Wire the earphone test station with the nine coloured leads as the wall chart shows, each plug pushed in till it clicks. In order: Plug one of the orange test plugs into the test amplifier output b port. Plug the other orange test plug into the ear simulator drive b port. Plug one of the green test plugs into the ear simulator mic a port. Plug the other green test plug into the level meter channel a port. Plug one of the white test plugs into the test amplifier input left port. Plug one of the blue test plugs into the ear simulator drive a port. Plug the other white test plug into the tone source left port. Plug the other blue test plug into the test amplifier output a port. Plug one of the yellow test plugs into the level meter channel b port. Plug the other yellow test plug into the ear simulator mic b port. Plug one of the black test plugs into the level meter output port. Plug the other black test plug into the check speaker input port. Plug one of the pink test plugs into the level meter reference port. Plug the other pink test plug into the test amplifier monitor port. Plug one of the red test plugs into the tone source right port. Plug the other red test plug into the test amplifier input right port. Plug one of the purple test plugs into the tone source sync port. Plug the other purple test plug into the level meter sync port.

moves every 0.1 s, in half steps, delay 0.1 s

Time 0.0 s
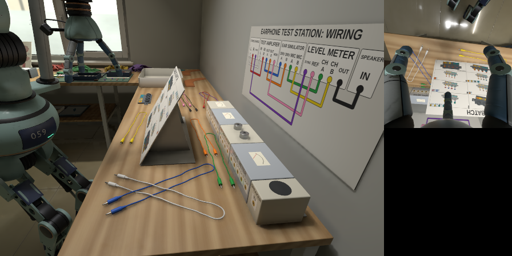C526 R423532403500600500528500596142t500418647i571541647m429541647e350429427

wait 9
Rt500501500i499500500m501500500
R500496500t500512500i490494500m510494500
R500492500
Rt500511499i491495499m509495499
Rt500507499i491495499m509495499
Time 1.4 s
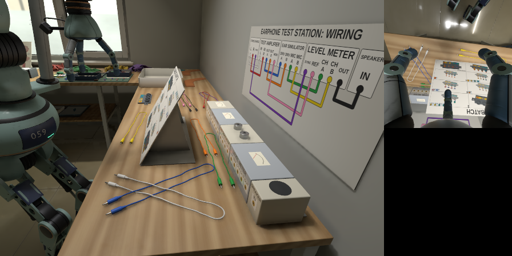C526 R423531403500600500528500596126t500429647i561535647m439535647e350429427

Rt500506500i490495500m510495500
Rt500505500i490494500m510494500
Rt500506500i489494500m511494500
Rt500507500i490494500m510494500 B501500501
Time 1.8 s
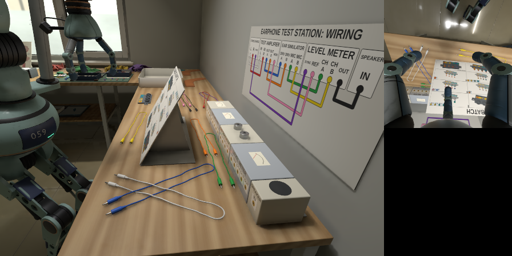C526 R423531403500600500528500596105t500436647i551530647m449530647e350429427

Rt500508500i490494500m510494500 B508497510
Rt500508500i490494497m510494497 B521493524
Rt500508500i490494493m510494493 B535490539
Rt500509500i490494490m510494490 B547487552
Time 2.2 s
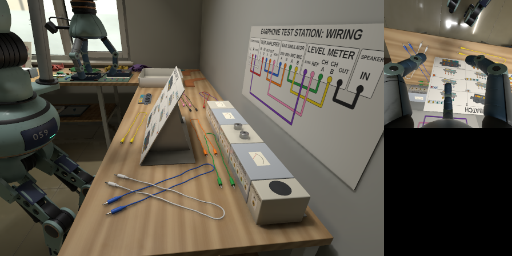C526 R428531404500600500523500597080t500446646i538522645m462522645e353429425

Rt500509500i489494489m511494489 B555485562
Rt500512494i490494492m510494492 B557485565
Rt500512490i491494495m509494495 B557485565
Rt500512487i492495498m508495498 B553486561
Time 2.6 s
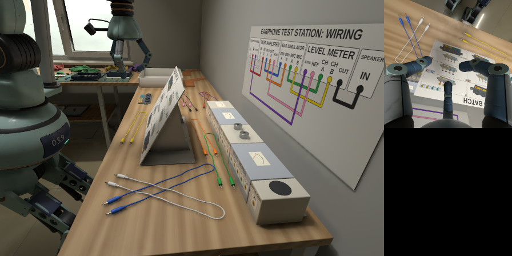C526 R454532408500600500505500600051t500459644i526515633m474515633e374429415

Rt500512491i495497500m505497500 B547488554
Rt500509495i496498500m504498500 B536490542
Rt500507498i496498500m504498500 B523494526
Rt500505500 B509498511
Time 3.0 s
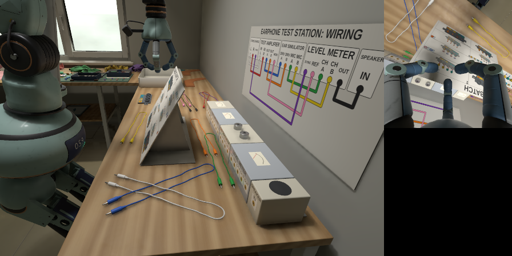C526 R473532415499600500490500599032t500472633i519511633m481511633e395429410

Rt500504500
Rt500504500i500501500m501500500
Rt500505498i496498497m504498497
Rt500504500i499500500m500500501
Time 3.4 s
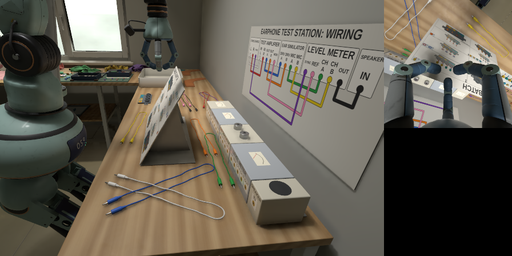C526 R473531416500600500489500599025t500478632i517510632m483510632e397429410

Rt500503499i495497498m505497498
Rt500501501i502501501m498501501
Ri502501501
hold
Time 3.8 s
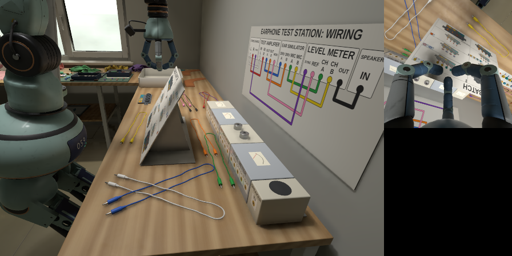C526 R473531416500600500489500599019t500481632i514509631m486508632e397429410

hold
R520498501500506500500
R543500502500512502500
R565506505500520502500
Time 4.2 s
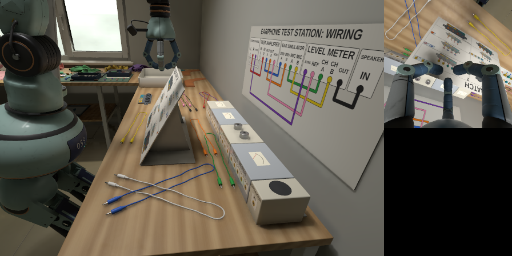C526 R476531417500600500492500600022t500481632i516510632m483510632e398430410

R580512507498528502500
R579520505498532502500
R569526504500534502500
R561530501500536500500
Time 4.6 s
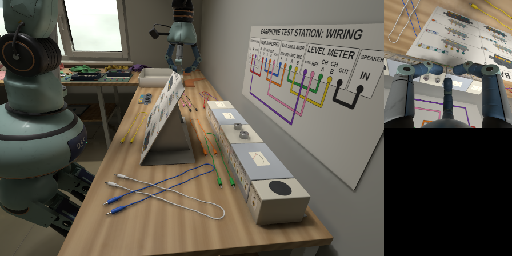C526 R492534418497600500513501599023t500481632i517510632m483510632e414434412

R555534500498536498500
R548534499498536498500
R544536500500536498500
R542540498500536498500
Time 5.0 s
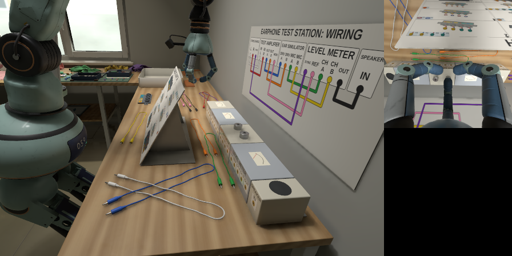C526 R504541418496600500539502592023t500481632i517510632m483510632e427441412

R538544498500536498500
R536546497498536498500
R534550495498536498500
R532558495500536498500
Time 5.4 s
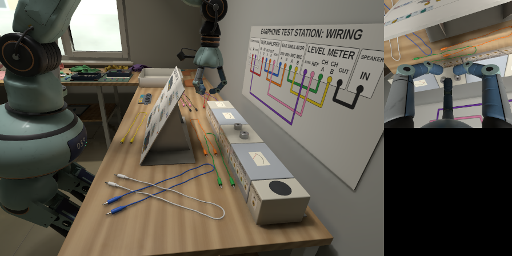C526 R512551417497600499563503578023t500481632i517510632m483510632e437447413

R529564494500534498500
R529574492499536496500
R527584490499536496500
R519588489499528496500
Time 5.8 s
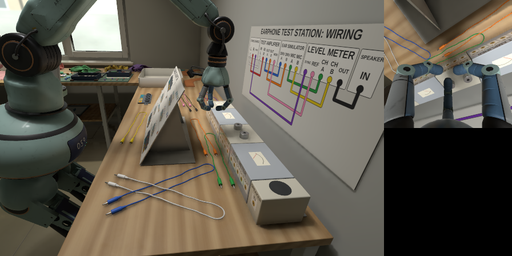C526 R519566416498600500582502558023t500481632i517510632m483510632e446456412

R513584490501520496500
R507568493501516496500
R503546493500512498500
R499522496
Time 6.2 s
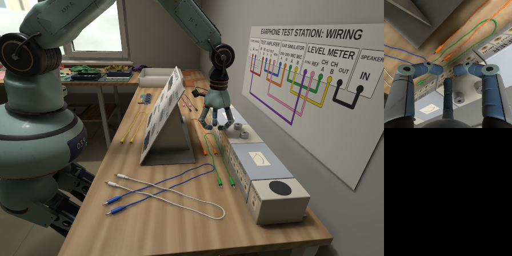C526 R521582414500600500589500545023t500481632i517510632m483510632e454465412

hold
R500500500
hold
R498504502t500504500i496498500m504498500
R489518506t500505498i495497497m505497497
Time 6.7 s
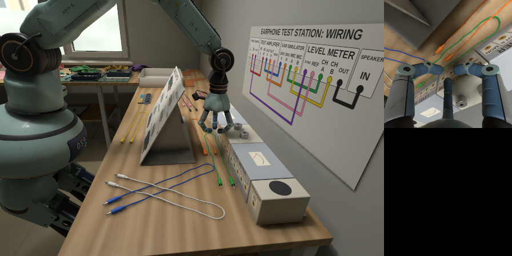C526 R521584414500600500590500544023t500481632i517510632m483510632e455466411

R477534509500502500500t500503500i497498500m503498500
R468548515t500505497i493496496m506496496
R466554517500502498500t500498501i501500501m499501501
R472556514t500504498i495497497m506497497
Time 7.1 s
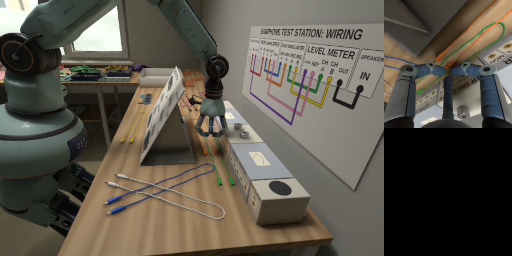C526 R517591416500600500590500543013t500486632i512507631m488507631e456468413

R481552509500502500500t500498502i503501503m498501503
R490546503i502501502
R496538501
R500532500
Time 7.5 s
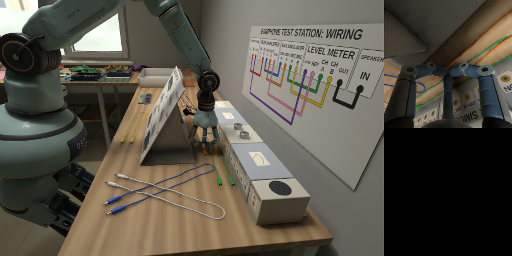C526 R513602418500600500591500542011t500486632i512506632m489507632e459472414

R500528500
R500518500
hold
Ri501501503m500501500
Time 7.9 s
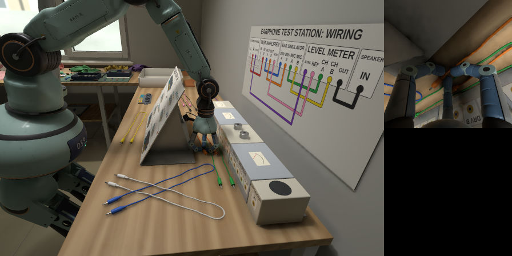C526 R513607418500600500591500542013t500485632i512507631m487507633e461476414

R498508498500500500500
hold
Ri501502503
Rt500505500i502502503m504498500
R500506498i502502502
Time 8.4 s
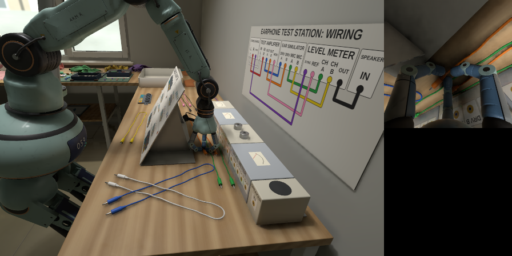C526 R513607418501600500591499542014t500485632i512507631m487507632e461476414

R502508500i502501502m504498500
R502508500t500504500m505498500
R502506500t500504500m504498500
R502506500t500504500m500501500
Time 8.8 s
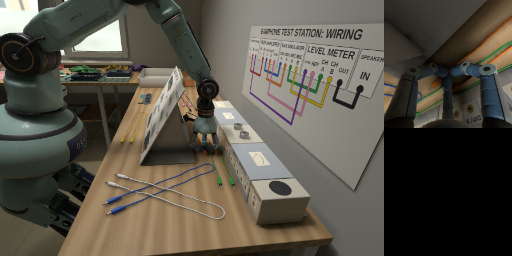C526 R513607418501600500591499542008t500490632i513506630m490505632e461476414

R504508501t500502499i498501501m503499498
Rt500504497i494498498m507496495
Rt500507495i490496495m511493492
Rm511493492
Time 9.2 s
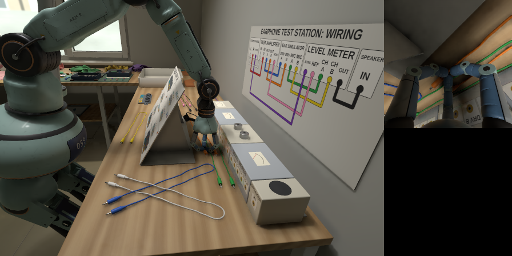C526 R513607418501600500591499542006t500492632i513505630m492505632e461476414

R500506500t500507495m509494493
Rt500507495
R500504500
R500496500
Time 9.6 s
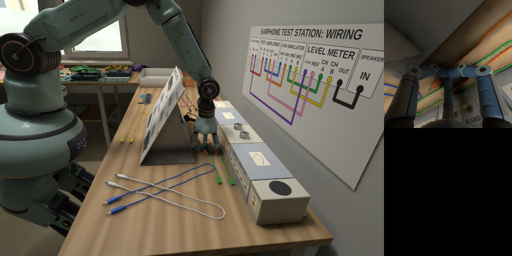C526 R514607418501600500591499542000t500492632i508503628m493505631e461476414

R500486500
R499472504t500506496i497499499m508494495
R499460508t500504498i500501501m505496497
R498450512t500503498i501501501m504497498
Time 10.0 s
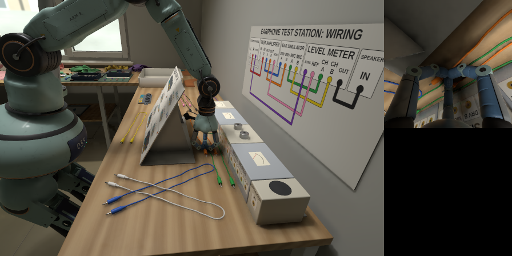C526 R514604418501600500591500542000t500492632i508503628m493505631e460474414

R498444512t500504498i500501501
R500450512m505496497
R499464508
R499482504
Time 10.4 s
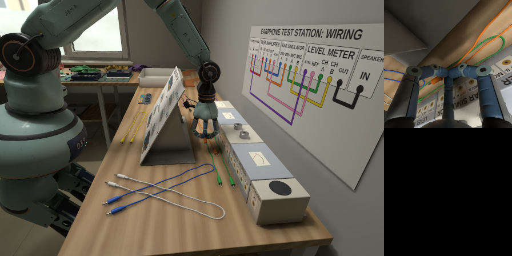C526 R513593421501600500591499542001t500492633i508504630m493505632e455467415

hold
hold
hold
R497496508500482500500
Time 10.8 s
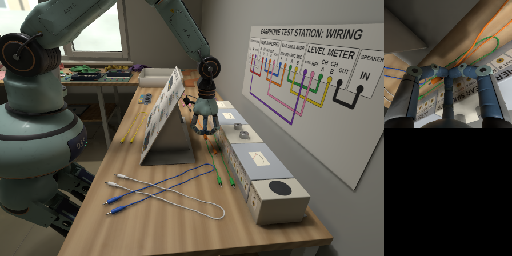C526 R513591421500600500591500542001t500492633i508504630m493505632e454465415

R495494519500460498500
R492498527500444498500
R490504532500434498500t500505497i499499499m506495496
R489508534500428498500t500506496i498499498m507495495
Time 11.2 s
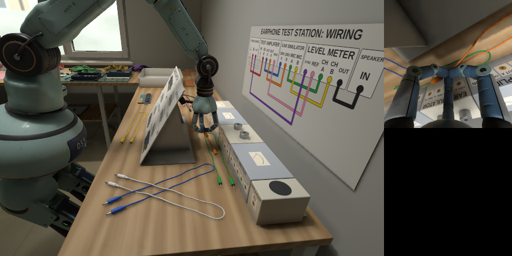C526 R512590426502600500573499568001t500492633i508505630m493505632e453464417

R489508534500428498500t500507495i496498498m508494494
R487506534498428498500i495498497m509493493
R487504534497430496500t500508494i495497496m510493492
R485504537497428496500t500509493i494496495m511492491
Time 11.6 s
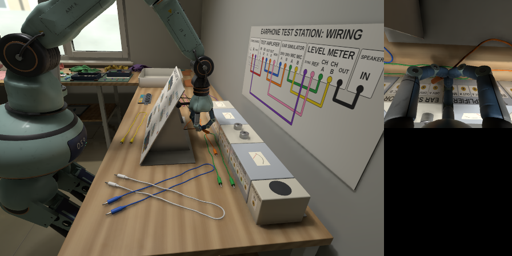C526 R509592433503600500527499596000t500493633i507504630m493505632e452464421

R485502537498428498500
R489504534498430498500
R490508532497432496500i494497496
R498512525498446498500
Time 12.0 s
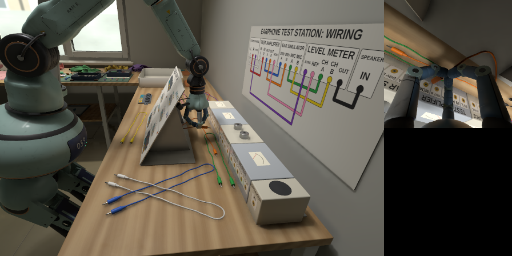C526 R506593441505600501474501597000t500493633i507504629m493505632e451463424

R504516516500462498500
R505512507500478498500t500508495i496497497m510493493
Rt500505496i499499499m507495496
Rt500505497m506496497
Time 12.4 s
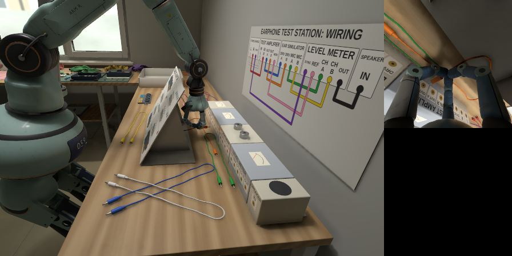C526 R507595444506600501451502587000t500493633i507504630m493505632e452465426

Ri499499499m506495496
R502502500
R510506501
R519508503500500498500
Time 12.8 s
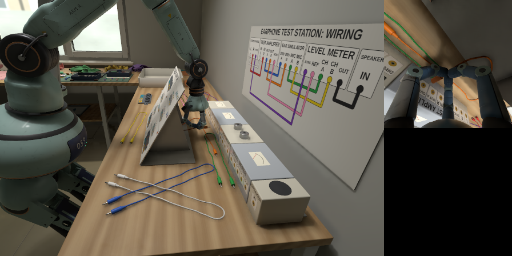C526 R507596444506600501451502587000t500493634i507504630m493505633e452465427

R523510505499500496500
R521510505
R519508505500498498500
R515506504
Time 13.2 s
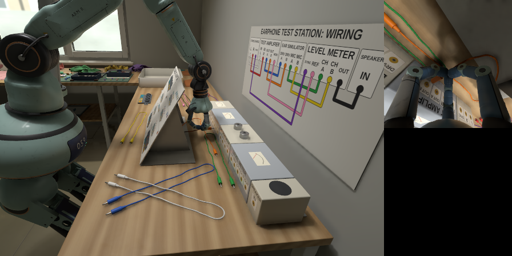C526 R512598445508600501451503587000t500493634i507504630m493505633e454468427

R513506504500500498500
R512504502
R512500502
R514498502i498499499m507495495
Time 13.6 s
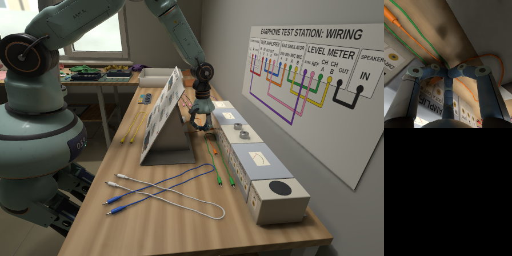C526 R514599445508600501451504587000t500493634i507504630m493506633e455471428

Rt500506495i497498498m508493494
Rt500507495i496497497m509492493
Rt500508494i495496496m510492492
Ri494496495m511491491
Rt500509493i493495495m512491490
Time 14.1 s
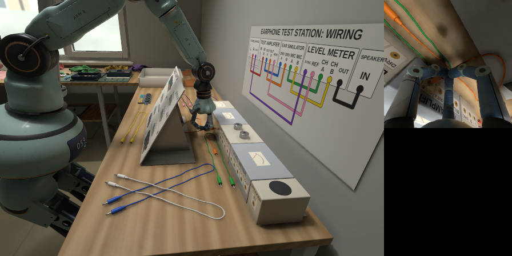C526 R515599445508600501451504587000t500494633i507505630m494506633e456471428

R510498501501496494500
R516498500501490490500
R520496499500488486500t500509493
R524496500502490486500
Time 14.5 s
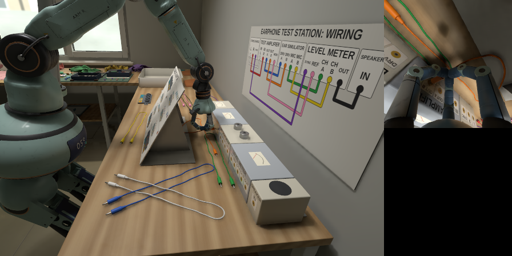C526 R515599445511599501448505585000t500494633i507505631m494507633e456471428

R531494502502490486500
R533492503500490486500
R533492505500494488500
hold
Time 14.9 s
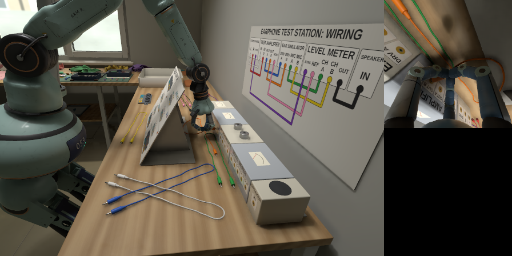C526 R517598445520598502442510581000t500496633i507505631m495508632e455469427

hold
R517498504i493494494m511490492
R511498504t500502496i496496496m507493495
R507498503t500493499i503500500m498498499
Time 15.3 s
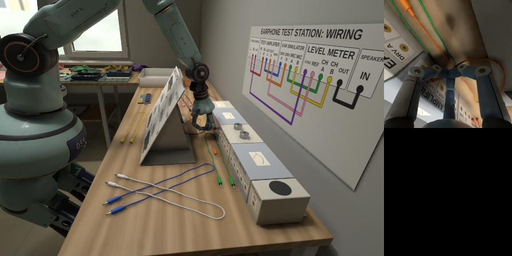C526 R517598445522598503442511580000t500496633i507505631m496508632e454469427

R503500504t500487500i508503501m491502500
R503500504500500500500t500487500i509505502m489503501
R498502500t500491501i509505503m489503502
Rt500497501i507504503m494500502
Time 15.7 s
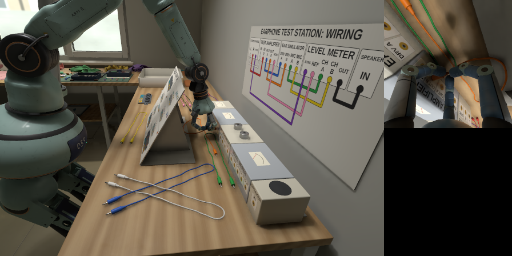C526 R518598445522597503442511580012t500485632i511506631m490509631e454468427

hold
Rt500501500i504502502m500499500
hold
R500498500t500499499i503502501m500500499
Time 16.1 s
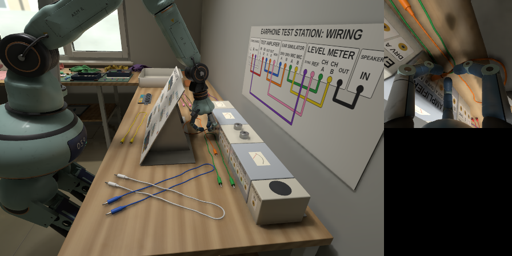C526 R517598445522598503442511580022t500482633i518510633m484509633e454468427

R496482501t500499500
R492464499t500494500i506504500m495503500
R491458495t500485502i514508504m485509505
R493462491498500502500t500481510i518511512m479512513
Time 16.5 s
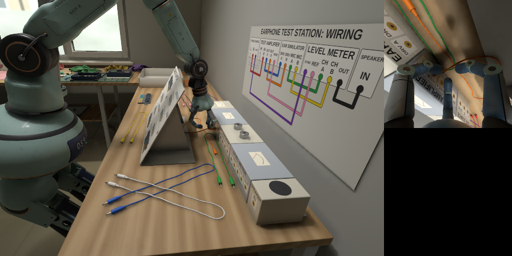C526 R516593445522597503442511580029t500479633i522513634m482510633e452465427

R497470476493500507500t500465513i525514511m472516512
R500478462490500512500t500471511i524513509m474515509
R500488447486502516500i516509503
R499492439483502519500
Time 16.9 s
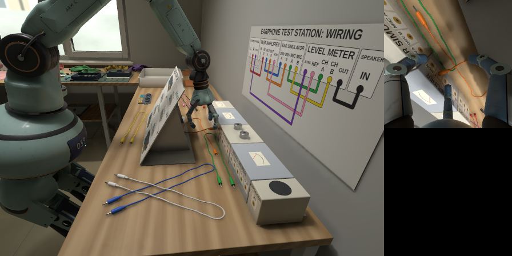C526 R515587438516599497441512580096t500444646i549528646m452528646e449461425

R501496437483502519500
R501498437482502517500t500497499
R501498435482502517500
R499496437482502517500
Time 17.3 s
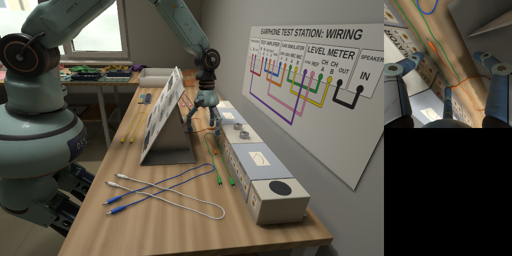C526 R515586424503599485441514579107t500439647i553531647m447531647e452464422

R499494437483502519500
R499492439483502519500
R499494450484500514500
R500494462487500510500
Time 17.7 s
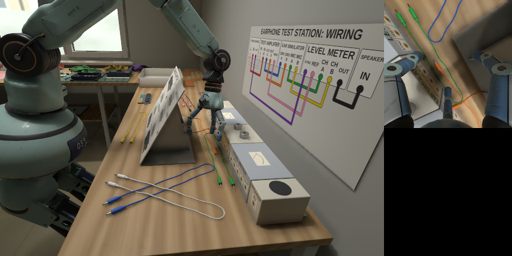C526 R514585411490596473440516578108t500438646i553531647m447531647e456468419

R499496480
R501500494496500503500
hold
R500500500500500500500
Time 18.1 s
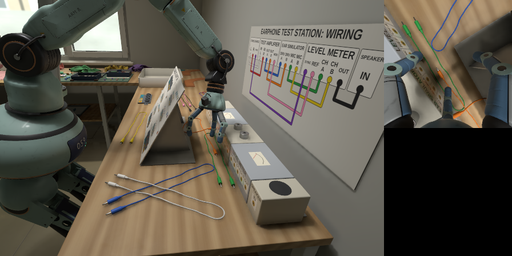C526 R514584407486594468439517577108t500438646i553531647m447531647e457470418

R500502500
R500518500
R500534500
R500542500
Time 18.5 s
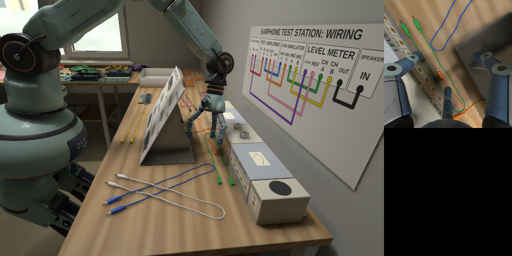C526 R514587407486594469439517577108t500438646i553531647m447531647e458471418

R500544500
R500542500
R498538500
R490524499
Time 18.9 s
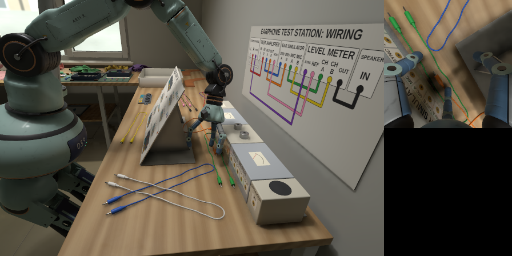C526 R514596407486594469439517577108t500438646i553531647m447531647e461477418

R479510497
R469502492
R460502492
R460502492
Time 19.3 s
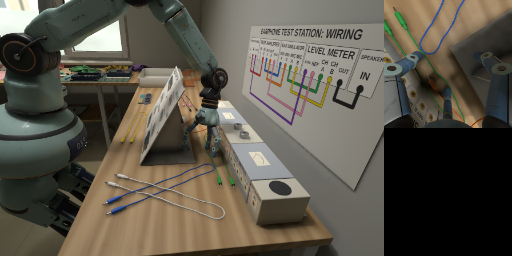C526 R509598406487594469439517577108t500438646i553531647m446530647e461476418

R462500491m501502500
R477496493
R495488493
R515480492500500500500
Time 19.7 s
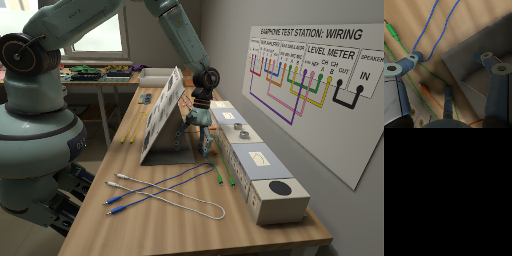C526 R503597404487594469439517577108t500438646i553531647m447532647e458471417

R531476491499500496500m500499500
R544482494498498488500
R548494495499496478500
R550500495498496474500
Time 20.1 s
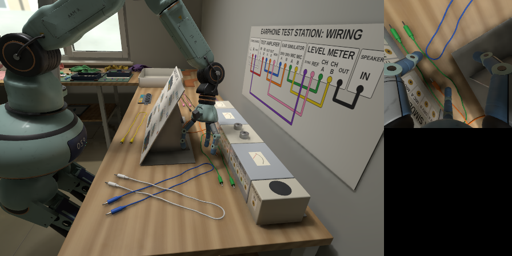C526 R511594403493595468440521577108t500438646i553531647m446531647e457471416

R546504495499496476500
R534512497499496482500
R520518499498498488500
R510524501
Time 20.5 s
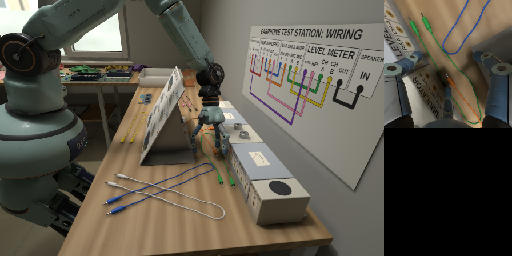C526 R520595402508594467442531575108t500438646i553531647m446531647e458471416

R502526502
R492516499
R479506497
R473502496
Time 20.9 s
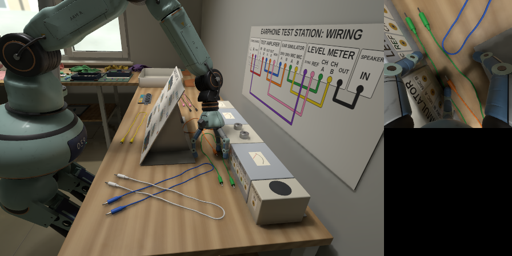C526 R519599402510594467442532575108t500438646i553531647m446530646e459474416

R471502496m501502500
R471502496
R471502496m501502500
R482502499m502503500
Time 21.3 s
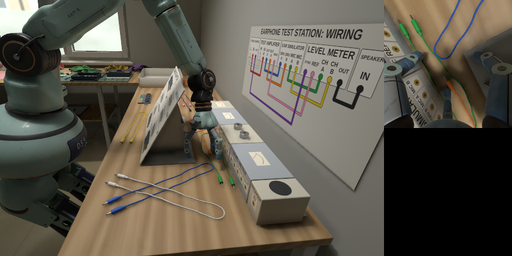C526 R513599401510594467442532575108t500438646i553531647m445530646e457471416

Rm502503501
hold
Rm502503501
R500498498
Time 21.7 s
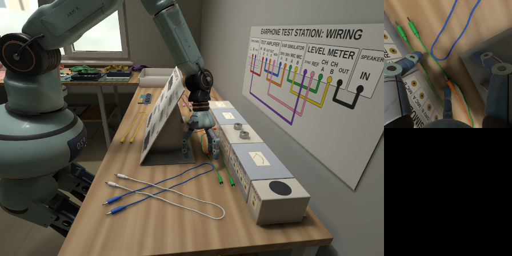C526 R512599401510594467442532575108t500438646i553531647m446530647e457469416

R502482500
R504464499t500506500i495497500m505498500
R506456499502504500500t500512500i490494500m508494499
R505458493504510499500i490494500m508493499
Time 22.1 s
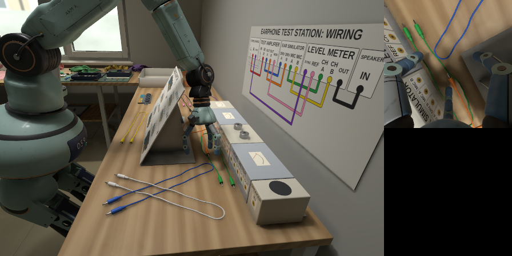C526 R512594401510594467442532575103t500441647i551530647m449531647e455467416

R505456481506518497500t500508500i490494500m509493500
R507452467505526495500t500504500i489494496m510493498
R516438455509536493500t500503500i490494493m510494495
R521426450513546490500t500506500i489494489m510494491
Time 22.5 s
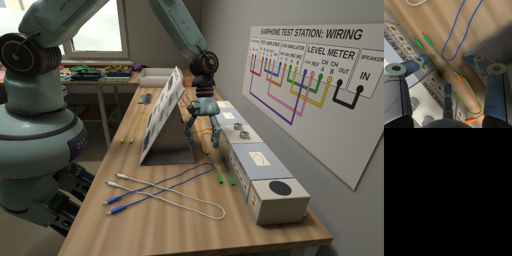C526 R514584396508595470456530584077t500451647i538522645m460523646e451462413

R526420458512554488500t500511492i489494489m511493488
R527424474512558488500t500512491i490494493m510494491
R528434496515560490500t500512488i491495497m510494495
R526446512515564490500t500511492i494497499m509495498
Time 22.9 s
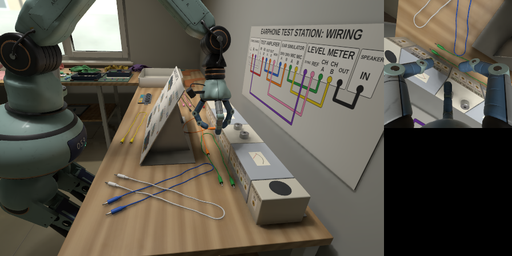C526 R519568389505597477496523597049t500463639i525514633m473515634e446456407

R525464533515568492500t500508495i495497499m505497499
R521480549513570492500t500506498i495497499m505497499
R515502559513572492500t500505499m504498500
R509522563513572494500t500506500i497498500
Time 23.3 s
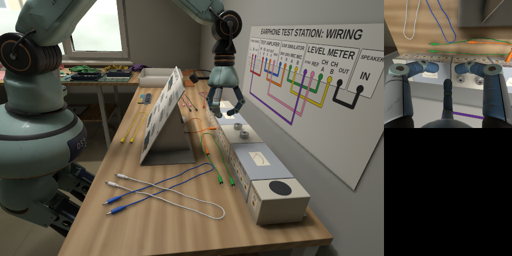C526 R524561397502599485546512588031t500473633i519511632m481511632e447457408

R503542562514570496500t500506500
R498558555514570496500
R494570541512564496500t500500499i499499499m502499499
R490572526512558496500t500502498i495497497m505497497
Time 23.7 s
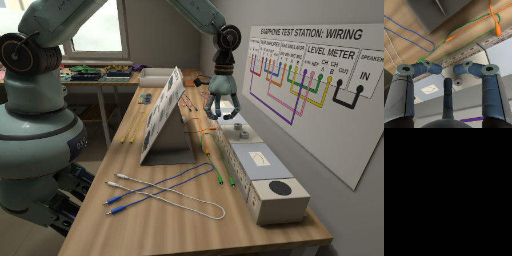C526 R524571410500600494585503553024t500479633i517510633m483510633e451461411

R489560510510548499500t500501499i498499499m502499499
R493540497506536499500t500504499i495498498m504498498
R497520494504518499500t500501502i502502502m497502502
hold
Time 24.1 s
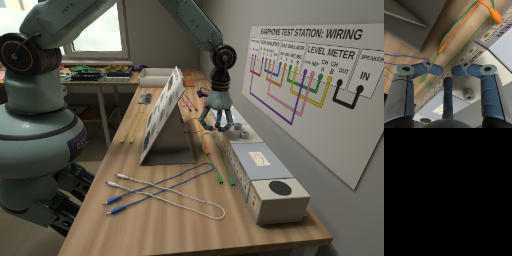C526 R522582412500600500597500524017t500481631i513508631m487508631e455466411

Rt500499501
R500500500500500500500i502501501
hold
R498504500t500501500i500499500m501500500
R489516510500498500500t500503499i496497498m504498498
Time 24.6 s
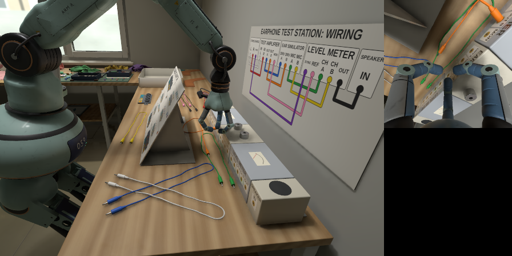C526 R522582412500600500597500523022t500481632i516510633m483510633e455466410

R483530521500496500500t500501500i500499500m501500500
R478542528500494500500t500503499i496498498m504497498
R474550530500492500500t500500501i501501501m500500501
R479552523
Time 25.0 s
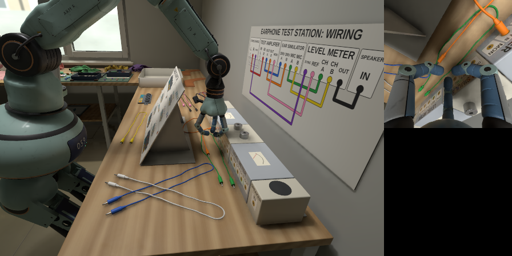C526 R518590416500600500596500526016t500483632i514508632m486508632e456467412

R488550514500496500500
R495544507
R498536502
R498532500
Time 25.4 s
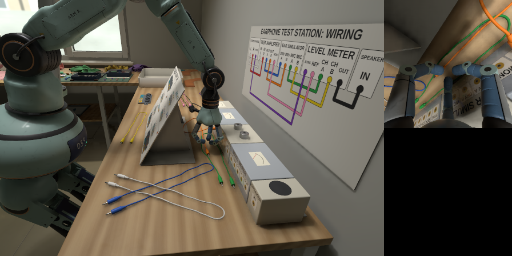C526 R516600419500600500596500529018t500483633i515509633m486508633e459472414

R500530500
R500530500
R500528500
R500518500
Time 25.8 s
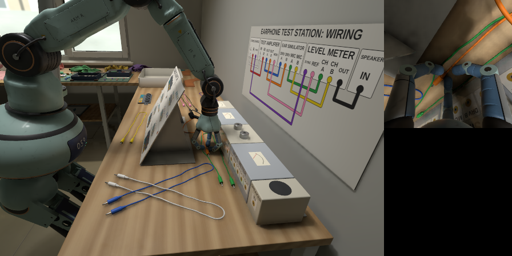C526 R516607419500600500596500529018t500483633i515509633m486509633e461477415

Rt500499501i496497500m504497500
hold
Ri496497500m504497500
Rt500498502i495498500m505498500
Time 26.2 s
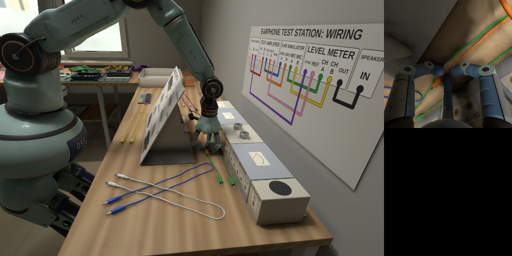C526 R516607419500600500596500529013t500483631i512507633m489506633e462478415

Ri495498500m504498500
Ri495498500m504498500
Ri496498500m504497500
Ri496497500m504497500
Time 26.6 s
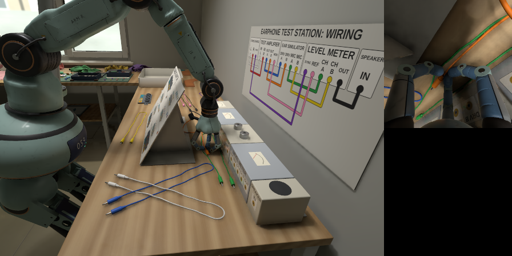C526 R516607419500600500596500529007t500482631i507504633m493504633e462478415

Ri496497500m505498500
Ri495497500m505498500
Ri494498499m506498499
Ri494497499m506498499
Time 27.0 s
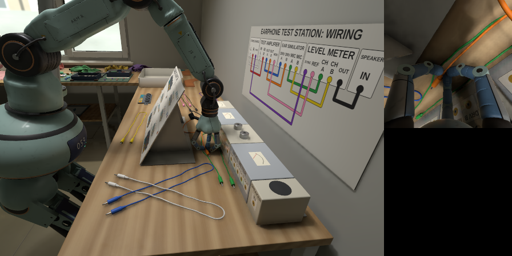C526 R516607419500600500596500529006t500481632i507502634m494502634e462478415

Rt500502500i496499497m505499497
Rt500505498i492497494m508497494
Rt500508496i488495490m512495490
Rt500509496i486494489m514495489
hold
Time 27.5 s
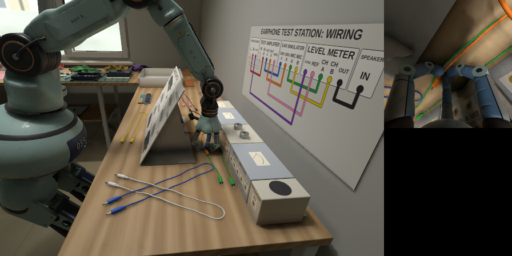C526 R516607419500600500596500529003t500484631i507501633m494500633e462478415

hold
hold
hold
hold
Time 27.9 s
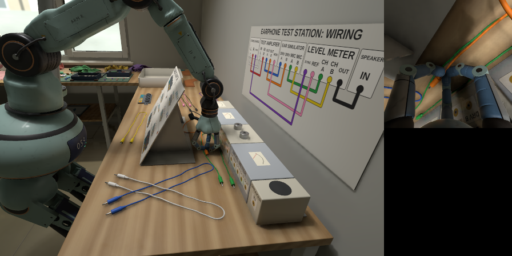C526 R516607419500600500596500529002t500485630i507501633m494500633e462478415

hold
Ri488495491
hold
hold
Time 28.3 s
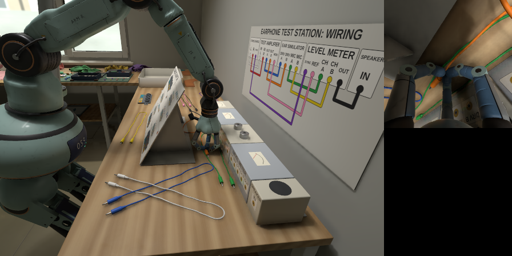C526 R516607419500600500596500529000t500486630i505501632m496500632e462478415

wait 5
R500506500
R500498500
R500488500
R501474504t500505498i489496492m511496492
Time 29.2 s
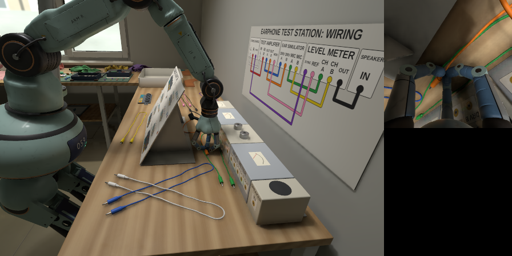C526 R516607419500600500596500529000t500486630i505501632m495500633e462477415

R499460508t500502500i492497496m508498495
R500448512i493498496m507499496
R498444512
R497452510m508498495
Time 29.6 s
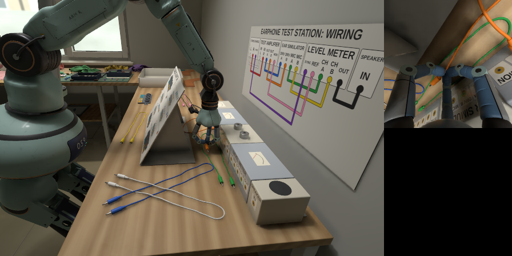C526 R516599420500600500596500529001t500485631i506501633m495500633e459472415

R499464508
R501480506
hold
hold
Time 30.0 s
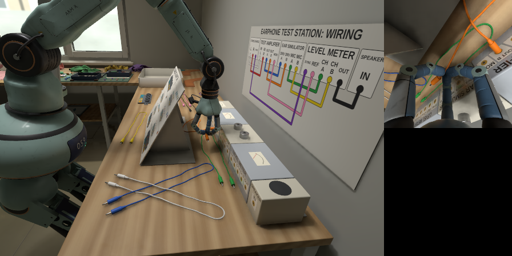C526 R516591422500600500596500529001t500485632i506501633m495500634e455467416

hold
R499498496500484502500
R499496494498464502500
R499496492500448502500
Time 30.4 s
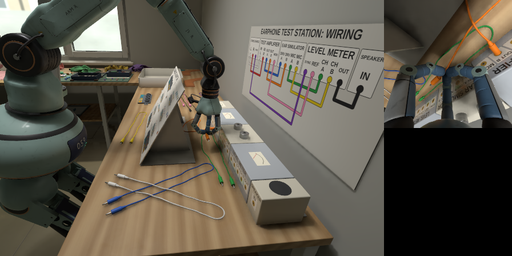C526 R516591422499600500593501537001t500485632i506501633m495500634e455467416

R497496492500438502500i491497495
R499496492500432500500t500504498i490496494m510497493
R501496494500432500500i489496493m511497492
R501498496502430500500t500506497i488495492m512496491
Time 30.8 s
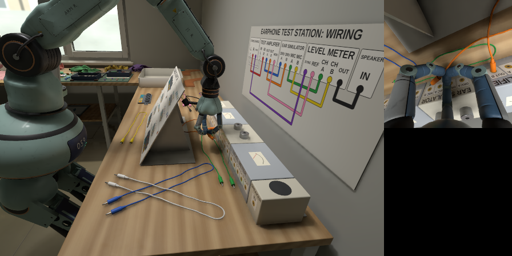C526 R515590420499600500566501575001t500486632i505501633m495500634e455467415

R500502498502432498500t500506496i487495490m513495490
R496504499499432496500t500507496i486494490m514495489
R492506499499430496500
R482514499499432494500
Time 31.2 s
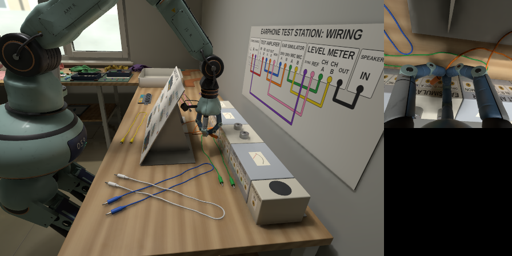C526 R515590420501600500520500598000t500486632i505501633m495500634e454466415

R473520496499436494500
R475518496499448494500
R485514496499462496500
R493510497498480498500t500506497i487495491m513495491
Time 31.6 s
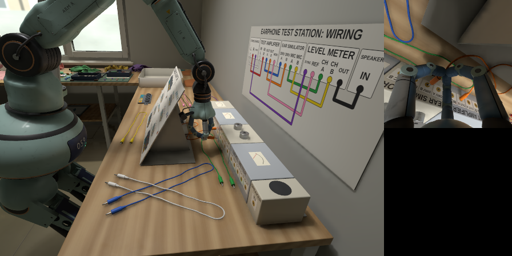C526 R510594419505600501477500597000t500486632i505501633m495500634e453464414

Rt500503498i491497494m510497494
R498500500500498500500t500502499i492497495m509498495
hold
R500500500t500503498
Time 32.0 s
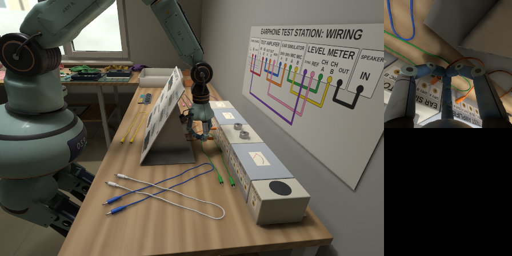C526 R510595419505600501471501596001t500486632i505501634m495500634e453464414

hold
R502502500
R508506499500500498500
R516512496501498494500
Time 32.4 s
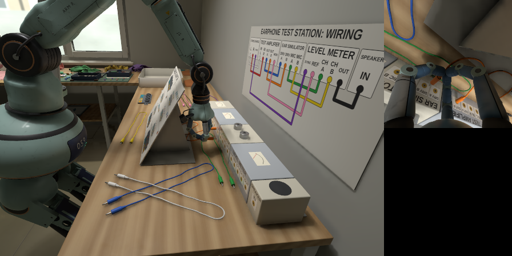C526 R510595419505600501471501596001t500486632i505501634m495500634e453465414

R520514495501498492500
R520512495501498492500
R518510497
R516508500
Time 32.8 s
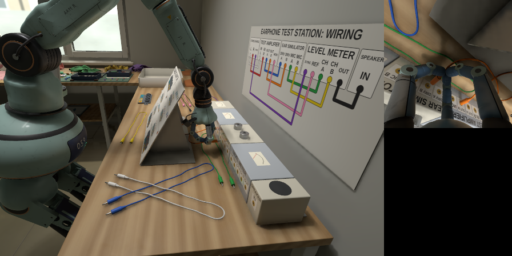C526 R514598418510599501470502595001t500486632i505501634m495500634e455467414

R512506502
R513504504
R512502502500500498500
R512500502i491497494m510497494
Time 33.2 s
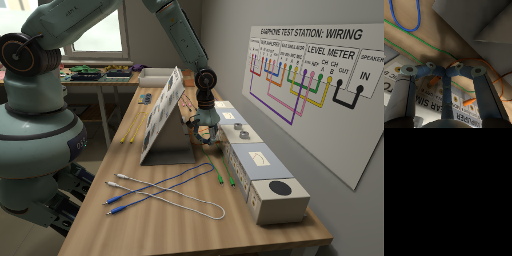C526 R517599418510599501470502595001t500486632i505501634m495500634e457469414

Rt500504497i490496493m511497492
R508498501t500505497i488495492m512496491
Rt500506496i487495491m513495490
Rt500507496i486494490m514495489
Ri485494489m515494488
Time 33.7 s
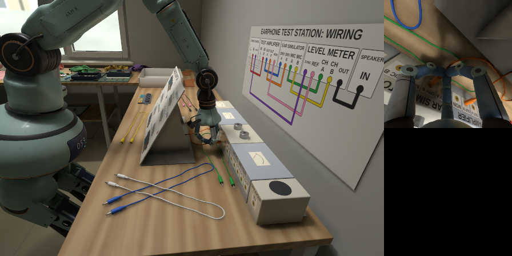C526 R518599418511599501470502595000t500486632i506501634m495500634e457470414

R504500501500498500500
R510498501499488496500t500507496
R516498500499478492500
R520496499496472488500
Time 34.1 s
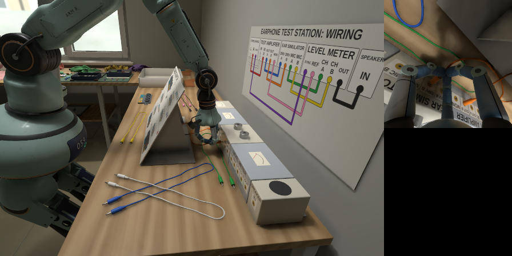C526 R518599418512599502465503593000t500487632i505501634m495501634e457470414

R524494500496468486500t500504498i488495492m512495492
R528494500496468486500i489495493m511495492
R526496500496472488500i488495491m512495491
R527496502497482490500i488494492
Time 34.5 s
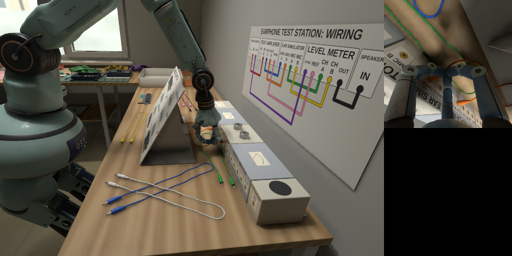C526 R520598418520598503446509583000t500488632i506502634m496502635e456469413

Rt500502498i489496494m508495494
R519496503
hold
hold
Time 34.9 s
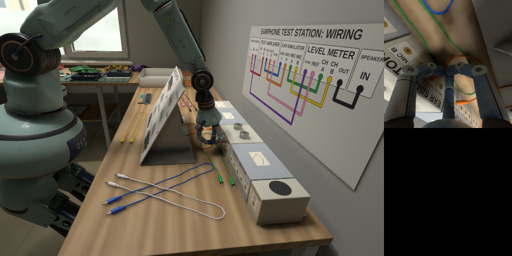C526 R521598418522598503442511581002t500487632i509500635m499505634e456468413

hold
R510498503i488497494m506493495
R506498501t500502499i492499495m502495496
R504498499t500499499i500503497m494500498
R502498498t500497500i506507498m487504499
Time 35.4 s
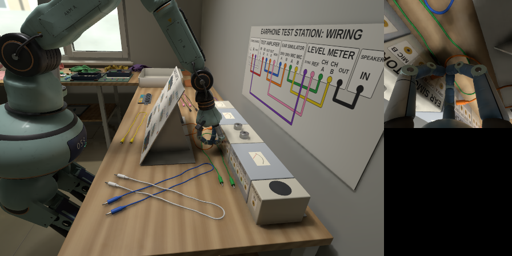C526 R521598418522597503442511581003t500486633i509499635m499505634e456468413

R501500496t500496500i507508498m486505499
R499502494i505508498m488504500
R499502494i504506498m494501500
Ri502503499
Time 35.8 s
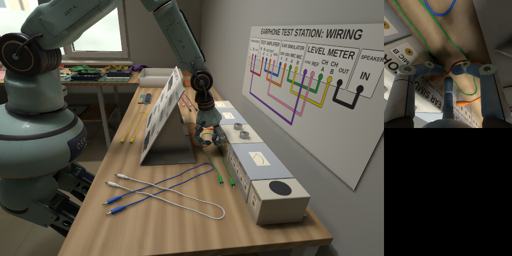C526 R521599417522597503442511580019t500483633i515508632m485509632e456468413

Ri500500501
Ri499499501
R498496500t500499500i500499501m499501500
R496480499
R492464499
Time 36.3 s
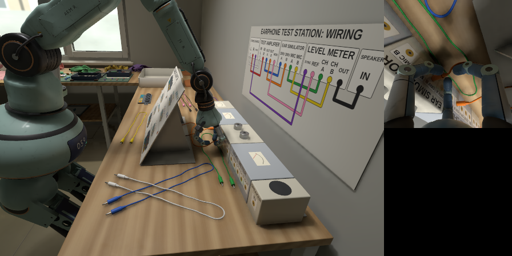C526 R521598417522597503442511580021t500482632i516509633m484509632e456468413

R489460496500504502500
R490462489502512502500
R496466472507528503500
R500468456509544507500
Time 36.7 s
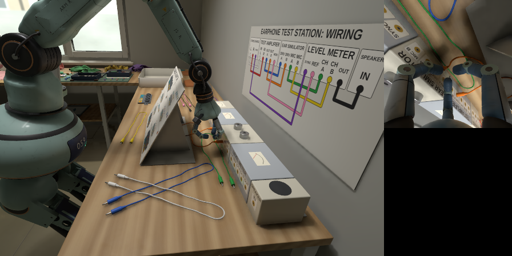C526 R519590415522597502445511583022t500481633i516509633m483509632e451462412

R508474444511560508500
R513480439513570508500
R517486439511572506500
R519486439511574506500
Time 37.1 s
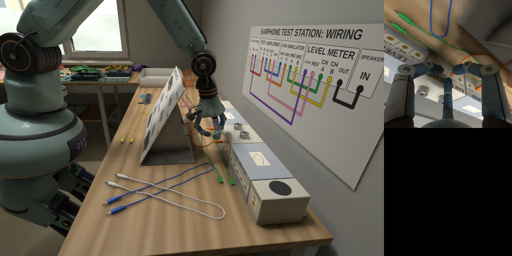C526 R520585404518598502483501599022t500481633i516509633m483510632e450460407

R520488443511574506500
R520492445511574504500
R519494447509574505500
R517492449509574505500
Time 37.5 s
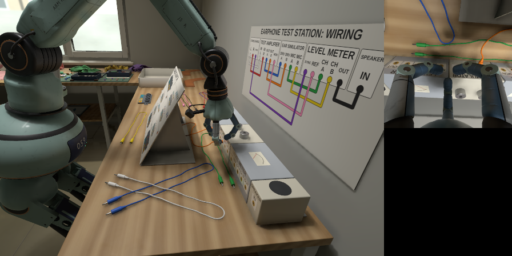C526 R525582392514599501538493592022t500481633i516509633m483510632e452463401

R517494449509574505500
R517496447507574505500
R513498450505574505500
R509502452505572505500
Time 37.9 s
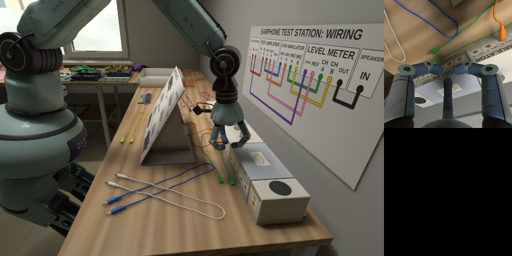C526 R528581381511599501581491557022t500481633i516509633m483510632e454467396

R505508463503558506500
R502514473503542504500
R500510488500524502500
hold
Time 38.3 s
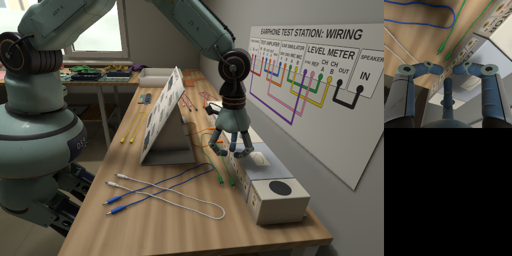C526 R530582372507600500598494517022t500481633i516509633m483510632e457471392

hold
hold
R494516511500498500500
R483536523500498502500
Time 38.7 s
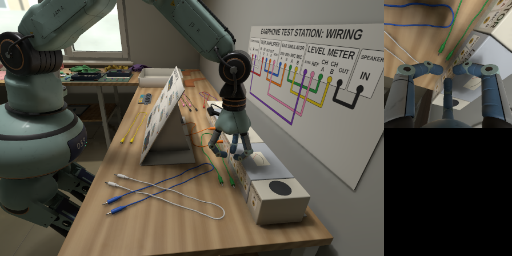C526 R529583372506600499599494513022t500481633i516509633m483510632e457472392

R476552532501496504500
R475560534501496504500
R478562528500496502500
R484558518
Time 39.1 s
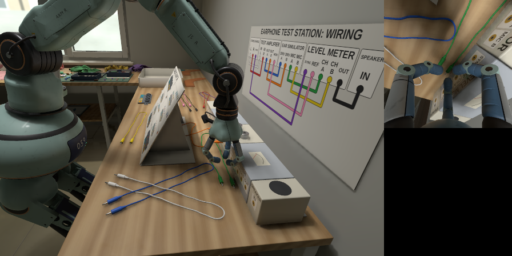C526 R525593378504600499599496515022t500481633i516509633m483510632e459474394

R491548509
R497540505
R500534500
R500530500t500505500i496498500m504498500
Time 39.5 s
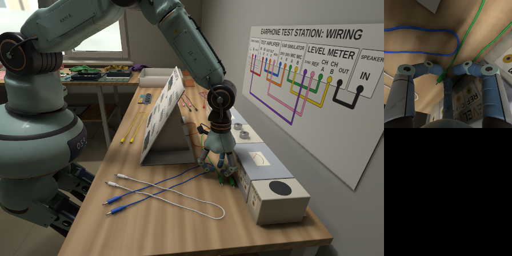C526 R523604380504600499599496516022t500481633i516509633m483510632e462479395

R502518500500500500500
R502506500t500505500i495498500
R504504497t500503501i496498500m504498500
Rt500503501i496498500m504498500
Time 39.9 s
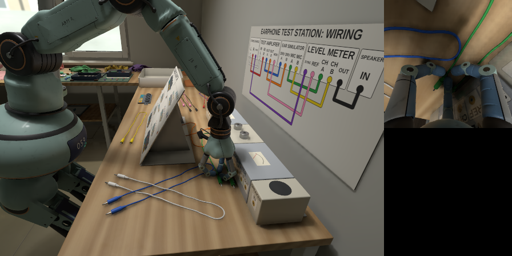C526 R523607380504600499599497516014t500486632i513507632m486508632e463482394

R504504497t500503501i496498500m504498500
Rt500503501i496498501m504498501
Rt500504500i496498500m504497500
R502504500t500504500i496498500m504497500
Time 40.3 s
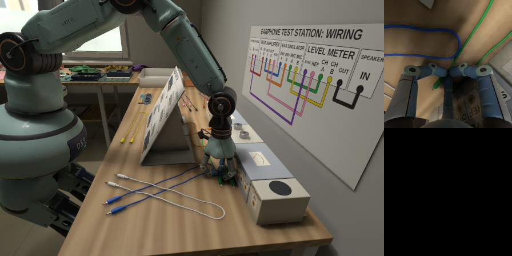C526 R524607380504600499599496516006t500489632i509505632m490506633e463482394

R502506500t500505500i495497500m505497500
Rt500499500i499500500
Rm505497499
Rt500503498i496498497m504498497
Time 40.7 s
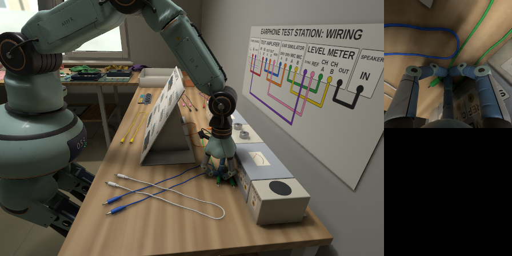C526 R524607380504600499599496516003t500491634i509504634m492505634e463482394

Rt500507496i492496494m507496494
R498506500t500510494i488494491m510494491
R498498500t500510494i487493491m511493491
R500486500
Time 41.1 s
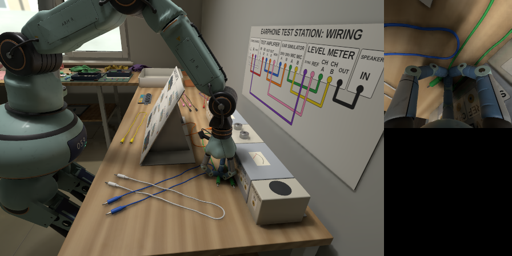C526 R524607380504600499599496516001t500491632i508504633m494504633e463483394

R500470502500500502500
R499460506
R500450512501500504500
R498444514
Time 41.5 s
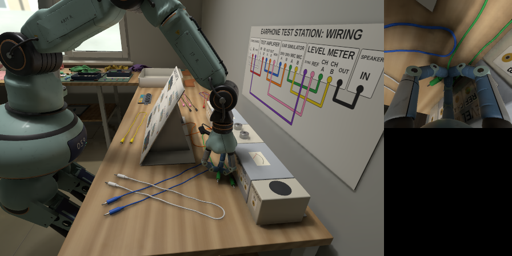C526 R524602381503600500599497516000t500492632i507503633m494504633e462479395

R500450512501500504500
R499464508
R501480506
hold
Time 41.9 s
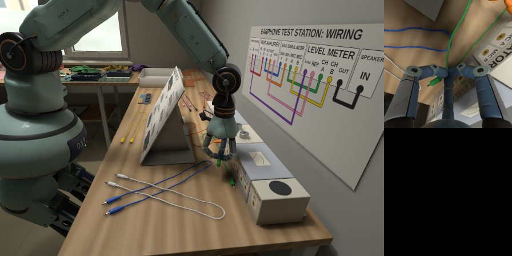C526 R523591383501600500599499516000t500492632i507503633m494504632e459473397

R500500500
hold
Rt500507495i490495492m509494492
Rt500505497i493497495m507495495
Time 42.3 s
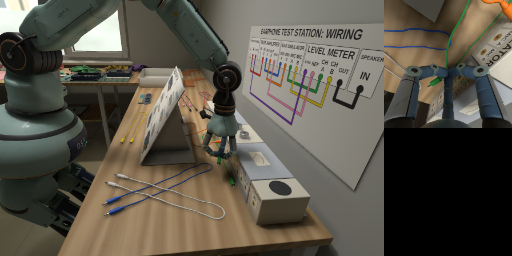C526 R523591383500600500599500516000t500492632i507503633m494504633e458473397

Rt500504498i494498496m505496496
hold
hold
hold
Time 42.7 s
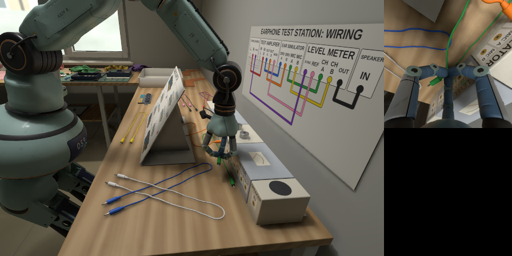C526 R523591383500600500599500516000t500492633i507503633m494505633e458473397

Rt500505497i493497495m506495495
hold
hold
Rm507495495
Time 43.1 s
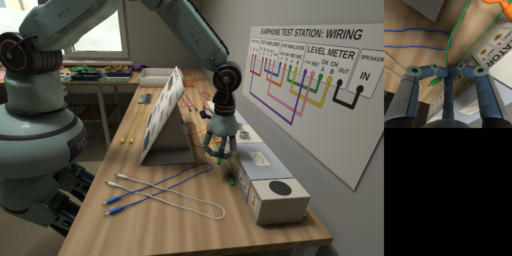C526 R523591383500600500599500516000t500492633i507503633m494505633e458473397

Ri492496494
hold
hold
R493496509500482500500
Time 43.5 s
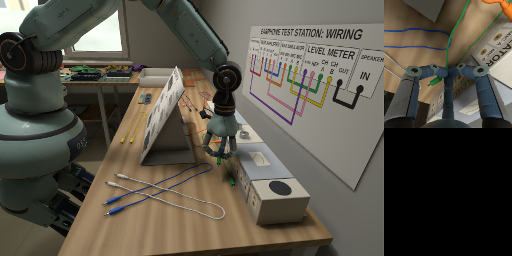C526 R523591383500600500599500516000t500492633i507503633m494505633e458473397

R484494516500462500500t500506496m507495494
R481494523500446498500
R479500525500436500500i491496493m508494494
R482502527500432500500t500507495i490495492m509494492
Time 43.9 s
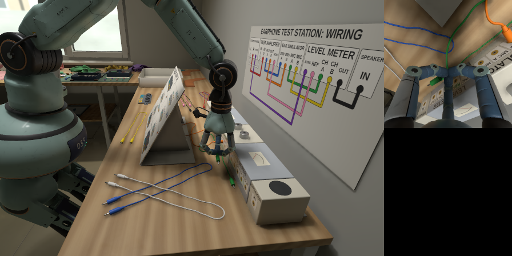C526 R521590387501600500592499540000t500492633i507503633m494505633e457470398

R486504526500430500500t500508495i489494491m510493492
R488506526500428500500t500508494i488494490m511493491
R488506526498430500500
R488504528498430498500
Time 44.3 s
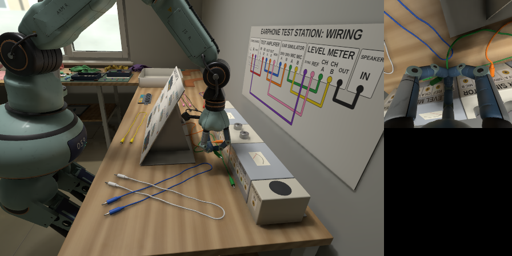C526 R517591392501600501559499581000t500492632i507503633m494505633e456468401

R486504530500430498500
R484506531500430500500
R483506533498430500500
R479506535498430498500
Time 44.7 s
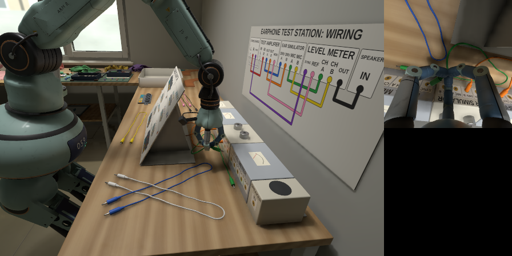C526 R514592398502600501510499599000t500492632i507503633m494504633e455466404

R479508533500434498500
R486512526500448498500
R495516519498464500500
R499512510500482500500
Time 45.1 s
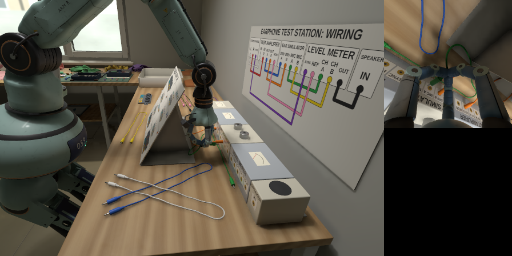C526 R510594405503600501464501593000t500492632i507503633m494504633e454465407

Rt500506496i492496493m508495494
R500500498500500500500t500504498i495497496m505496496
hold
hold
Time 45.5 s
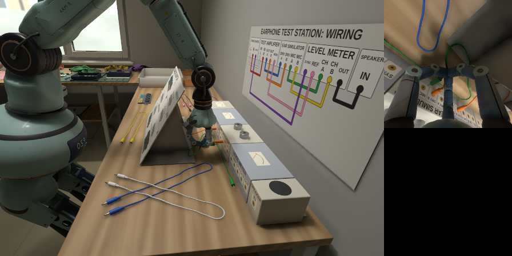C526 R510595407503600501456501590000t500492632i507504633m494504633e454465408

hold
hold
hold
R510504503500498498500
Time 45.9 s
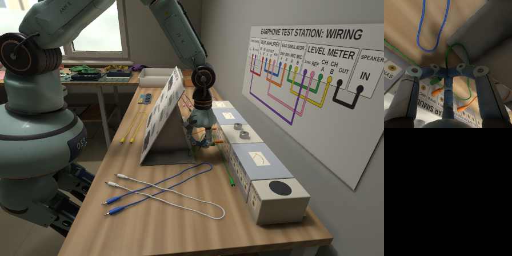C526 R510595406503600501456501590000t500492633i507504633m494505633e454465408

R519508505
R521512505500498498500i494497495m506496496
R521512503500498498500
R519508503t500505497m506495495
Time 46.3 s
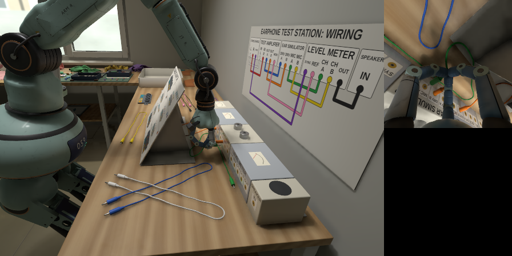C526 R513597407504600500455501589000t500492633i507504633m494505633e456468408

R517506504i493496495
R513506504m507495495
R513504504i493496494
R512500502
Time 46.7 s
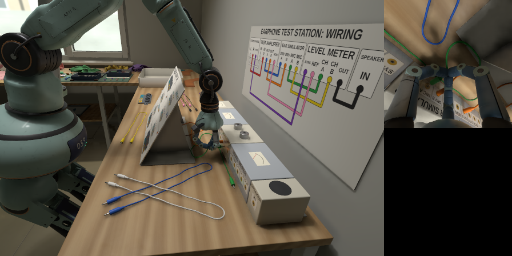C526 R517598408504600500455502589000t500492633i507504633m494505633e458471409

R512500500i492496494
Rt500506496i491495493m508494494
Rt500507495i490494492m509493492
Rt500508495i489494491m510493492
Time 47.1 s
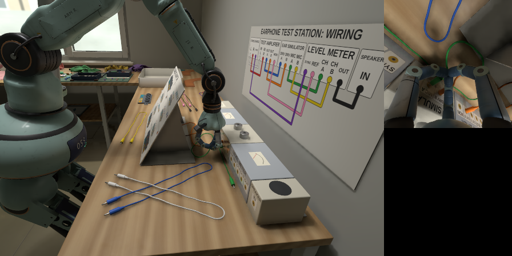C526 R519599408504600500455502589000t500493633i507504633m494505633e459472409

Rt500508494i488493490m511492491
R504498501500498498500
R508498501501492492500
R514496500500488486500
R520496499500486484500
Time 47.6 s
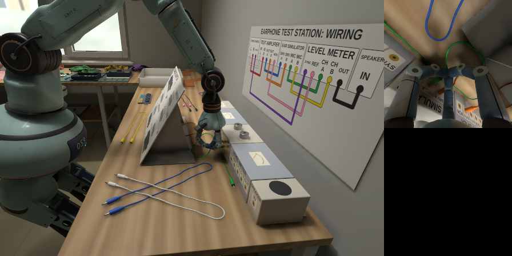C526 R519599409507600501452502588000t500493632i506504633m494505633e458471409

R524496499499484482500
R526496498499484482500
R522496501500486484500
R522494501500492488500t500507496i489494491
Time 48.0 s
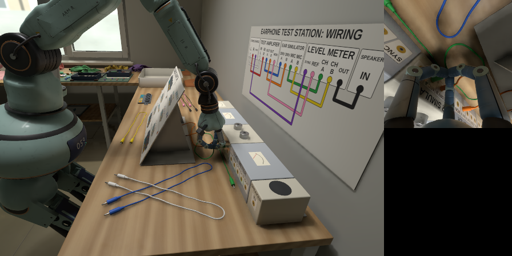C526 R522598408518598502444509582000t500494632i507504633m495507632e457469408

Rt500504497i493496494m505492495
Rt500502499i494497496m503493497
hold
Rm504494497
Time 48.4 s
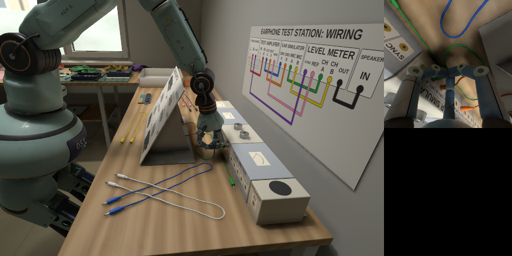C526 R522598408522598503441511580000t500495632i507504633m496508632e456469408

R515496504t500499499i497498497m501496498
R505498503t500493500i502502498m493499500
R500498502t500490500i506505499m488502501
R498498500t500490500i505505499m487503502
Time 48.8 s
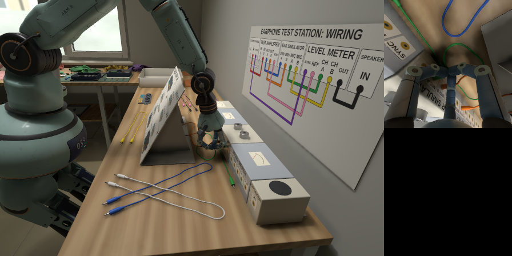C526 R523598408523597503441511580003t500492633i510504634m498509631e456468408

R498502500t500494500i504504498m488502501
R496504501m494499501
Rm498498500
Ri500500501
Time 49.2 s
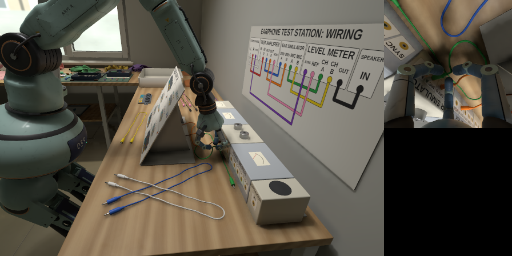C526 R522598408523597503441511580021t500482632i516510632m485510632e456468408

Ri499499501
hold
R500496500t500499500i501500500m499500500
R496480499i501500500
R492464499t500494500i505503500m495503500
R491462495t500485503i515509505m485509505
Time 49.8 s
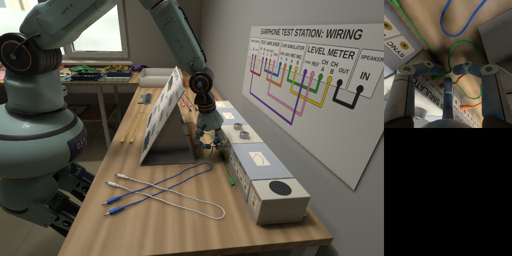C526 R522596408523597503441512580022t500481632i516509633m484509633e455467408

R495466491498500502500t500481510i521512513m479513513
R499474476494500503500t500466513i528516512m472516512
R502478459490502503500t500464510i531518508m469518508
R506486447488502504500i523513503m477513503
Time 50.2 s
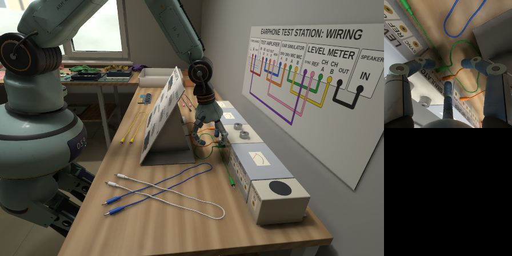C526 R520589406522598501441513580066t500460642i536521644m464521644e451462408

R507494438488502504500
R507500436487500506500
R507500436487500506500t500498500
R505500437486502504500t500499500
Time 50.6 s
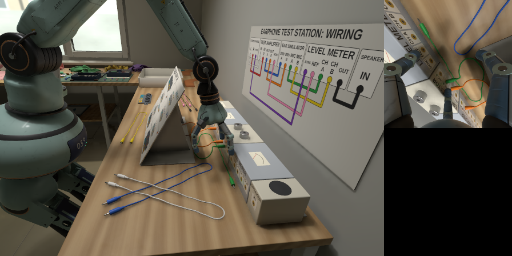C526 R522587393519598492441517579119t500433647i559534647m442534647e452462404

R505500437486502504500
R507500438486502504500
R507500436486502504500
R507498436486502504500
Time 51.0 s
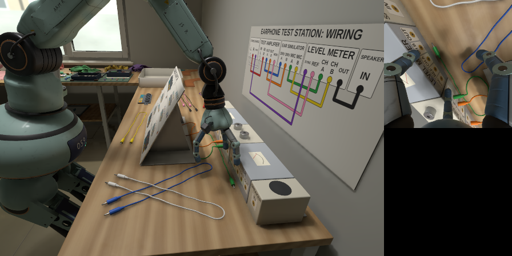C526 R523587379516597483442523578120t500432647i559534647m441534647e453465400

R507496438486502504500
R505496437486502504500
R505496441486500504500
R505496449488500504500
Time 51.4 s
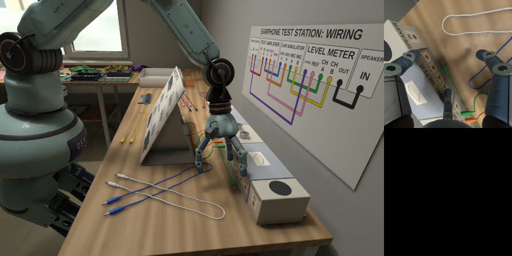C526 R524586364512596474442528576120t500432647i559534647m441534647e455468396

R504496461490502501500
R503498477
R501498494498500500500
R500500500
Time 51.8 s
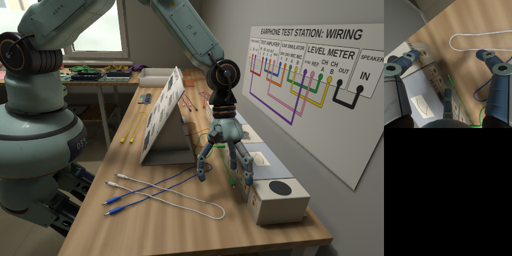C526 R525586356510594467442532575120t500432647i559534647m441534647e456470393

hold
R500504500
R502516502
R507528505
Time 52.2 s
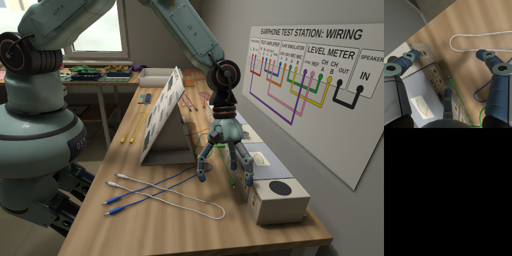C526 R525586356510594467442532574120t500432647i559534647m441534647e456470393

R509534505
R507534505
R505530503
R502524502
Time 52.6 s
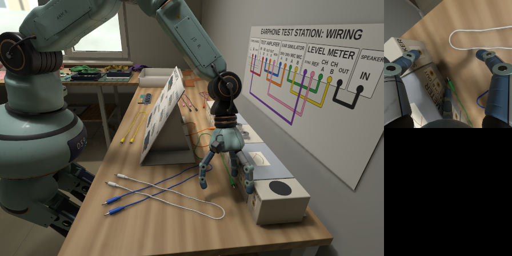C526 R527594357510594467441532574120t500432647i559534647m441534647e459475393

R500518500
R498514500
R492508499
R486502498
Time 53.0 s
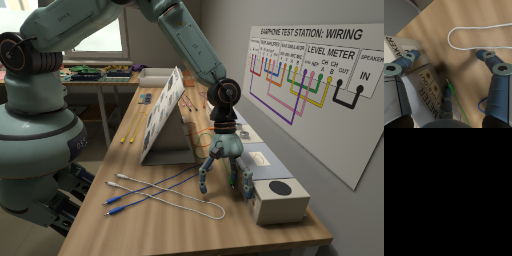C526 R526597357510594467441532574120t500432647i559534647m441534647e461478393

R482498499
R482500499
R482500499
R484498498
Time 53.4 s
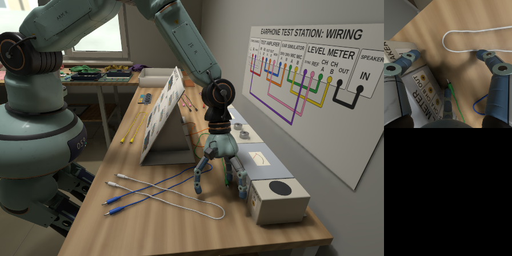C526 R523597356510594467442532574120t500432647i559534647m441533647e459476393

R492490501
R501482504
R501486504
hold
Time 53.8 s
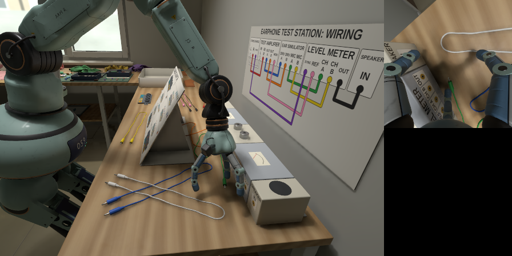C526 R521595357510594467442533574120t500432647i559534647m441534647e458473393

hold
hold
R510506503
R519514505
R515520504
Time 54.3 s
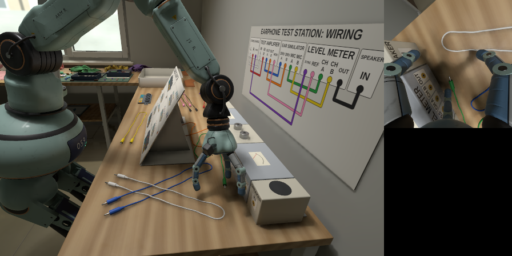C526 R523595357510594467442532574120t500432647i559534647m441534647e458474393

R504520501
R492514499
R481508497
R475502496
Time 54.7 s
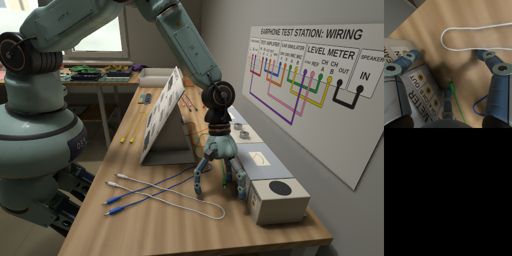C526 R523599357510594467442532574120t500432647i559534647m440533647e460477393

R471502494m501501500
R471502494
R475500496m502502500
R486500498
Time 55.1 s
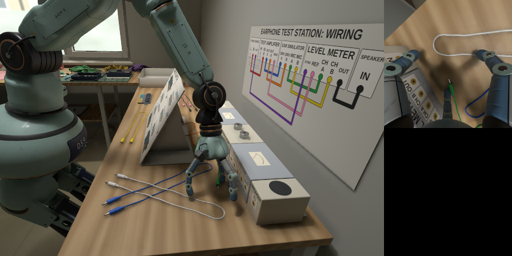C526 R517599356511594467442532575120t500432647i559534647m440533646e458474393

R494502499m502502501
hold
Rm502502501
R500502500
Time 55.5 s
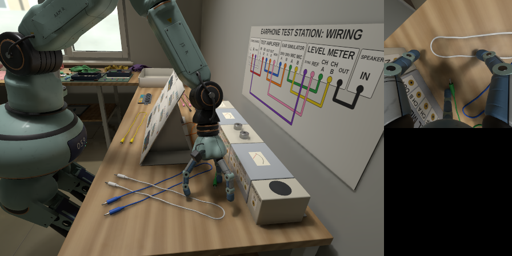C526 R515599356511594468442532575120t500432647i559534647m440534647e457472392

R502498500m503502500
R504480499
R506462501t500507500i494497500m506497500
R507458503500506500500t500512500i490494500m509493500
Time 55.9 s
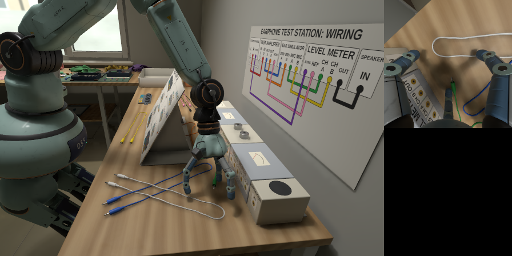C526 R516596356510594467442532574119t500432647i559534647m443536647e457472392

R503466504504516497500m509493500
R501476508509536491500t500507500i490494500m509493500
R497486508514556486500t500504500i490494500m509494500
R497490508516566484500t500504500i490494500m510494500
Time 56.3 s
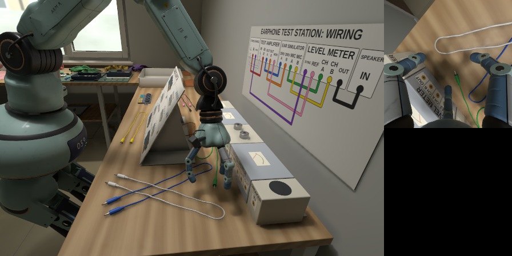C526 R516590358509595470459531586094t500444647i548527647m453528647e454467393

R495494507516570484500t500506500i490494496m510494496
R495496507516572484500t500507500i490494492m510494492
R497496505516572486500t500508500i490494489m510494489
R501496504516572488500t500512494i489494489m510494489
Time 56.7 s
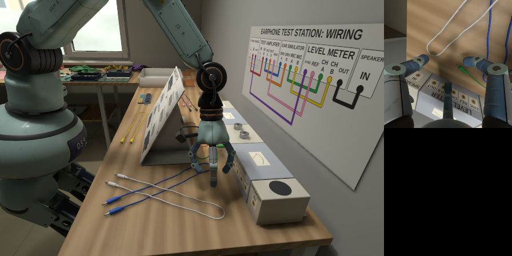C526 R515588359507597477512522597069t500451647i534519642m466520642e453466392

R503496504515572490500t500512491i490495493m510494493
R507496507515574490500t500512488i490495496m509495496
R512494510515572492500t500512491i494497499m508495499
R518490512515572494500i495497499m505497499
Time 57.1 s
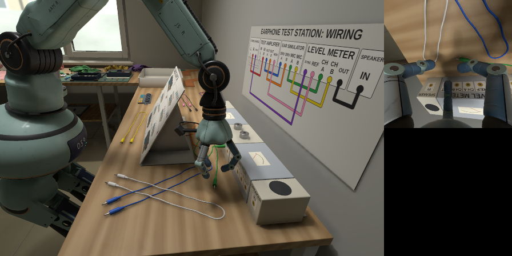C526 R516587361504599485563509577042t500466636i523513633m477513633e453467391

R524486515516572496500t500506498i496497500m505497500
R534484523514572498500t500504499i496497500
R541484528514570500500t500504500i497498500
R536488525512556500500t500505500
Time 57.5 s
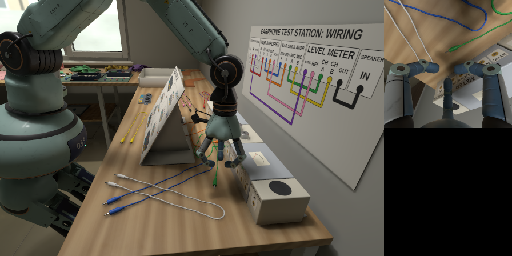C526 R522584365501600494594501534028t500474633i518510633m482510633e455470390

R527492516510540501500t500503499m501499499
R513496508506520499500t500504498i496498497m504498497
R504500501502506500500t500503500i499500500m501500500
Rt500502499i496498498m504498498
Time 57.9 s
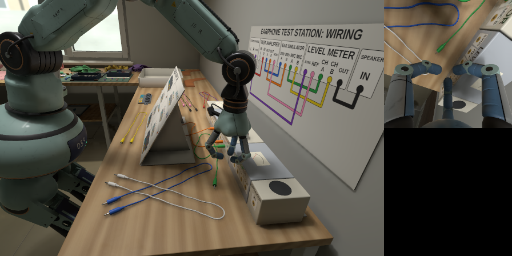C526 R527583369500600500600500509022t500479631i515509631m485509631e457473390

R500500500t500505498i494496497m506496497
R498504502t500501501i502501501m498501501
R495516509
R490534516500502500500i505503503m495503503
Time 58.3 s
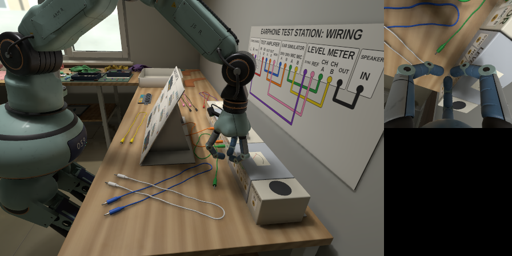C526 R527583369500600500600500509016t500482631i513507630m487507630e458473390

R485550522
R483560525500504500500
R483560525
R485556522500502498500
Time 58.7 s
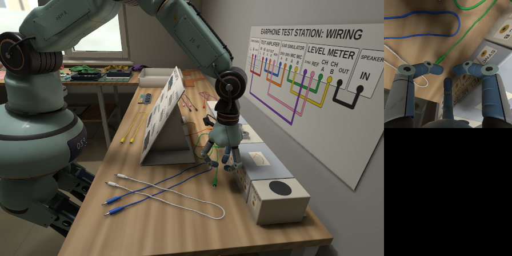C526 R524594374500600500600500507022t500481633i516509633m484509633e459476391

R490550516500502498500
R493546509
R499538504
R500528500
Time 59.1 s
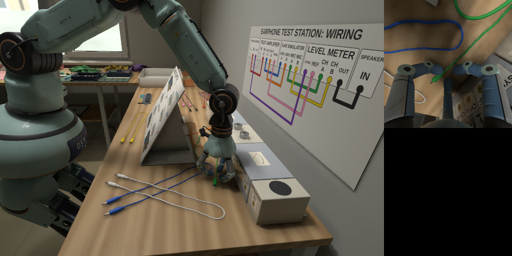C526 R522605377500600500600500506022t500481633i516509633m484509633e462481392

R500516500
hold
Rt500501501i499500501m501500501
Rt500505500i496498500m504498500
hold
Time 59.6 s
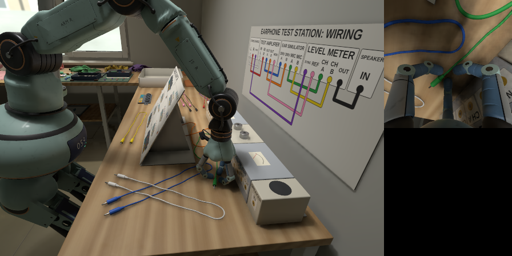C526 R522607377500600500600500506021t500482632i516509632m484509632e463483392

Ri496498500m504498500
Rt500503501i496498501m504498501
Rt500503501
Rt500503501i496498501m504498501
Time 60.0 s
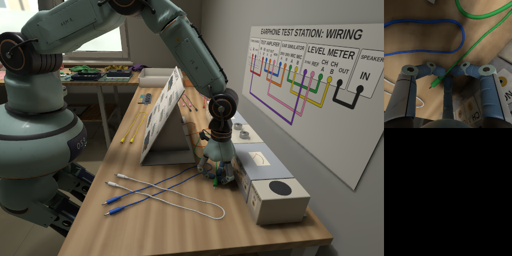C526 R522607377501600500600499506012t500487632i512507632m488507632e463483392

Rt500504500i496498500m504498500
Rt500504500i496498500m504498500
Rt500504500i496497500m504497500
Rt500505500i496497500m500499500
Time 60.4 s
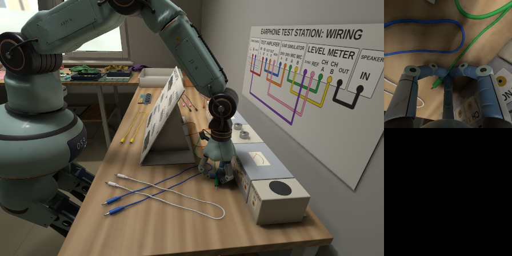C526 R522607377501600500600499506005t500490632i509506633m491506633e463483392

Rt500499500i498498500
Rt500504497i495497496m505497496
Rt500507495i491495493m509494493
Rt500509494i488493491m512492491
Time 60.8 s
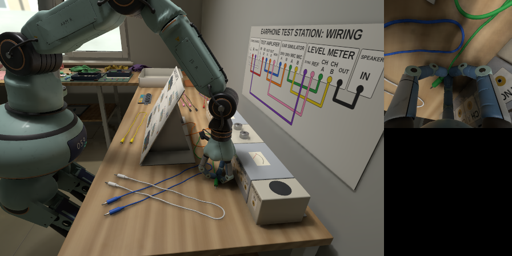C526 R522607377501600500600499506004t500490633i509505633m492505633e463483392

hold
hold
hold
hold
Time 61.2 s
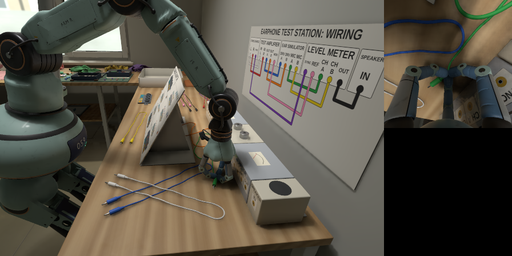C526 R522607377501600500600499506001t500492632i508504632m494504631e463483392

hold
hold
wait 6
R500500498
R500490498
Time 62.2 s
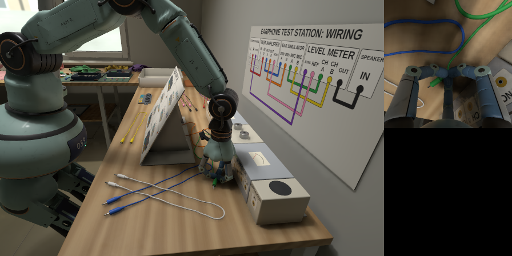C526 R522607377500600500600500506000t500492632i508504632m494504631e463483392

R500476502
R501464506t500505497i493497495m507495495
R501454510t500503498i496498497m504497497
R502446514m504497497
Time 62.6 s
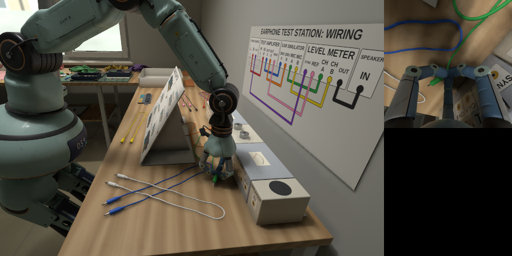C526 R522603377500600500600500506001t500492632i508504632m494504632e462480393

R502448514t500504498
R503458510i494497496
R503474506i495497497
R500490502
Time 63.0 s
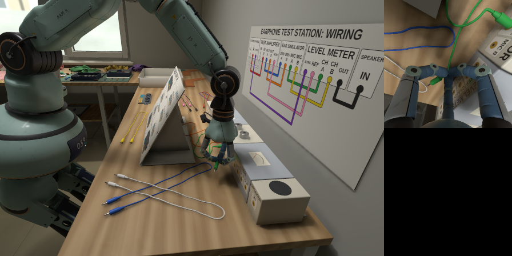C526 R522592380501600500600499506001t500491632i508504632m494505632e458473395

hold
hold
hold
hold
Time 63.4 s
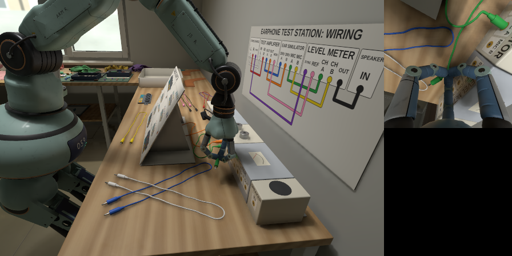C526 R522591380500600500600500506001t500491633i508504633m494505632e458472395

hold
R497498496500482500500
R495498493500460498500
R492500489500442498500
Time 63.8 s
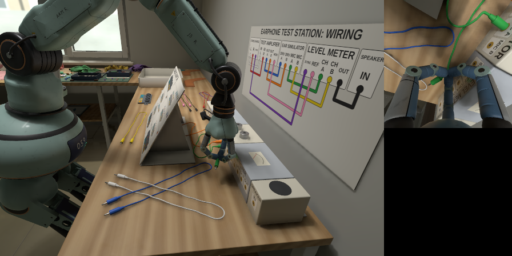C526 R522591380500600500599500511001t500491633i508504633m494505632e458472395

R490504487500432498500t500505496i494497495m505496496
R490506487500428498500t500506496i493496495m506495496
R490506485497426496500i492496494m507495495
R490506485497426496500t500507495i491495493m508494494
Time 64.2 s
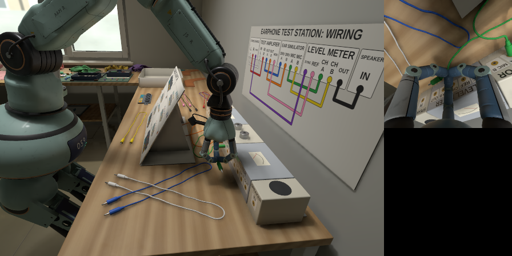C526 R520591377502600501583498556000t500492633i508504632m494505632e457471394

R488506486498426498500t500508494i490495492m509494492
R488506486498428498500i489494492m510493492
R488506486497426496500
R488504486495428497500
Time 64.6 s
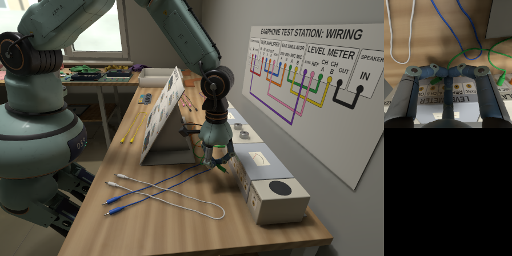C526 R518593374504600501541498591000t500492632i507504632m494504631e456470392

R488502486495426497500
R490504485495426497500t500509494
R492506487495430497500
R497510490495442497500
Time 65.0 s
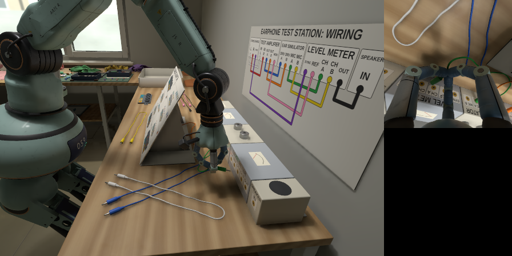C526 R516594371507600501487500599000t500492633i507504632m494504632e455469390

R501510494496458499500
R502506498498478500500
R500502500500492500500t500507495i491495493m508494494
Rt500505497i494497496m505496497
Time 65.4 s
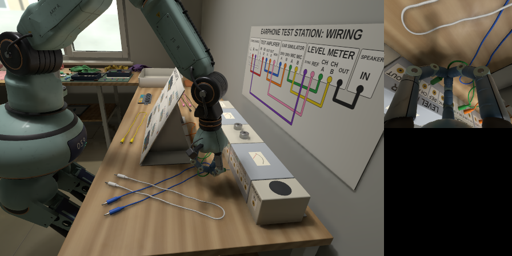C526 R515595370507600501456502590000t500492633i507504632m494504632e455470389

R500500500t500504497i496497496m504497497
hold
R502500500i495497496
R510506503
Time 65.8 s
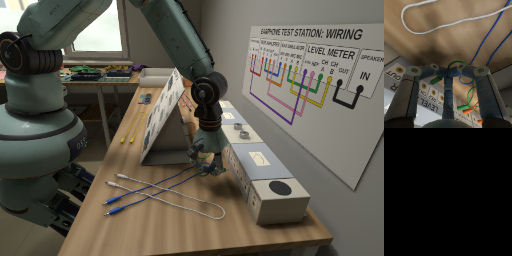C526 R515595370508600501456502590000t500492633i507504633m494504632e455470389

R519510505
R521512505500498500500
R521510505
R519508505
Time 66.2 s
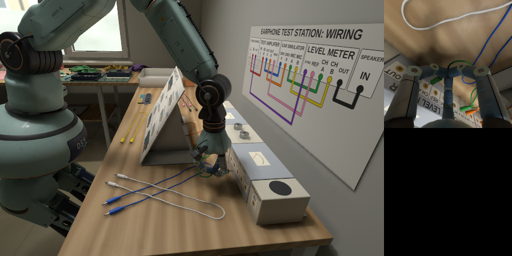C526 R519597370507600501455502589000t500492633i507504633m494504632e457473389

R517508506
R515504504
R510502503
R510502503
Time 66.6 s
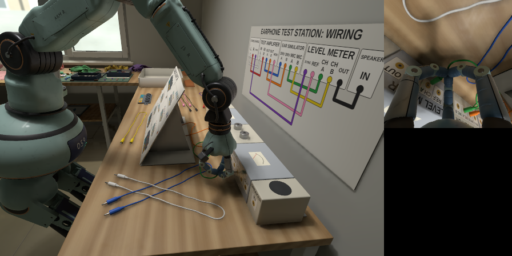C526 R522599371507600501455502589000t500492633i507504633m494504632e459476390

R512500502t500505497m505496497
Ri494496495m506495496
Rt500506496i493496494m507495495
Rt500507495i491495493m508494494
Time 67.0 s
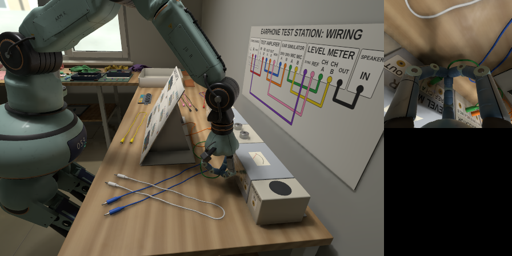C526 R524599372507600501455502589000t500492633i507504633m494505632e459477390

Rt500508495m509493493
R506498499500498498500t500509494i490494492m510493492
R510498499499492494500
R514496498500488488500
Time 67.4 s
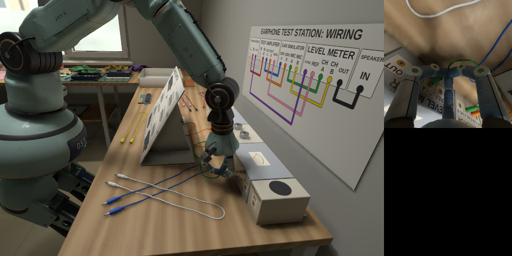C526 R524599372508600501454503589000t500493633i507505633m494505632e459477390

R518496499500486486500i489493491m510492492
R522496499498486486500
R524496499498484484500
R522498499498486486500
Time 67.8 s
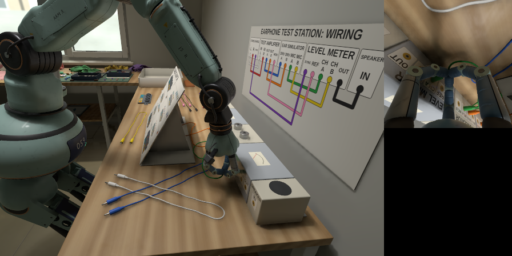C526 R526598371517599502445508583000t500493633i507505633m495506632e458475389

R520496501499490490500
Ri489493492m507490493
R516498502i488493491
hold
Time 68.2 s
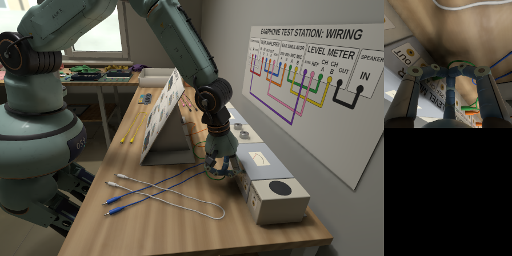C526 R527598371522597503441511580000t500493633i508505633m498508631e458474389

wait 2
R510498501m507492493
R506498501t500503496i492496494m502495496
R504498501t500495499i501501498m494500500
R502498500t500490501i506504500m488504502
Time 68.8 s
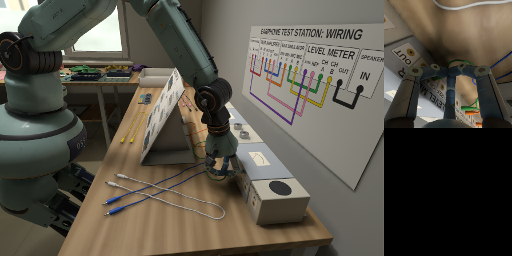C526 R527598371522597503441511580001t500493632i509504633m498508631e458474389

R502500500t500489501i506505500m487504502
R500502500i505504500m487503502
R498502500t500498500i503503500m493499501
Rt500500499i503502500m498498500
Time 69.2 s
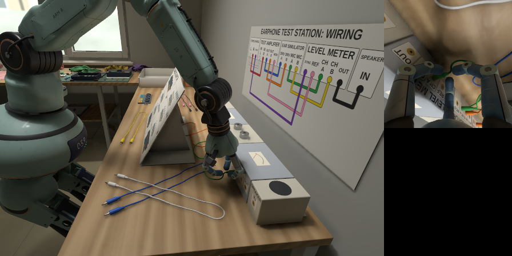C526 R527598371523597503441511580021t500482633i515509632m485511632e458474389

Ri500500501
Ri499499500m501499500
R498496500t500499500i500499500m499500500
R496480499m499500500
R492464497500502500500
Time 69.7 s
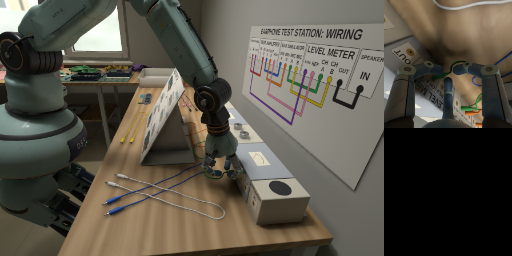C526 R527598371523597503441511580021t500482632i516509633m484509632e457474389

R485462496502510502500
R481466495504520501500
R472476488508540503500
R463484481513558506500
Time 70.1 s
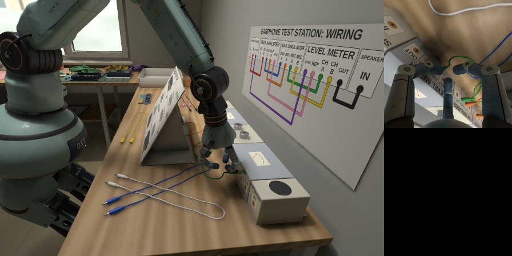C526 R524590371523597502447510584022t500481632i517509633m483509632e453467390

R456492478515570506500
R454496476515572506500
R452498477515574506500
R452500477513574508500
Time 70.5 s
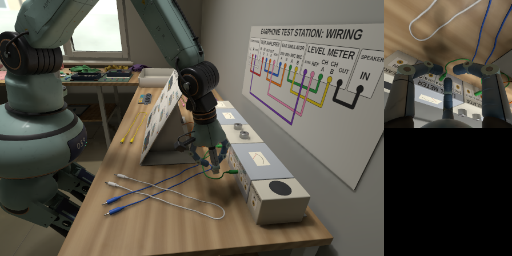C526 R515588366520598502493499600022t500481632i517509633m483509632e449463388

R454502476513574506500
R454504478513576506500
R454504476511576506500
R454502476511574506500
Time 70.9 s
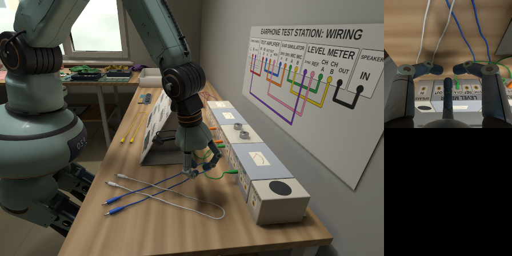C526 R505588361517599502548490587022t500481632i517509633m483509632e446460386

R452502477511574506500
R452504477509576507500
R454504476509576507500
R454502478509574505500
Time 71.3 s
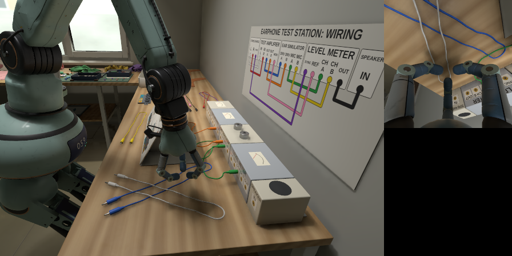C526 R494589356513599501588488546022t500481632i517509633m483509632e443458383

R452502477507574505500
R452502477507574507500
R452502477507576507500
R454502478505574505500
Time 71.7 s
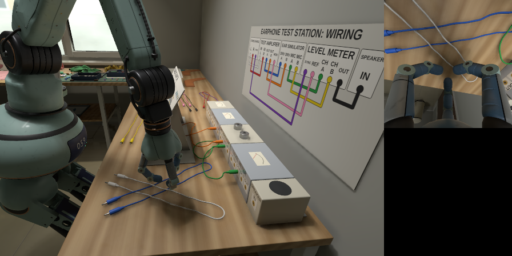C526 R484590351509600501599491491022t500481632i517509633m483509632e440456380

R452502479505576505500
R454500476505576505500
R454500476505576505500
R452500477503576506500
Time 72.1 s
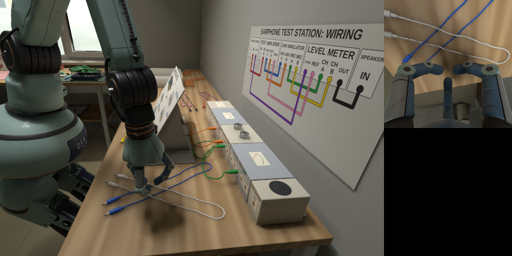C526 R474590346506600501579496439022t500481632i517509633m483509632e437454378

R454500476503576504500
R452500477501576504500
R452500477501576506500
R454500478501572506500
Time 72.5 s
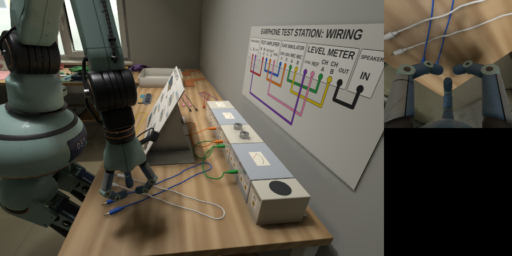C526 R463590341503600500533499405022t500481632i517509633m483509632e434453375

R463500481501560504500
R474500486500544502500
R485500494500524502500
hold
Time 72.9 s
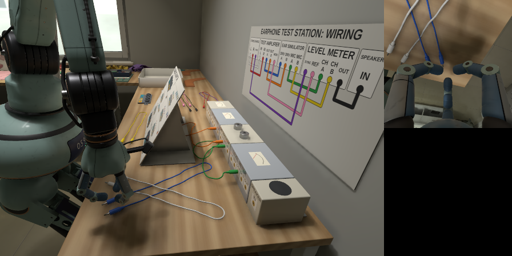C526 R455590337500600500488501401022t500481632i517509633m483509632e431452372

hold
R500500500500500500500
hold
hold
B499504500
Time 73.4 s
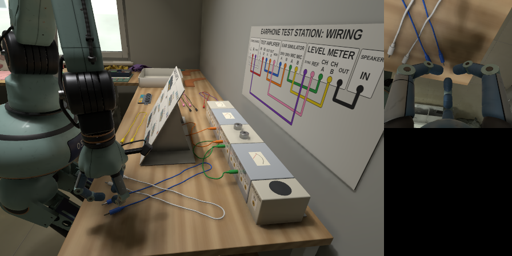C526 R455590336500600501484501401022t500481632i517509633m483509632e431452372

B497510500
B495518500
B493524500
B491529500
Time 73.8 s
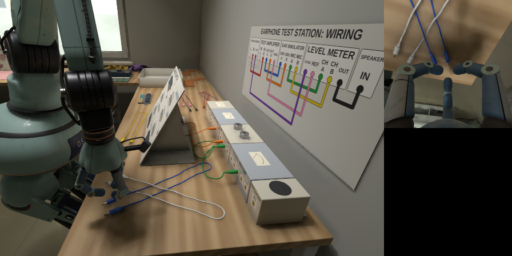C526 R453590341500600501484501401022t500481632i517509633m483509632e429452376

B491532500
B491533500
B491532500
B491530500
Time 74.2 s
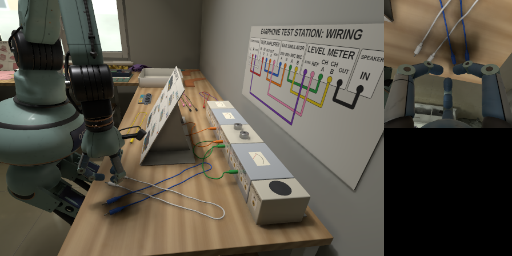C526 R447590355500600501484500401022t500481632i517509633m483509632e424452389

B492526500
B494521500
B496514500
R502502498 B498507501
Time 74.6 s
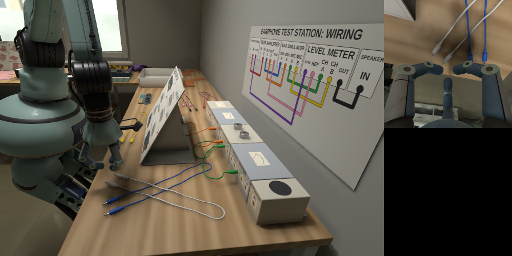C526 R443590365500600500484500401022t500481632i517509633m483509632e419452400

hold
hold
hold
hold
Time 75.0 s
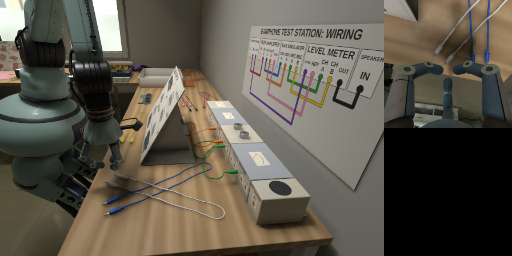C526 R443590366500600501485501401022t500481632i517509633m483509632e419452401

R513514508500496500500t500502500i498499500m502499500
R531528516500494500500t500501499i498499499m502499499
R541540520500490500500t500504498i494497497m505497497
R546546524500490500500t500501499i498500499m501499499
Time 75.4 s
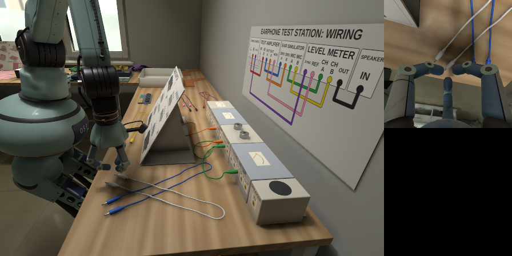C526 R447594368500600500488500401019t500483632i515508632m485509632e422455401

R537550519498492498500t500503499i495498498m504498498
R526550512498494498500t500499501i500500501m500500501
R511542506500496498500t500503499i496497498m504498498
R504532501t500499501i501500501m499501501
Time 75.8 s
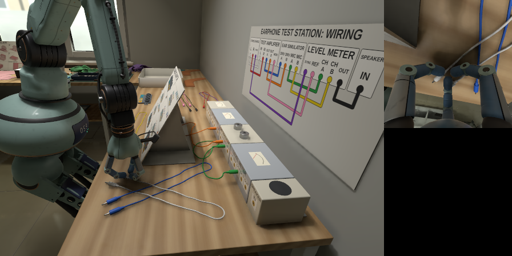C526 R454605372500600500494500400013t500484631i512507631m488507631e430463400

R500518498t500502499i497498499m503499499
Rt500505498i494497497m506497497
R498502498t500507496i493496496m508495495
Rt500506497i493496496
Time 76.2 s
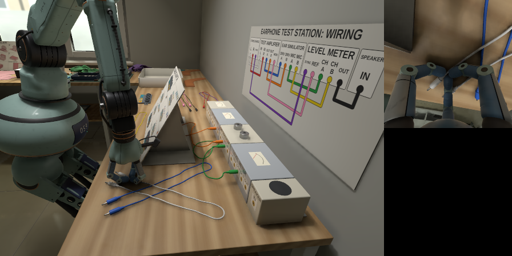C526 R454608372500600500494500400005t500488630i508504628m492505629e432466399

R497502496t500504498i494497497m506497497
Rt500501504i501501505m496503505
Rt500496504i500501505
hold
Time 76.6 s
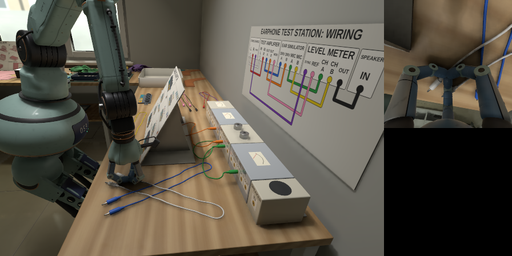C526 R454608371501600500494500400001t500490631i506502629m492504630e432466398

Ri499500503
Ri498500503
R498504500
R498504500i500501502
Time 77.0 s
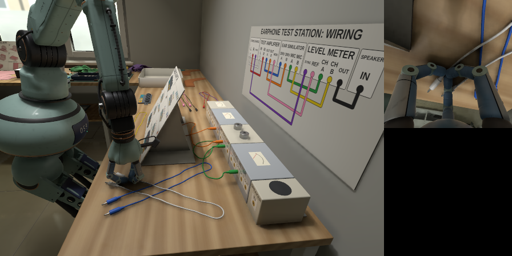C526 R454607371501600500494500400004t500487632i504501630m490506632e431466398

R498496500t500504498i498500499m504497497
R498486500t500507496i494498496m508495494
R502472500t500505500i501502501m504498500
R508460499t500504501m503499502
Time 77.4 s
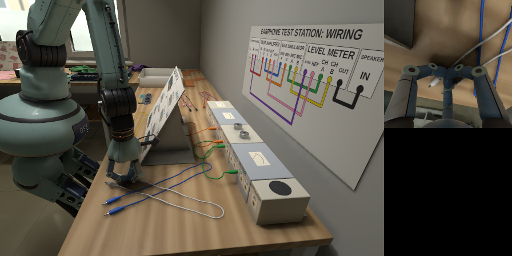C526 R454605371500600500494500400000t500489631i504501631m492505631e431465399

R512450496t500504501m503498501
R514444496t500505500m504497500
R512452496t500503499m503498499
R506474497t500504497i495497497m506497496
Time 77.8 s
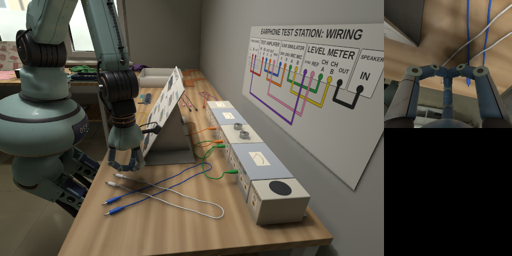C526 R456594370501600500494500400000t500492634i506504633m493504634e427458403

hold
Ri496497498m504497497
R500500500t500503498
R492498497t500501498i498498498m503499497
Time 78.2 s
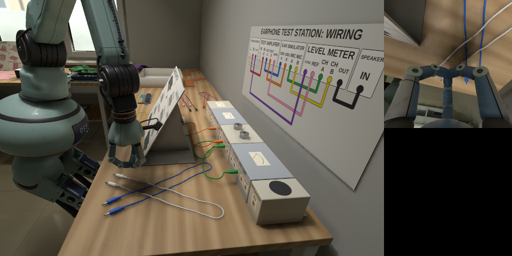C526 R457592370500600500494500400000t500492633i505504633m493504634e425456404

R479494495t500496499i504502499m498502498
R464492491500502500500t500490500i509505500m492505499
R454492489500504500500t500490501i511506501m491506500
R456492488t500493500
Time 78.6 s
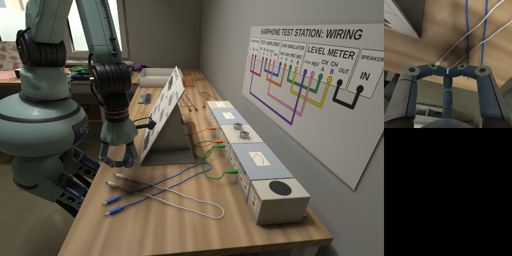C526 R451591368501600500493500400010t500486633i510506632m489506632e423455403

R466494491500502502500
R479496495t500499499i502501500
R492498497
hold
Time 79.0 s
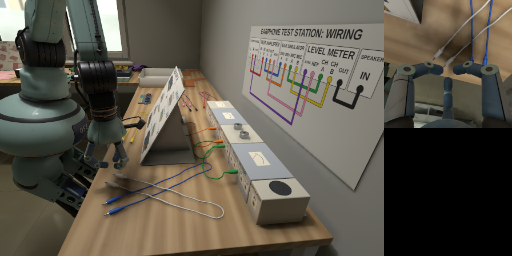C526 R445590367500600500492500400022t500481633i516510633m484510633e420453402

hold
R511516506500506500500
R522532513500514500500
R531542518500518500500
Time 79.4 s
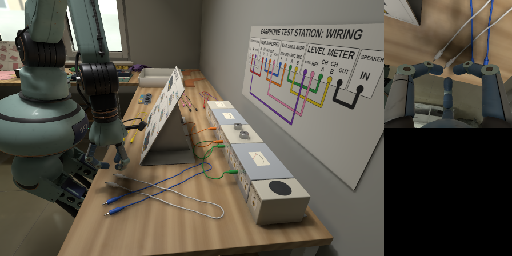C526 R446592368500600500488500401022t500481632i517510633m484510633e421453402

R531548520500520498500
R525552517500516498500
R516550510500510500500
R507542505
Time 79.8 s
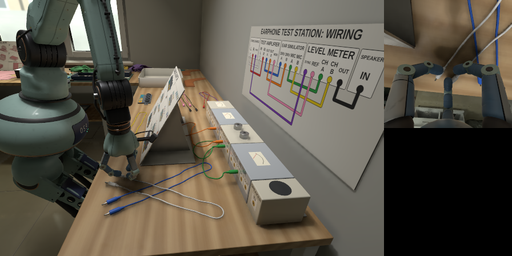C526 R452603371500600500476500403022t500481632i517510633m484510633e428461400

R502530502
R500516500500500498500
R500506500
Rt500505500i496498500m504498500
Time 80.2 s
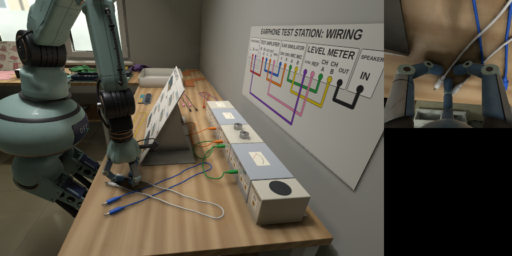C526 R453607372500600500475500403022t500481632i516510632m484510632e431466399

hold
hold
Rt500503501i497498501m503498501
Rt500503501i497498501m503498501
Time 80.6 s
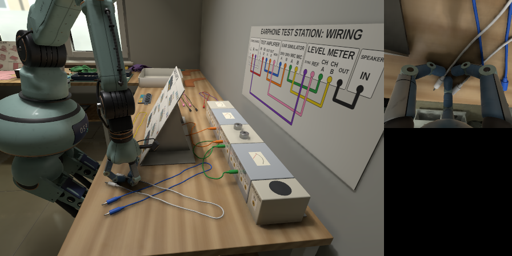C526 R453608372500600500475500403013t500486632i513508632m487508632e431466398

Rt500503501i497498501m503498501
Rt500504501i496498501m503498501
Rt500504501i496498501m504498501
Rt500504500i496497500m504497500
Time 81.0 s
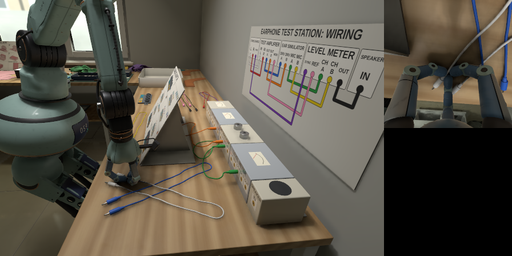C526 R453607372501600500475500403007t500490632i510506633m490506632e431466399

Rt500505500i495497500m504497500
Rt500501499m505497499
Ri499499499m505497499
Rt500504497i495497496m505497496
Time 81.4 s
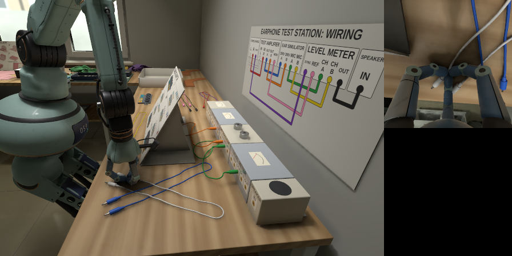C526 R453607371501600500475500403004t500491633i509505634m492505634e431465399

Rt500508495i491495493m508495493
Rt500510494i488493491m510493491
hold
hold
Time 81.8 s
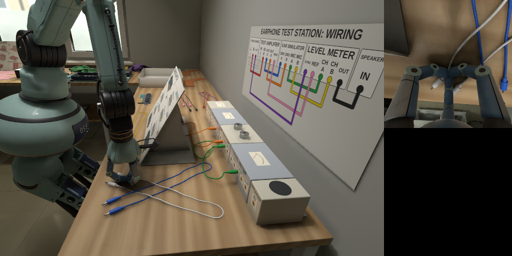C526 R453607372501600500475500403001t500492632i508505632m494506631e431466398

hold
hold
hold
hold
hold
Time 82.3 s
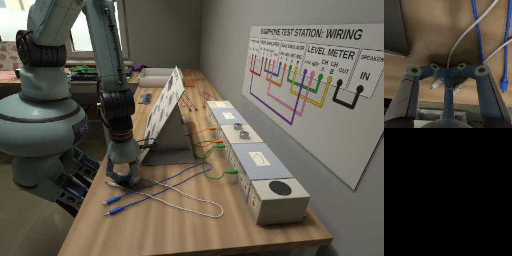C526 R453607372501600500475500403000t500492632i508504632m494506631e431466398

hold
hold
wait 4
R498500500
R498492500
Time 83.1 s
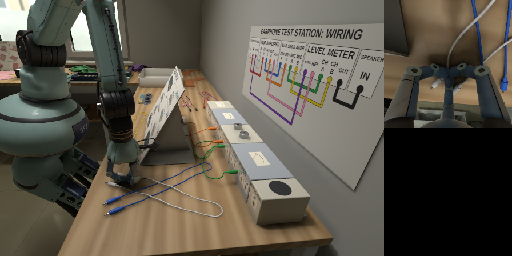C526 R453607372501600500475500403000t500492632i508504632m494506631e431466398

R502478500
R506464499t500505497i492496495m506494496
R510454499t500503499i495498497m503496498
R512446496t500503498
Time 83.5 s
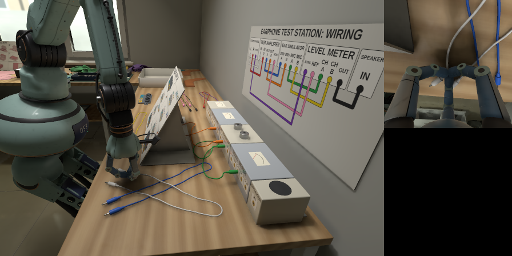C526 R453602371500600500475500403000t500492632i508504633m494505632e429462400

R512448496t500504498i495497496
R512458496
R508472497
hold
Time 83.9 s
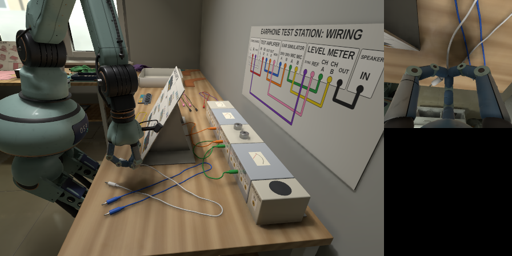C526 R456592371501600500475500403001t500492633i508504633m494506632e425456404

R500498500
R500500500
hold
R508496499500492500500
R520490499500476498500
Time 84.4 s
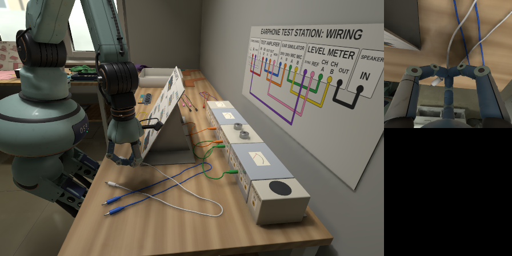C526 R456591371500600500475500403001t500492633i508504633m494506632e424455404

R540490496499462496500
R561492489499454496500
R581496484499446496500
R597498486500440498500m504496497
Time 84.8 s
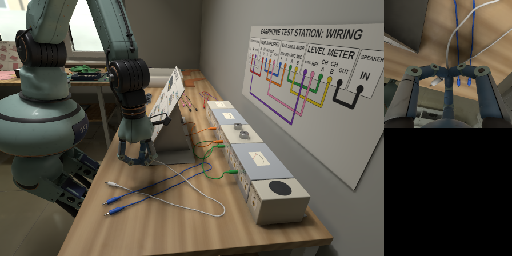C526 R467589369503600500505500400001t500492633i508504633m494506632e426457405

R602500495498434500500t500505497i493497495m505495496
R606502507498430500500t500506496i492496494m506495495
R602502523498428500500i491495493m507494494
R595500539498426500500t500507495i490495492m508493493
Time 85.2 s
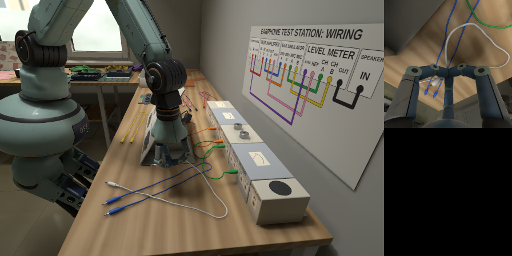C526 R489589369502600501553499415001t500492633i508504633m494506632e435466404

R582498553498424500500t500508494i489494491m509493492
R572500566500424500500
R559500574500426500500
R549498586498424500500
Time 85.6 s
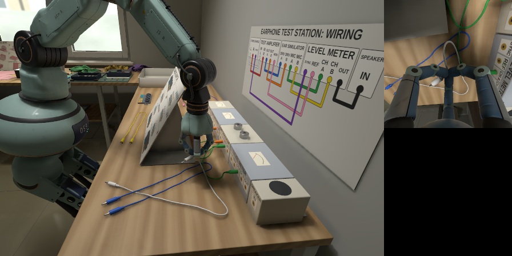C526 R506589381501600501590500457000t500492632i507504633m494505632e443474410

R538498595498424502500
R527500599500426502500m509493492
R517500603502426502500
R507500606502424502500
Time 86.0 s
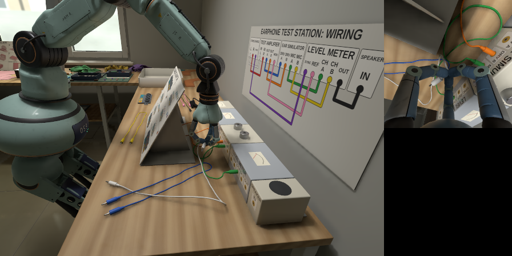C526 R513589402499600500599501513000t500492632i507504633m494505632e446475420

R502502609500424502500
R494504610500424502500
R485504607502426502500
R479506606502426502500
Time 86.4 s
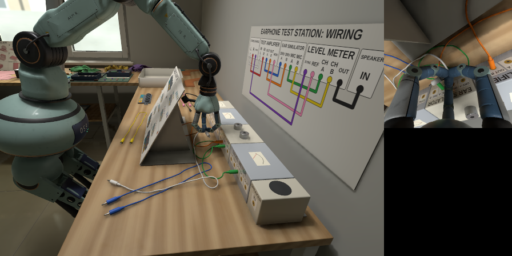C526 R513589425498600499577502564000t500492632i507504633m494505632e447473431

R477508604502424502500
R472510601502424502500
R469512595504424501500
R467514592504424501500
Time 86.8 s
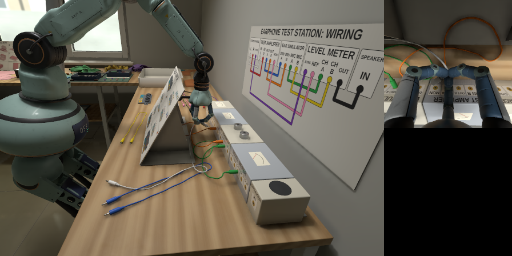C526 R507591447497600499530501595000t500492632i507504633m494505632e446470442

R469518581502428500500
R473520567502434500500
R479520552502442502500
R489520536502452502500
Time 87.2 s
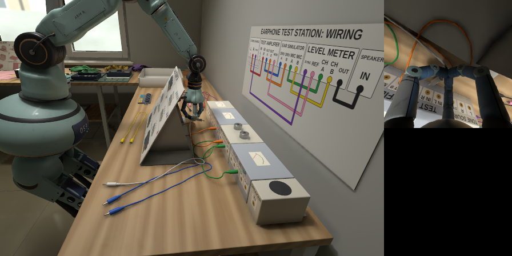C526 R501595464497600500478500598000t500492632i507504633m494505632e444470451

R495516519502468500500
R499506508t500506496i493495494m506495495
R500500502500496500500t500505497i494496495m505495496
R500500500t500504498i496497496m504496497
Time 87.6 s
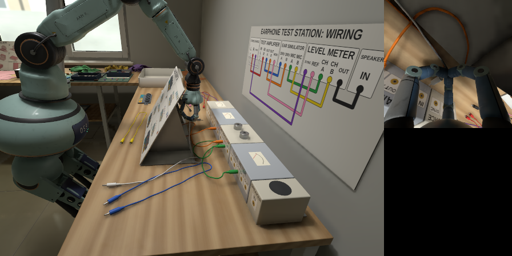C526 R500597467497600500460499591000t500492632i507504633m494505632e445471454

hold
Rm504496497
R506500501500500498500
R519502503501498492500
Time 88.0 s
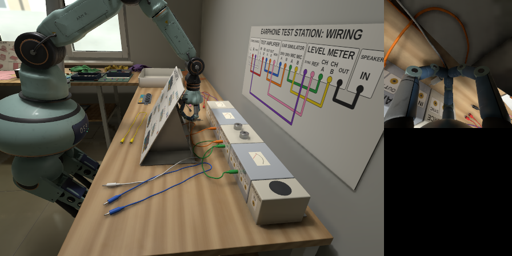C526 R500597467497600500459499591000t500492633i507505633m494505632e445471454

R527502508501496490500
R529502508500494488500
R527504508502494488500
R525504508503496490500
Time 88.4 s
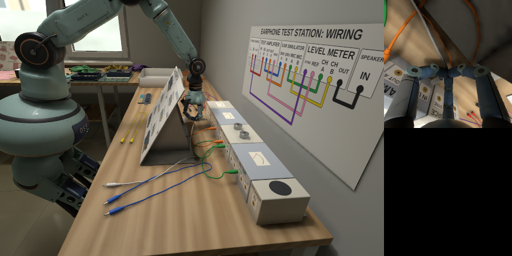C526 R506598469505600500456502590000t500492633i507505633m494505632e445472454

R523504507
R517504506
R515504504
R514502502
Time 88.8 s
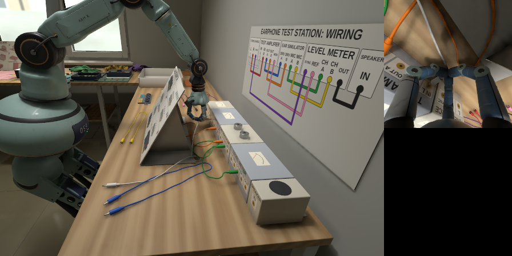C526 R510599470508600501455503589000t500492633i507505633m494505632e446474455

R512498502500500498500
Rt500505497i494496495m505495496
Rt500506496i493495494m506495495
Ri492495493m507494494
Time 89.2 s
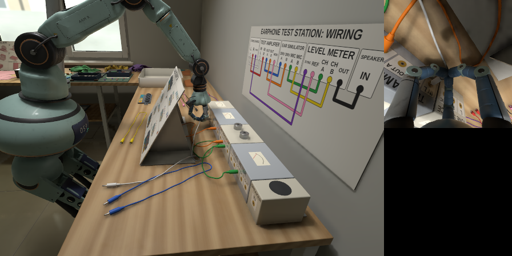C526 R512599471509600501455503589000t500492633i507505633m494505632e447476455

Rt500507495i491494492m508493493
R506498499500496498500t500508494i490493491m510493492
R510498501499490492500
R516498500500486488500
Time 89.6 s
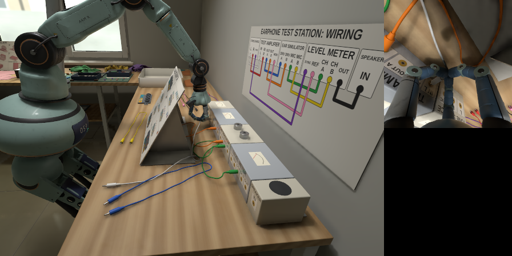C526 R512599470510600501453504588000t500493632i507505632m494506632e447476455

R518496501500484486500
R522496501500484486500t500506496i492494493m507493494
R522496501498484486500t500503498i496497496m502494497
R520496501499488490500i495497497
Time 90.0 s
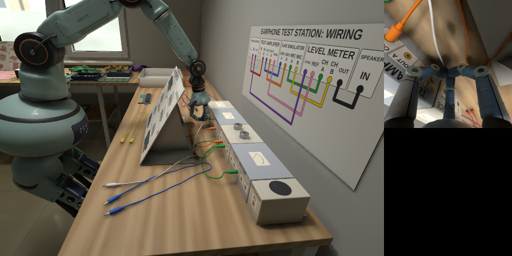C526 R515598470519598502444509582000t500493632i507504632m497508631e446474455

Rt500504498i494497496m502493497
hold
Rt500505497i492496494m503491496
hold
R510498503t500503497m504495496
R506498501t500498499i498499497m498498499
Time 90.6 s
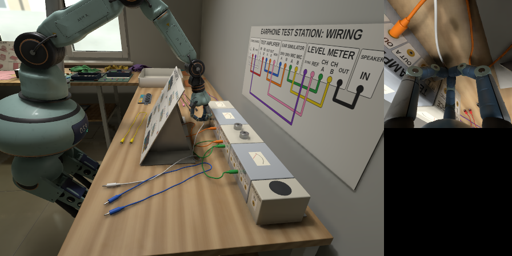C526 R515598470521598503441511580001t500494632i508504633m497509631e446473454

R502498502t500491501i505503499m492502501
R500498500t500489502i507505500m489503502
R498498500t500490501i506505500m489503502
Rt500496500i505503500m492499501
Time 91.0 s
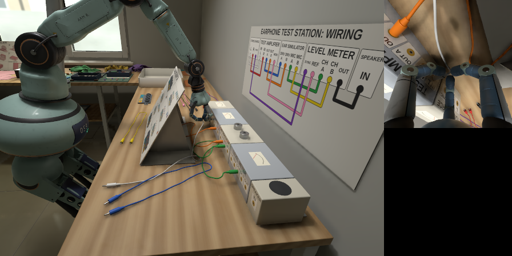C526 R515598470522597503441511580014t500485633i513508632m490511632e446473454

R498500500i504501501m496498501
Ri501500501
R498500500i499499500m500499500
hold
hold
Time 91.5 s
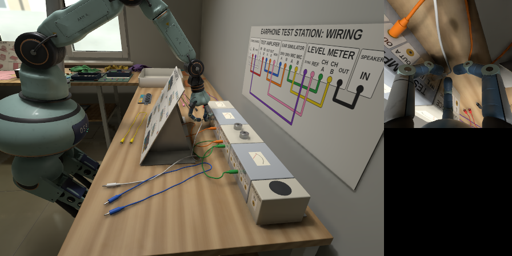C526 R515598471522598503441511580021t500482633i517510633m484509633e445473454

R496482499t500499500i501500500m499501500
R492464497i501500500
R489460492500502502500
R491468483501506504500
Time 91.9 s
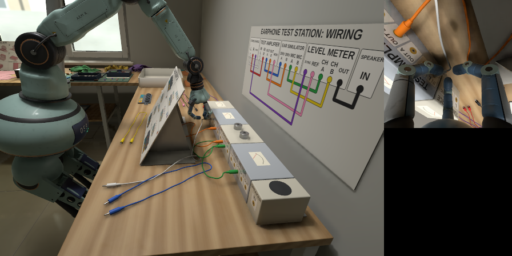C526 R514594470522597503441511580021t500482633i516509633m484509633e444470454

R493478465501510508500
R496484444502514512500
R501488421500516514500
R504490404500518514500
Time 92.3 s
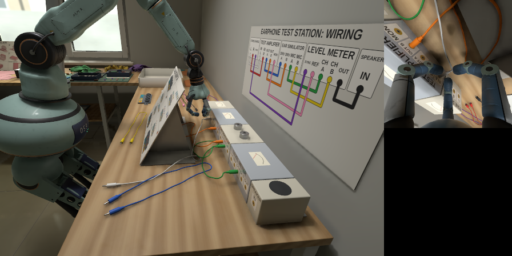C526 R512589463517598502446507584022t500481633i517509633m483510633e442466450

R505492398500520514500
R507496396500522514500
R509498394500522512500
R509498394499522510500
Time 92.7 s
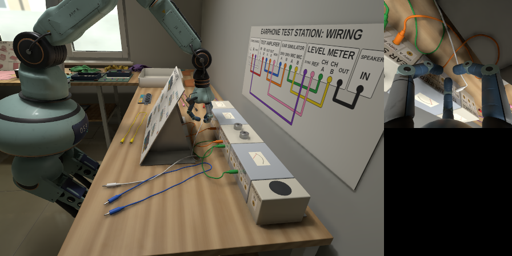C526 R513587441507600501459502591022t500481633i517509633m483510633e444468440

R506498392499524510500
R505500394497526510500
R503500393497530508500
R499500395497534508500
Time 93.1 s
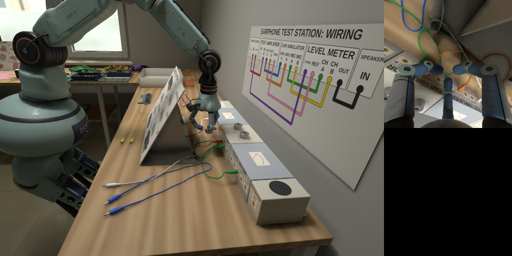C526 R514587418499600500476499597022t500481633i517509633m483510633e447473429

R493502394497538507500
R486502393495544507500
R477502398495552507500
R465502402493558505500
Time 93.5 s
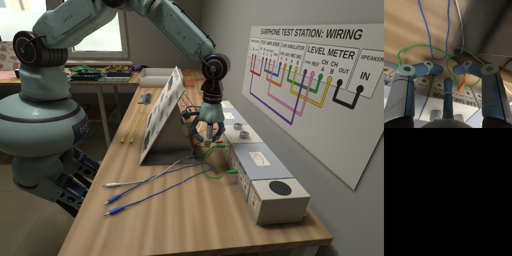C526 R513587395493600500505501600022t500481633i517509633m483510633e448478418

R453504410492566503500
R442502420492572501500
R431502429492574499500
R423502443493572497500
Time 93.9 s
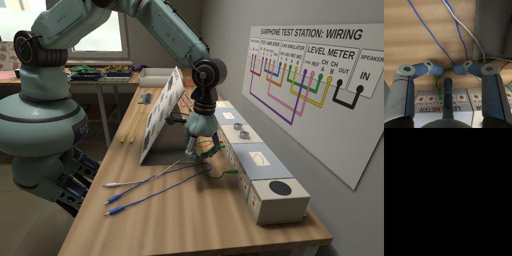C526 R503588375490600499552506585022t500481633i517509633m483510633e444478408

R418502447493574495500
R414500450493574495500
R410500450495574495500
R408502451497574494500
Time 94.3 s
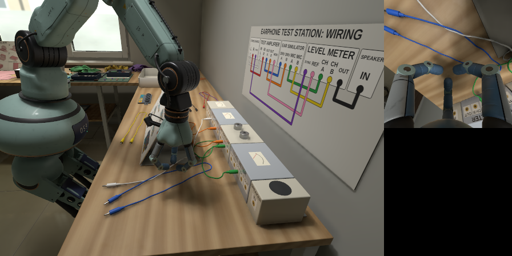C526 R486588363493600499589506545022t500481633i517509633m483510633e437470402

R405502447497574494500
R409502447497572494500
R417502445499568496500
R430504450499560496500
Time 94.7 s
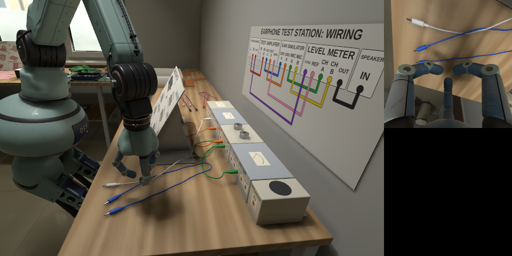C526 R466589352498600500600502491022t500481633i517509633m483510633e427463396

R449508457500550498500
R469508470500538500500
R488504484500520500500
R497500494
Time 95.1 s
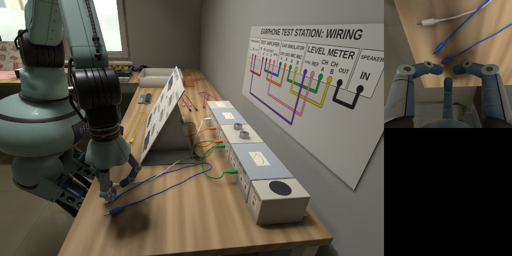C526 R454590343500600500589500454022t500481633i517509633m483510633e422463390

hold
hold
R501514518t500502499i498499499m502499499
R501528536t500504498i494497497m506497497
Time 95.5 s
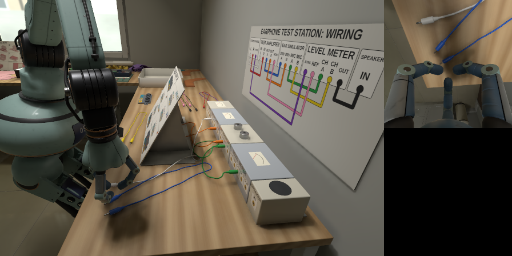C526 R454590342500600500588500452022t500481633i517509633m483510633e422463389

R503538550498498500500t500502499i498499499m502498499
R502544554500496500500t500504498i495497497m505497497
R501550546t500499502i502501502m498501502
R501552532500498500500
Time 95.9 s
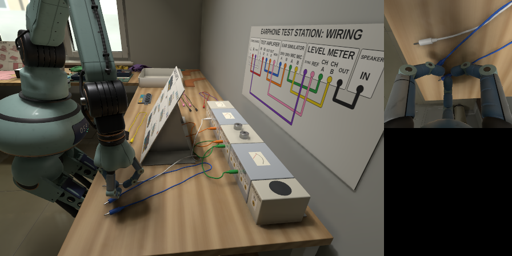C526 R454599353500600500588500453013t500485631i512507630m488507630e425464392

R500544516
R499534506t500499500i501501501
R500518500
R500506500
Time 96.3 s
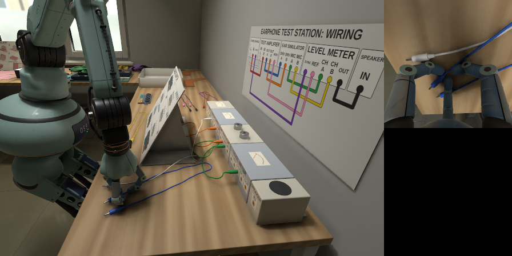C526 R454607356500600500589500454017t500484632i515508632m485509632e429470391

Rt500505500i496498500m504498500
R500504500
hold
Rt500504501i496498501m504498501
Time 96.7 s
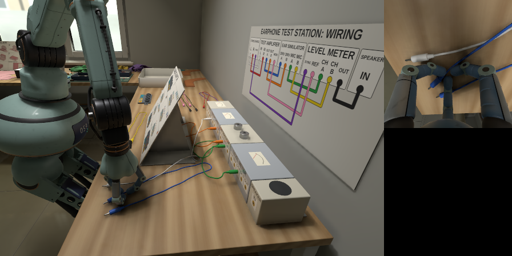C526 R455607356500600500589500454011t500488632i512507632m488507632e429470391

R500504500t500504501i496498501m504498501
hold
Rt500505500i495498500m504497500
Rt500505500i495497500m505497500
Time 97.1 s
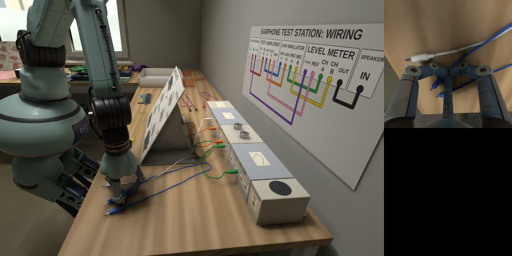C526 R455607356500600500589500454005t500490633i510505633m491505633e429470391

Rt500505499
Rt500500499i499500499m505496499
Rt500503498i496498497m504497497
Rt500507496i492496494m508495494
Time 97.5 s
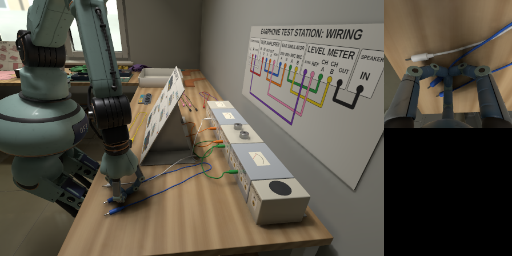C526 R455607356500600500589500454003t500491634i509505634m493504634e429470391

Rt500510494i488493491m511494491
Rt500510493i487493490m512493490
Rt500510493
hold
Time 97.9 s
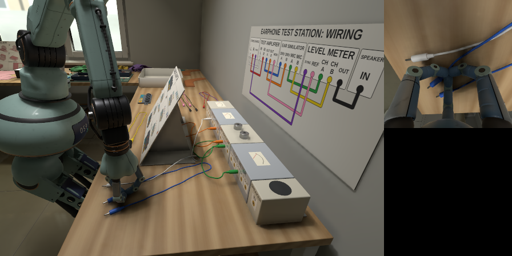C526 R455607356500600500589500454001t500493633i509505633m493504633e429470391

hold
R500506498
hold
hold
hold
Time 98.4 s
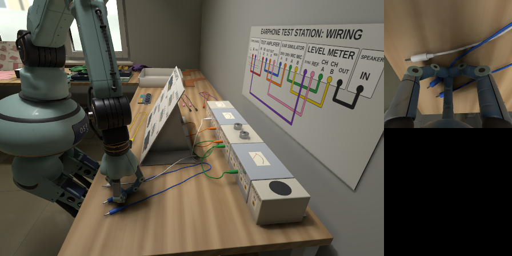C526 R455607356500600500589500454000t500493633i508504633m493504633e429470391

hold
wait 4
R500502500
R500492500
R502480500
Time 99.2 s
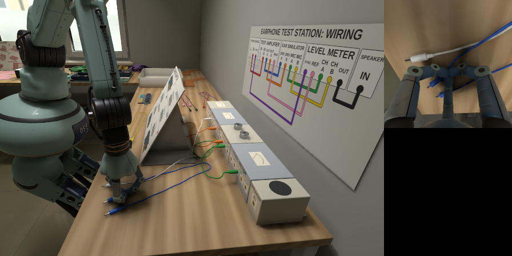C526 R455607356500600500589500454000t500493633i508504633m493505633e429470391

R505466503t500507496i491495494m509494494
R507454507t500505497i494497496m506496496
R507446509
R509446509
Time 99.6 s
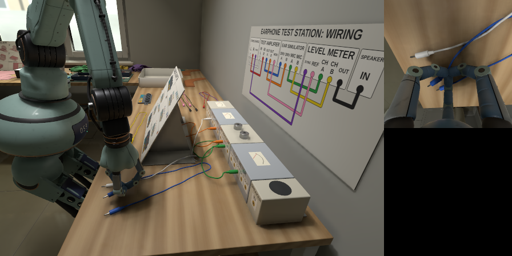C526 R455600357500600500589500454001t500493633i508505633m493505633e427465394

R507456507
R505472505
hold
hold
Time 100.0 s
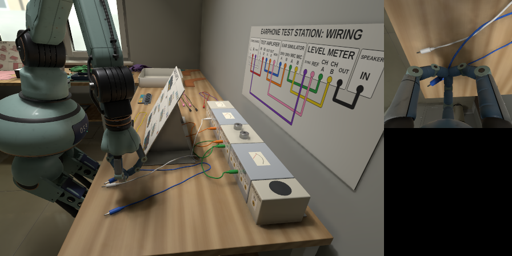C526 R457591358500600500589500454001t500493633i508505633m493505634e424459398

hold
hold
R502498502500498500500
R517488504500484498500
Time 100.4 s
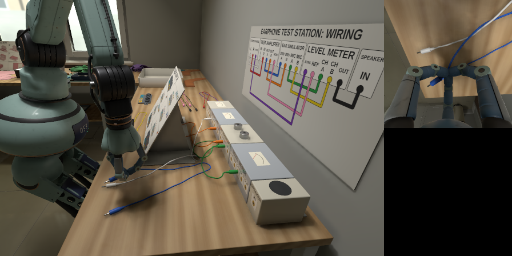C526 R457591358500600500589500454001t500493633i508505633m493505634e424459398

R533478507499466496500
R560470507499446496500
R580470507500434498500
R592476509500428502500i493496495m507495495
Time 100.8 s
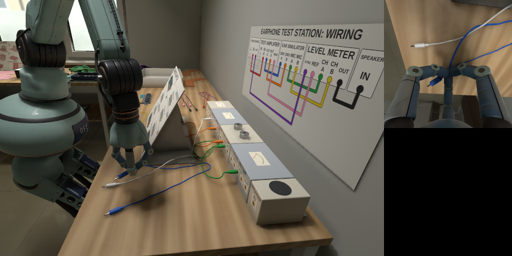C526 R464587360502600500597498476001t500493633i508505633m493505634e425458400

R597484512499426504500t500506496i492496494m508494494
R598492518499424504500t500507495i491495493m509494493
R597498526499424504500t500508494i490494492m510493492
R590506537501424504500i489494491m511493491
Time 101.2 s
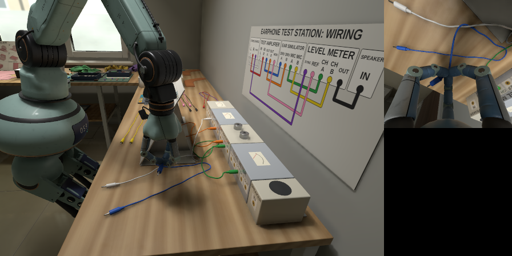C526 R485583362499600500595501532001t500493633i508505633m493505633e433465403

R586510548501424504500t500509493i488493490m512492490
R576514562503424504500
R563516574503426504500
R551518586502426502500
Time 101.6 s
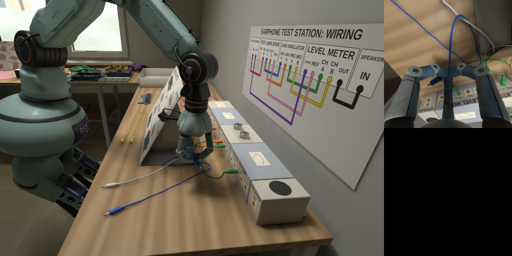C526 R503584373496600499562503578000t500493633i507504633m493505633e442475407

R540518597504426501500
R527516603504430501500
R513516605504434501500
R503516605504438499500
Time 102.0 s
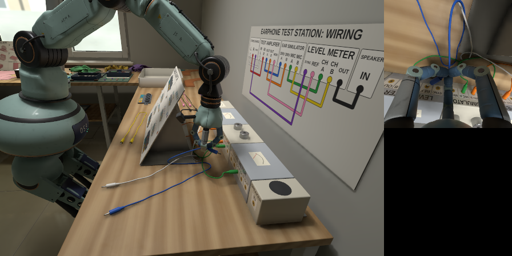C526 R512588393494600499512502599000t500493633i507504633m493505633e447478417

R496516600504444499500
R492514586504452501500
R490514568504460501500t500508494i490494492m511493491
R491516552502468500500t500506496i494496495m508495494
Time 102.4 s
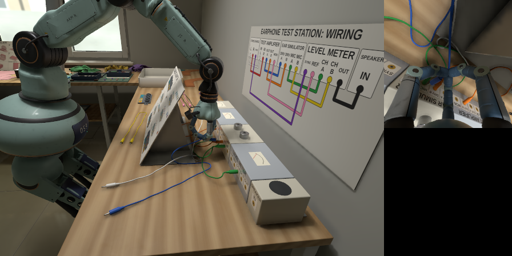C526 R512592414494600499469499595000t500493633i507504633m493505633e448476427

R493518537502474500500t500505497i495497496m506496496
R497512519502486500500
Rm507495495
R500500500500500500500
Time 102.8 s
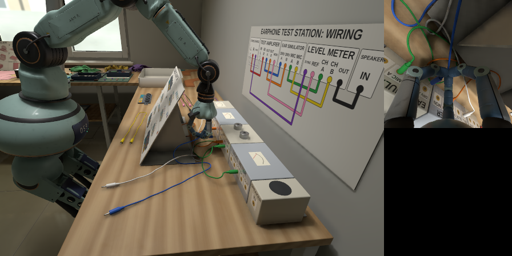C526 R510595422494600499452498588001t500493634i507505633m493505634e449476431

hold
R500500500
hold
hold
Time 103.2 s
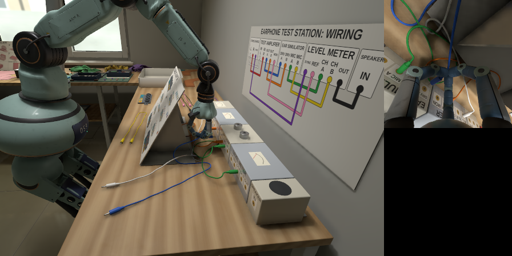C526 R510595422494600499452498588000t500493634i507505633m493505634e449476431

R507504503501500496500
R513510508503500490500
R518514512502500488500
R520514509501500490500
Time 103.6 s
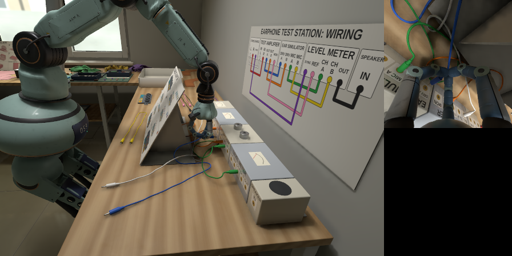C526 R512596423498600500452499588000t500493634i507505633m493505634e449476431

R517510508501502494500
R515506506
R513504504500500498500
R514500502
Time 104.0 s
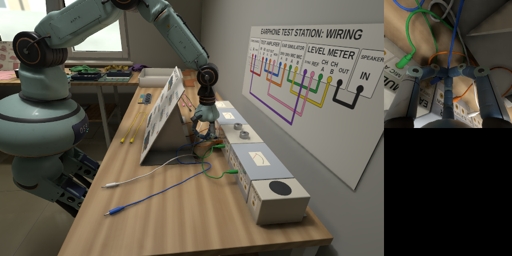C526 R515598425503600501452501588000t500493634i507505633m493505634e450478432

R512498502t500505496i494496495
Rt500506495i493495494m508494493
Rt500507495i492495493m509493492
Rt500508494i491494492m510493491
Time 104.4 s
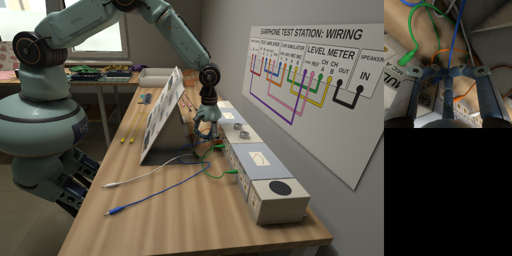C526 R517598425503600500452501588000t500493633i507505633m493505634e450479432

Ri489493491m512492490
Rt500509493
hold
R508500501501496496500
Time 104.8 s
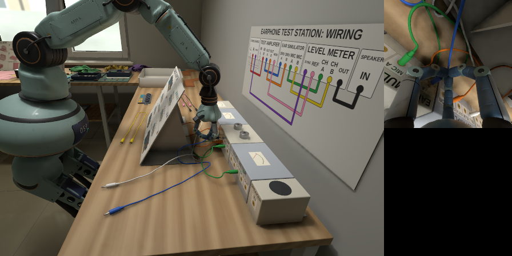C526 R517598425503600500452501588000t500493633i507505633m493505633e450479432

R512498500500490488500
R518496499502488484500
R522494499501488482500
R524496499499486482500m512491490
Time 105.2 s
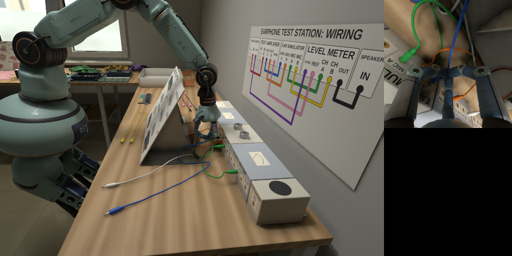C526 R518598425509600502447504585000t500494633i507505633m493506633e450477432

R526496500499486480500
R522498501500490484500
hold
hold
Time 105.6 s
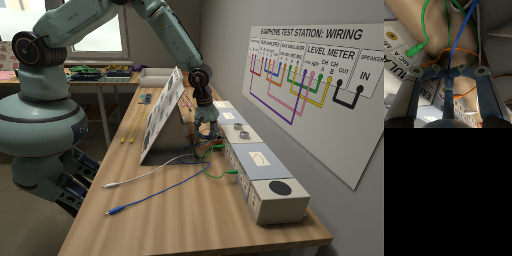C526 R520598425521598503441510580000t500495633i507506633m493507633e448475431

hold
R516496502t500505494i491493492m510491491
R512496500t500498497i498497496m502496495
R506498501t500490500i506502499m494501498
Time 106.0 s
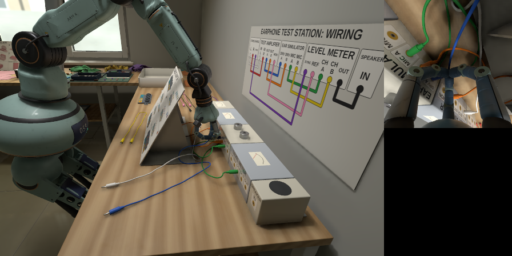C526 R520598425521598503441510580000t500495633i507506633m493507633e448474431

R504498501t500488501i508503500m492502499
R500500502t500488502i507504500m489503501
R498504500t500494501i506503501
Rt500499500i503501501m497501501
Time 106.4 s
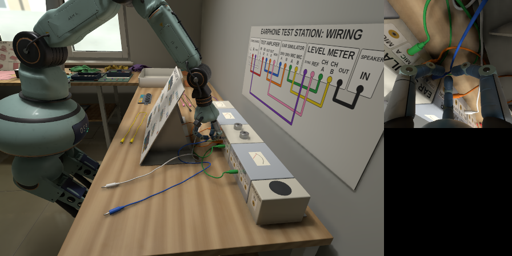C526 R520598425522597503441511580016t500483633i514508632m487508631e448474431

R498502500i500500501m500500501
Rt500501500i499499500
Rm501500500
R500498500t500499500i501500500m500501500
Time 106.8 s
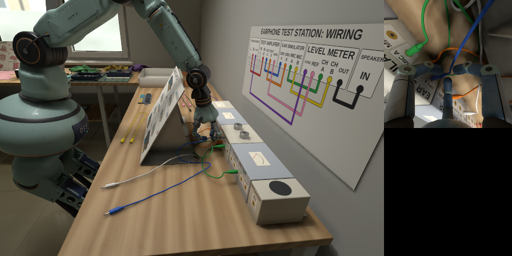C526 R519598425522597503441511580021t500482633i516509633m484509633e447474431

R496482499
R492464497i501501500
R491460495500504502500
R492464489501510504500
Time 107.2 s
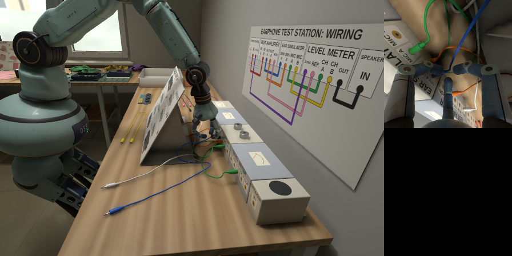C526 R519594425522597503441511580022t500481633i517509633m484510633e446471431

R498470470503520508500
R501476451506532511500
R505478426508548511500
R507482410508558511500
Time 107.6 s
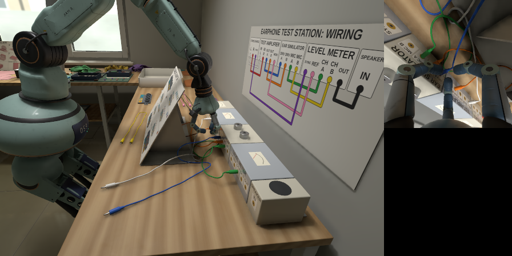C526 R518588419518598502453506588022t500481633i517510633m484510633e444468429

R499486399510566511500
R491492396509572509500
R477496400507574507500
R466500406505572505500
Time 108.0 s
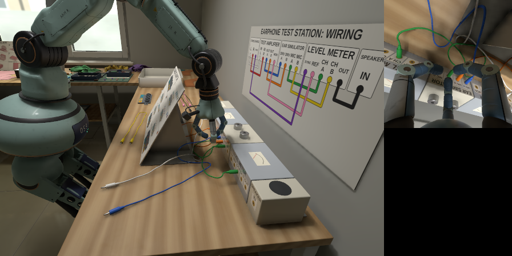C526 R517584398511599502500498600022t500481633i517510633m484510633e444472419

R455502414505572505500
R446506421507574503500
R437506426507574503500
R427506430505574503500
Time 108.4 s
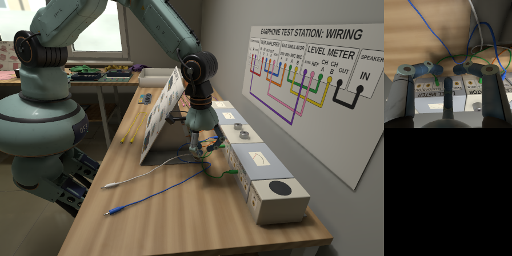C526 R508585379509600502552494585022t500481633i517510633m484510633e441471410

R423508441505572503500
R417510445505574503500
R410508452505576503500
R405506457505576503500
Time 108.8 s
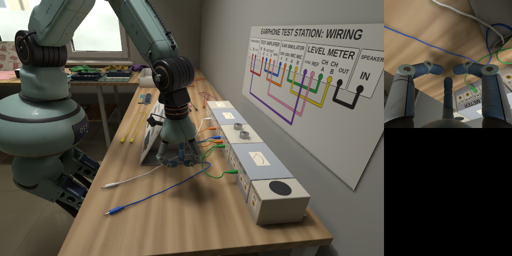C526 R492587365507600502589493544022t500481633i517510633m484510633e435467403

R400506466503574504500
R401506472503572504500
R400506480503574504500
R401504486503574506500
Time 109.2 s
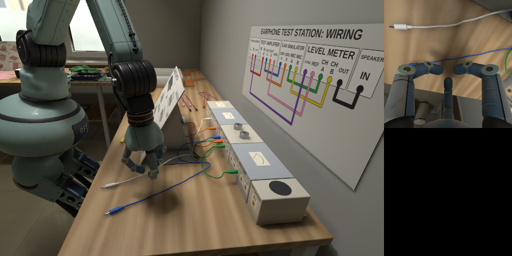C526 R470588357506600501599494489022t500481633i517510633m484510633e427461398

R406502495503572506500
R419504502501566506500
R444506502501554506500
R464506503501542506500
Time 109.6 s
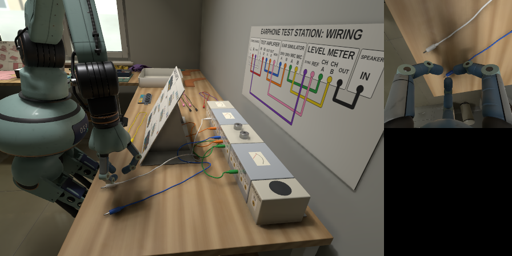C526 R450589356503600500580497439022t500481633i517510633m484510633e420456397

R484504502501522504500
hold
hold
R500500500500500500500
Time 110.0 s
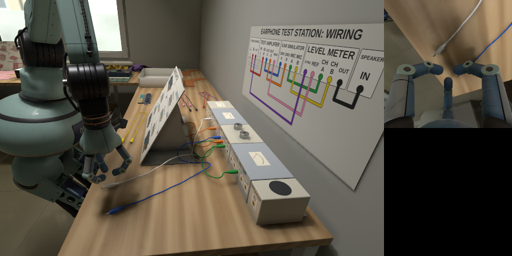C526 R445590356501600500566500425022t500481633i517510633m484510633e419456396

hold
R502502502
R506514513
R510528527500502500500
R515540536500504502500
R516548538500504502500
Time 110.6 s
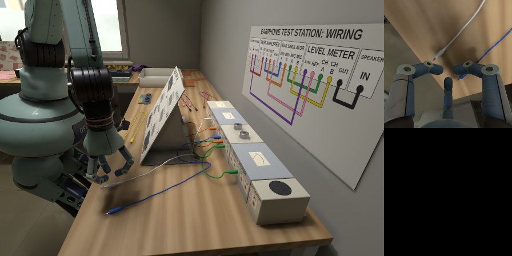C526 R446593359500600500566500425022t500481633i517510633m484510633e421457397

R513550532500502500500
R509548523
R504544512500502500500
R501532504
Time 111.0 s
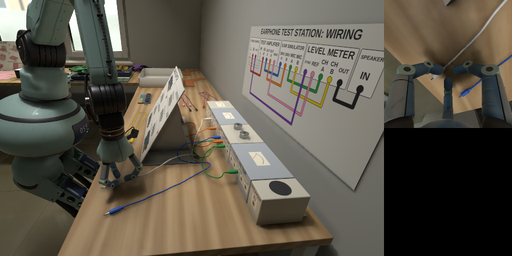C526 R449603366500600500564500423022t500481633i517510633m484510633e428463396

R500518500
hold
Rt500505500i496498500m504497500
hold
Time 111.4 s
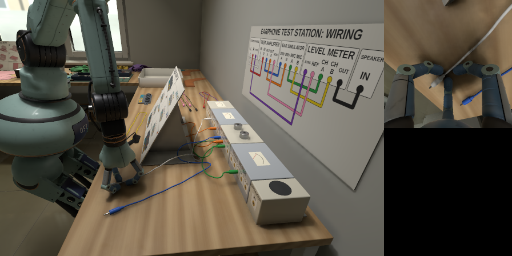C526 R449607366500600500564500423022t500481632i517510632m484510632e429466395

hold
Rt500503501i497498501m504498501
Rt500503501i497498501
Rt500503501i497498501m504498501
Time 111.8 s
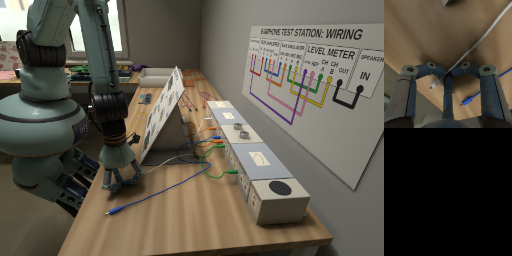C526 R450607366500600500564500423012t500487632i513508632m488507632e429466395

Rt500504501i496498501m504498501
Rt500504500i496498500m504498500
Rt500504500i496497500m499500500
Rt500505500i495497500
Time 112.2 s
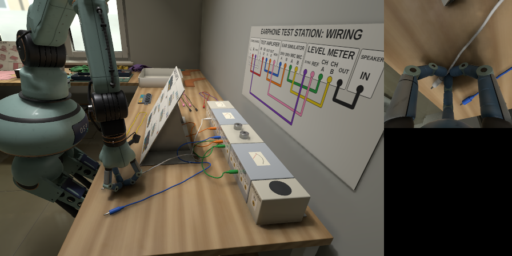C526 R450607366500600500564500423006t500490633i510506633m491505633e429466395

Rt500501500
Rt500501499i498499499m502498499
Rt500504497i494496496m507495496
Rt500508494i490494492m511493492
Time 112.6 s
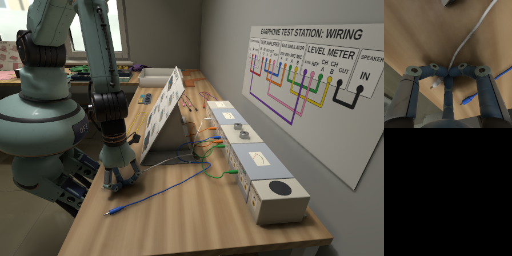C526 R450607366500600500564500423005t500491633i509505633m490507633e429466395

Ri489493492m511493492
Rt500508495
hold
hold
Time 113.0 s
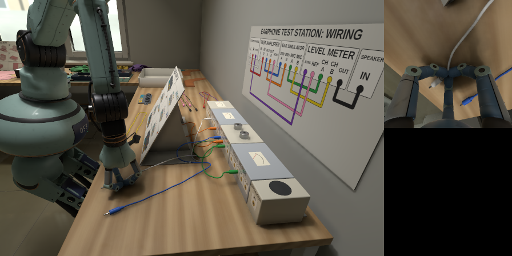C526 R450607366500600500563500423001t500492632i508504632m494505631e429466395

hold
hold
hold
hold
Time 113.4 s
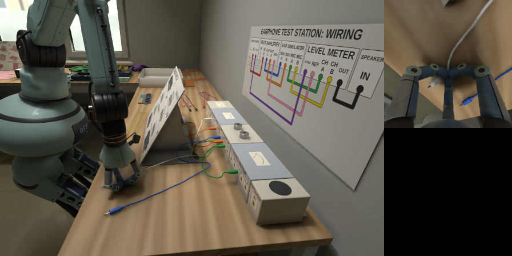C526 R450608366500600500563500423001t500492632i508504632m494505631e429466395

hold
hold
hold
hold
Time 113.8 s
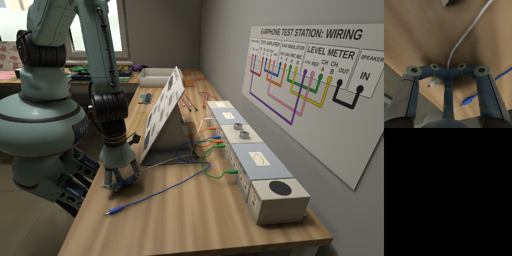C526 R450608366500600500563500423000t500492632i508504632m494505631e429466395

R500498498
R500490498
R502478500t500506496i492495493m507495494
R505464503t500504498i495497496m504496497
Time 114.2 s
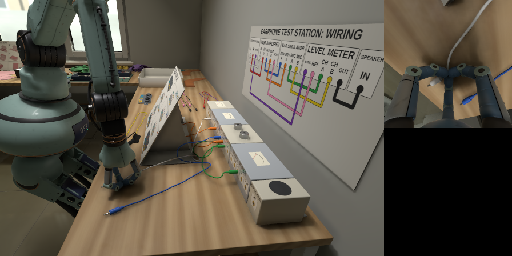C526 R450607366500600500564500423000t500492632i507504632m494505631e429466395

R509454505t500503498i496498497m503497498
R511446504
R511448504
R509458505
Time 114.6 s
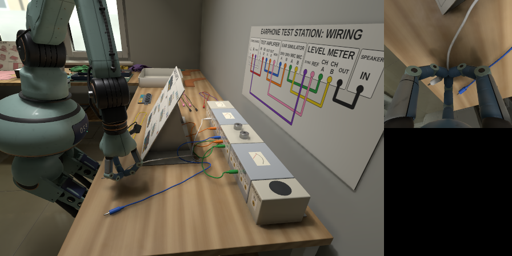C526 R451597367500600500563500423001t500492632i508504632m494505632e426459400

R507474503
R504488501
hold
hold
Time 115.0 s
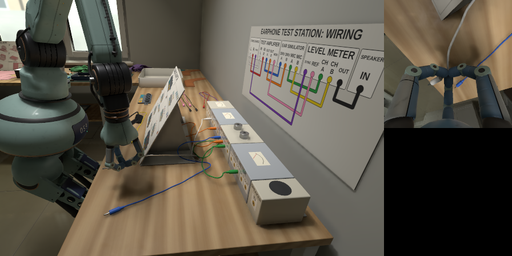C526 R453591368500600500563500423001t500492632i508504632m494505632e423455403

hold
R515486504500484502500
R533470507501468504500
R558456508501454506500
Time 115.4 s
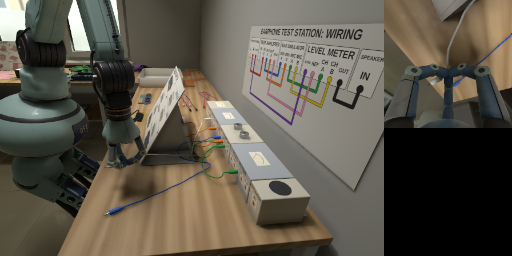C526 R455589368499600500569501428001t500492632i508504632m494505632e423455403

R576446505501442506500
R588440505501432506500t500504498i495497496
R590442507503430506500t500505497i494496495m505496496
R592444509505430505500t500506497i493496495
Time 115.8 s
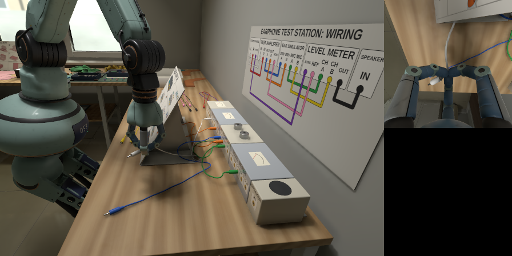C526 R471577369494600499594505466001t500492632i508504632m494505632e425454408

R593448515505428505500t500506496i492495494m507495495
R595452525505426505500t500507496i491495493m508494494
R594454533507424505500t500508495i490494492m509493493
R589462544507422505500
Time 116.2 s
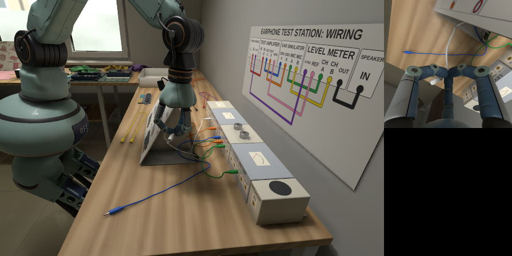C526 R491565374491600499597510520000t500492632i507505632m494505632e431459411

R585470554509424505500
R577478572509424505500m509493492
R569488583508426503500
R554498595508432503500
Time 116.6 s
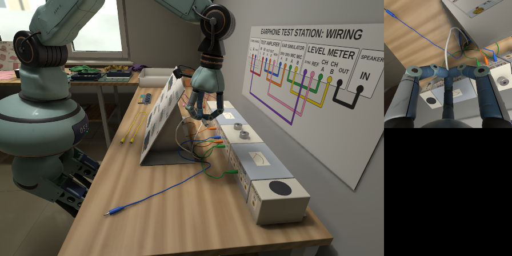C526 R509559387487599498570510570000t500492632i507505632m494505632e440467415

R541506603508438503500
R527514605507448503500t500507495i491494493m508494494
R518520607507454503500t500505497i494496496m505496496
R507526606506458501500t500504498i496497497m504497498
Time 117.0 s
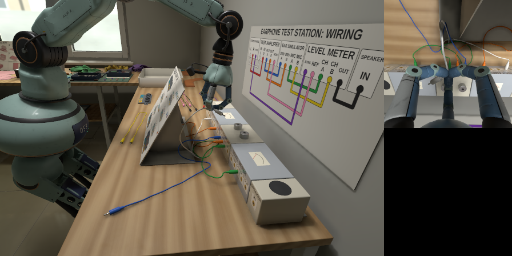C526 R517561409486599497533507594000t500492632i507505632m494505632e445471425

R499528607506462501500m504497497
R491528606506468501500
R489532605506470499500i495496496
R484534601506474499500
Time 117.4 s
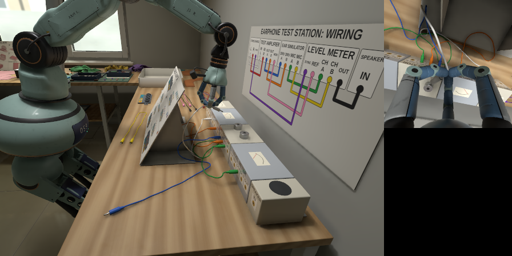C526 R516567432485599497506503600000t500492633i507505633m494505632e446471435

R479536602506476499500t500505497
R476536600504476499500
R474536599504478499500
R472538599504478497500t500504497
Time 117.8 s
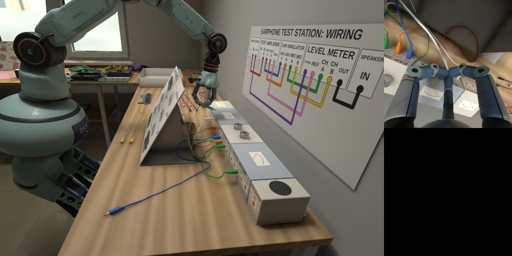C526 R511575454486599498487501599000t500492633i507505633m493505632e445470445

R470540599504480497500
R469540595504480497500t500505497i494496495m505496496
R467542592504480497500t500504497i495496496m504496497
R469538579504482497500t500505497
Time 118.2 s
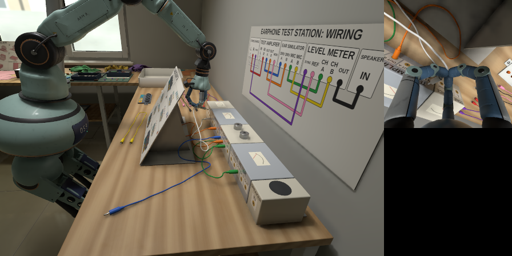C526 R505584475488599498471499596000t500492633i507505633m493505632e444472456

R474534569504484497500t500504497
R478530560504486497500
R481530549504486499500
R485530539504484499500
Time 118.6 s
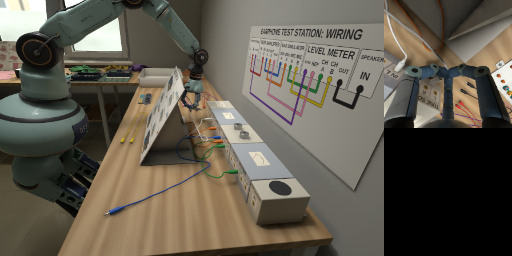C526 R499591490490600498460498592000t500492633i507505633m493505632e444474464

R492528527502484500500
R496518515502490500500
hold
hold
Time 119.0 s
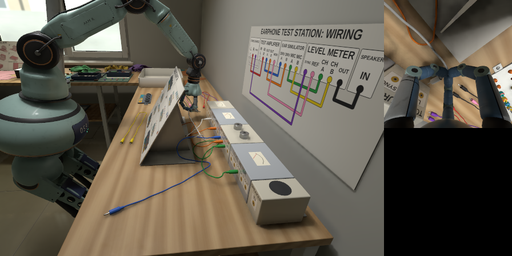C526 R498596495490600499452496588000t500492633i507505633m493505632e444477467

hold
hold
R509502507501498490500
R520504513501498480500
R524506515503500477500
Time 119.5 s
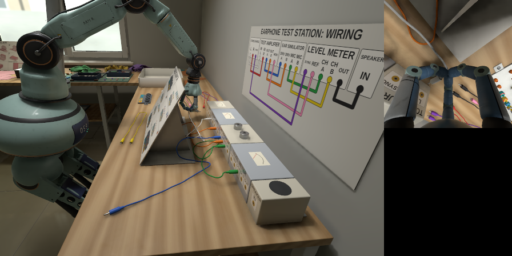C526 R498596495493600499451497587000t500492633i507505633m493505632e444477467

R524508513503500477500
R522506511501500482500
R518504512500500488500
R515506508501500492500
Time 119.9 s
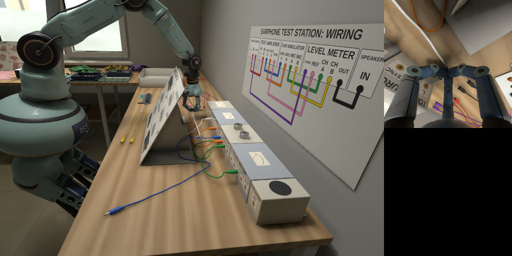C526 R504598498509600501451503587000t500492633i507505633m493505632e443476469

R513506504
R512502502
R512500502
R510498501t500505497m505496496
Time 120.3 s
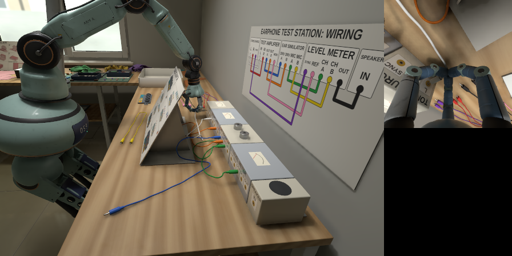C526 R507599499512599501451505587000t500492633i507505633m493505632e444477469

Ri493496495m506496496
Rt500507496i492495494m507495495
Rt500507495i491494493m508494494
Rt500508494i490493491m510493492
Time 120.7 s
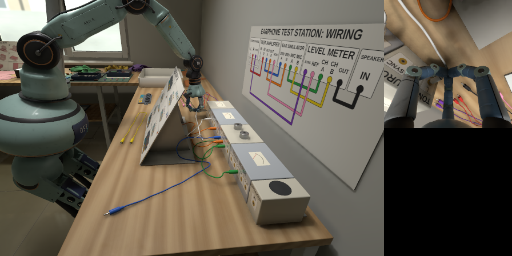C526 R508598499512599501452505587000t500492633i507505633m494505632e444478469

R508498501499494496500t500509494
R514498502499490492500i490493491
R516496502499488490500
R520496501501488490500
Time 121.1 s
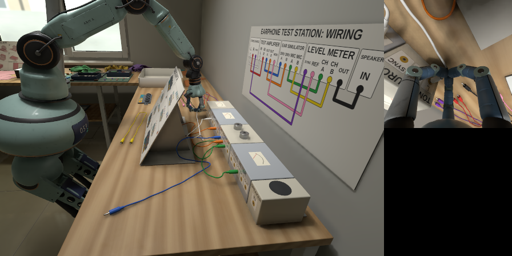C526 R509598499515599501448507585000t500493633i506505632m494506632e444478469

R524496500501488490500i490493491
R525496502499488490500t500506495i491494493m507492493
R519498503t500503498i495496497m503494497
hold
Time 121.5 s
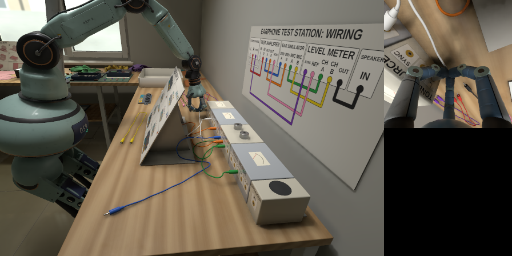C526 R511598499521598502441511580000t500494632i507505633m496508632e443477469

R515496504502500498500
hold
hold
R508498503m501494498
R504498501t500500498i496499496m498496499
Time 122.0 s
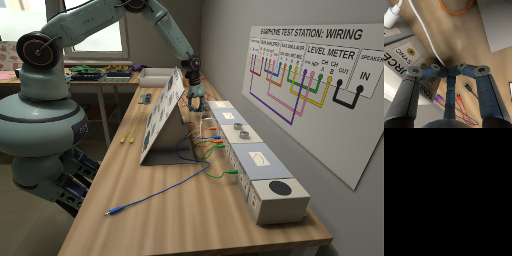C526 R512598499522598502441511580001t500493633i509504634m498508631e443477469

R502498502t500494499i502502498m492499501
R500498502t500490501i506504499m488501502
R500498500t500490500i506505499m488501502
R498502498i505504499m490501501
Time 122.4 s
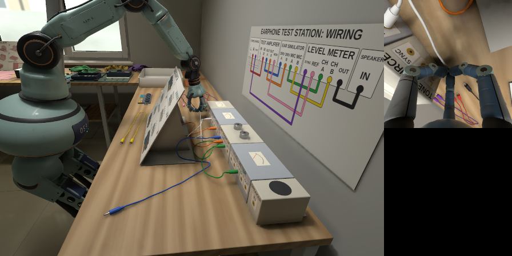C526 R512598499523597503441512580008t500488633i512506633m493508631e443476469

Rt500498499m496501500
Ri501500500m499500500
Ri499499501
hold
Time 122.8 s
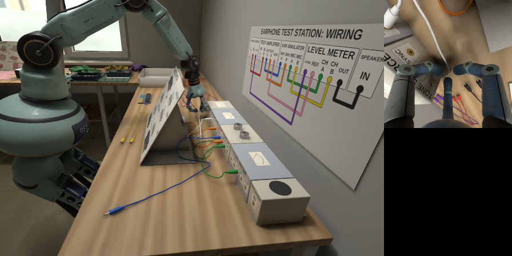C526 R511598499523597503441512580020t500482632i516509632m484509632e443476469

R500496500t500499500i500500501m499501500
R496480501
R492464499
R491460491500502502500
R493464483501506504500
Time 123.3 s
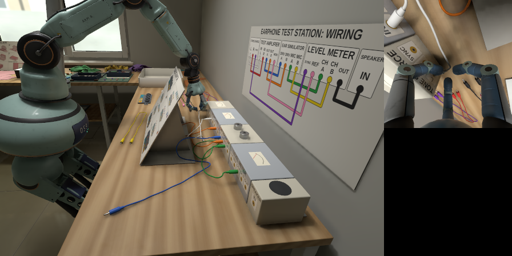C526 R510594499523597503441512580021t500481632i516509633m484510632e441473468

R501466464501514506500
R506464445503518508500
R515458425503522508500
R522452414503524508500
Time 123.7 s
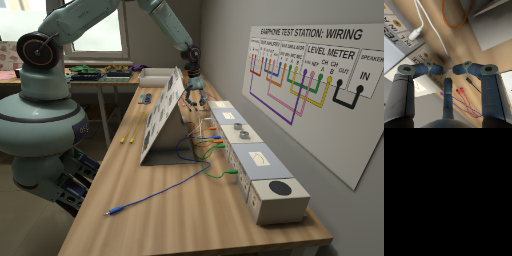C526 R510586491519598502448508585022t500481632i516509633m483510632e439467464

R525452407503524508500
R526452403503526508500
R524454403503526506500
R522456404501526506500
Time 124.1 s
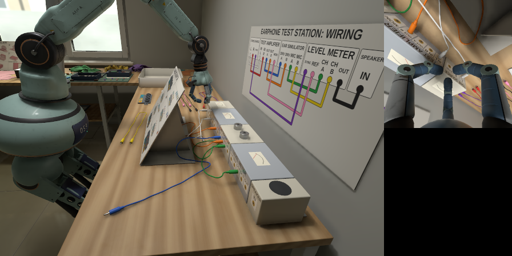C526 R515576472514599502464503593022t500481632i516509633m483510632e439463453

R518458400501528506500
R516460399503530506500
R513464397503532504500
R509466396501532504500
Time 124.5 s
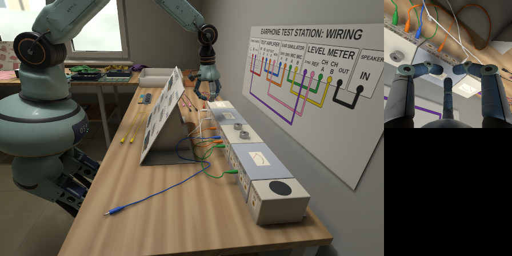C526 R519566450511599501484500599022t500481632i516509633m483510632e438461444

R503470396501534504500
R497474395503538506500
R493476394503540506500
R486480393501542504500
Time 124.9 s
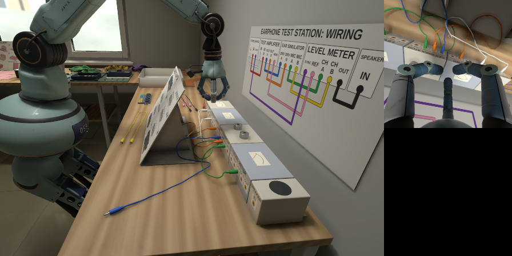C526 R520560428508600501511498599022t500481632i516509633m483510632e438460434

R481486396501544504500
R475492395501548504500
R469498395501550504500
R461504399502550502500
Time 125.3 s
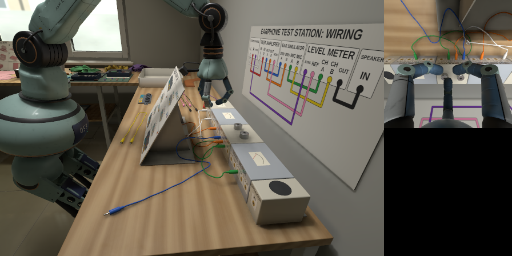C526 R516556404505600500543498590022t500481632i516509633m483510632e436460425

R455510399502552502500
R449514402500552502500
R446518409501552504500
R443522411501556504500
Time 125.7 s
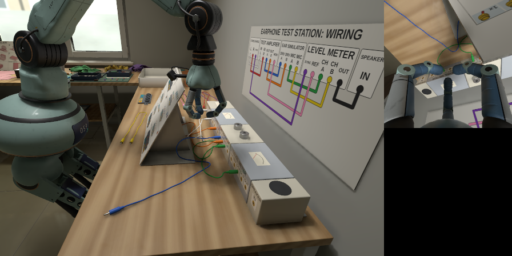C526 R507558383503600501574497567022t500481632i516509633m483510632e433459415

R439530414500556502500
R436534418500554502500
R432538423500554502500
R431540427500554502500
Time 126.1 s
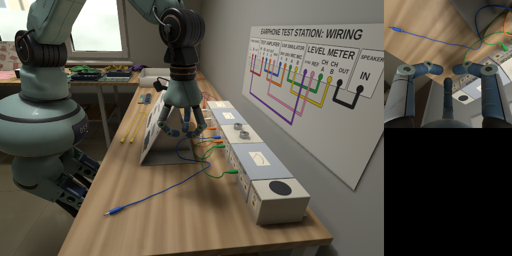C526 R493564364502600501595498531022t500481632i516509633m483510632e430460406

R429544429498556502500
R428548434498554502500
R426552436500556500500
R427554442500554500500
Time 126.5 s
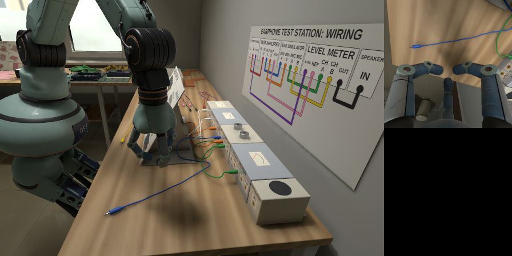C526 R478574349501600500599499490022t500481632i516509633m483510632e427462398

R430554448500554502500
R439552456498548502500
R453542470498540502500
R469530482498530502500
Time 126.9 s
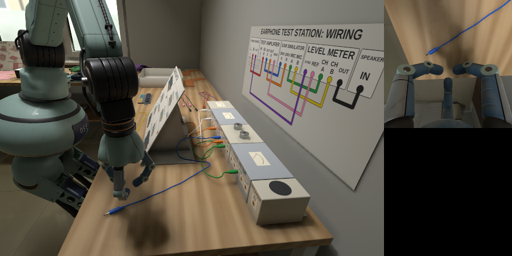C526 R463586337500600501588500452022t500481632i516509633m483510632e424466388

R485516492500516500500
R496506499
R500500500
hold
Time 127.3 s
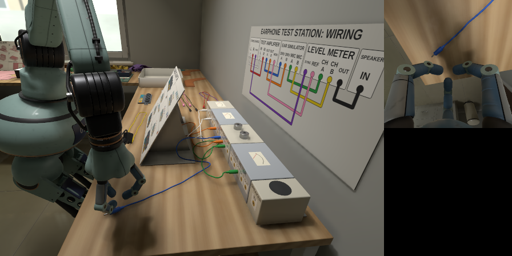C526 R459590335500600501580501440022t500481632i516509633m483510632e424468386

R500502502
R502514512498504500500
R504528526498508500500
R503540536500510500500
R504548538500510500500
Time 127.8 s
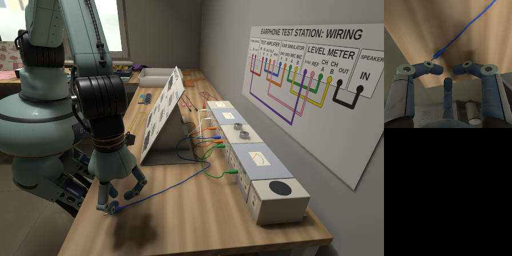C526 R459593337500600500578500438022t500481632i516509633m483510632e425468387

R502550530500508500500
R501550522500506500500
R499542510
R501534504
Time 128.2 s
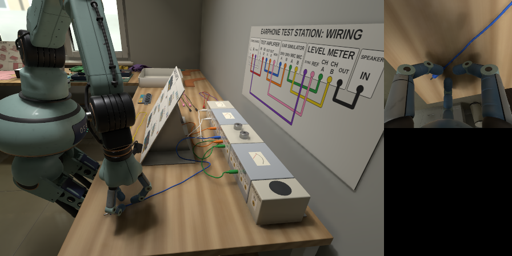C526 R460603344500600500574500433022t500481632i516509633m483510632e429473387

R502518500
hold
Rt500504501i496498501m504498501
hold
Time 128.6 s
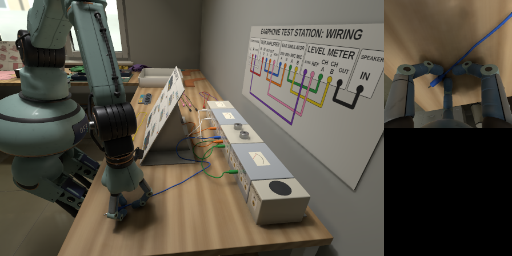C526 R460607344500600500574500433021t500482632i516509632m484509632e430476386

Rt500504501
Rt500504500i496498500m504498500
Rt500504500i496498500m504497500
Rt500504500i496498500m504497500
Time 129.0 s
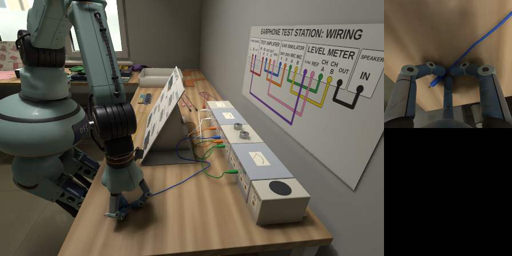C526 R460607344500600500574500433012t500486632i512507632m487507632e430475386

Rt500504500i496498500m504498500
Rt500504500i496498500m504498500
Rt500504500i496497500m504497500
Rt500505500i496497500m500499500
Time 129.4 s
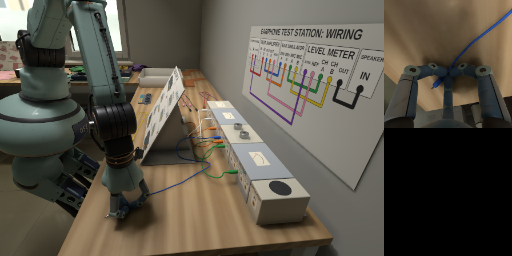C526 R460607344500600500574500433005t500490633i509505633m491506633e430475386

Rt500502499i497498498m502498498
Rt500505496i493496494m507495494
Rt500508494i489493491m511493491
Rt500509494i488493491m512492491
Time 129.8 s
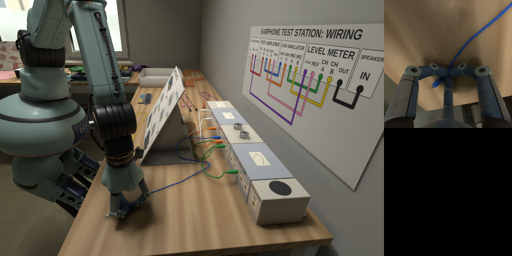C526 R460607344500600500574500433004t500491633i508505633m492506633e430475386

hold
hold
Rm510493493
hold
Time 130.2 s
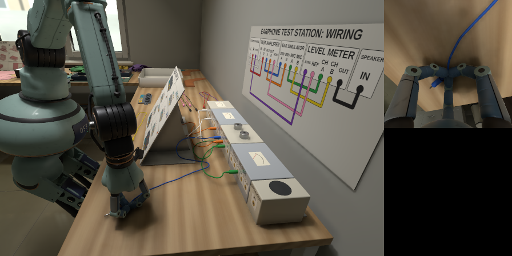C526 R460607344500600500574500433001t500492632i507504632m494505631e430476386

hold
hold
hold
hold
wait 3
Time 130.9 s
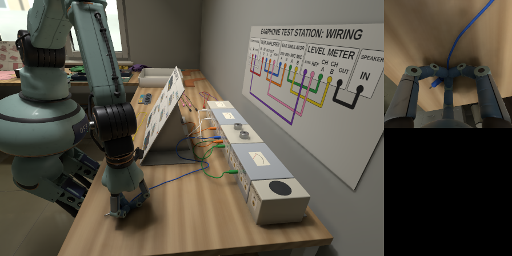C526 R460607344500600500574500433000t500492632i507504632m494505632e430476386

hold
R498498500
R498490500
R500478502t500506496i491495493m508494494
R505466503t500504498i494497496m505496496
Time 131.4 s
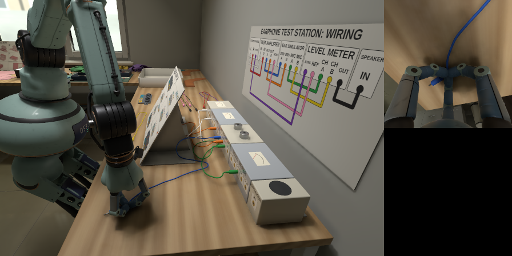C526 R460606344500600500574500433000t500492632i507504632m494505632e430475386

R509454505t500503498i495497497m504497497
R511444506
R511448506
R509458507
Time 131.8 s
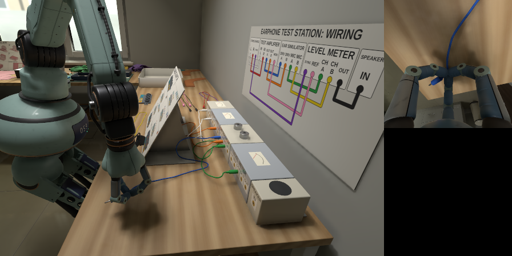C526 R462596346500600500574500433001t500491632i507504633m494505632e427469390

R507472503
hold
R500498500
hold
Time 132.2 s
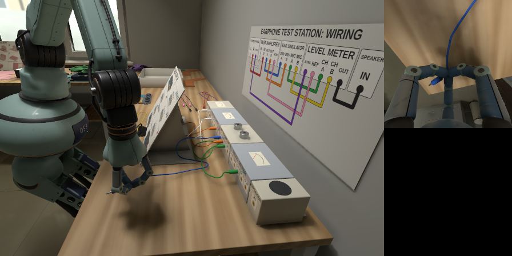C526 R463591346500600500574500433001t500491632i507504633m494505632e426465392

hold
R518496510498494502500
R539492519499486504500
R565490527501478504500
R582492533501474504500
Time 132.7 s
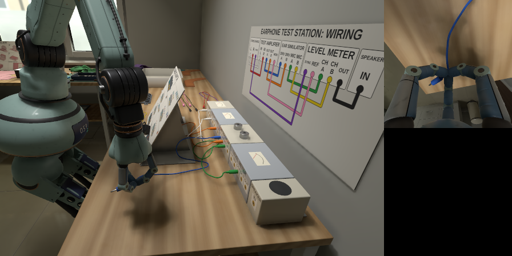C526 R467590348498600499577501437001t500491632i507504633m494505632e428465394

R594492537500472502500
R599492542500468502500
R594492549502464500500
R593492555502460500500
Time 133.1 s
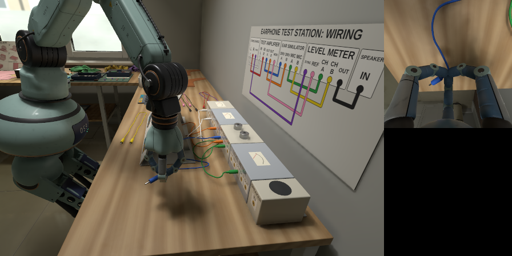C526 R486588356496600499589503454001t500491632i507504633m493505632e436471399

R586490562502458498500
R579490569502454498500
R572486576502448498500
R564486582502444498500
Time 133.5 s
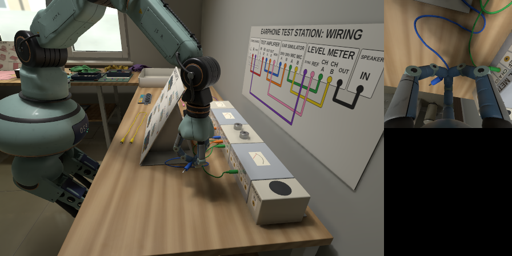C526 R505586370497600499599503485001t500491632i507504633m493505632e443477405

R553486589501440496500
R546486596503434495500i494497496
R535486600501432496500t500505497i493497495m506495496
R525488601501430496500t500506496i492496494m507495494
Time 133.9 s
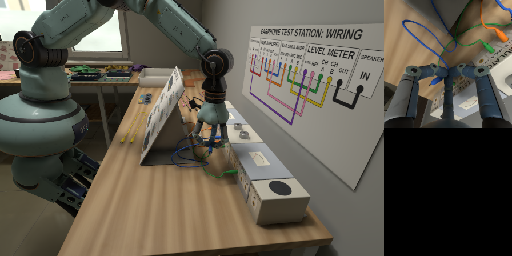C526 R517583389499600499595501531001t500491632i507504633m493505632e447478415

R513492605501428496500t500507496i491495493m508494494
R503496607501426496500t500507495i490495492m509494493
R493498606499426496500t500508495i489494492m510493492
R484502601499426496500
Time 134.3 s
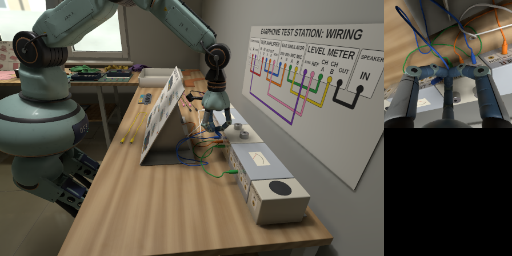C526 R520581412503600500565498576000t500492632i507504633m494505632e446473426

R476510598497426496500
R470516597497426496500i489494491
R463526592497426496500
R460532583497430496500
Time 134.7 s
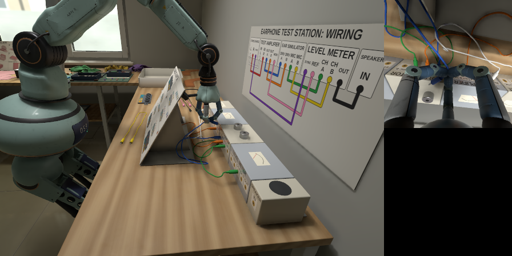C526 R515583434506600500515499599000t500492632i506504633m494505632e444468437

R461538566497440496500
R469540549497450496500
R478538531498462498500
R488532518500472498500
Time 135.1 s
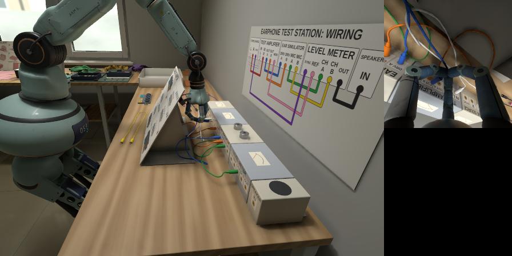C526 R507591448508600501469502595000t500492632i506504633m494504632e443466443

R493520509500484500500t500506496i493496494m507495495
R496508501500496500500t500504498i495497496m505496497
hold
Ri495497496
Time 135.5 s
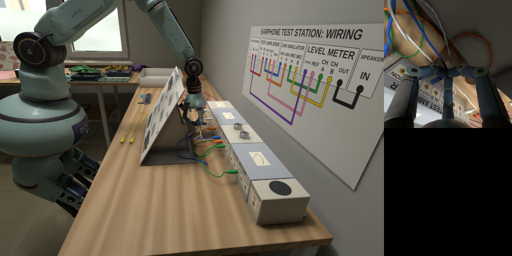C526 R506595451509600501457502590000t500492633i507504633m493505632e444468445

R502500502
R511504504500498500500
R517508508500496498500
R520510509
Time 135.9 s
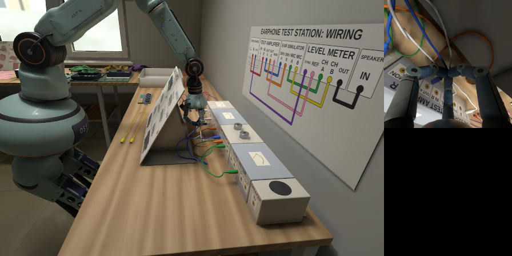C526 R507596451509600502456503590000t500491633i507504633m493505633e444469445

R520512509500498498500
R517510508500498498500
R515506508500498498500
R513504506
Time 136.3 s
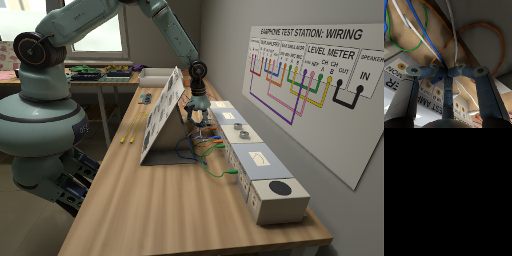C526 R511598453510599501454503589000t500491633i507504633m493505633e446472446

R513504504
R510502503
R512498500t500505497m506496496
R510498501i493496495m507495495
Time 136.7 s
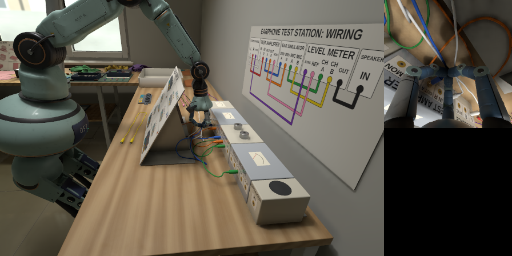C526 R513599454510599501454503589000t500492633i507504633m493505633e447474446

Rt500506496i492495494m508494494
Rt500507495i491495493m509494493
Rt500508495i490494492m510493492
R504500501500500498500t500509494i489493491m511493491
R508500501499494494500
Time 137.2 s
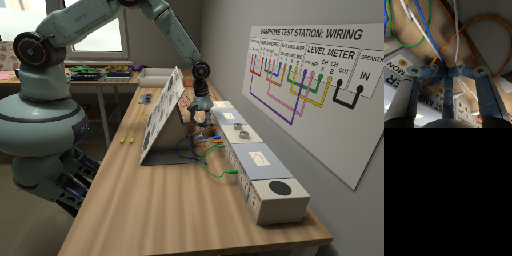C526 R514598454511599501454504589000t500492633i506504633m494505632e448474446

R514498500499488492500
R518496499499486490500
R522496501498484488500
R525496502498484488500t500506495i491494492m509492493
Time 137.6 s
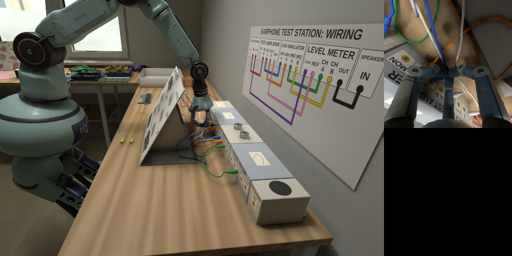C526 R515598454516599502447507585000t500493632i506504633m495507632e447474446

R522496501498486488500t500504497i494496495m505494496
Rt500503498i495497496m503494497
R516496502
hold
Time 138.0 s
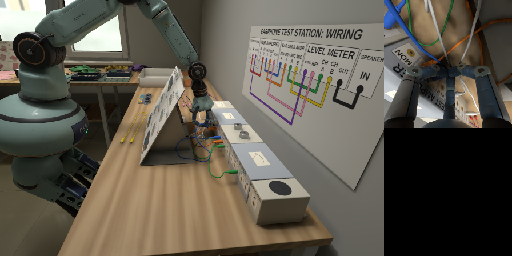C526 R517598454522598502441511580001t500493632i508504633m497508632e447473446

hold
hold
hold
R508496501m503495498
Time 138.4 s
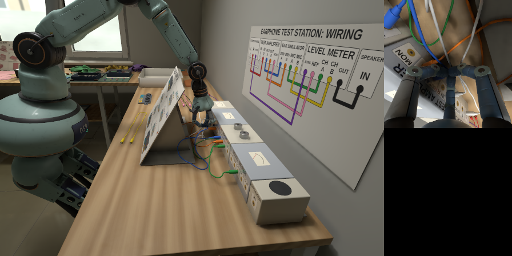C526 R517598454522598502441511580001t500493632i508504633m497509631e447473446

R506496501t500499499i497499497m499497499
R502496502t500493500i503502499m493501501
R500498500t500490500i506504499m489503501
R500500500t500491500i506504499m489503501
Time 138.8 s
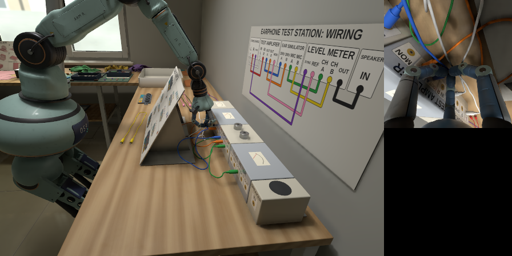C526 R517598454522597502441512580007t500489632i511506633m495509632e447472446

R498502500500498500500i505503499m491500501
Rt500498500m496498500
Ri502501500
Ri500500501m500499500
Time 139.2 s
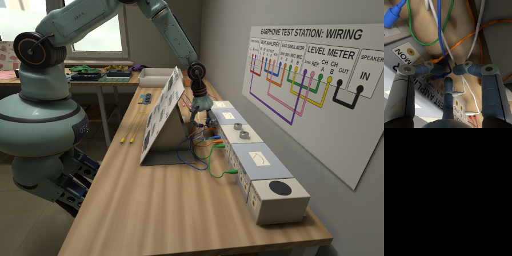C526 R517598454522597502441512580021t500482633i516509632m485509632e446472446

Ri499499500
R500498498t500499500i500500501m499501500
R496482499i501500500
R492466499i501500500
R492460499
R494462499
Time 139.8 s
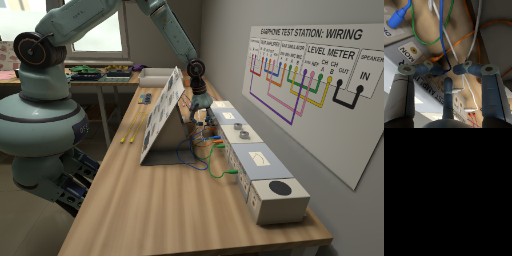C526 R516594454523597502441512580022t500481633i517509633m484510632e445469446

R502460500501502506500
R510460501500502512500
R525460502497498521500
R535462507496494527500
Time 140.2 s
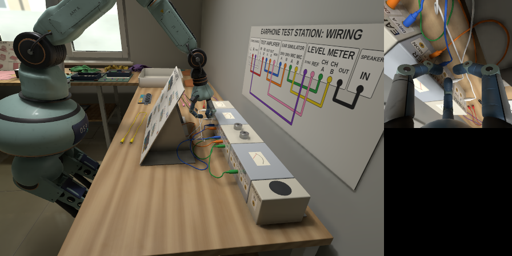C526 R516586453519598502441509580022t500481633i517509633m484510632e442465445

R535468507498498525500
R527476502499502518500
R514486500497504510500
R504496499499502504500
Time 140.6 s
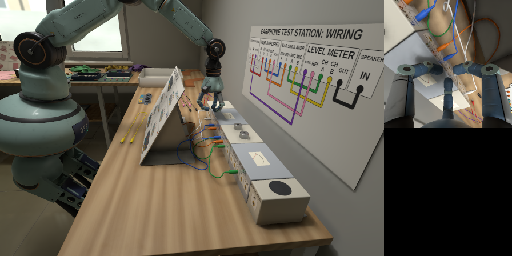C526 R522578454502600500439501579022t500481633i517509633m484510632e447473446

hold
hold
B500499500
B499496500
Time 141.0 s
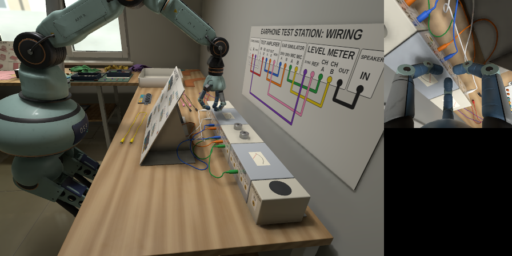C526 R523578454500600500440500580022t500481633i517509633m484510632e448474446

B498492500
B496487500
B495482500
B494478500
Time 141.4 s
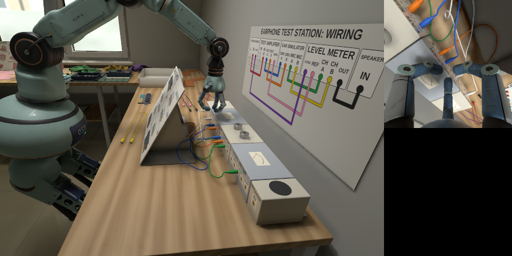C526 R522578450500600500440500580022t500481633i517509633m484510632e447474443

B493475500
B492472500
R500500500 B492469500
B491466500
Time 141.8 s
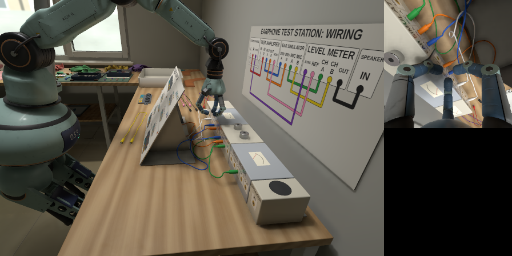C526 R520578439500600500440500580022t500481633i517509633m484510632e445474432

B491464500
B490463500
B490463499
B490462499
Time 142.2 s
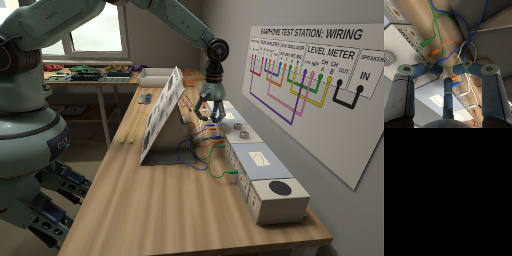C526 R518578423500600500440500580022t500481633i517509633m484510632e443474417

B490462500
B490463500
B490465500
B491467500
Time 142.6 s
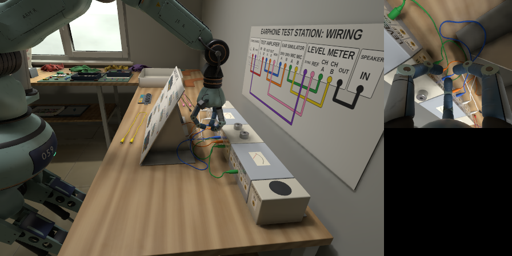C526 R515578406500600500440500580022t500481633i517509633m484510632e440474400

B492469500
B492472500
B493475500
B494479500
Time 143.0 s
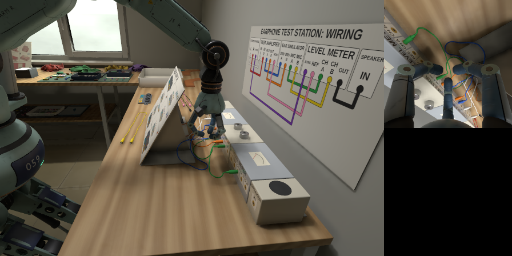C526 R513578392500600500440500580022t500481633i517509633m484510632e438474386

B496483500
B497487500
B498491500
hold
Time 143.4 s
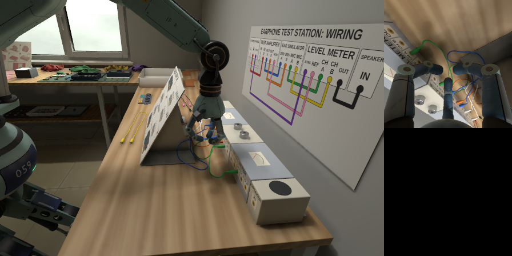C526 R512578385500600500440500580022t500481633i517509633m484510632e437474378

hold
hold
hold
hold
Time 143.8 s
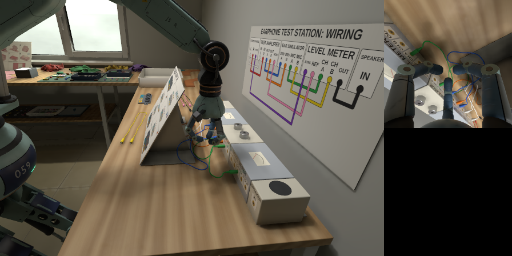C526 R512578385500600500440500580022t500481633i517509633m484510632e437474377

R489504494500512502500
R476508485500526502500
R461506471500540502500
R445500457500550500500
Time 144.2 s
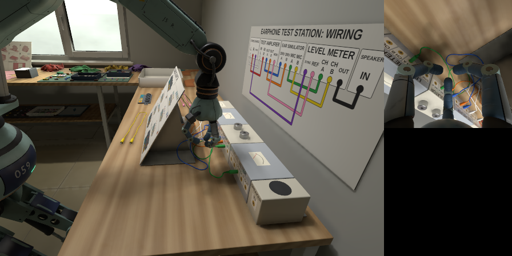C526 R508579383499600500451499587022t500481633i517509633m484510632e436473376

R424496452500560498500
R407492459500566498500
R398488477500568498500
R394488495500566498500
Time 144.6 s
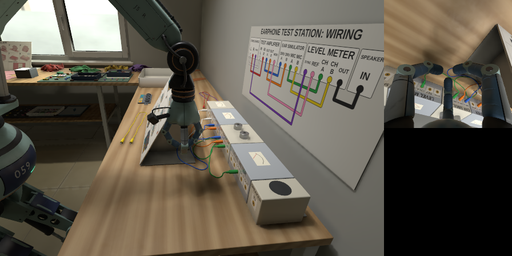C526 R491578374501600500495500600022t500481633i517509633m484510632e427461372

R395490515500562500500
R397492531502560500500
R406496548502558500500
R414500561502556502500
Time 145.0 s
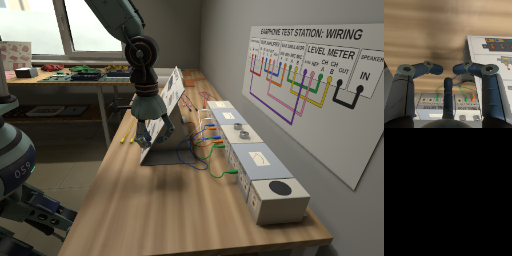C526 R469576378503600500540499591022t500481633i517509633m484510632e414448373

R422506576502552502500
R435512584500546502500
R447518593502542502500
R458522597502538502500
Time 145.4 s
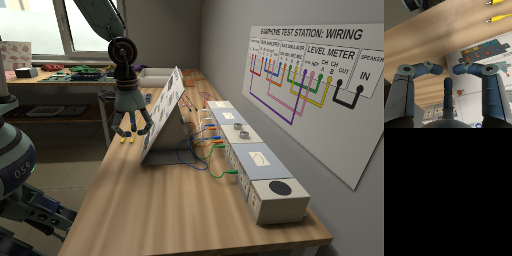C526 R453578394503600499571499570022t500481633i517509633m484510632e407443379

R470528599503536504500
R480534602503534504500
R492536596502530502500
R499534587502524502500
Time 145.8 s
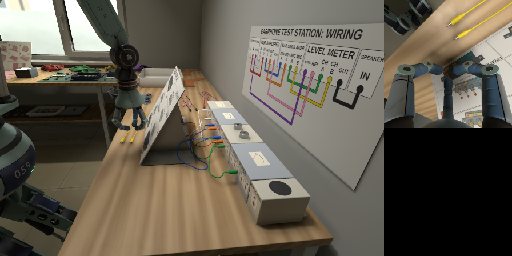C526 R447585415501600499587499549022t500481633i517509633m484510632e409447390

R504528566502520502500
R504522544502516502500
R503512522
R501504506500502500500
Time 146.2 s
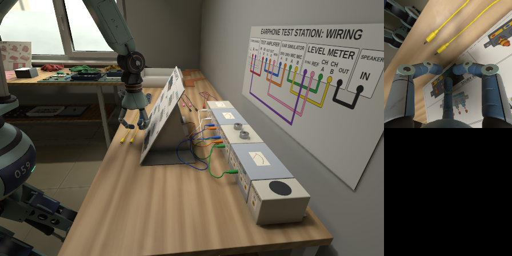C526 R447590428500600500593500537022t500481633i517509633m484510632e413453399

R500500500
hold
R498502502
R492514511502504500500
R485528520502508500500
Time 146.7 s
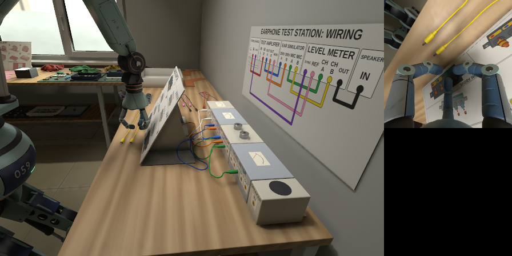C526 R447590428500600500593500537022t500481633i517509633m484510632e413454399

R478540528500510500500
R474546532500512500500
R478550528502510500500
R484550516502506500500
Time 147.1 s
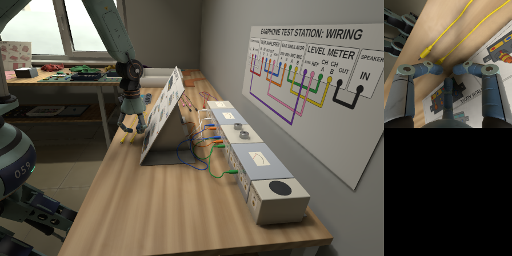C526 R443598434500600500596500530022t500481633i517509633m484510632e415459405

R493542507
R498530502t500505500i495498500m504497500
R500516500500500500500
R498506498t500505500
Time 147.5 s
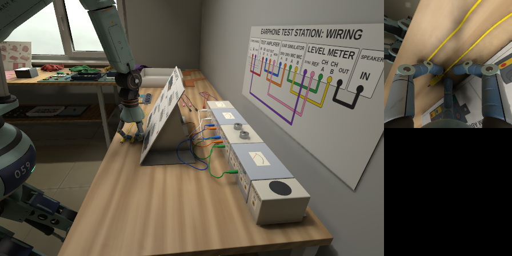C526 R441607436500600501596500527021t500482632i516509633m484509632e419465410

Rt500504500i496498500m504498500
R497506496i496498501m504498501
Rt500503501i496497501
R497506496t500503501m503498501
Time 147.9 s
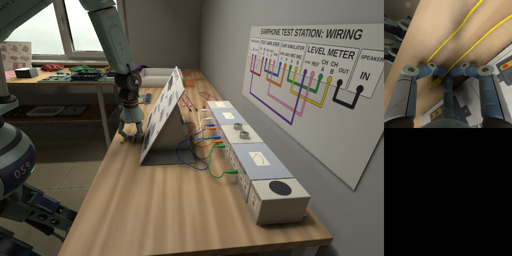C526 R440607436500600501596500527009t500488632i511507632m489506632e419465410

Rt500504500i496497500m504497500
R498506498t500504500i496497500m504497500
Rt500505500i496497500m504497500
Rt500499500i500499500m504497500
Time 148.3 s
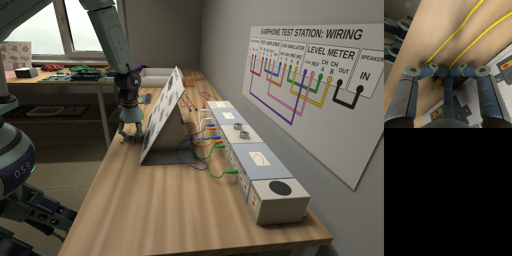C526 R440607436500600501596499527004t500490633i509505633m492505633e419465410

Rt500503498i495497497m504497497
Rt500507495i491494493m508494493
Rt500510494i488493491m511493491
hold
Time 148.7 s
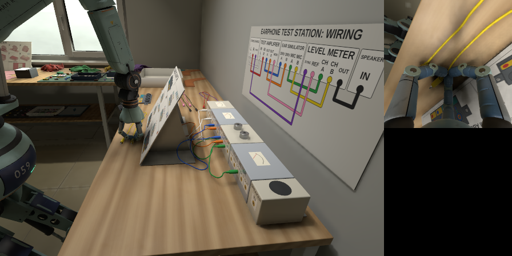C526 R440607436500600501596499527002t500490632i508505633m494505632e419465410

R500496498m510493492
R500486498
R498472502t500507496i490494493m508494494
R499460508t500504497i494496495m505495496
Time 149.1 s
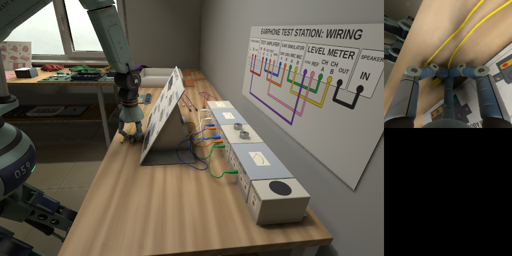C526 R440606436500600500596500527000t500492632i507504633m494505632e418464409

R500450512t500504498i495497496m504496497
R500444514
R500452512i494497496
R501464508
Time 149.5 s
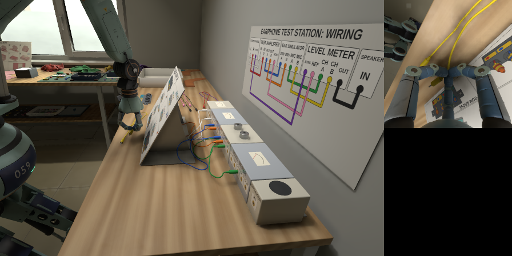C526 R440596438500600501596500527001t500491633i508504633m494505633e413457407

R501480504
hold
hold
hold
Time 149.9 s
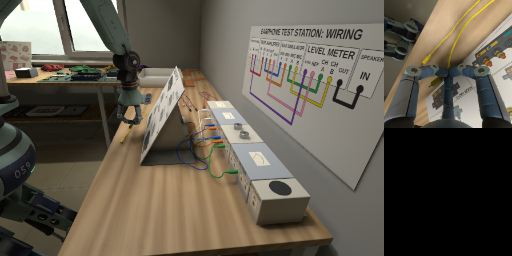C526 R440591439500600501596500527001t500491633i508505633m494505633e410454405

R503494481500492502500
R504488461501482504500
R501486439501474504500
R499488425502468502500
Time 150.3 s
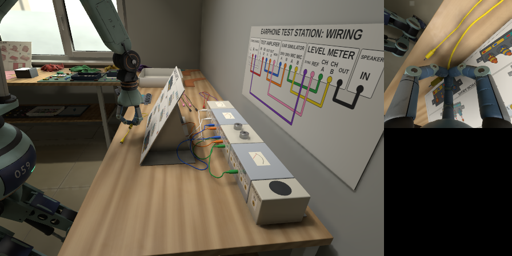C526 R440589434498600501593501536001t500491633i508505633m494505633e411453402

R496490420502464500500m505496496
R498492417502464500500t500505496i493496494m506495495
R500494415502464500500t500506496i491495494m507494494
R502496415502464498500t500507495i490494492m508494493
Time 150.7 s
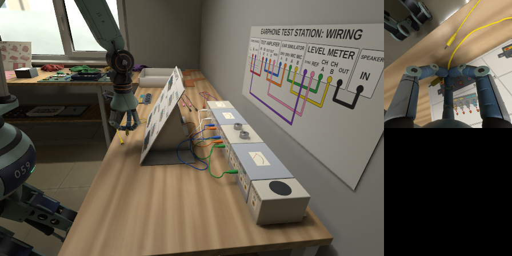C526 R440587416498600503581500559001t500491633i508505633m494505633e409448393

R508496418501464496500t500508495m509493492
R512496417500464498500t500508494i489493490m510493491
R518496418500464498500i489494491
R525498420501462496500
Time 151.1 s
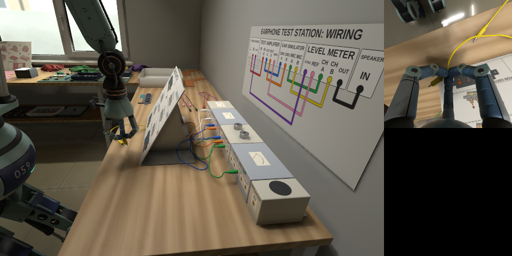C526 R442586398499600504563498578000t500492632i507504633m494505632e409445383

R533498424501462496500m510493492
R542498427501464496500
R552500430501464496500
R559502433499464496500
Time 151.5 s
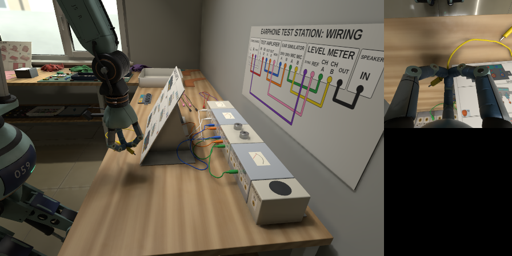C526 R450586382500600507539494592000t500492632i507504633m494505632e411446375

R572502439499464496500
R581502444499464496500
R590504451501466496500
R595508458501466496500
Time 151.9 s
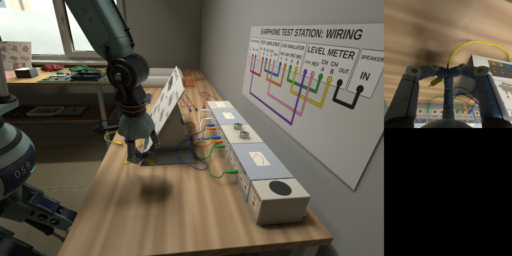C526 R466586369501600508513492599000t500492632i507504633m494505632e417451368

R598510467499468496500
R601510473500470498500t500507496i491494493m508494494
R602512479502472498500t500508495i490494491m510493492
R602514481501472496500t500507495i491494492m509494493
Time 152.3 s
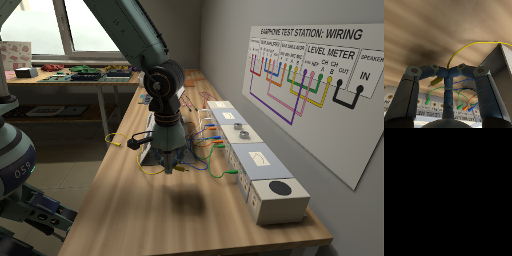C526 R488588362500600509489491599000t500492632i507504633m494505632e428461364

R597516486501474496500t500506496i492495493m508494494
R588518493501476496500t500507495i491494492m509494493
R574518497501480496500t500508495i490494491m510493492
R561518499500482498500i489493491
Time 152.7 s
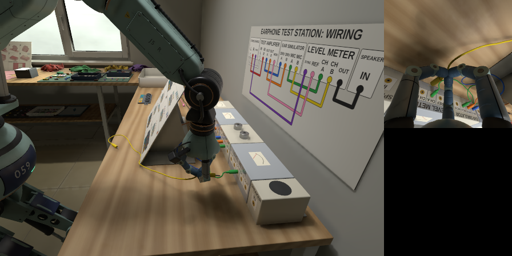C526 R508592360500599510470490595000t500492632i507504633m494505632e438477362

R546518499500484498500t500507495i491494492m509494493
R535518501502488498500t500504497i494496495m506496496
R518512501502492498500t500504498i495497496m504496497
hold
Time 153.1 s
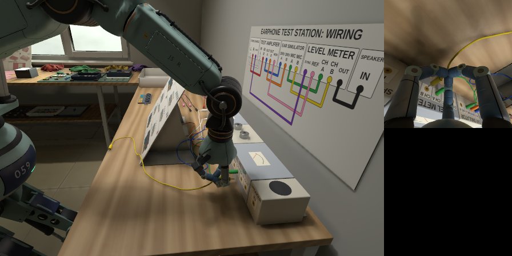C526 R517595360499599511460490591000t500492632i507504633m494505632e443489361

R500500500500500498500
R500500500
hold
hold
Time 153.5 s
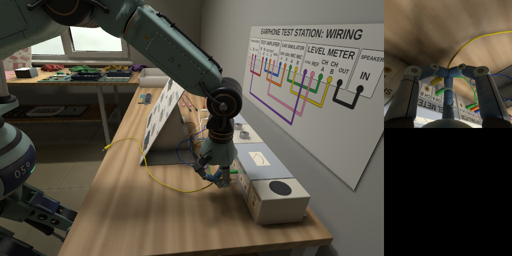C526 R518596360500599511459490591000t500492633i507504633m494505633e444489361

hold
R511506506500498498500
R520510511499494496500
R522512513499494496500
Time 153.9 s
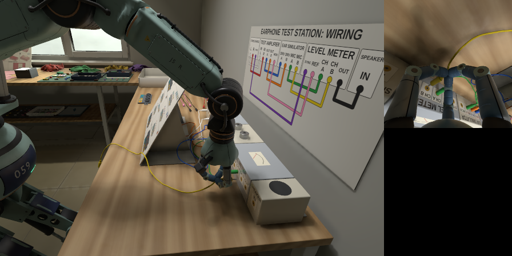C526 R519596361501599511458491590000t500492633i507504633m494505633e444490361

R518510512499496496500
R515508508m505496496
R515504504
R514502502
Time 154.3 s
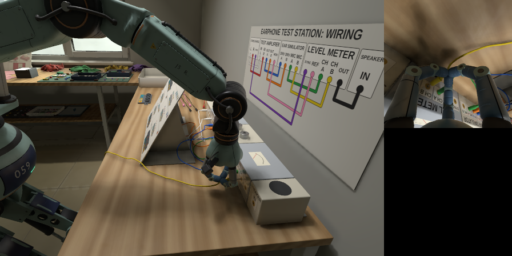C526 R523598363502599510455492589000t500492633i507504633m494505633e446494363

R512500502
Rt500505497i494496495m506495496
R508498501i492495494m507494495
Rt500506496i491494493m508494494
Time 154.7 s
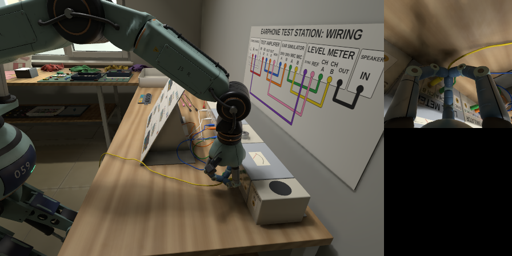C526 R525598363502599510455492589000t500492633i507505633m494505633e446497363

Rt500507495i490494492m509493493
Rt500508495i489493491m510493492
Rt500508494m511492491
R504498499499498496500
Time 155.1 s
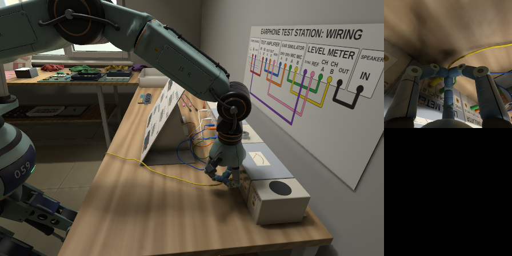C526 R525599363502599510455492589000t500492633i506504633m494505632e446497363

R510498501497492490500
R516496500493486483500
R518496501491484479500t500508494
R522496501491484479500
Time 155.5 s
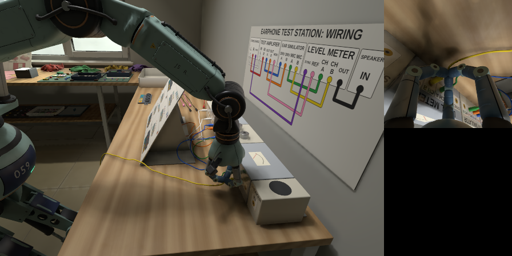C526 R526598363510599508449499586000t500492632i506504633m494505632e446494363

R522498501491486481500
R522494501491488481500t500507496i491494492m508493493
R519496503494492489500t500505497i492495494m504492495
Rm504491495
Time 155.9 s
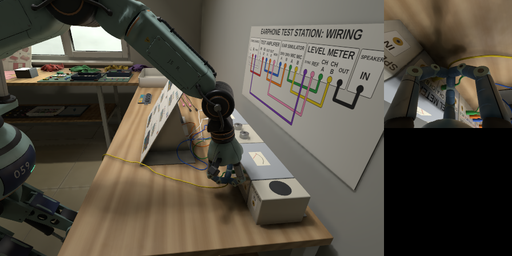C526 R528598363522598503441510580000t500494632i507504633m498508632e444489365

Rt500505496i490494492m505490494
hold
Rt500506495i488494491m506489493
hold
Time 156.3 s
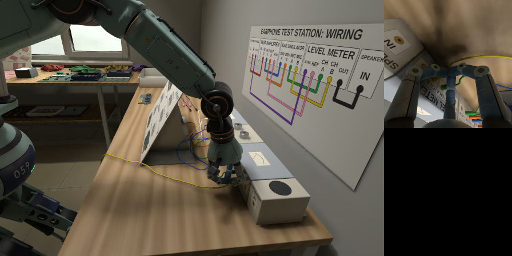C526 R528598363522597503441511580000t500493632i508504633m498509632e444489365

R514496502t500505496i489494492m507493494
R510496503t500499498i496499495m500497497
R506496501t500491500i504503498m492501500
R502496502t500489501i507505499m488503501
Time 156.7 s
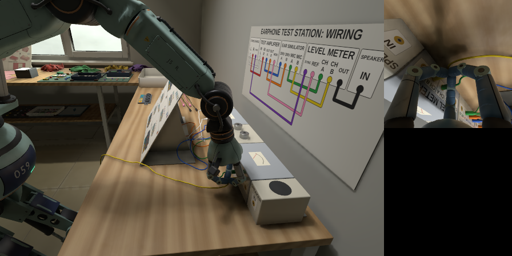C526 R528598363522597503441511580002t500493631i509504633m498509631e444488365

R500496502t500489501i506505500m487503502
R498500500t500495501i504503500m489500502
R498502500t500499500m495498501
Ri502501500m499498501
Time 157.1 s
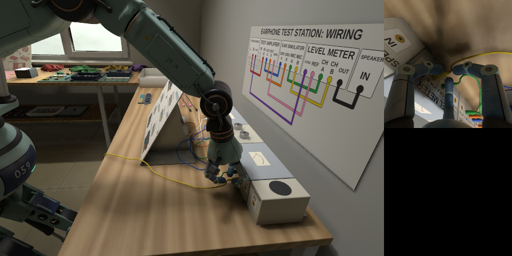C526 R528598363523597503441511580021t500481633i516510632m485510632e443487365

Ri500499500m501499500
Ri499499500
hold
hold
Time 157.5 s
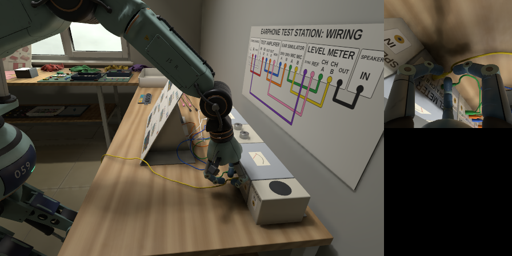C526 R528598363523597503441511580020t500482632i516509633m485509633e443487365

hold
hold
hold
hold
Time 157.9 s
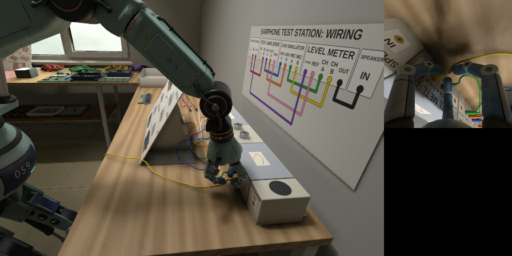C526 R528598363523597503441511580020t500482632i516509633m485509633e443487365

hold
hold
hold
hold
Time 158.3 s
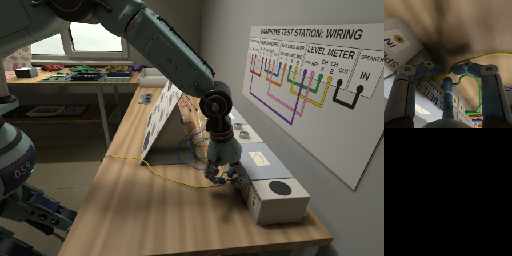C526 R528598363523597503441511580020t500482632i516509633m485509633e443487365

hold
hold
hold
hold
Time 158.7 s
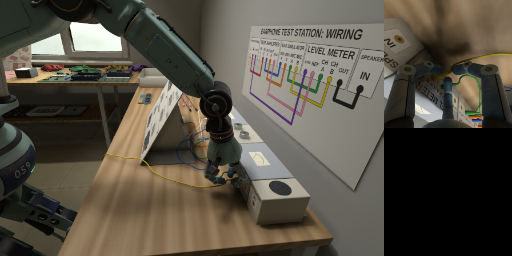C526 R528598363523597503441511580020t500482632i516509633m485509633e443487365

hold
hold
hold
hold
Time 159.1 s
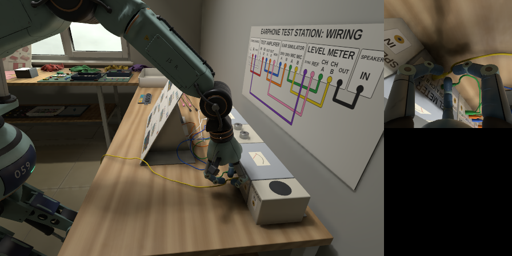C526 R528598363523597503441511580020t500482632i516509633m485509633e443487365

hold
hold
hold
hold
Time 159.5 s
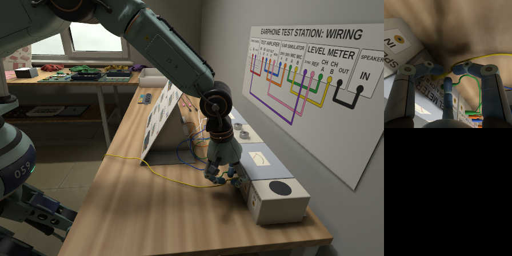C526 R528598363523597503441511580020t500482632i516509633m485509633e443487365

hold
hold
hold
hold
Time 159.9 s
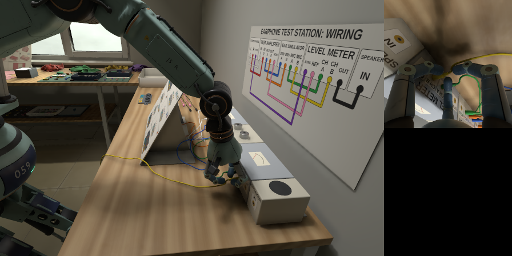C526 R528598363523597503441511580020t500482632i516509633m485509633e443487365

hold
hold
hold
hold
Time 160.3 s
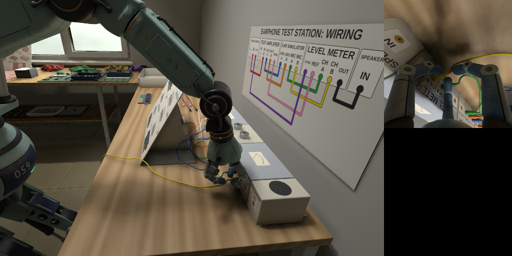C526 R528598363523597503441511580020t500482632i516509633m485509633e443487365

hold
hold
hold
hold
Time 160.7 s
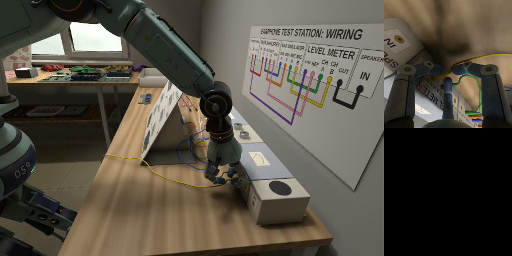C526 R528598363523597503441511580020t500482632i516509633m485509633e443487365

hold
hold
hold
hold
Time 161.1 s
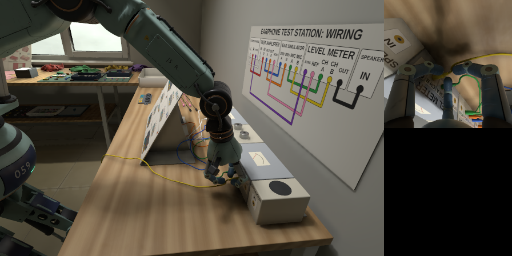C526 R528598363523597503441511580020t500482632i516509633m485509633e443487365

hold
hold
R496484499t500499500i501500500m499501500
R492470499
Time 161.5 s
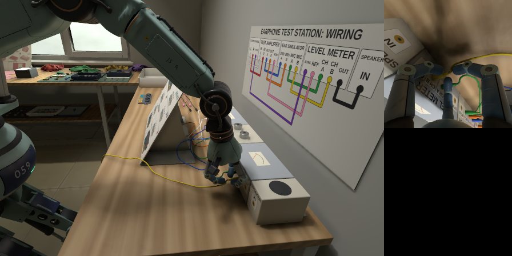C526 R528598363523597503441511580020t500482632i516509633m485509633e443487365

R492464499
R494470499
R498480498
hold
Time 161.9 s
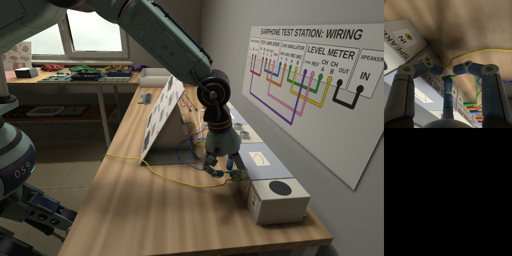C526 R527591363523597503441512580022t500481633i517509633m484510633e441482365

hold
hold
B496499500
B485494500
B471488500
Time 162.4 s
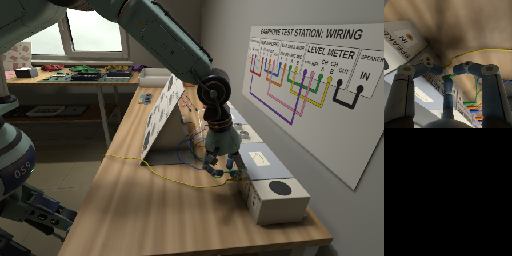C526 R526591363523597503441511580022t500481633i517509633m484510633e440481365

B458483499
B452480499
B453481500
B462484500
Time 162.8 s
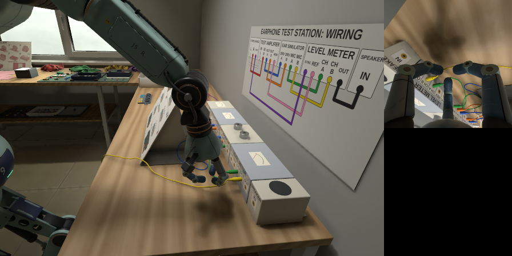C526 R511590354523597503441511580022t500481633i517509633m484510633e425481357

B475490500
hold
hold
hold
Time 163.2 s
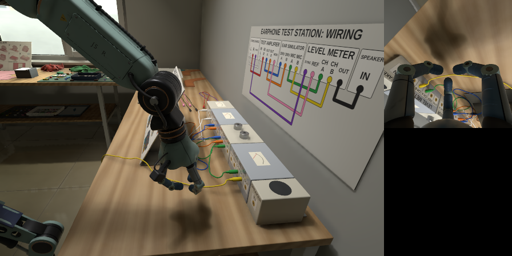C526 R499590348523597503441511580022t500481633i517509633m484510633e413481351

hold
hold
hold
hold
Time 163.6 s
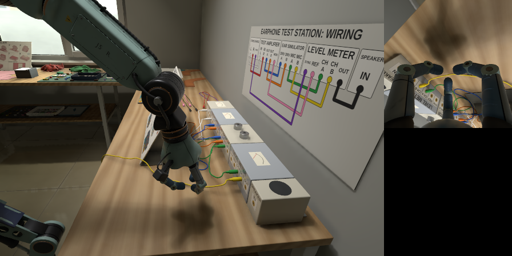C526 R500590348523597503441511580022t500481633i517509633m484510633e414481351

R485496510498498502500
R465492521499496506500
R444488534497490508500
R429488543495484509500
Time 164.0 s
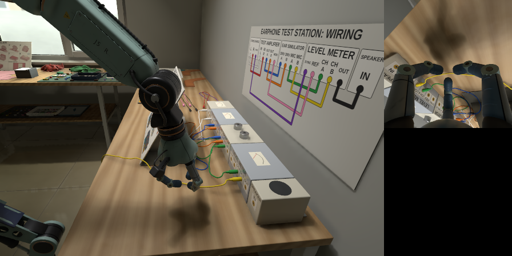C526 R496590351521598503439511579022t500481633i517509633m484510633e413478352

R420486548495482509500
R415488553497482510500
R413492557497486510500
R414494561497488508500
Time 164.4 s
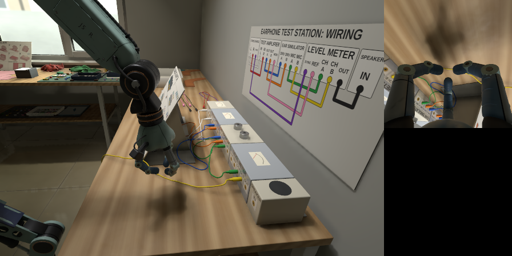C526 R479587361515599502430509570022t500481633i517509633m484510633e406467358

R419496566499492508500
R421498568499496508500
R424500572499500510500
R426502575499504508500
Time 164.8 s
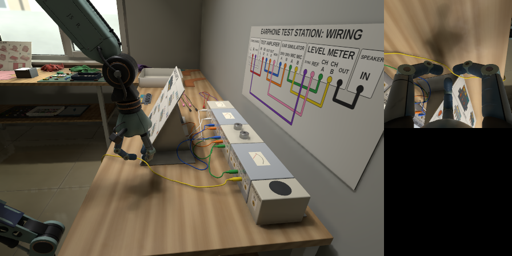C526 R461586374510600501425507566022t500481633i517509633m484510633e399459364

R431504579501510508500
R435506580501514508500
R443506577501514508500
R452508570501514508500
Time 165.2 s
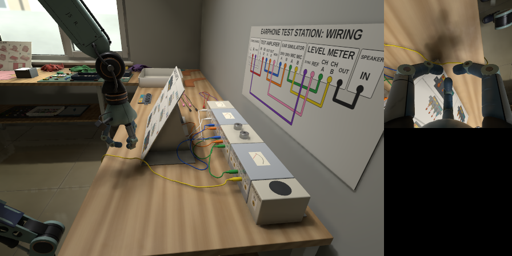C526 R446587391505600500429503571022t500481633i517509633m484510633e394456372

R463508554501514506500
R477508538501510504500
R488506518
R497502507500502502500
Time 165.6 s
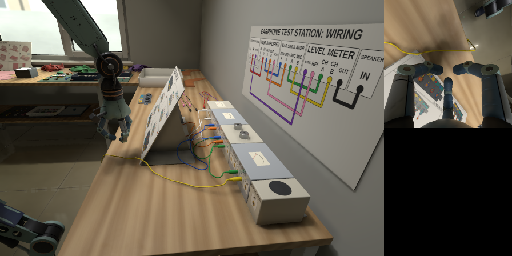C526 R437589403501600500436501577022t500481633i517509633m484510633e392456379

hold
hold
R492514489
R485530478
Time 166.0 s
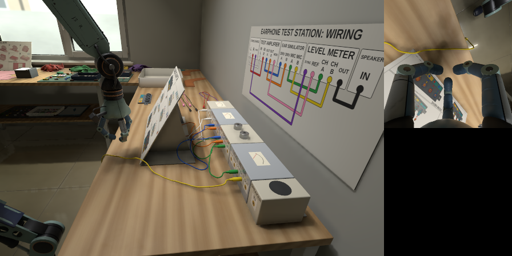C526 R437589404500600500437500578022t500481633i517509633m484510633e393456379

R480542473
R480548471
R484550476
R488550484500498500500
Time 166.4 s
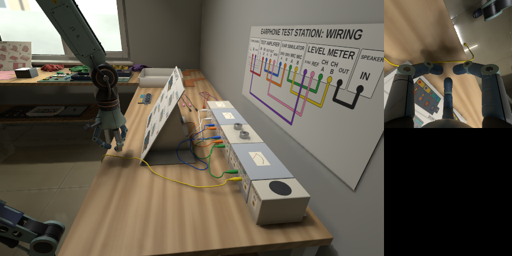C526 R433597398500600500437500577022t500481633i517509633m484510633e396459378

R495540493
R498532498
R500518500
hold
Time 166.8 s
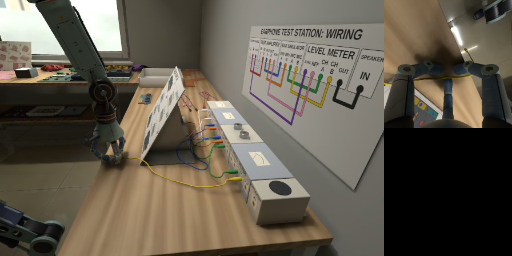C526 R432606396500600500436500577022t500481633i517509633m484510633e400465379

hold
Rt500505500i495498500m504497500
hold
Rt500505500m504497500
Rt500504500i495497500m505497500
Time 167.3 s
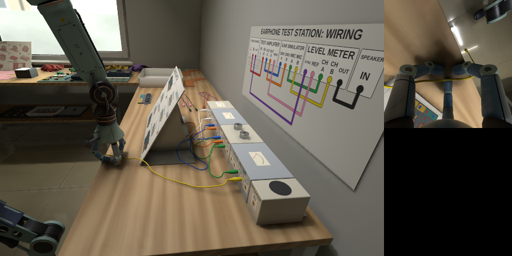C526 R432607396500600500436500577016t500485633i514508633m486508633e401466379

Rt500504500i496497500m505498500
Rt500504500i496497500m505498500
Rt500504500i495497500m505497500
Rt500505500i495497500m505497500
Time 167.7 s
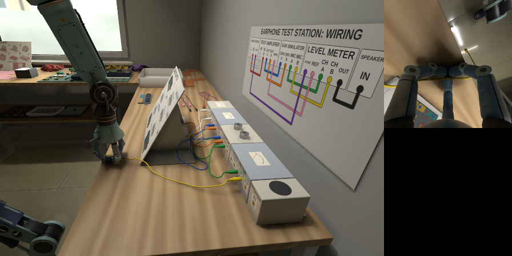C526 R432607396500600500436500577005t500489633i509505633m491505633e401465379

Rt500505500i495497500m505497500
Rt500505500i495497499m505497499
Rt500506500i494497499m506497499
Rt500507499i493497498m506496498
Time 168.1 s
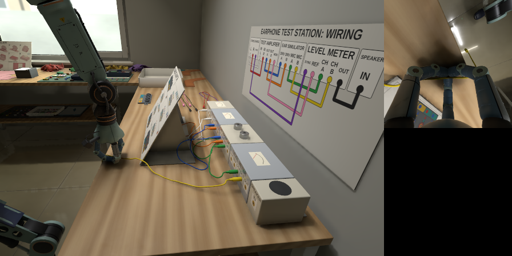C526 R432607396500600500436500577000t500493634i507503635m494504635e400465379

Rt500504497i494497496m505497496
Rt500508494i489494492m510493492
Rt500511491i485491487m515491487
Rt500512491i484491487m516491487
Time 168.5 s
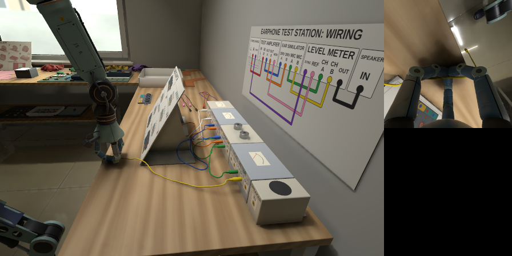C526 R432606396500600500436500577000t500494635i506503635m494504635e400465379

hold
hold
R499490496
R501478494
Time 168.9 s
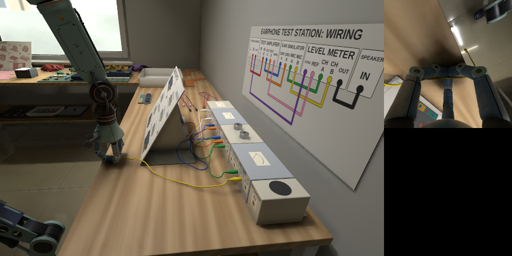C526 R432606396500600500436500577000t500494634i506503635m494504635e400465379

R503470493
R503470492t500511492
R505476481
R508482471i485491487
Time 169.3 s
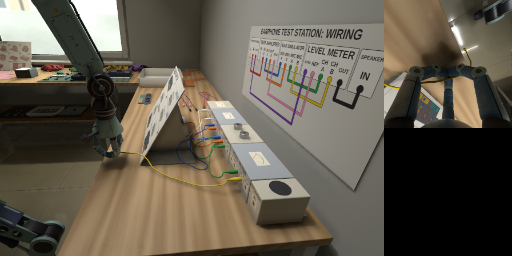C526 R432601395500600500436500577000t500494634i506504635m495504635e398461377

R514486456
R518490443
R524490440
R530490441
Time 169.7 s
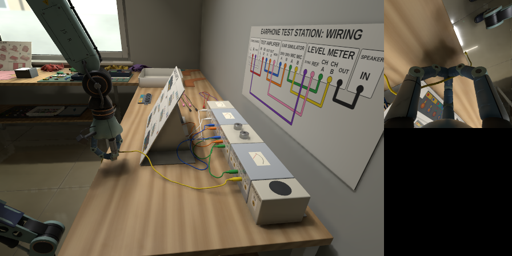C526 R435598386500600500436500577000t500494634i506503635m495504635e397459372

R536490444
R541490450
R545488451
R546490453
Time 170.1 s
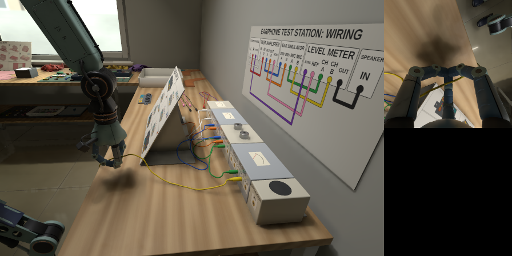C526 R443595374500600500436499577000t500494634i506503635m495504635e399459365

R546490453
R548490453
R548492455
R551496458
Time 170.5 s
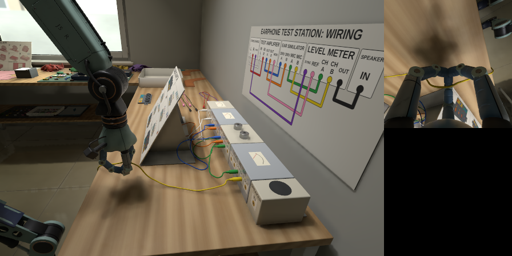C526 R453593363500600500436499577000t500494634i506503635m495504635e401461360

R556502466
R561508473
R561512477
R562514479
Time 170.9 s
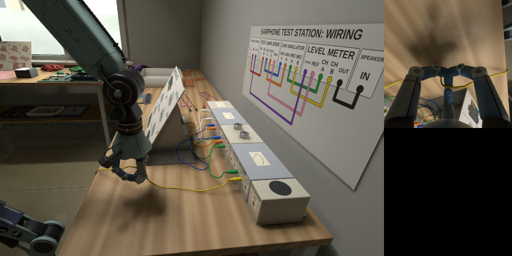C526 R465593356499600500436499577000t500494634i506503635m495504635e406468356

R562514479
R562514479
R562514479
R562514481
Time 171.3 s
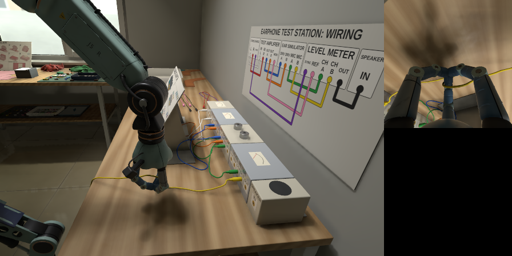C526 R478596351499600500436499577000t500494634i506503635m495504635e413478353

R562514479
R562514479
R560514479
R554514482
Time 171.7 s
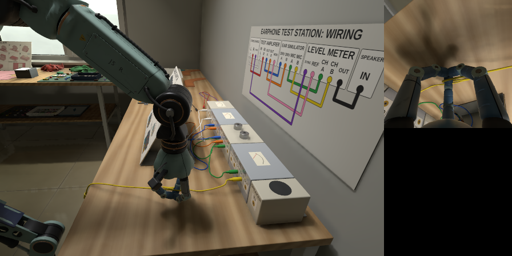C526 R492599347499600500436499577000t500494634i506503635m495504635e418492351

R539516488
R523522493
R510524497
R502524500
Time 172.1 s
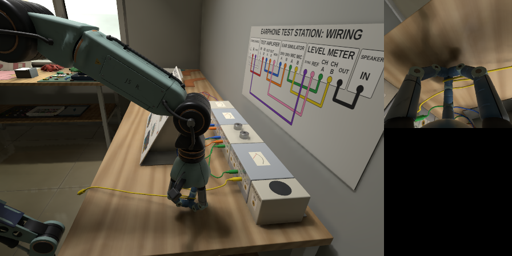C526 R501602344499600500436499577000t500494634i506503635m495504635e422505349

R500514500
hold
hold
R500500500
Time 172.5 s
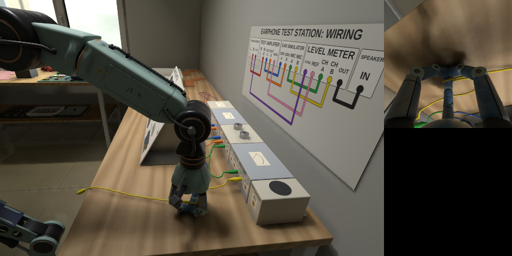C526 R501606344500600500436500577000t500494634i506503635m495504635e422508349

hold
Ri486492488m514491488
Rt500504495i492495492m507495492
Rt500493498i503502496m496501496
Rt500487499i510506498m489505498
Rt500488500i510506499
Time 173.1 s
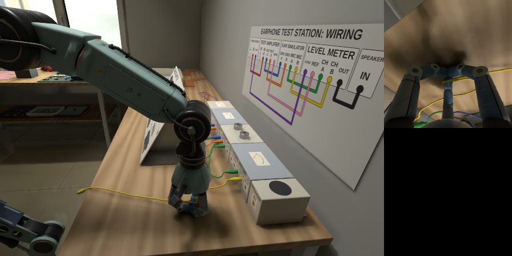C526 R501606344500600500436500577001t500491632i507504633m493504632e422508349

Rm492505501
hold
Rm498501500
hold
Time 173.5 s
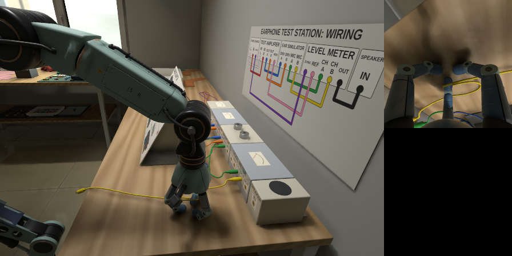C526 R501606344500600500436500577021t500481633i516509633m484510633e422508349

hold
hold
hold
R500498500
R500494500
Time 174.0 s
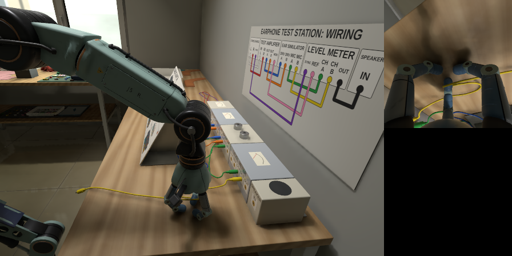C526 R501606344500600500436500577022t500481633i516509633m484510633e422508349

R500494500
hold
hold
R499490490500494500500
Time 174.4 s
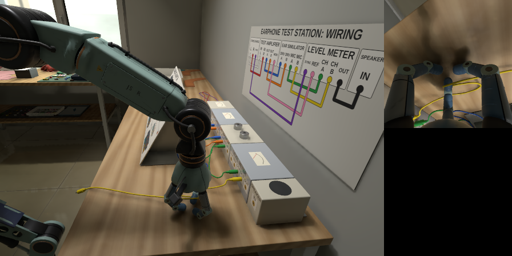C526 R501605344500600500436500577022t500481633i516509633m484510633e422507349

R497480482500488500500
R497474478500486500500
R497474476500486500500
R497476476500484500500
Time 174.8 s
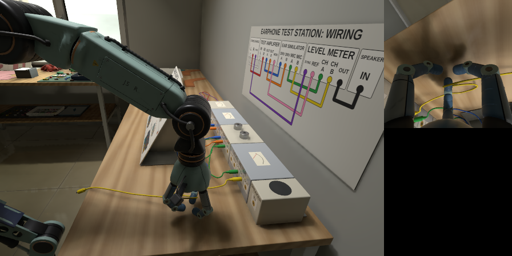C526 R500601341500600500431500572022t500481633i516509633m484510633e421504347

R497476478500484500500
R497476478500484500500
R497480480500486500500
R498486488
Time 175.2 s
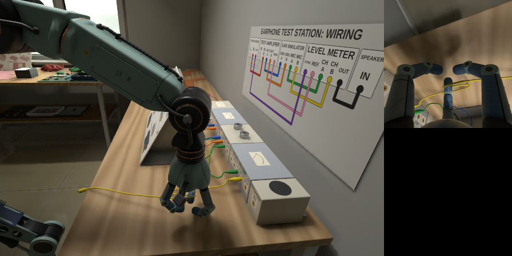C526 R500596336500600500423500564022t500481633i516509633m484510633e420500345

hold
hold
hold
B505500500
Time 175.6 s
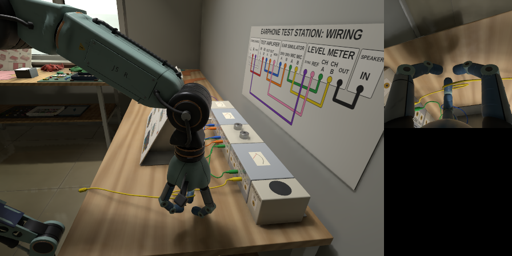C526 R499594334500600500421500561022t500481633i516509633m484510633e420499344

B517500500
B533499500
B545498500
B548498500
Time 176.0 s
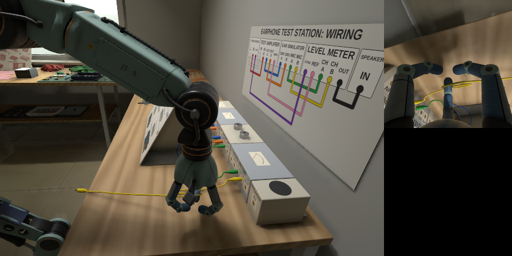C526 R506594335501600500421500561022t500481633i516509633m484510633e427499345

B542499499
B528499499
B511499500
R494496499
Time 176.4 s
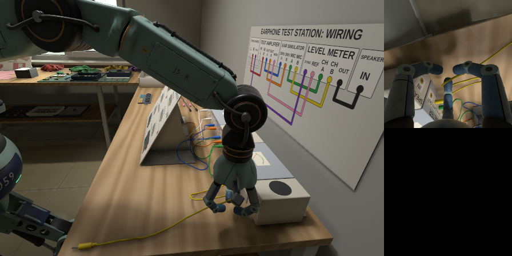C526 R525595336500600500421500561022t500481633i516509633m484510633e445499346

hold
hold
hold
hold
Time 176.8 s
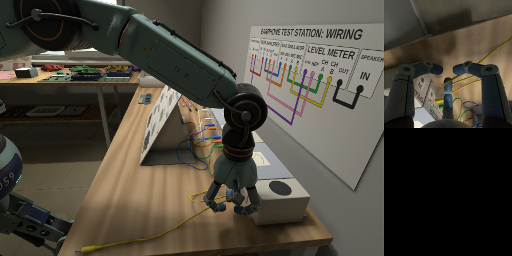C526 R524594336500600500421500561022t500481633i516509633m484510633e444499346

hold
hold
R501502508500514500500
R500504514500526500500
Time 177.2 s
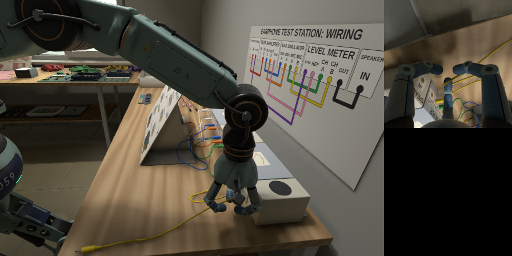C526 R524594336500600500421500561022t500481633i516509633m484510633e445499346

R501504518500532500500
R501502520500532500500
R501502518500532500500
R500504516500532500500
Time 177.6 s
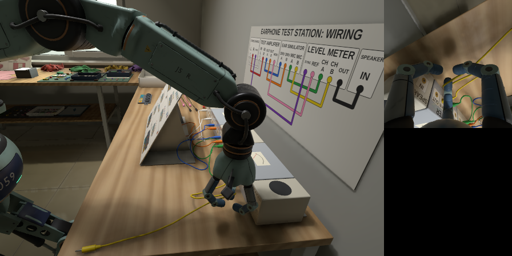C526 R524595339500600500436500577022t500481633i516509633m484510633e445499348

R500506516500528500500
R500508514500524500500
R500510512500518500500
R497512510500514500500
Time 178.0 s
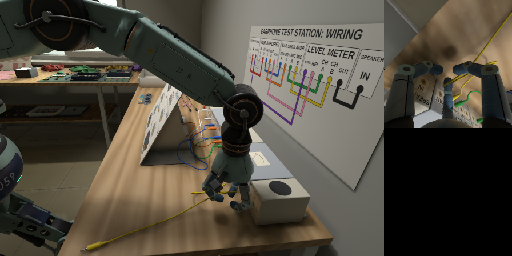C526 R524596343500600500454500589022t500481633i516509633m484510633e445499349

R497512508500512500500
R497512507500512500500
hold
hold
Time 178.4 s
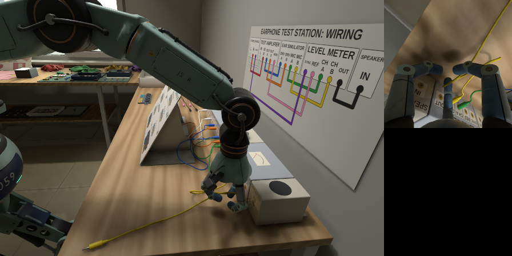C526 R524599345500600500463500593022t500481633i516509633m484510633e445500350

hold
hold
hold
hold
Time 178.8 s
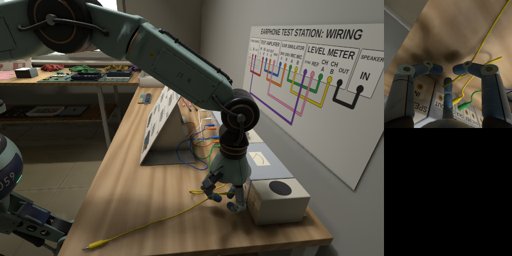C526 R523599345500600500464500593022t500481633i516509633m484510633e445500350

Rt500491500i508505500m492504500
Rt500485503i518511509m482510509
Rt500478512i524514514m475514514
Rt500478513
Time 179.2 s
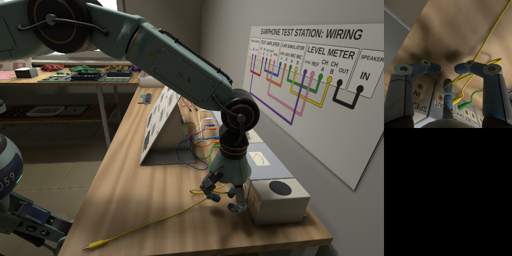C526 R523599345500600500464500593036t500473634i523513635m478513634e445500350

Ri511506506
hold
Ri502501500
hold
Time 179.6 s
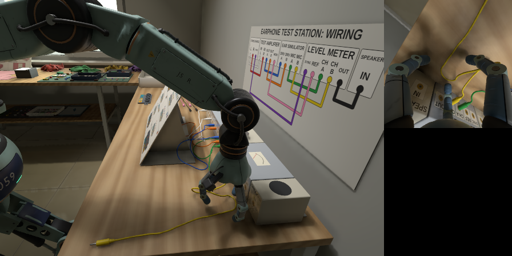C526 R523599345500600500464500593080t500452647i541524647m458524646e445500350

hold
hold
hold
hold
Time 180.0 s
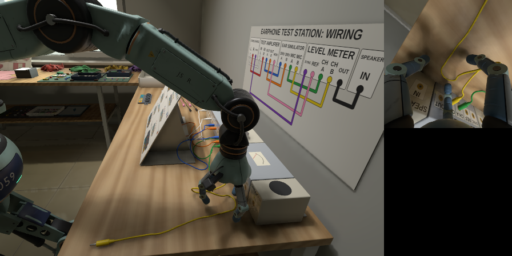C526 R523599345500600500464500593081t500452647i542524647m458524647e445500350

hold
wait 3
R500498500
hold
R500498500
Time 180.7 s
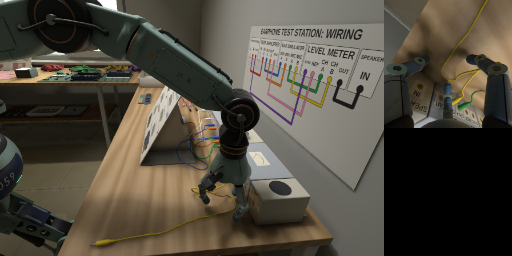C526 R523599345500600500464500593081t500452647i542524647m458524647e445500350

R500498500
hold
R500498500
R500496500
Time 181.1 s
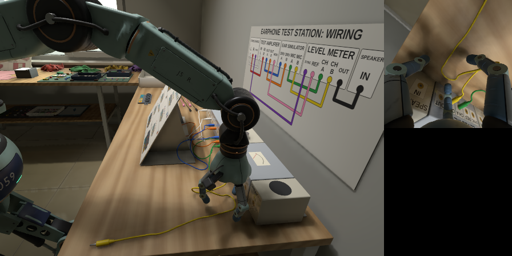C526 R523599345500600500464500593081t500452647i542524647m458524647e445499350

hold
R500498500
hold
R500498500
R500498500
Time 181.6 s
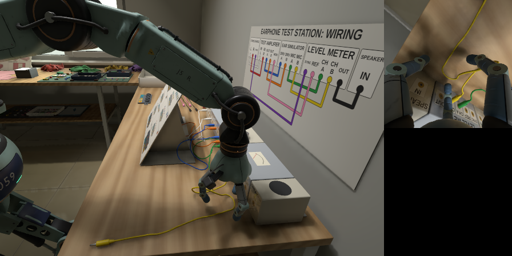C526 R523598345500600500464500593081t500452647i542524647m458524647e445499350

R500498500
hold
hold
R496480499t500503500i497498500m503498500
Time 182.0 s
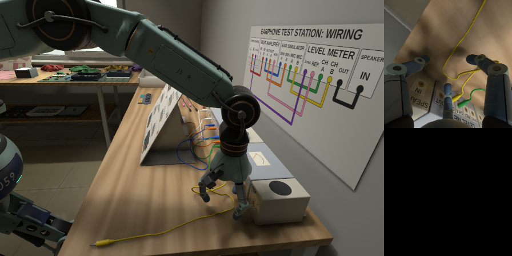C526 R523598345500600500464500593081t500452647i542524647m458524647e445499350

R492460499i496498500m504498500
R490450499t500508499i490495499m510495499
R489456496500504500500t500502500i497499500m503499500
R484466486500512500500t500507499i492495499m508496499
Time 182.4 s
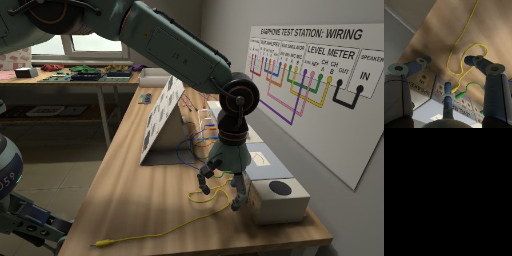C526 R522589344500600500464500593069t500457646i537521646m464521646e443493351

R474478473500524502500t500505494i493496488m507496488
R459486455500540502500t500510490i492495486m508495486
R447492439500554500500t500509488i494497489m505496489
R435496427500564500500t500509491i493496495m507496495
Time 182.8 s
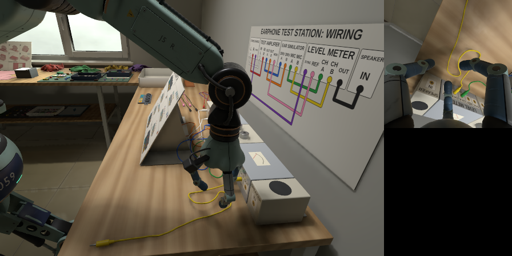C526 R515585337500600500487500599049t500465639i527516635m473516635e440484348

R430500421500568500500i491495499m508495499
R428504420500572500500i493496499m509495499
R430504421500572502500t500503500i495497500m505497500
R428506422500570502500t500505500i496498500m504498500
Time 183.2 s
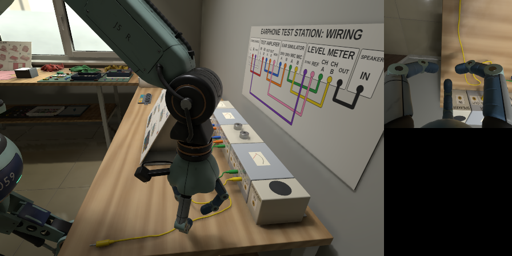C526 R500586320501600500538500592032t500472632i520512633m481511633e433473340

R428506420500570502500t500507500
R428506420500572502500t500505500
R430506419500572500500t500504500
R428506420498572500500t500501499i497498498m503498498
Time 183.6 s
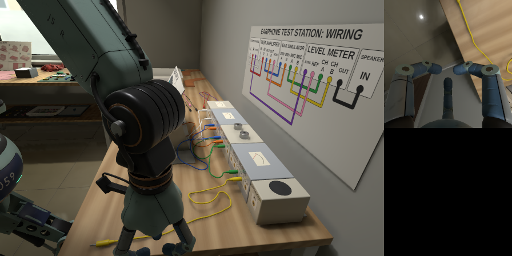C526 R484587303500600501580499560024t500479633i516510633m483510633e427467332

R428504420498570502500t500504497i493495495m507496495
R428504420500572502500t500501500i501500500m499500500
R428506420500572500500m498501502
R428506420500572500500
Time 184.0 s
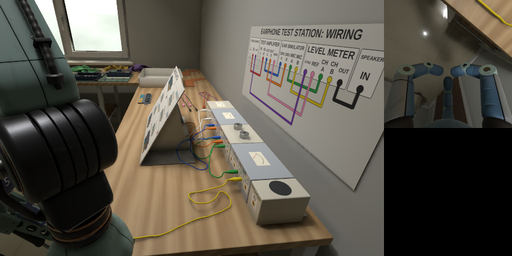C526 R469588285500600500600500509017t500482631i513508631m487508630e421464323

R428504422500570500500i502501501
R428504420498572502500
R428504420498572502500
R428504420500572500500
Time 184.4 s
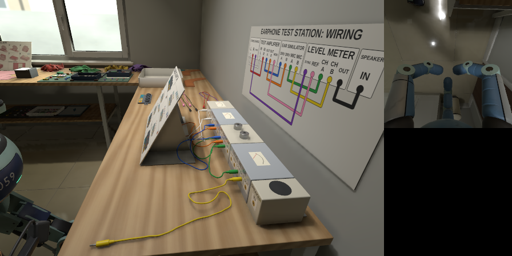C526 R453589268500600500590500457022t500481632i516509632m484509633e415464314

R430502423500570500500
R432502425500566500500
R440502434498558500500
R452502448498546500500
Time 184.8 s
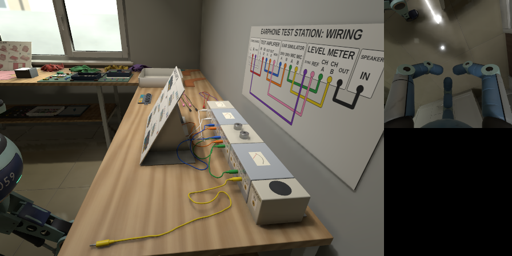C526 R438590251501600501557500418022t500481632i516509632m484509633e408465304

R469502464498532502500
R485500482500516502500
R495500495500504500500
hold
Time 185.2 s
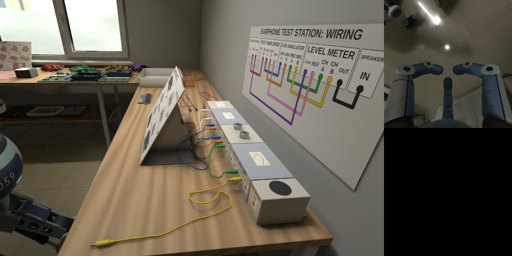C526 R432590245500600501539500408022t500481632i516509632m484509633e404467299

hold
hold
B506505500
B515513500
B523521500
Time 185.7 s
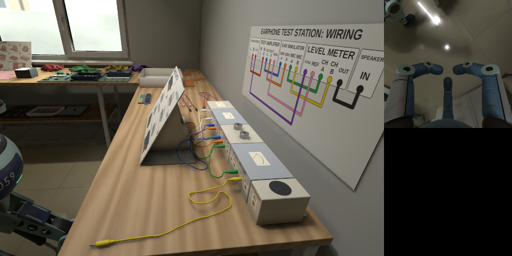C526 R433590245500600500540500408022t500481632i516509632m484509633e405467300

B526523500
B523520500
B513511500
B504504500
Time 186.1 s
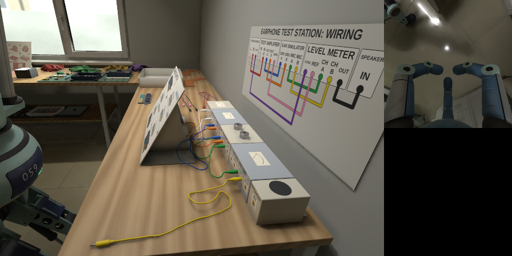C526 R443590256500600500540500408022t500481632i516509632m484509633e414467310

B501504500
B502509500
B504515500
B507521500
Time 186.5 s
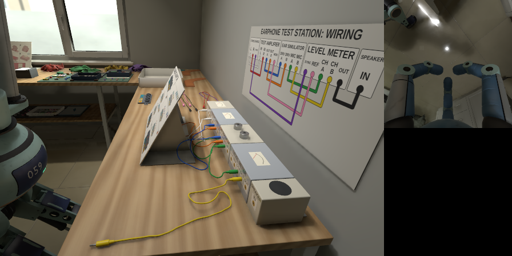C526 R443590258500600500540500408022t500481632i516509632m484509633e416467313

B508526500
B510529500
B511532500
B511534500
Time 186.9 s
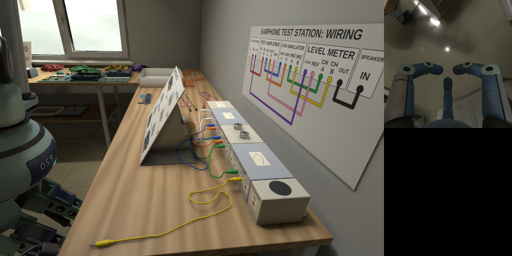C526 R446590269500600500540500408022t500481632i516509632m484509633e418467323

B511536500
B512537500
B512536500
B512535500
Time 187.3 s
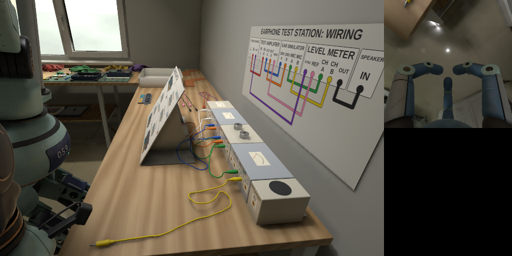C526 R449590285500600500540500408022t500481632i516509632m484509633e421467339

R500500500 B511534500
B510532500
B509528500
B508524500
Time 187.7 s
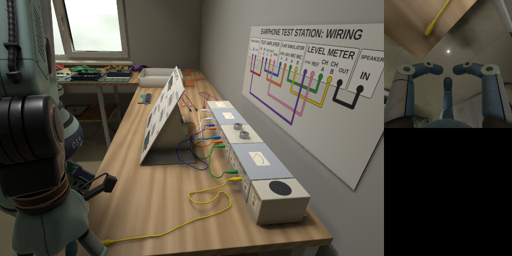C526 R453590300500600500540500408022t500481632i516509632m484509633e425466355

B506519500
B505515500
B503510500
hold
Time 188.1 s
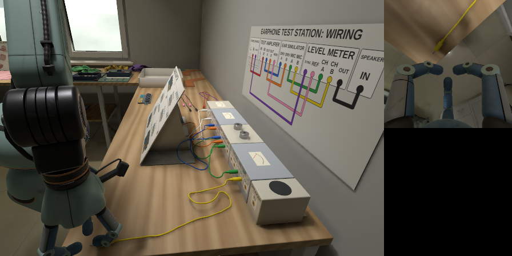C526 R455590309500600500540500408022t500481632i516509632m484509633e427466364

hold
hold
hold
hold
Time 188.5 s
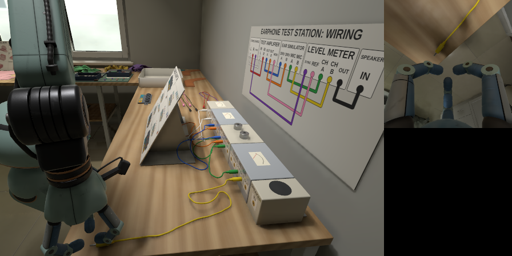C526 R455590310500600500540500408022t500481632i516509632m484509633e427466365

hold
hold
R510514513500498500500
R520530525500494500500
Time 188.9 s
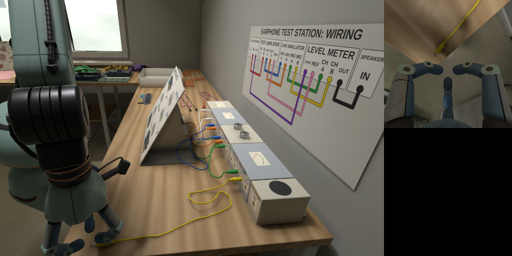C526 R455590310500600500540500408022t500481632i516509632m484509633e427466365

R527542534500492500500
R530546538500492500500
R525550533
R517550522500496500500
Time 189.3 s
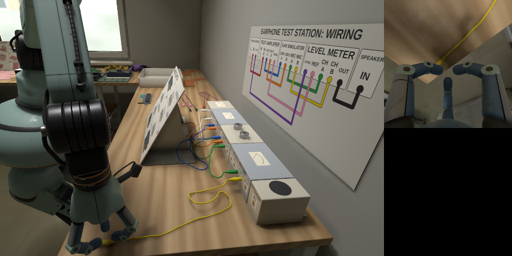C526 R460598317500600500544500410022t500481632i516509632m484509633e432470366

R508544511
R502532502
R500518500
hold
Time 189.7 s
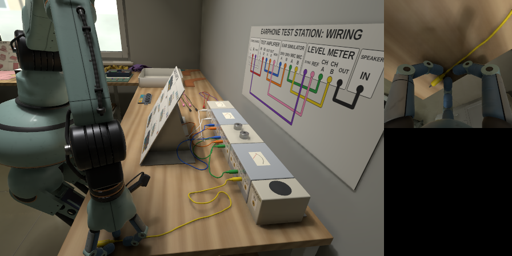C526 R462607320499600500546501411022t500481632i516509632m484509633e435476365

Rt500505501i496498501m504498501
hold
hold
Rt500504500i496498500m504498500
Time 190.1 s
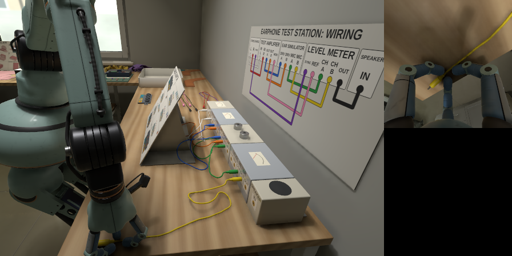C526 R462607320500600500546500411016t500485632i514508632m486508632e435476364

Rt500504500i496498500m504498500
Rt500504500i496498500m504498500
Rt500504500i496498500m504498500
Rt500504501i496498501m504498501
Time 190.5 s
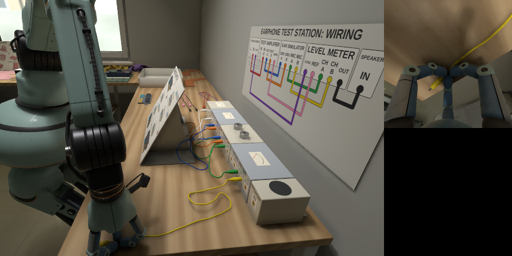C526 R462607320500600500546500411007t500489632i510506632m491505632e435476364

Rt500504500i496498500
Rt500505500i496497500m504497500
Rt500505500i495497500m505497500
Rt500501499i499499499m501499499
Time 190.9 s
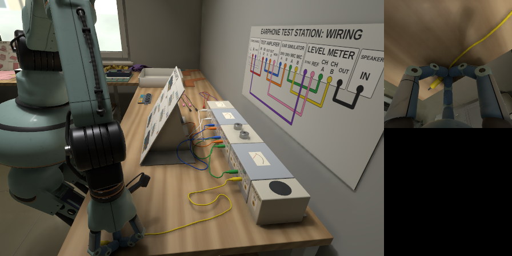C526 R462607320500600500546500411002t500492633i509505633m493504633e435476365

Rt500505496i494496495m506496495
Rt500508494i489494492m511494492
Rt500510493i487492490m513492490
hold
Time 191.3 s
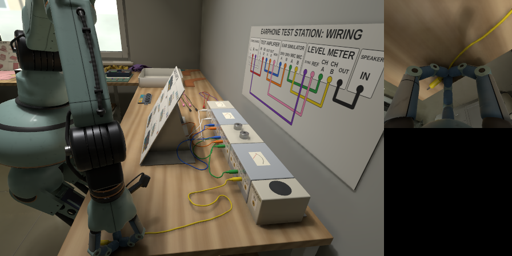C526 R462607320500600500546500411001t500492633i508505633m493504633e435476365

hold
hold
hold
hold
hold
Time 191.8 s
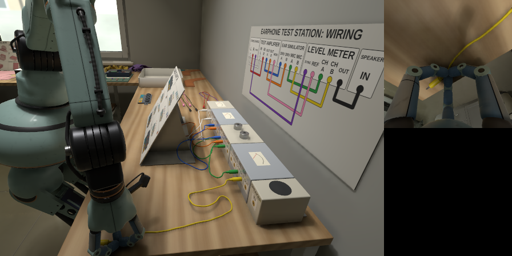C526 R462607320500600500546500411000t500492633i508504633m493504633e435476365

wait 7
R498502500
R498494500
R502480500
R506464501
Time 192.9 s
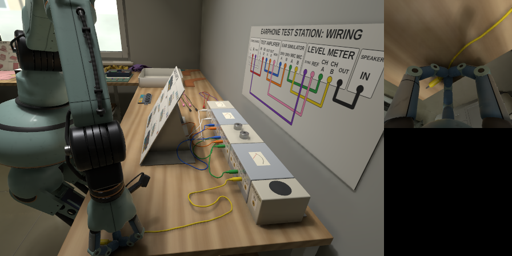C526 R462607320500600500546500411000t500492633i508504633m493504633e435476365

R508454503
R512446502
R512448502
R510458503
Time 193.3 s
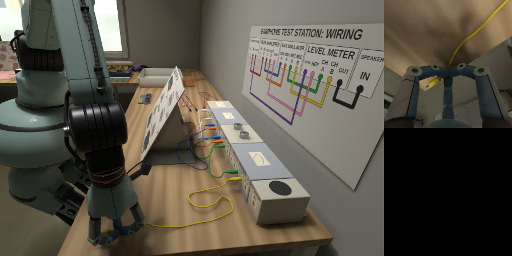C526 R464597320500600500546500411000t500492633i508504633m493504633e433470368

R506472501
hold
hold
hold
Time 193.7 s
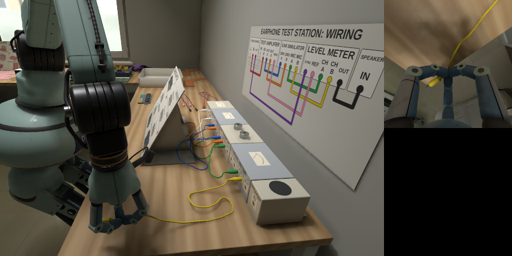C526 R466591321500600500546500411000t500492633i508504633m493504633e432466370

hold
R511494519500482500500
R524490537502460500500
R534490554502442500500
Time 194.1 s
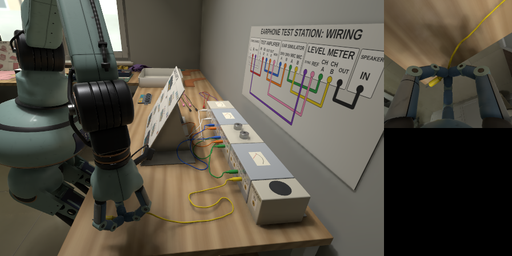C526 R467590323500600500554500416000t500492633i508504633m493504633e433466371

R540494565502430502500
R542496569502424502500
R544498568504422501500
R544500566504424501500
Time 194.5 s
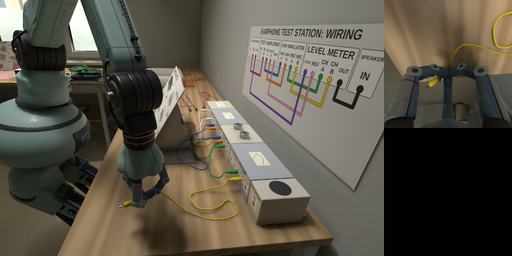C526 R476589337499600501589502455000t500492633i507504633m493504633e436463379

R544502564506424499500
R544502564506424499500
R541502563506424499500
R542502565506424499500
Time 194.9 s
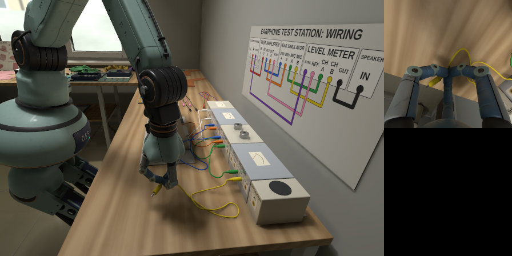C526 R485589351497600504599503511000t500492633i507504633m493504633e441463386

R540502565506424497500
R539502563506424497500
R539500563506424497500
R538502563506424497500
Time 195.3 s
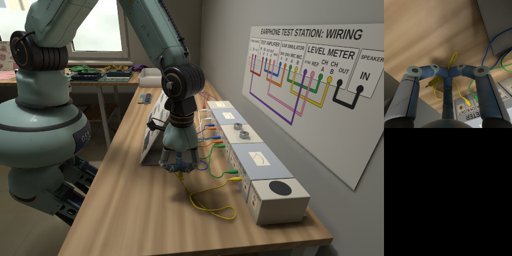C526 R494590365496600506577500564000t500492633i507504633m493504633e445464392

R536502564506424497500
R536502564507424495500
R535502562507424495500
R536506564507424495500
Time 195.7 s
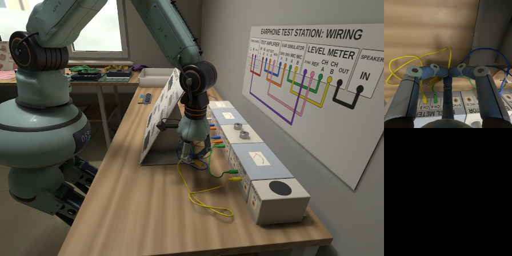C526 R501590379495600507530495595000t500492633i507504633m493504633e449466399

R535508562507426495500
R533510558507428495500
R530514550505434495500
R528520538506444497500
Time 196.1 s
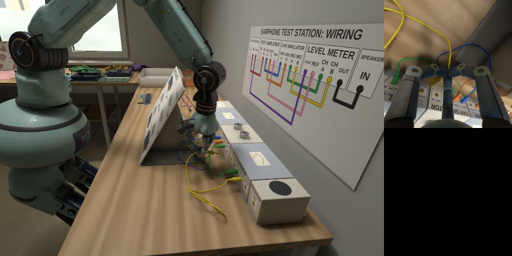C526 R508592392493599509475490596000t500492633i507504633m493503633e452469404

R524522525506458497500
R514514512504476497500
hold
R500500500
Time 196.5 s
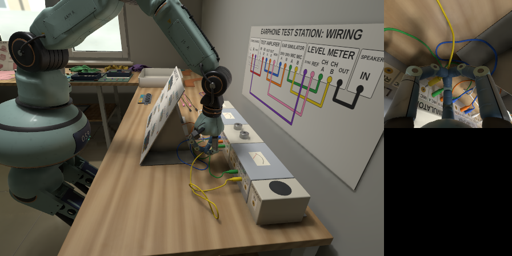C526 R513595397492599510451488586000t500492633i507504633m493503633e456474407

hold
hold
Rt500509495i490494492m512494492
Rt500507495i492495493m510495493
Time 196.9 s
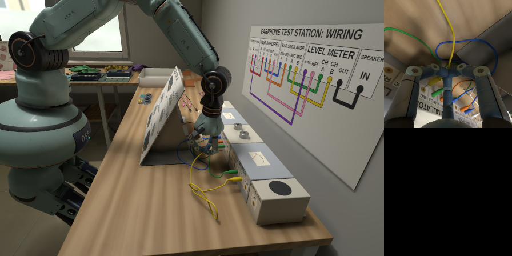C526 R512595397493599510451488586000t500492633i507504633m493503633e456474407

R505502503
R514508510498496502500t500508495
R520512513499494504500i491494492m511494492
R522512513
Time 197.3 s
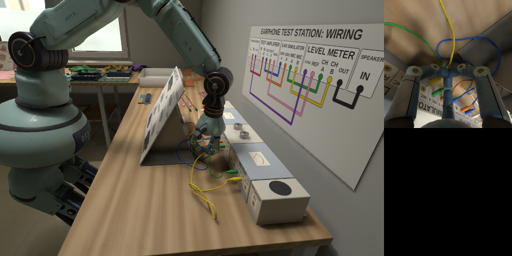C526 R514596398491599509449488585000t500493634i507505633m493504634e457476407

R518510510500498502500t500508494
R515508508
R515506506t500507495i492495493m510495493
R515502504
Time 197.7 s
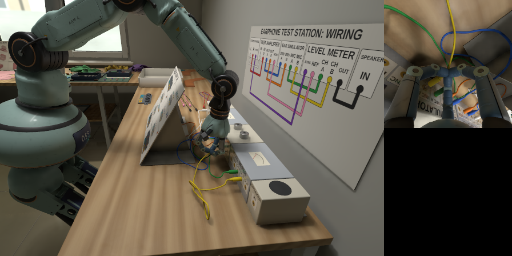C526 R518598400490599509448487585000t500493634i507505633m493504634e460480408

R512500500t500506496i493495495m509495494
Rt500507495i492494493m510494493
R506498501i491494492m511494492
R506498501t500508494i490493491m512493491
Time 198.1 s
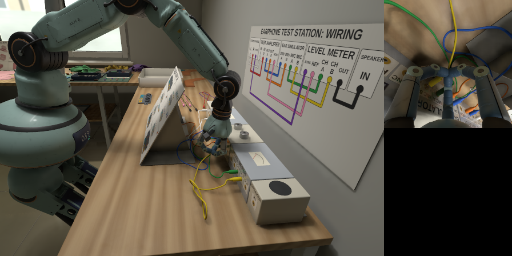C526 R519599400490599509448487585000t500493634i507505634m493504634e460482408

Rt500509493i489492490m513492490
R508500501499498494500m513492489
R512498500497494482500
R518498501494492473500
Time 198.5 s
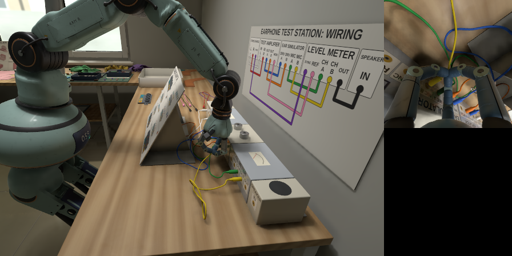C526 R520599400493599509447489584000t500493634i506505634m493505634e460481409

R522496501493492469500t500509493
R527496502493492467500m513491489
R531496502493494467500
R535494501494494473500i488491490
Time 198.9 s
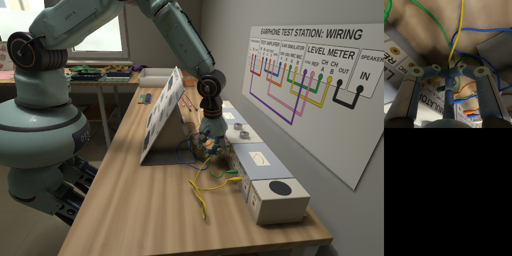C526 R521599400513599505441504581000t500495633i507506634m494507634e457474410

hold
R533494503497500494500t500504497i491493493m507490494
Rt500502498i493494495m505491496
hold
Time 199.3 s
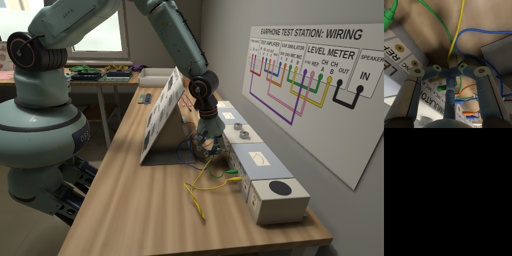C526 R522599400521598503440510580000t500497632i508507634m496509633e455472410

hold
R520498501
R520492495i490495492m501489497
R519492491
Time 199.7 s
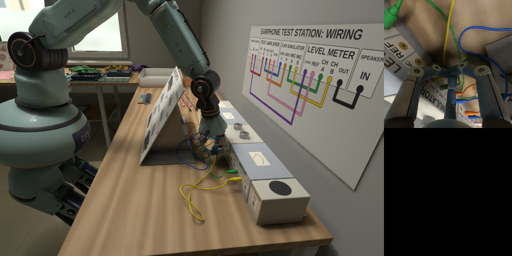C526 R524598400522597503441511580001t500495633i510504635m500509631e455472410

R513494492t500505496i488495491m502489496
hold
R512498496t500506495i487494490m503488495
R512504498t500507495i486494490m504488494
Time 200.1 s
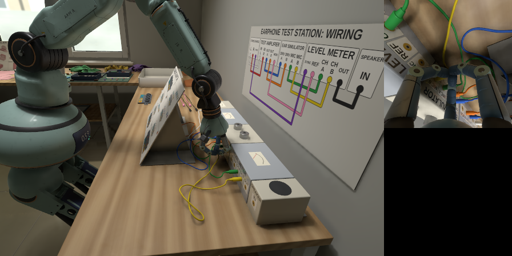C526 R524598399522598503440511580001t500495633i510504635m501509631e455472410

R512506498
R512506498t500504497i490496493m501490497
Rt500503498i491496494m499490498
R510502499
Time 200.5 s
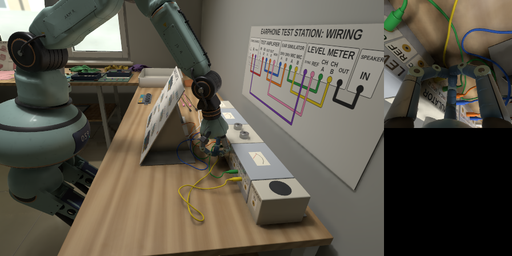C526 R525599399522598503441511580001t500495632i510504635m501510631e456473410

R512498498
R512494498
hold
hold
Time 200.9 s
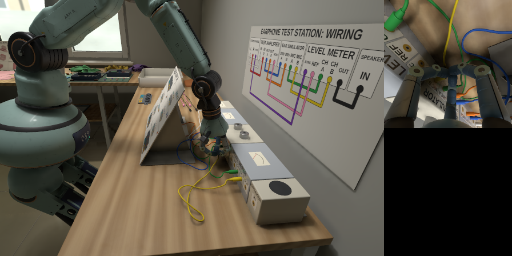C526 R524598399522598503441511580001t500495632i510504635m501510631e456473410

R512498500
hold
Rt500503498m500492498
R508498499t500499498i494499495m497494499
R504498499t500492500i500502497m491497501
R502498500t500488501i505505498m486500502
R498498502t500489501i505505498m485501502
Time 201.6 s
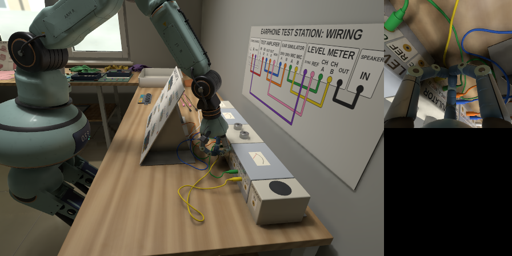C526 R524598399522598503441511580003t500493632i511504634m500510630e455472410

R499500504i505504499m484500503
R497502508m488499502
Ri501500500m496498501
hold
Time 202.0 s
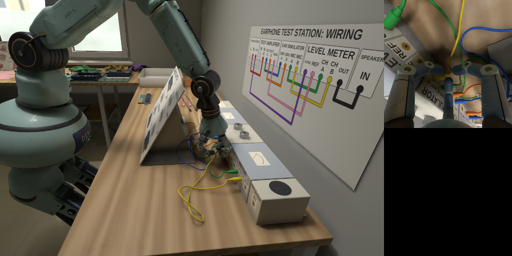C526 R524598400522597503441511580020t500482633i516509632m484510632e455472410

Rm502499500
hold
R498496500t500499500i501501500m501501500
R494480499
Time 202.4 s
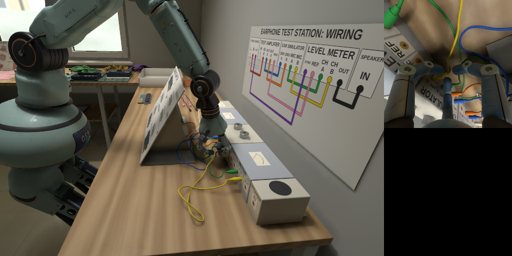C526 R524598400522597503441511580021t500482633i516509632m483508633e455472410

R492464499m500501500
R490460503500504500500
R488464512502510502500
R488464532505524503500
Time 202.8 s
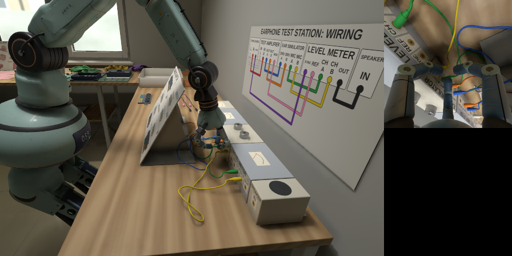C526 R522591400522597502443511581022t500481633i517510632m484509633e452467411

R492464554507536505500
R495466576511550506500
R499466593513562508500
R501474601511568508500
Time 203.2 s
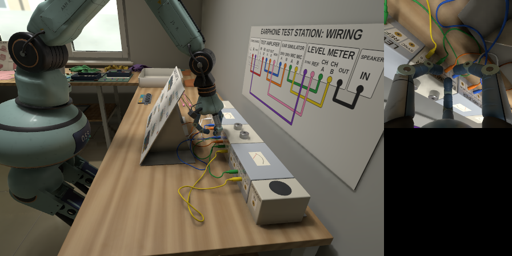C526 R520584413519598502470504595022t500481633i517510632m484510633e448461417

R499478607511572508500
R498486609513574508500
R496490608513574508500
R491496606511576508500
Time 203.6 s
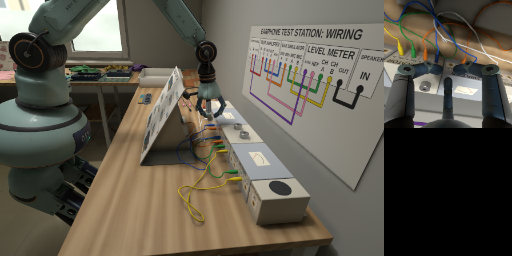C526 R519579436514599501522495597022t500481633i517510632m484510633e447459427

R487500605509576507500
R483504606509576507500
R483504604509574507500
R480506602507574505500
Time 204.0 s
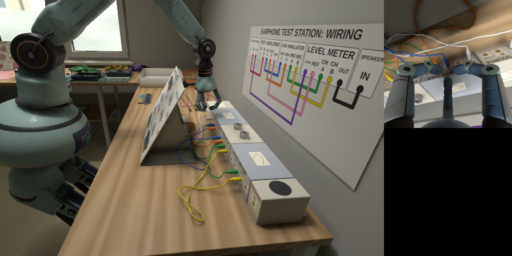C526 R516579459510600501571493570022t500481633i517510632m484510633e447461438

R477510604507576505500
R475514605507576505500
R475514605507574505500
R474514601505572505500
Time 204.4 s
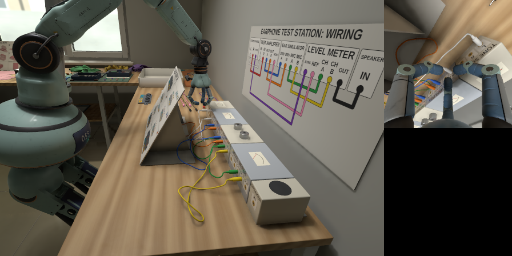C526 R511582482506600500598494520022t500481633i517510632m484510633e447465449

R472516601505572505500
R472518601505572503500
R472520601503572504500
R475520593503566504500
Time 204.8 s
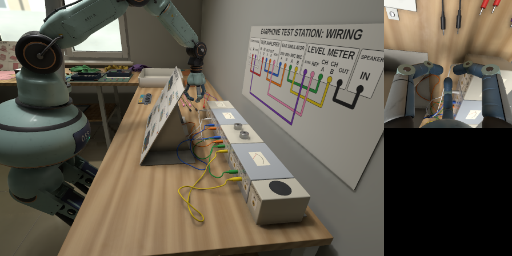C526 R505585504503600500594497467022t500481633i517510632m484510633e446472460

R480518582503560504500
R486518559502550502500
R491516536500538502500
R497510519500522502500
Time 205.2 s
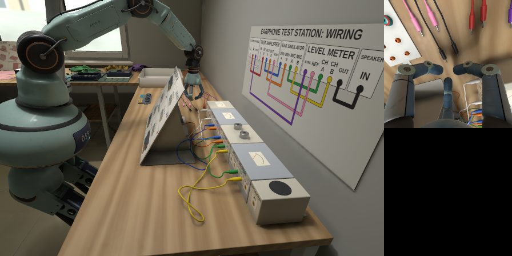C526 R501589519500600500573500432022t500481633i517510632m484510633e446480470

hold
hold
hold
hold
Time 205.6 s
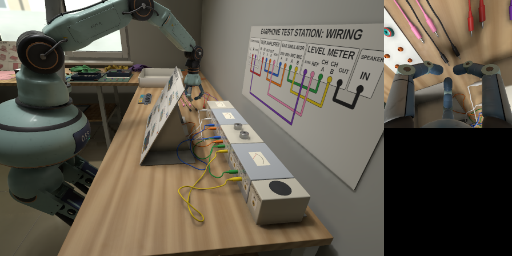C526 R500590521500600500569500427022t500481633i517510632m484510633e446482472

R506514511502502500500t500504500i496498500m503498500
R512530525t500502499i497498499m503498498
R515544534500504498500t500503500i497498500m503498500
R516548538500504498500t500502499i497498498m504498498
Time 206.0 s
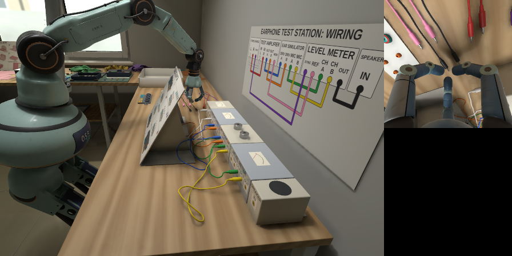C526 R502594524500600500568501426017t500484632i514508632m486508632e447486473

R513550531500504500500t500499500i500500501m500500501
R509550521t500502499i496498498m504498498
R506544511502502498500t500499501i501501501m499500501
R501534504t500502499i498499498m503498498
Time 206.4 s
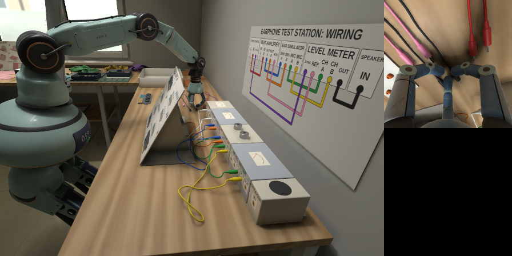C526 R505605530500600500566500425013t500485632i512507631m488507632e449500478

R500516502t500504501i497498501m503498501
Ri497498501
R500506502t500503502
Rt500504501i502501501m503498501
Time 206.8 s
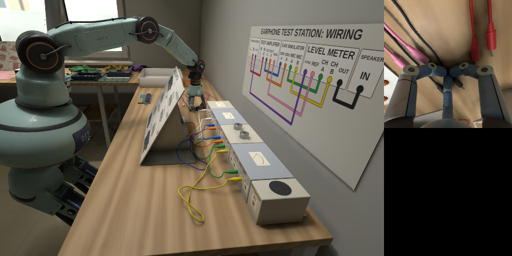C526 R505607530501600501565500424007t500488632i510506632m491505632e449503479

R498508502t500504501m504498501
R498508502t500504500
Rt500504500m504498500
Rt500505500m504498500
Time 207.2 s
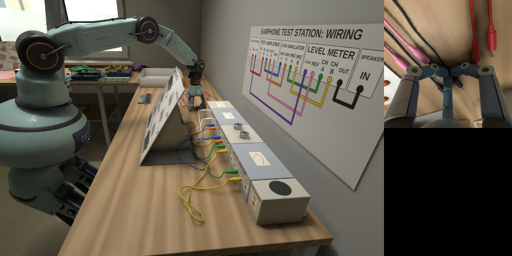C526 R505607531501600501565500424004t500492632i512508632m493504632e449503479

hold
Rt500505500m505497500
Rt500506499
Rt500506499
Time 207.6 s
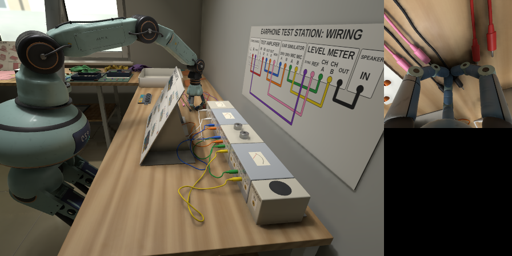C526 R504607531501600501565500424004t500494634i512508633m493505634e449503479

R502504500m504497499
R502494500t500505496i495497497m506495495
R500478502t500508493i491494494m511493491
R499460506t500511491i488493492m514490488
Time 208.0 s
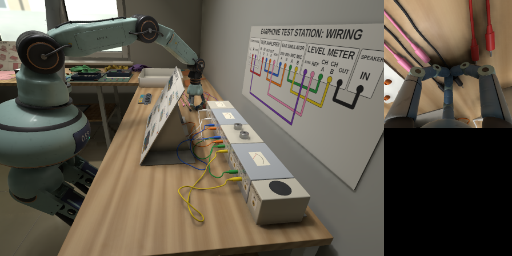C526 R505605531500600500565500424001t500496634i511507632m494505635e449502479

R496448511t500507495i493495495m510493492
R496444513t500505497i496497498m507494495
R498452512
R499464508t500505496
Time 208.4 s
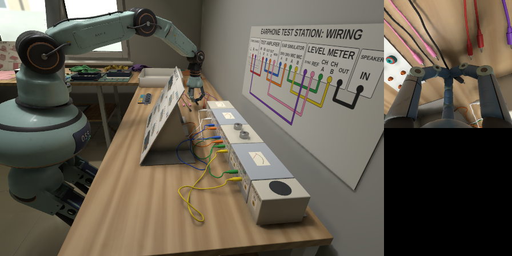C526 R504594533501600501565500424000t500496634i510506632m494505634e447496479

R501482504
R500492502
hold
hold
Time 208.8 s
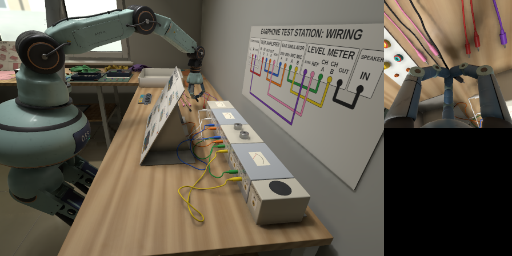C526 R504591534501600501565500424000t500496634i510506632m494505634e446494479

hold
R504514487
R510528472
R512534470
R510534474
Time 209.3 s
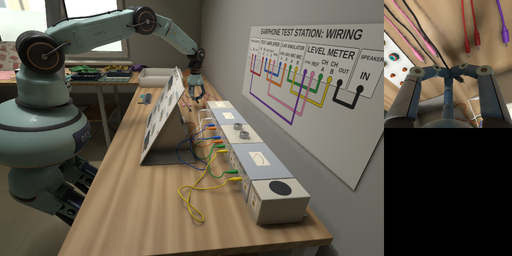C526 R505594532500600501566500424000t500495634i510506632m494505634e447495478

R502532488
R498530500
R497528507
R497524507
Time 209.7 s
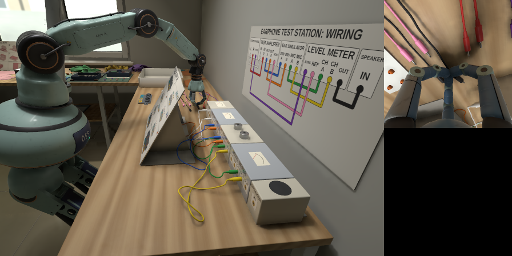C526 R506601529500600501565500424000t500495634i510506632m494505634e449498477

R497520507
R495520507
R495518507
R497514507
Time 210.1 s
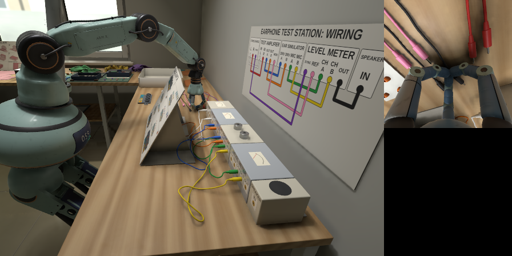C526 R505606530500600500565500424000t500495634i510506632m494505634e449501478

R499492504
R498472502t500506496i494497496m508494494
R500456502i495497496m507494494
R500448500
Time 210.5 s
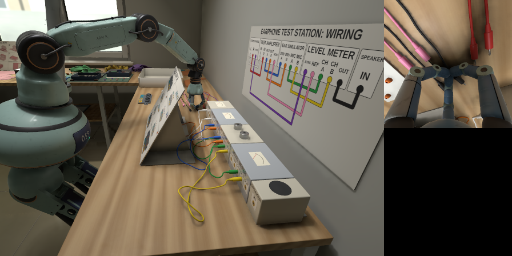C526 R505604531501600500565500424000t500496633i510506633m495505634e448500478

R500452500i496497497
R500460500
R500478500
R500492500
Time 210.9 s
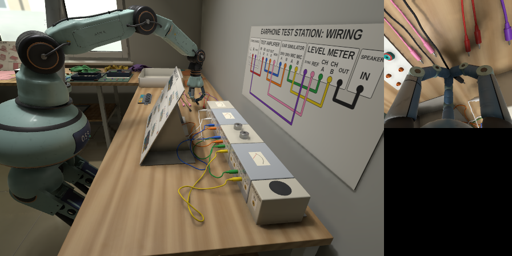C526 R505594531501600501565500424000t500496633i510506633m495505634e447494477

hold
hold
R500508500
R500516500
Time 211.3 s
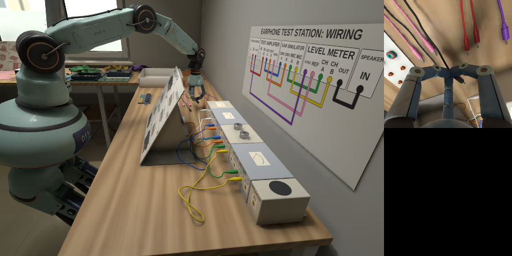C526 R505593531501600501565500424000t500496633i510506633m495505634e447493477

R500518500
R500514500
R500508500
hold
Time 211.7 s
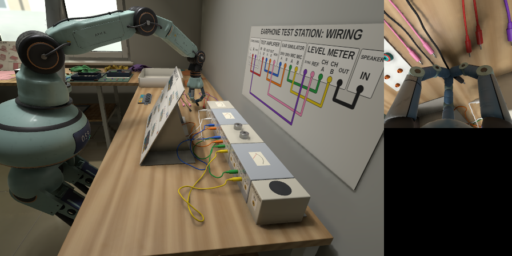C526 R504597531500600500565500424000t500496633i510506633m495505634e447495478

hold
hold
R500514500
R500526500
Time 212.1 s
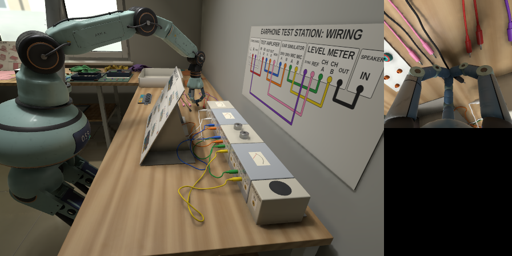C526 R504597531501600501565500424000t500496633i510506633m495505634e448496478

R500534500
R500532500
R500530500
R500524500
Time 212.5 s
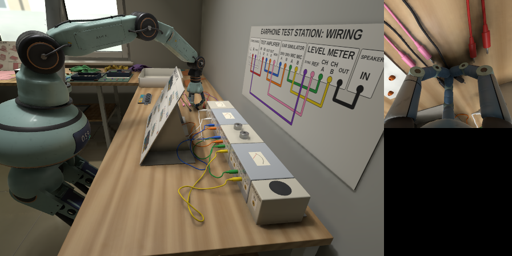C526 R504604531500600500565500424000t500496633i510506633m495505634e448500478

R500512500
hold
hold
hold
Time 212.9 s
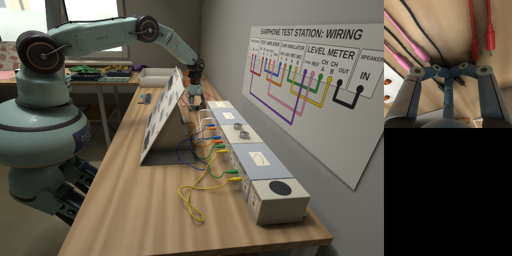C526 R504606531501600501565500424000t500496633i510506633m495505634e449502479

Rt500504497i496498497m505495495
Rt500497498i500500498m499498497
Rt500489499i504502499m492503498
Rt500486501i506503500m489504499
Rt500488501i506503501
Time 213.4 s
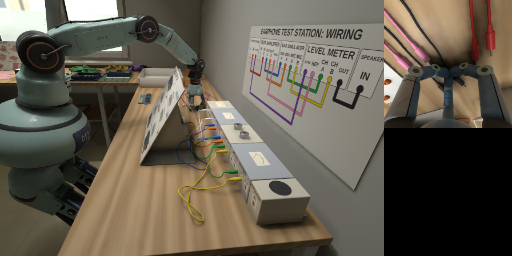C526 R504606531501600501565500424004t500492632i511506631m493505632e449502479

Rt500494500
hold
hold
hold
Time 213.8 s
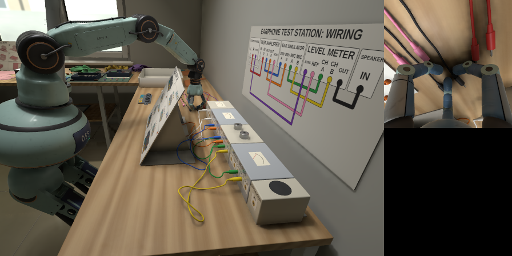C526 R504606531501600501565500424022t500481633i516509632m484509633e449502479

hold
hold
hold
R500498500
R500494500
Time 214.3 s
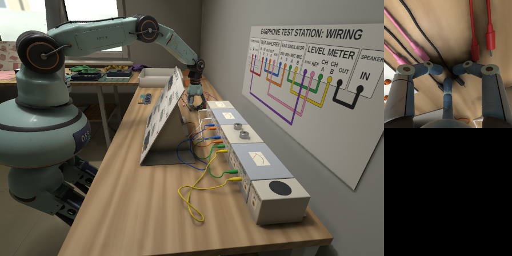C526 R504606531501600501565500424022t500481632i517509632m483509633e449502479

R500494500
hold
hold
R500480500
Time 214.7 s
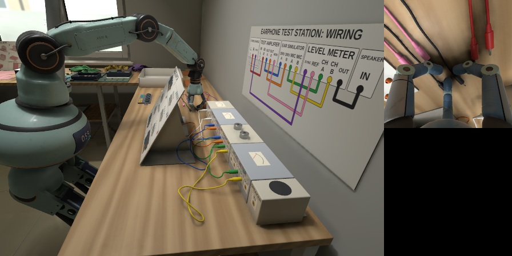C526 R504605531501600501565500424022t500481633i517509632m483509633e449501479

R500460500
R498458498500502500500
R495466491500506500500
R487466478500516500500
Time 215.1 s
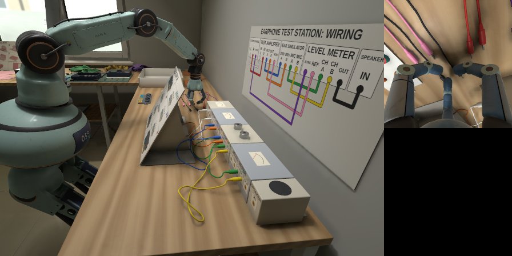C526 R504598530501600501565500424022t500481633i517509632m483509633e448497478

R477464465500524500500
R475468465500524502500
R480474473498520502500
R489486483498512500500
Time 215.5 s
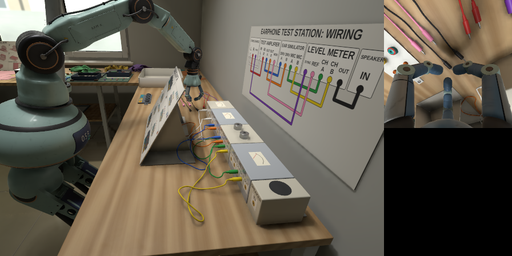C526 R500591524501600501552501414022t500481633i517509632m483509633e446484474

hold
hold
hold
R508514511500492502500
R517530522500482502500
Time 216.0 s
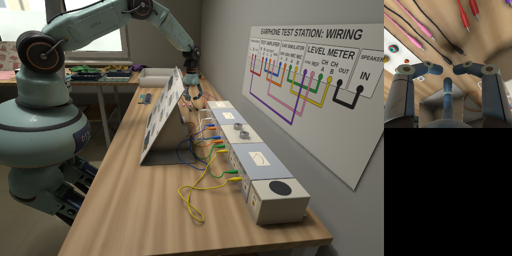C526 R499590522501600500549500413022t500481633i517509632m483509633e445481472

R524542529498476502500
R525548531498474500500
R520552525500478500500
R512550516502486500500
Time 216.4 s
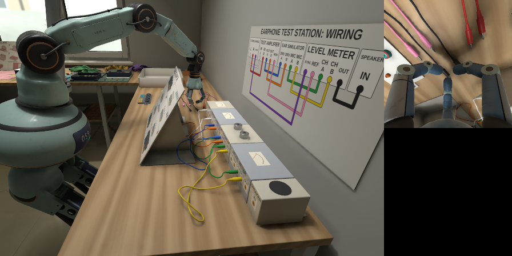C526 R503598528499600499562500422022t500481633i517509632m483509633e448495477

R507542507
R502530502
R500516500
hold
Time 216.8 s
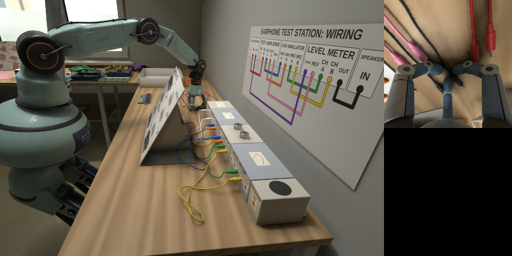C526 R505607530499600500567501426022t500481632i516509632m484509632e449504479

Rm500501501
Rt500505501i496498501m504498501
hold
hold
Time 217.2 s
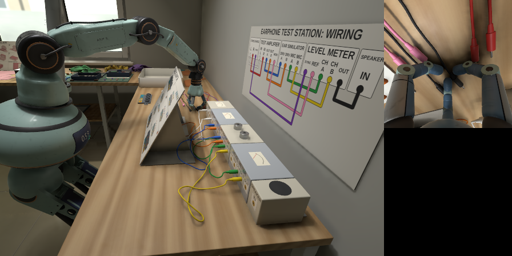C526 R505607530499600500567501426021t500482632i516509632m484509632e449504479

Rt500504500i496498500m504498500
Rt500504500i496498500m504498500
Rt500504500i496498500m504498500
Rt500504501i496498501m504498501
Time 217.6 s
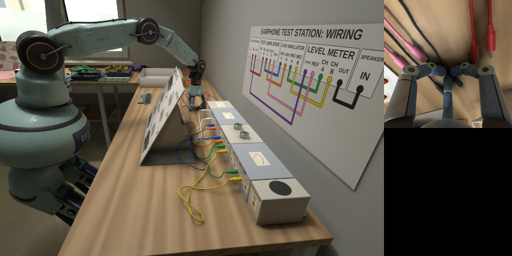C526 R505607530500600500567501426009t500488632i511507632m489506632e449504479

Rt500504501i496498501m504498501
Rt500504500i501500500m504498500
Rt500505500m505498500
Rt500506499m505498499
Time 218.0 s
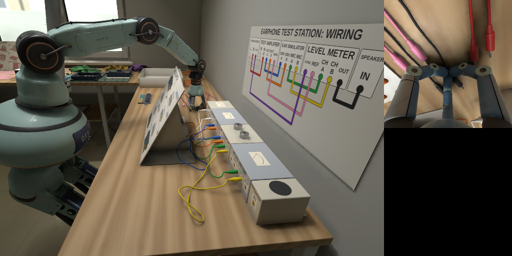C526 R505607530500600500567501426004t500492633i510506633m491504633e449504479

Rt500505500m505498500
Rt500506500
Rt500506499m505497499
Rm506496499
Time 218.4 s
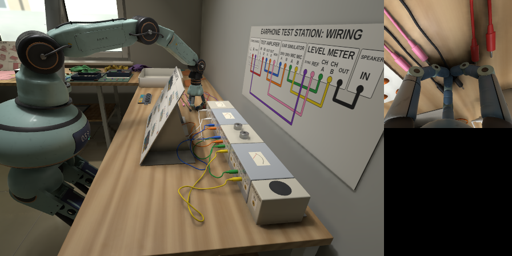C526 R505607531500600500567501426003t500494634i512507633m493505634e449504479

Rt500503498m502498498
Rt500505496i495497497m506495495
Rt500509493i491495493m510493491
Rt500511492i489493491m513491489
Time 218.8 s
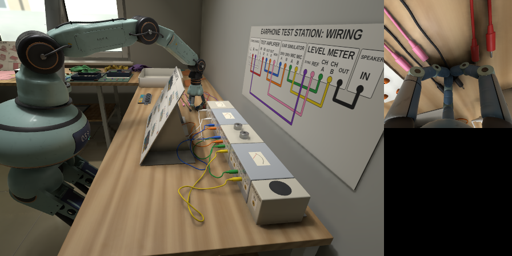C526 R505607531500600500567501426002t500495634i511507633m493505634e449504479

hold
Ri491493493m512493491
hold
hold
hold
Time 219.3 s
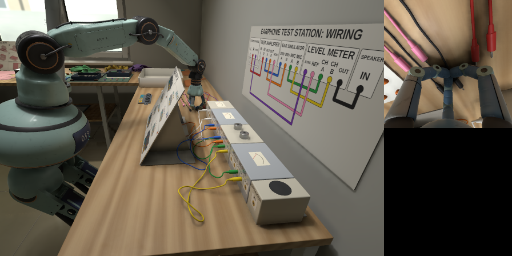C526 R505607531500600500567501426000t500496633i509507631m494504632e449504479

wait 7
R500500498
R500488500
R500472502
R497458507t500507496i494495496m509494494
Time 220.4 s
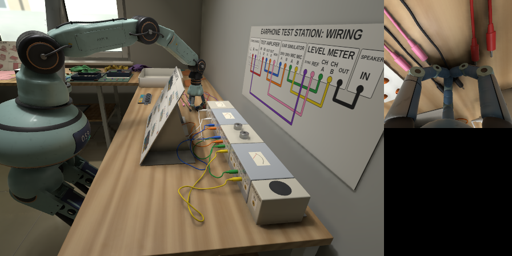C526 R505606530499600500567501426000t500496633i510507632m494504633e449503479

R496450511t500505497i496497498m506496496
R496446515
R496454511
R497462508
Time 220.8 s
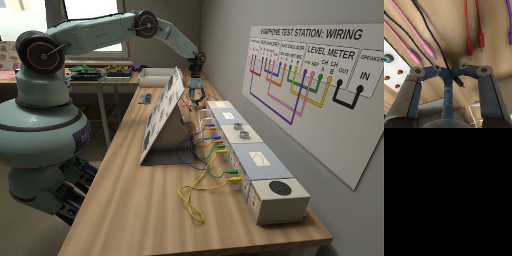C526 R504596533499600500567501426000t500496634i510507632m494504633e447497478

R499480504
hold
R500500500
hold
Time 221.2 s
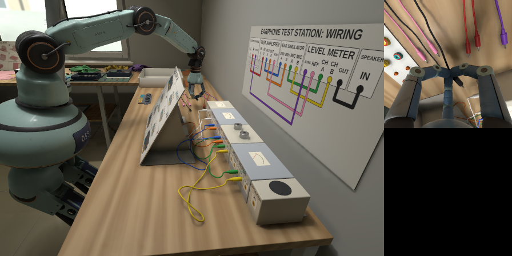C526 R504591534499600500567501426000t500496634i510507633m493505633e447495479

hold
hold
hold
R499494480500496500500
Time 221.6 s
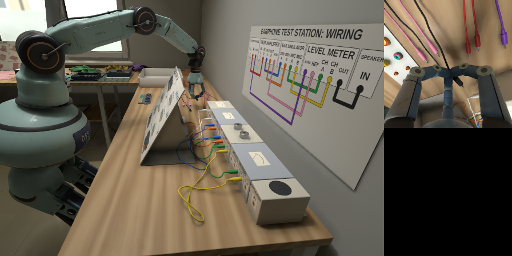C526 R504591534499600500567501426000t500496634i510507633m493505633e447495478

R498486458500494500500
R500482433500492500500
R502482415500492500500
R504482404500492500500t500506496i495496496m507495495
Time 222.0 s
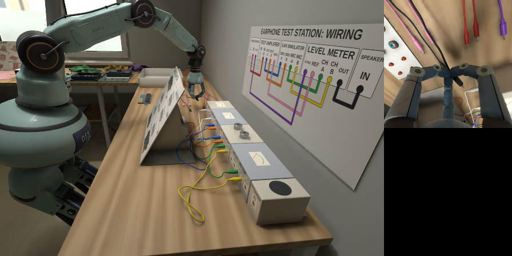C526 R504589525500600500570500428000t500496634i510507633m493505633e447487474

R505484398500490498500i496496496
R509486394498490498500i495496496
R509490394498490498500
R509492396500490498500i496497497
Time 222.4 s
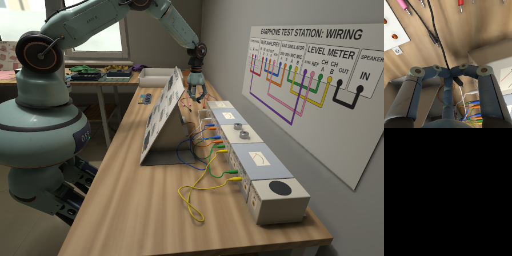C526 R505585503501600500575500433000t500496634i510507632m493505633e447474462

R509494396500490498500
R509496394497488496500
R509498394497488496500
R509498396500488498500i495496496
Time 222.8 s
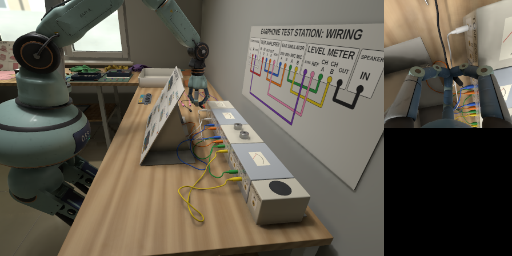C526 R507584480503600501580498440000t500496634i510507633m493505633e447466450

R511500393500486498500
R511502393497484496500i496497497
R509502394497484496500
R509504394498484498500i495496496
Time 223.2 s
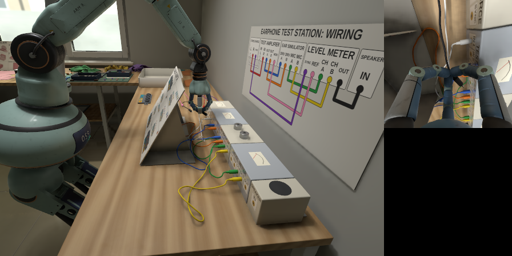C526 R509584457505600501586496449000t500496634i510507632m493505633e447461439

R511504393497482496500
R510506391497480496500i496497497
R509506394497480496500
R507508394497480496500
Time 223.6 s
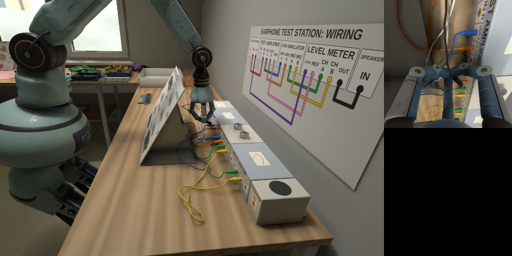C526 R512585434508600501592493461000t500496634i510507632m493505633e447460428

R506508392497478496500
R508508392497476496500
R509508394495476497500
R507510396495474497500
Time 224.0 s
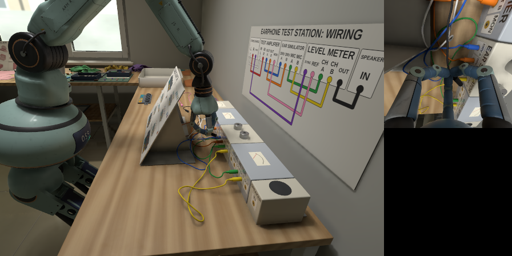C526 R514587411510599502597490477000t500496634i510507633m493505633e449462417

R507512396495472497500
R506512392495470497500
R507512394495468497500
R505512398495466495500
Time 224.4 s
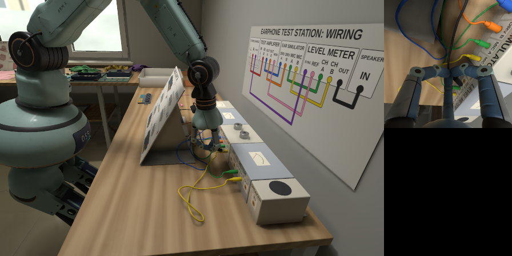C526 R515589388512599502599488497000t500496634i510507633m493505633e450466406

R504514404493464495500
R505514412493464495500i495496496
R504514419493464497500
R504516431493466497500i496496497
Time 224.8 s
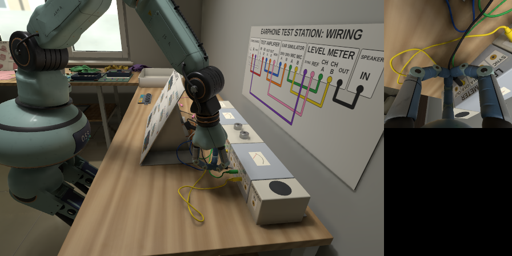C526 R517592367515599502596485524000t500496634i510507632m493505633e451471394

R506520443493468495500i495496496
R506522461495472495500i496496497
R506522475495478497500
R504514487
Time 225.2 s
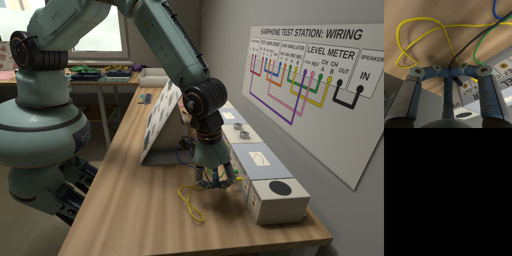C526 R518596354518598502587483547000t500496634i510507633m493505633e452478387

hold
hold
R500500500500498500500
hold
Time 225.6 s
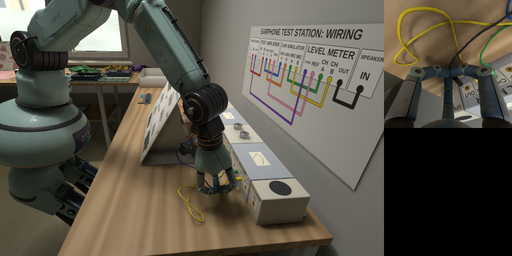C526 R519598352518598502584484551000t500496634i510507633m493505633e452479386

hold
hold
hold
R513504504
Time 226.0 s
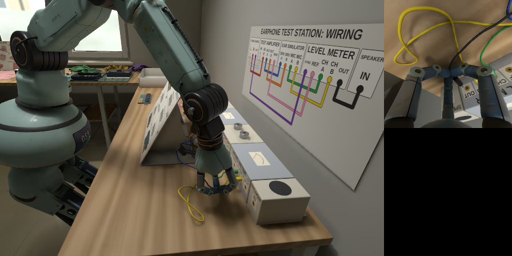C526 R519598352518598502584484552000t500496634i510507633m493505633e452480386

R525508506500500498500
R525510506500498498500
R523508503
R518506499
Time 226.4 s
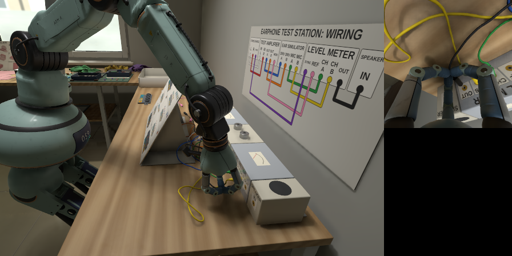C526 R523599353519598502583483552000t500496634i510507633m493505633e454482386

R514504498
R514498500
R512496500502500498500i495496495
R510496501t500507495i493496495m509494494
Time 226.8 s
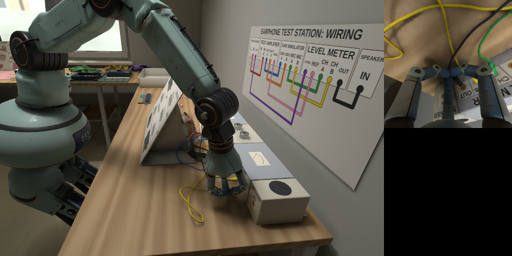C526 R526600353519598502583483553000t500496634i511506633m493504633e455485386

Rt500508494i492497494m510494493
Rt500509493i491496493m511493491
Rt500510492i490496492m512493490
Ri489496492
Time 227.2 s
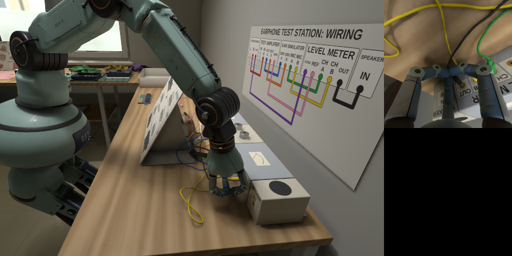C526 R527600353520598503583482553000t500495634i511504632m494504633e455485386

R506498501500502500500
R508496503502512500500
R513496504504524499500
R517496506506530499500
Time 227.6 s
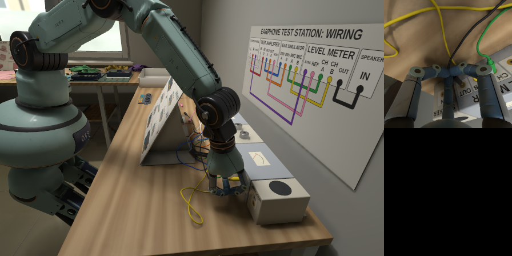C526 R527599353520598503585482550000t500495634i511504632m494504633e455485386

R517496506506530497500t500510493i490497493m511493491
R517496506506530497500t500508495i494500496m508496494
R521494505506530499500t500507496i496502497m506497496
R523494507506530499500i496503498
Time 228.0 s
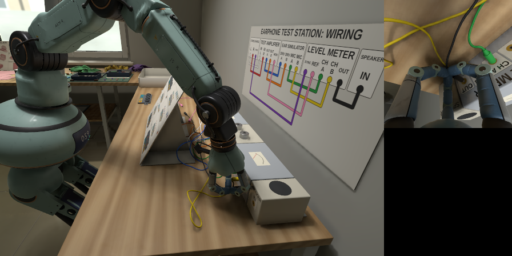C526 R528599354521598503593479530000t500494634i511501632m494503633e455485386

R521496507506528499500i495503497
R517496504504516497500t500509495i494502497m507497495
Rt500509494i493501496m508496494
Rt500510494m509496493
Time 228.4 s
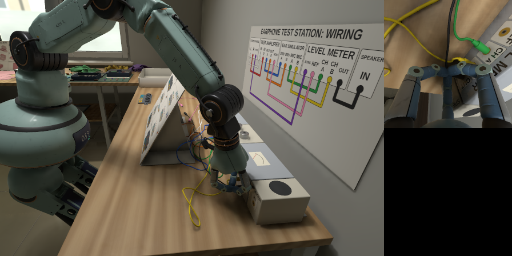C526 R530598354522597503597478513000t500494634i511501631m494503633e456486387

R510500503500502500500i492500496
Rt500511493i491500495m510495492
Rm511495492
Ri491498494m511495491
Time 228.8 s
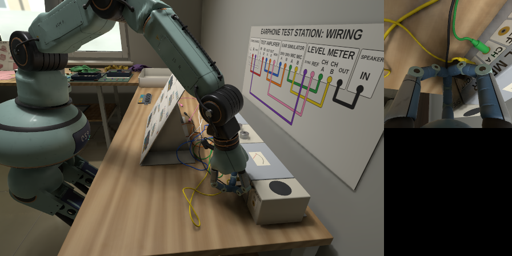C526 R530598354522597503597478512000t500494634i511501631m494503633e456486387

R506498501t500506495i495500496m506497494
R502498502t500496498i501504500m498502498
R500500502t500489498i505506501m492506499
R498500502t500488499i506507502m490507500
R494502503t500490500i505507502
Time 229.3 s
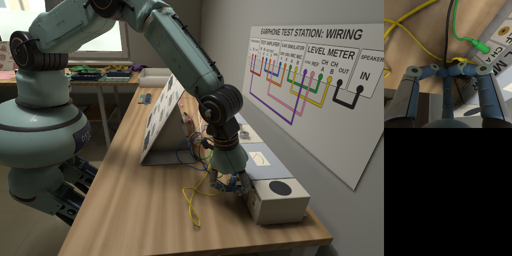C526 R530598355523597503597477512005t500490633i512503631m492504631e456485387

Rt500493500i503506501m496502501
Rt500498501
Rt500501500
Rt500503500
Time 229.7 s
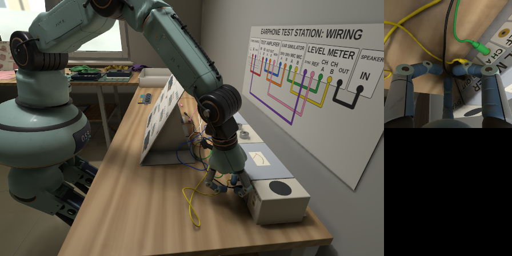C526 R529598355522597503597477512022t500480632i516510632m484509632e455485387

Ri501500501
R498498500t500499500i502500501m499501500
R494482499t500499500
R492464499
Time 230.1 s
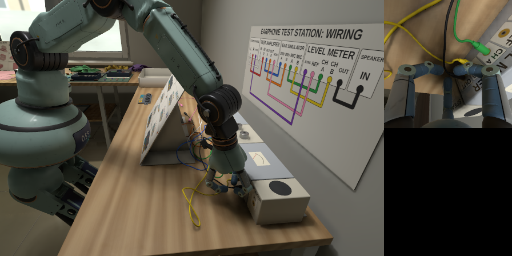C526 R529598355522597503597477512021t500482632i516511633m484509633e455485387

R491460505i500499500
R490470516500500502500
R491478534
R488486556499500504500
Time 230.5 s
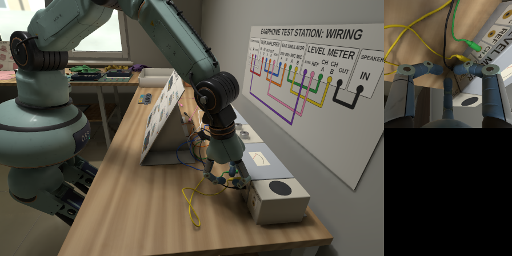C526 R527591356522597503597478512023t500481632i517510633m483510633e453478388

R486490581
R484492599501498504500
R485494607501498504500
R486496609499498504500
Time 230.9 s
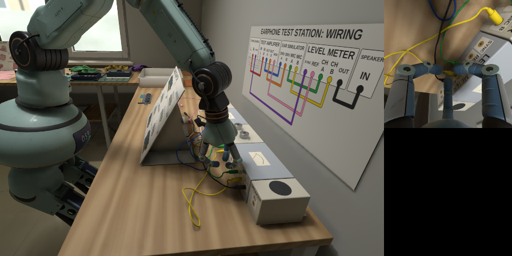C526 R524589373520598502597480513023t500481632i517510633m483510633e452471398

R486496611499496504500
R484498611501496504500
R486498609501496506500
R486498611501496506500
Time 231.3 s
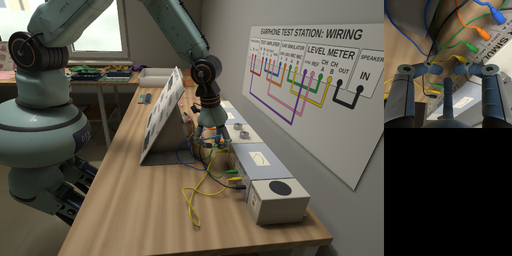C526 R520588396517598502597482515023t500481632i517510633m483510633e450465410

R486498611499496506500
R486498611499498506500
R486498609501498506500
R484498611501498506500
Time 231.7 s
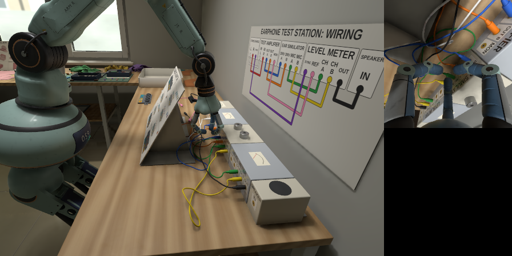C526 R517587420513599501598487517023t500481632i517510633m483510633e449462422

R484498611501498506500
R484500611501500506500
R484502610501502506500
R484502611499502506500
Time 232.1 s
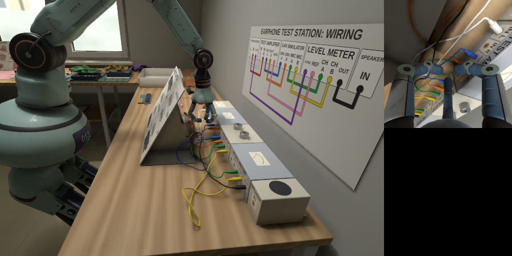C526 R513587445509600501598491518023t500481632i517510633m483510633e449463433

R484502611499502506500
R482506610501504508500
R481510604501506508500
R481510594501508506500
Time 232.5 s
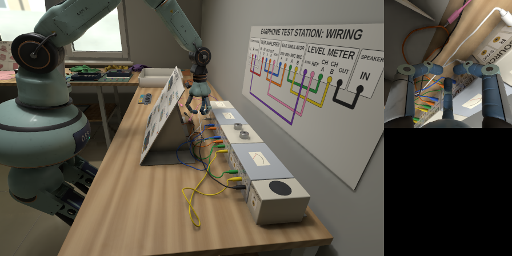C526 R509588468504600500599496516023t500481632i517510633m483510633e449466445

R482510571501506504500
R484510545501504504500
R491506522
hold
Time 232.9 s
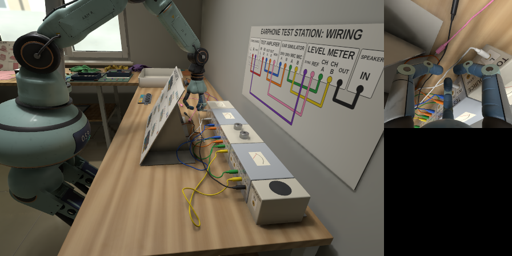C526 R505590484500600499599500511023t500481632i517510633m483510633e449470453

hold
hold
hold
R499510518502508500500
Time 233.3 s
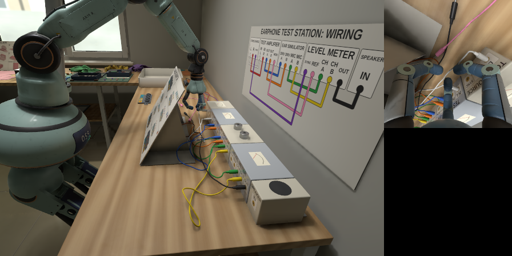C526 R505590485500600499599500511023t500481632i517510633m483510633e449470453

R498520539502516500500
R495528559500522500500
R492532572500526500500
R492534572500528500500
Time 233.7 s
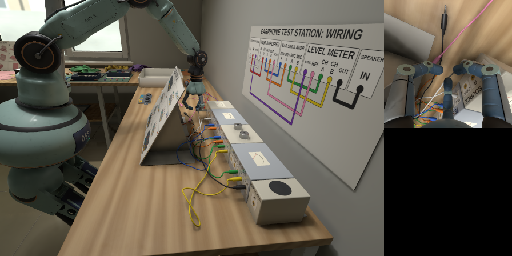C526 R504594492500600500600500501023t500481632i517510633m483510633e449474458

R493532564502524500500
R495538551502518498500
R497542533502512498500
R498538516502508500500
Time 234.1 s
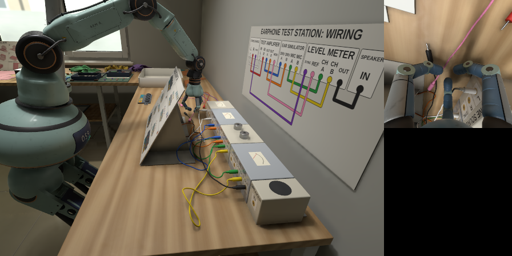C526 R503601506500600500599500483023t500481632i517510633m483510633e450483466

R499532506
R500518500500500500500
R500508498
Rt500504501i496498501m504498501
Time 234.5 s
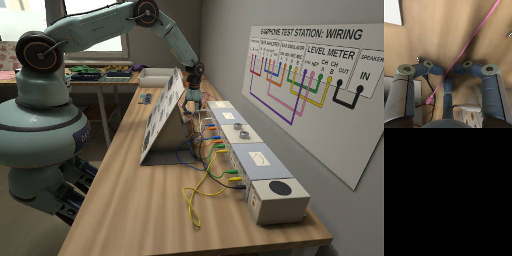C526 R503607509500600501598500479022t500481632i517509632m484509632e451488468

hold
hold
Rt500504500i496498500m504498500
Rt500504500i496498500m504498500
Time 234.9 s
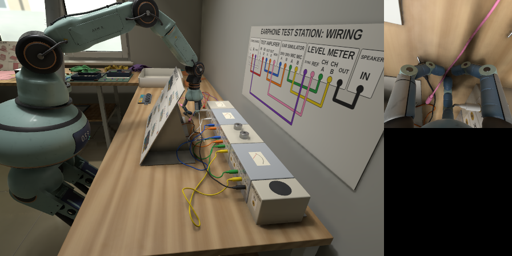C526 R503607508500600501598500480015t500485632i513508632m486508632e451488468

Ri496498500m504498500
Rt500503501i496498501m504498501
Rt500504501i496498501m504498501
Ri496498501m504498501
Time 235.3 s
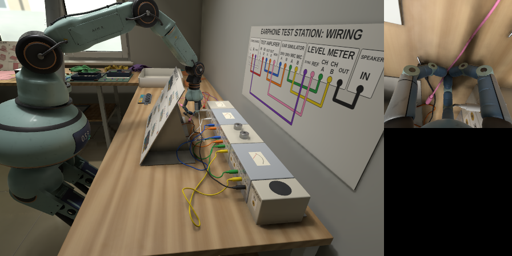C526 R503607508500600501598500480006t500489632i509505632m490505632e451488468

Rt500504500i496497500m504498500
Rt500505500i495497500m505497500
Rt500505500i499499500
Rt500502498i497498498m503499498
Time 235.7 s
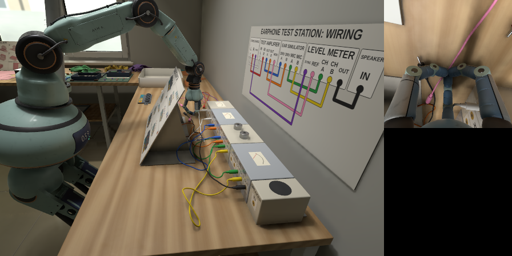C526 R503607508500600501598500480001t500492633i508504633m492504633e451488468

Rt500506496i492495494m508496494
Rt500509494i488493491m512493491
Rt500510493i487492490m513493490
hold
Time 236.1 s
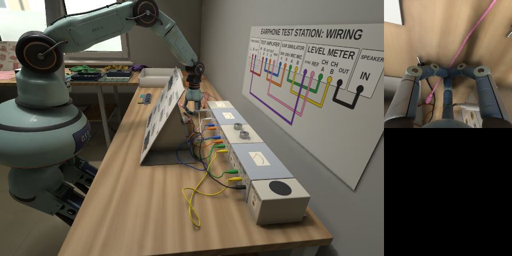C526 R503607508500600501598500480000t500492633i507504633m493504633e451488468

hold
hold
hold
hold
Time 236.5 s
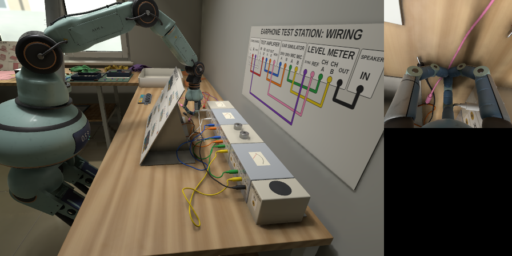C526 R503607508500600501598500480000t500493633i507504633m493504633e451488468

hold
hold
hold
hold
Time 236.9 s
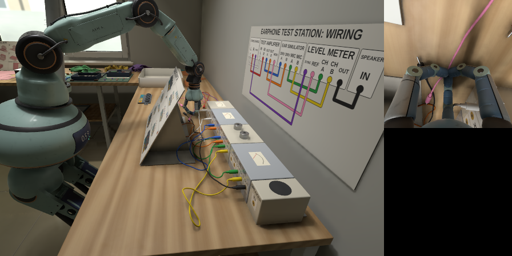C526 R503607508500600501598500480000t500493633i507504633m493504633e451488468

hold
hold
R499500506
R498492516
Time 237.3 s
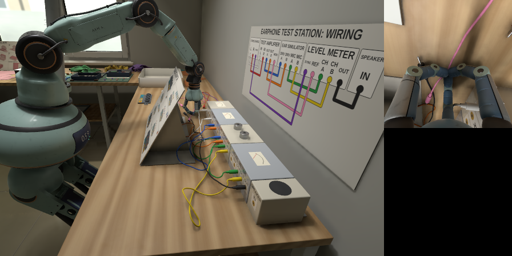C526 R503607508500600501598500480000t500493633i507504633m493504633e451488468

R496488529
R495488537
R495492549
R494498557
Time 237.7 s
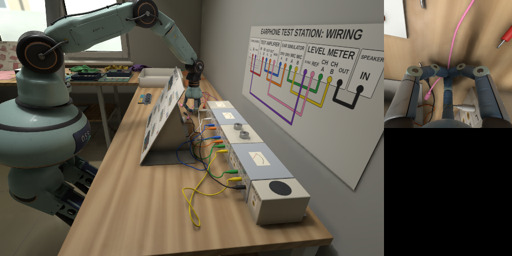C526 R502605514500600500598500480000t500493633i507504633m493504633e450489470

R495500561
R495500559
R493500562
R495500559
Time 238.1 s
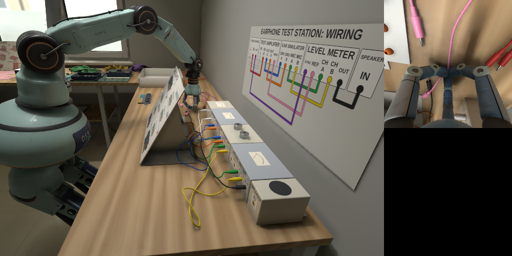C526 R501604527500600500598500480000t500493633i507504633m493504633e448495477

R494502557
R493502551
R495506537
R499508522
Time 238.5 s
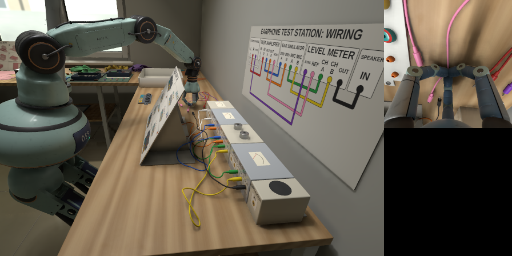C526 R499605539500600500598500480000t500493633i507504633m493504633e446504483

R499506510
hold
hold
hold
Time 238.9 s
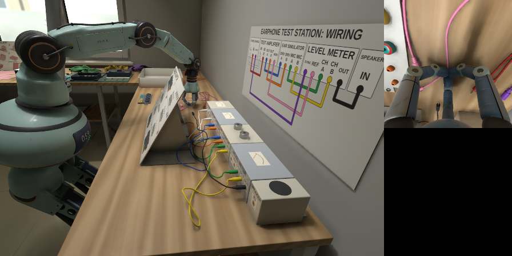C526 R499606542500600500598500480000t500493633i507504633m493504633e445507484

hold
Rt500507494i490494492m510494492
Rt500499497i499499496m501499496
Rt500491499i507504499m493504499
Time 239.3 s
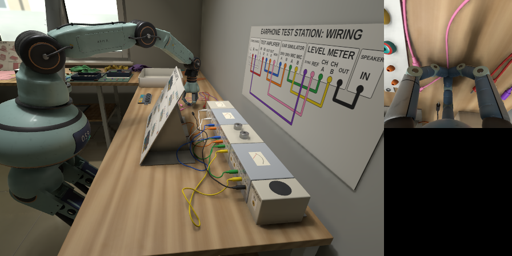C526 R499606542500600500598500480000t500493633i507504633m493504633e445507484

Rt500489500i510506500m490506500
Rt500489501i510506501
Rt500495500i506504501
Rt500499500
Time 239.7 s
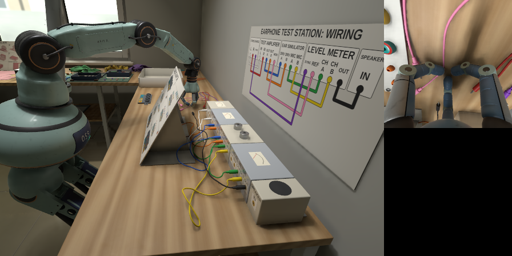C526 R499606542500600500598500480018t500482633i514508632m486508632e445507484

hold
hold
hold
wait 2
R500496500
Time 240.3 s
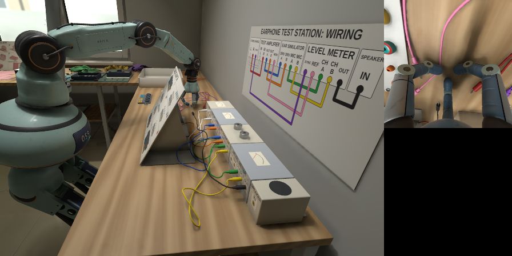C526 R499606542500600500598500480023t500481633i517510633m483510633e445507484

R500494500
hold
R500498500
hold
hold
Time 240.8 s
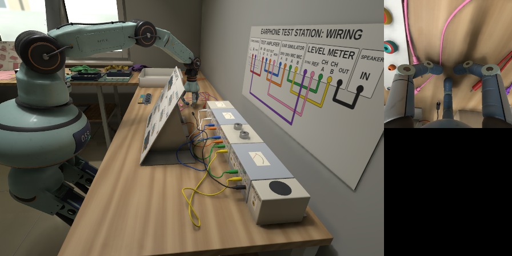C526 R499605542500600500598500480023t500481633i517510633m483510633e445507484

R500496500
R500478500
R500460500
R502452498500496500500
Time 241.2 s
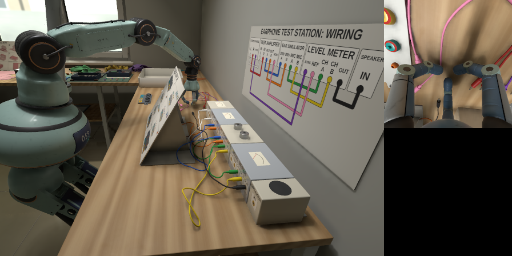C526 R499602542500600500598500480023t500481633i517510633m483510633e445505484

R503456493500488500500
R506462483500466500500
R510470468500444500500
R512478460500430500500
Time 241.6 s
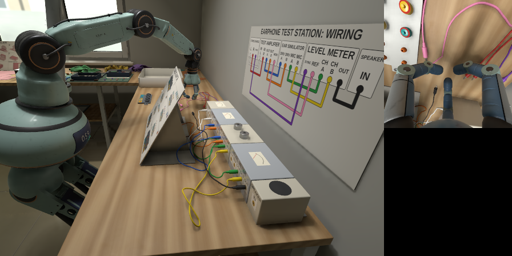C526 R500593539500600501600500498023t500481633i517510633m483510633e444497482

R512482458498424500500
R512486458498422500500
R512488458500422500500
R512488456500424500500
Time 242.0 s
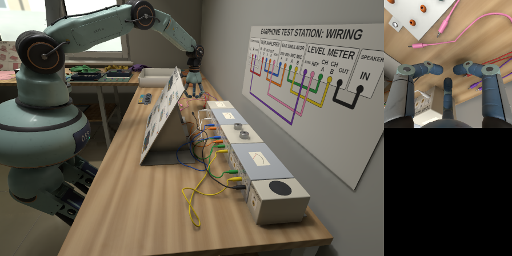C526 R503589530500600501586499552023t500481633i517510633m483510633e446490477

R514484458498424500500
R514484458498424500500
R514484456498424500500
R512482456500422500500
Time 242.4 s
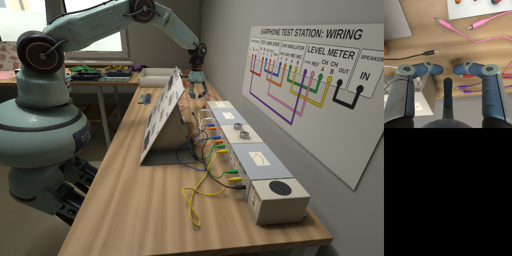C526 R506586521500600500544500590023t500481633i517510633m483510633e447484471

R512482456500424500500
R512484458498424500500
R511488462498426500500
R508494473500438500500
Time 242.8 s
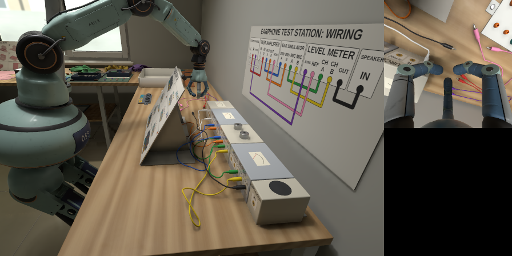C526 R508582511500600500488500599023t500481633i517510633m483510633e448479466

R506502483500454500500
R503504492498476500500
hold
hold
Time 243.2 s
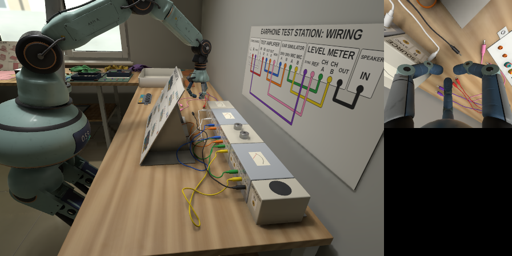C526 R509582508500600500460500592023t500481633i517510633m483510633e448478464

R495516497500498500500
R492536489
R487552482500496500500
R485560480500494500500
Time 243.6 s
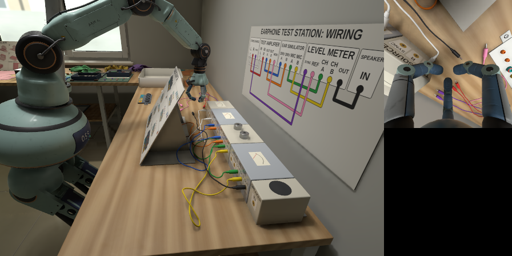C526 R508588506500600500459500591023t500481633i517510633m483510633e449479464

R485560480502494498500
R487556482502496498500
R490550487500498500500
R495548493500498500500
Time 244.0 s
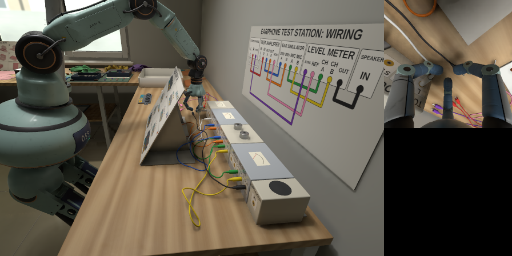C526 R505600502500600500456500590022t500482632i517510633m483510633e451482464

R497540496
R500530498
R500516500t500499500
hold
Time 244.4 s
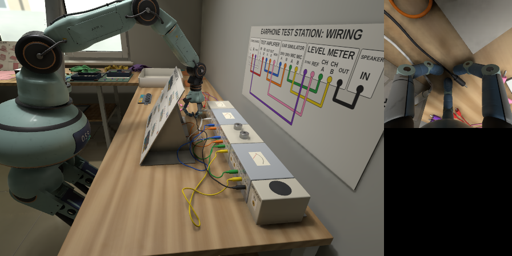C526 R505607502500600500455500589022t500482632i517510632m484510632e452486464

Rt500504501i496498501m504498501
hold
hold
R500508500t500504500i496498500m504497500
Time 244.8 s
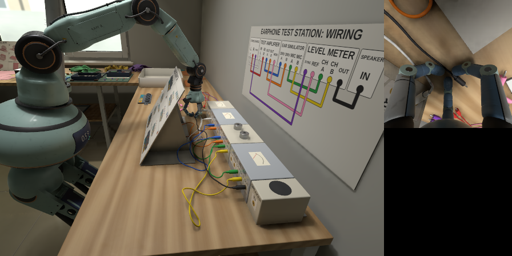C526 R505607502501600501455500589016t500485632i514508632m486508632e452486464

Ri496497500m504497500
Rt500504500m504497500
Rt500503501i497498501m504498501
Rt500504501i497498501m504498501
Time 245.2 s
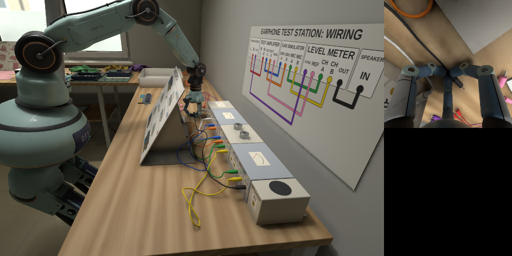C526 R505607502501600501455500589008t500488632i510506632m490505632e453486464

Rt500504501i496498501
Rt500505500i496497500m505498500
Rt500505500i500499500m505498500
Rt500505499i500500499m505497499
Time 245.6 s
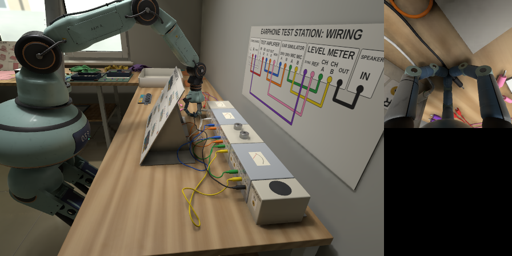C526 R505607502501600501455500589003t500491633i510506633m492504633e452486464

Rt500500499m506497499
hold
Ri499500500
Rm501500499
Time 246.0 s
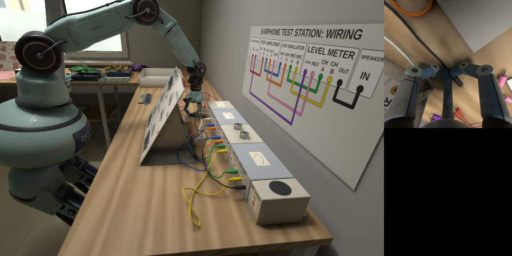C526 R505607502501600501455500589002t500492632i512505633m495503633e453486464

Rt500504498i495498497m505498496
Rt500507496i491496494m509495493
Rt500508495i489494492m512494491
hold
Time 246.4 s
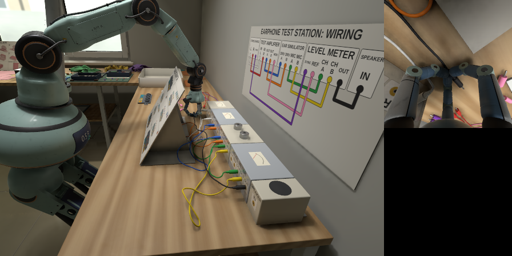C526 R505607502501600501455500589000t500493631i511506632m494503632e453487464

hold
hold
hold
hold
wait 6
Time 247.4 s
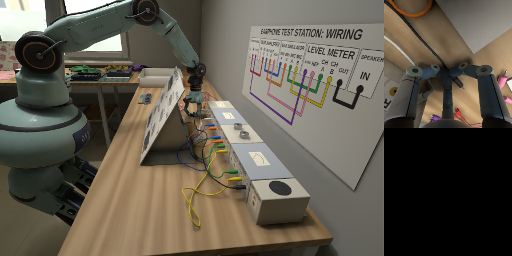C526 R505607502501600501455500589000t500494631i510505631m494503632e453487464

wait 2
R498502498
R498494498
R500480498
R501464496t500504498i493497496m508496495
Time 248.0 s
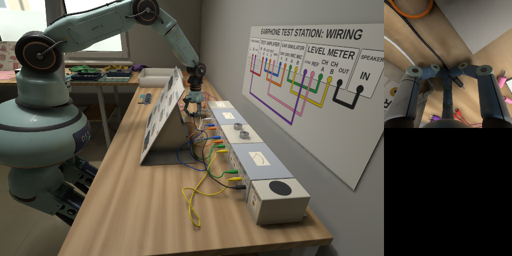C526 R505607502500600500455500589000t500493631i510505631m494503632e452486464

R503452492t500502499i496498498m506497497
R502446488
R504446487t500503498
R503456490i495498497
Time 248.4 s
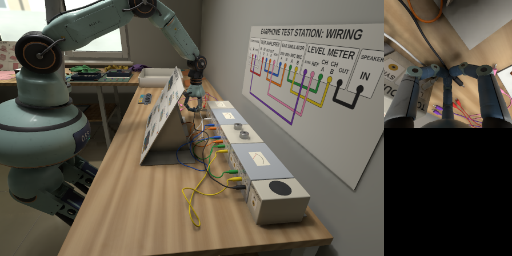C526 R505597500501600501455500589001t500493632i511505632m494503633e450479462

R501472494
hold
hold
hold
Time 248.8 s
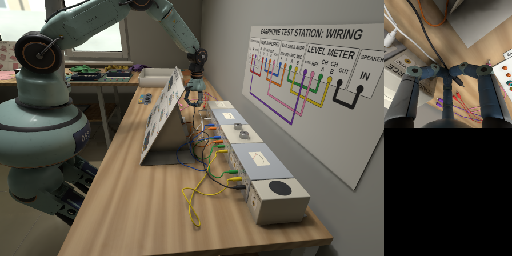C526 R505591498500600501455500589001t500493632i511505633m494503633e449475460

R499498496
R501494480
R502490457
R506488430502500498500
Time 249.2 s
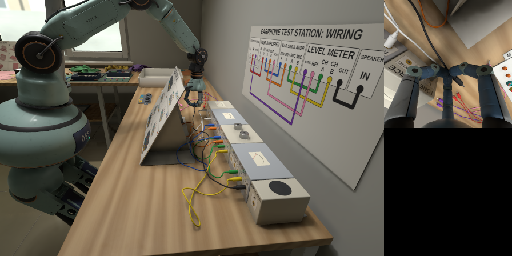C526 R505591497500600500455500589001t500493632i511505633m494503633e449474459

R509488412502498498500
R514490399500496498500
R515494393500494498500
R515496393502496498500
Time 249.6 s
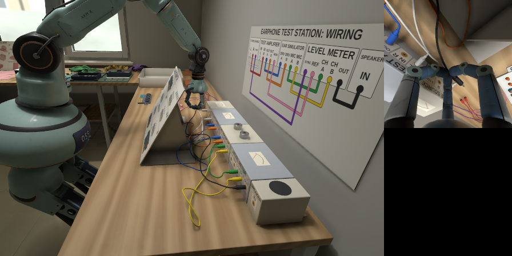C526 R507588479502600501454500589001t500493632i511505633m494503633e449468449

R514496391
R512498391500502498500
R513498393500506498500
R512500391502510498500
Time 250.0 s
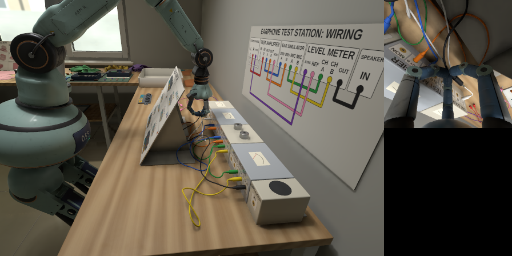C526 R511587455503600503453499588001t500493632i511505633m494503633e449464438

R513500393502512500500
R512500389502516500500
R512500391502518498500
R510502389502522498500
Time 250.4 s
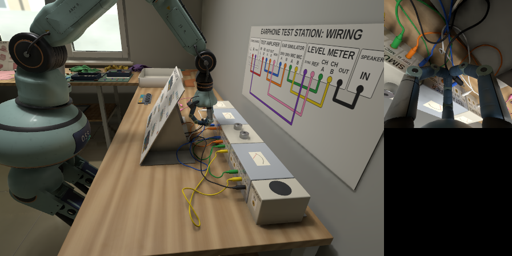C526 R514587432505600505461498592001t500493632i511505633m494503633e450463426

R508502390502526500500
R508502392502530500500
R509502394504534499500
R505504398504536499500
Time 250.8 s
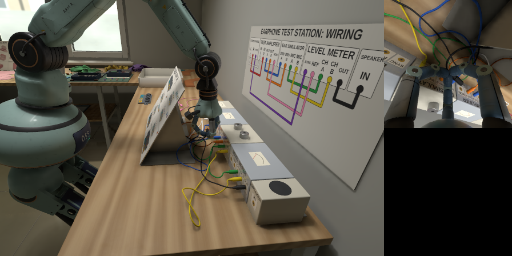C526 R516588408506600506479496598001t500493632i511505633m494503633e451465414

R504504404504536499500
R503504413504536501500
R502502417502536500500
R501504423502538500500
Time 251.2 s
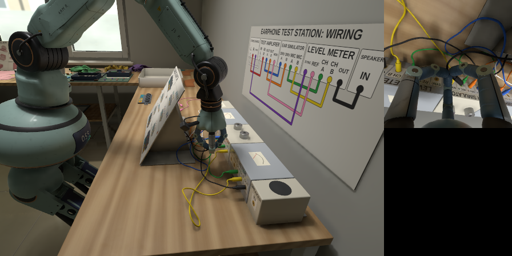C526 R517588387508599508506492600001t500493632i511505633m494503633e452468403

R501504427504536499500
R502506429506536501500
R500506433506536501500
R499506436504536499500
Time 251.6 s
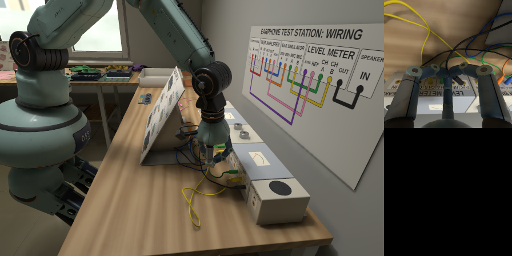C526 R517589371509599509533489594001t500493632i511505633m494503633e452472395

R499506437504538499500
R499508439504538501500
R500510443506536501500
R500510443506536501500
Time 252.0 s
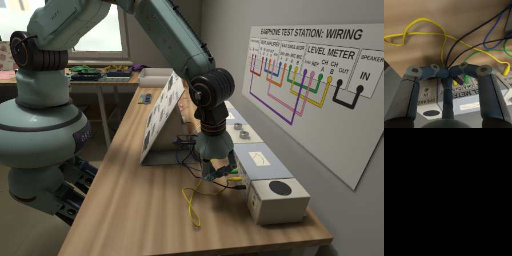C526 R517591358511599509557486581001t500493632i511505633m494503633e451477387

R500512445506536501500
R500516447506536499500
R505520449506534499500
R510522460506528499500
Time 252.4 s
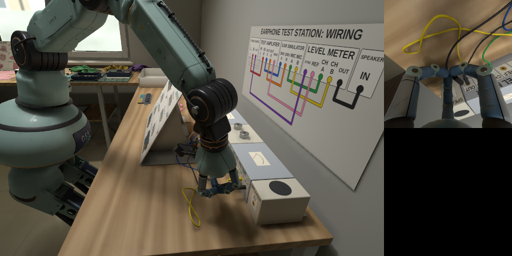C526 R518594346513598511577483561001t500493632i511505633m494503633e451483380

R512522474504522499500
R508514489502512500500
hold
R500500500
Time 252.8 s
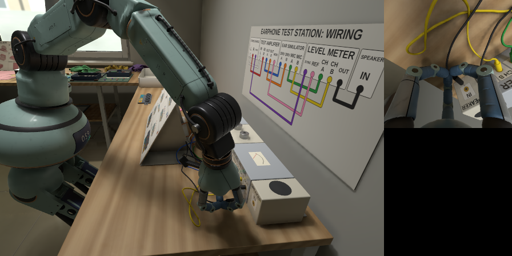C526 R520598340515598512586481547001t500493632i511505633m494503633e452490376

hold
hold
R514502498501502504500
R526502496499502506500
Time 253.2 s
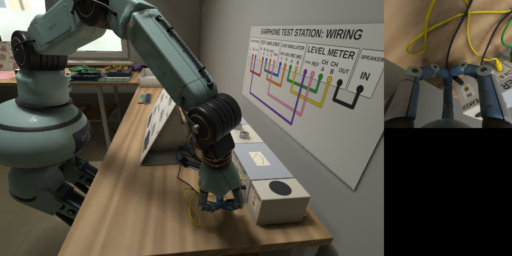C526 R520598339515598512586481547001t500493632i511505633m494503633e452490376

R530504498499500506500
R526504498
R520504499500500502500
R514504500
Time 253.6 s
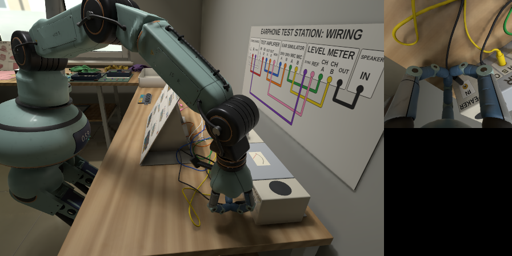C526 R526598339511599512587485547001t500493632i511505633m494503633e455498375

R512504502
R512500502
R510498501
R506500501t500504497i493498495m507497495
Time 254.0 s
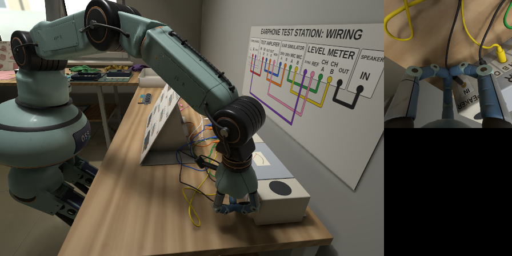C526 R528599339511599512587485547001t500493632i511505633m494502633e456502375

Rt500505497i492497495m508496494
Rt500506496i491497494m509496493
R504498501500502498500t500507496i490496493m511495492
R508496503497514496500t500508495i489496492m512494491
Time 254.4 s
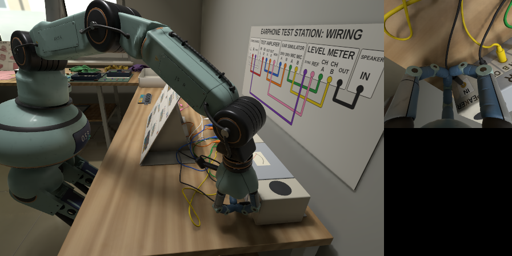C526 R528599339511599512587485547001t500493632i511504632m495502633e456502375

R513496504497526494500
R515498506497532492500
R517496504497534492500
R519494503497534492500
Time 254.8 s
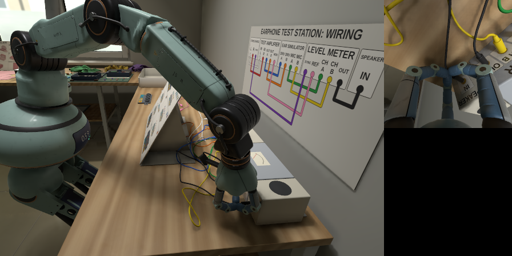C526 R530599340517598508594482530000t500493632i511502632m495502633e456498377

R519496505499532490500t500505497i492500496m508497494
R515496504499520494500t500504498i495503498m505499497
hold
R508498501
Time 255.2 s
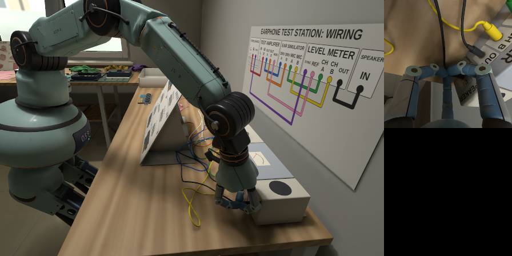C526 R532598340522598503597478513001t500491632i511501632m494501633e455494379

hold
Ri496501498
R504498501t500501499i498502499m502501498
R500498500t500496500i502504500m496504499
R498498500t500492500i504506501m491507499
R496500501t500492500i504506501m491506500
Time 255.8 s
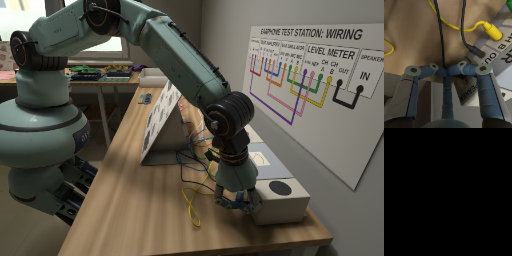C526 R532598340522597503597478513004t500490633i512502632m493503633e455494379

R494500503t500493500i503506501
R494500503t500495500i501503500
Rt500498500
Rt500501500
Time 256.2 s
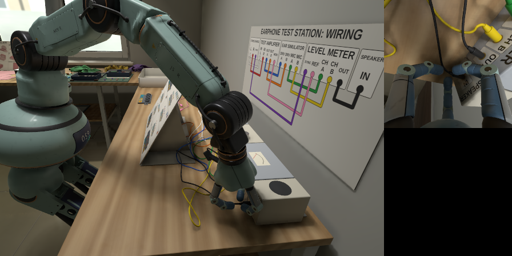C526 R531598340522597503597478513020t500481633i516509633m485508633e455493379

R500502500
Rt500502500
hold
hold
R496480501t500499500i501500500m499501500
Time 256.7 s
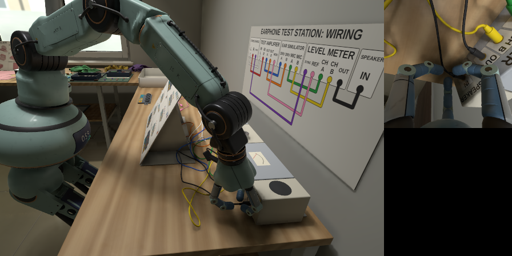C526 R531598340522597503597478513020t500482633i515509633m485509633e455493379

R492462499
R489460506
R488470514500502500500
R488478532500506502500
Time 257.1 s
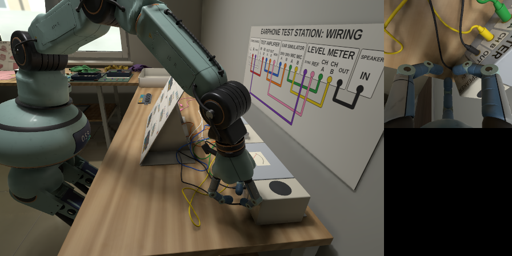C526 R529592341522597503597478513022t500481633i516509633m484509633e453487380

R485482553503508504500
R483486577503512506500
R479490594503518506500
R481492604503520506500
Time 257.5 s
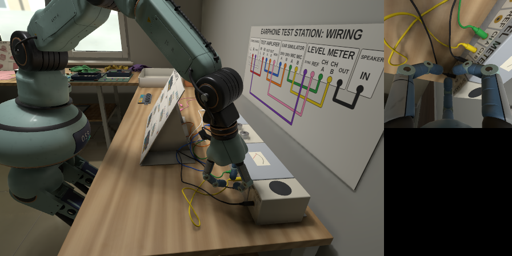C526 R526588352521598503598479506022t500481633i516509633m484510633e452478387

R481494608505520505500
R483496608505518505500
R485496605503516506500
R485496605503514506500
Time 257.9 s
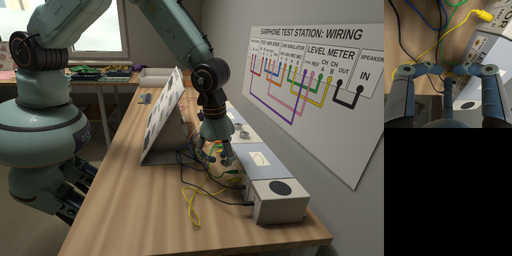C526 R522587375518598502598483491022t500481633i516509633m484510633e451469399

R485496607503514504500
R485498607503512504500
R488498609503510506500
R487498607503508506500
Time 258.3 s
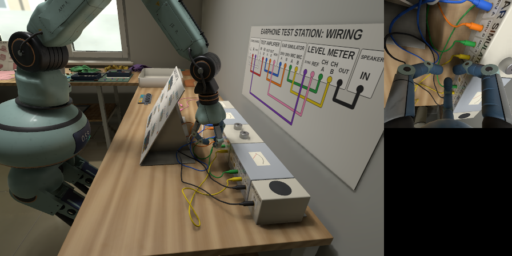C526 R518586398515599501597486481022t500481633i516509633m484510633e449463411

R487498605501508504500
R485498605501506504500
R486498609503506504500
R486500609503504504500
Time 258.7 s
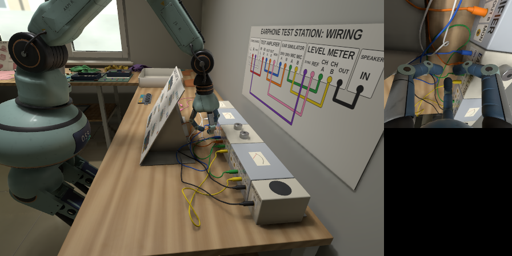C526 R515586421512599501596489475022t500481633i516509633m484510633e448461422

R485500607501502504500
R483500608501502504500
R485500605501502504500
R485502605501500504500
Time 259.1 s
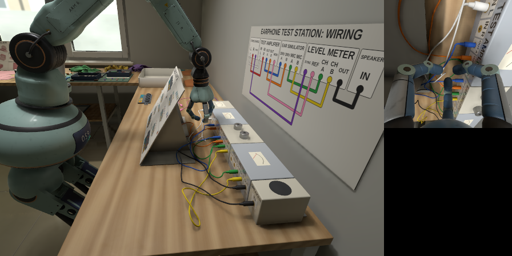C526 R511586444509600501596492472022t500481633i516509633m484510633e447461433

R485502605501498504500
R483504606501498504500
R481504608501498504500
R481504606501498504500
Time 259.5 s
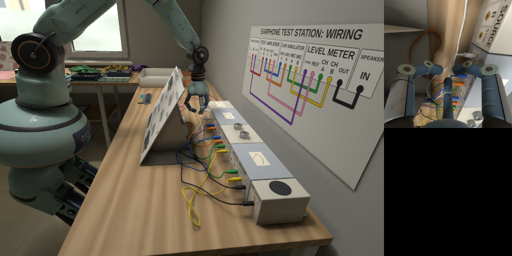C526 R508586467506600500596494473022t500481633i516509633m484510633e447463444

R481506606501498504500
R481506606501496504500
R481508604501496504500
R480510598501496504500
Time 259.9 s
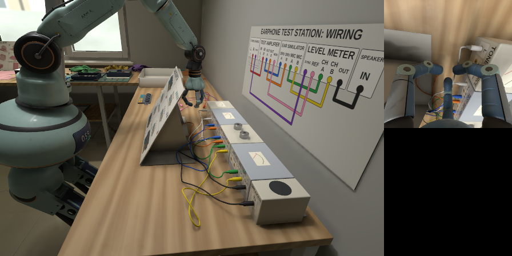C526 R503587490503600500597497475022t500481633i516509633m484510633e446468456

R483510589
R485510567502498502500
R490510544503500504500
R495506521
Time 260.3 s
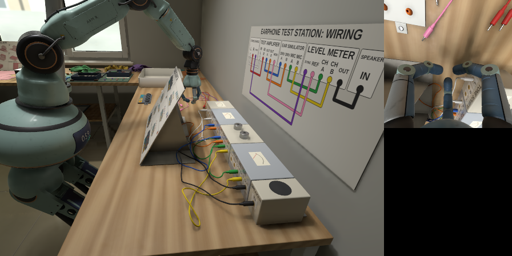C526 R500589509501600500597499477022t500481633i516509633m484510633e445475465

R499502506500500500500
hold
hold
R480500505497504507500t500495500i505503500m495503500
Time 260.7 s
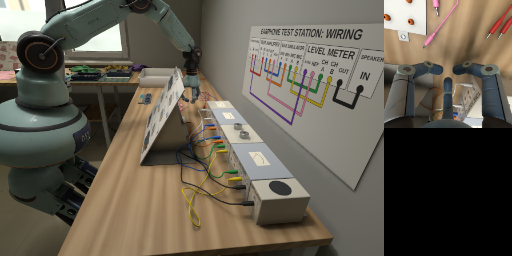C526 R499590512500600500597500476022t500481633i516509633m484510633e446477467

R461502512492506511500t500486502i515509505m485509505
R444504516486510516500t500482509i521512513m479512513
R436504517483512521500t500480513
R432504520481512521500t500487510i511507508m489506508
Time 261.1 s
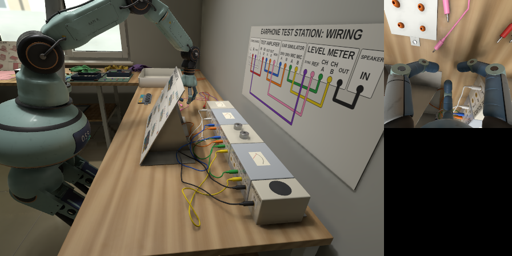C526 R491590514493600494596505472048t500469636i528516638m472516638e444478470

R436504519483510519500i504503503m496502503
R444504516484510518500
R455506513488508514500
R471518506491504509500t500498500
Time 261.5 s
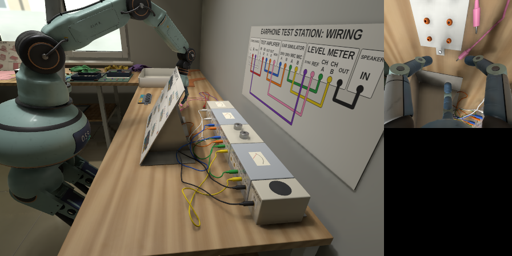C526 R477591517478596483592515463073t500457647i539523646m461522646e442482476

R486524504495502505500
R494518501498502502500
hold
hold
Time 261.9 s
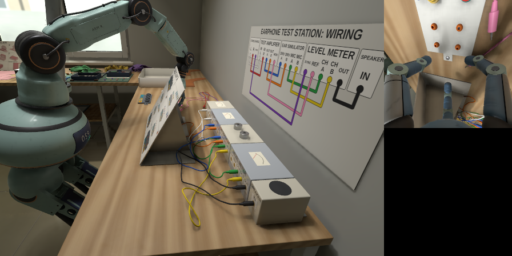C526 R473595518473594479590517460074t500455647i539523646m461522647e442486479

hold
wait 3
R500502500
R502510500
R504520499
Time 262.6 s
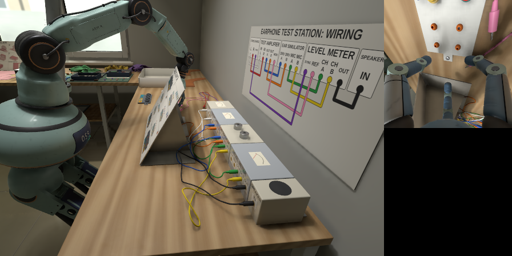C526 R473595518473594479590517460074t500455647i539523646m461522647e442486479

R511520494
R517514491
R521508489
R524508486
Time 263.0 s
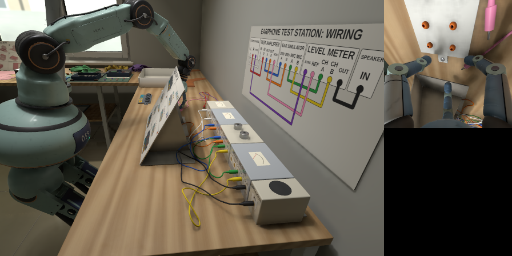C526 R475598517473594479590517460073t500455647i538521646m461522647e444489479

R526506486
R524502486
R522500487
R523500489
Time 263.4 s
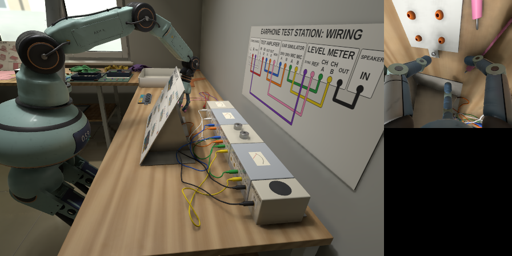C526 R481599514473594479590517460074t500455647i538522646m461522647e446492477

R515500494
hold
hold
hold
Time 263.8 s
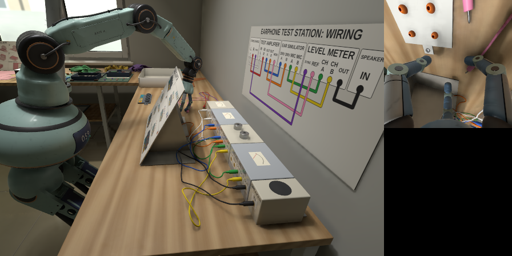C526 R483599513473594479590517460074t500455647i538522646m461522647e448493476

hold
R498480500
R496460501t500505496i494496493m505497494
R496460503500504498500t500510492i489493486m510494487
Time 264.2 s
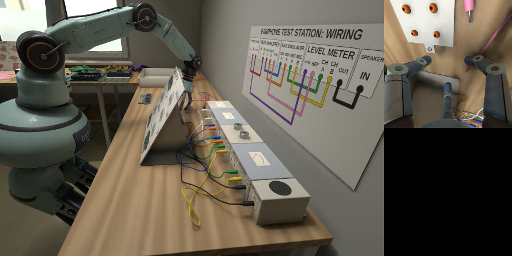C526 R483596513473594479590517460074t500455647i538523646m461522646e447492476

R498472502499510496500t500512487i490494487m511494487
R501482504499520492500t500511489i491495492m510494491
R503490504498528488500t500508494i491495498m510495497
R502496502498532484500t500505498i490494500m509495499
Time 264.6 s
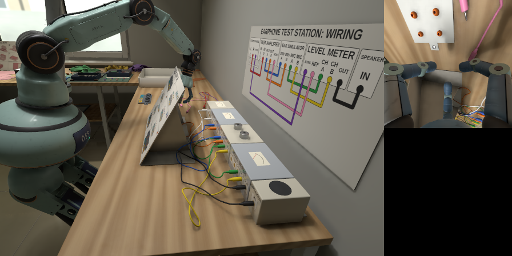C526 R483591514475595482586513450045t500469633i526515633m474515633e446486475

R504498501500534484500t500503500i495497500m505497500
R505498503500534486500t500505500i495497500m505497500
R503498504500536486500t500506500
R503498504502536486500t500503499i499499499m501499499
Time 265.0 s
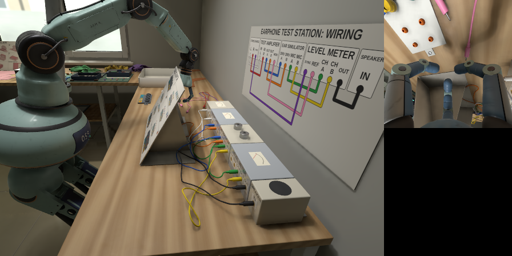C526 R484591514482597486571503430029t500475633i518510633m482511633e444481473

R502498502502534488500t500504498i495497497m504498497
R502498502502534488500t500500499i498499499m502499499
R505498503502536488500t500503499i495497498m505497498
R505498503502536488500t500502501i502501501m499500501
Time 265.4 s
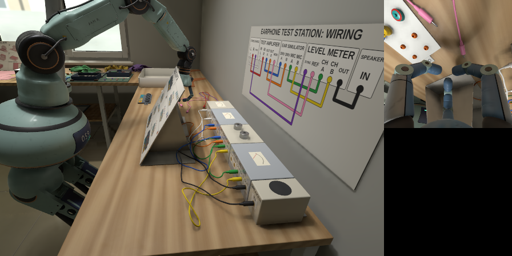C526 R485590515489599492550498413022t500478632i515508631m485509631e443477472

R502498502504534489500t500503499i498499499m502499499
R502498502506534489500t500501501i503502502m498501502
R502498502504536489500i502501501
R503498504505534491500
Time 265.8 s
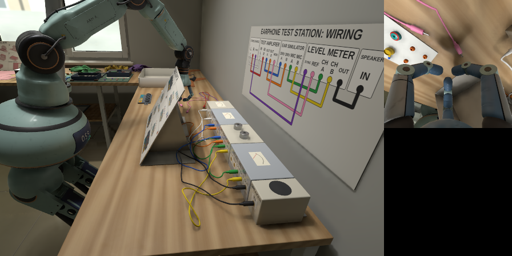C526 R485590516496600497525498403020t500481632i515508632m485508632e441473470

R502500502505530491500
R502500500503518495500
R500500500
hold
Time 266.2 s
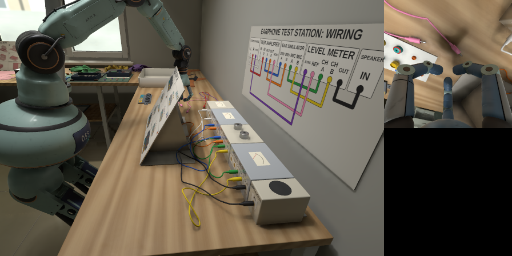C526 R486590516500600500508500400022t500481633i516509632m484509633e440471469

hold
R511514508
R523530519
R530544526
R534548527
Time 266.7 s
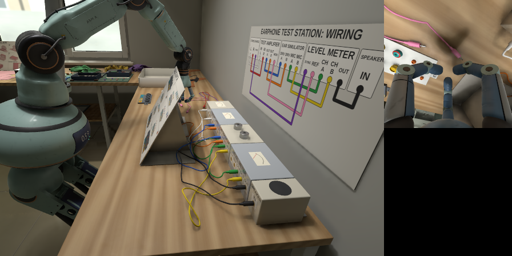C526 R488593518500600500508500400022t500481633i516509632m484509633e442475471

R528552522
R518550516502500498500
R509542507
R502532502
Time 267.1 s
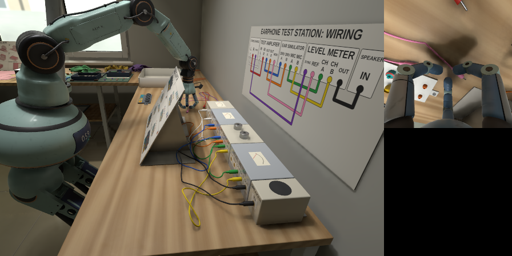C526 R494604523500600500508500400022t500481633i516509632m484509633e446488475

R500518500
hold
Rt500505501i496498501m504498501
hold
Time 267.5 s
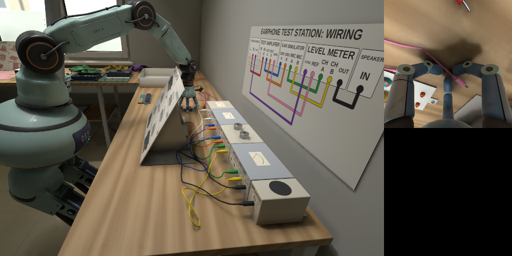C526 R495607523500600500508500400021t500481632i516509632m485509632e447490476

hold
Rt500504500i496498500m504498500
Rt500504500i496498500m504498500
Ri496498500m504498500
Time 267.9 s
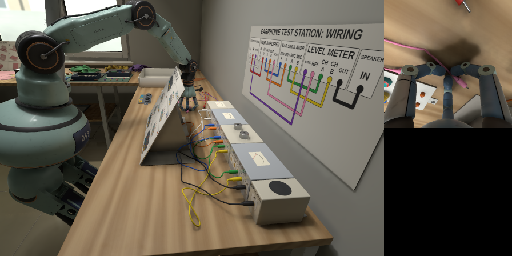C526 R495607523500600501508500400012t500486632i512507632m488507632e447490476

Rt500504501i496498501m503498501
Rt500504501i496497501m503498501
Rt500504500m504498500
Rt500505500i495497500m504497500
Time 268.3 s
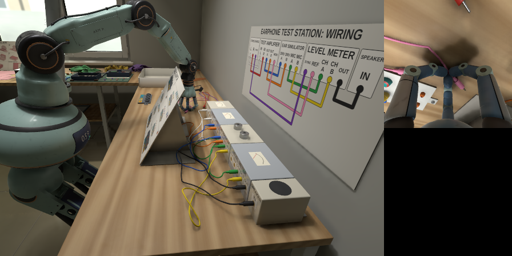C526 R495607523501600501508501400004t500490633i509506633m491505633e447490476

Rt500505499i495497499m505497499
Rt500503498i497498497m503498497
Rt500506496i492495494m508495494
Rt500509493i488492490m512493490
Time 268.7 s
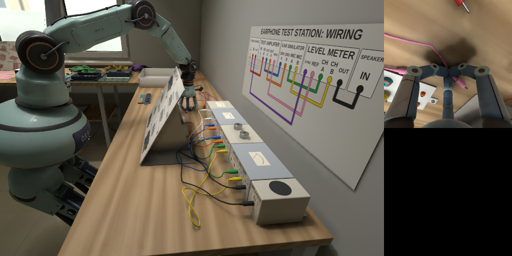C526 R495607523501600501508501400003t500491634i508505634m492505634e447490476

Rt500510494m513493491
hold
hold
hold
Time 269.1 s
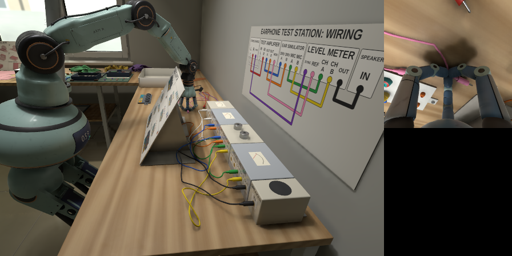C526 R495607523501600501508501400000t500492632i507505632m493504632e447490476

hold
hold
hold
hold
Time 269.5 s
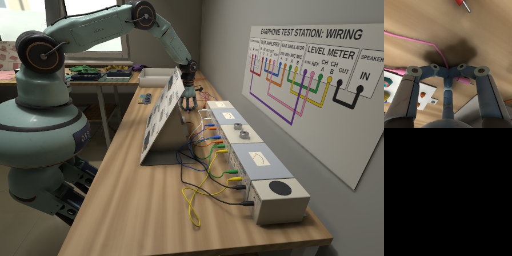C526 R495607523501600501508500400000t500493632i507505632m493505632e447490476

hold
hold
hold
hold
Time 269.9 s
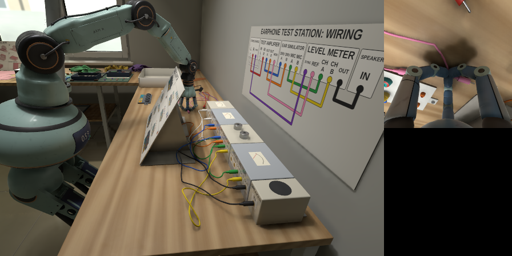C526 R495607523501600501508500400000t500493632i507505632m493504632e447490476

R498504500
R498494500
R500482502
R501466506
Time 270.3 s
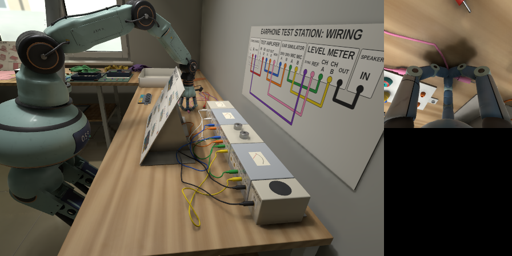C526 R495607523500600500508500400000t500493633i507505633m493505633e447490476

R501452510
R502444512m511493491
R504448512
R503458510
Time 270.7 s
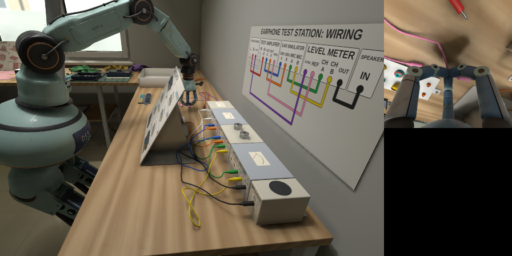C526 R495597525500600500508500400000t500493633i507505633m493504633e445485475

R501474506
R501488504
hold
hold
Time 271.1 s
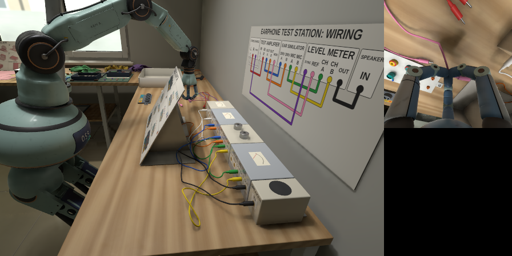C526 R495591527500600500508500400000t500493633i507505633m493504633e443482475

hold
R503494481500494500500
R508490458498488502500
R513488433499482504500
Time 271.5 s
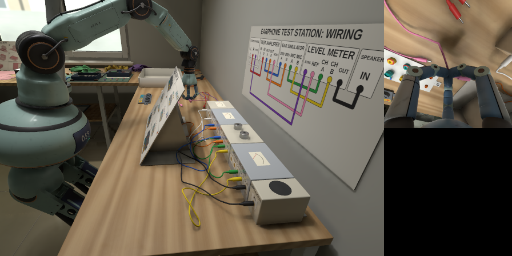C526 R496590524500600500511500401000t500493633i507505633m493504633e444481474

R516488417500478502500
R520488404500480500500t500507495i490494493m510494493
R521490398500482500500t500506496i492494494m508495494
R521494398500482498500t500504497i495496496m506496496
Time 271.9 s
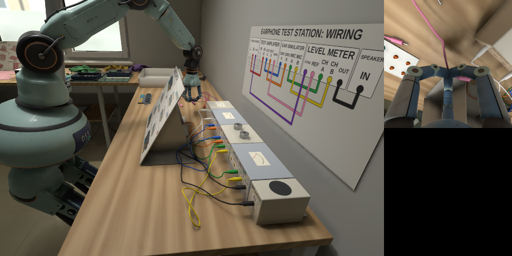C526 R500588505499600500525500403000t500493633i507505633m493504633e445474465

R521496398500482498500
R521496396500482498500
R519496396499482496500
R519498394497482496500
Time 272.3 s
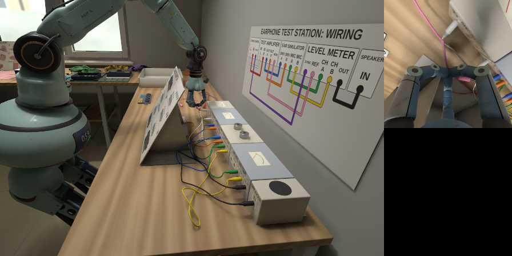C526 R504587483501600501538501408000t500492633i507505633m493504633e447468453

R519498394497482496500i494496496
R517498394499480496500
R515498395499478496500i494496495
R513500395497476496500
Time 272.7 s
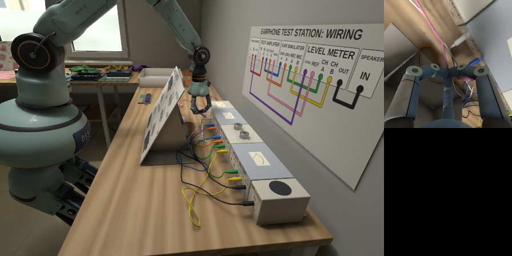C526 R508587460504600501552499414000t500492633i507505633m493504633e448464442

R513502395497476496500m507496495
R511502397498474498500t500505496i493495495
R511502393498472498500t500506496i493495494m508496494
R509502396497470496500i492495494m508495494
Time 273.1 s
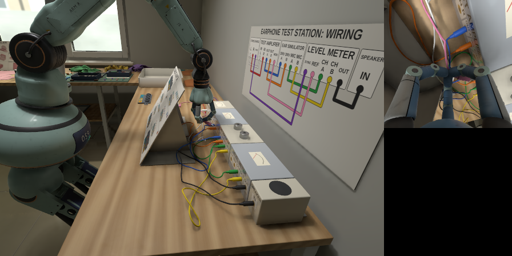C526 R511587438506600501567497426000t500492633i507505633m493504633e448462431

R507504396497466496500
R505506398497464496500t500507495i491494493m509495493
R504506402495464497500i490494492m510494492
R503508407496464499500t500509494i489493491m511494491
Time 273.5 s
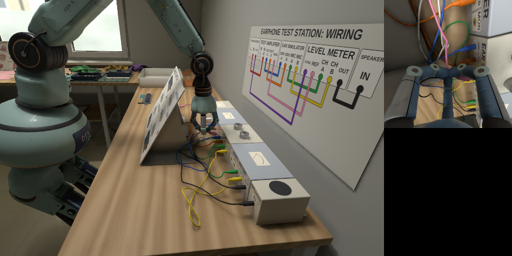C526 R513588415508600502583494445000t500492633i507505633m493504633e449462420

R502508415496466499500
R502510419496464499500
R499510425496464499500
R498512434496466499500m512493491
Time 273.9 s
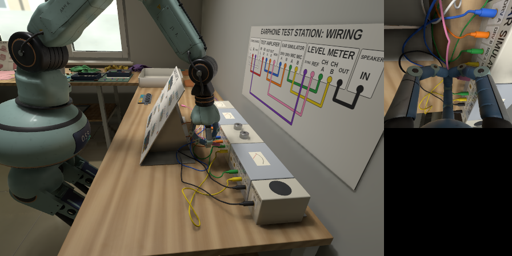C526 R513590397509600502595492470000t500493633i507505633m493504633e450464411

R500514443496468499500
R502520455498470498500
R504520471498476498500
R502512486498486498500t500508494i490493492m510494492
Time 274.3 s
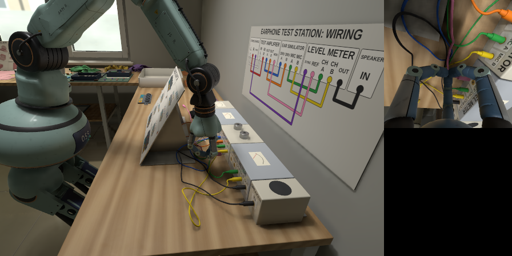C526 R513593386509600502599491492000t500493633i507505633m493504633e451468404

R499504496t500505496i494495495m507496495
Rt500504497i495496496m506497496
hold
hold
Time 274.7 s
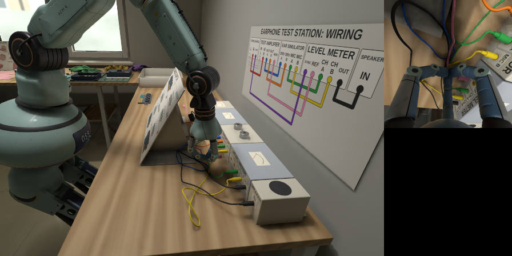C526 R513594385510599502599490496000t500492633i507505633m493504633e452469403

hold
R509506493
R516512486
R519514481
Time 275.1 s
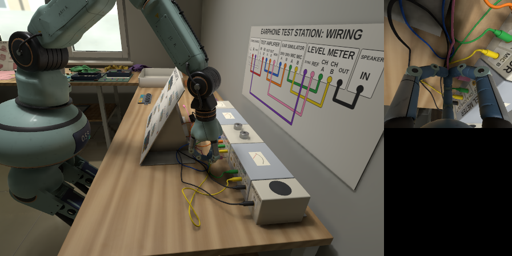C526 R515595384510599502599490496000t500492633i507505633m493504633e452470403

R519514481
R520512485
R519510489
R517506493
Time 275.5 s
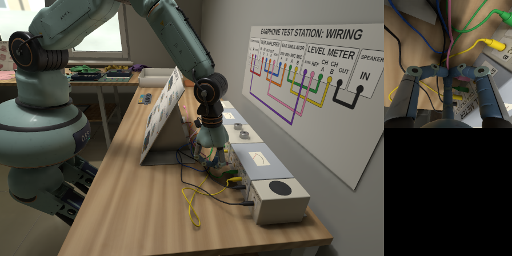C526 R519598380510600502599490496000t500492633i507505633m493504633e455475401

R514504498
R512502502
R512500502
R510498503t500506496i493496495m507497495
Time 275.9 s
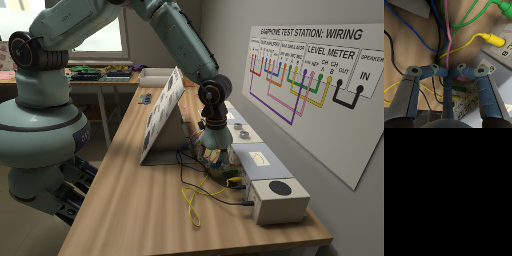C526 R522599380510600502599490496000t500492633i507504633m493503633e456477400

Rt500507496i492495494m508496494
R504500501t500508495i491495493m509496493
Rt500509494i490494492m510495492
Rt500510494i489494491m512494491
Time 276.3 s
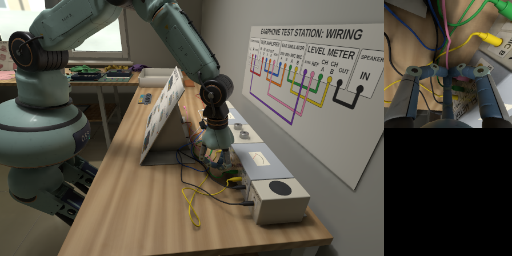C526 R523599380510600502599490496000t500492633i507504633m493503633e457478400

R508498501499494494500
R516498502499488490500
R520496501498486488500i489494491
R523496503498486488500t500510493
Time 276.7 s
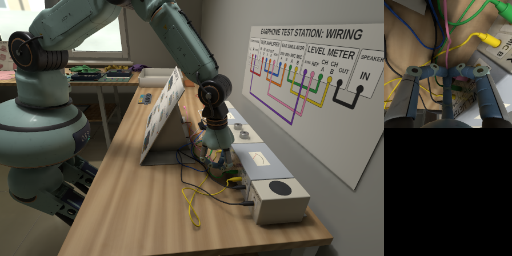C526 R524599380514599502599486502000t500492633i507503633m493502633e456477400

R527496502498484486500
R523498503498486488500t500508494i491496493m509498493
R518496501499492492500t500505497i494500497m506502497
hold
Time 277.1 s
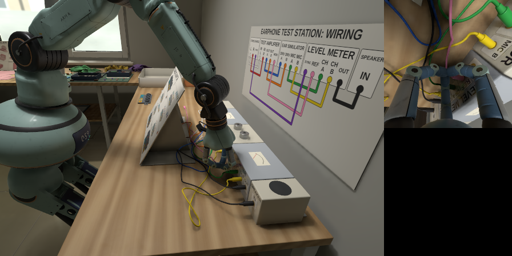C526 R526598380521598503597478512000t500491633i507500632m492497632e456477400

hold
hold
R508498501t500507496i495500497m507502497
R504498499t500504497i498502498m504504498
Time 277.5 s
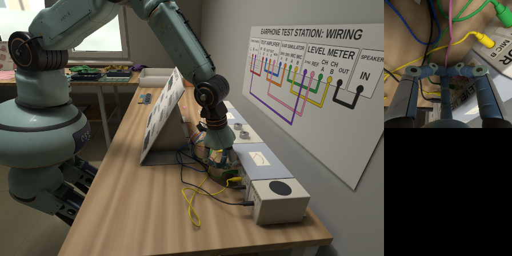C526 R527598380522598503597478512002t500490634i507500632m491498632e456476400

R502498500t500498498i504506500m498507500
R500500500t500493499i508508501m493510501
Rt500493499i508507501m493510501
R500502498t500495498m494508500
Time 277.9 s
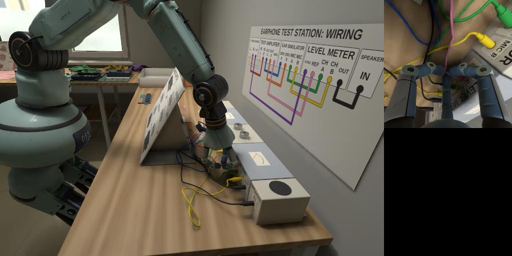C526 R526598380522597503597477512012t500484634i511506632m488505632e456476400

Rm497504500
Rm499501500
hold
Rt500501501
R498496500t500500501m499500501
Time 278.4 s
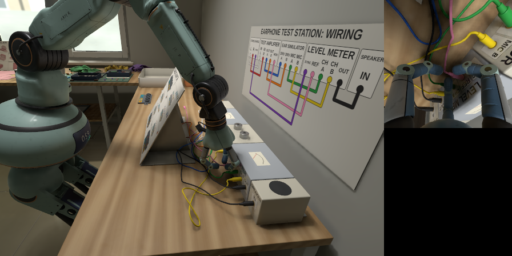C526 R526598380522597503597477512021t500481632i516509633m484510632e456476400

R494480501
R492464501500498500500i501501499
R491460505
R488468516500496500500
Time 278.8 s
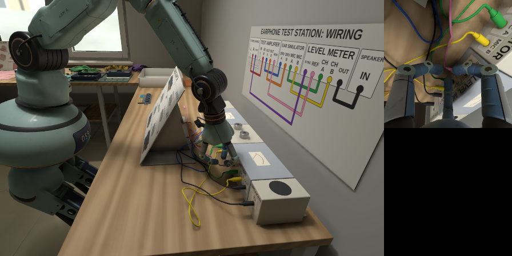C526 R525593380523597503596477513022t500481633i516509633m484510633e454473401

R487476536498494500500
R486480559498490500500
R486482583498488502500
R486482601496486503500
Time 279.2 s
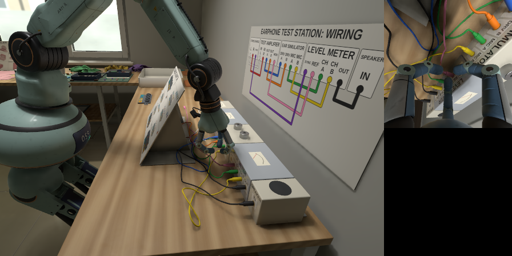C526 R522588390523597503596477519022t500481633i517510632m484510633e450466405

R488486609494482503500
R490488611495480505500
R492488610497476507500
R492490612497472507500
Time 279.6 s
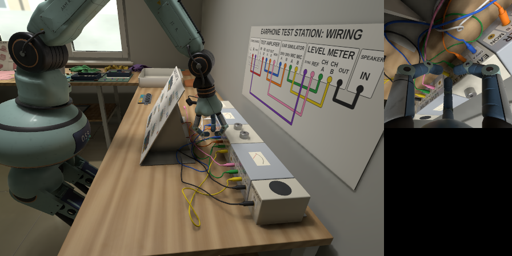C526 R519585413520598502593481532022t500481633i517510632m484510633e448461417

R492490612495470505500
R492492610495468505500
R491492606495464505500
R491494604495462505500
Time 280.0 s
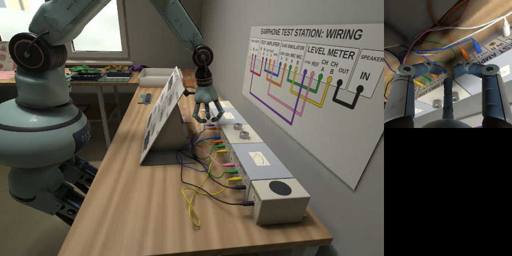C526 R517583437515599502583486554022t500481633i517510632m484510633e447460428

R492494598495464505500
R490496596497464505500
R489498591496464503500
R491498588496462503500
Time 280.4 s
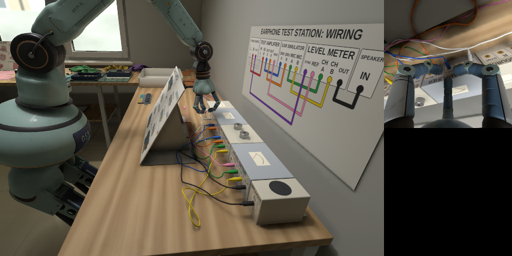C526 R515582458512599501565491575022t500481633i517510632m484510633e447461438

R490498586497462505500
R486500585497462505500
R486502583496464503500
R486502585496464503500
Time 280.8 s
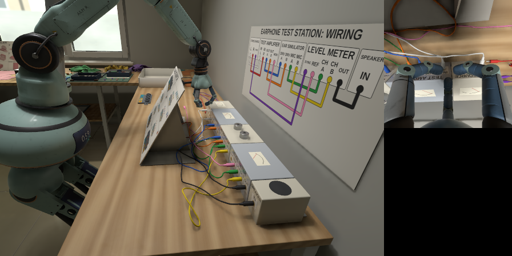C526 R512581477509600501542495591022t500481633i517510632m484510633e446464447

R484504585497462505500
R484506583499462504500
R484508583498464502500
R482508583498464502500
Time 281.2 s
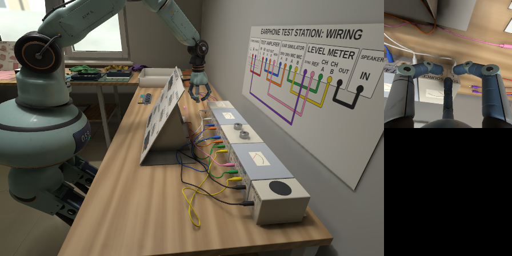C526 R509582495506600501515499599022t500481633i517510632m484510633e446468456

R480508584498462502500
R478512584499462504500
R476514586499464504500
R476516586501464504500
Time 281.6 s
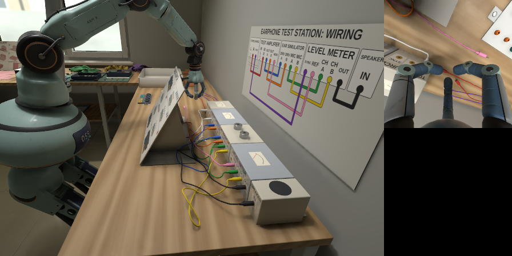C526 R504584513504600500487501599022t500481633i517510632m484510633e445475465

R476518584501462504500
R475520578500464502500
R481518561500470502500
R486514542500478502500
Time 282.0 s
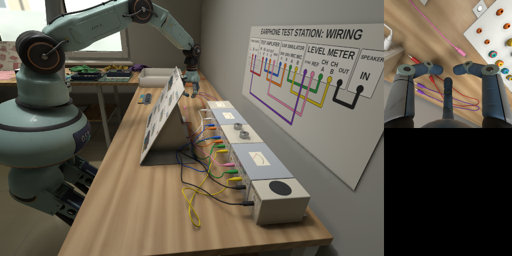C526 R499588531501600500461500592022t500481633i517510632m484510633e444485476

R493508521500488502500
R499504506
hold
R500500500
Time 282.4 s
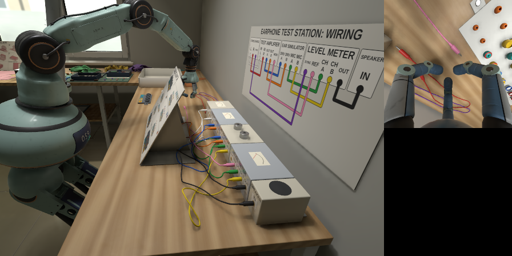C526 R497590535500600500454500589022t500481633i517510632m484510633e444489479

R498502498
R494514487
R488526475500498500500
R483538466
R480546462
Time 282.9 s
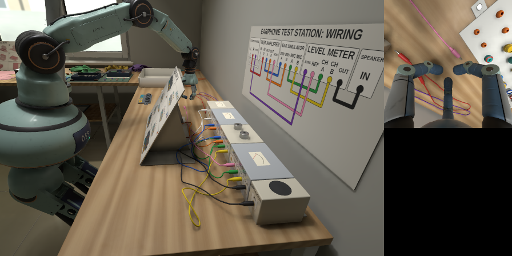C526 R496593532500600500453500589022t500481633i517510632m484510633e444488478

R483550468
R491550479
R494544489
R497534496
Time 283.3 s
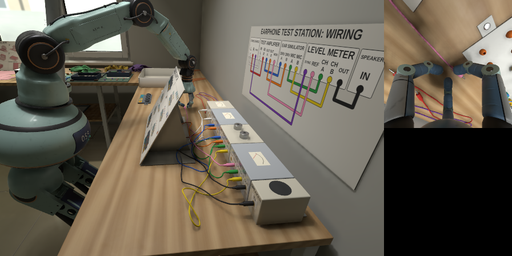C526 R493603526500600500453500588022t500481633i517510632m484510633e445488477

R500516500
hold
Rt500505500i496498500m504497500
hold
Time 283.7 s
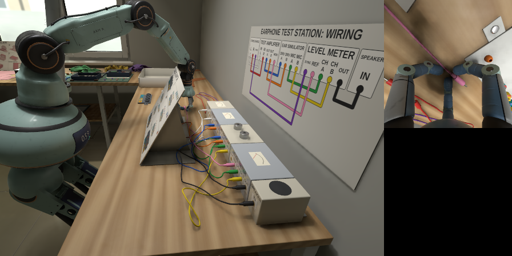C526 R492607526500600500453500588022t500481632i517510632m484510632e446490477

hold
Rt500503501i497498501m504498501
Rt500503501i497498501m504498501
Rt500503501i497498501
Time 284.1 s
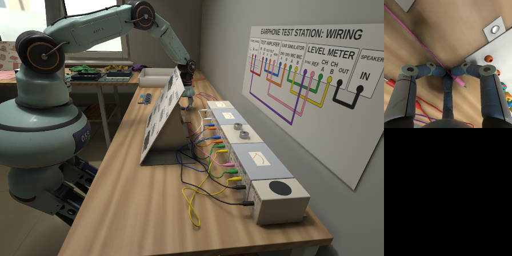C526 R492607525500600500453500588012t500486632i513508632m488507632e446490477

Rt500504500i496497500m504498500
Rt500504500i496497500m504497500
Rt500505500i500499500m504497500
Rt500505500m505498500
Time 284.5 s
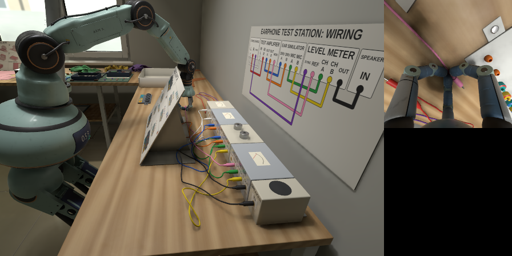C526 R492607526500600500453500588005t500490633i510506633m491505633e446490477

Rt500505500m505498500
R500508498t500505500m505498500
Rt500506499
Rt500506499i499499499m505497499
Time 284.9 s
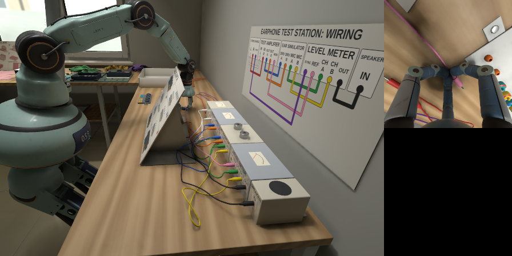C526 R493607525500600500453500588002t500494633i512507633m494504633e446490477

Rm506496499
Ri499499499
Rt500504497i496497497m504496496
Rt500507495i492495495m509494493
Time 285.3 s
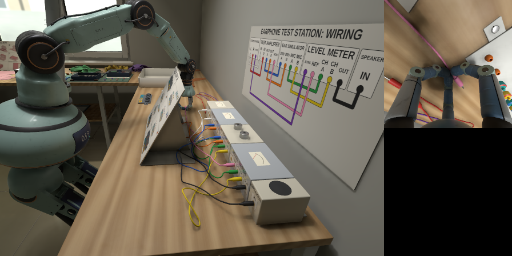C526 R493607525500600500453500588001t500495634i512507634m494504634e446490477

Rt500510492i488493491m512492489
Ri488493491
hold
Rm513492490
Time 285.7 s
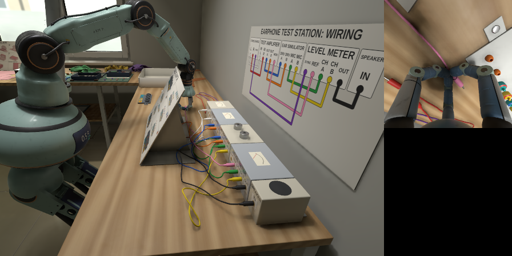C526 R493607525500600500453500588000t500496633i510507632m494504633e446490477

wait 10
R498504500
R498494500
R498482498
R499466494t500508494i491494493m511492491
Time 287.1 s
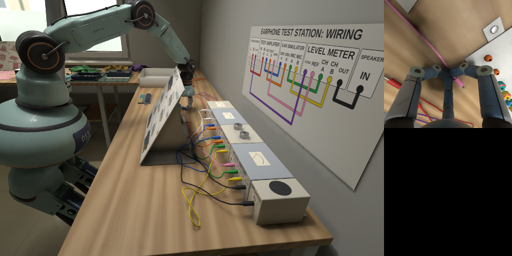C526 R492606525500600500453500588000t500496633i510507632m494504633e446490477

R503452492t500506497i495496497m508494495
R504446487t500505497i496497497m507495495
R504448487i495497497
R503456490
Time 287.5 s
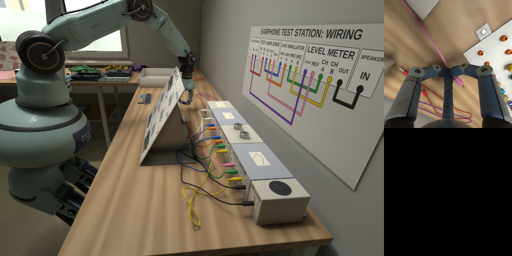C526 R493596523500600500453500588000t500496633i511507633m494505634e444483474

R501472494
R500490498
R500498500
hold
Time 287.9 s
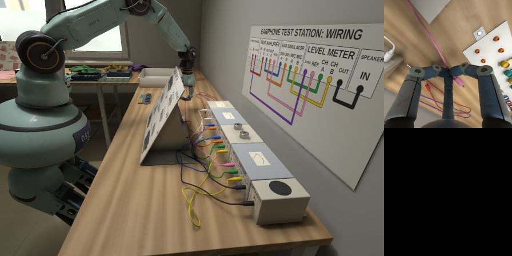C526 R493591522500600500453500588000t500496633i511507633m494505634e443478472

hold
R508492483500506502500
R515484461501516506500
R523482438501524508500
R529486423499530508500
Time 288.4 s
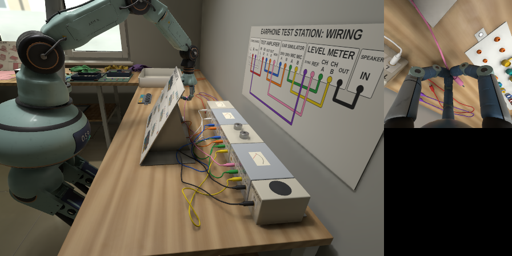C526 R495589518498600500458499591000t500496633i511507633m494505634e444477470

R532486414499534508500
R530490413497534507500
R528492415497536507500
R525494420499536504500
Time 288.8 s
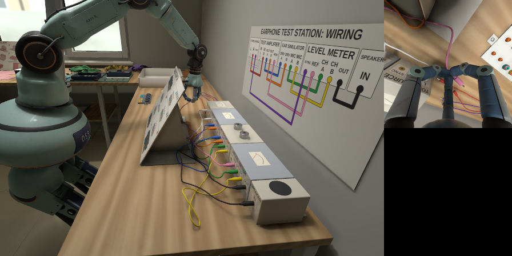C526 R501586500493600501481498598000t500496633i511507633m494505634e448474460

R519498422499536504500
R517498425497536505500
R514500431496536503500
R511502436498536500500
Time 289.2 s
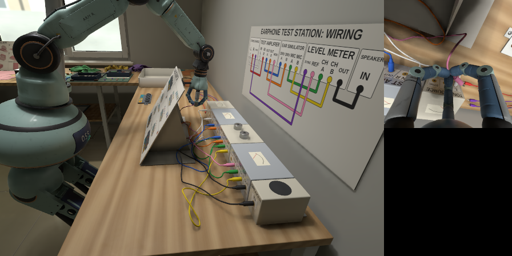C526 R505585484490599502509499600000t500496633i511507633m494505634e450471451

R507504438498534500500
R504504441498534500500
R502504443498536500500
R500506445498536498500
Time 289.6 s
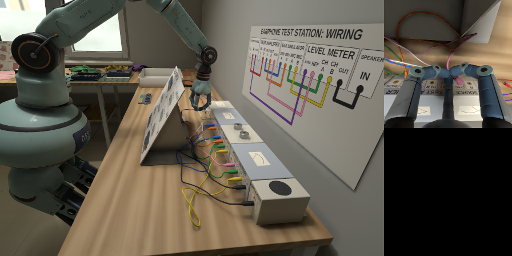C526 R507586470490599504535500594000t500496633i511507633m494505634e451469444

R500508445499534496500
R498508446499534496500
R498510444501536496500
R498510444501536496500
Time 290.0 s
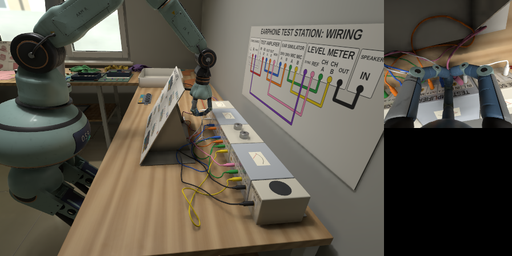C526 R507588458493600506558500581000t500496633i511507633m494505634e451466438

R500510441501534494500
R502512441503534493500
R502516443503532493500
R505518449503530493500
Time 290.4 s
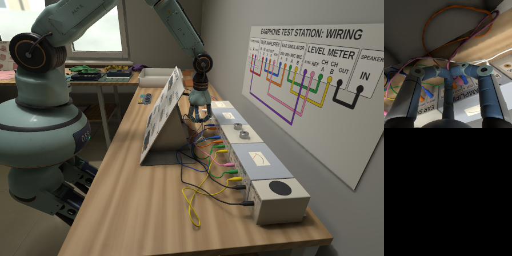C526 R507590446499600509578495563000t500496633i511507633m494505634e450464431

R503520463503526495500
R501520480502520498500
R501512492
R500504498
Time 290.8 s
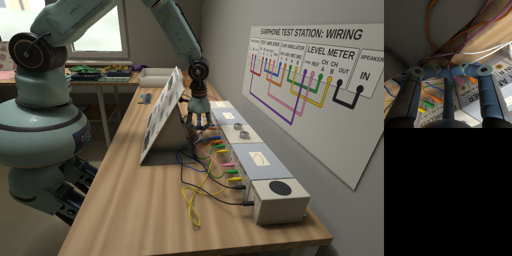C526 R508594437504599511588491546000t500496633i511507633m494505634e451465427

R500500500500500500500
hold
hold
hold
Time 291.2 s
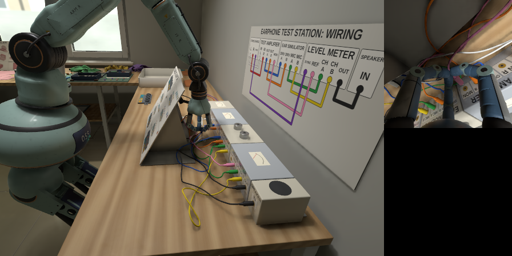C526 R508595437504599511589491545000t500496633i511506633m494505634e452465427

R508506499497502492500
R516512496492502487500
R518514495490502485500
R518514497490502487500
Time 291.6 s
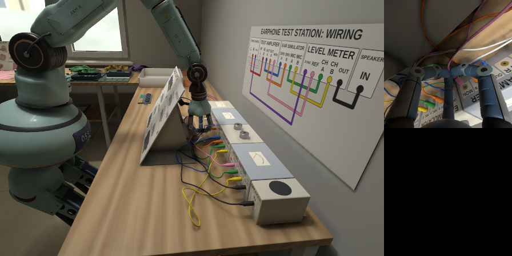C526 R511597437510599507589488545000t500496633i511506633m494505634e452466428

R516510498493500491500
R516508498497500494500
R514506498
R512502498
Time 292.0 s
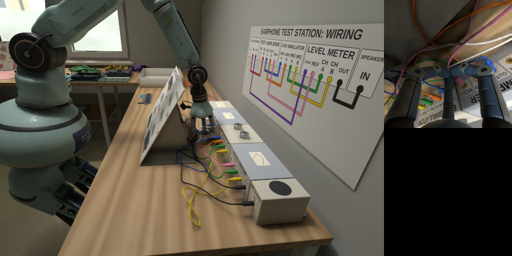C526 R514599436516599503588484545000t500496633i511506633m494505634e453467429

R512498498
R512498500i494496495m508494494
R510498501t500507495i493496494m509494493
Rt500508495i492496494m510493492
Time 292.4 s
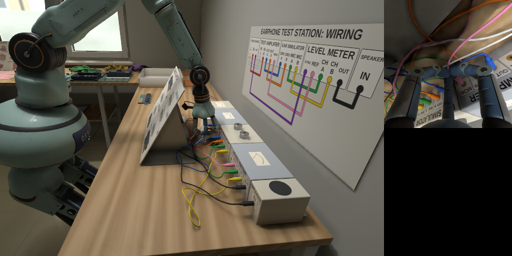C526 R516599436516599503588484545000t500495633i511505633m494504634e454469429

Rt500509494i491496493m511493491
Ri490495492m512492490
Rt500510493i489494491m513491489
R504500499500504498500
R508498501502514498500
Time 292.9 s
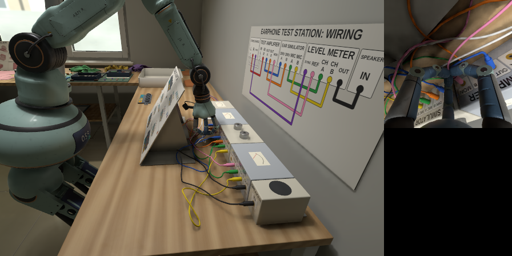C526 R516599436516599503588484545000t500496633i511505633m494504634e454469429

R513496504505524495500
R515496504507530495500t500508494i491496493m511493491
R519496503507532495500t500506497i494498497m507495495
R521496505507530493500t500506497i495499497
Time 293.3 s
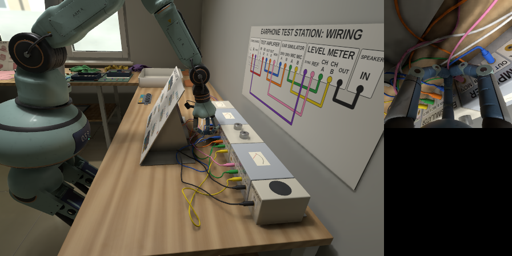C526 R517598436519598503593481530000t500495633i511504633m494504634e454468429

R521496505505526493500m507496495
R517496504503516495500t500507496m508496494
hold
Rt500508495i493500496
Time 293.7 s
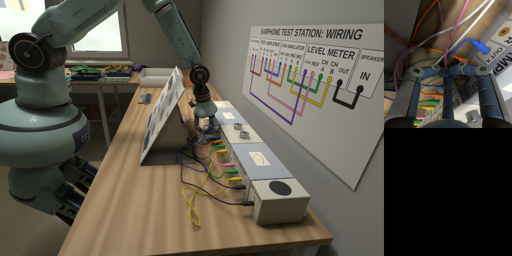C526 R519598437522597503597477513001t500494634i511503632m494503634e453468429

Rt500509495m509495493
R510498501i493499496
R506498501t500503496i496501497m504498495
R502498500t500494498i501504499m496502497
R500498500t500489499i504506500m491505498
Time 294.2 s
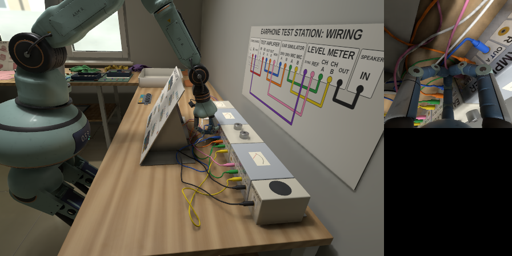C526 R519598437523597503596477513001t500493634i511503632m494503634e453468429

R498498502t500489500m492505499
R496500503t500491500i503506500
R496502503500500502500i502502500
Rt500499500i501501500
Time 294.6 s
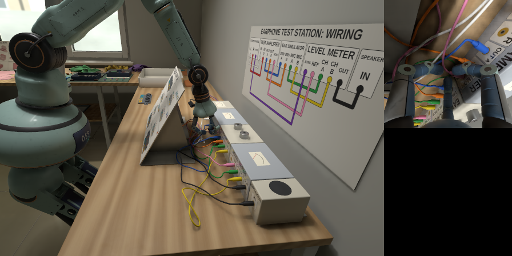C526 R519598437523597503596477512019t500481633i515509632m486508632e453468429

Rt500502500
Ri499499500
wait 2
R496484501t500499500i501501500m498501500
R492468499
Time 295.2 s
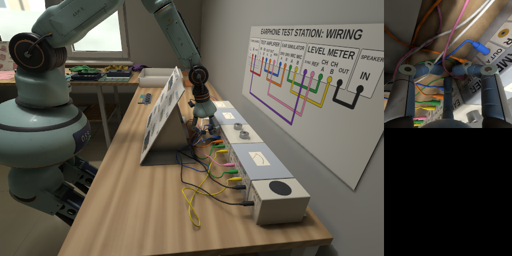C526 R519598437523597503597477512019t500482632i515509632m485508632e453468429

R490464499
R492470499t500499500
R496482499
hold
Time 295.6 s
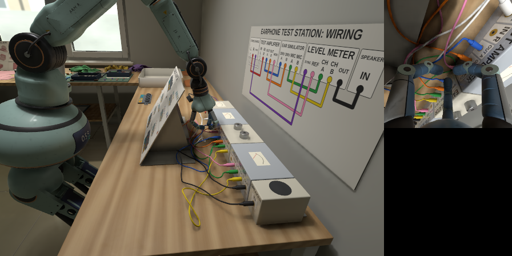C526 R517591437523597503597477512022t500481633i516510632m483509632e449463429

R500500500
hold
hold
B500502500
B500507500
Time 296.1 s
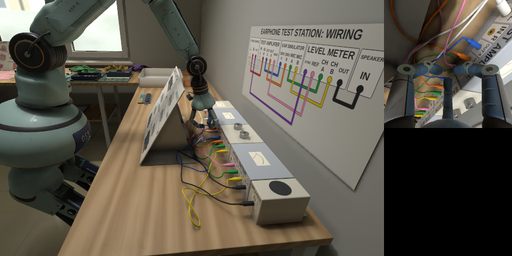C526 R517590437523597503597477512022t500481632i516510632m483509632e449462429

B499513500
B499518500
B499522500
B500526500
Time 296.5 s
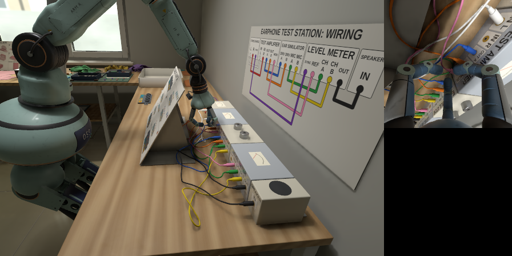C526 R516590442523597503597477512022t500481632i516510632m483509632e448462434

B499529500
B499532500
B499534500
B499536500
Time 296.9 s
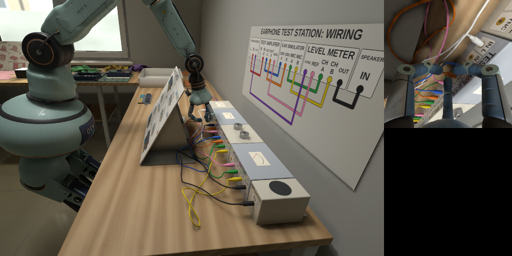C526 R514590454522597503597477512022t500481632i516510632m483509632e447462446

B499537500
B499537500
B499536500
B499535500
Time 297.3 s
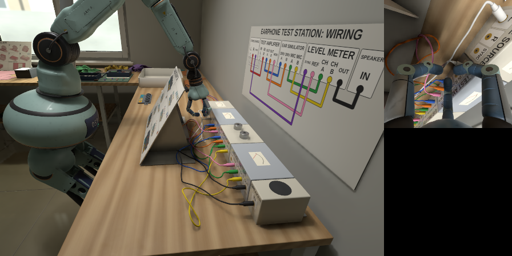C526 R512590470523597503597477512022t500481632i516510632m483509632e445462462

B499532500
B499529500
B499526500
B499523500
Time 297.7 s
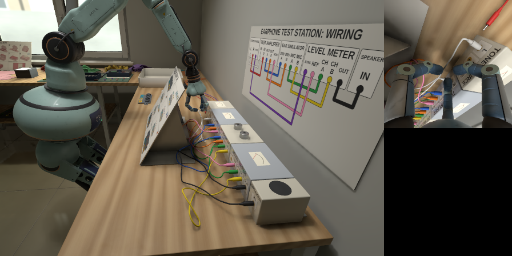C526 R511590484523597503597477512022t500481632i516510632m483509632e443462476

B499518500
B500513500
B500508500
hold
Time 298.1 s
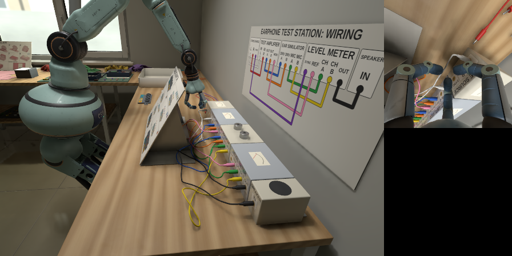C526 R509590492523597503597477512022t500481632i516510632m483509632e442462484

hold
hold
R492496511503518504500
R481490525507536509500
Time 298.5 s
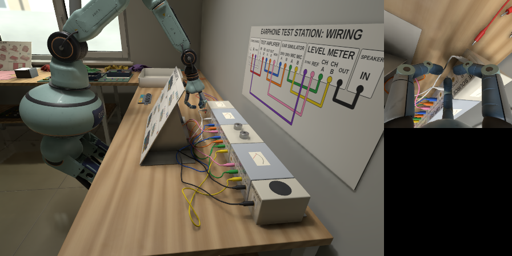C526 R509590492523597503597477512022t500481632i516510632m483509632e441462485

R479486537510552513500
R486486544510562513500
R495488551508568513500
R503492550508570511500
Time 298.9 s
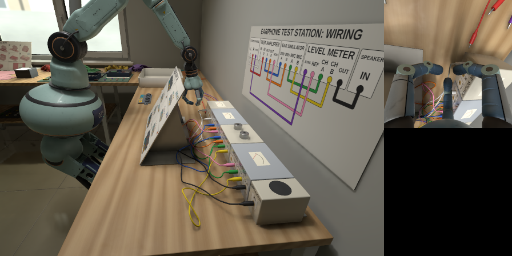C526 R505588500516599502596485476022t500481632i516510632m483509632e440461488

R511498547508570511500
R516502542506570511500
R522508537504570512500
R521514531503566510500
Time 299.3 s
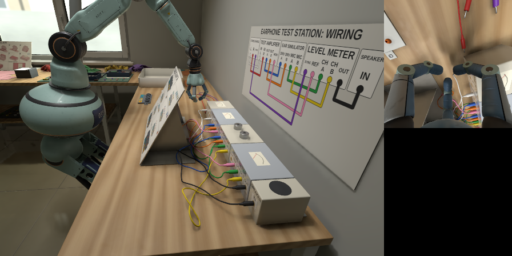C526 R507587510508600501571495430022t500481632i516510632m483509632e442465493

R517514522501554510500
R512510510501540508500
R507506503501520504500
R502504500500506500500
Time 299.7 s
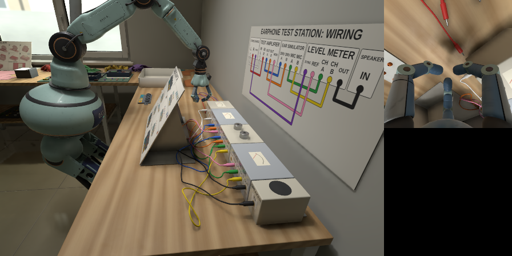C526 R511589515500600500538500407022t500481632i516510632m483509632e446472496

hold
hold
R510512513500500500500
R520528523500502500500
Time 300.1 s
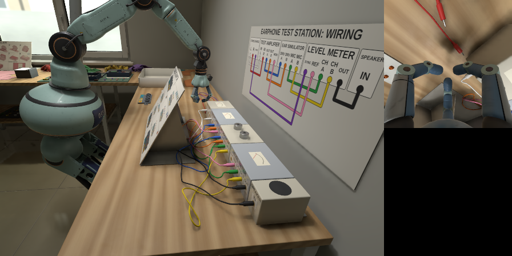C526 R511590515500600500535500406022t500481632i516510632m483509632e447472496

R529542532
R531546534500502500500
R526550528
R517552520
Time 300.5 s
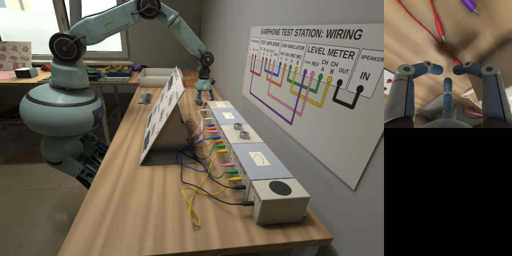C526 R516598521499600500534500406022t500481632i516510632m483509632e451482500

R507544509
R502532502502502498500
R500518500
hold
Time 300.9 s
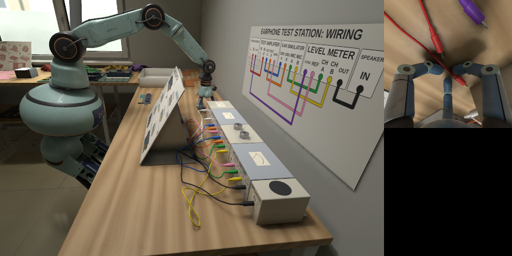C526 R519607524500600500533500406022t500481632i516510632m483509632e454491502

Rt500504501i497498501m504498501
hold
Rt500504501i496498501
Rt500504500i496497500m504498500
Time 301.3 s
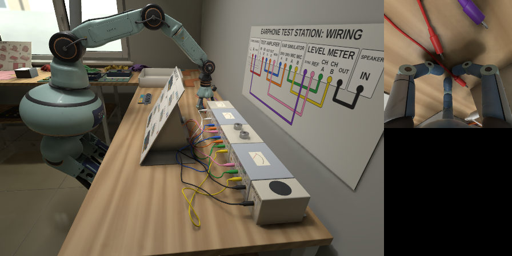C526 R519607524501600500533500406017t500484632i514509632m486508632e454491502

Rt500504500i496497500m504498500
Rt500504500i496497500
Rt500504501i496498501m504498501
Rt500504501i496498501
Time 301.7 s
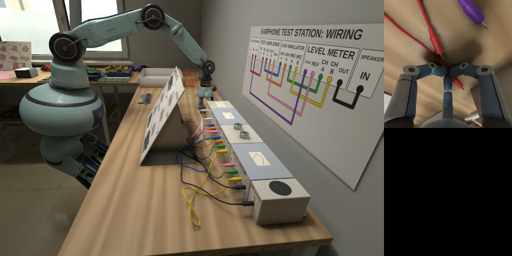C526 R519607524501600500533500406008t500488632i510506632m490506632e454491502

Rt500504500i496497500m504498500
Rt500505500i495497500m505498500
Rt500506499m505497499
Rt500501499i499499499m505498499
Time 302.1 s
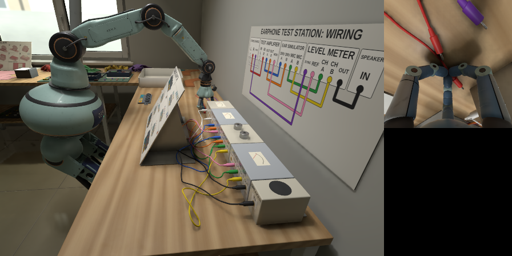C526 R519607524501600500533500406003t500491633i509506633m491504633e454491502

Rm506497499
Rm506497499
hold
Ri499500499m506498499
Rm506497499
Rm504499499
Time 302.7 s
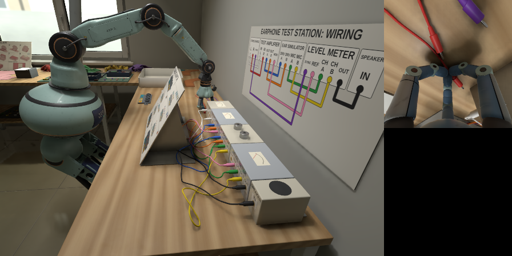C526 R519607524501600500533500406002t500491633i511505633m494503633e454491502

Rt500503498i494498496m505498496
Rt500506496i490495493m509496493
Rt500508494i487494491m511494490
hold
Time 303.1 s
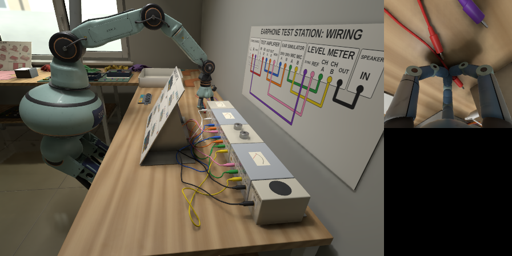C526 R519607524501600500533500406001t500492632i511505632m495502632e454491502

hold
hold
hold
hold
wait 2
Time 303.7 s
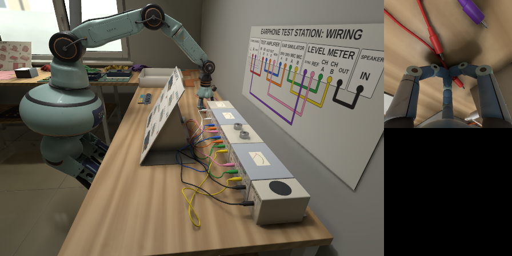C526 R519607524501600500533500406000t500493631i510505632m495502632e454491502

hold
hold
hold
hold
hold
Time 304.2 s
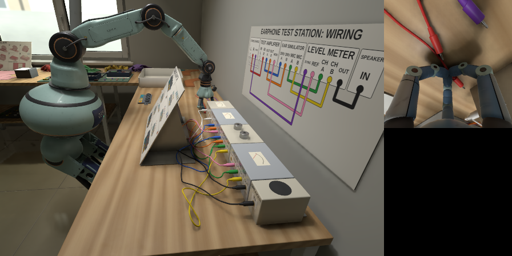C526 R519607524501600500533500406000t500493631i510505632m495502632e454491502

hold
R500500500
R500492500
R500478502
R499464506t500505497i491496495m509496494
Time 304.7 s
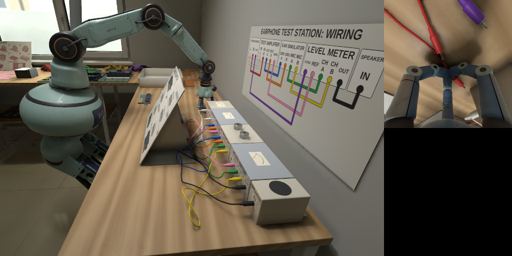C526 R519607524500600500533500406000t500493631i510504632m495502632e454490502

R497454510t500503499i494498497m506497497
R500446514
R500448512
R501456510
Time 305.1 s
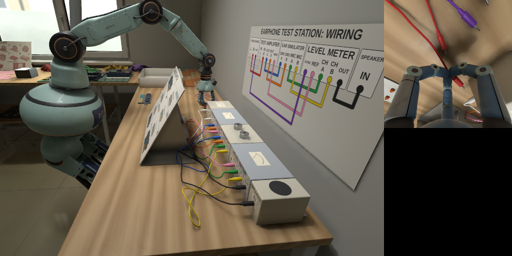C526 R518597526501600500533500406000t500493632i510505633m494502633e452485502

R499474506
R501488504
hold
R500500500
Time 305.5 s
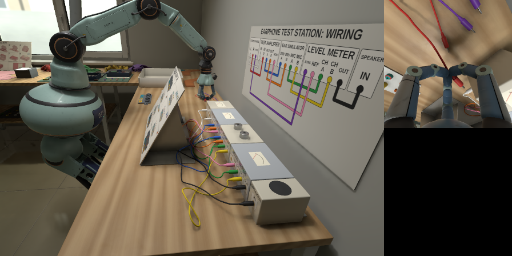C526 R519591527501600500533500406000t500493632i510505633m494502633e450481502

hold
R492496497500490500500
R477488495502474498500
R460484488503456495500
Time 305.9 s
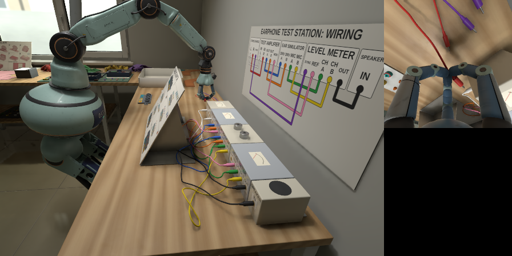C526 R517590527501600500538500408000t500493632i510505633m494502633e450480502

R442488478505440495500i493497496m507497495
R438496465505432495500t500504497i492496495m508496494
R444502452503426495500t500505496i491496494m509496493
R457506440501424494500t500506496i490495493m510495492
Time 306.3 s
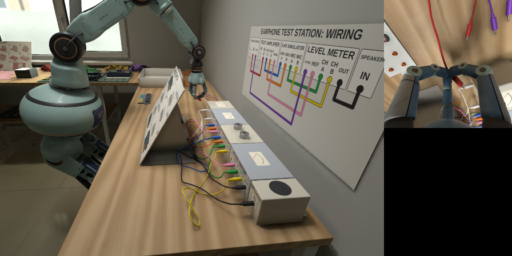C526 R505588521504600505575501434000t500493632i510505633m494502633e444469498

R468508430501424492500t500507495i489495492m511495491
R477510425501424492500i488494491m512494490
R484512421499424494500
R493516424499428494500
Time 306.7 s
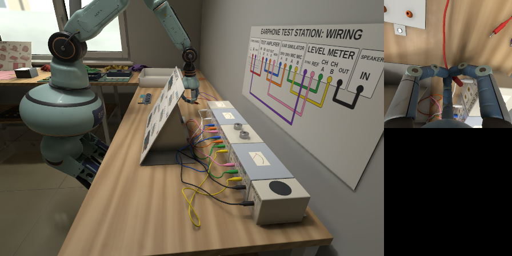C526 R499590506506599509599495485000t500493632i510505633m494502633e441462490

R502518431499434492500
R506522445497444492500
R511524464497460494500
R512518482499476496500
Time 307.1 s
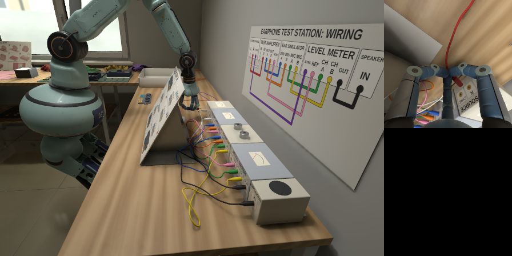C526 R500595493507599511595490529000t500493632i510505633m494502633e443463483

Ri490495493m511495492
Rt500504498i493497496m508497495
Rt500503498i494497496m507498496
hold
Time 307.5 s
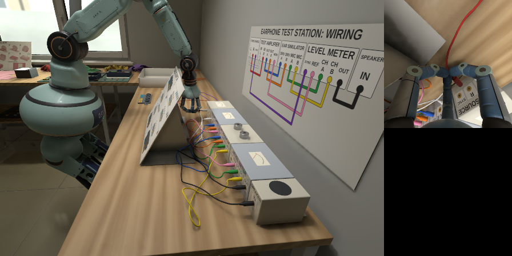C526 R501596491507599512593489536000t500493632i510505633m494502633e444465482

hold
R510506501500498498500
R521512503499496494500
R525516504501494492500
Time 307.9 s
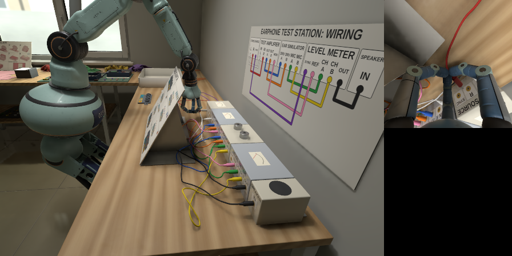C526 R502597491508599511592488537000t500493632i510505633m494502633e445466482

R523514503501496494500
R520510501499498496500
R516508500
R514504498
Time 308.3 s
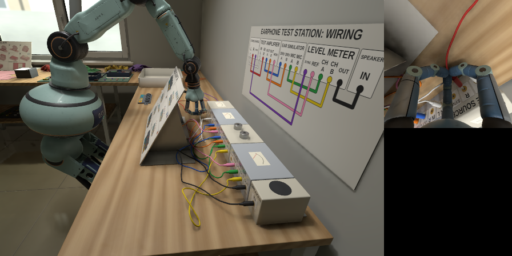C526 R507600492512599512590484540000t500493632i510505633m494502633e447469482

R514500496
R514496496t500504497i493497495m508497495
R514494496t500505497i492497495m509496494
Rt500506496i491496494m510496493
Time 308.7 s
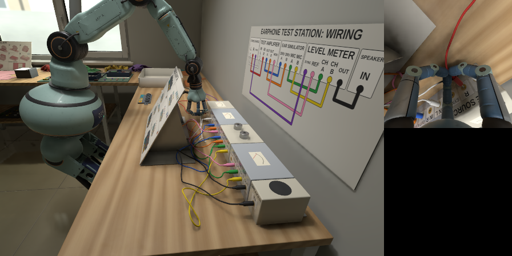C526 R509600491512599512590485540001t500492633i510504633m494501633e448471482

Rt500507495i489496493m511496492
Rt500508495i488496492m512496491
R506498501t500509494i488495491m513495490
hold
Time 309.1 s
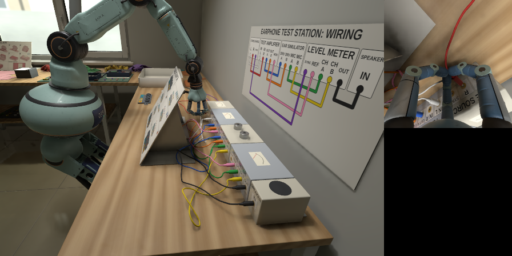C526 R510599491512599512590485540000t500492633i510503633m494501633e448471481

hold
R510498501499512496500
R514496502497522492500
R516492502495526493500
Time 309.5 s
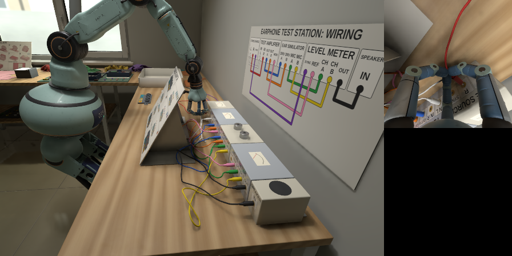C526 R510599491514598511592483535000t500492633i510503633m495501633e448471482

R518492501497528492500t500508495i489497493m511496492
R520494501497526490500t500505497i493499496m508499495
R519494503497522492500i494500497m507499496
R515496504499514494500
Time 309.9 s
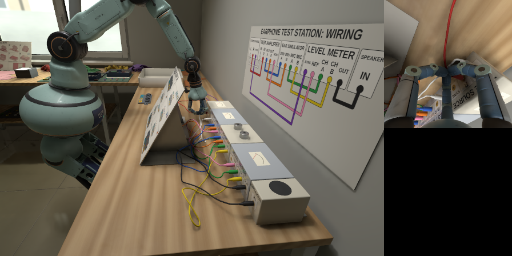C526 R512598491520598505596479518001t500491633i510501633m494500633e447469483

R512498502
hold
hold
R504498499500502500500t500506497i494500497m507499496
R500498498t500502498i497501498m503501497
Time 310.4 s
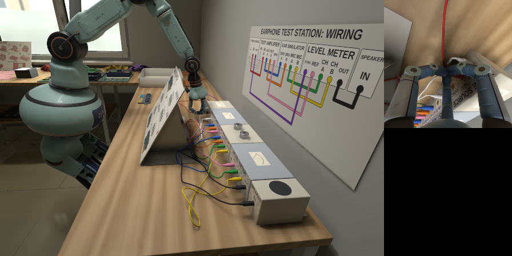C526 R513598491522597504596478514002t500490634i510502633m494500633e447469484

R496500501t500497499i502504499m496505499
R496500501t500492499i505506499m491507499
R496500501t500492500i505506500m491507500
R496502501t500493500i504505500
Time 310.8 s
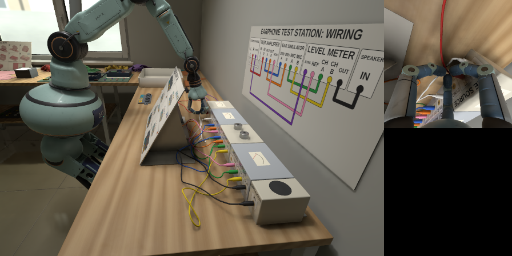C526 R513598491522597503597478513011t500486633i513506632m489506632e446468484

R496502503t500497500i502502501
Rt500500499
Rt500501500
hold
R500498498t500499500i501501500m499500500
R496482499
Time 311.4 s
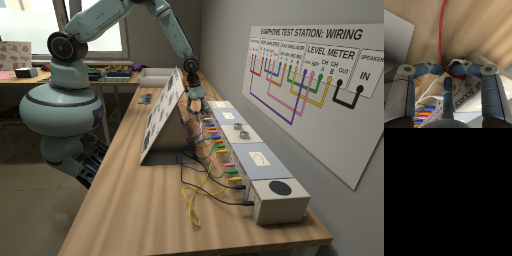C526 R512598491522597503597478513020t500482633i516509633m484509633e446468484

R492464499
R490460503
R493462509
R498464525
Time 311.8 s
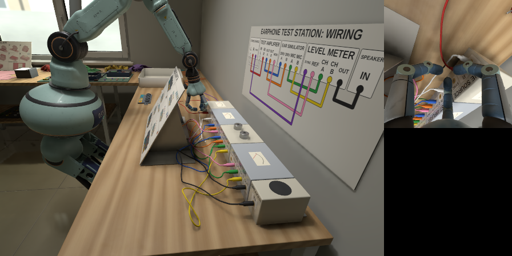C526 R511592491522597503597477513022t500481632i516510633m484509633e443464484

R506460544500502502500
R515462564499508506500
R525470577499512510500
R539484585502518514500
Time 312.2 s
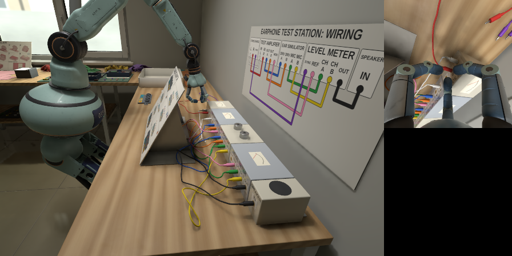C526 R511584500520598503597479511022t500481632i516510633m484509633e440460488

R549498588502524516500
R557512585502524516500
R560522580502522514500
R559528570502516512500
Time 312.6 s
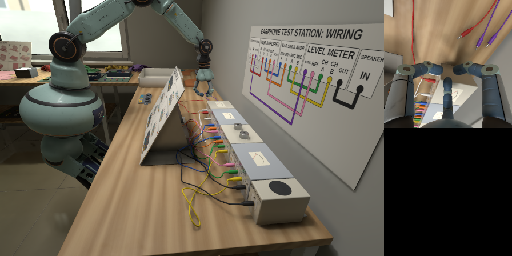C526 R521582519509600501599491495022t500481632i516510633m484509633e446472497

R551530559499510510500
R536526541499504508500
R522522525501502504500
R512512512
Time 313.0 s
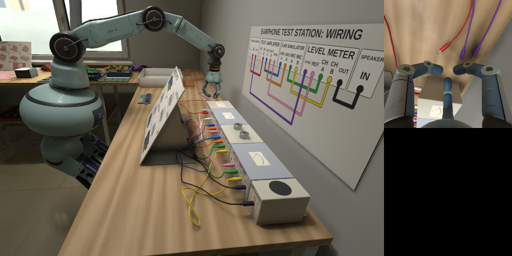C526 R531588531500600500599500486022t500481632i516510633m484509633e455495505

hold
R500500502500500500500
R500500500
hold
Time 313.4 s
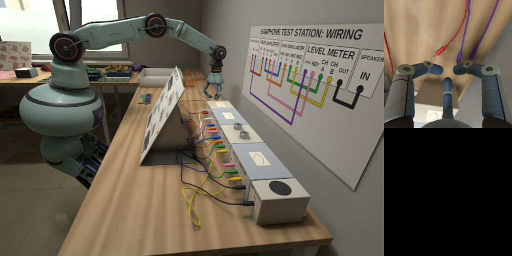C526 R533590533500600500599500486022t500481632i516510633m484509633e456499505

R500502500500502500500
R496514511500512500500
R491530524500522500500
R489542534500530498500
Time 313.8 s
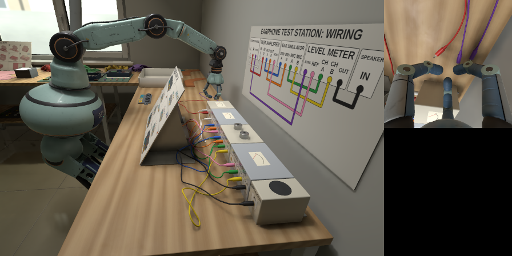C526 R532591534499600500598501482022t500481632i516510633m484509633e456500506

R489546536500534498500
R490550530500528500500
R495550519502518500500
R497540508502508498500
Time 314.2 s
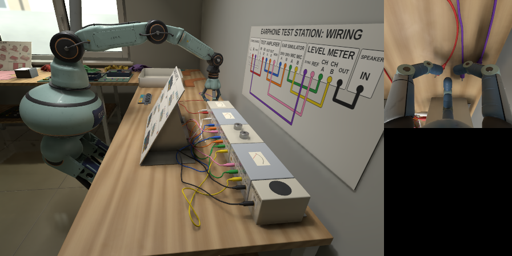C526 R530601541500600500592500461022t500481632i516510633m484509633e456507510

R498530502
R500518500
R500508500
Rt500505500i496498500m504498500
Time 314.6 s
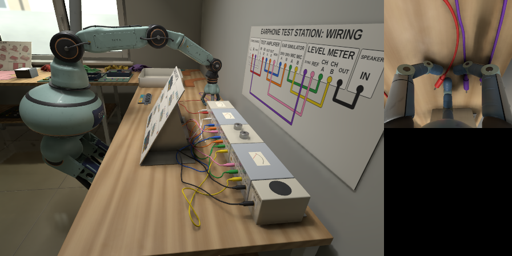C526 R530607542501600500590499457022t500481632i516510632m484509632e456510511

hold
Rt500504501
Rt500503501i496498501m504498501
Rt500503501i497498501
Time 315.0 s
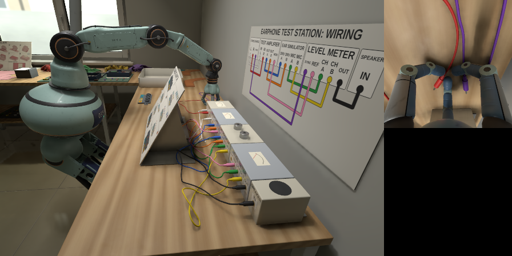C526 R530607542501600500590499457014t500486632i513508632m487507632e456510511

Rt500503501i496497501m504498501
Rt500504500i496497500m504498500
Rt500504500i496497500m504498500
Rt500499500i496497500m504498500
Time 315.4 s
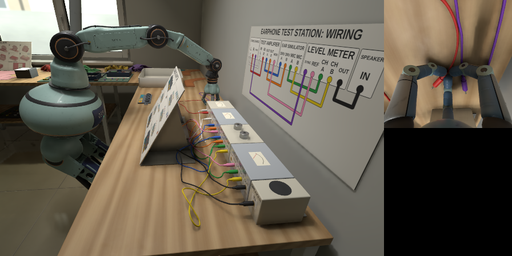C526 R530607542501600500590499457007t500488632i510506633m490506633e456510511

Rt500499500i496497500m504497500
Ri495497500m504497500
Ri495498500m504497500
Ri495498500m504497500
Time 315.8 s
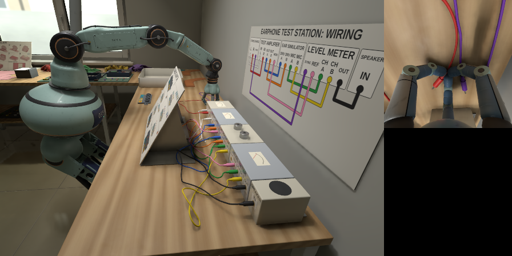C526 R530607542501600500590499457003t500488633i507504633m493504633e456510511

Ri495497500m505497500
Ri494497499m500499499
Rm500500499
Rt500505498i494497496m505497496
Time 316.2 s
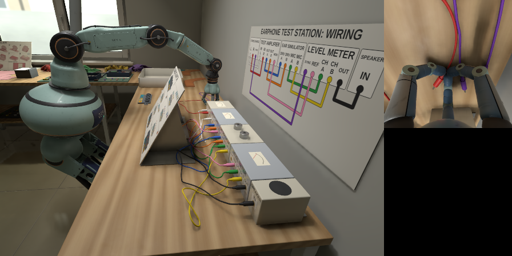C526 R530607542501600501590499457001t500487633i506503634m495503634e456510511

Rt500508495i491495492m510494492
Rt500510494i488493490m514493490
Ri488493490
Rm512493491
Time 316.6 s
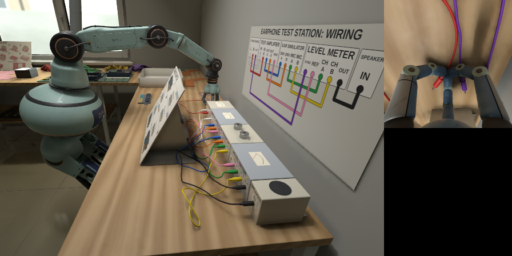C526 R530607542501600501590499457000t500488633i505503633m495503632e456510511

hold
hold
hold
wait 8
R498504498
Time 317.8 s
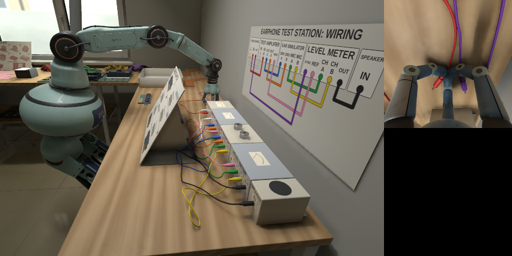C526 R530607542501600501590499457000t500489632i505503633m495503633e456510511

R498496498
R498482500
R501466504t500507495i489494491m510494492
R503452510t500504497i492496495m507496495
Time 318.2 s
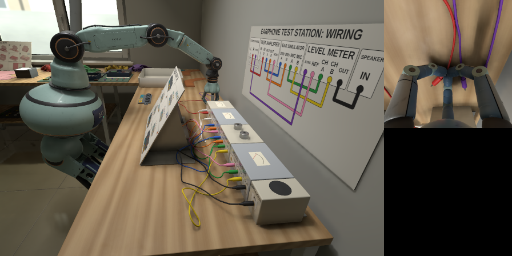C526 R530604542501600500590500457000t500489633i506503633m495503633e456509511

R508446513i493497496m506497496
R506448511t500504498
R505456509
R503472506
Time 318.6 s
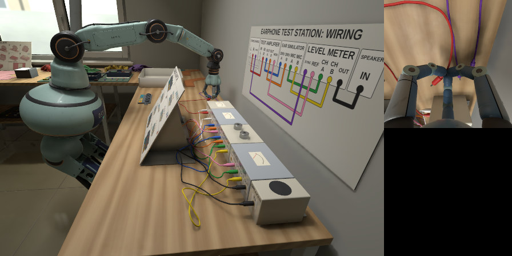C526 R531593545501600500591499457000t500488633i506503634m495503633e455504511

R500490502
R500498500
Ri493496495
hold
R492498497499496504500
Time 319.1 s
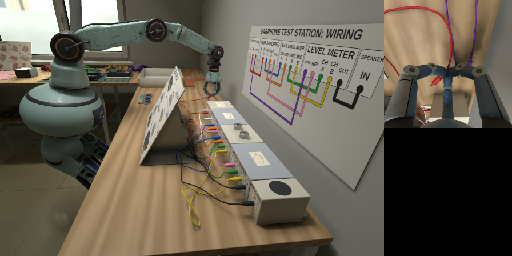C526 R531591545501600500591500458000t500488633i506503634m495503633e455503512

R474496490499486510500
R456494476500474514500
R439490456500462516500t500505497i492496494m507496495
R429490442502452514500
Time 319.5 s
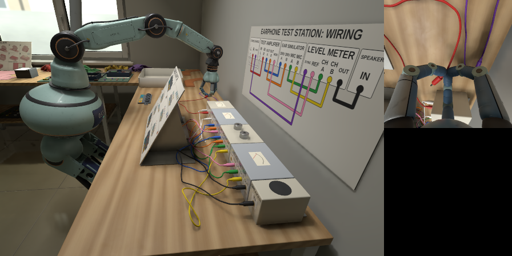C526 R524590541493600499595506471000t500488633i506503634m495503633e454499510

R429488429504444514500t500506496i491495493m508495494
R436486420506436511500i490495492m509495493
R445486413509430509500t500507495i489494491m511494492
R458484407509428507500t500508494i488494490m512494491
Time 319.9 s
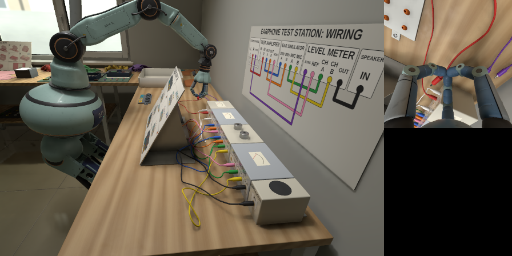C526 R509588526486599499598514515000t500488633i506503634m495502633e450481503

R472484407511426504500t500509494i487493489m512493490
R484486407510424503500
R497488408510426501500
R503492407510428497500
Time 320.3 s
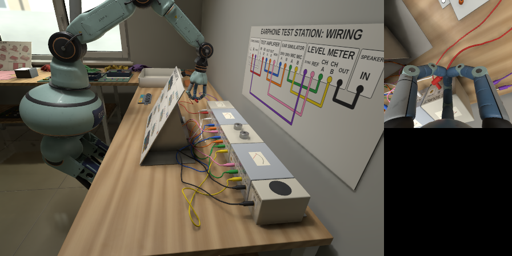C526 R504584505485599499575512565000t500488633i505502633m495502633e447471493

R506498404509428493500
R508504402509426491500
R510510400506426489500
R506520400504430487500
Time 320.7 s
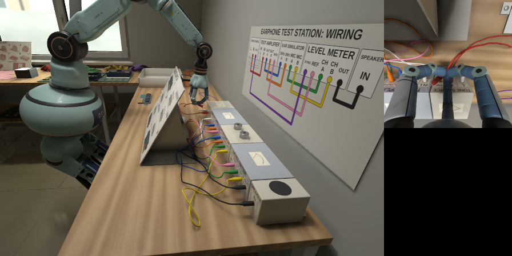C526 R506584484491600500530503595000t500488633i505502633m495502633e445467483

R501526409502436486500
R497530422502444486500
R493530438500452488500
R492528459499460490500
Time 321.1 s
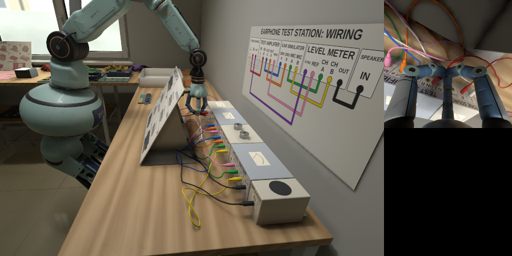C526 R506590466501600501485499599000t500488633i505502633m495502633e445466473

R491524479499468492500
R493518493499478496500t500507495i489494491m511495492
Rt500505497i492496495m508496495
Rt500504497i493497495m507497495
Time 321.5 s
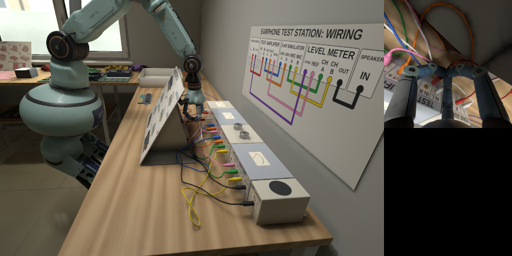C526 R505595462506600501465501594000t500488633i505503633m495502633e445467470

hold
R500500500m507497495
R506504499500500498500
R514508500499498496500
R520510501499496496500
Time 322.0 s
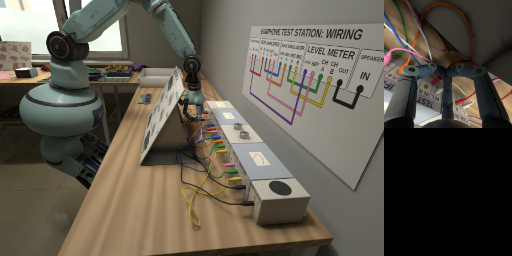C526 R505595462506600501465501594000t500488633i505503634m495502633e446468470

R521512503499494496500
R519512503
R517510504
R513506504
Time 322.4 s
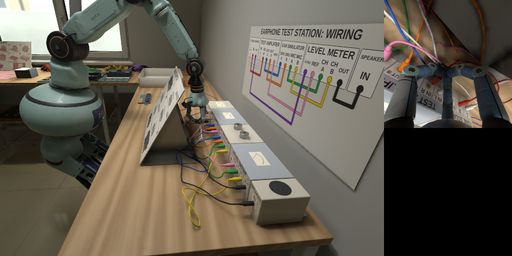C526 R510598462509600501462502593000t500488633i505503634m495502633e448471470

R511504504
R510502503
R512500502
R512498502t500505497
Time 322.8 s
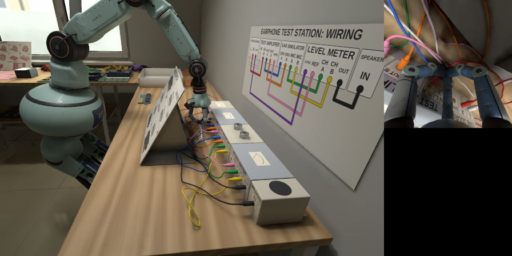C526 R512599463508600501462502593000t500488633i506503634m495502633e449473470

Rt500506496i491495493m509496494
Rt500507496m510495493
Rt500508495i489494491m511494492
Rt500508494i488494490m512494491
Rt500509494i487493489m513493490
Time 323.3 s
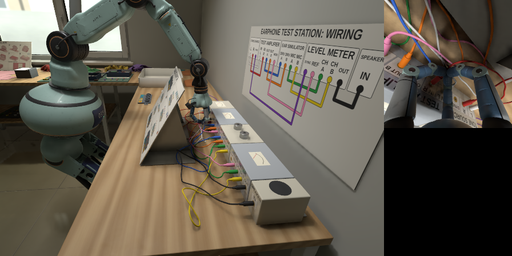C526 R513599463509600501462502593000t500488633i506503634m495502633e449473471

R506500501499492496500
R512498500499482490500
R516496500498478486500
R520496499498476486500t500507495i489494491m511494492
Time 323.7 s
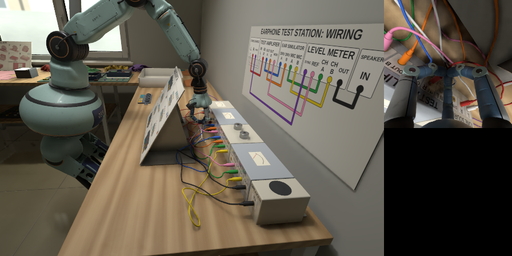C526 R514599463513599501455504589000t500489633i505503634m495503633e449473470

R522496501498476486500t500504497i492496495m507496495
R524496500496478486500i493496495m506496496
R518496501496486488500
R516496502499494494500
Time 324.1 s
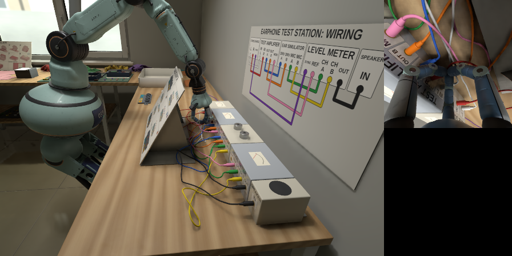C526 R516598463521598502442511580001t500489633i508503634m497505633e448471470

hold
R514496502500498498500
Rm504494496
hold
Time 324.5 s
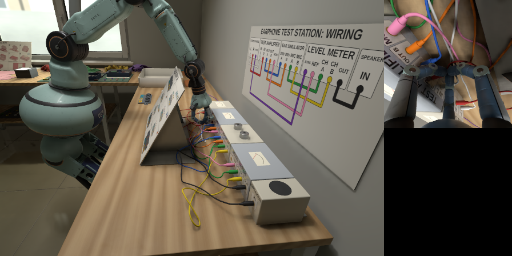C526 R516598463522597503440511580001t500489633i508503634m497505633e448471470

R512498502t500502498i493498495m502496497
R508498501t500498499i499502497m495499499
R504498499t500494500i505505498m489503500
R502498500t500494500i507506499m488504501
R500500498t500494500i507504499m488504501
R497502494i505503500
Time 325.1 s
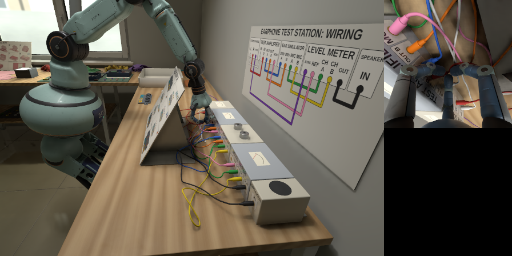C526 R517598463523597503440512579012t500485633i512508633m490507632e448471470

Rt500499500i504502500
Rm499500500
Ri502500500m501500500
hold
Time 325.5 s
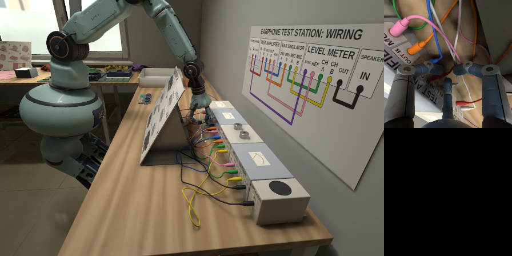C526 R516598462523597503440512579022t500482633i516510632m483509633e448471470

Rt500499500i502500501
R496488499
R492468499i502500501
R488456502502506500500
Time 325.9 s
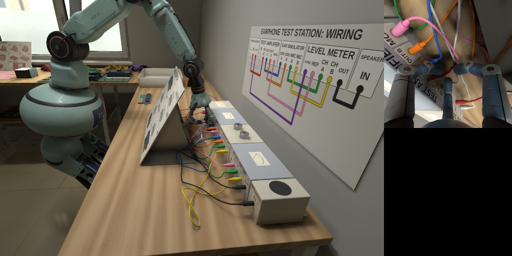C526 R516596462523597503440512579023t500481633i518510633m484509633e447470470

R485458506504512499500i499499500
R486458518507528503500
R491454534509546507500
R499456549511560508500i499500500
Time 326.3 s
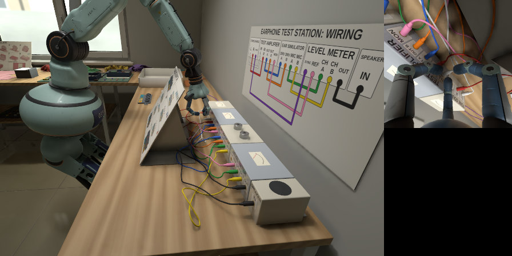C526 R513587465522597503454508588022t500481633i517509633m484509633e442463471

R506464558514568510500
R513472563514574510500
R517480562511576508500
R517486562511576508500
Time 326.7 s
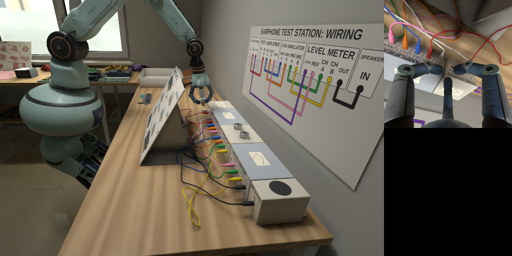C526 R514579477517599501503498600022t500481633i517510633m484509633e439459477

R517492560511574508500
R517496560511576506500
R517498560509576505500
R517502558509576505500
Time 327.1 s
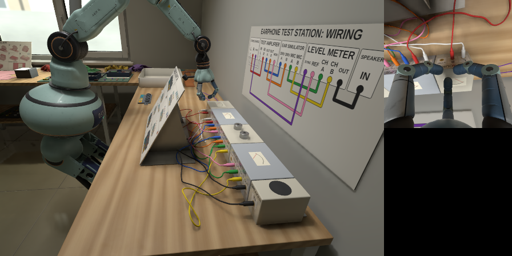C526 R517577490512599500556493582022t500481633i517510633m484509633e442462483

R517504558509576505500
R515506559509576505500
R513508559507576505500
R512512557507576505500
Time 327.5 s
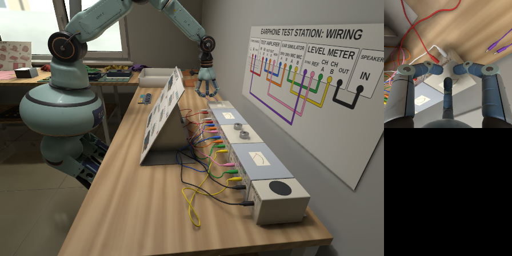C526 R521578503508600500592492538022t500481633i517510633m484509633e445467489

R512512555507576503500
R510514555505576503500
R510516555505576503500
R508520555505576503500
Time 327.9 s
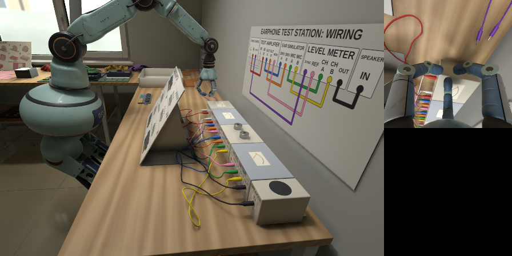C526 R523581515505600500598495482022t500481633i517510633m484509633e448473495

R506522554503576504500
R506524554503576504500
R503526550503574504500
R502524538503564504500
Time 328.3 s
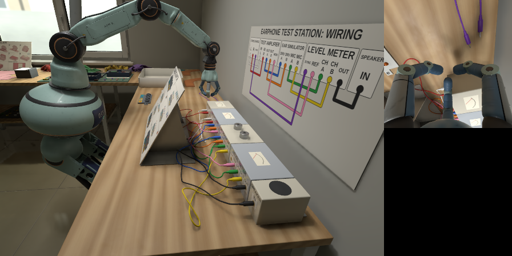C526 R524586527501600500573499432022t500481633i517510633m484509633e451482501

R502522528500550502500
R500516514500530502500
hold
hold
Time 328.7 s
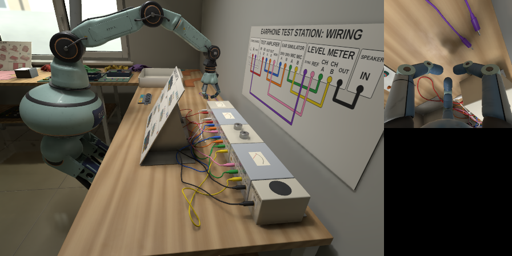C526 R524590532499600500548501412022t500481633i517510633m484509633e452488505

R516496502503494493500
R531496506504488487500
R535498505504486485500
R531500504502488486500
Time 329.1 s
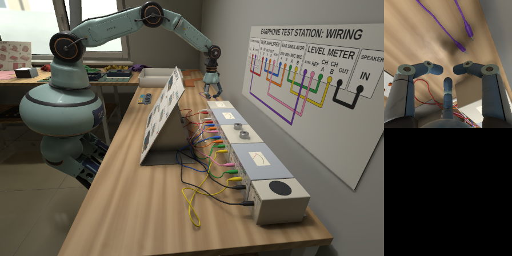C526 R528590533505600502553499415022t500481633i517510633m484509633e453488504

R518502501501492490500
R506500501
hold
R500500500
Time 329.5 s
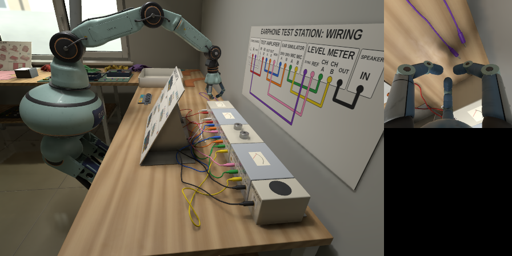C526 R532590533510599503557497418022t500481633i517510633m484509633e453489504

R500504502t500504500i496498500m503498500
R504516512t500502499i497498498m503498498
R510530525502502502500t500503500i497498500m503498500
R513542534t500502499i497498498m504498498
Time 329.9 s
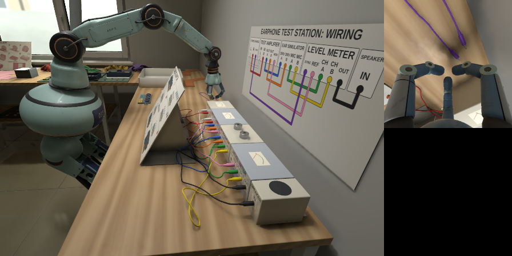C526 R533592535510599503557497418017t500484632i514508632m486508632e453490505

R515548536t500499501i501500501m499500501
R513552531t500502499i496498498m504498498
R507552521t500500501i500500501m500500501
R503544510t500503498i497498498m503498498
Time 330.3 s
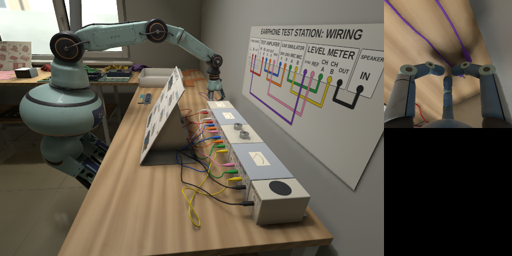C526 R535602542509599504556498417013t500485632i512507631m488507631e456504509

R502532502t500500501i501501501m498501501
R500516500i501501501m498501501
hold
Rt500498502m497502503
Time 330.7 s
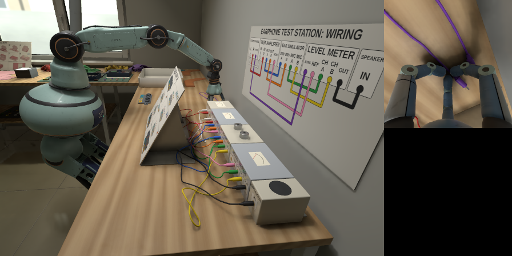C526 R536607543510599504556498417011t500487631i512507632m489506630e456510510

Rt500503502i496498501m502499503
R500508498m502499502
Rt500504501
Rt500504500i495497499m503498501
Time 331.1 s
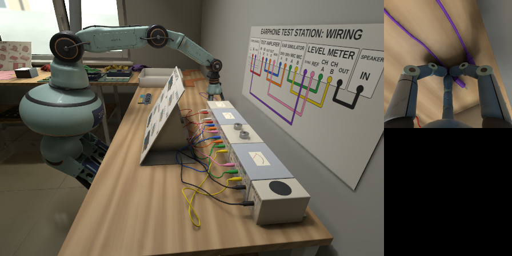C526 R536607543510599504556498417006t500489632i510506633m491505632e456510510

Rt500504500m503498501
Rt500504500i495497499m503498501
Rt500499500i499499499m504498501
R500510498t500499500
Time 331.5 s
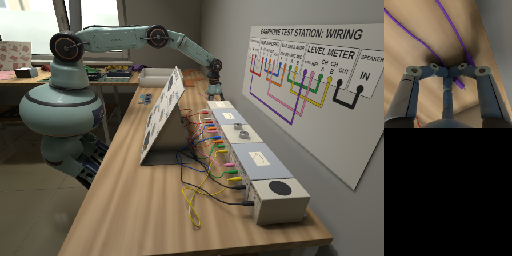C526 R536607543510599504556498417002t500492633i508506634m492504632e456510510

Rm505498500
Rm500501500
Rt500503498i494497496m504499497
Rt500506496i490495493m507497494
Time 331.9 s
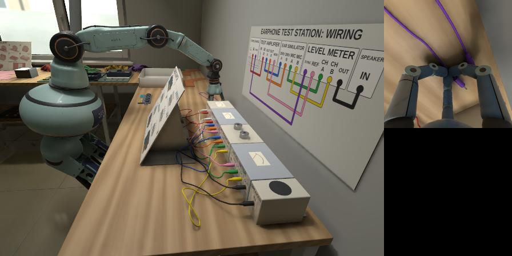C526 R536607542510599504556498417002t500490632i510505633m494503632e457510510

Rt500508495i488493491m510495492
hold
hold
R500508498
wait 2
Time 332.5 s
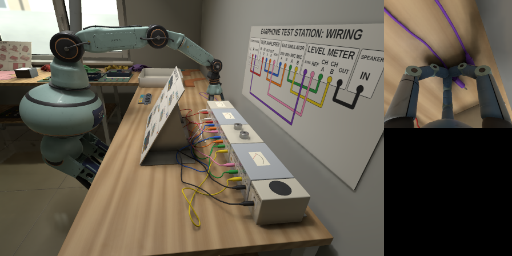C526 R536607542510599504556498417000t500492631i509504632m494502631e457510510

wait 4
R500506498
R500498498
R500488500
R499472504499500504500t500505497i490495493m509497495
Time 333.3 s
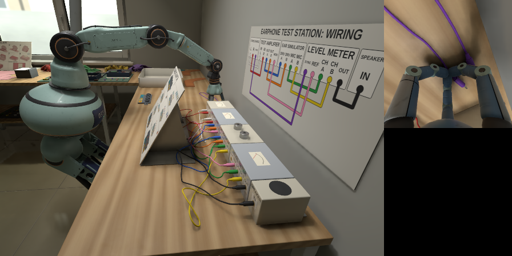C526 R536607542510599504556498417000t500492631i508504632m494502631e457510510

R497460508497500507500t500503499i493497496m506498498
R497450510497500508500t500502499i494497497m505499498
R498446512496500511500i494497496
R498450512496500511500t500503498i493497496
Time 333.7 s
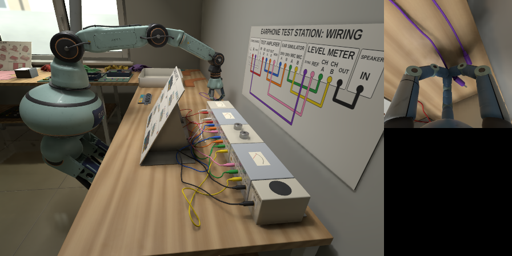C526 R536597544505600502556499417000t500492632i509504633m494502632e456509511

R495466509497500508500i492496495m506498496
R497480505t500504497i491496494m508497495
Ri492496495m507498496
Rt500503498i493497496m506499497
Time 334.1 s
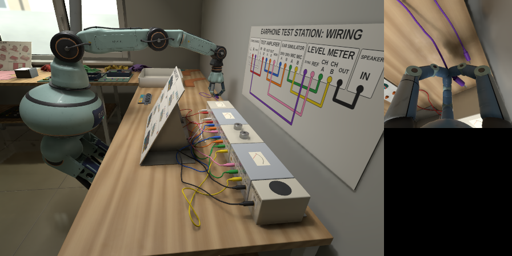C526 R535591546500600501556500417000t500492632i509504633m494502632e456513512

hold
hold
hold
R490492485500496498500
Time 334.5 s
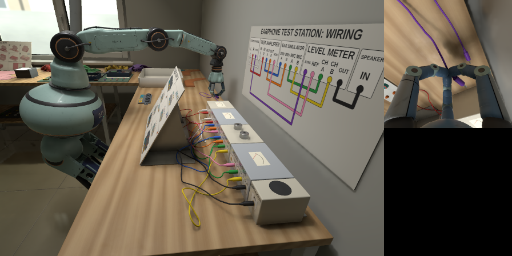C526 R535591546500600501556500417000t500492632i509504633m494502632e456513512

R475482469501490496500
R453470454503484493500i493497495
R435468445503480493500t500505497i491496494m508497495
R424470436503474495500t500506496i490495493m509497494
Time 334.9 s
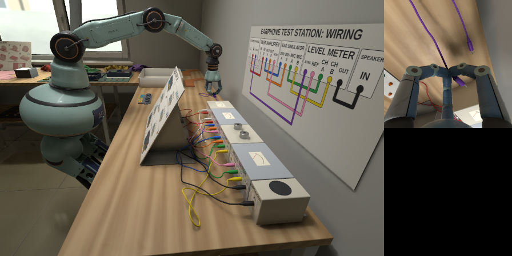C526 R528587538504600502563499423000t500492632i509504633m494502632e453493508

R419476429502470498500i489494492m510496493
R427484430502466498500t500507495i488494491m511495492
R440490432502464500500i487493490
R452494436500462500500
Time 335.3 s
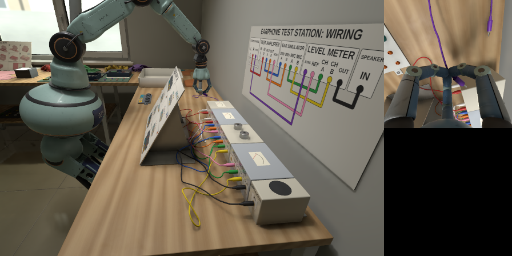C526 R512582524507600506580498440000t500492632i508504633m494502632e444469499

R463500441498462500500
R471504442498462500500
R479506442500462500500t500508494
R486510443500464500500
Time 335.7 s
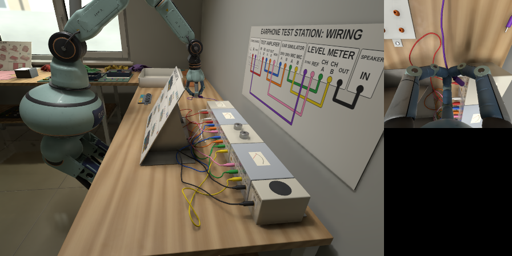C526 R505582511506600507593497465000t500492632i508504633m494501632e440461492

R488512443498464500500
R492514443498462500500
R494518442500462500500
R498520444500464500500
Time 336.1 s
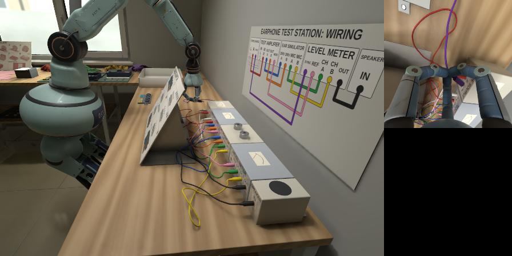C526 R502585498504600509600497492000t500492632i508504633m494501632e440461486

R500522443500462500500
R502526443500462500500
R502528445500464498500
R504528455500470498500
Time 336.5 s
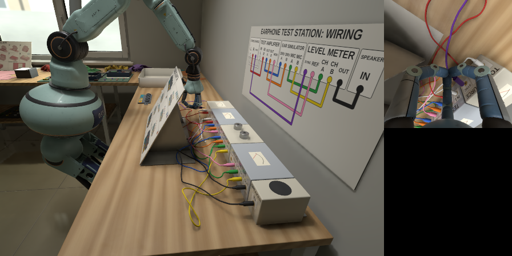C526 R502590486502599510598496520000t500492632i508504633m494501632e443464480

R505528467500476498500t500507495i489494491
R504518483500486498500t500506496i490494493m510496494
Rt500504497i493496495m506498496
R500500500t500503498m506499497
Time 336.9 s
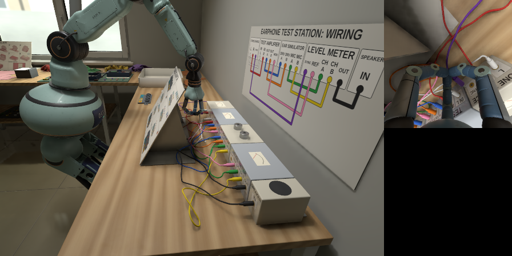C526 R503595480502599511594495534000t500492632i508504633m494501632e446467476

hold
hold
R507508505500498498500
R514514510501498496500
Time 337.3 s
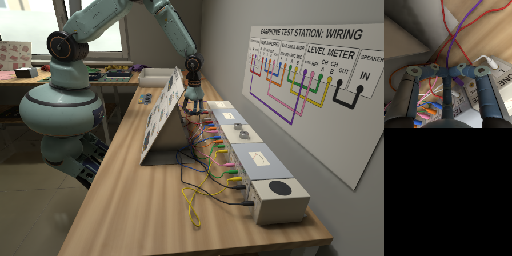C526 R503595480502599511594495534000t500492633i508504634m494501632e446467476

R518516512501498496500
R518516510501498496500
R515514508501500496500
R515508504
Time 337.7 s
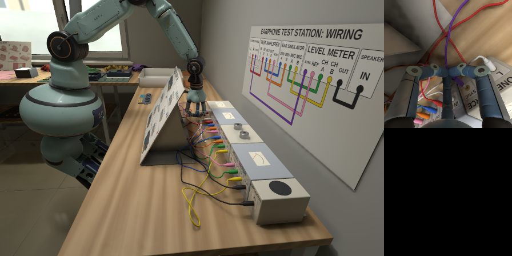C526 R507599483505599512593492536000t500492633i508504634m494501632e448471477

R512504500500500498500
R512502498
R512498496
R512496496t500504497m507499496
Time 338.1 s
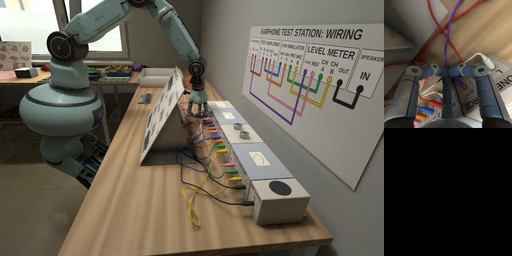C526 R510599483506599512593491535000t500492633i508504634m494501632e449472477

R510496499t500506496i491496494m508498495
Ri490496493m509498494
Rt500507495i489495492m510497493
Rt500508494i488495491m511497492
R508498499500502498500t500509494i487494490m512496491
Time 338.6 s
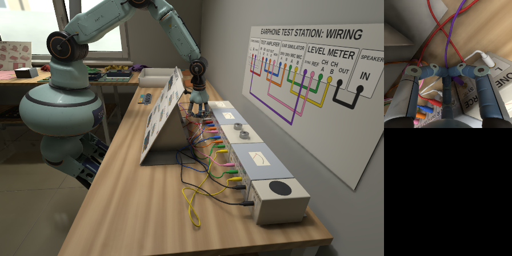C526 R510599482506599512593491535000t500491633i508503633m494501632e449473477

R512498500497510494500
R514496502496518488500
R517494504496520486500
R521494503494522485500
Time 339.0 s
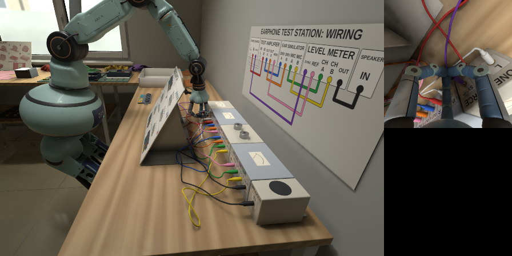C526 R511599482510599510595488529000t500491633i508503633m494500632e449472478

R523494503494522485500t500507496i491497494m509499495
R523494503498520486500t500505497i494499496m506501497
R521494503499512490500
hold
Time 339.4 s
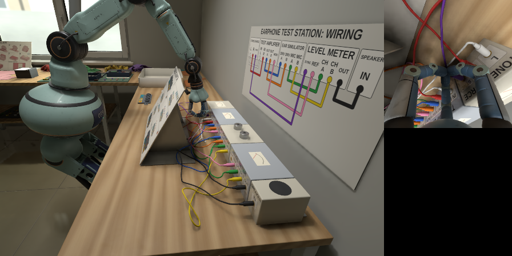C526 R514598483521598504597479515001t500490633i508501634m493499632e447469480

R512498500500502498500
hold
hold
R508500499t500504497i497502497m503504498
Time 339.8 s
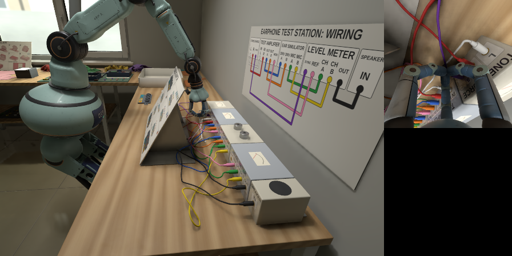C526 R514598483522598503597478513002t500489634i508501633m493498632e447469480

R504500499t500498499i503505499m497508500
R502500500t500494499i507507499m492510500
R500500498t500494500i507507500m491509502
R498500498t500495499i506505500m492509501
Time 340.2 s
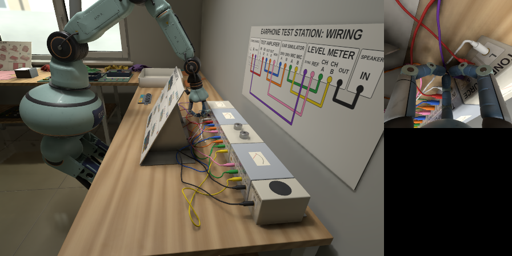C526 R514598483522597503597477513011t500485633i512506632m489504631e447469480

R496502501t500496500m497503501
Rt500499500i501501500m500501500
Rt500501500
hold
hold
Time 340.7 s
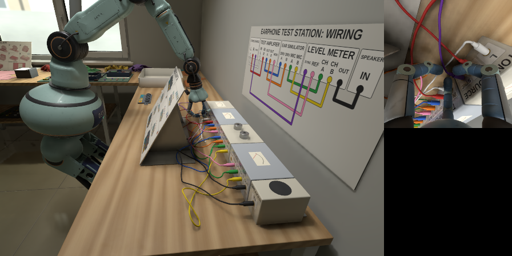C526 R513598483522597503597478513020t500482633i516509632m484509632e447469480

R496480499t500499500i501500500m499501500
R492462499
R488458502500502500500
R489464510500504500500
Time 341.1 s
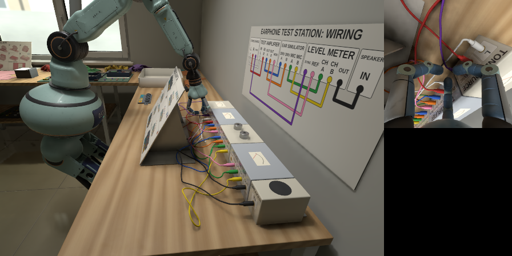C526 R512593483522597503597477513022t500481632i516509632m484510632e444466480

R492468531503508504500
R494470553503516506500
R496474569503524508500
R499480575505530509500
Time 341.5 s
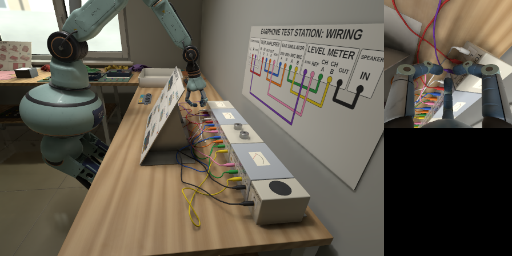C526 R510586491520598503598480503022t500481633i516509632m483510633e440461483

R504488572506534511500
R508492566506536511500
R511496559505536509500
R512498555503536510500
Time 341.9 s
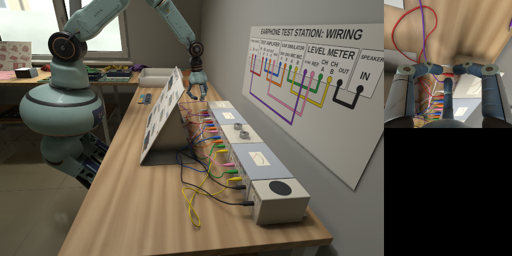C526 R511583506513599502597488477022t500481633i516509632m483510633e441462490

R515500550503534508500
R517502550503534508500
R523506547503536508500
R527510547503536508500
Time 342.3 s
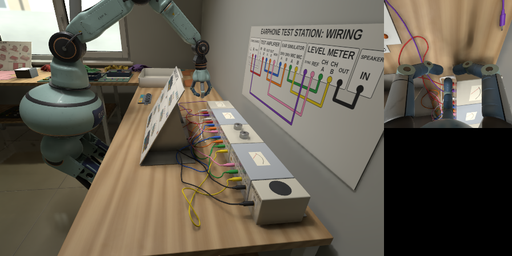C526 R514583517507600501588494453022t500481633i516509632m483510633e444467496

R535516547501534508500
R541522545501532506500
R535528533501526506500
R525526521501518504500
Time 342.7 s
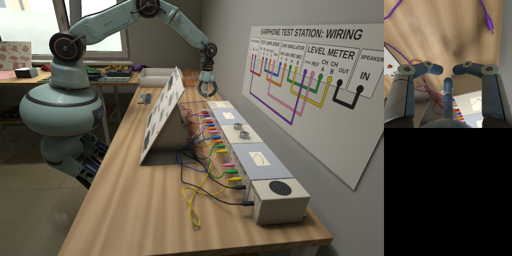C526 R522587527502600501573499432022t500481633i516509632m483510633e450479501

R514516510500510502500
hold
hold
hold
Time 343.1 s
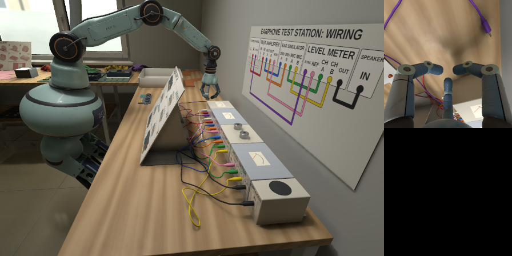C526 R524590529500600500569501427022t500481633i516509632m483510633e453487503

R514502512507488495500t500494500i505503500m495503500
R526502525513476492500t500486502i516509506m485509506
R529504532517470489500t500482510i522513514m478512514
R529504534519468489500t500481513m482510513
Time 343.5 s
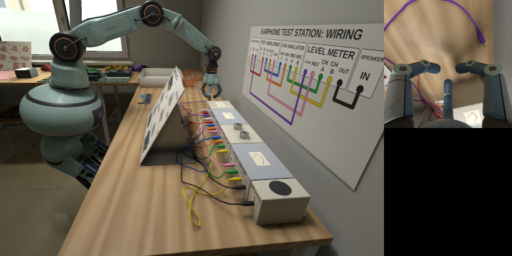C526 R528590532503600507577502436040t500472634i525514636m476514636e453488503

R531502532518468487500
R531504532516470486500
R531506532516470486500
R531504534518470485500
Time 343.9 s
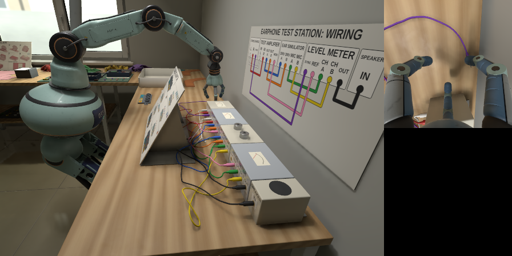C526 R534591540509597521590501456073t500457647i539523646m461522646e455492502

R533504534518470483500t500498500
R531504534516470482500
R529506534515472480500
R531506532515472480500
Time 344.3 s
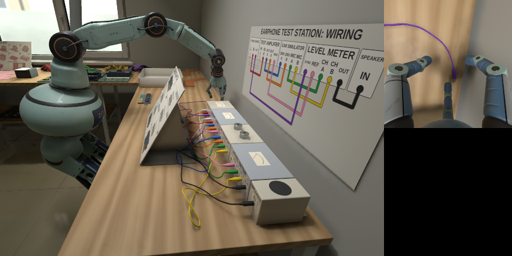C526 R542592548514593535597493477074t500456646i539523646m461522647e457498502

R528512528514476482500
R522518523510480484500
R512512512506490489500
hold
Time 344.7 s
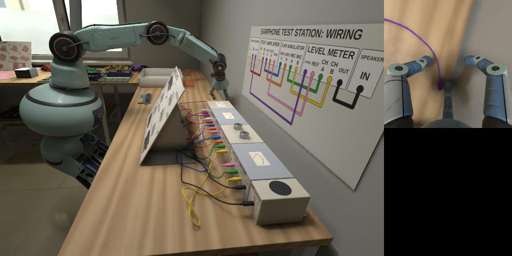C526 R547594554519587545598483493074t500455646i539523646m461522647e458506502

hold
R500502500
R500514502
R500526500
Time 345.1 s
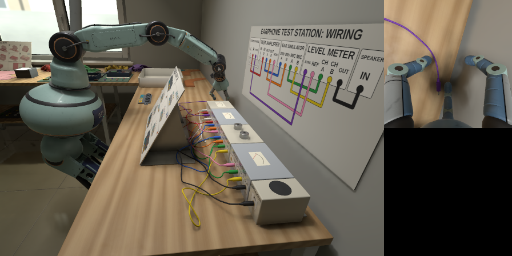C526 R547595554520586546598481493074t500455646i539523646m461522647e458507502

R496526499
R491518495
R485508492
R476504489
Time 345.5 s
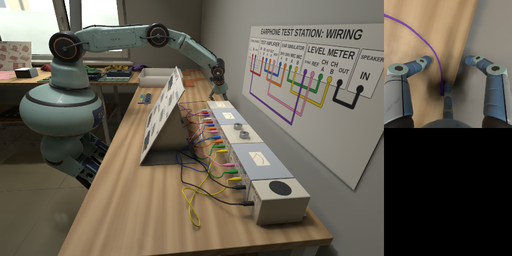C526 R546600554520586546598481493074t500455646i539523646m462523646e459509502

R472502488
R472500486
R474500486m498499500
R472500488
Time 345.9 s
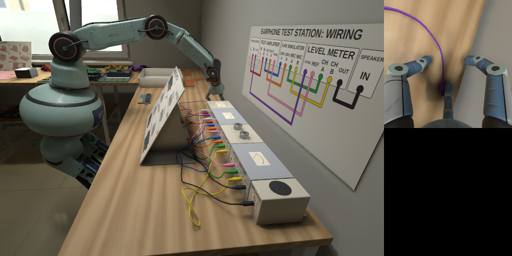C526 R540600551520586546598481492074t500455646i539523646m462523646e458501501

R472500488m498499500
R472500488
R474502488
R474502488500498502500
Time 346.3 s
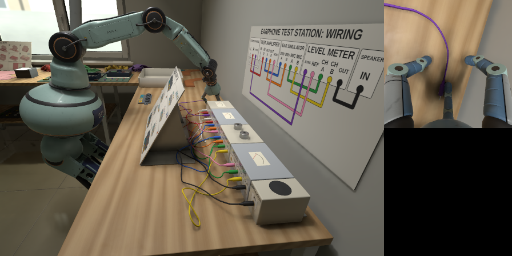C526 R534600548520586546598481493074t500455646i539523646m461523646e456494500

R474502488
R474500490
R483500494m497498501
hold
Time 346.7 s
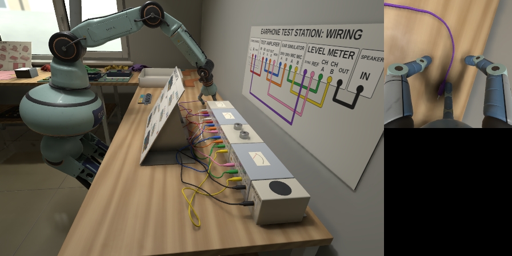C526 R529600546519586546598482493074t500455646i539523646m462523646e455489498

hold
hold
R500502500
R504492501m497498500
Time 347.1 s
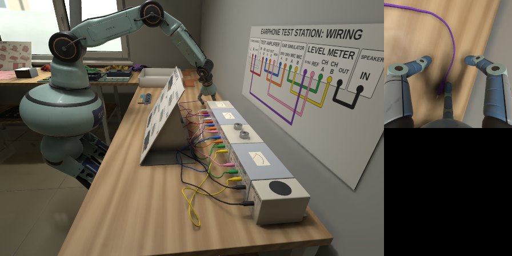C526 R529600546519586546598482493074t500455646i539523646m461523647e454488498

R508474503
R509462505500502500500t500507494i488493486m511494487
R507464503t500511489m512496487
R504472499497510507500t500512487i490494488m512496487
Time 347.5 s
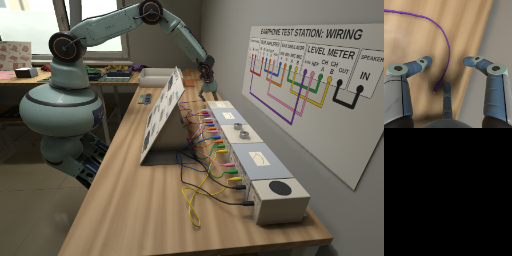C526 R530594546520587546598482493062t500459644i532519640m466518642e453486498

R497482492494526517500t500511491i491495496m510496494
R492488487492540525500i491495499m510495498
R489494483488552532500i491495500m510494500
R487496480485560533500t500503500i495497500m504497500
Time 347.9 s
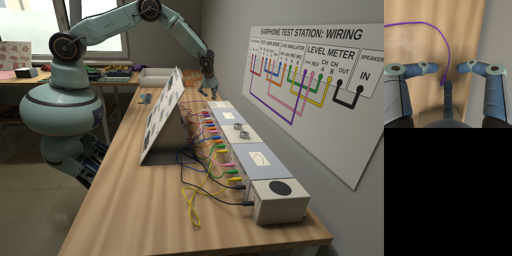C526 R529590544516591538596495471036t500472633i521512633m478513633e452483499

R487498480484562531500t500505500i497498500m504497500
R487496480484564527500t500507500
R485498480481564525500m502499500
R487496480479566521500t500504500
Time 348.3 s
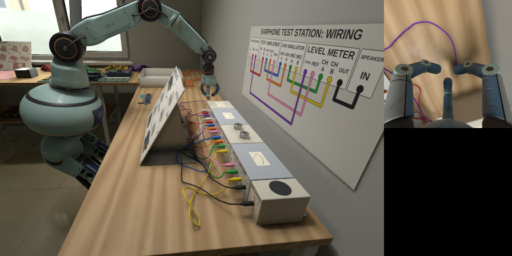C526 R526590539509597520572508431025t500478633i517510633m483510633e451483501

R487496480479564519500t500501499i496498498m503498498
R488498484480558515500t500499500i499500500m501500500
R492502489483546511500t500501500m500501500
R495504495489530506500m499501501
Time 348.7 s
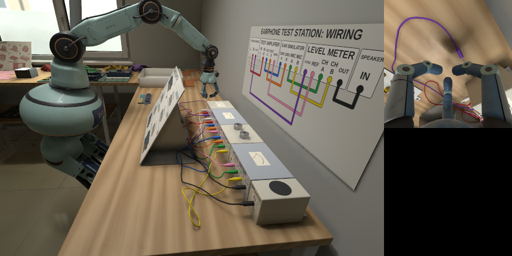C526 R523590534501600503534502406021t500479632i515509632m485509632e451485504

hold
Ri501500500m499500500
hold
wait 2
R511514508502504498500
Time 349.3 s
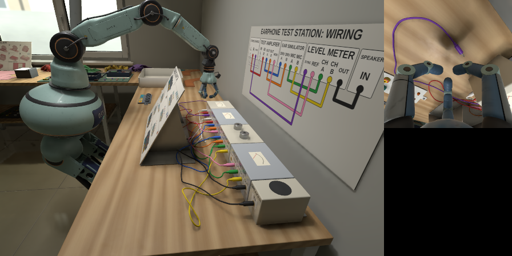C526 R523590534500600500525500403022t500481633i516509632m484509633e452487506

R525530519501508496500
R534544525503510495500
R536548527503510493500
R529550522503510493500
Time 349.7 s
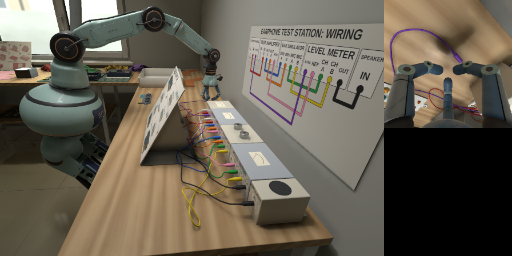C526 R527595537502600501521500402022t500481633i516509632m483510633e454494507

R520550515
R511544506501502496500
R504534501
R500518500
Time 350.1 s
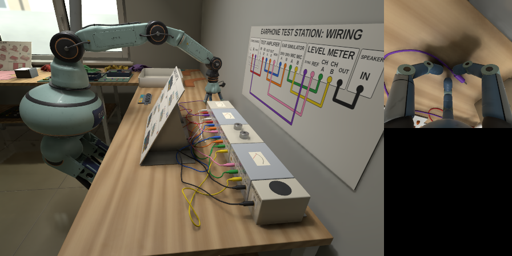C526 R532606541505600502516501401022t500481633i516509632m483510633e456507510

hold
R500508500t500504500i496498500m503498501
hold
Ri496498500
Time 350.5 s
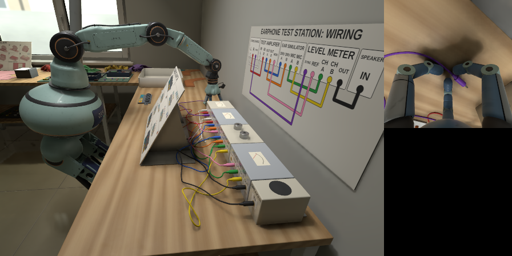C526 R532607541506600502516501401021t500482632i516509632m484509631e456507510

Rt500503501i496498501m503498502
Rt500503501i496498501
Rt500503501m503499502
Rt500504500i496497500m503498501
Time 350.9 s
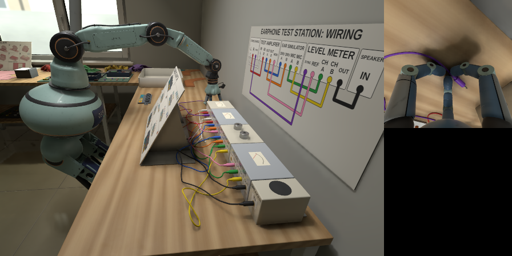C526 R532607541506600502516501401011t500487632i511507633m488507631e456507510

Rt500504500i496497500m503498501
Rt500504500i496497500m504498501
Rt500504500i495497500
Rt500505500m504498500
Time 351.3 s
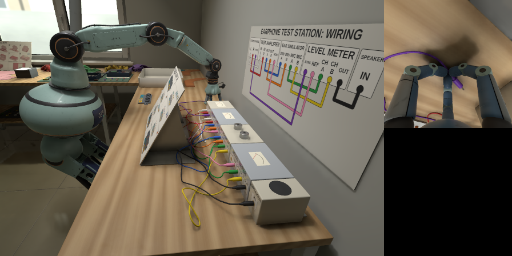C526 R532607541506600502516501401005t500490633i509506633m491505632e456507510

Rt500505500i499499499m505498500
Rt500501500
Rt500500499m506498499
Rm505497499
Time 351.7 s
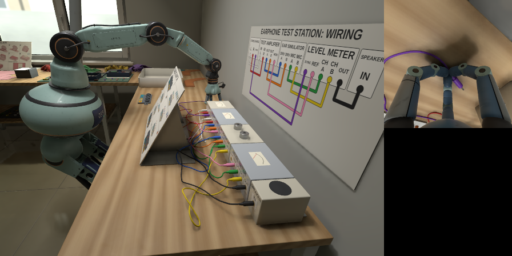C526 R532607541506600502516501401002t500493633i509506634m493504633e456507510

Rm505498500
Ri499499499m505498500
Rt500502498i496498497m503499498
Rt500506497i492496495m507497495
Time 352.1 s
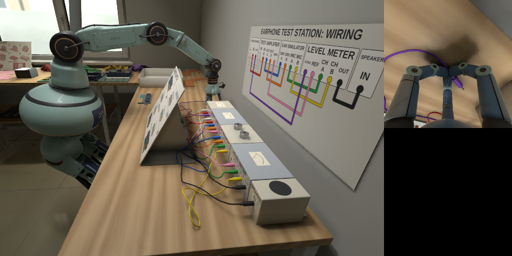C526 R532607541506600502516501401002t500492633i510505633m494502633e456507510

Rt500508494i488494491m510495491
Rt500508494i487494491
Rm511495492
Ri488494492
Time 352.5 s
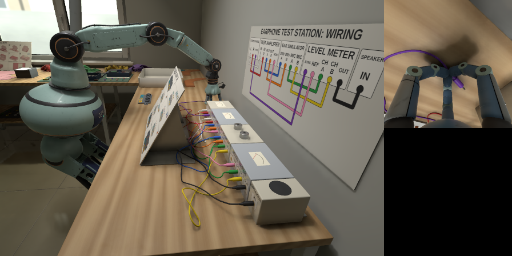C526 R532607541506600502516501401000t500493632i510505632m494502632e456507510

Rt500507495
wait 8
R498502500
R498494500
R500480502500502502500
R501464506499502504500t500505497i491496495m508497495
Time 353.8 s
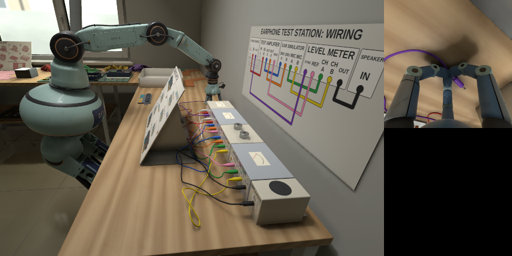C526 R532607541506600502516501401000t500493632i510505632m494502632e456507510

R501454510499500504500t500503498i494497496m505498497
R504446514497500507500
R504448512497500507500i494497496
R501458510499500506500m506498496
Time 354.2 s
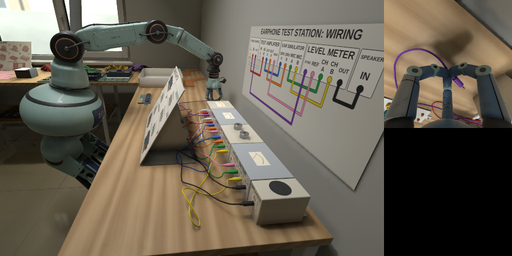C526 R532597543503600501515501401000t500493632i510505633m494502632e456506510

R499472508m506498497
hold
hold
R500500500
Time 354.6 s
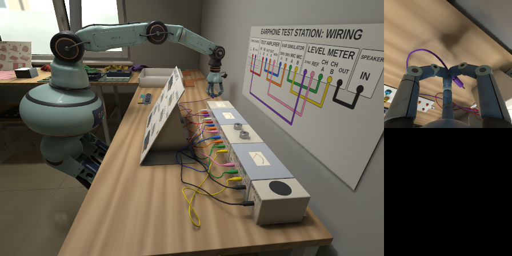C526 R532591544500600501515501401001t500493632i510505633m494502632e455506511

hold
R491498495498496500500
R475494483498490500500
R459490470500480500500
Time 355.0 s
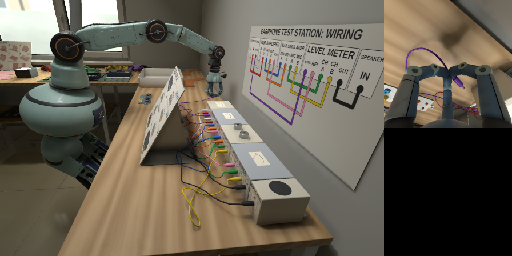C526 R531591543500600500518500402001t500493632i510505633m494502632e455505511

R449484455500470502500i493497495m506498496
R442482446500466502500
R434480439500464502500t500505497i492496495m507497495
R433482439500462502500t500506496i491496494m508497494
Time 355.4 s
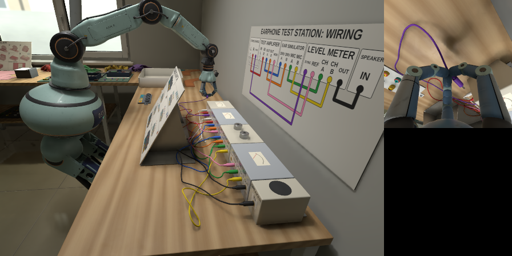C526 R520588533500600500539500408001t500493632i510505633m494502632e451485506

R437488441500462502500i490495493m509496494
R447496443498464500500t500507495i489494492m510495492
R462500445498464500500t500508494i488494491m511495491
R472502445500462502500
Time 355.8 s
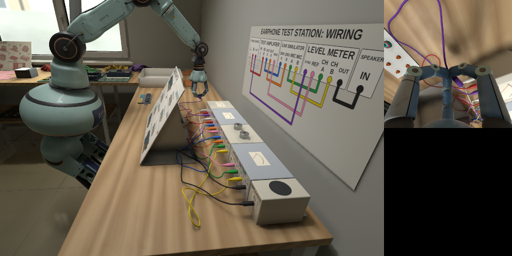C526 R507586521500600500563500422000t500493632i509505633m494502632e444470499

R480506446500464502500
R483506450498468500500
R486504458498472500500t500506496i490495493m510496494
R489502469500480500500t500504497i493497495m507498496
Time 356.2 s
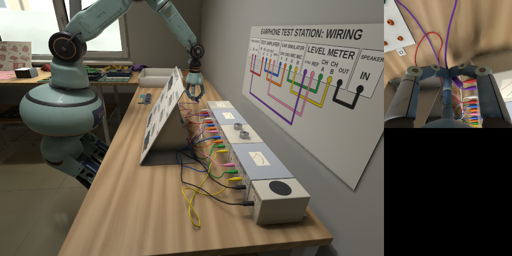C526 R503587509500600500581500441000t500493632i509505633m494502632e442465494

Rt500503498i494497496m506498497
hold
hold
hold
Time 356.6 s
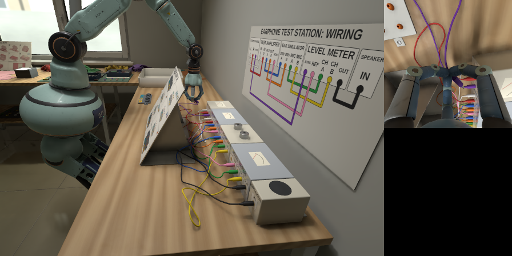C526 R502587507500600500584500446000t500493633i510505633m494502632e442464492

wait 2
B500498500
B500496500
B501494500
B501493500
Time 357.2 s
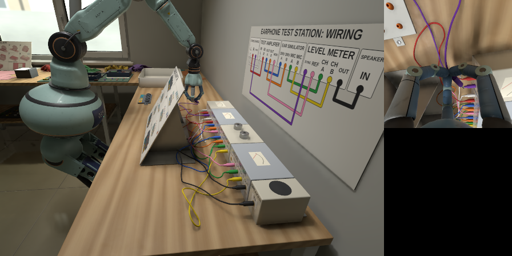C526 R502587506500600500584500446000t500493633i510505633m494502632e442464491

B501492500
B501491500
B501491500
B501490500
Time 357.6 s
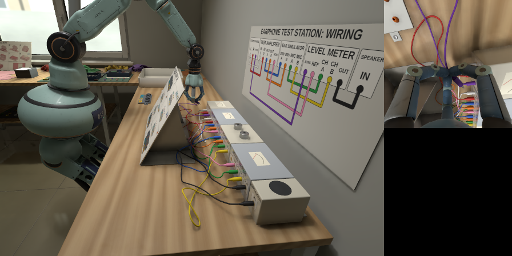C526 R503587503500600500584500446000t500493633i510505633m494502632e443464488

B501490500
B501490500
B501490500
B500491500
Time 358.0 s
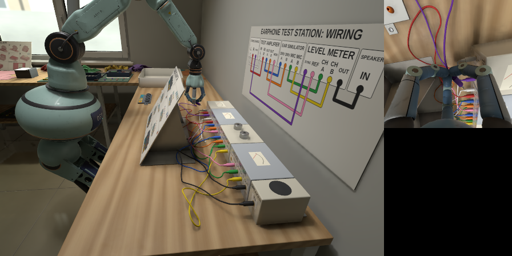C526 R503587498500600500584500446000t500493633i510505633m494502632e444464484

B500492500
R500500500 B501493500
B501494500
B500496500
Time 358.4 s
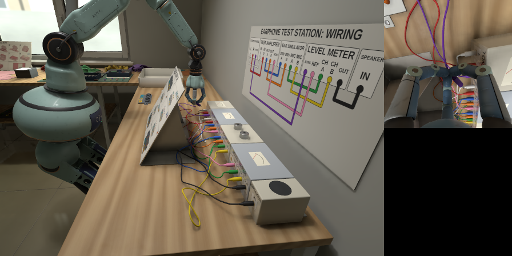C526 R504587495500600500584500446000t500493633i510505633m494502632e444464480

hold
B500499500
B501498500
B501496500
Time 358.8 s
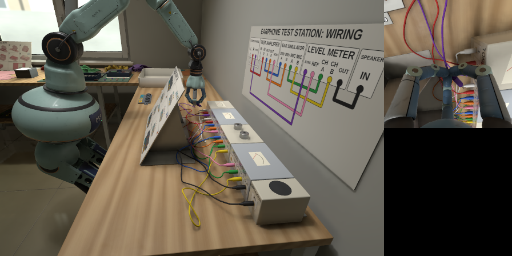C526 R504587494500600500584500446000t500493633i510505633m494502632e444464479

B501493500
B500491500
B500491500
B501492500
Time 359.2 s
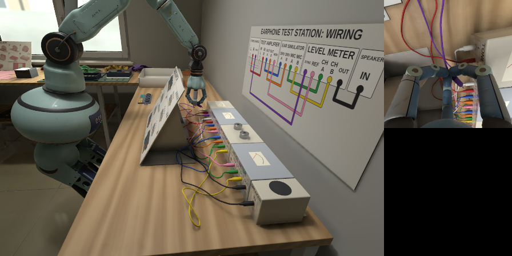C526 R505587491500600500584500446000t500493633i510505633m494502632e445464476

B501494500
hold
hold
hold
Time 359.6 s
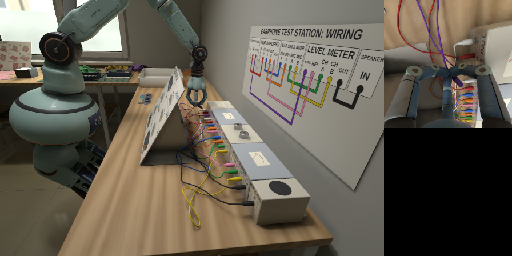C526 R505587488500600500584500446000t500493633i510505633m494502632e445464474

hold
hold
R501498480500496498500
R502496455499492496500
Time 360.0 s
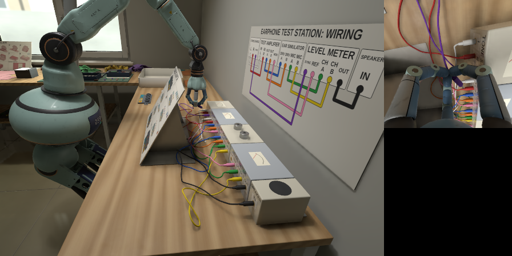C526 R505587488500600500584500446000t500493633i510505633m494502632e445464474

R504492431501490496500
R505490412501488496500
R510488402499486496500
R513488395499486496500
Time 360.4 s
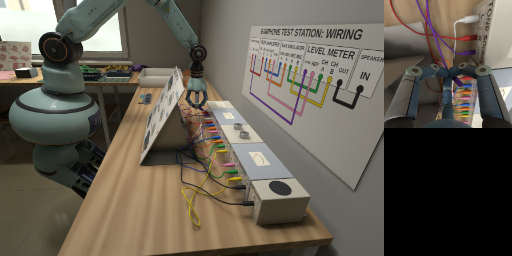C526 R506586475503600501588498452000t500493633i510505633m494502632e444461467

R515488395499484496500
R515490393497482496500
R514492391498480498500
R517494392498478498500
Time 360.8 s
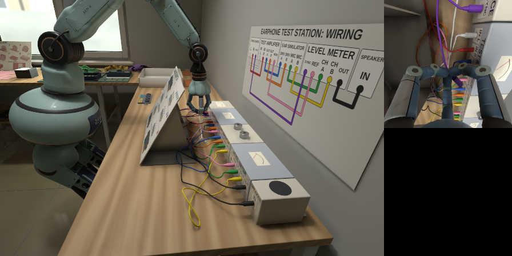C526 R509583452506600501593495464000t500493633i510505633m494502632e444461456

R515498395498474498500
R513502395497472496500
R511506393495470497500
R507510394495468497500
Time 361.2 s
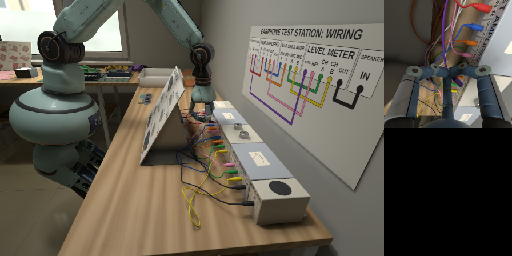C526 R513582429507600502598493482000t500493633i510505633m494502632e445464445

R505516398495466497500t500504497
R504520402495464497500
R503526409495464497500i493496495m507497496
R500528419495466497500t500505496i492496494m508497494
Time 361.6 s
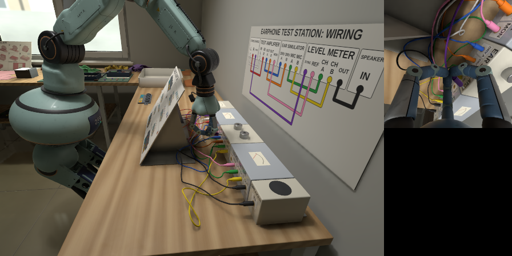C526 R514586406509600501599491507000t500493633i510505633m494502632e447470434

R500530431495468497500t500506495i491495493m509496493
R502530447497474496500t500507495i490494492m510496493
R506532461498480498500t500504497i493496495m507498496
R508530475498486498500t500503498i494497496m506498497
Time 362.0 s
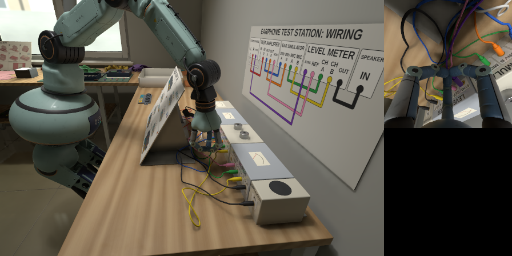C526 R515592391511599502595489530000t500493632i509505633m494502632e448478425

R504518489498492498500
hold
R500500500
hold
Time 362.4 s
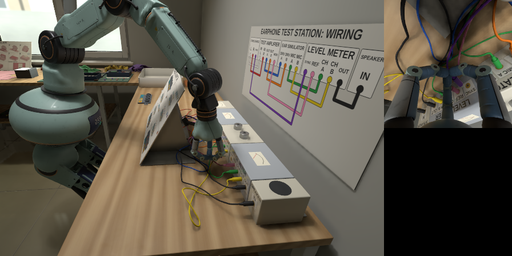C526 R516596388511599502592489537000t500493632i509505633m494502632e450482423

R502502500
R509508505
R517514508500498502500
R521516505
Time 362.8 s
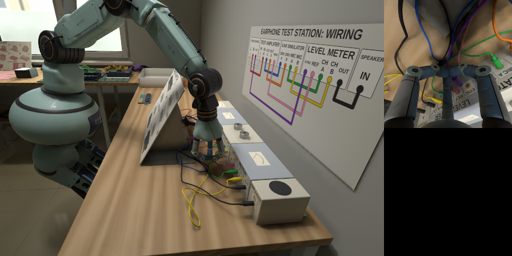C526 R517597388511599502592489537000t500493632i509505633m494502632e450483423

R519512503
R516508500
R516502498
R514500496
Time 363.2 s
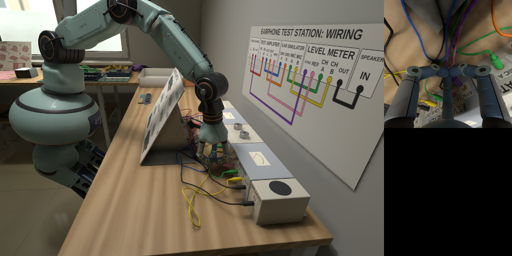C526 R521599389510599502592490538000t500493632i509505633m494502632e452488423

R512496496
R510494497498500500500t500505497i493497495m507498496
Rt500506496i491496494m508498495
Rt500507495i490496493m509497493
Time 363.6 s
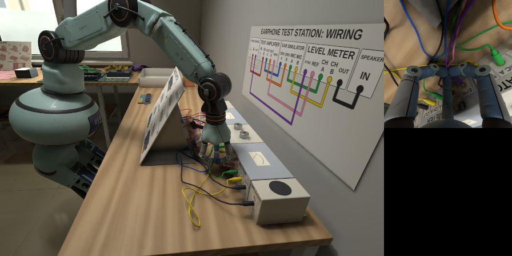C526 R523599388510599501592490538001t500492633i510504633m494501632e453490423

Rt500508495i489495492m510496493
Rt500508494i488495491m511496492
Rt500509494i488494491
R504500501502502498500
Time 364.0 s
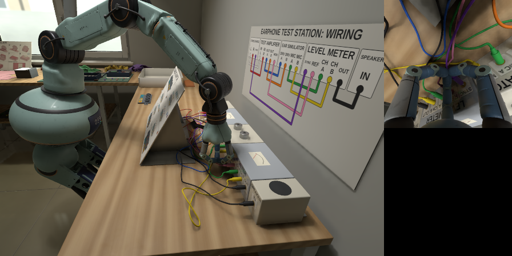C526 R523599388510599501592490538000t500492633i509504633m494501632e453490423

R508498501503510495500
R512496500503520492500
R516496502504524487500
R516494502504524487500t500506496i491497494m509498495
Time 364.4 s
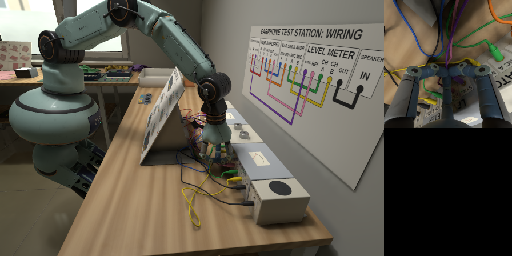C526 R524599388513599502594487531000t500492633i509504633m494501632e453489423

R518494499504522489500t500504497i495499496m506500497
R520496499505520491500
R514498500503512493500
hold
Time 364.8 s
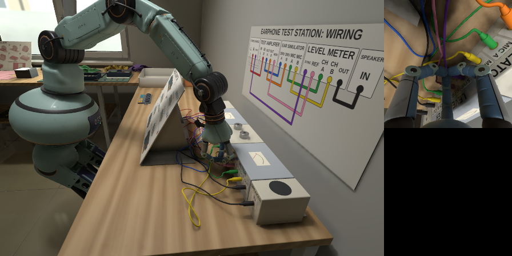C526 R526598388521598503597479515002t500490633i509502632m494500632e452488422

hold
R506498499t500506497i495500497m505500497
R502498500t500503497i498502498m501502498
R498498500t500497499i503505500m495506500
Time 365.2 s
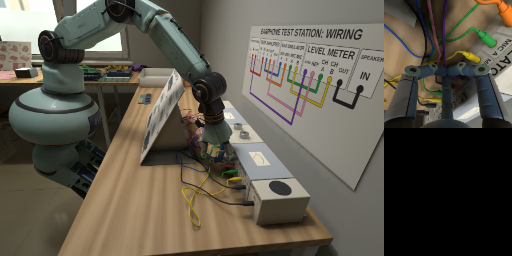C526 R526598388522597503597478513002t500489633i509502632m493500632e452487422

R498498500t500493499i506506500m492508500
R498498500t500493500i506506501m492508501
R496502501t500494500i504504500
Rt500497500
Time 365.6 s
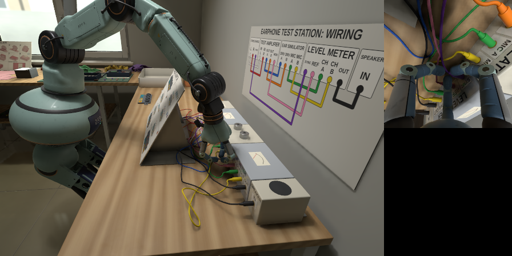C526 R526598388523597503596477513015t500484632i514507632m487507632e451486422

Rt500499500
Rt500501500
hold
R498496500t500499500i501500500m499500500
R496480499t500499500
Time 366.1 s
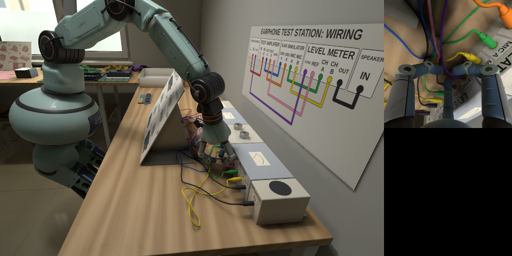C526 R525598388523597503597477513020t500482633i516509632m485509633e451486422

R492464497
R489454496500496502500
R491452493498488502500
R494460487494478503500
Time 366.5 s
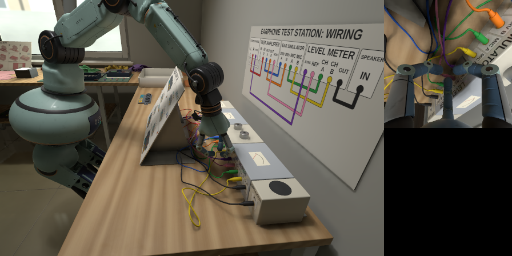C526 R523590388522598503596478515022t500481633i516509632m484509633e449481423

R497472480493472505500
R498478474493468505500
R498478472493466507500t500494500i505503500m495503500
R499474476493466509500t500486503i515509506m484509506
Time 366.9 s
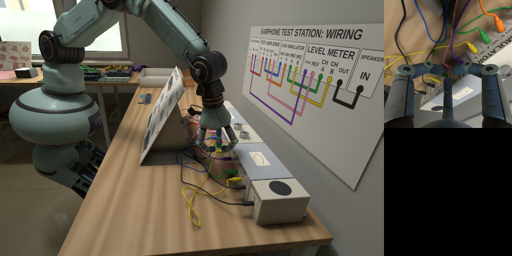C526 R522584383518598502591482537022t500481633i517509632m484509633e447479422

R501470482493466509500t500483507i515509507m484509507
R502466486495468509500t500488506i512507506
R501460490495468509500t500494503m495503502
R497456496495466509500
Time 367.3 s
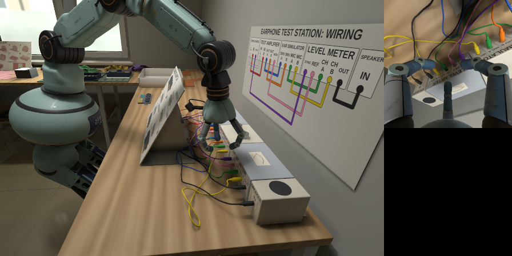C526 R522577379512599502580490559056t500464639i531518639m468518639e448481420

R497454505495466509500t500499500
R496458513497468508500
R492460517497466508500
R487462524497466507500
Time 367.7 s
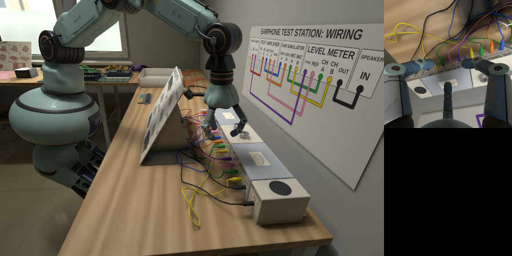C526 R521567380505600501563496578059t500463639i532519639m468519639e447479422

R486466530497466507500
R484474529499470506500
R485480522501474506500
R492488513500484502500
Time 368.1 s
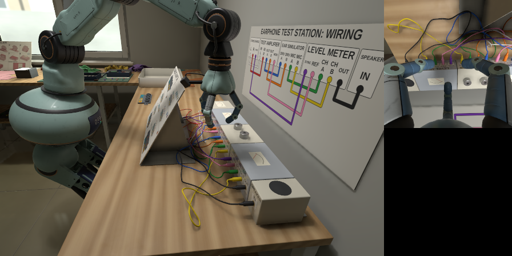C526 R518560386501600500543500591059t500463639i533519639m468519639e445473426

R497496505
hold
hold
hold
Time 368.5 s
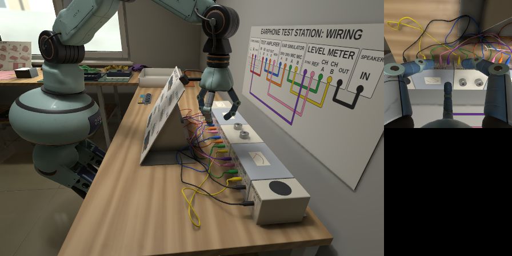C526 R517559387500600500538500592059t500463639i533519639m468519639e444471427

hold
hold
hold
hold
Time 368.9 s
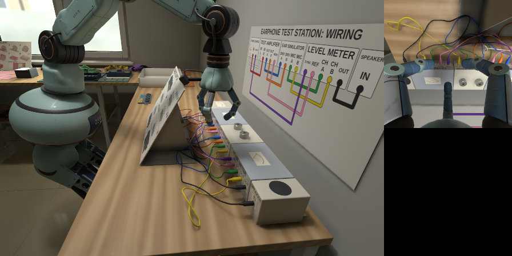C526 R517559387500600500538500592059t500463639i533519639m468519639e445471427

hold
hold
hold
hold
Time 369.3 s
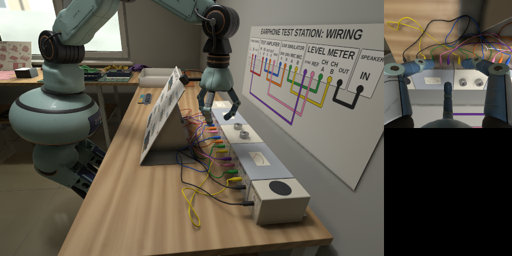C526 R517559387500600500538500592059t500463639i533519639m468519639e445471427

done
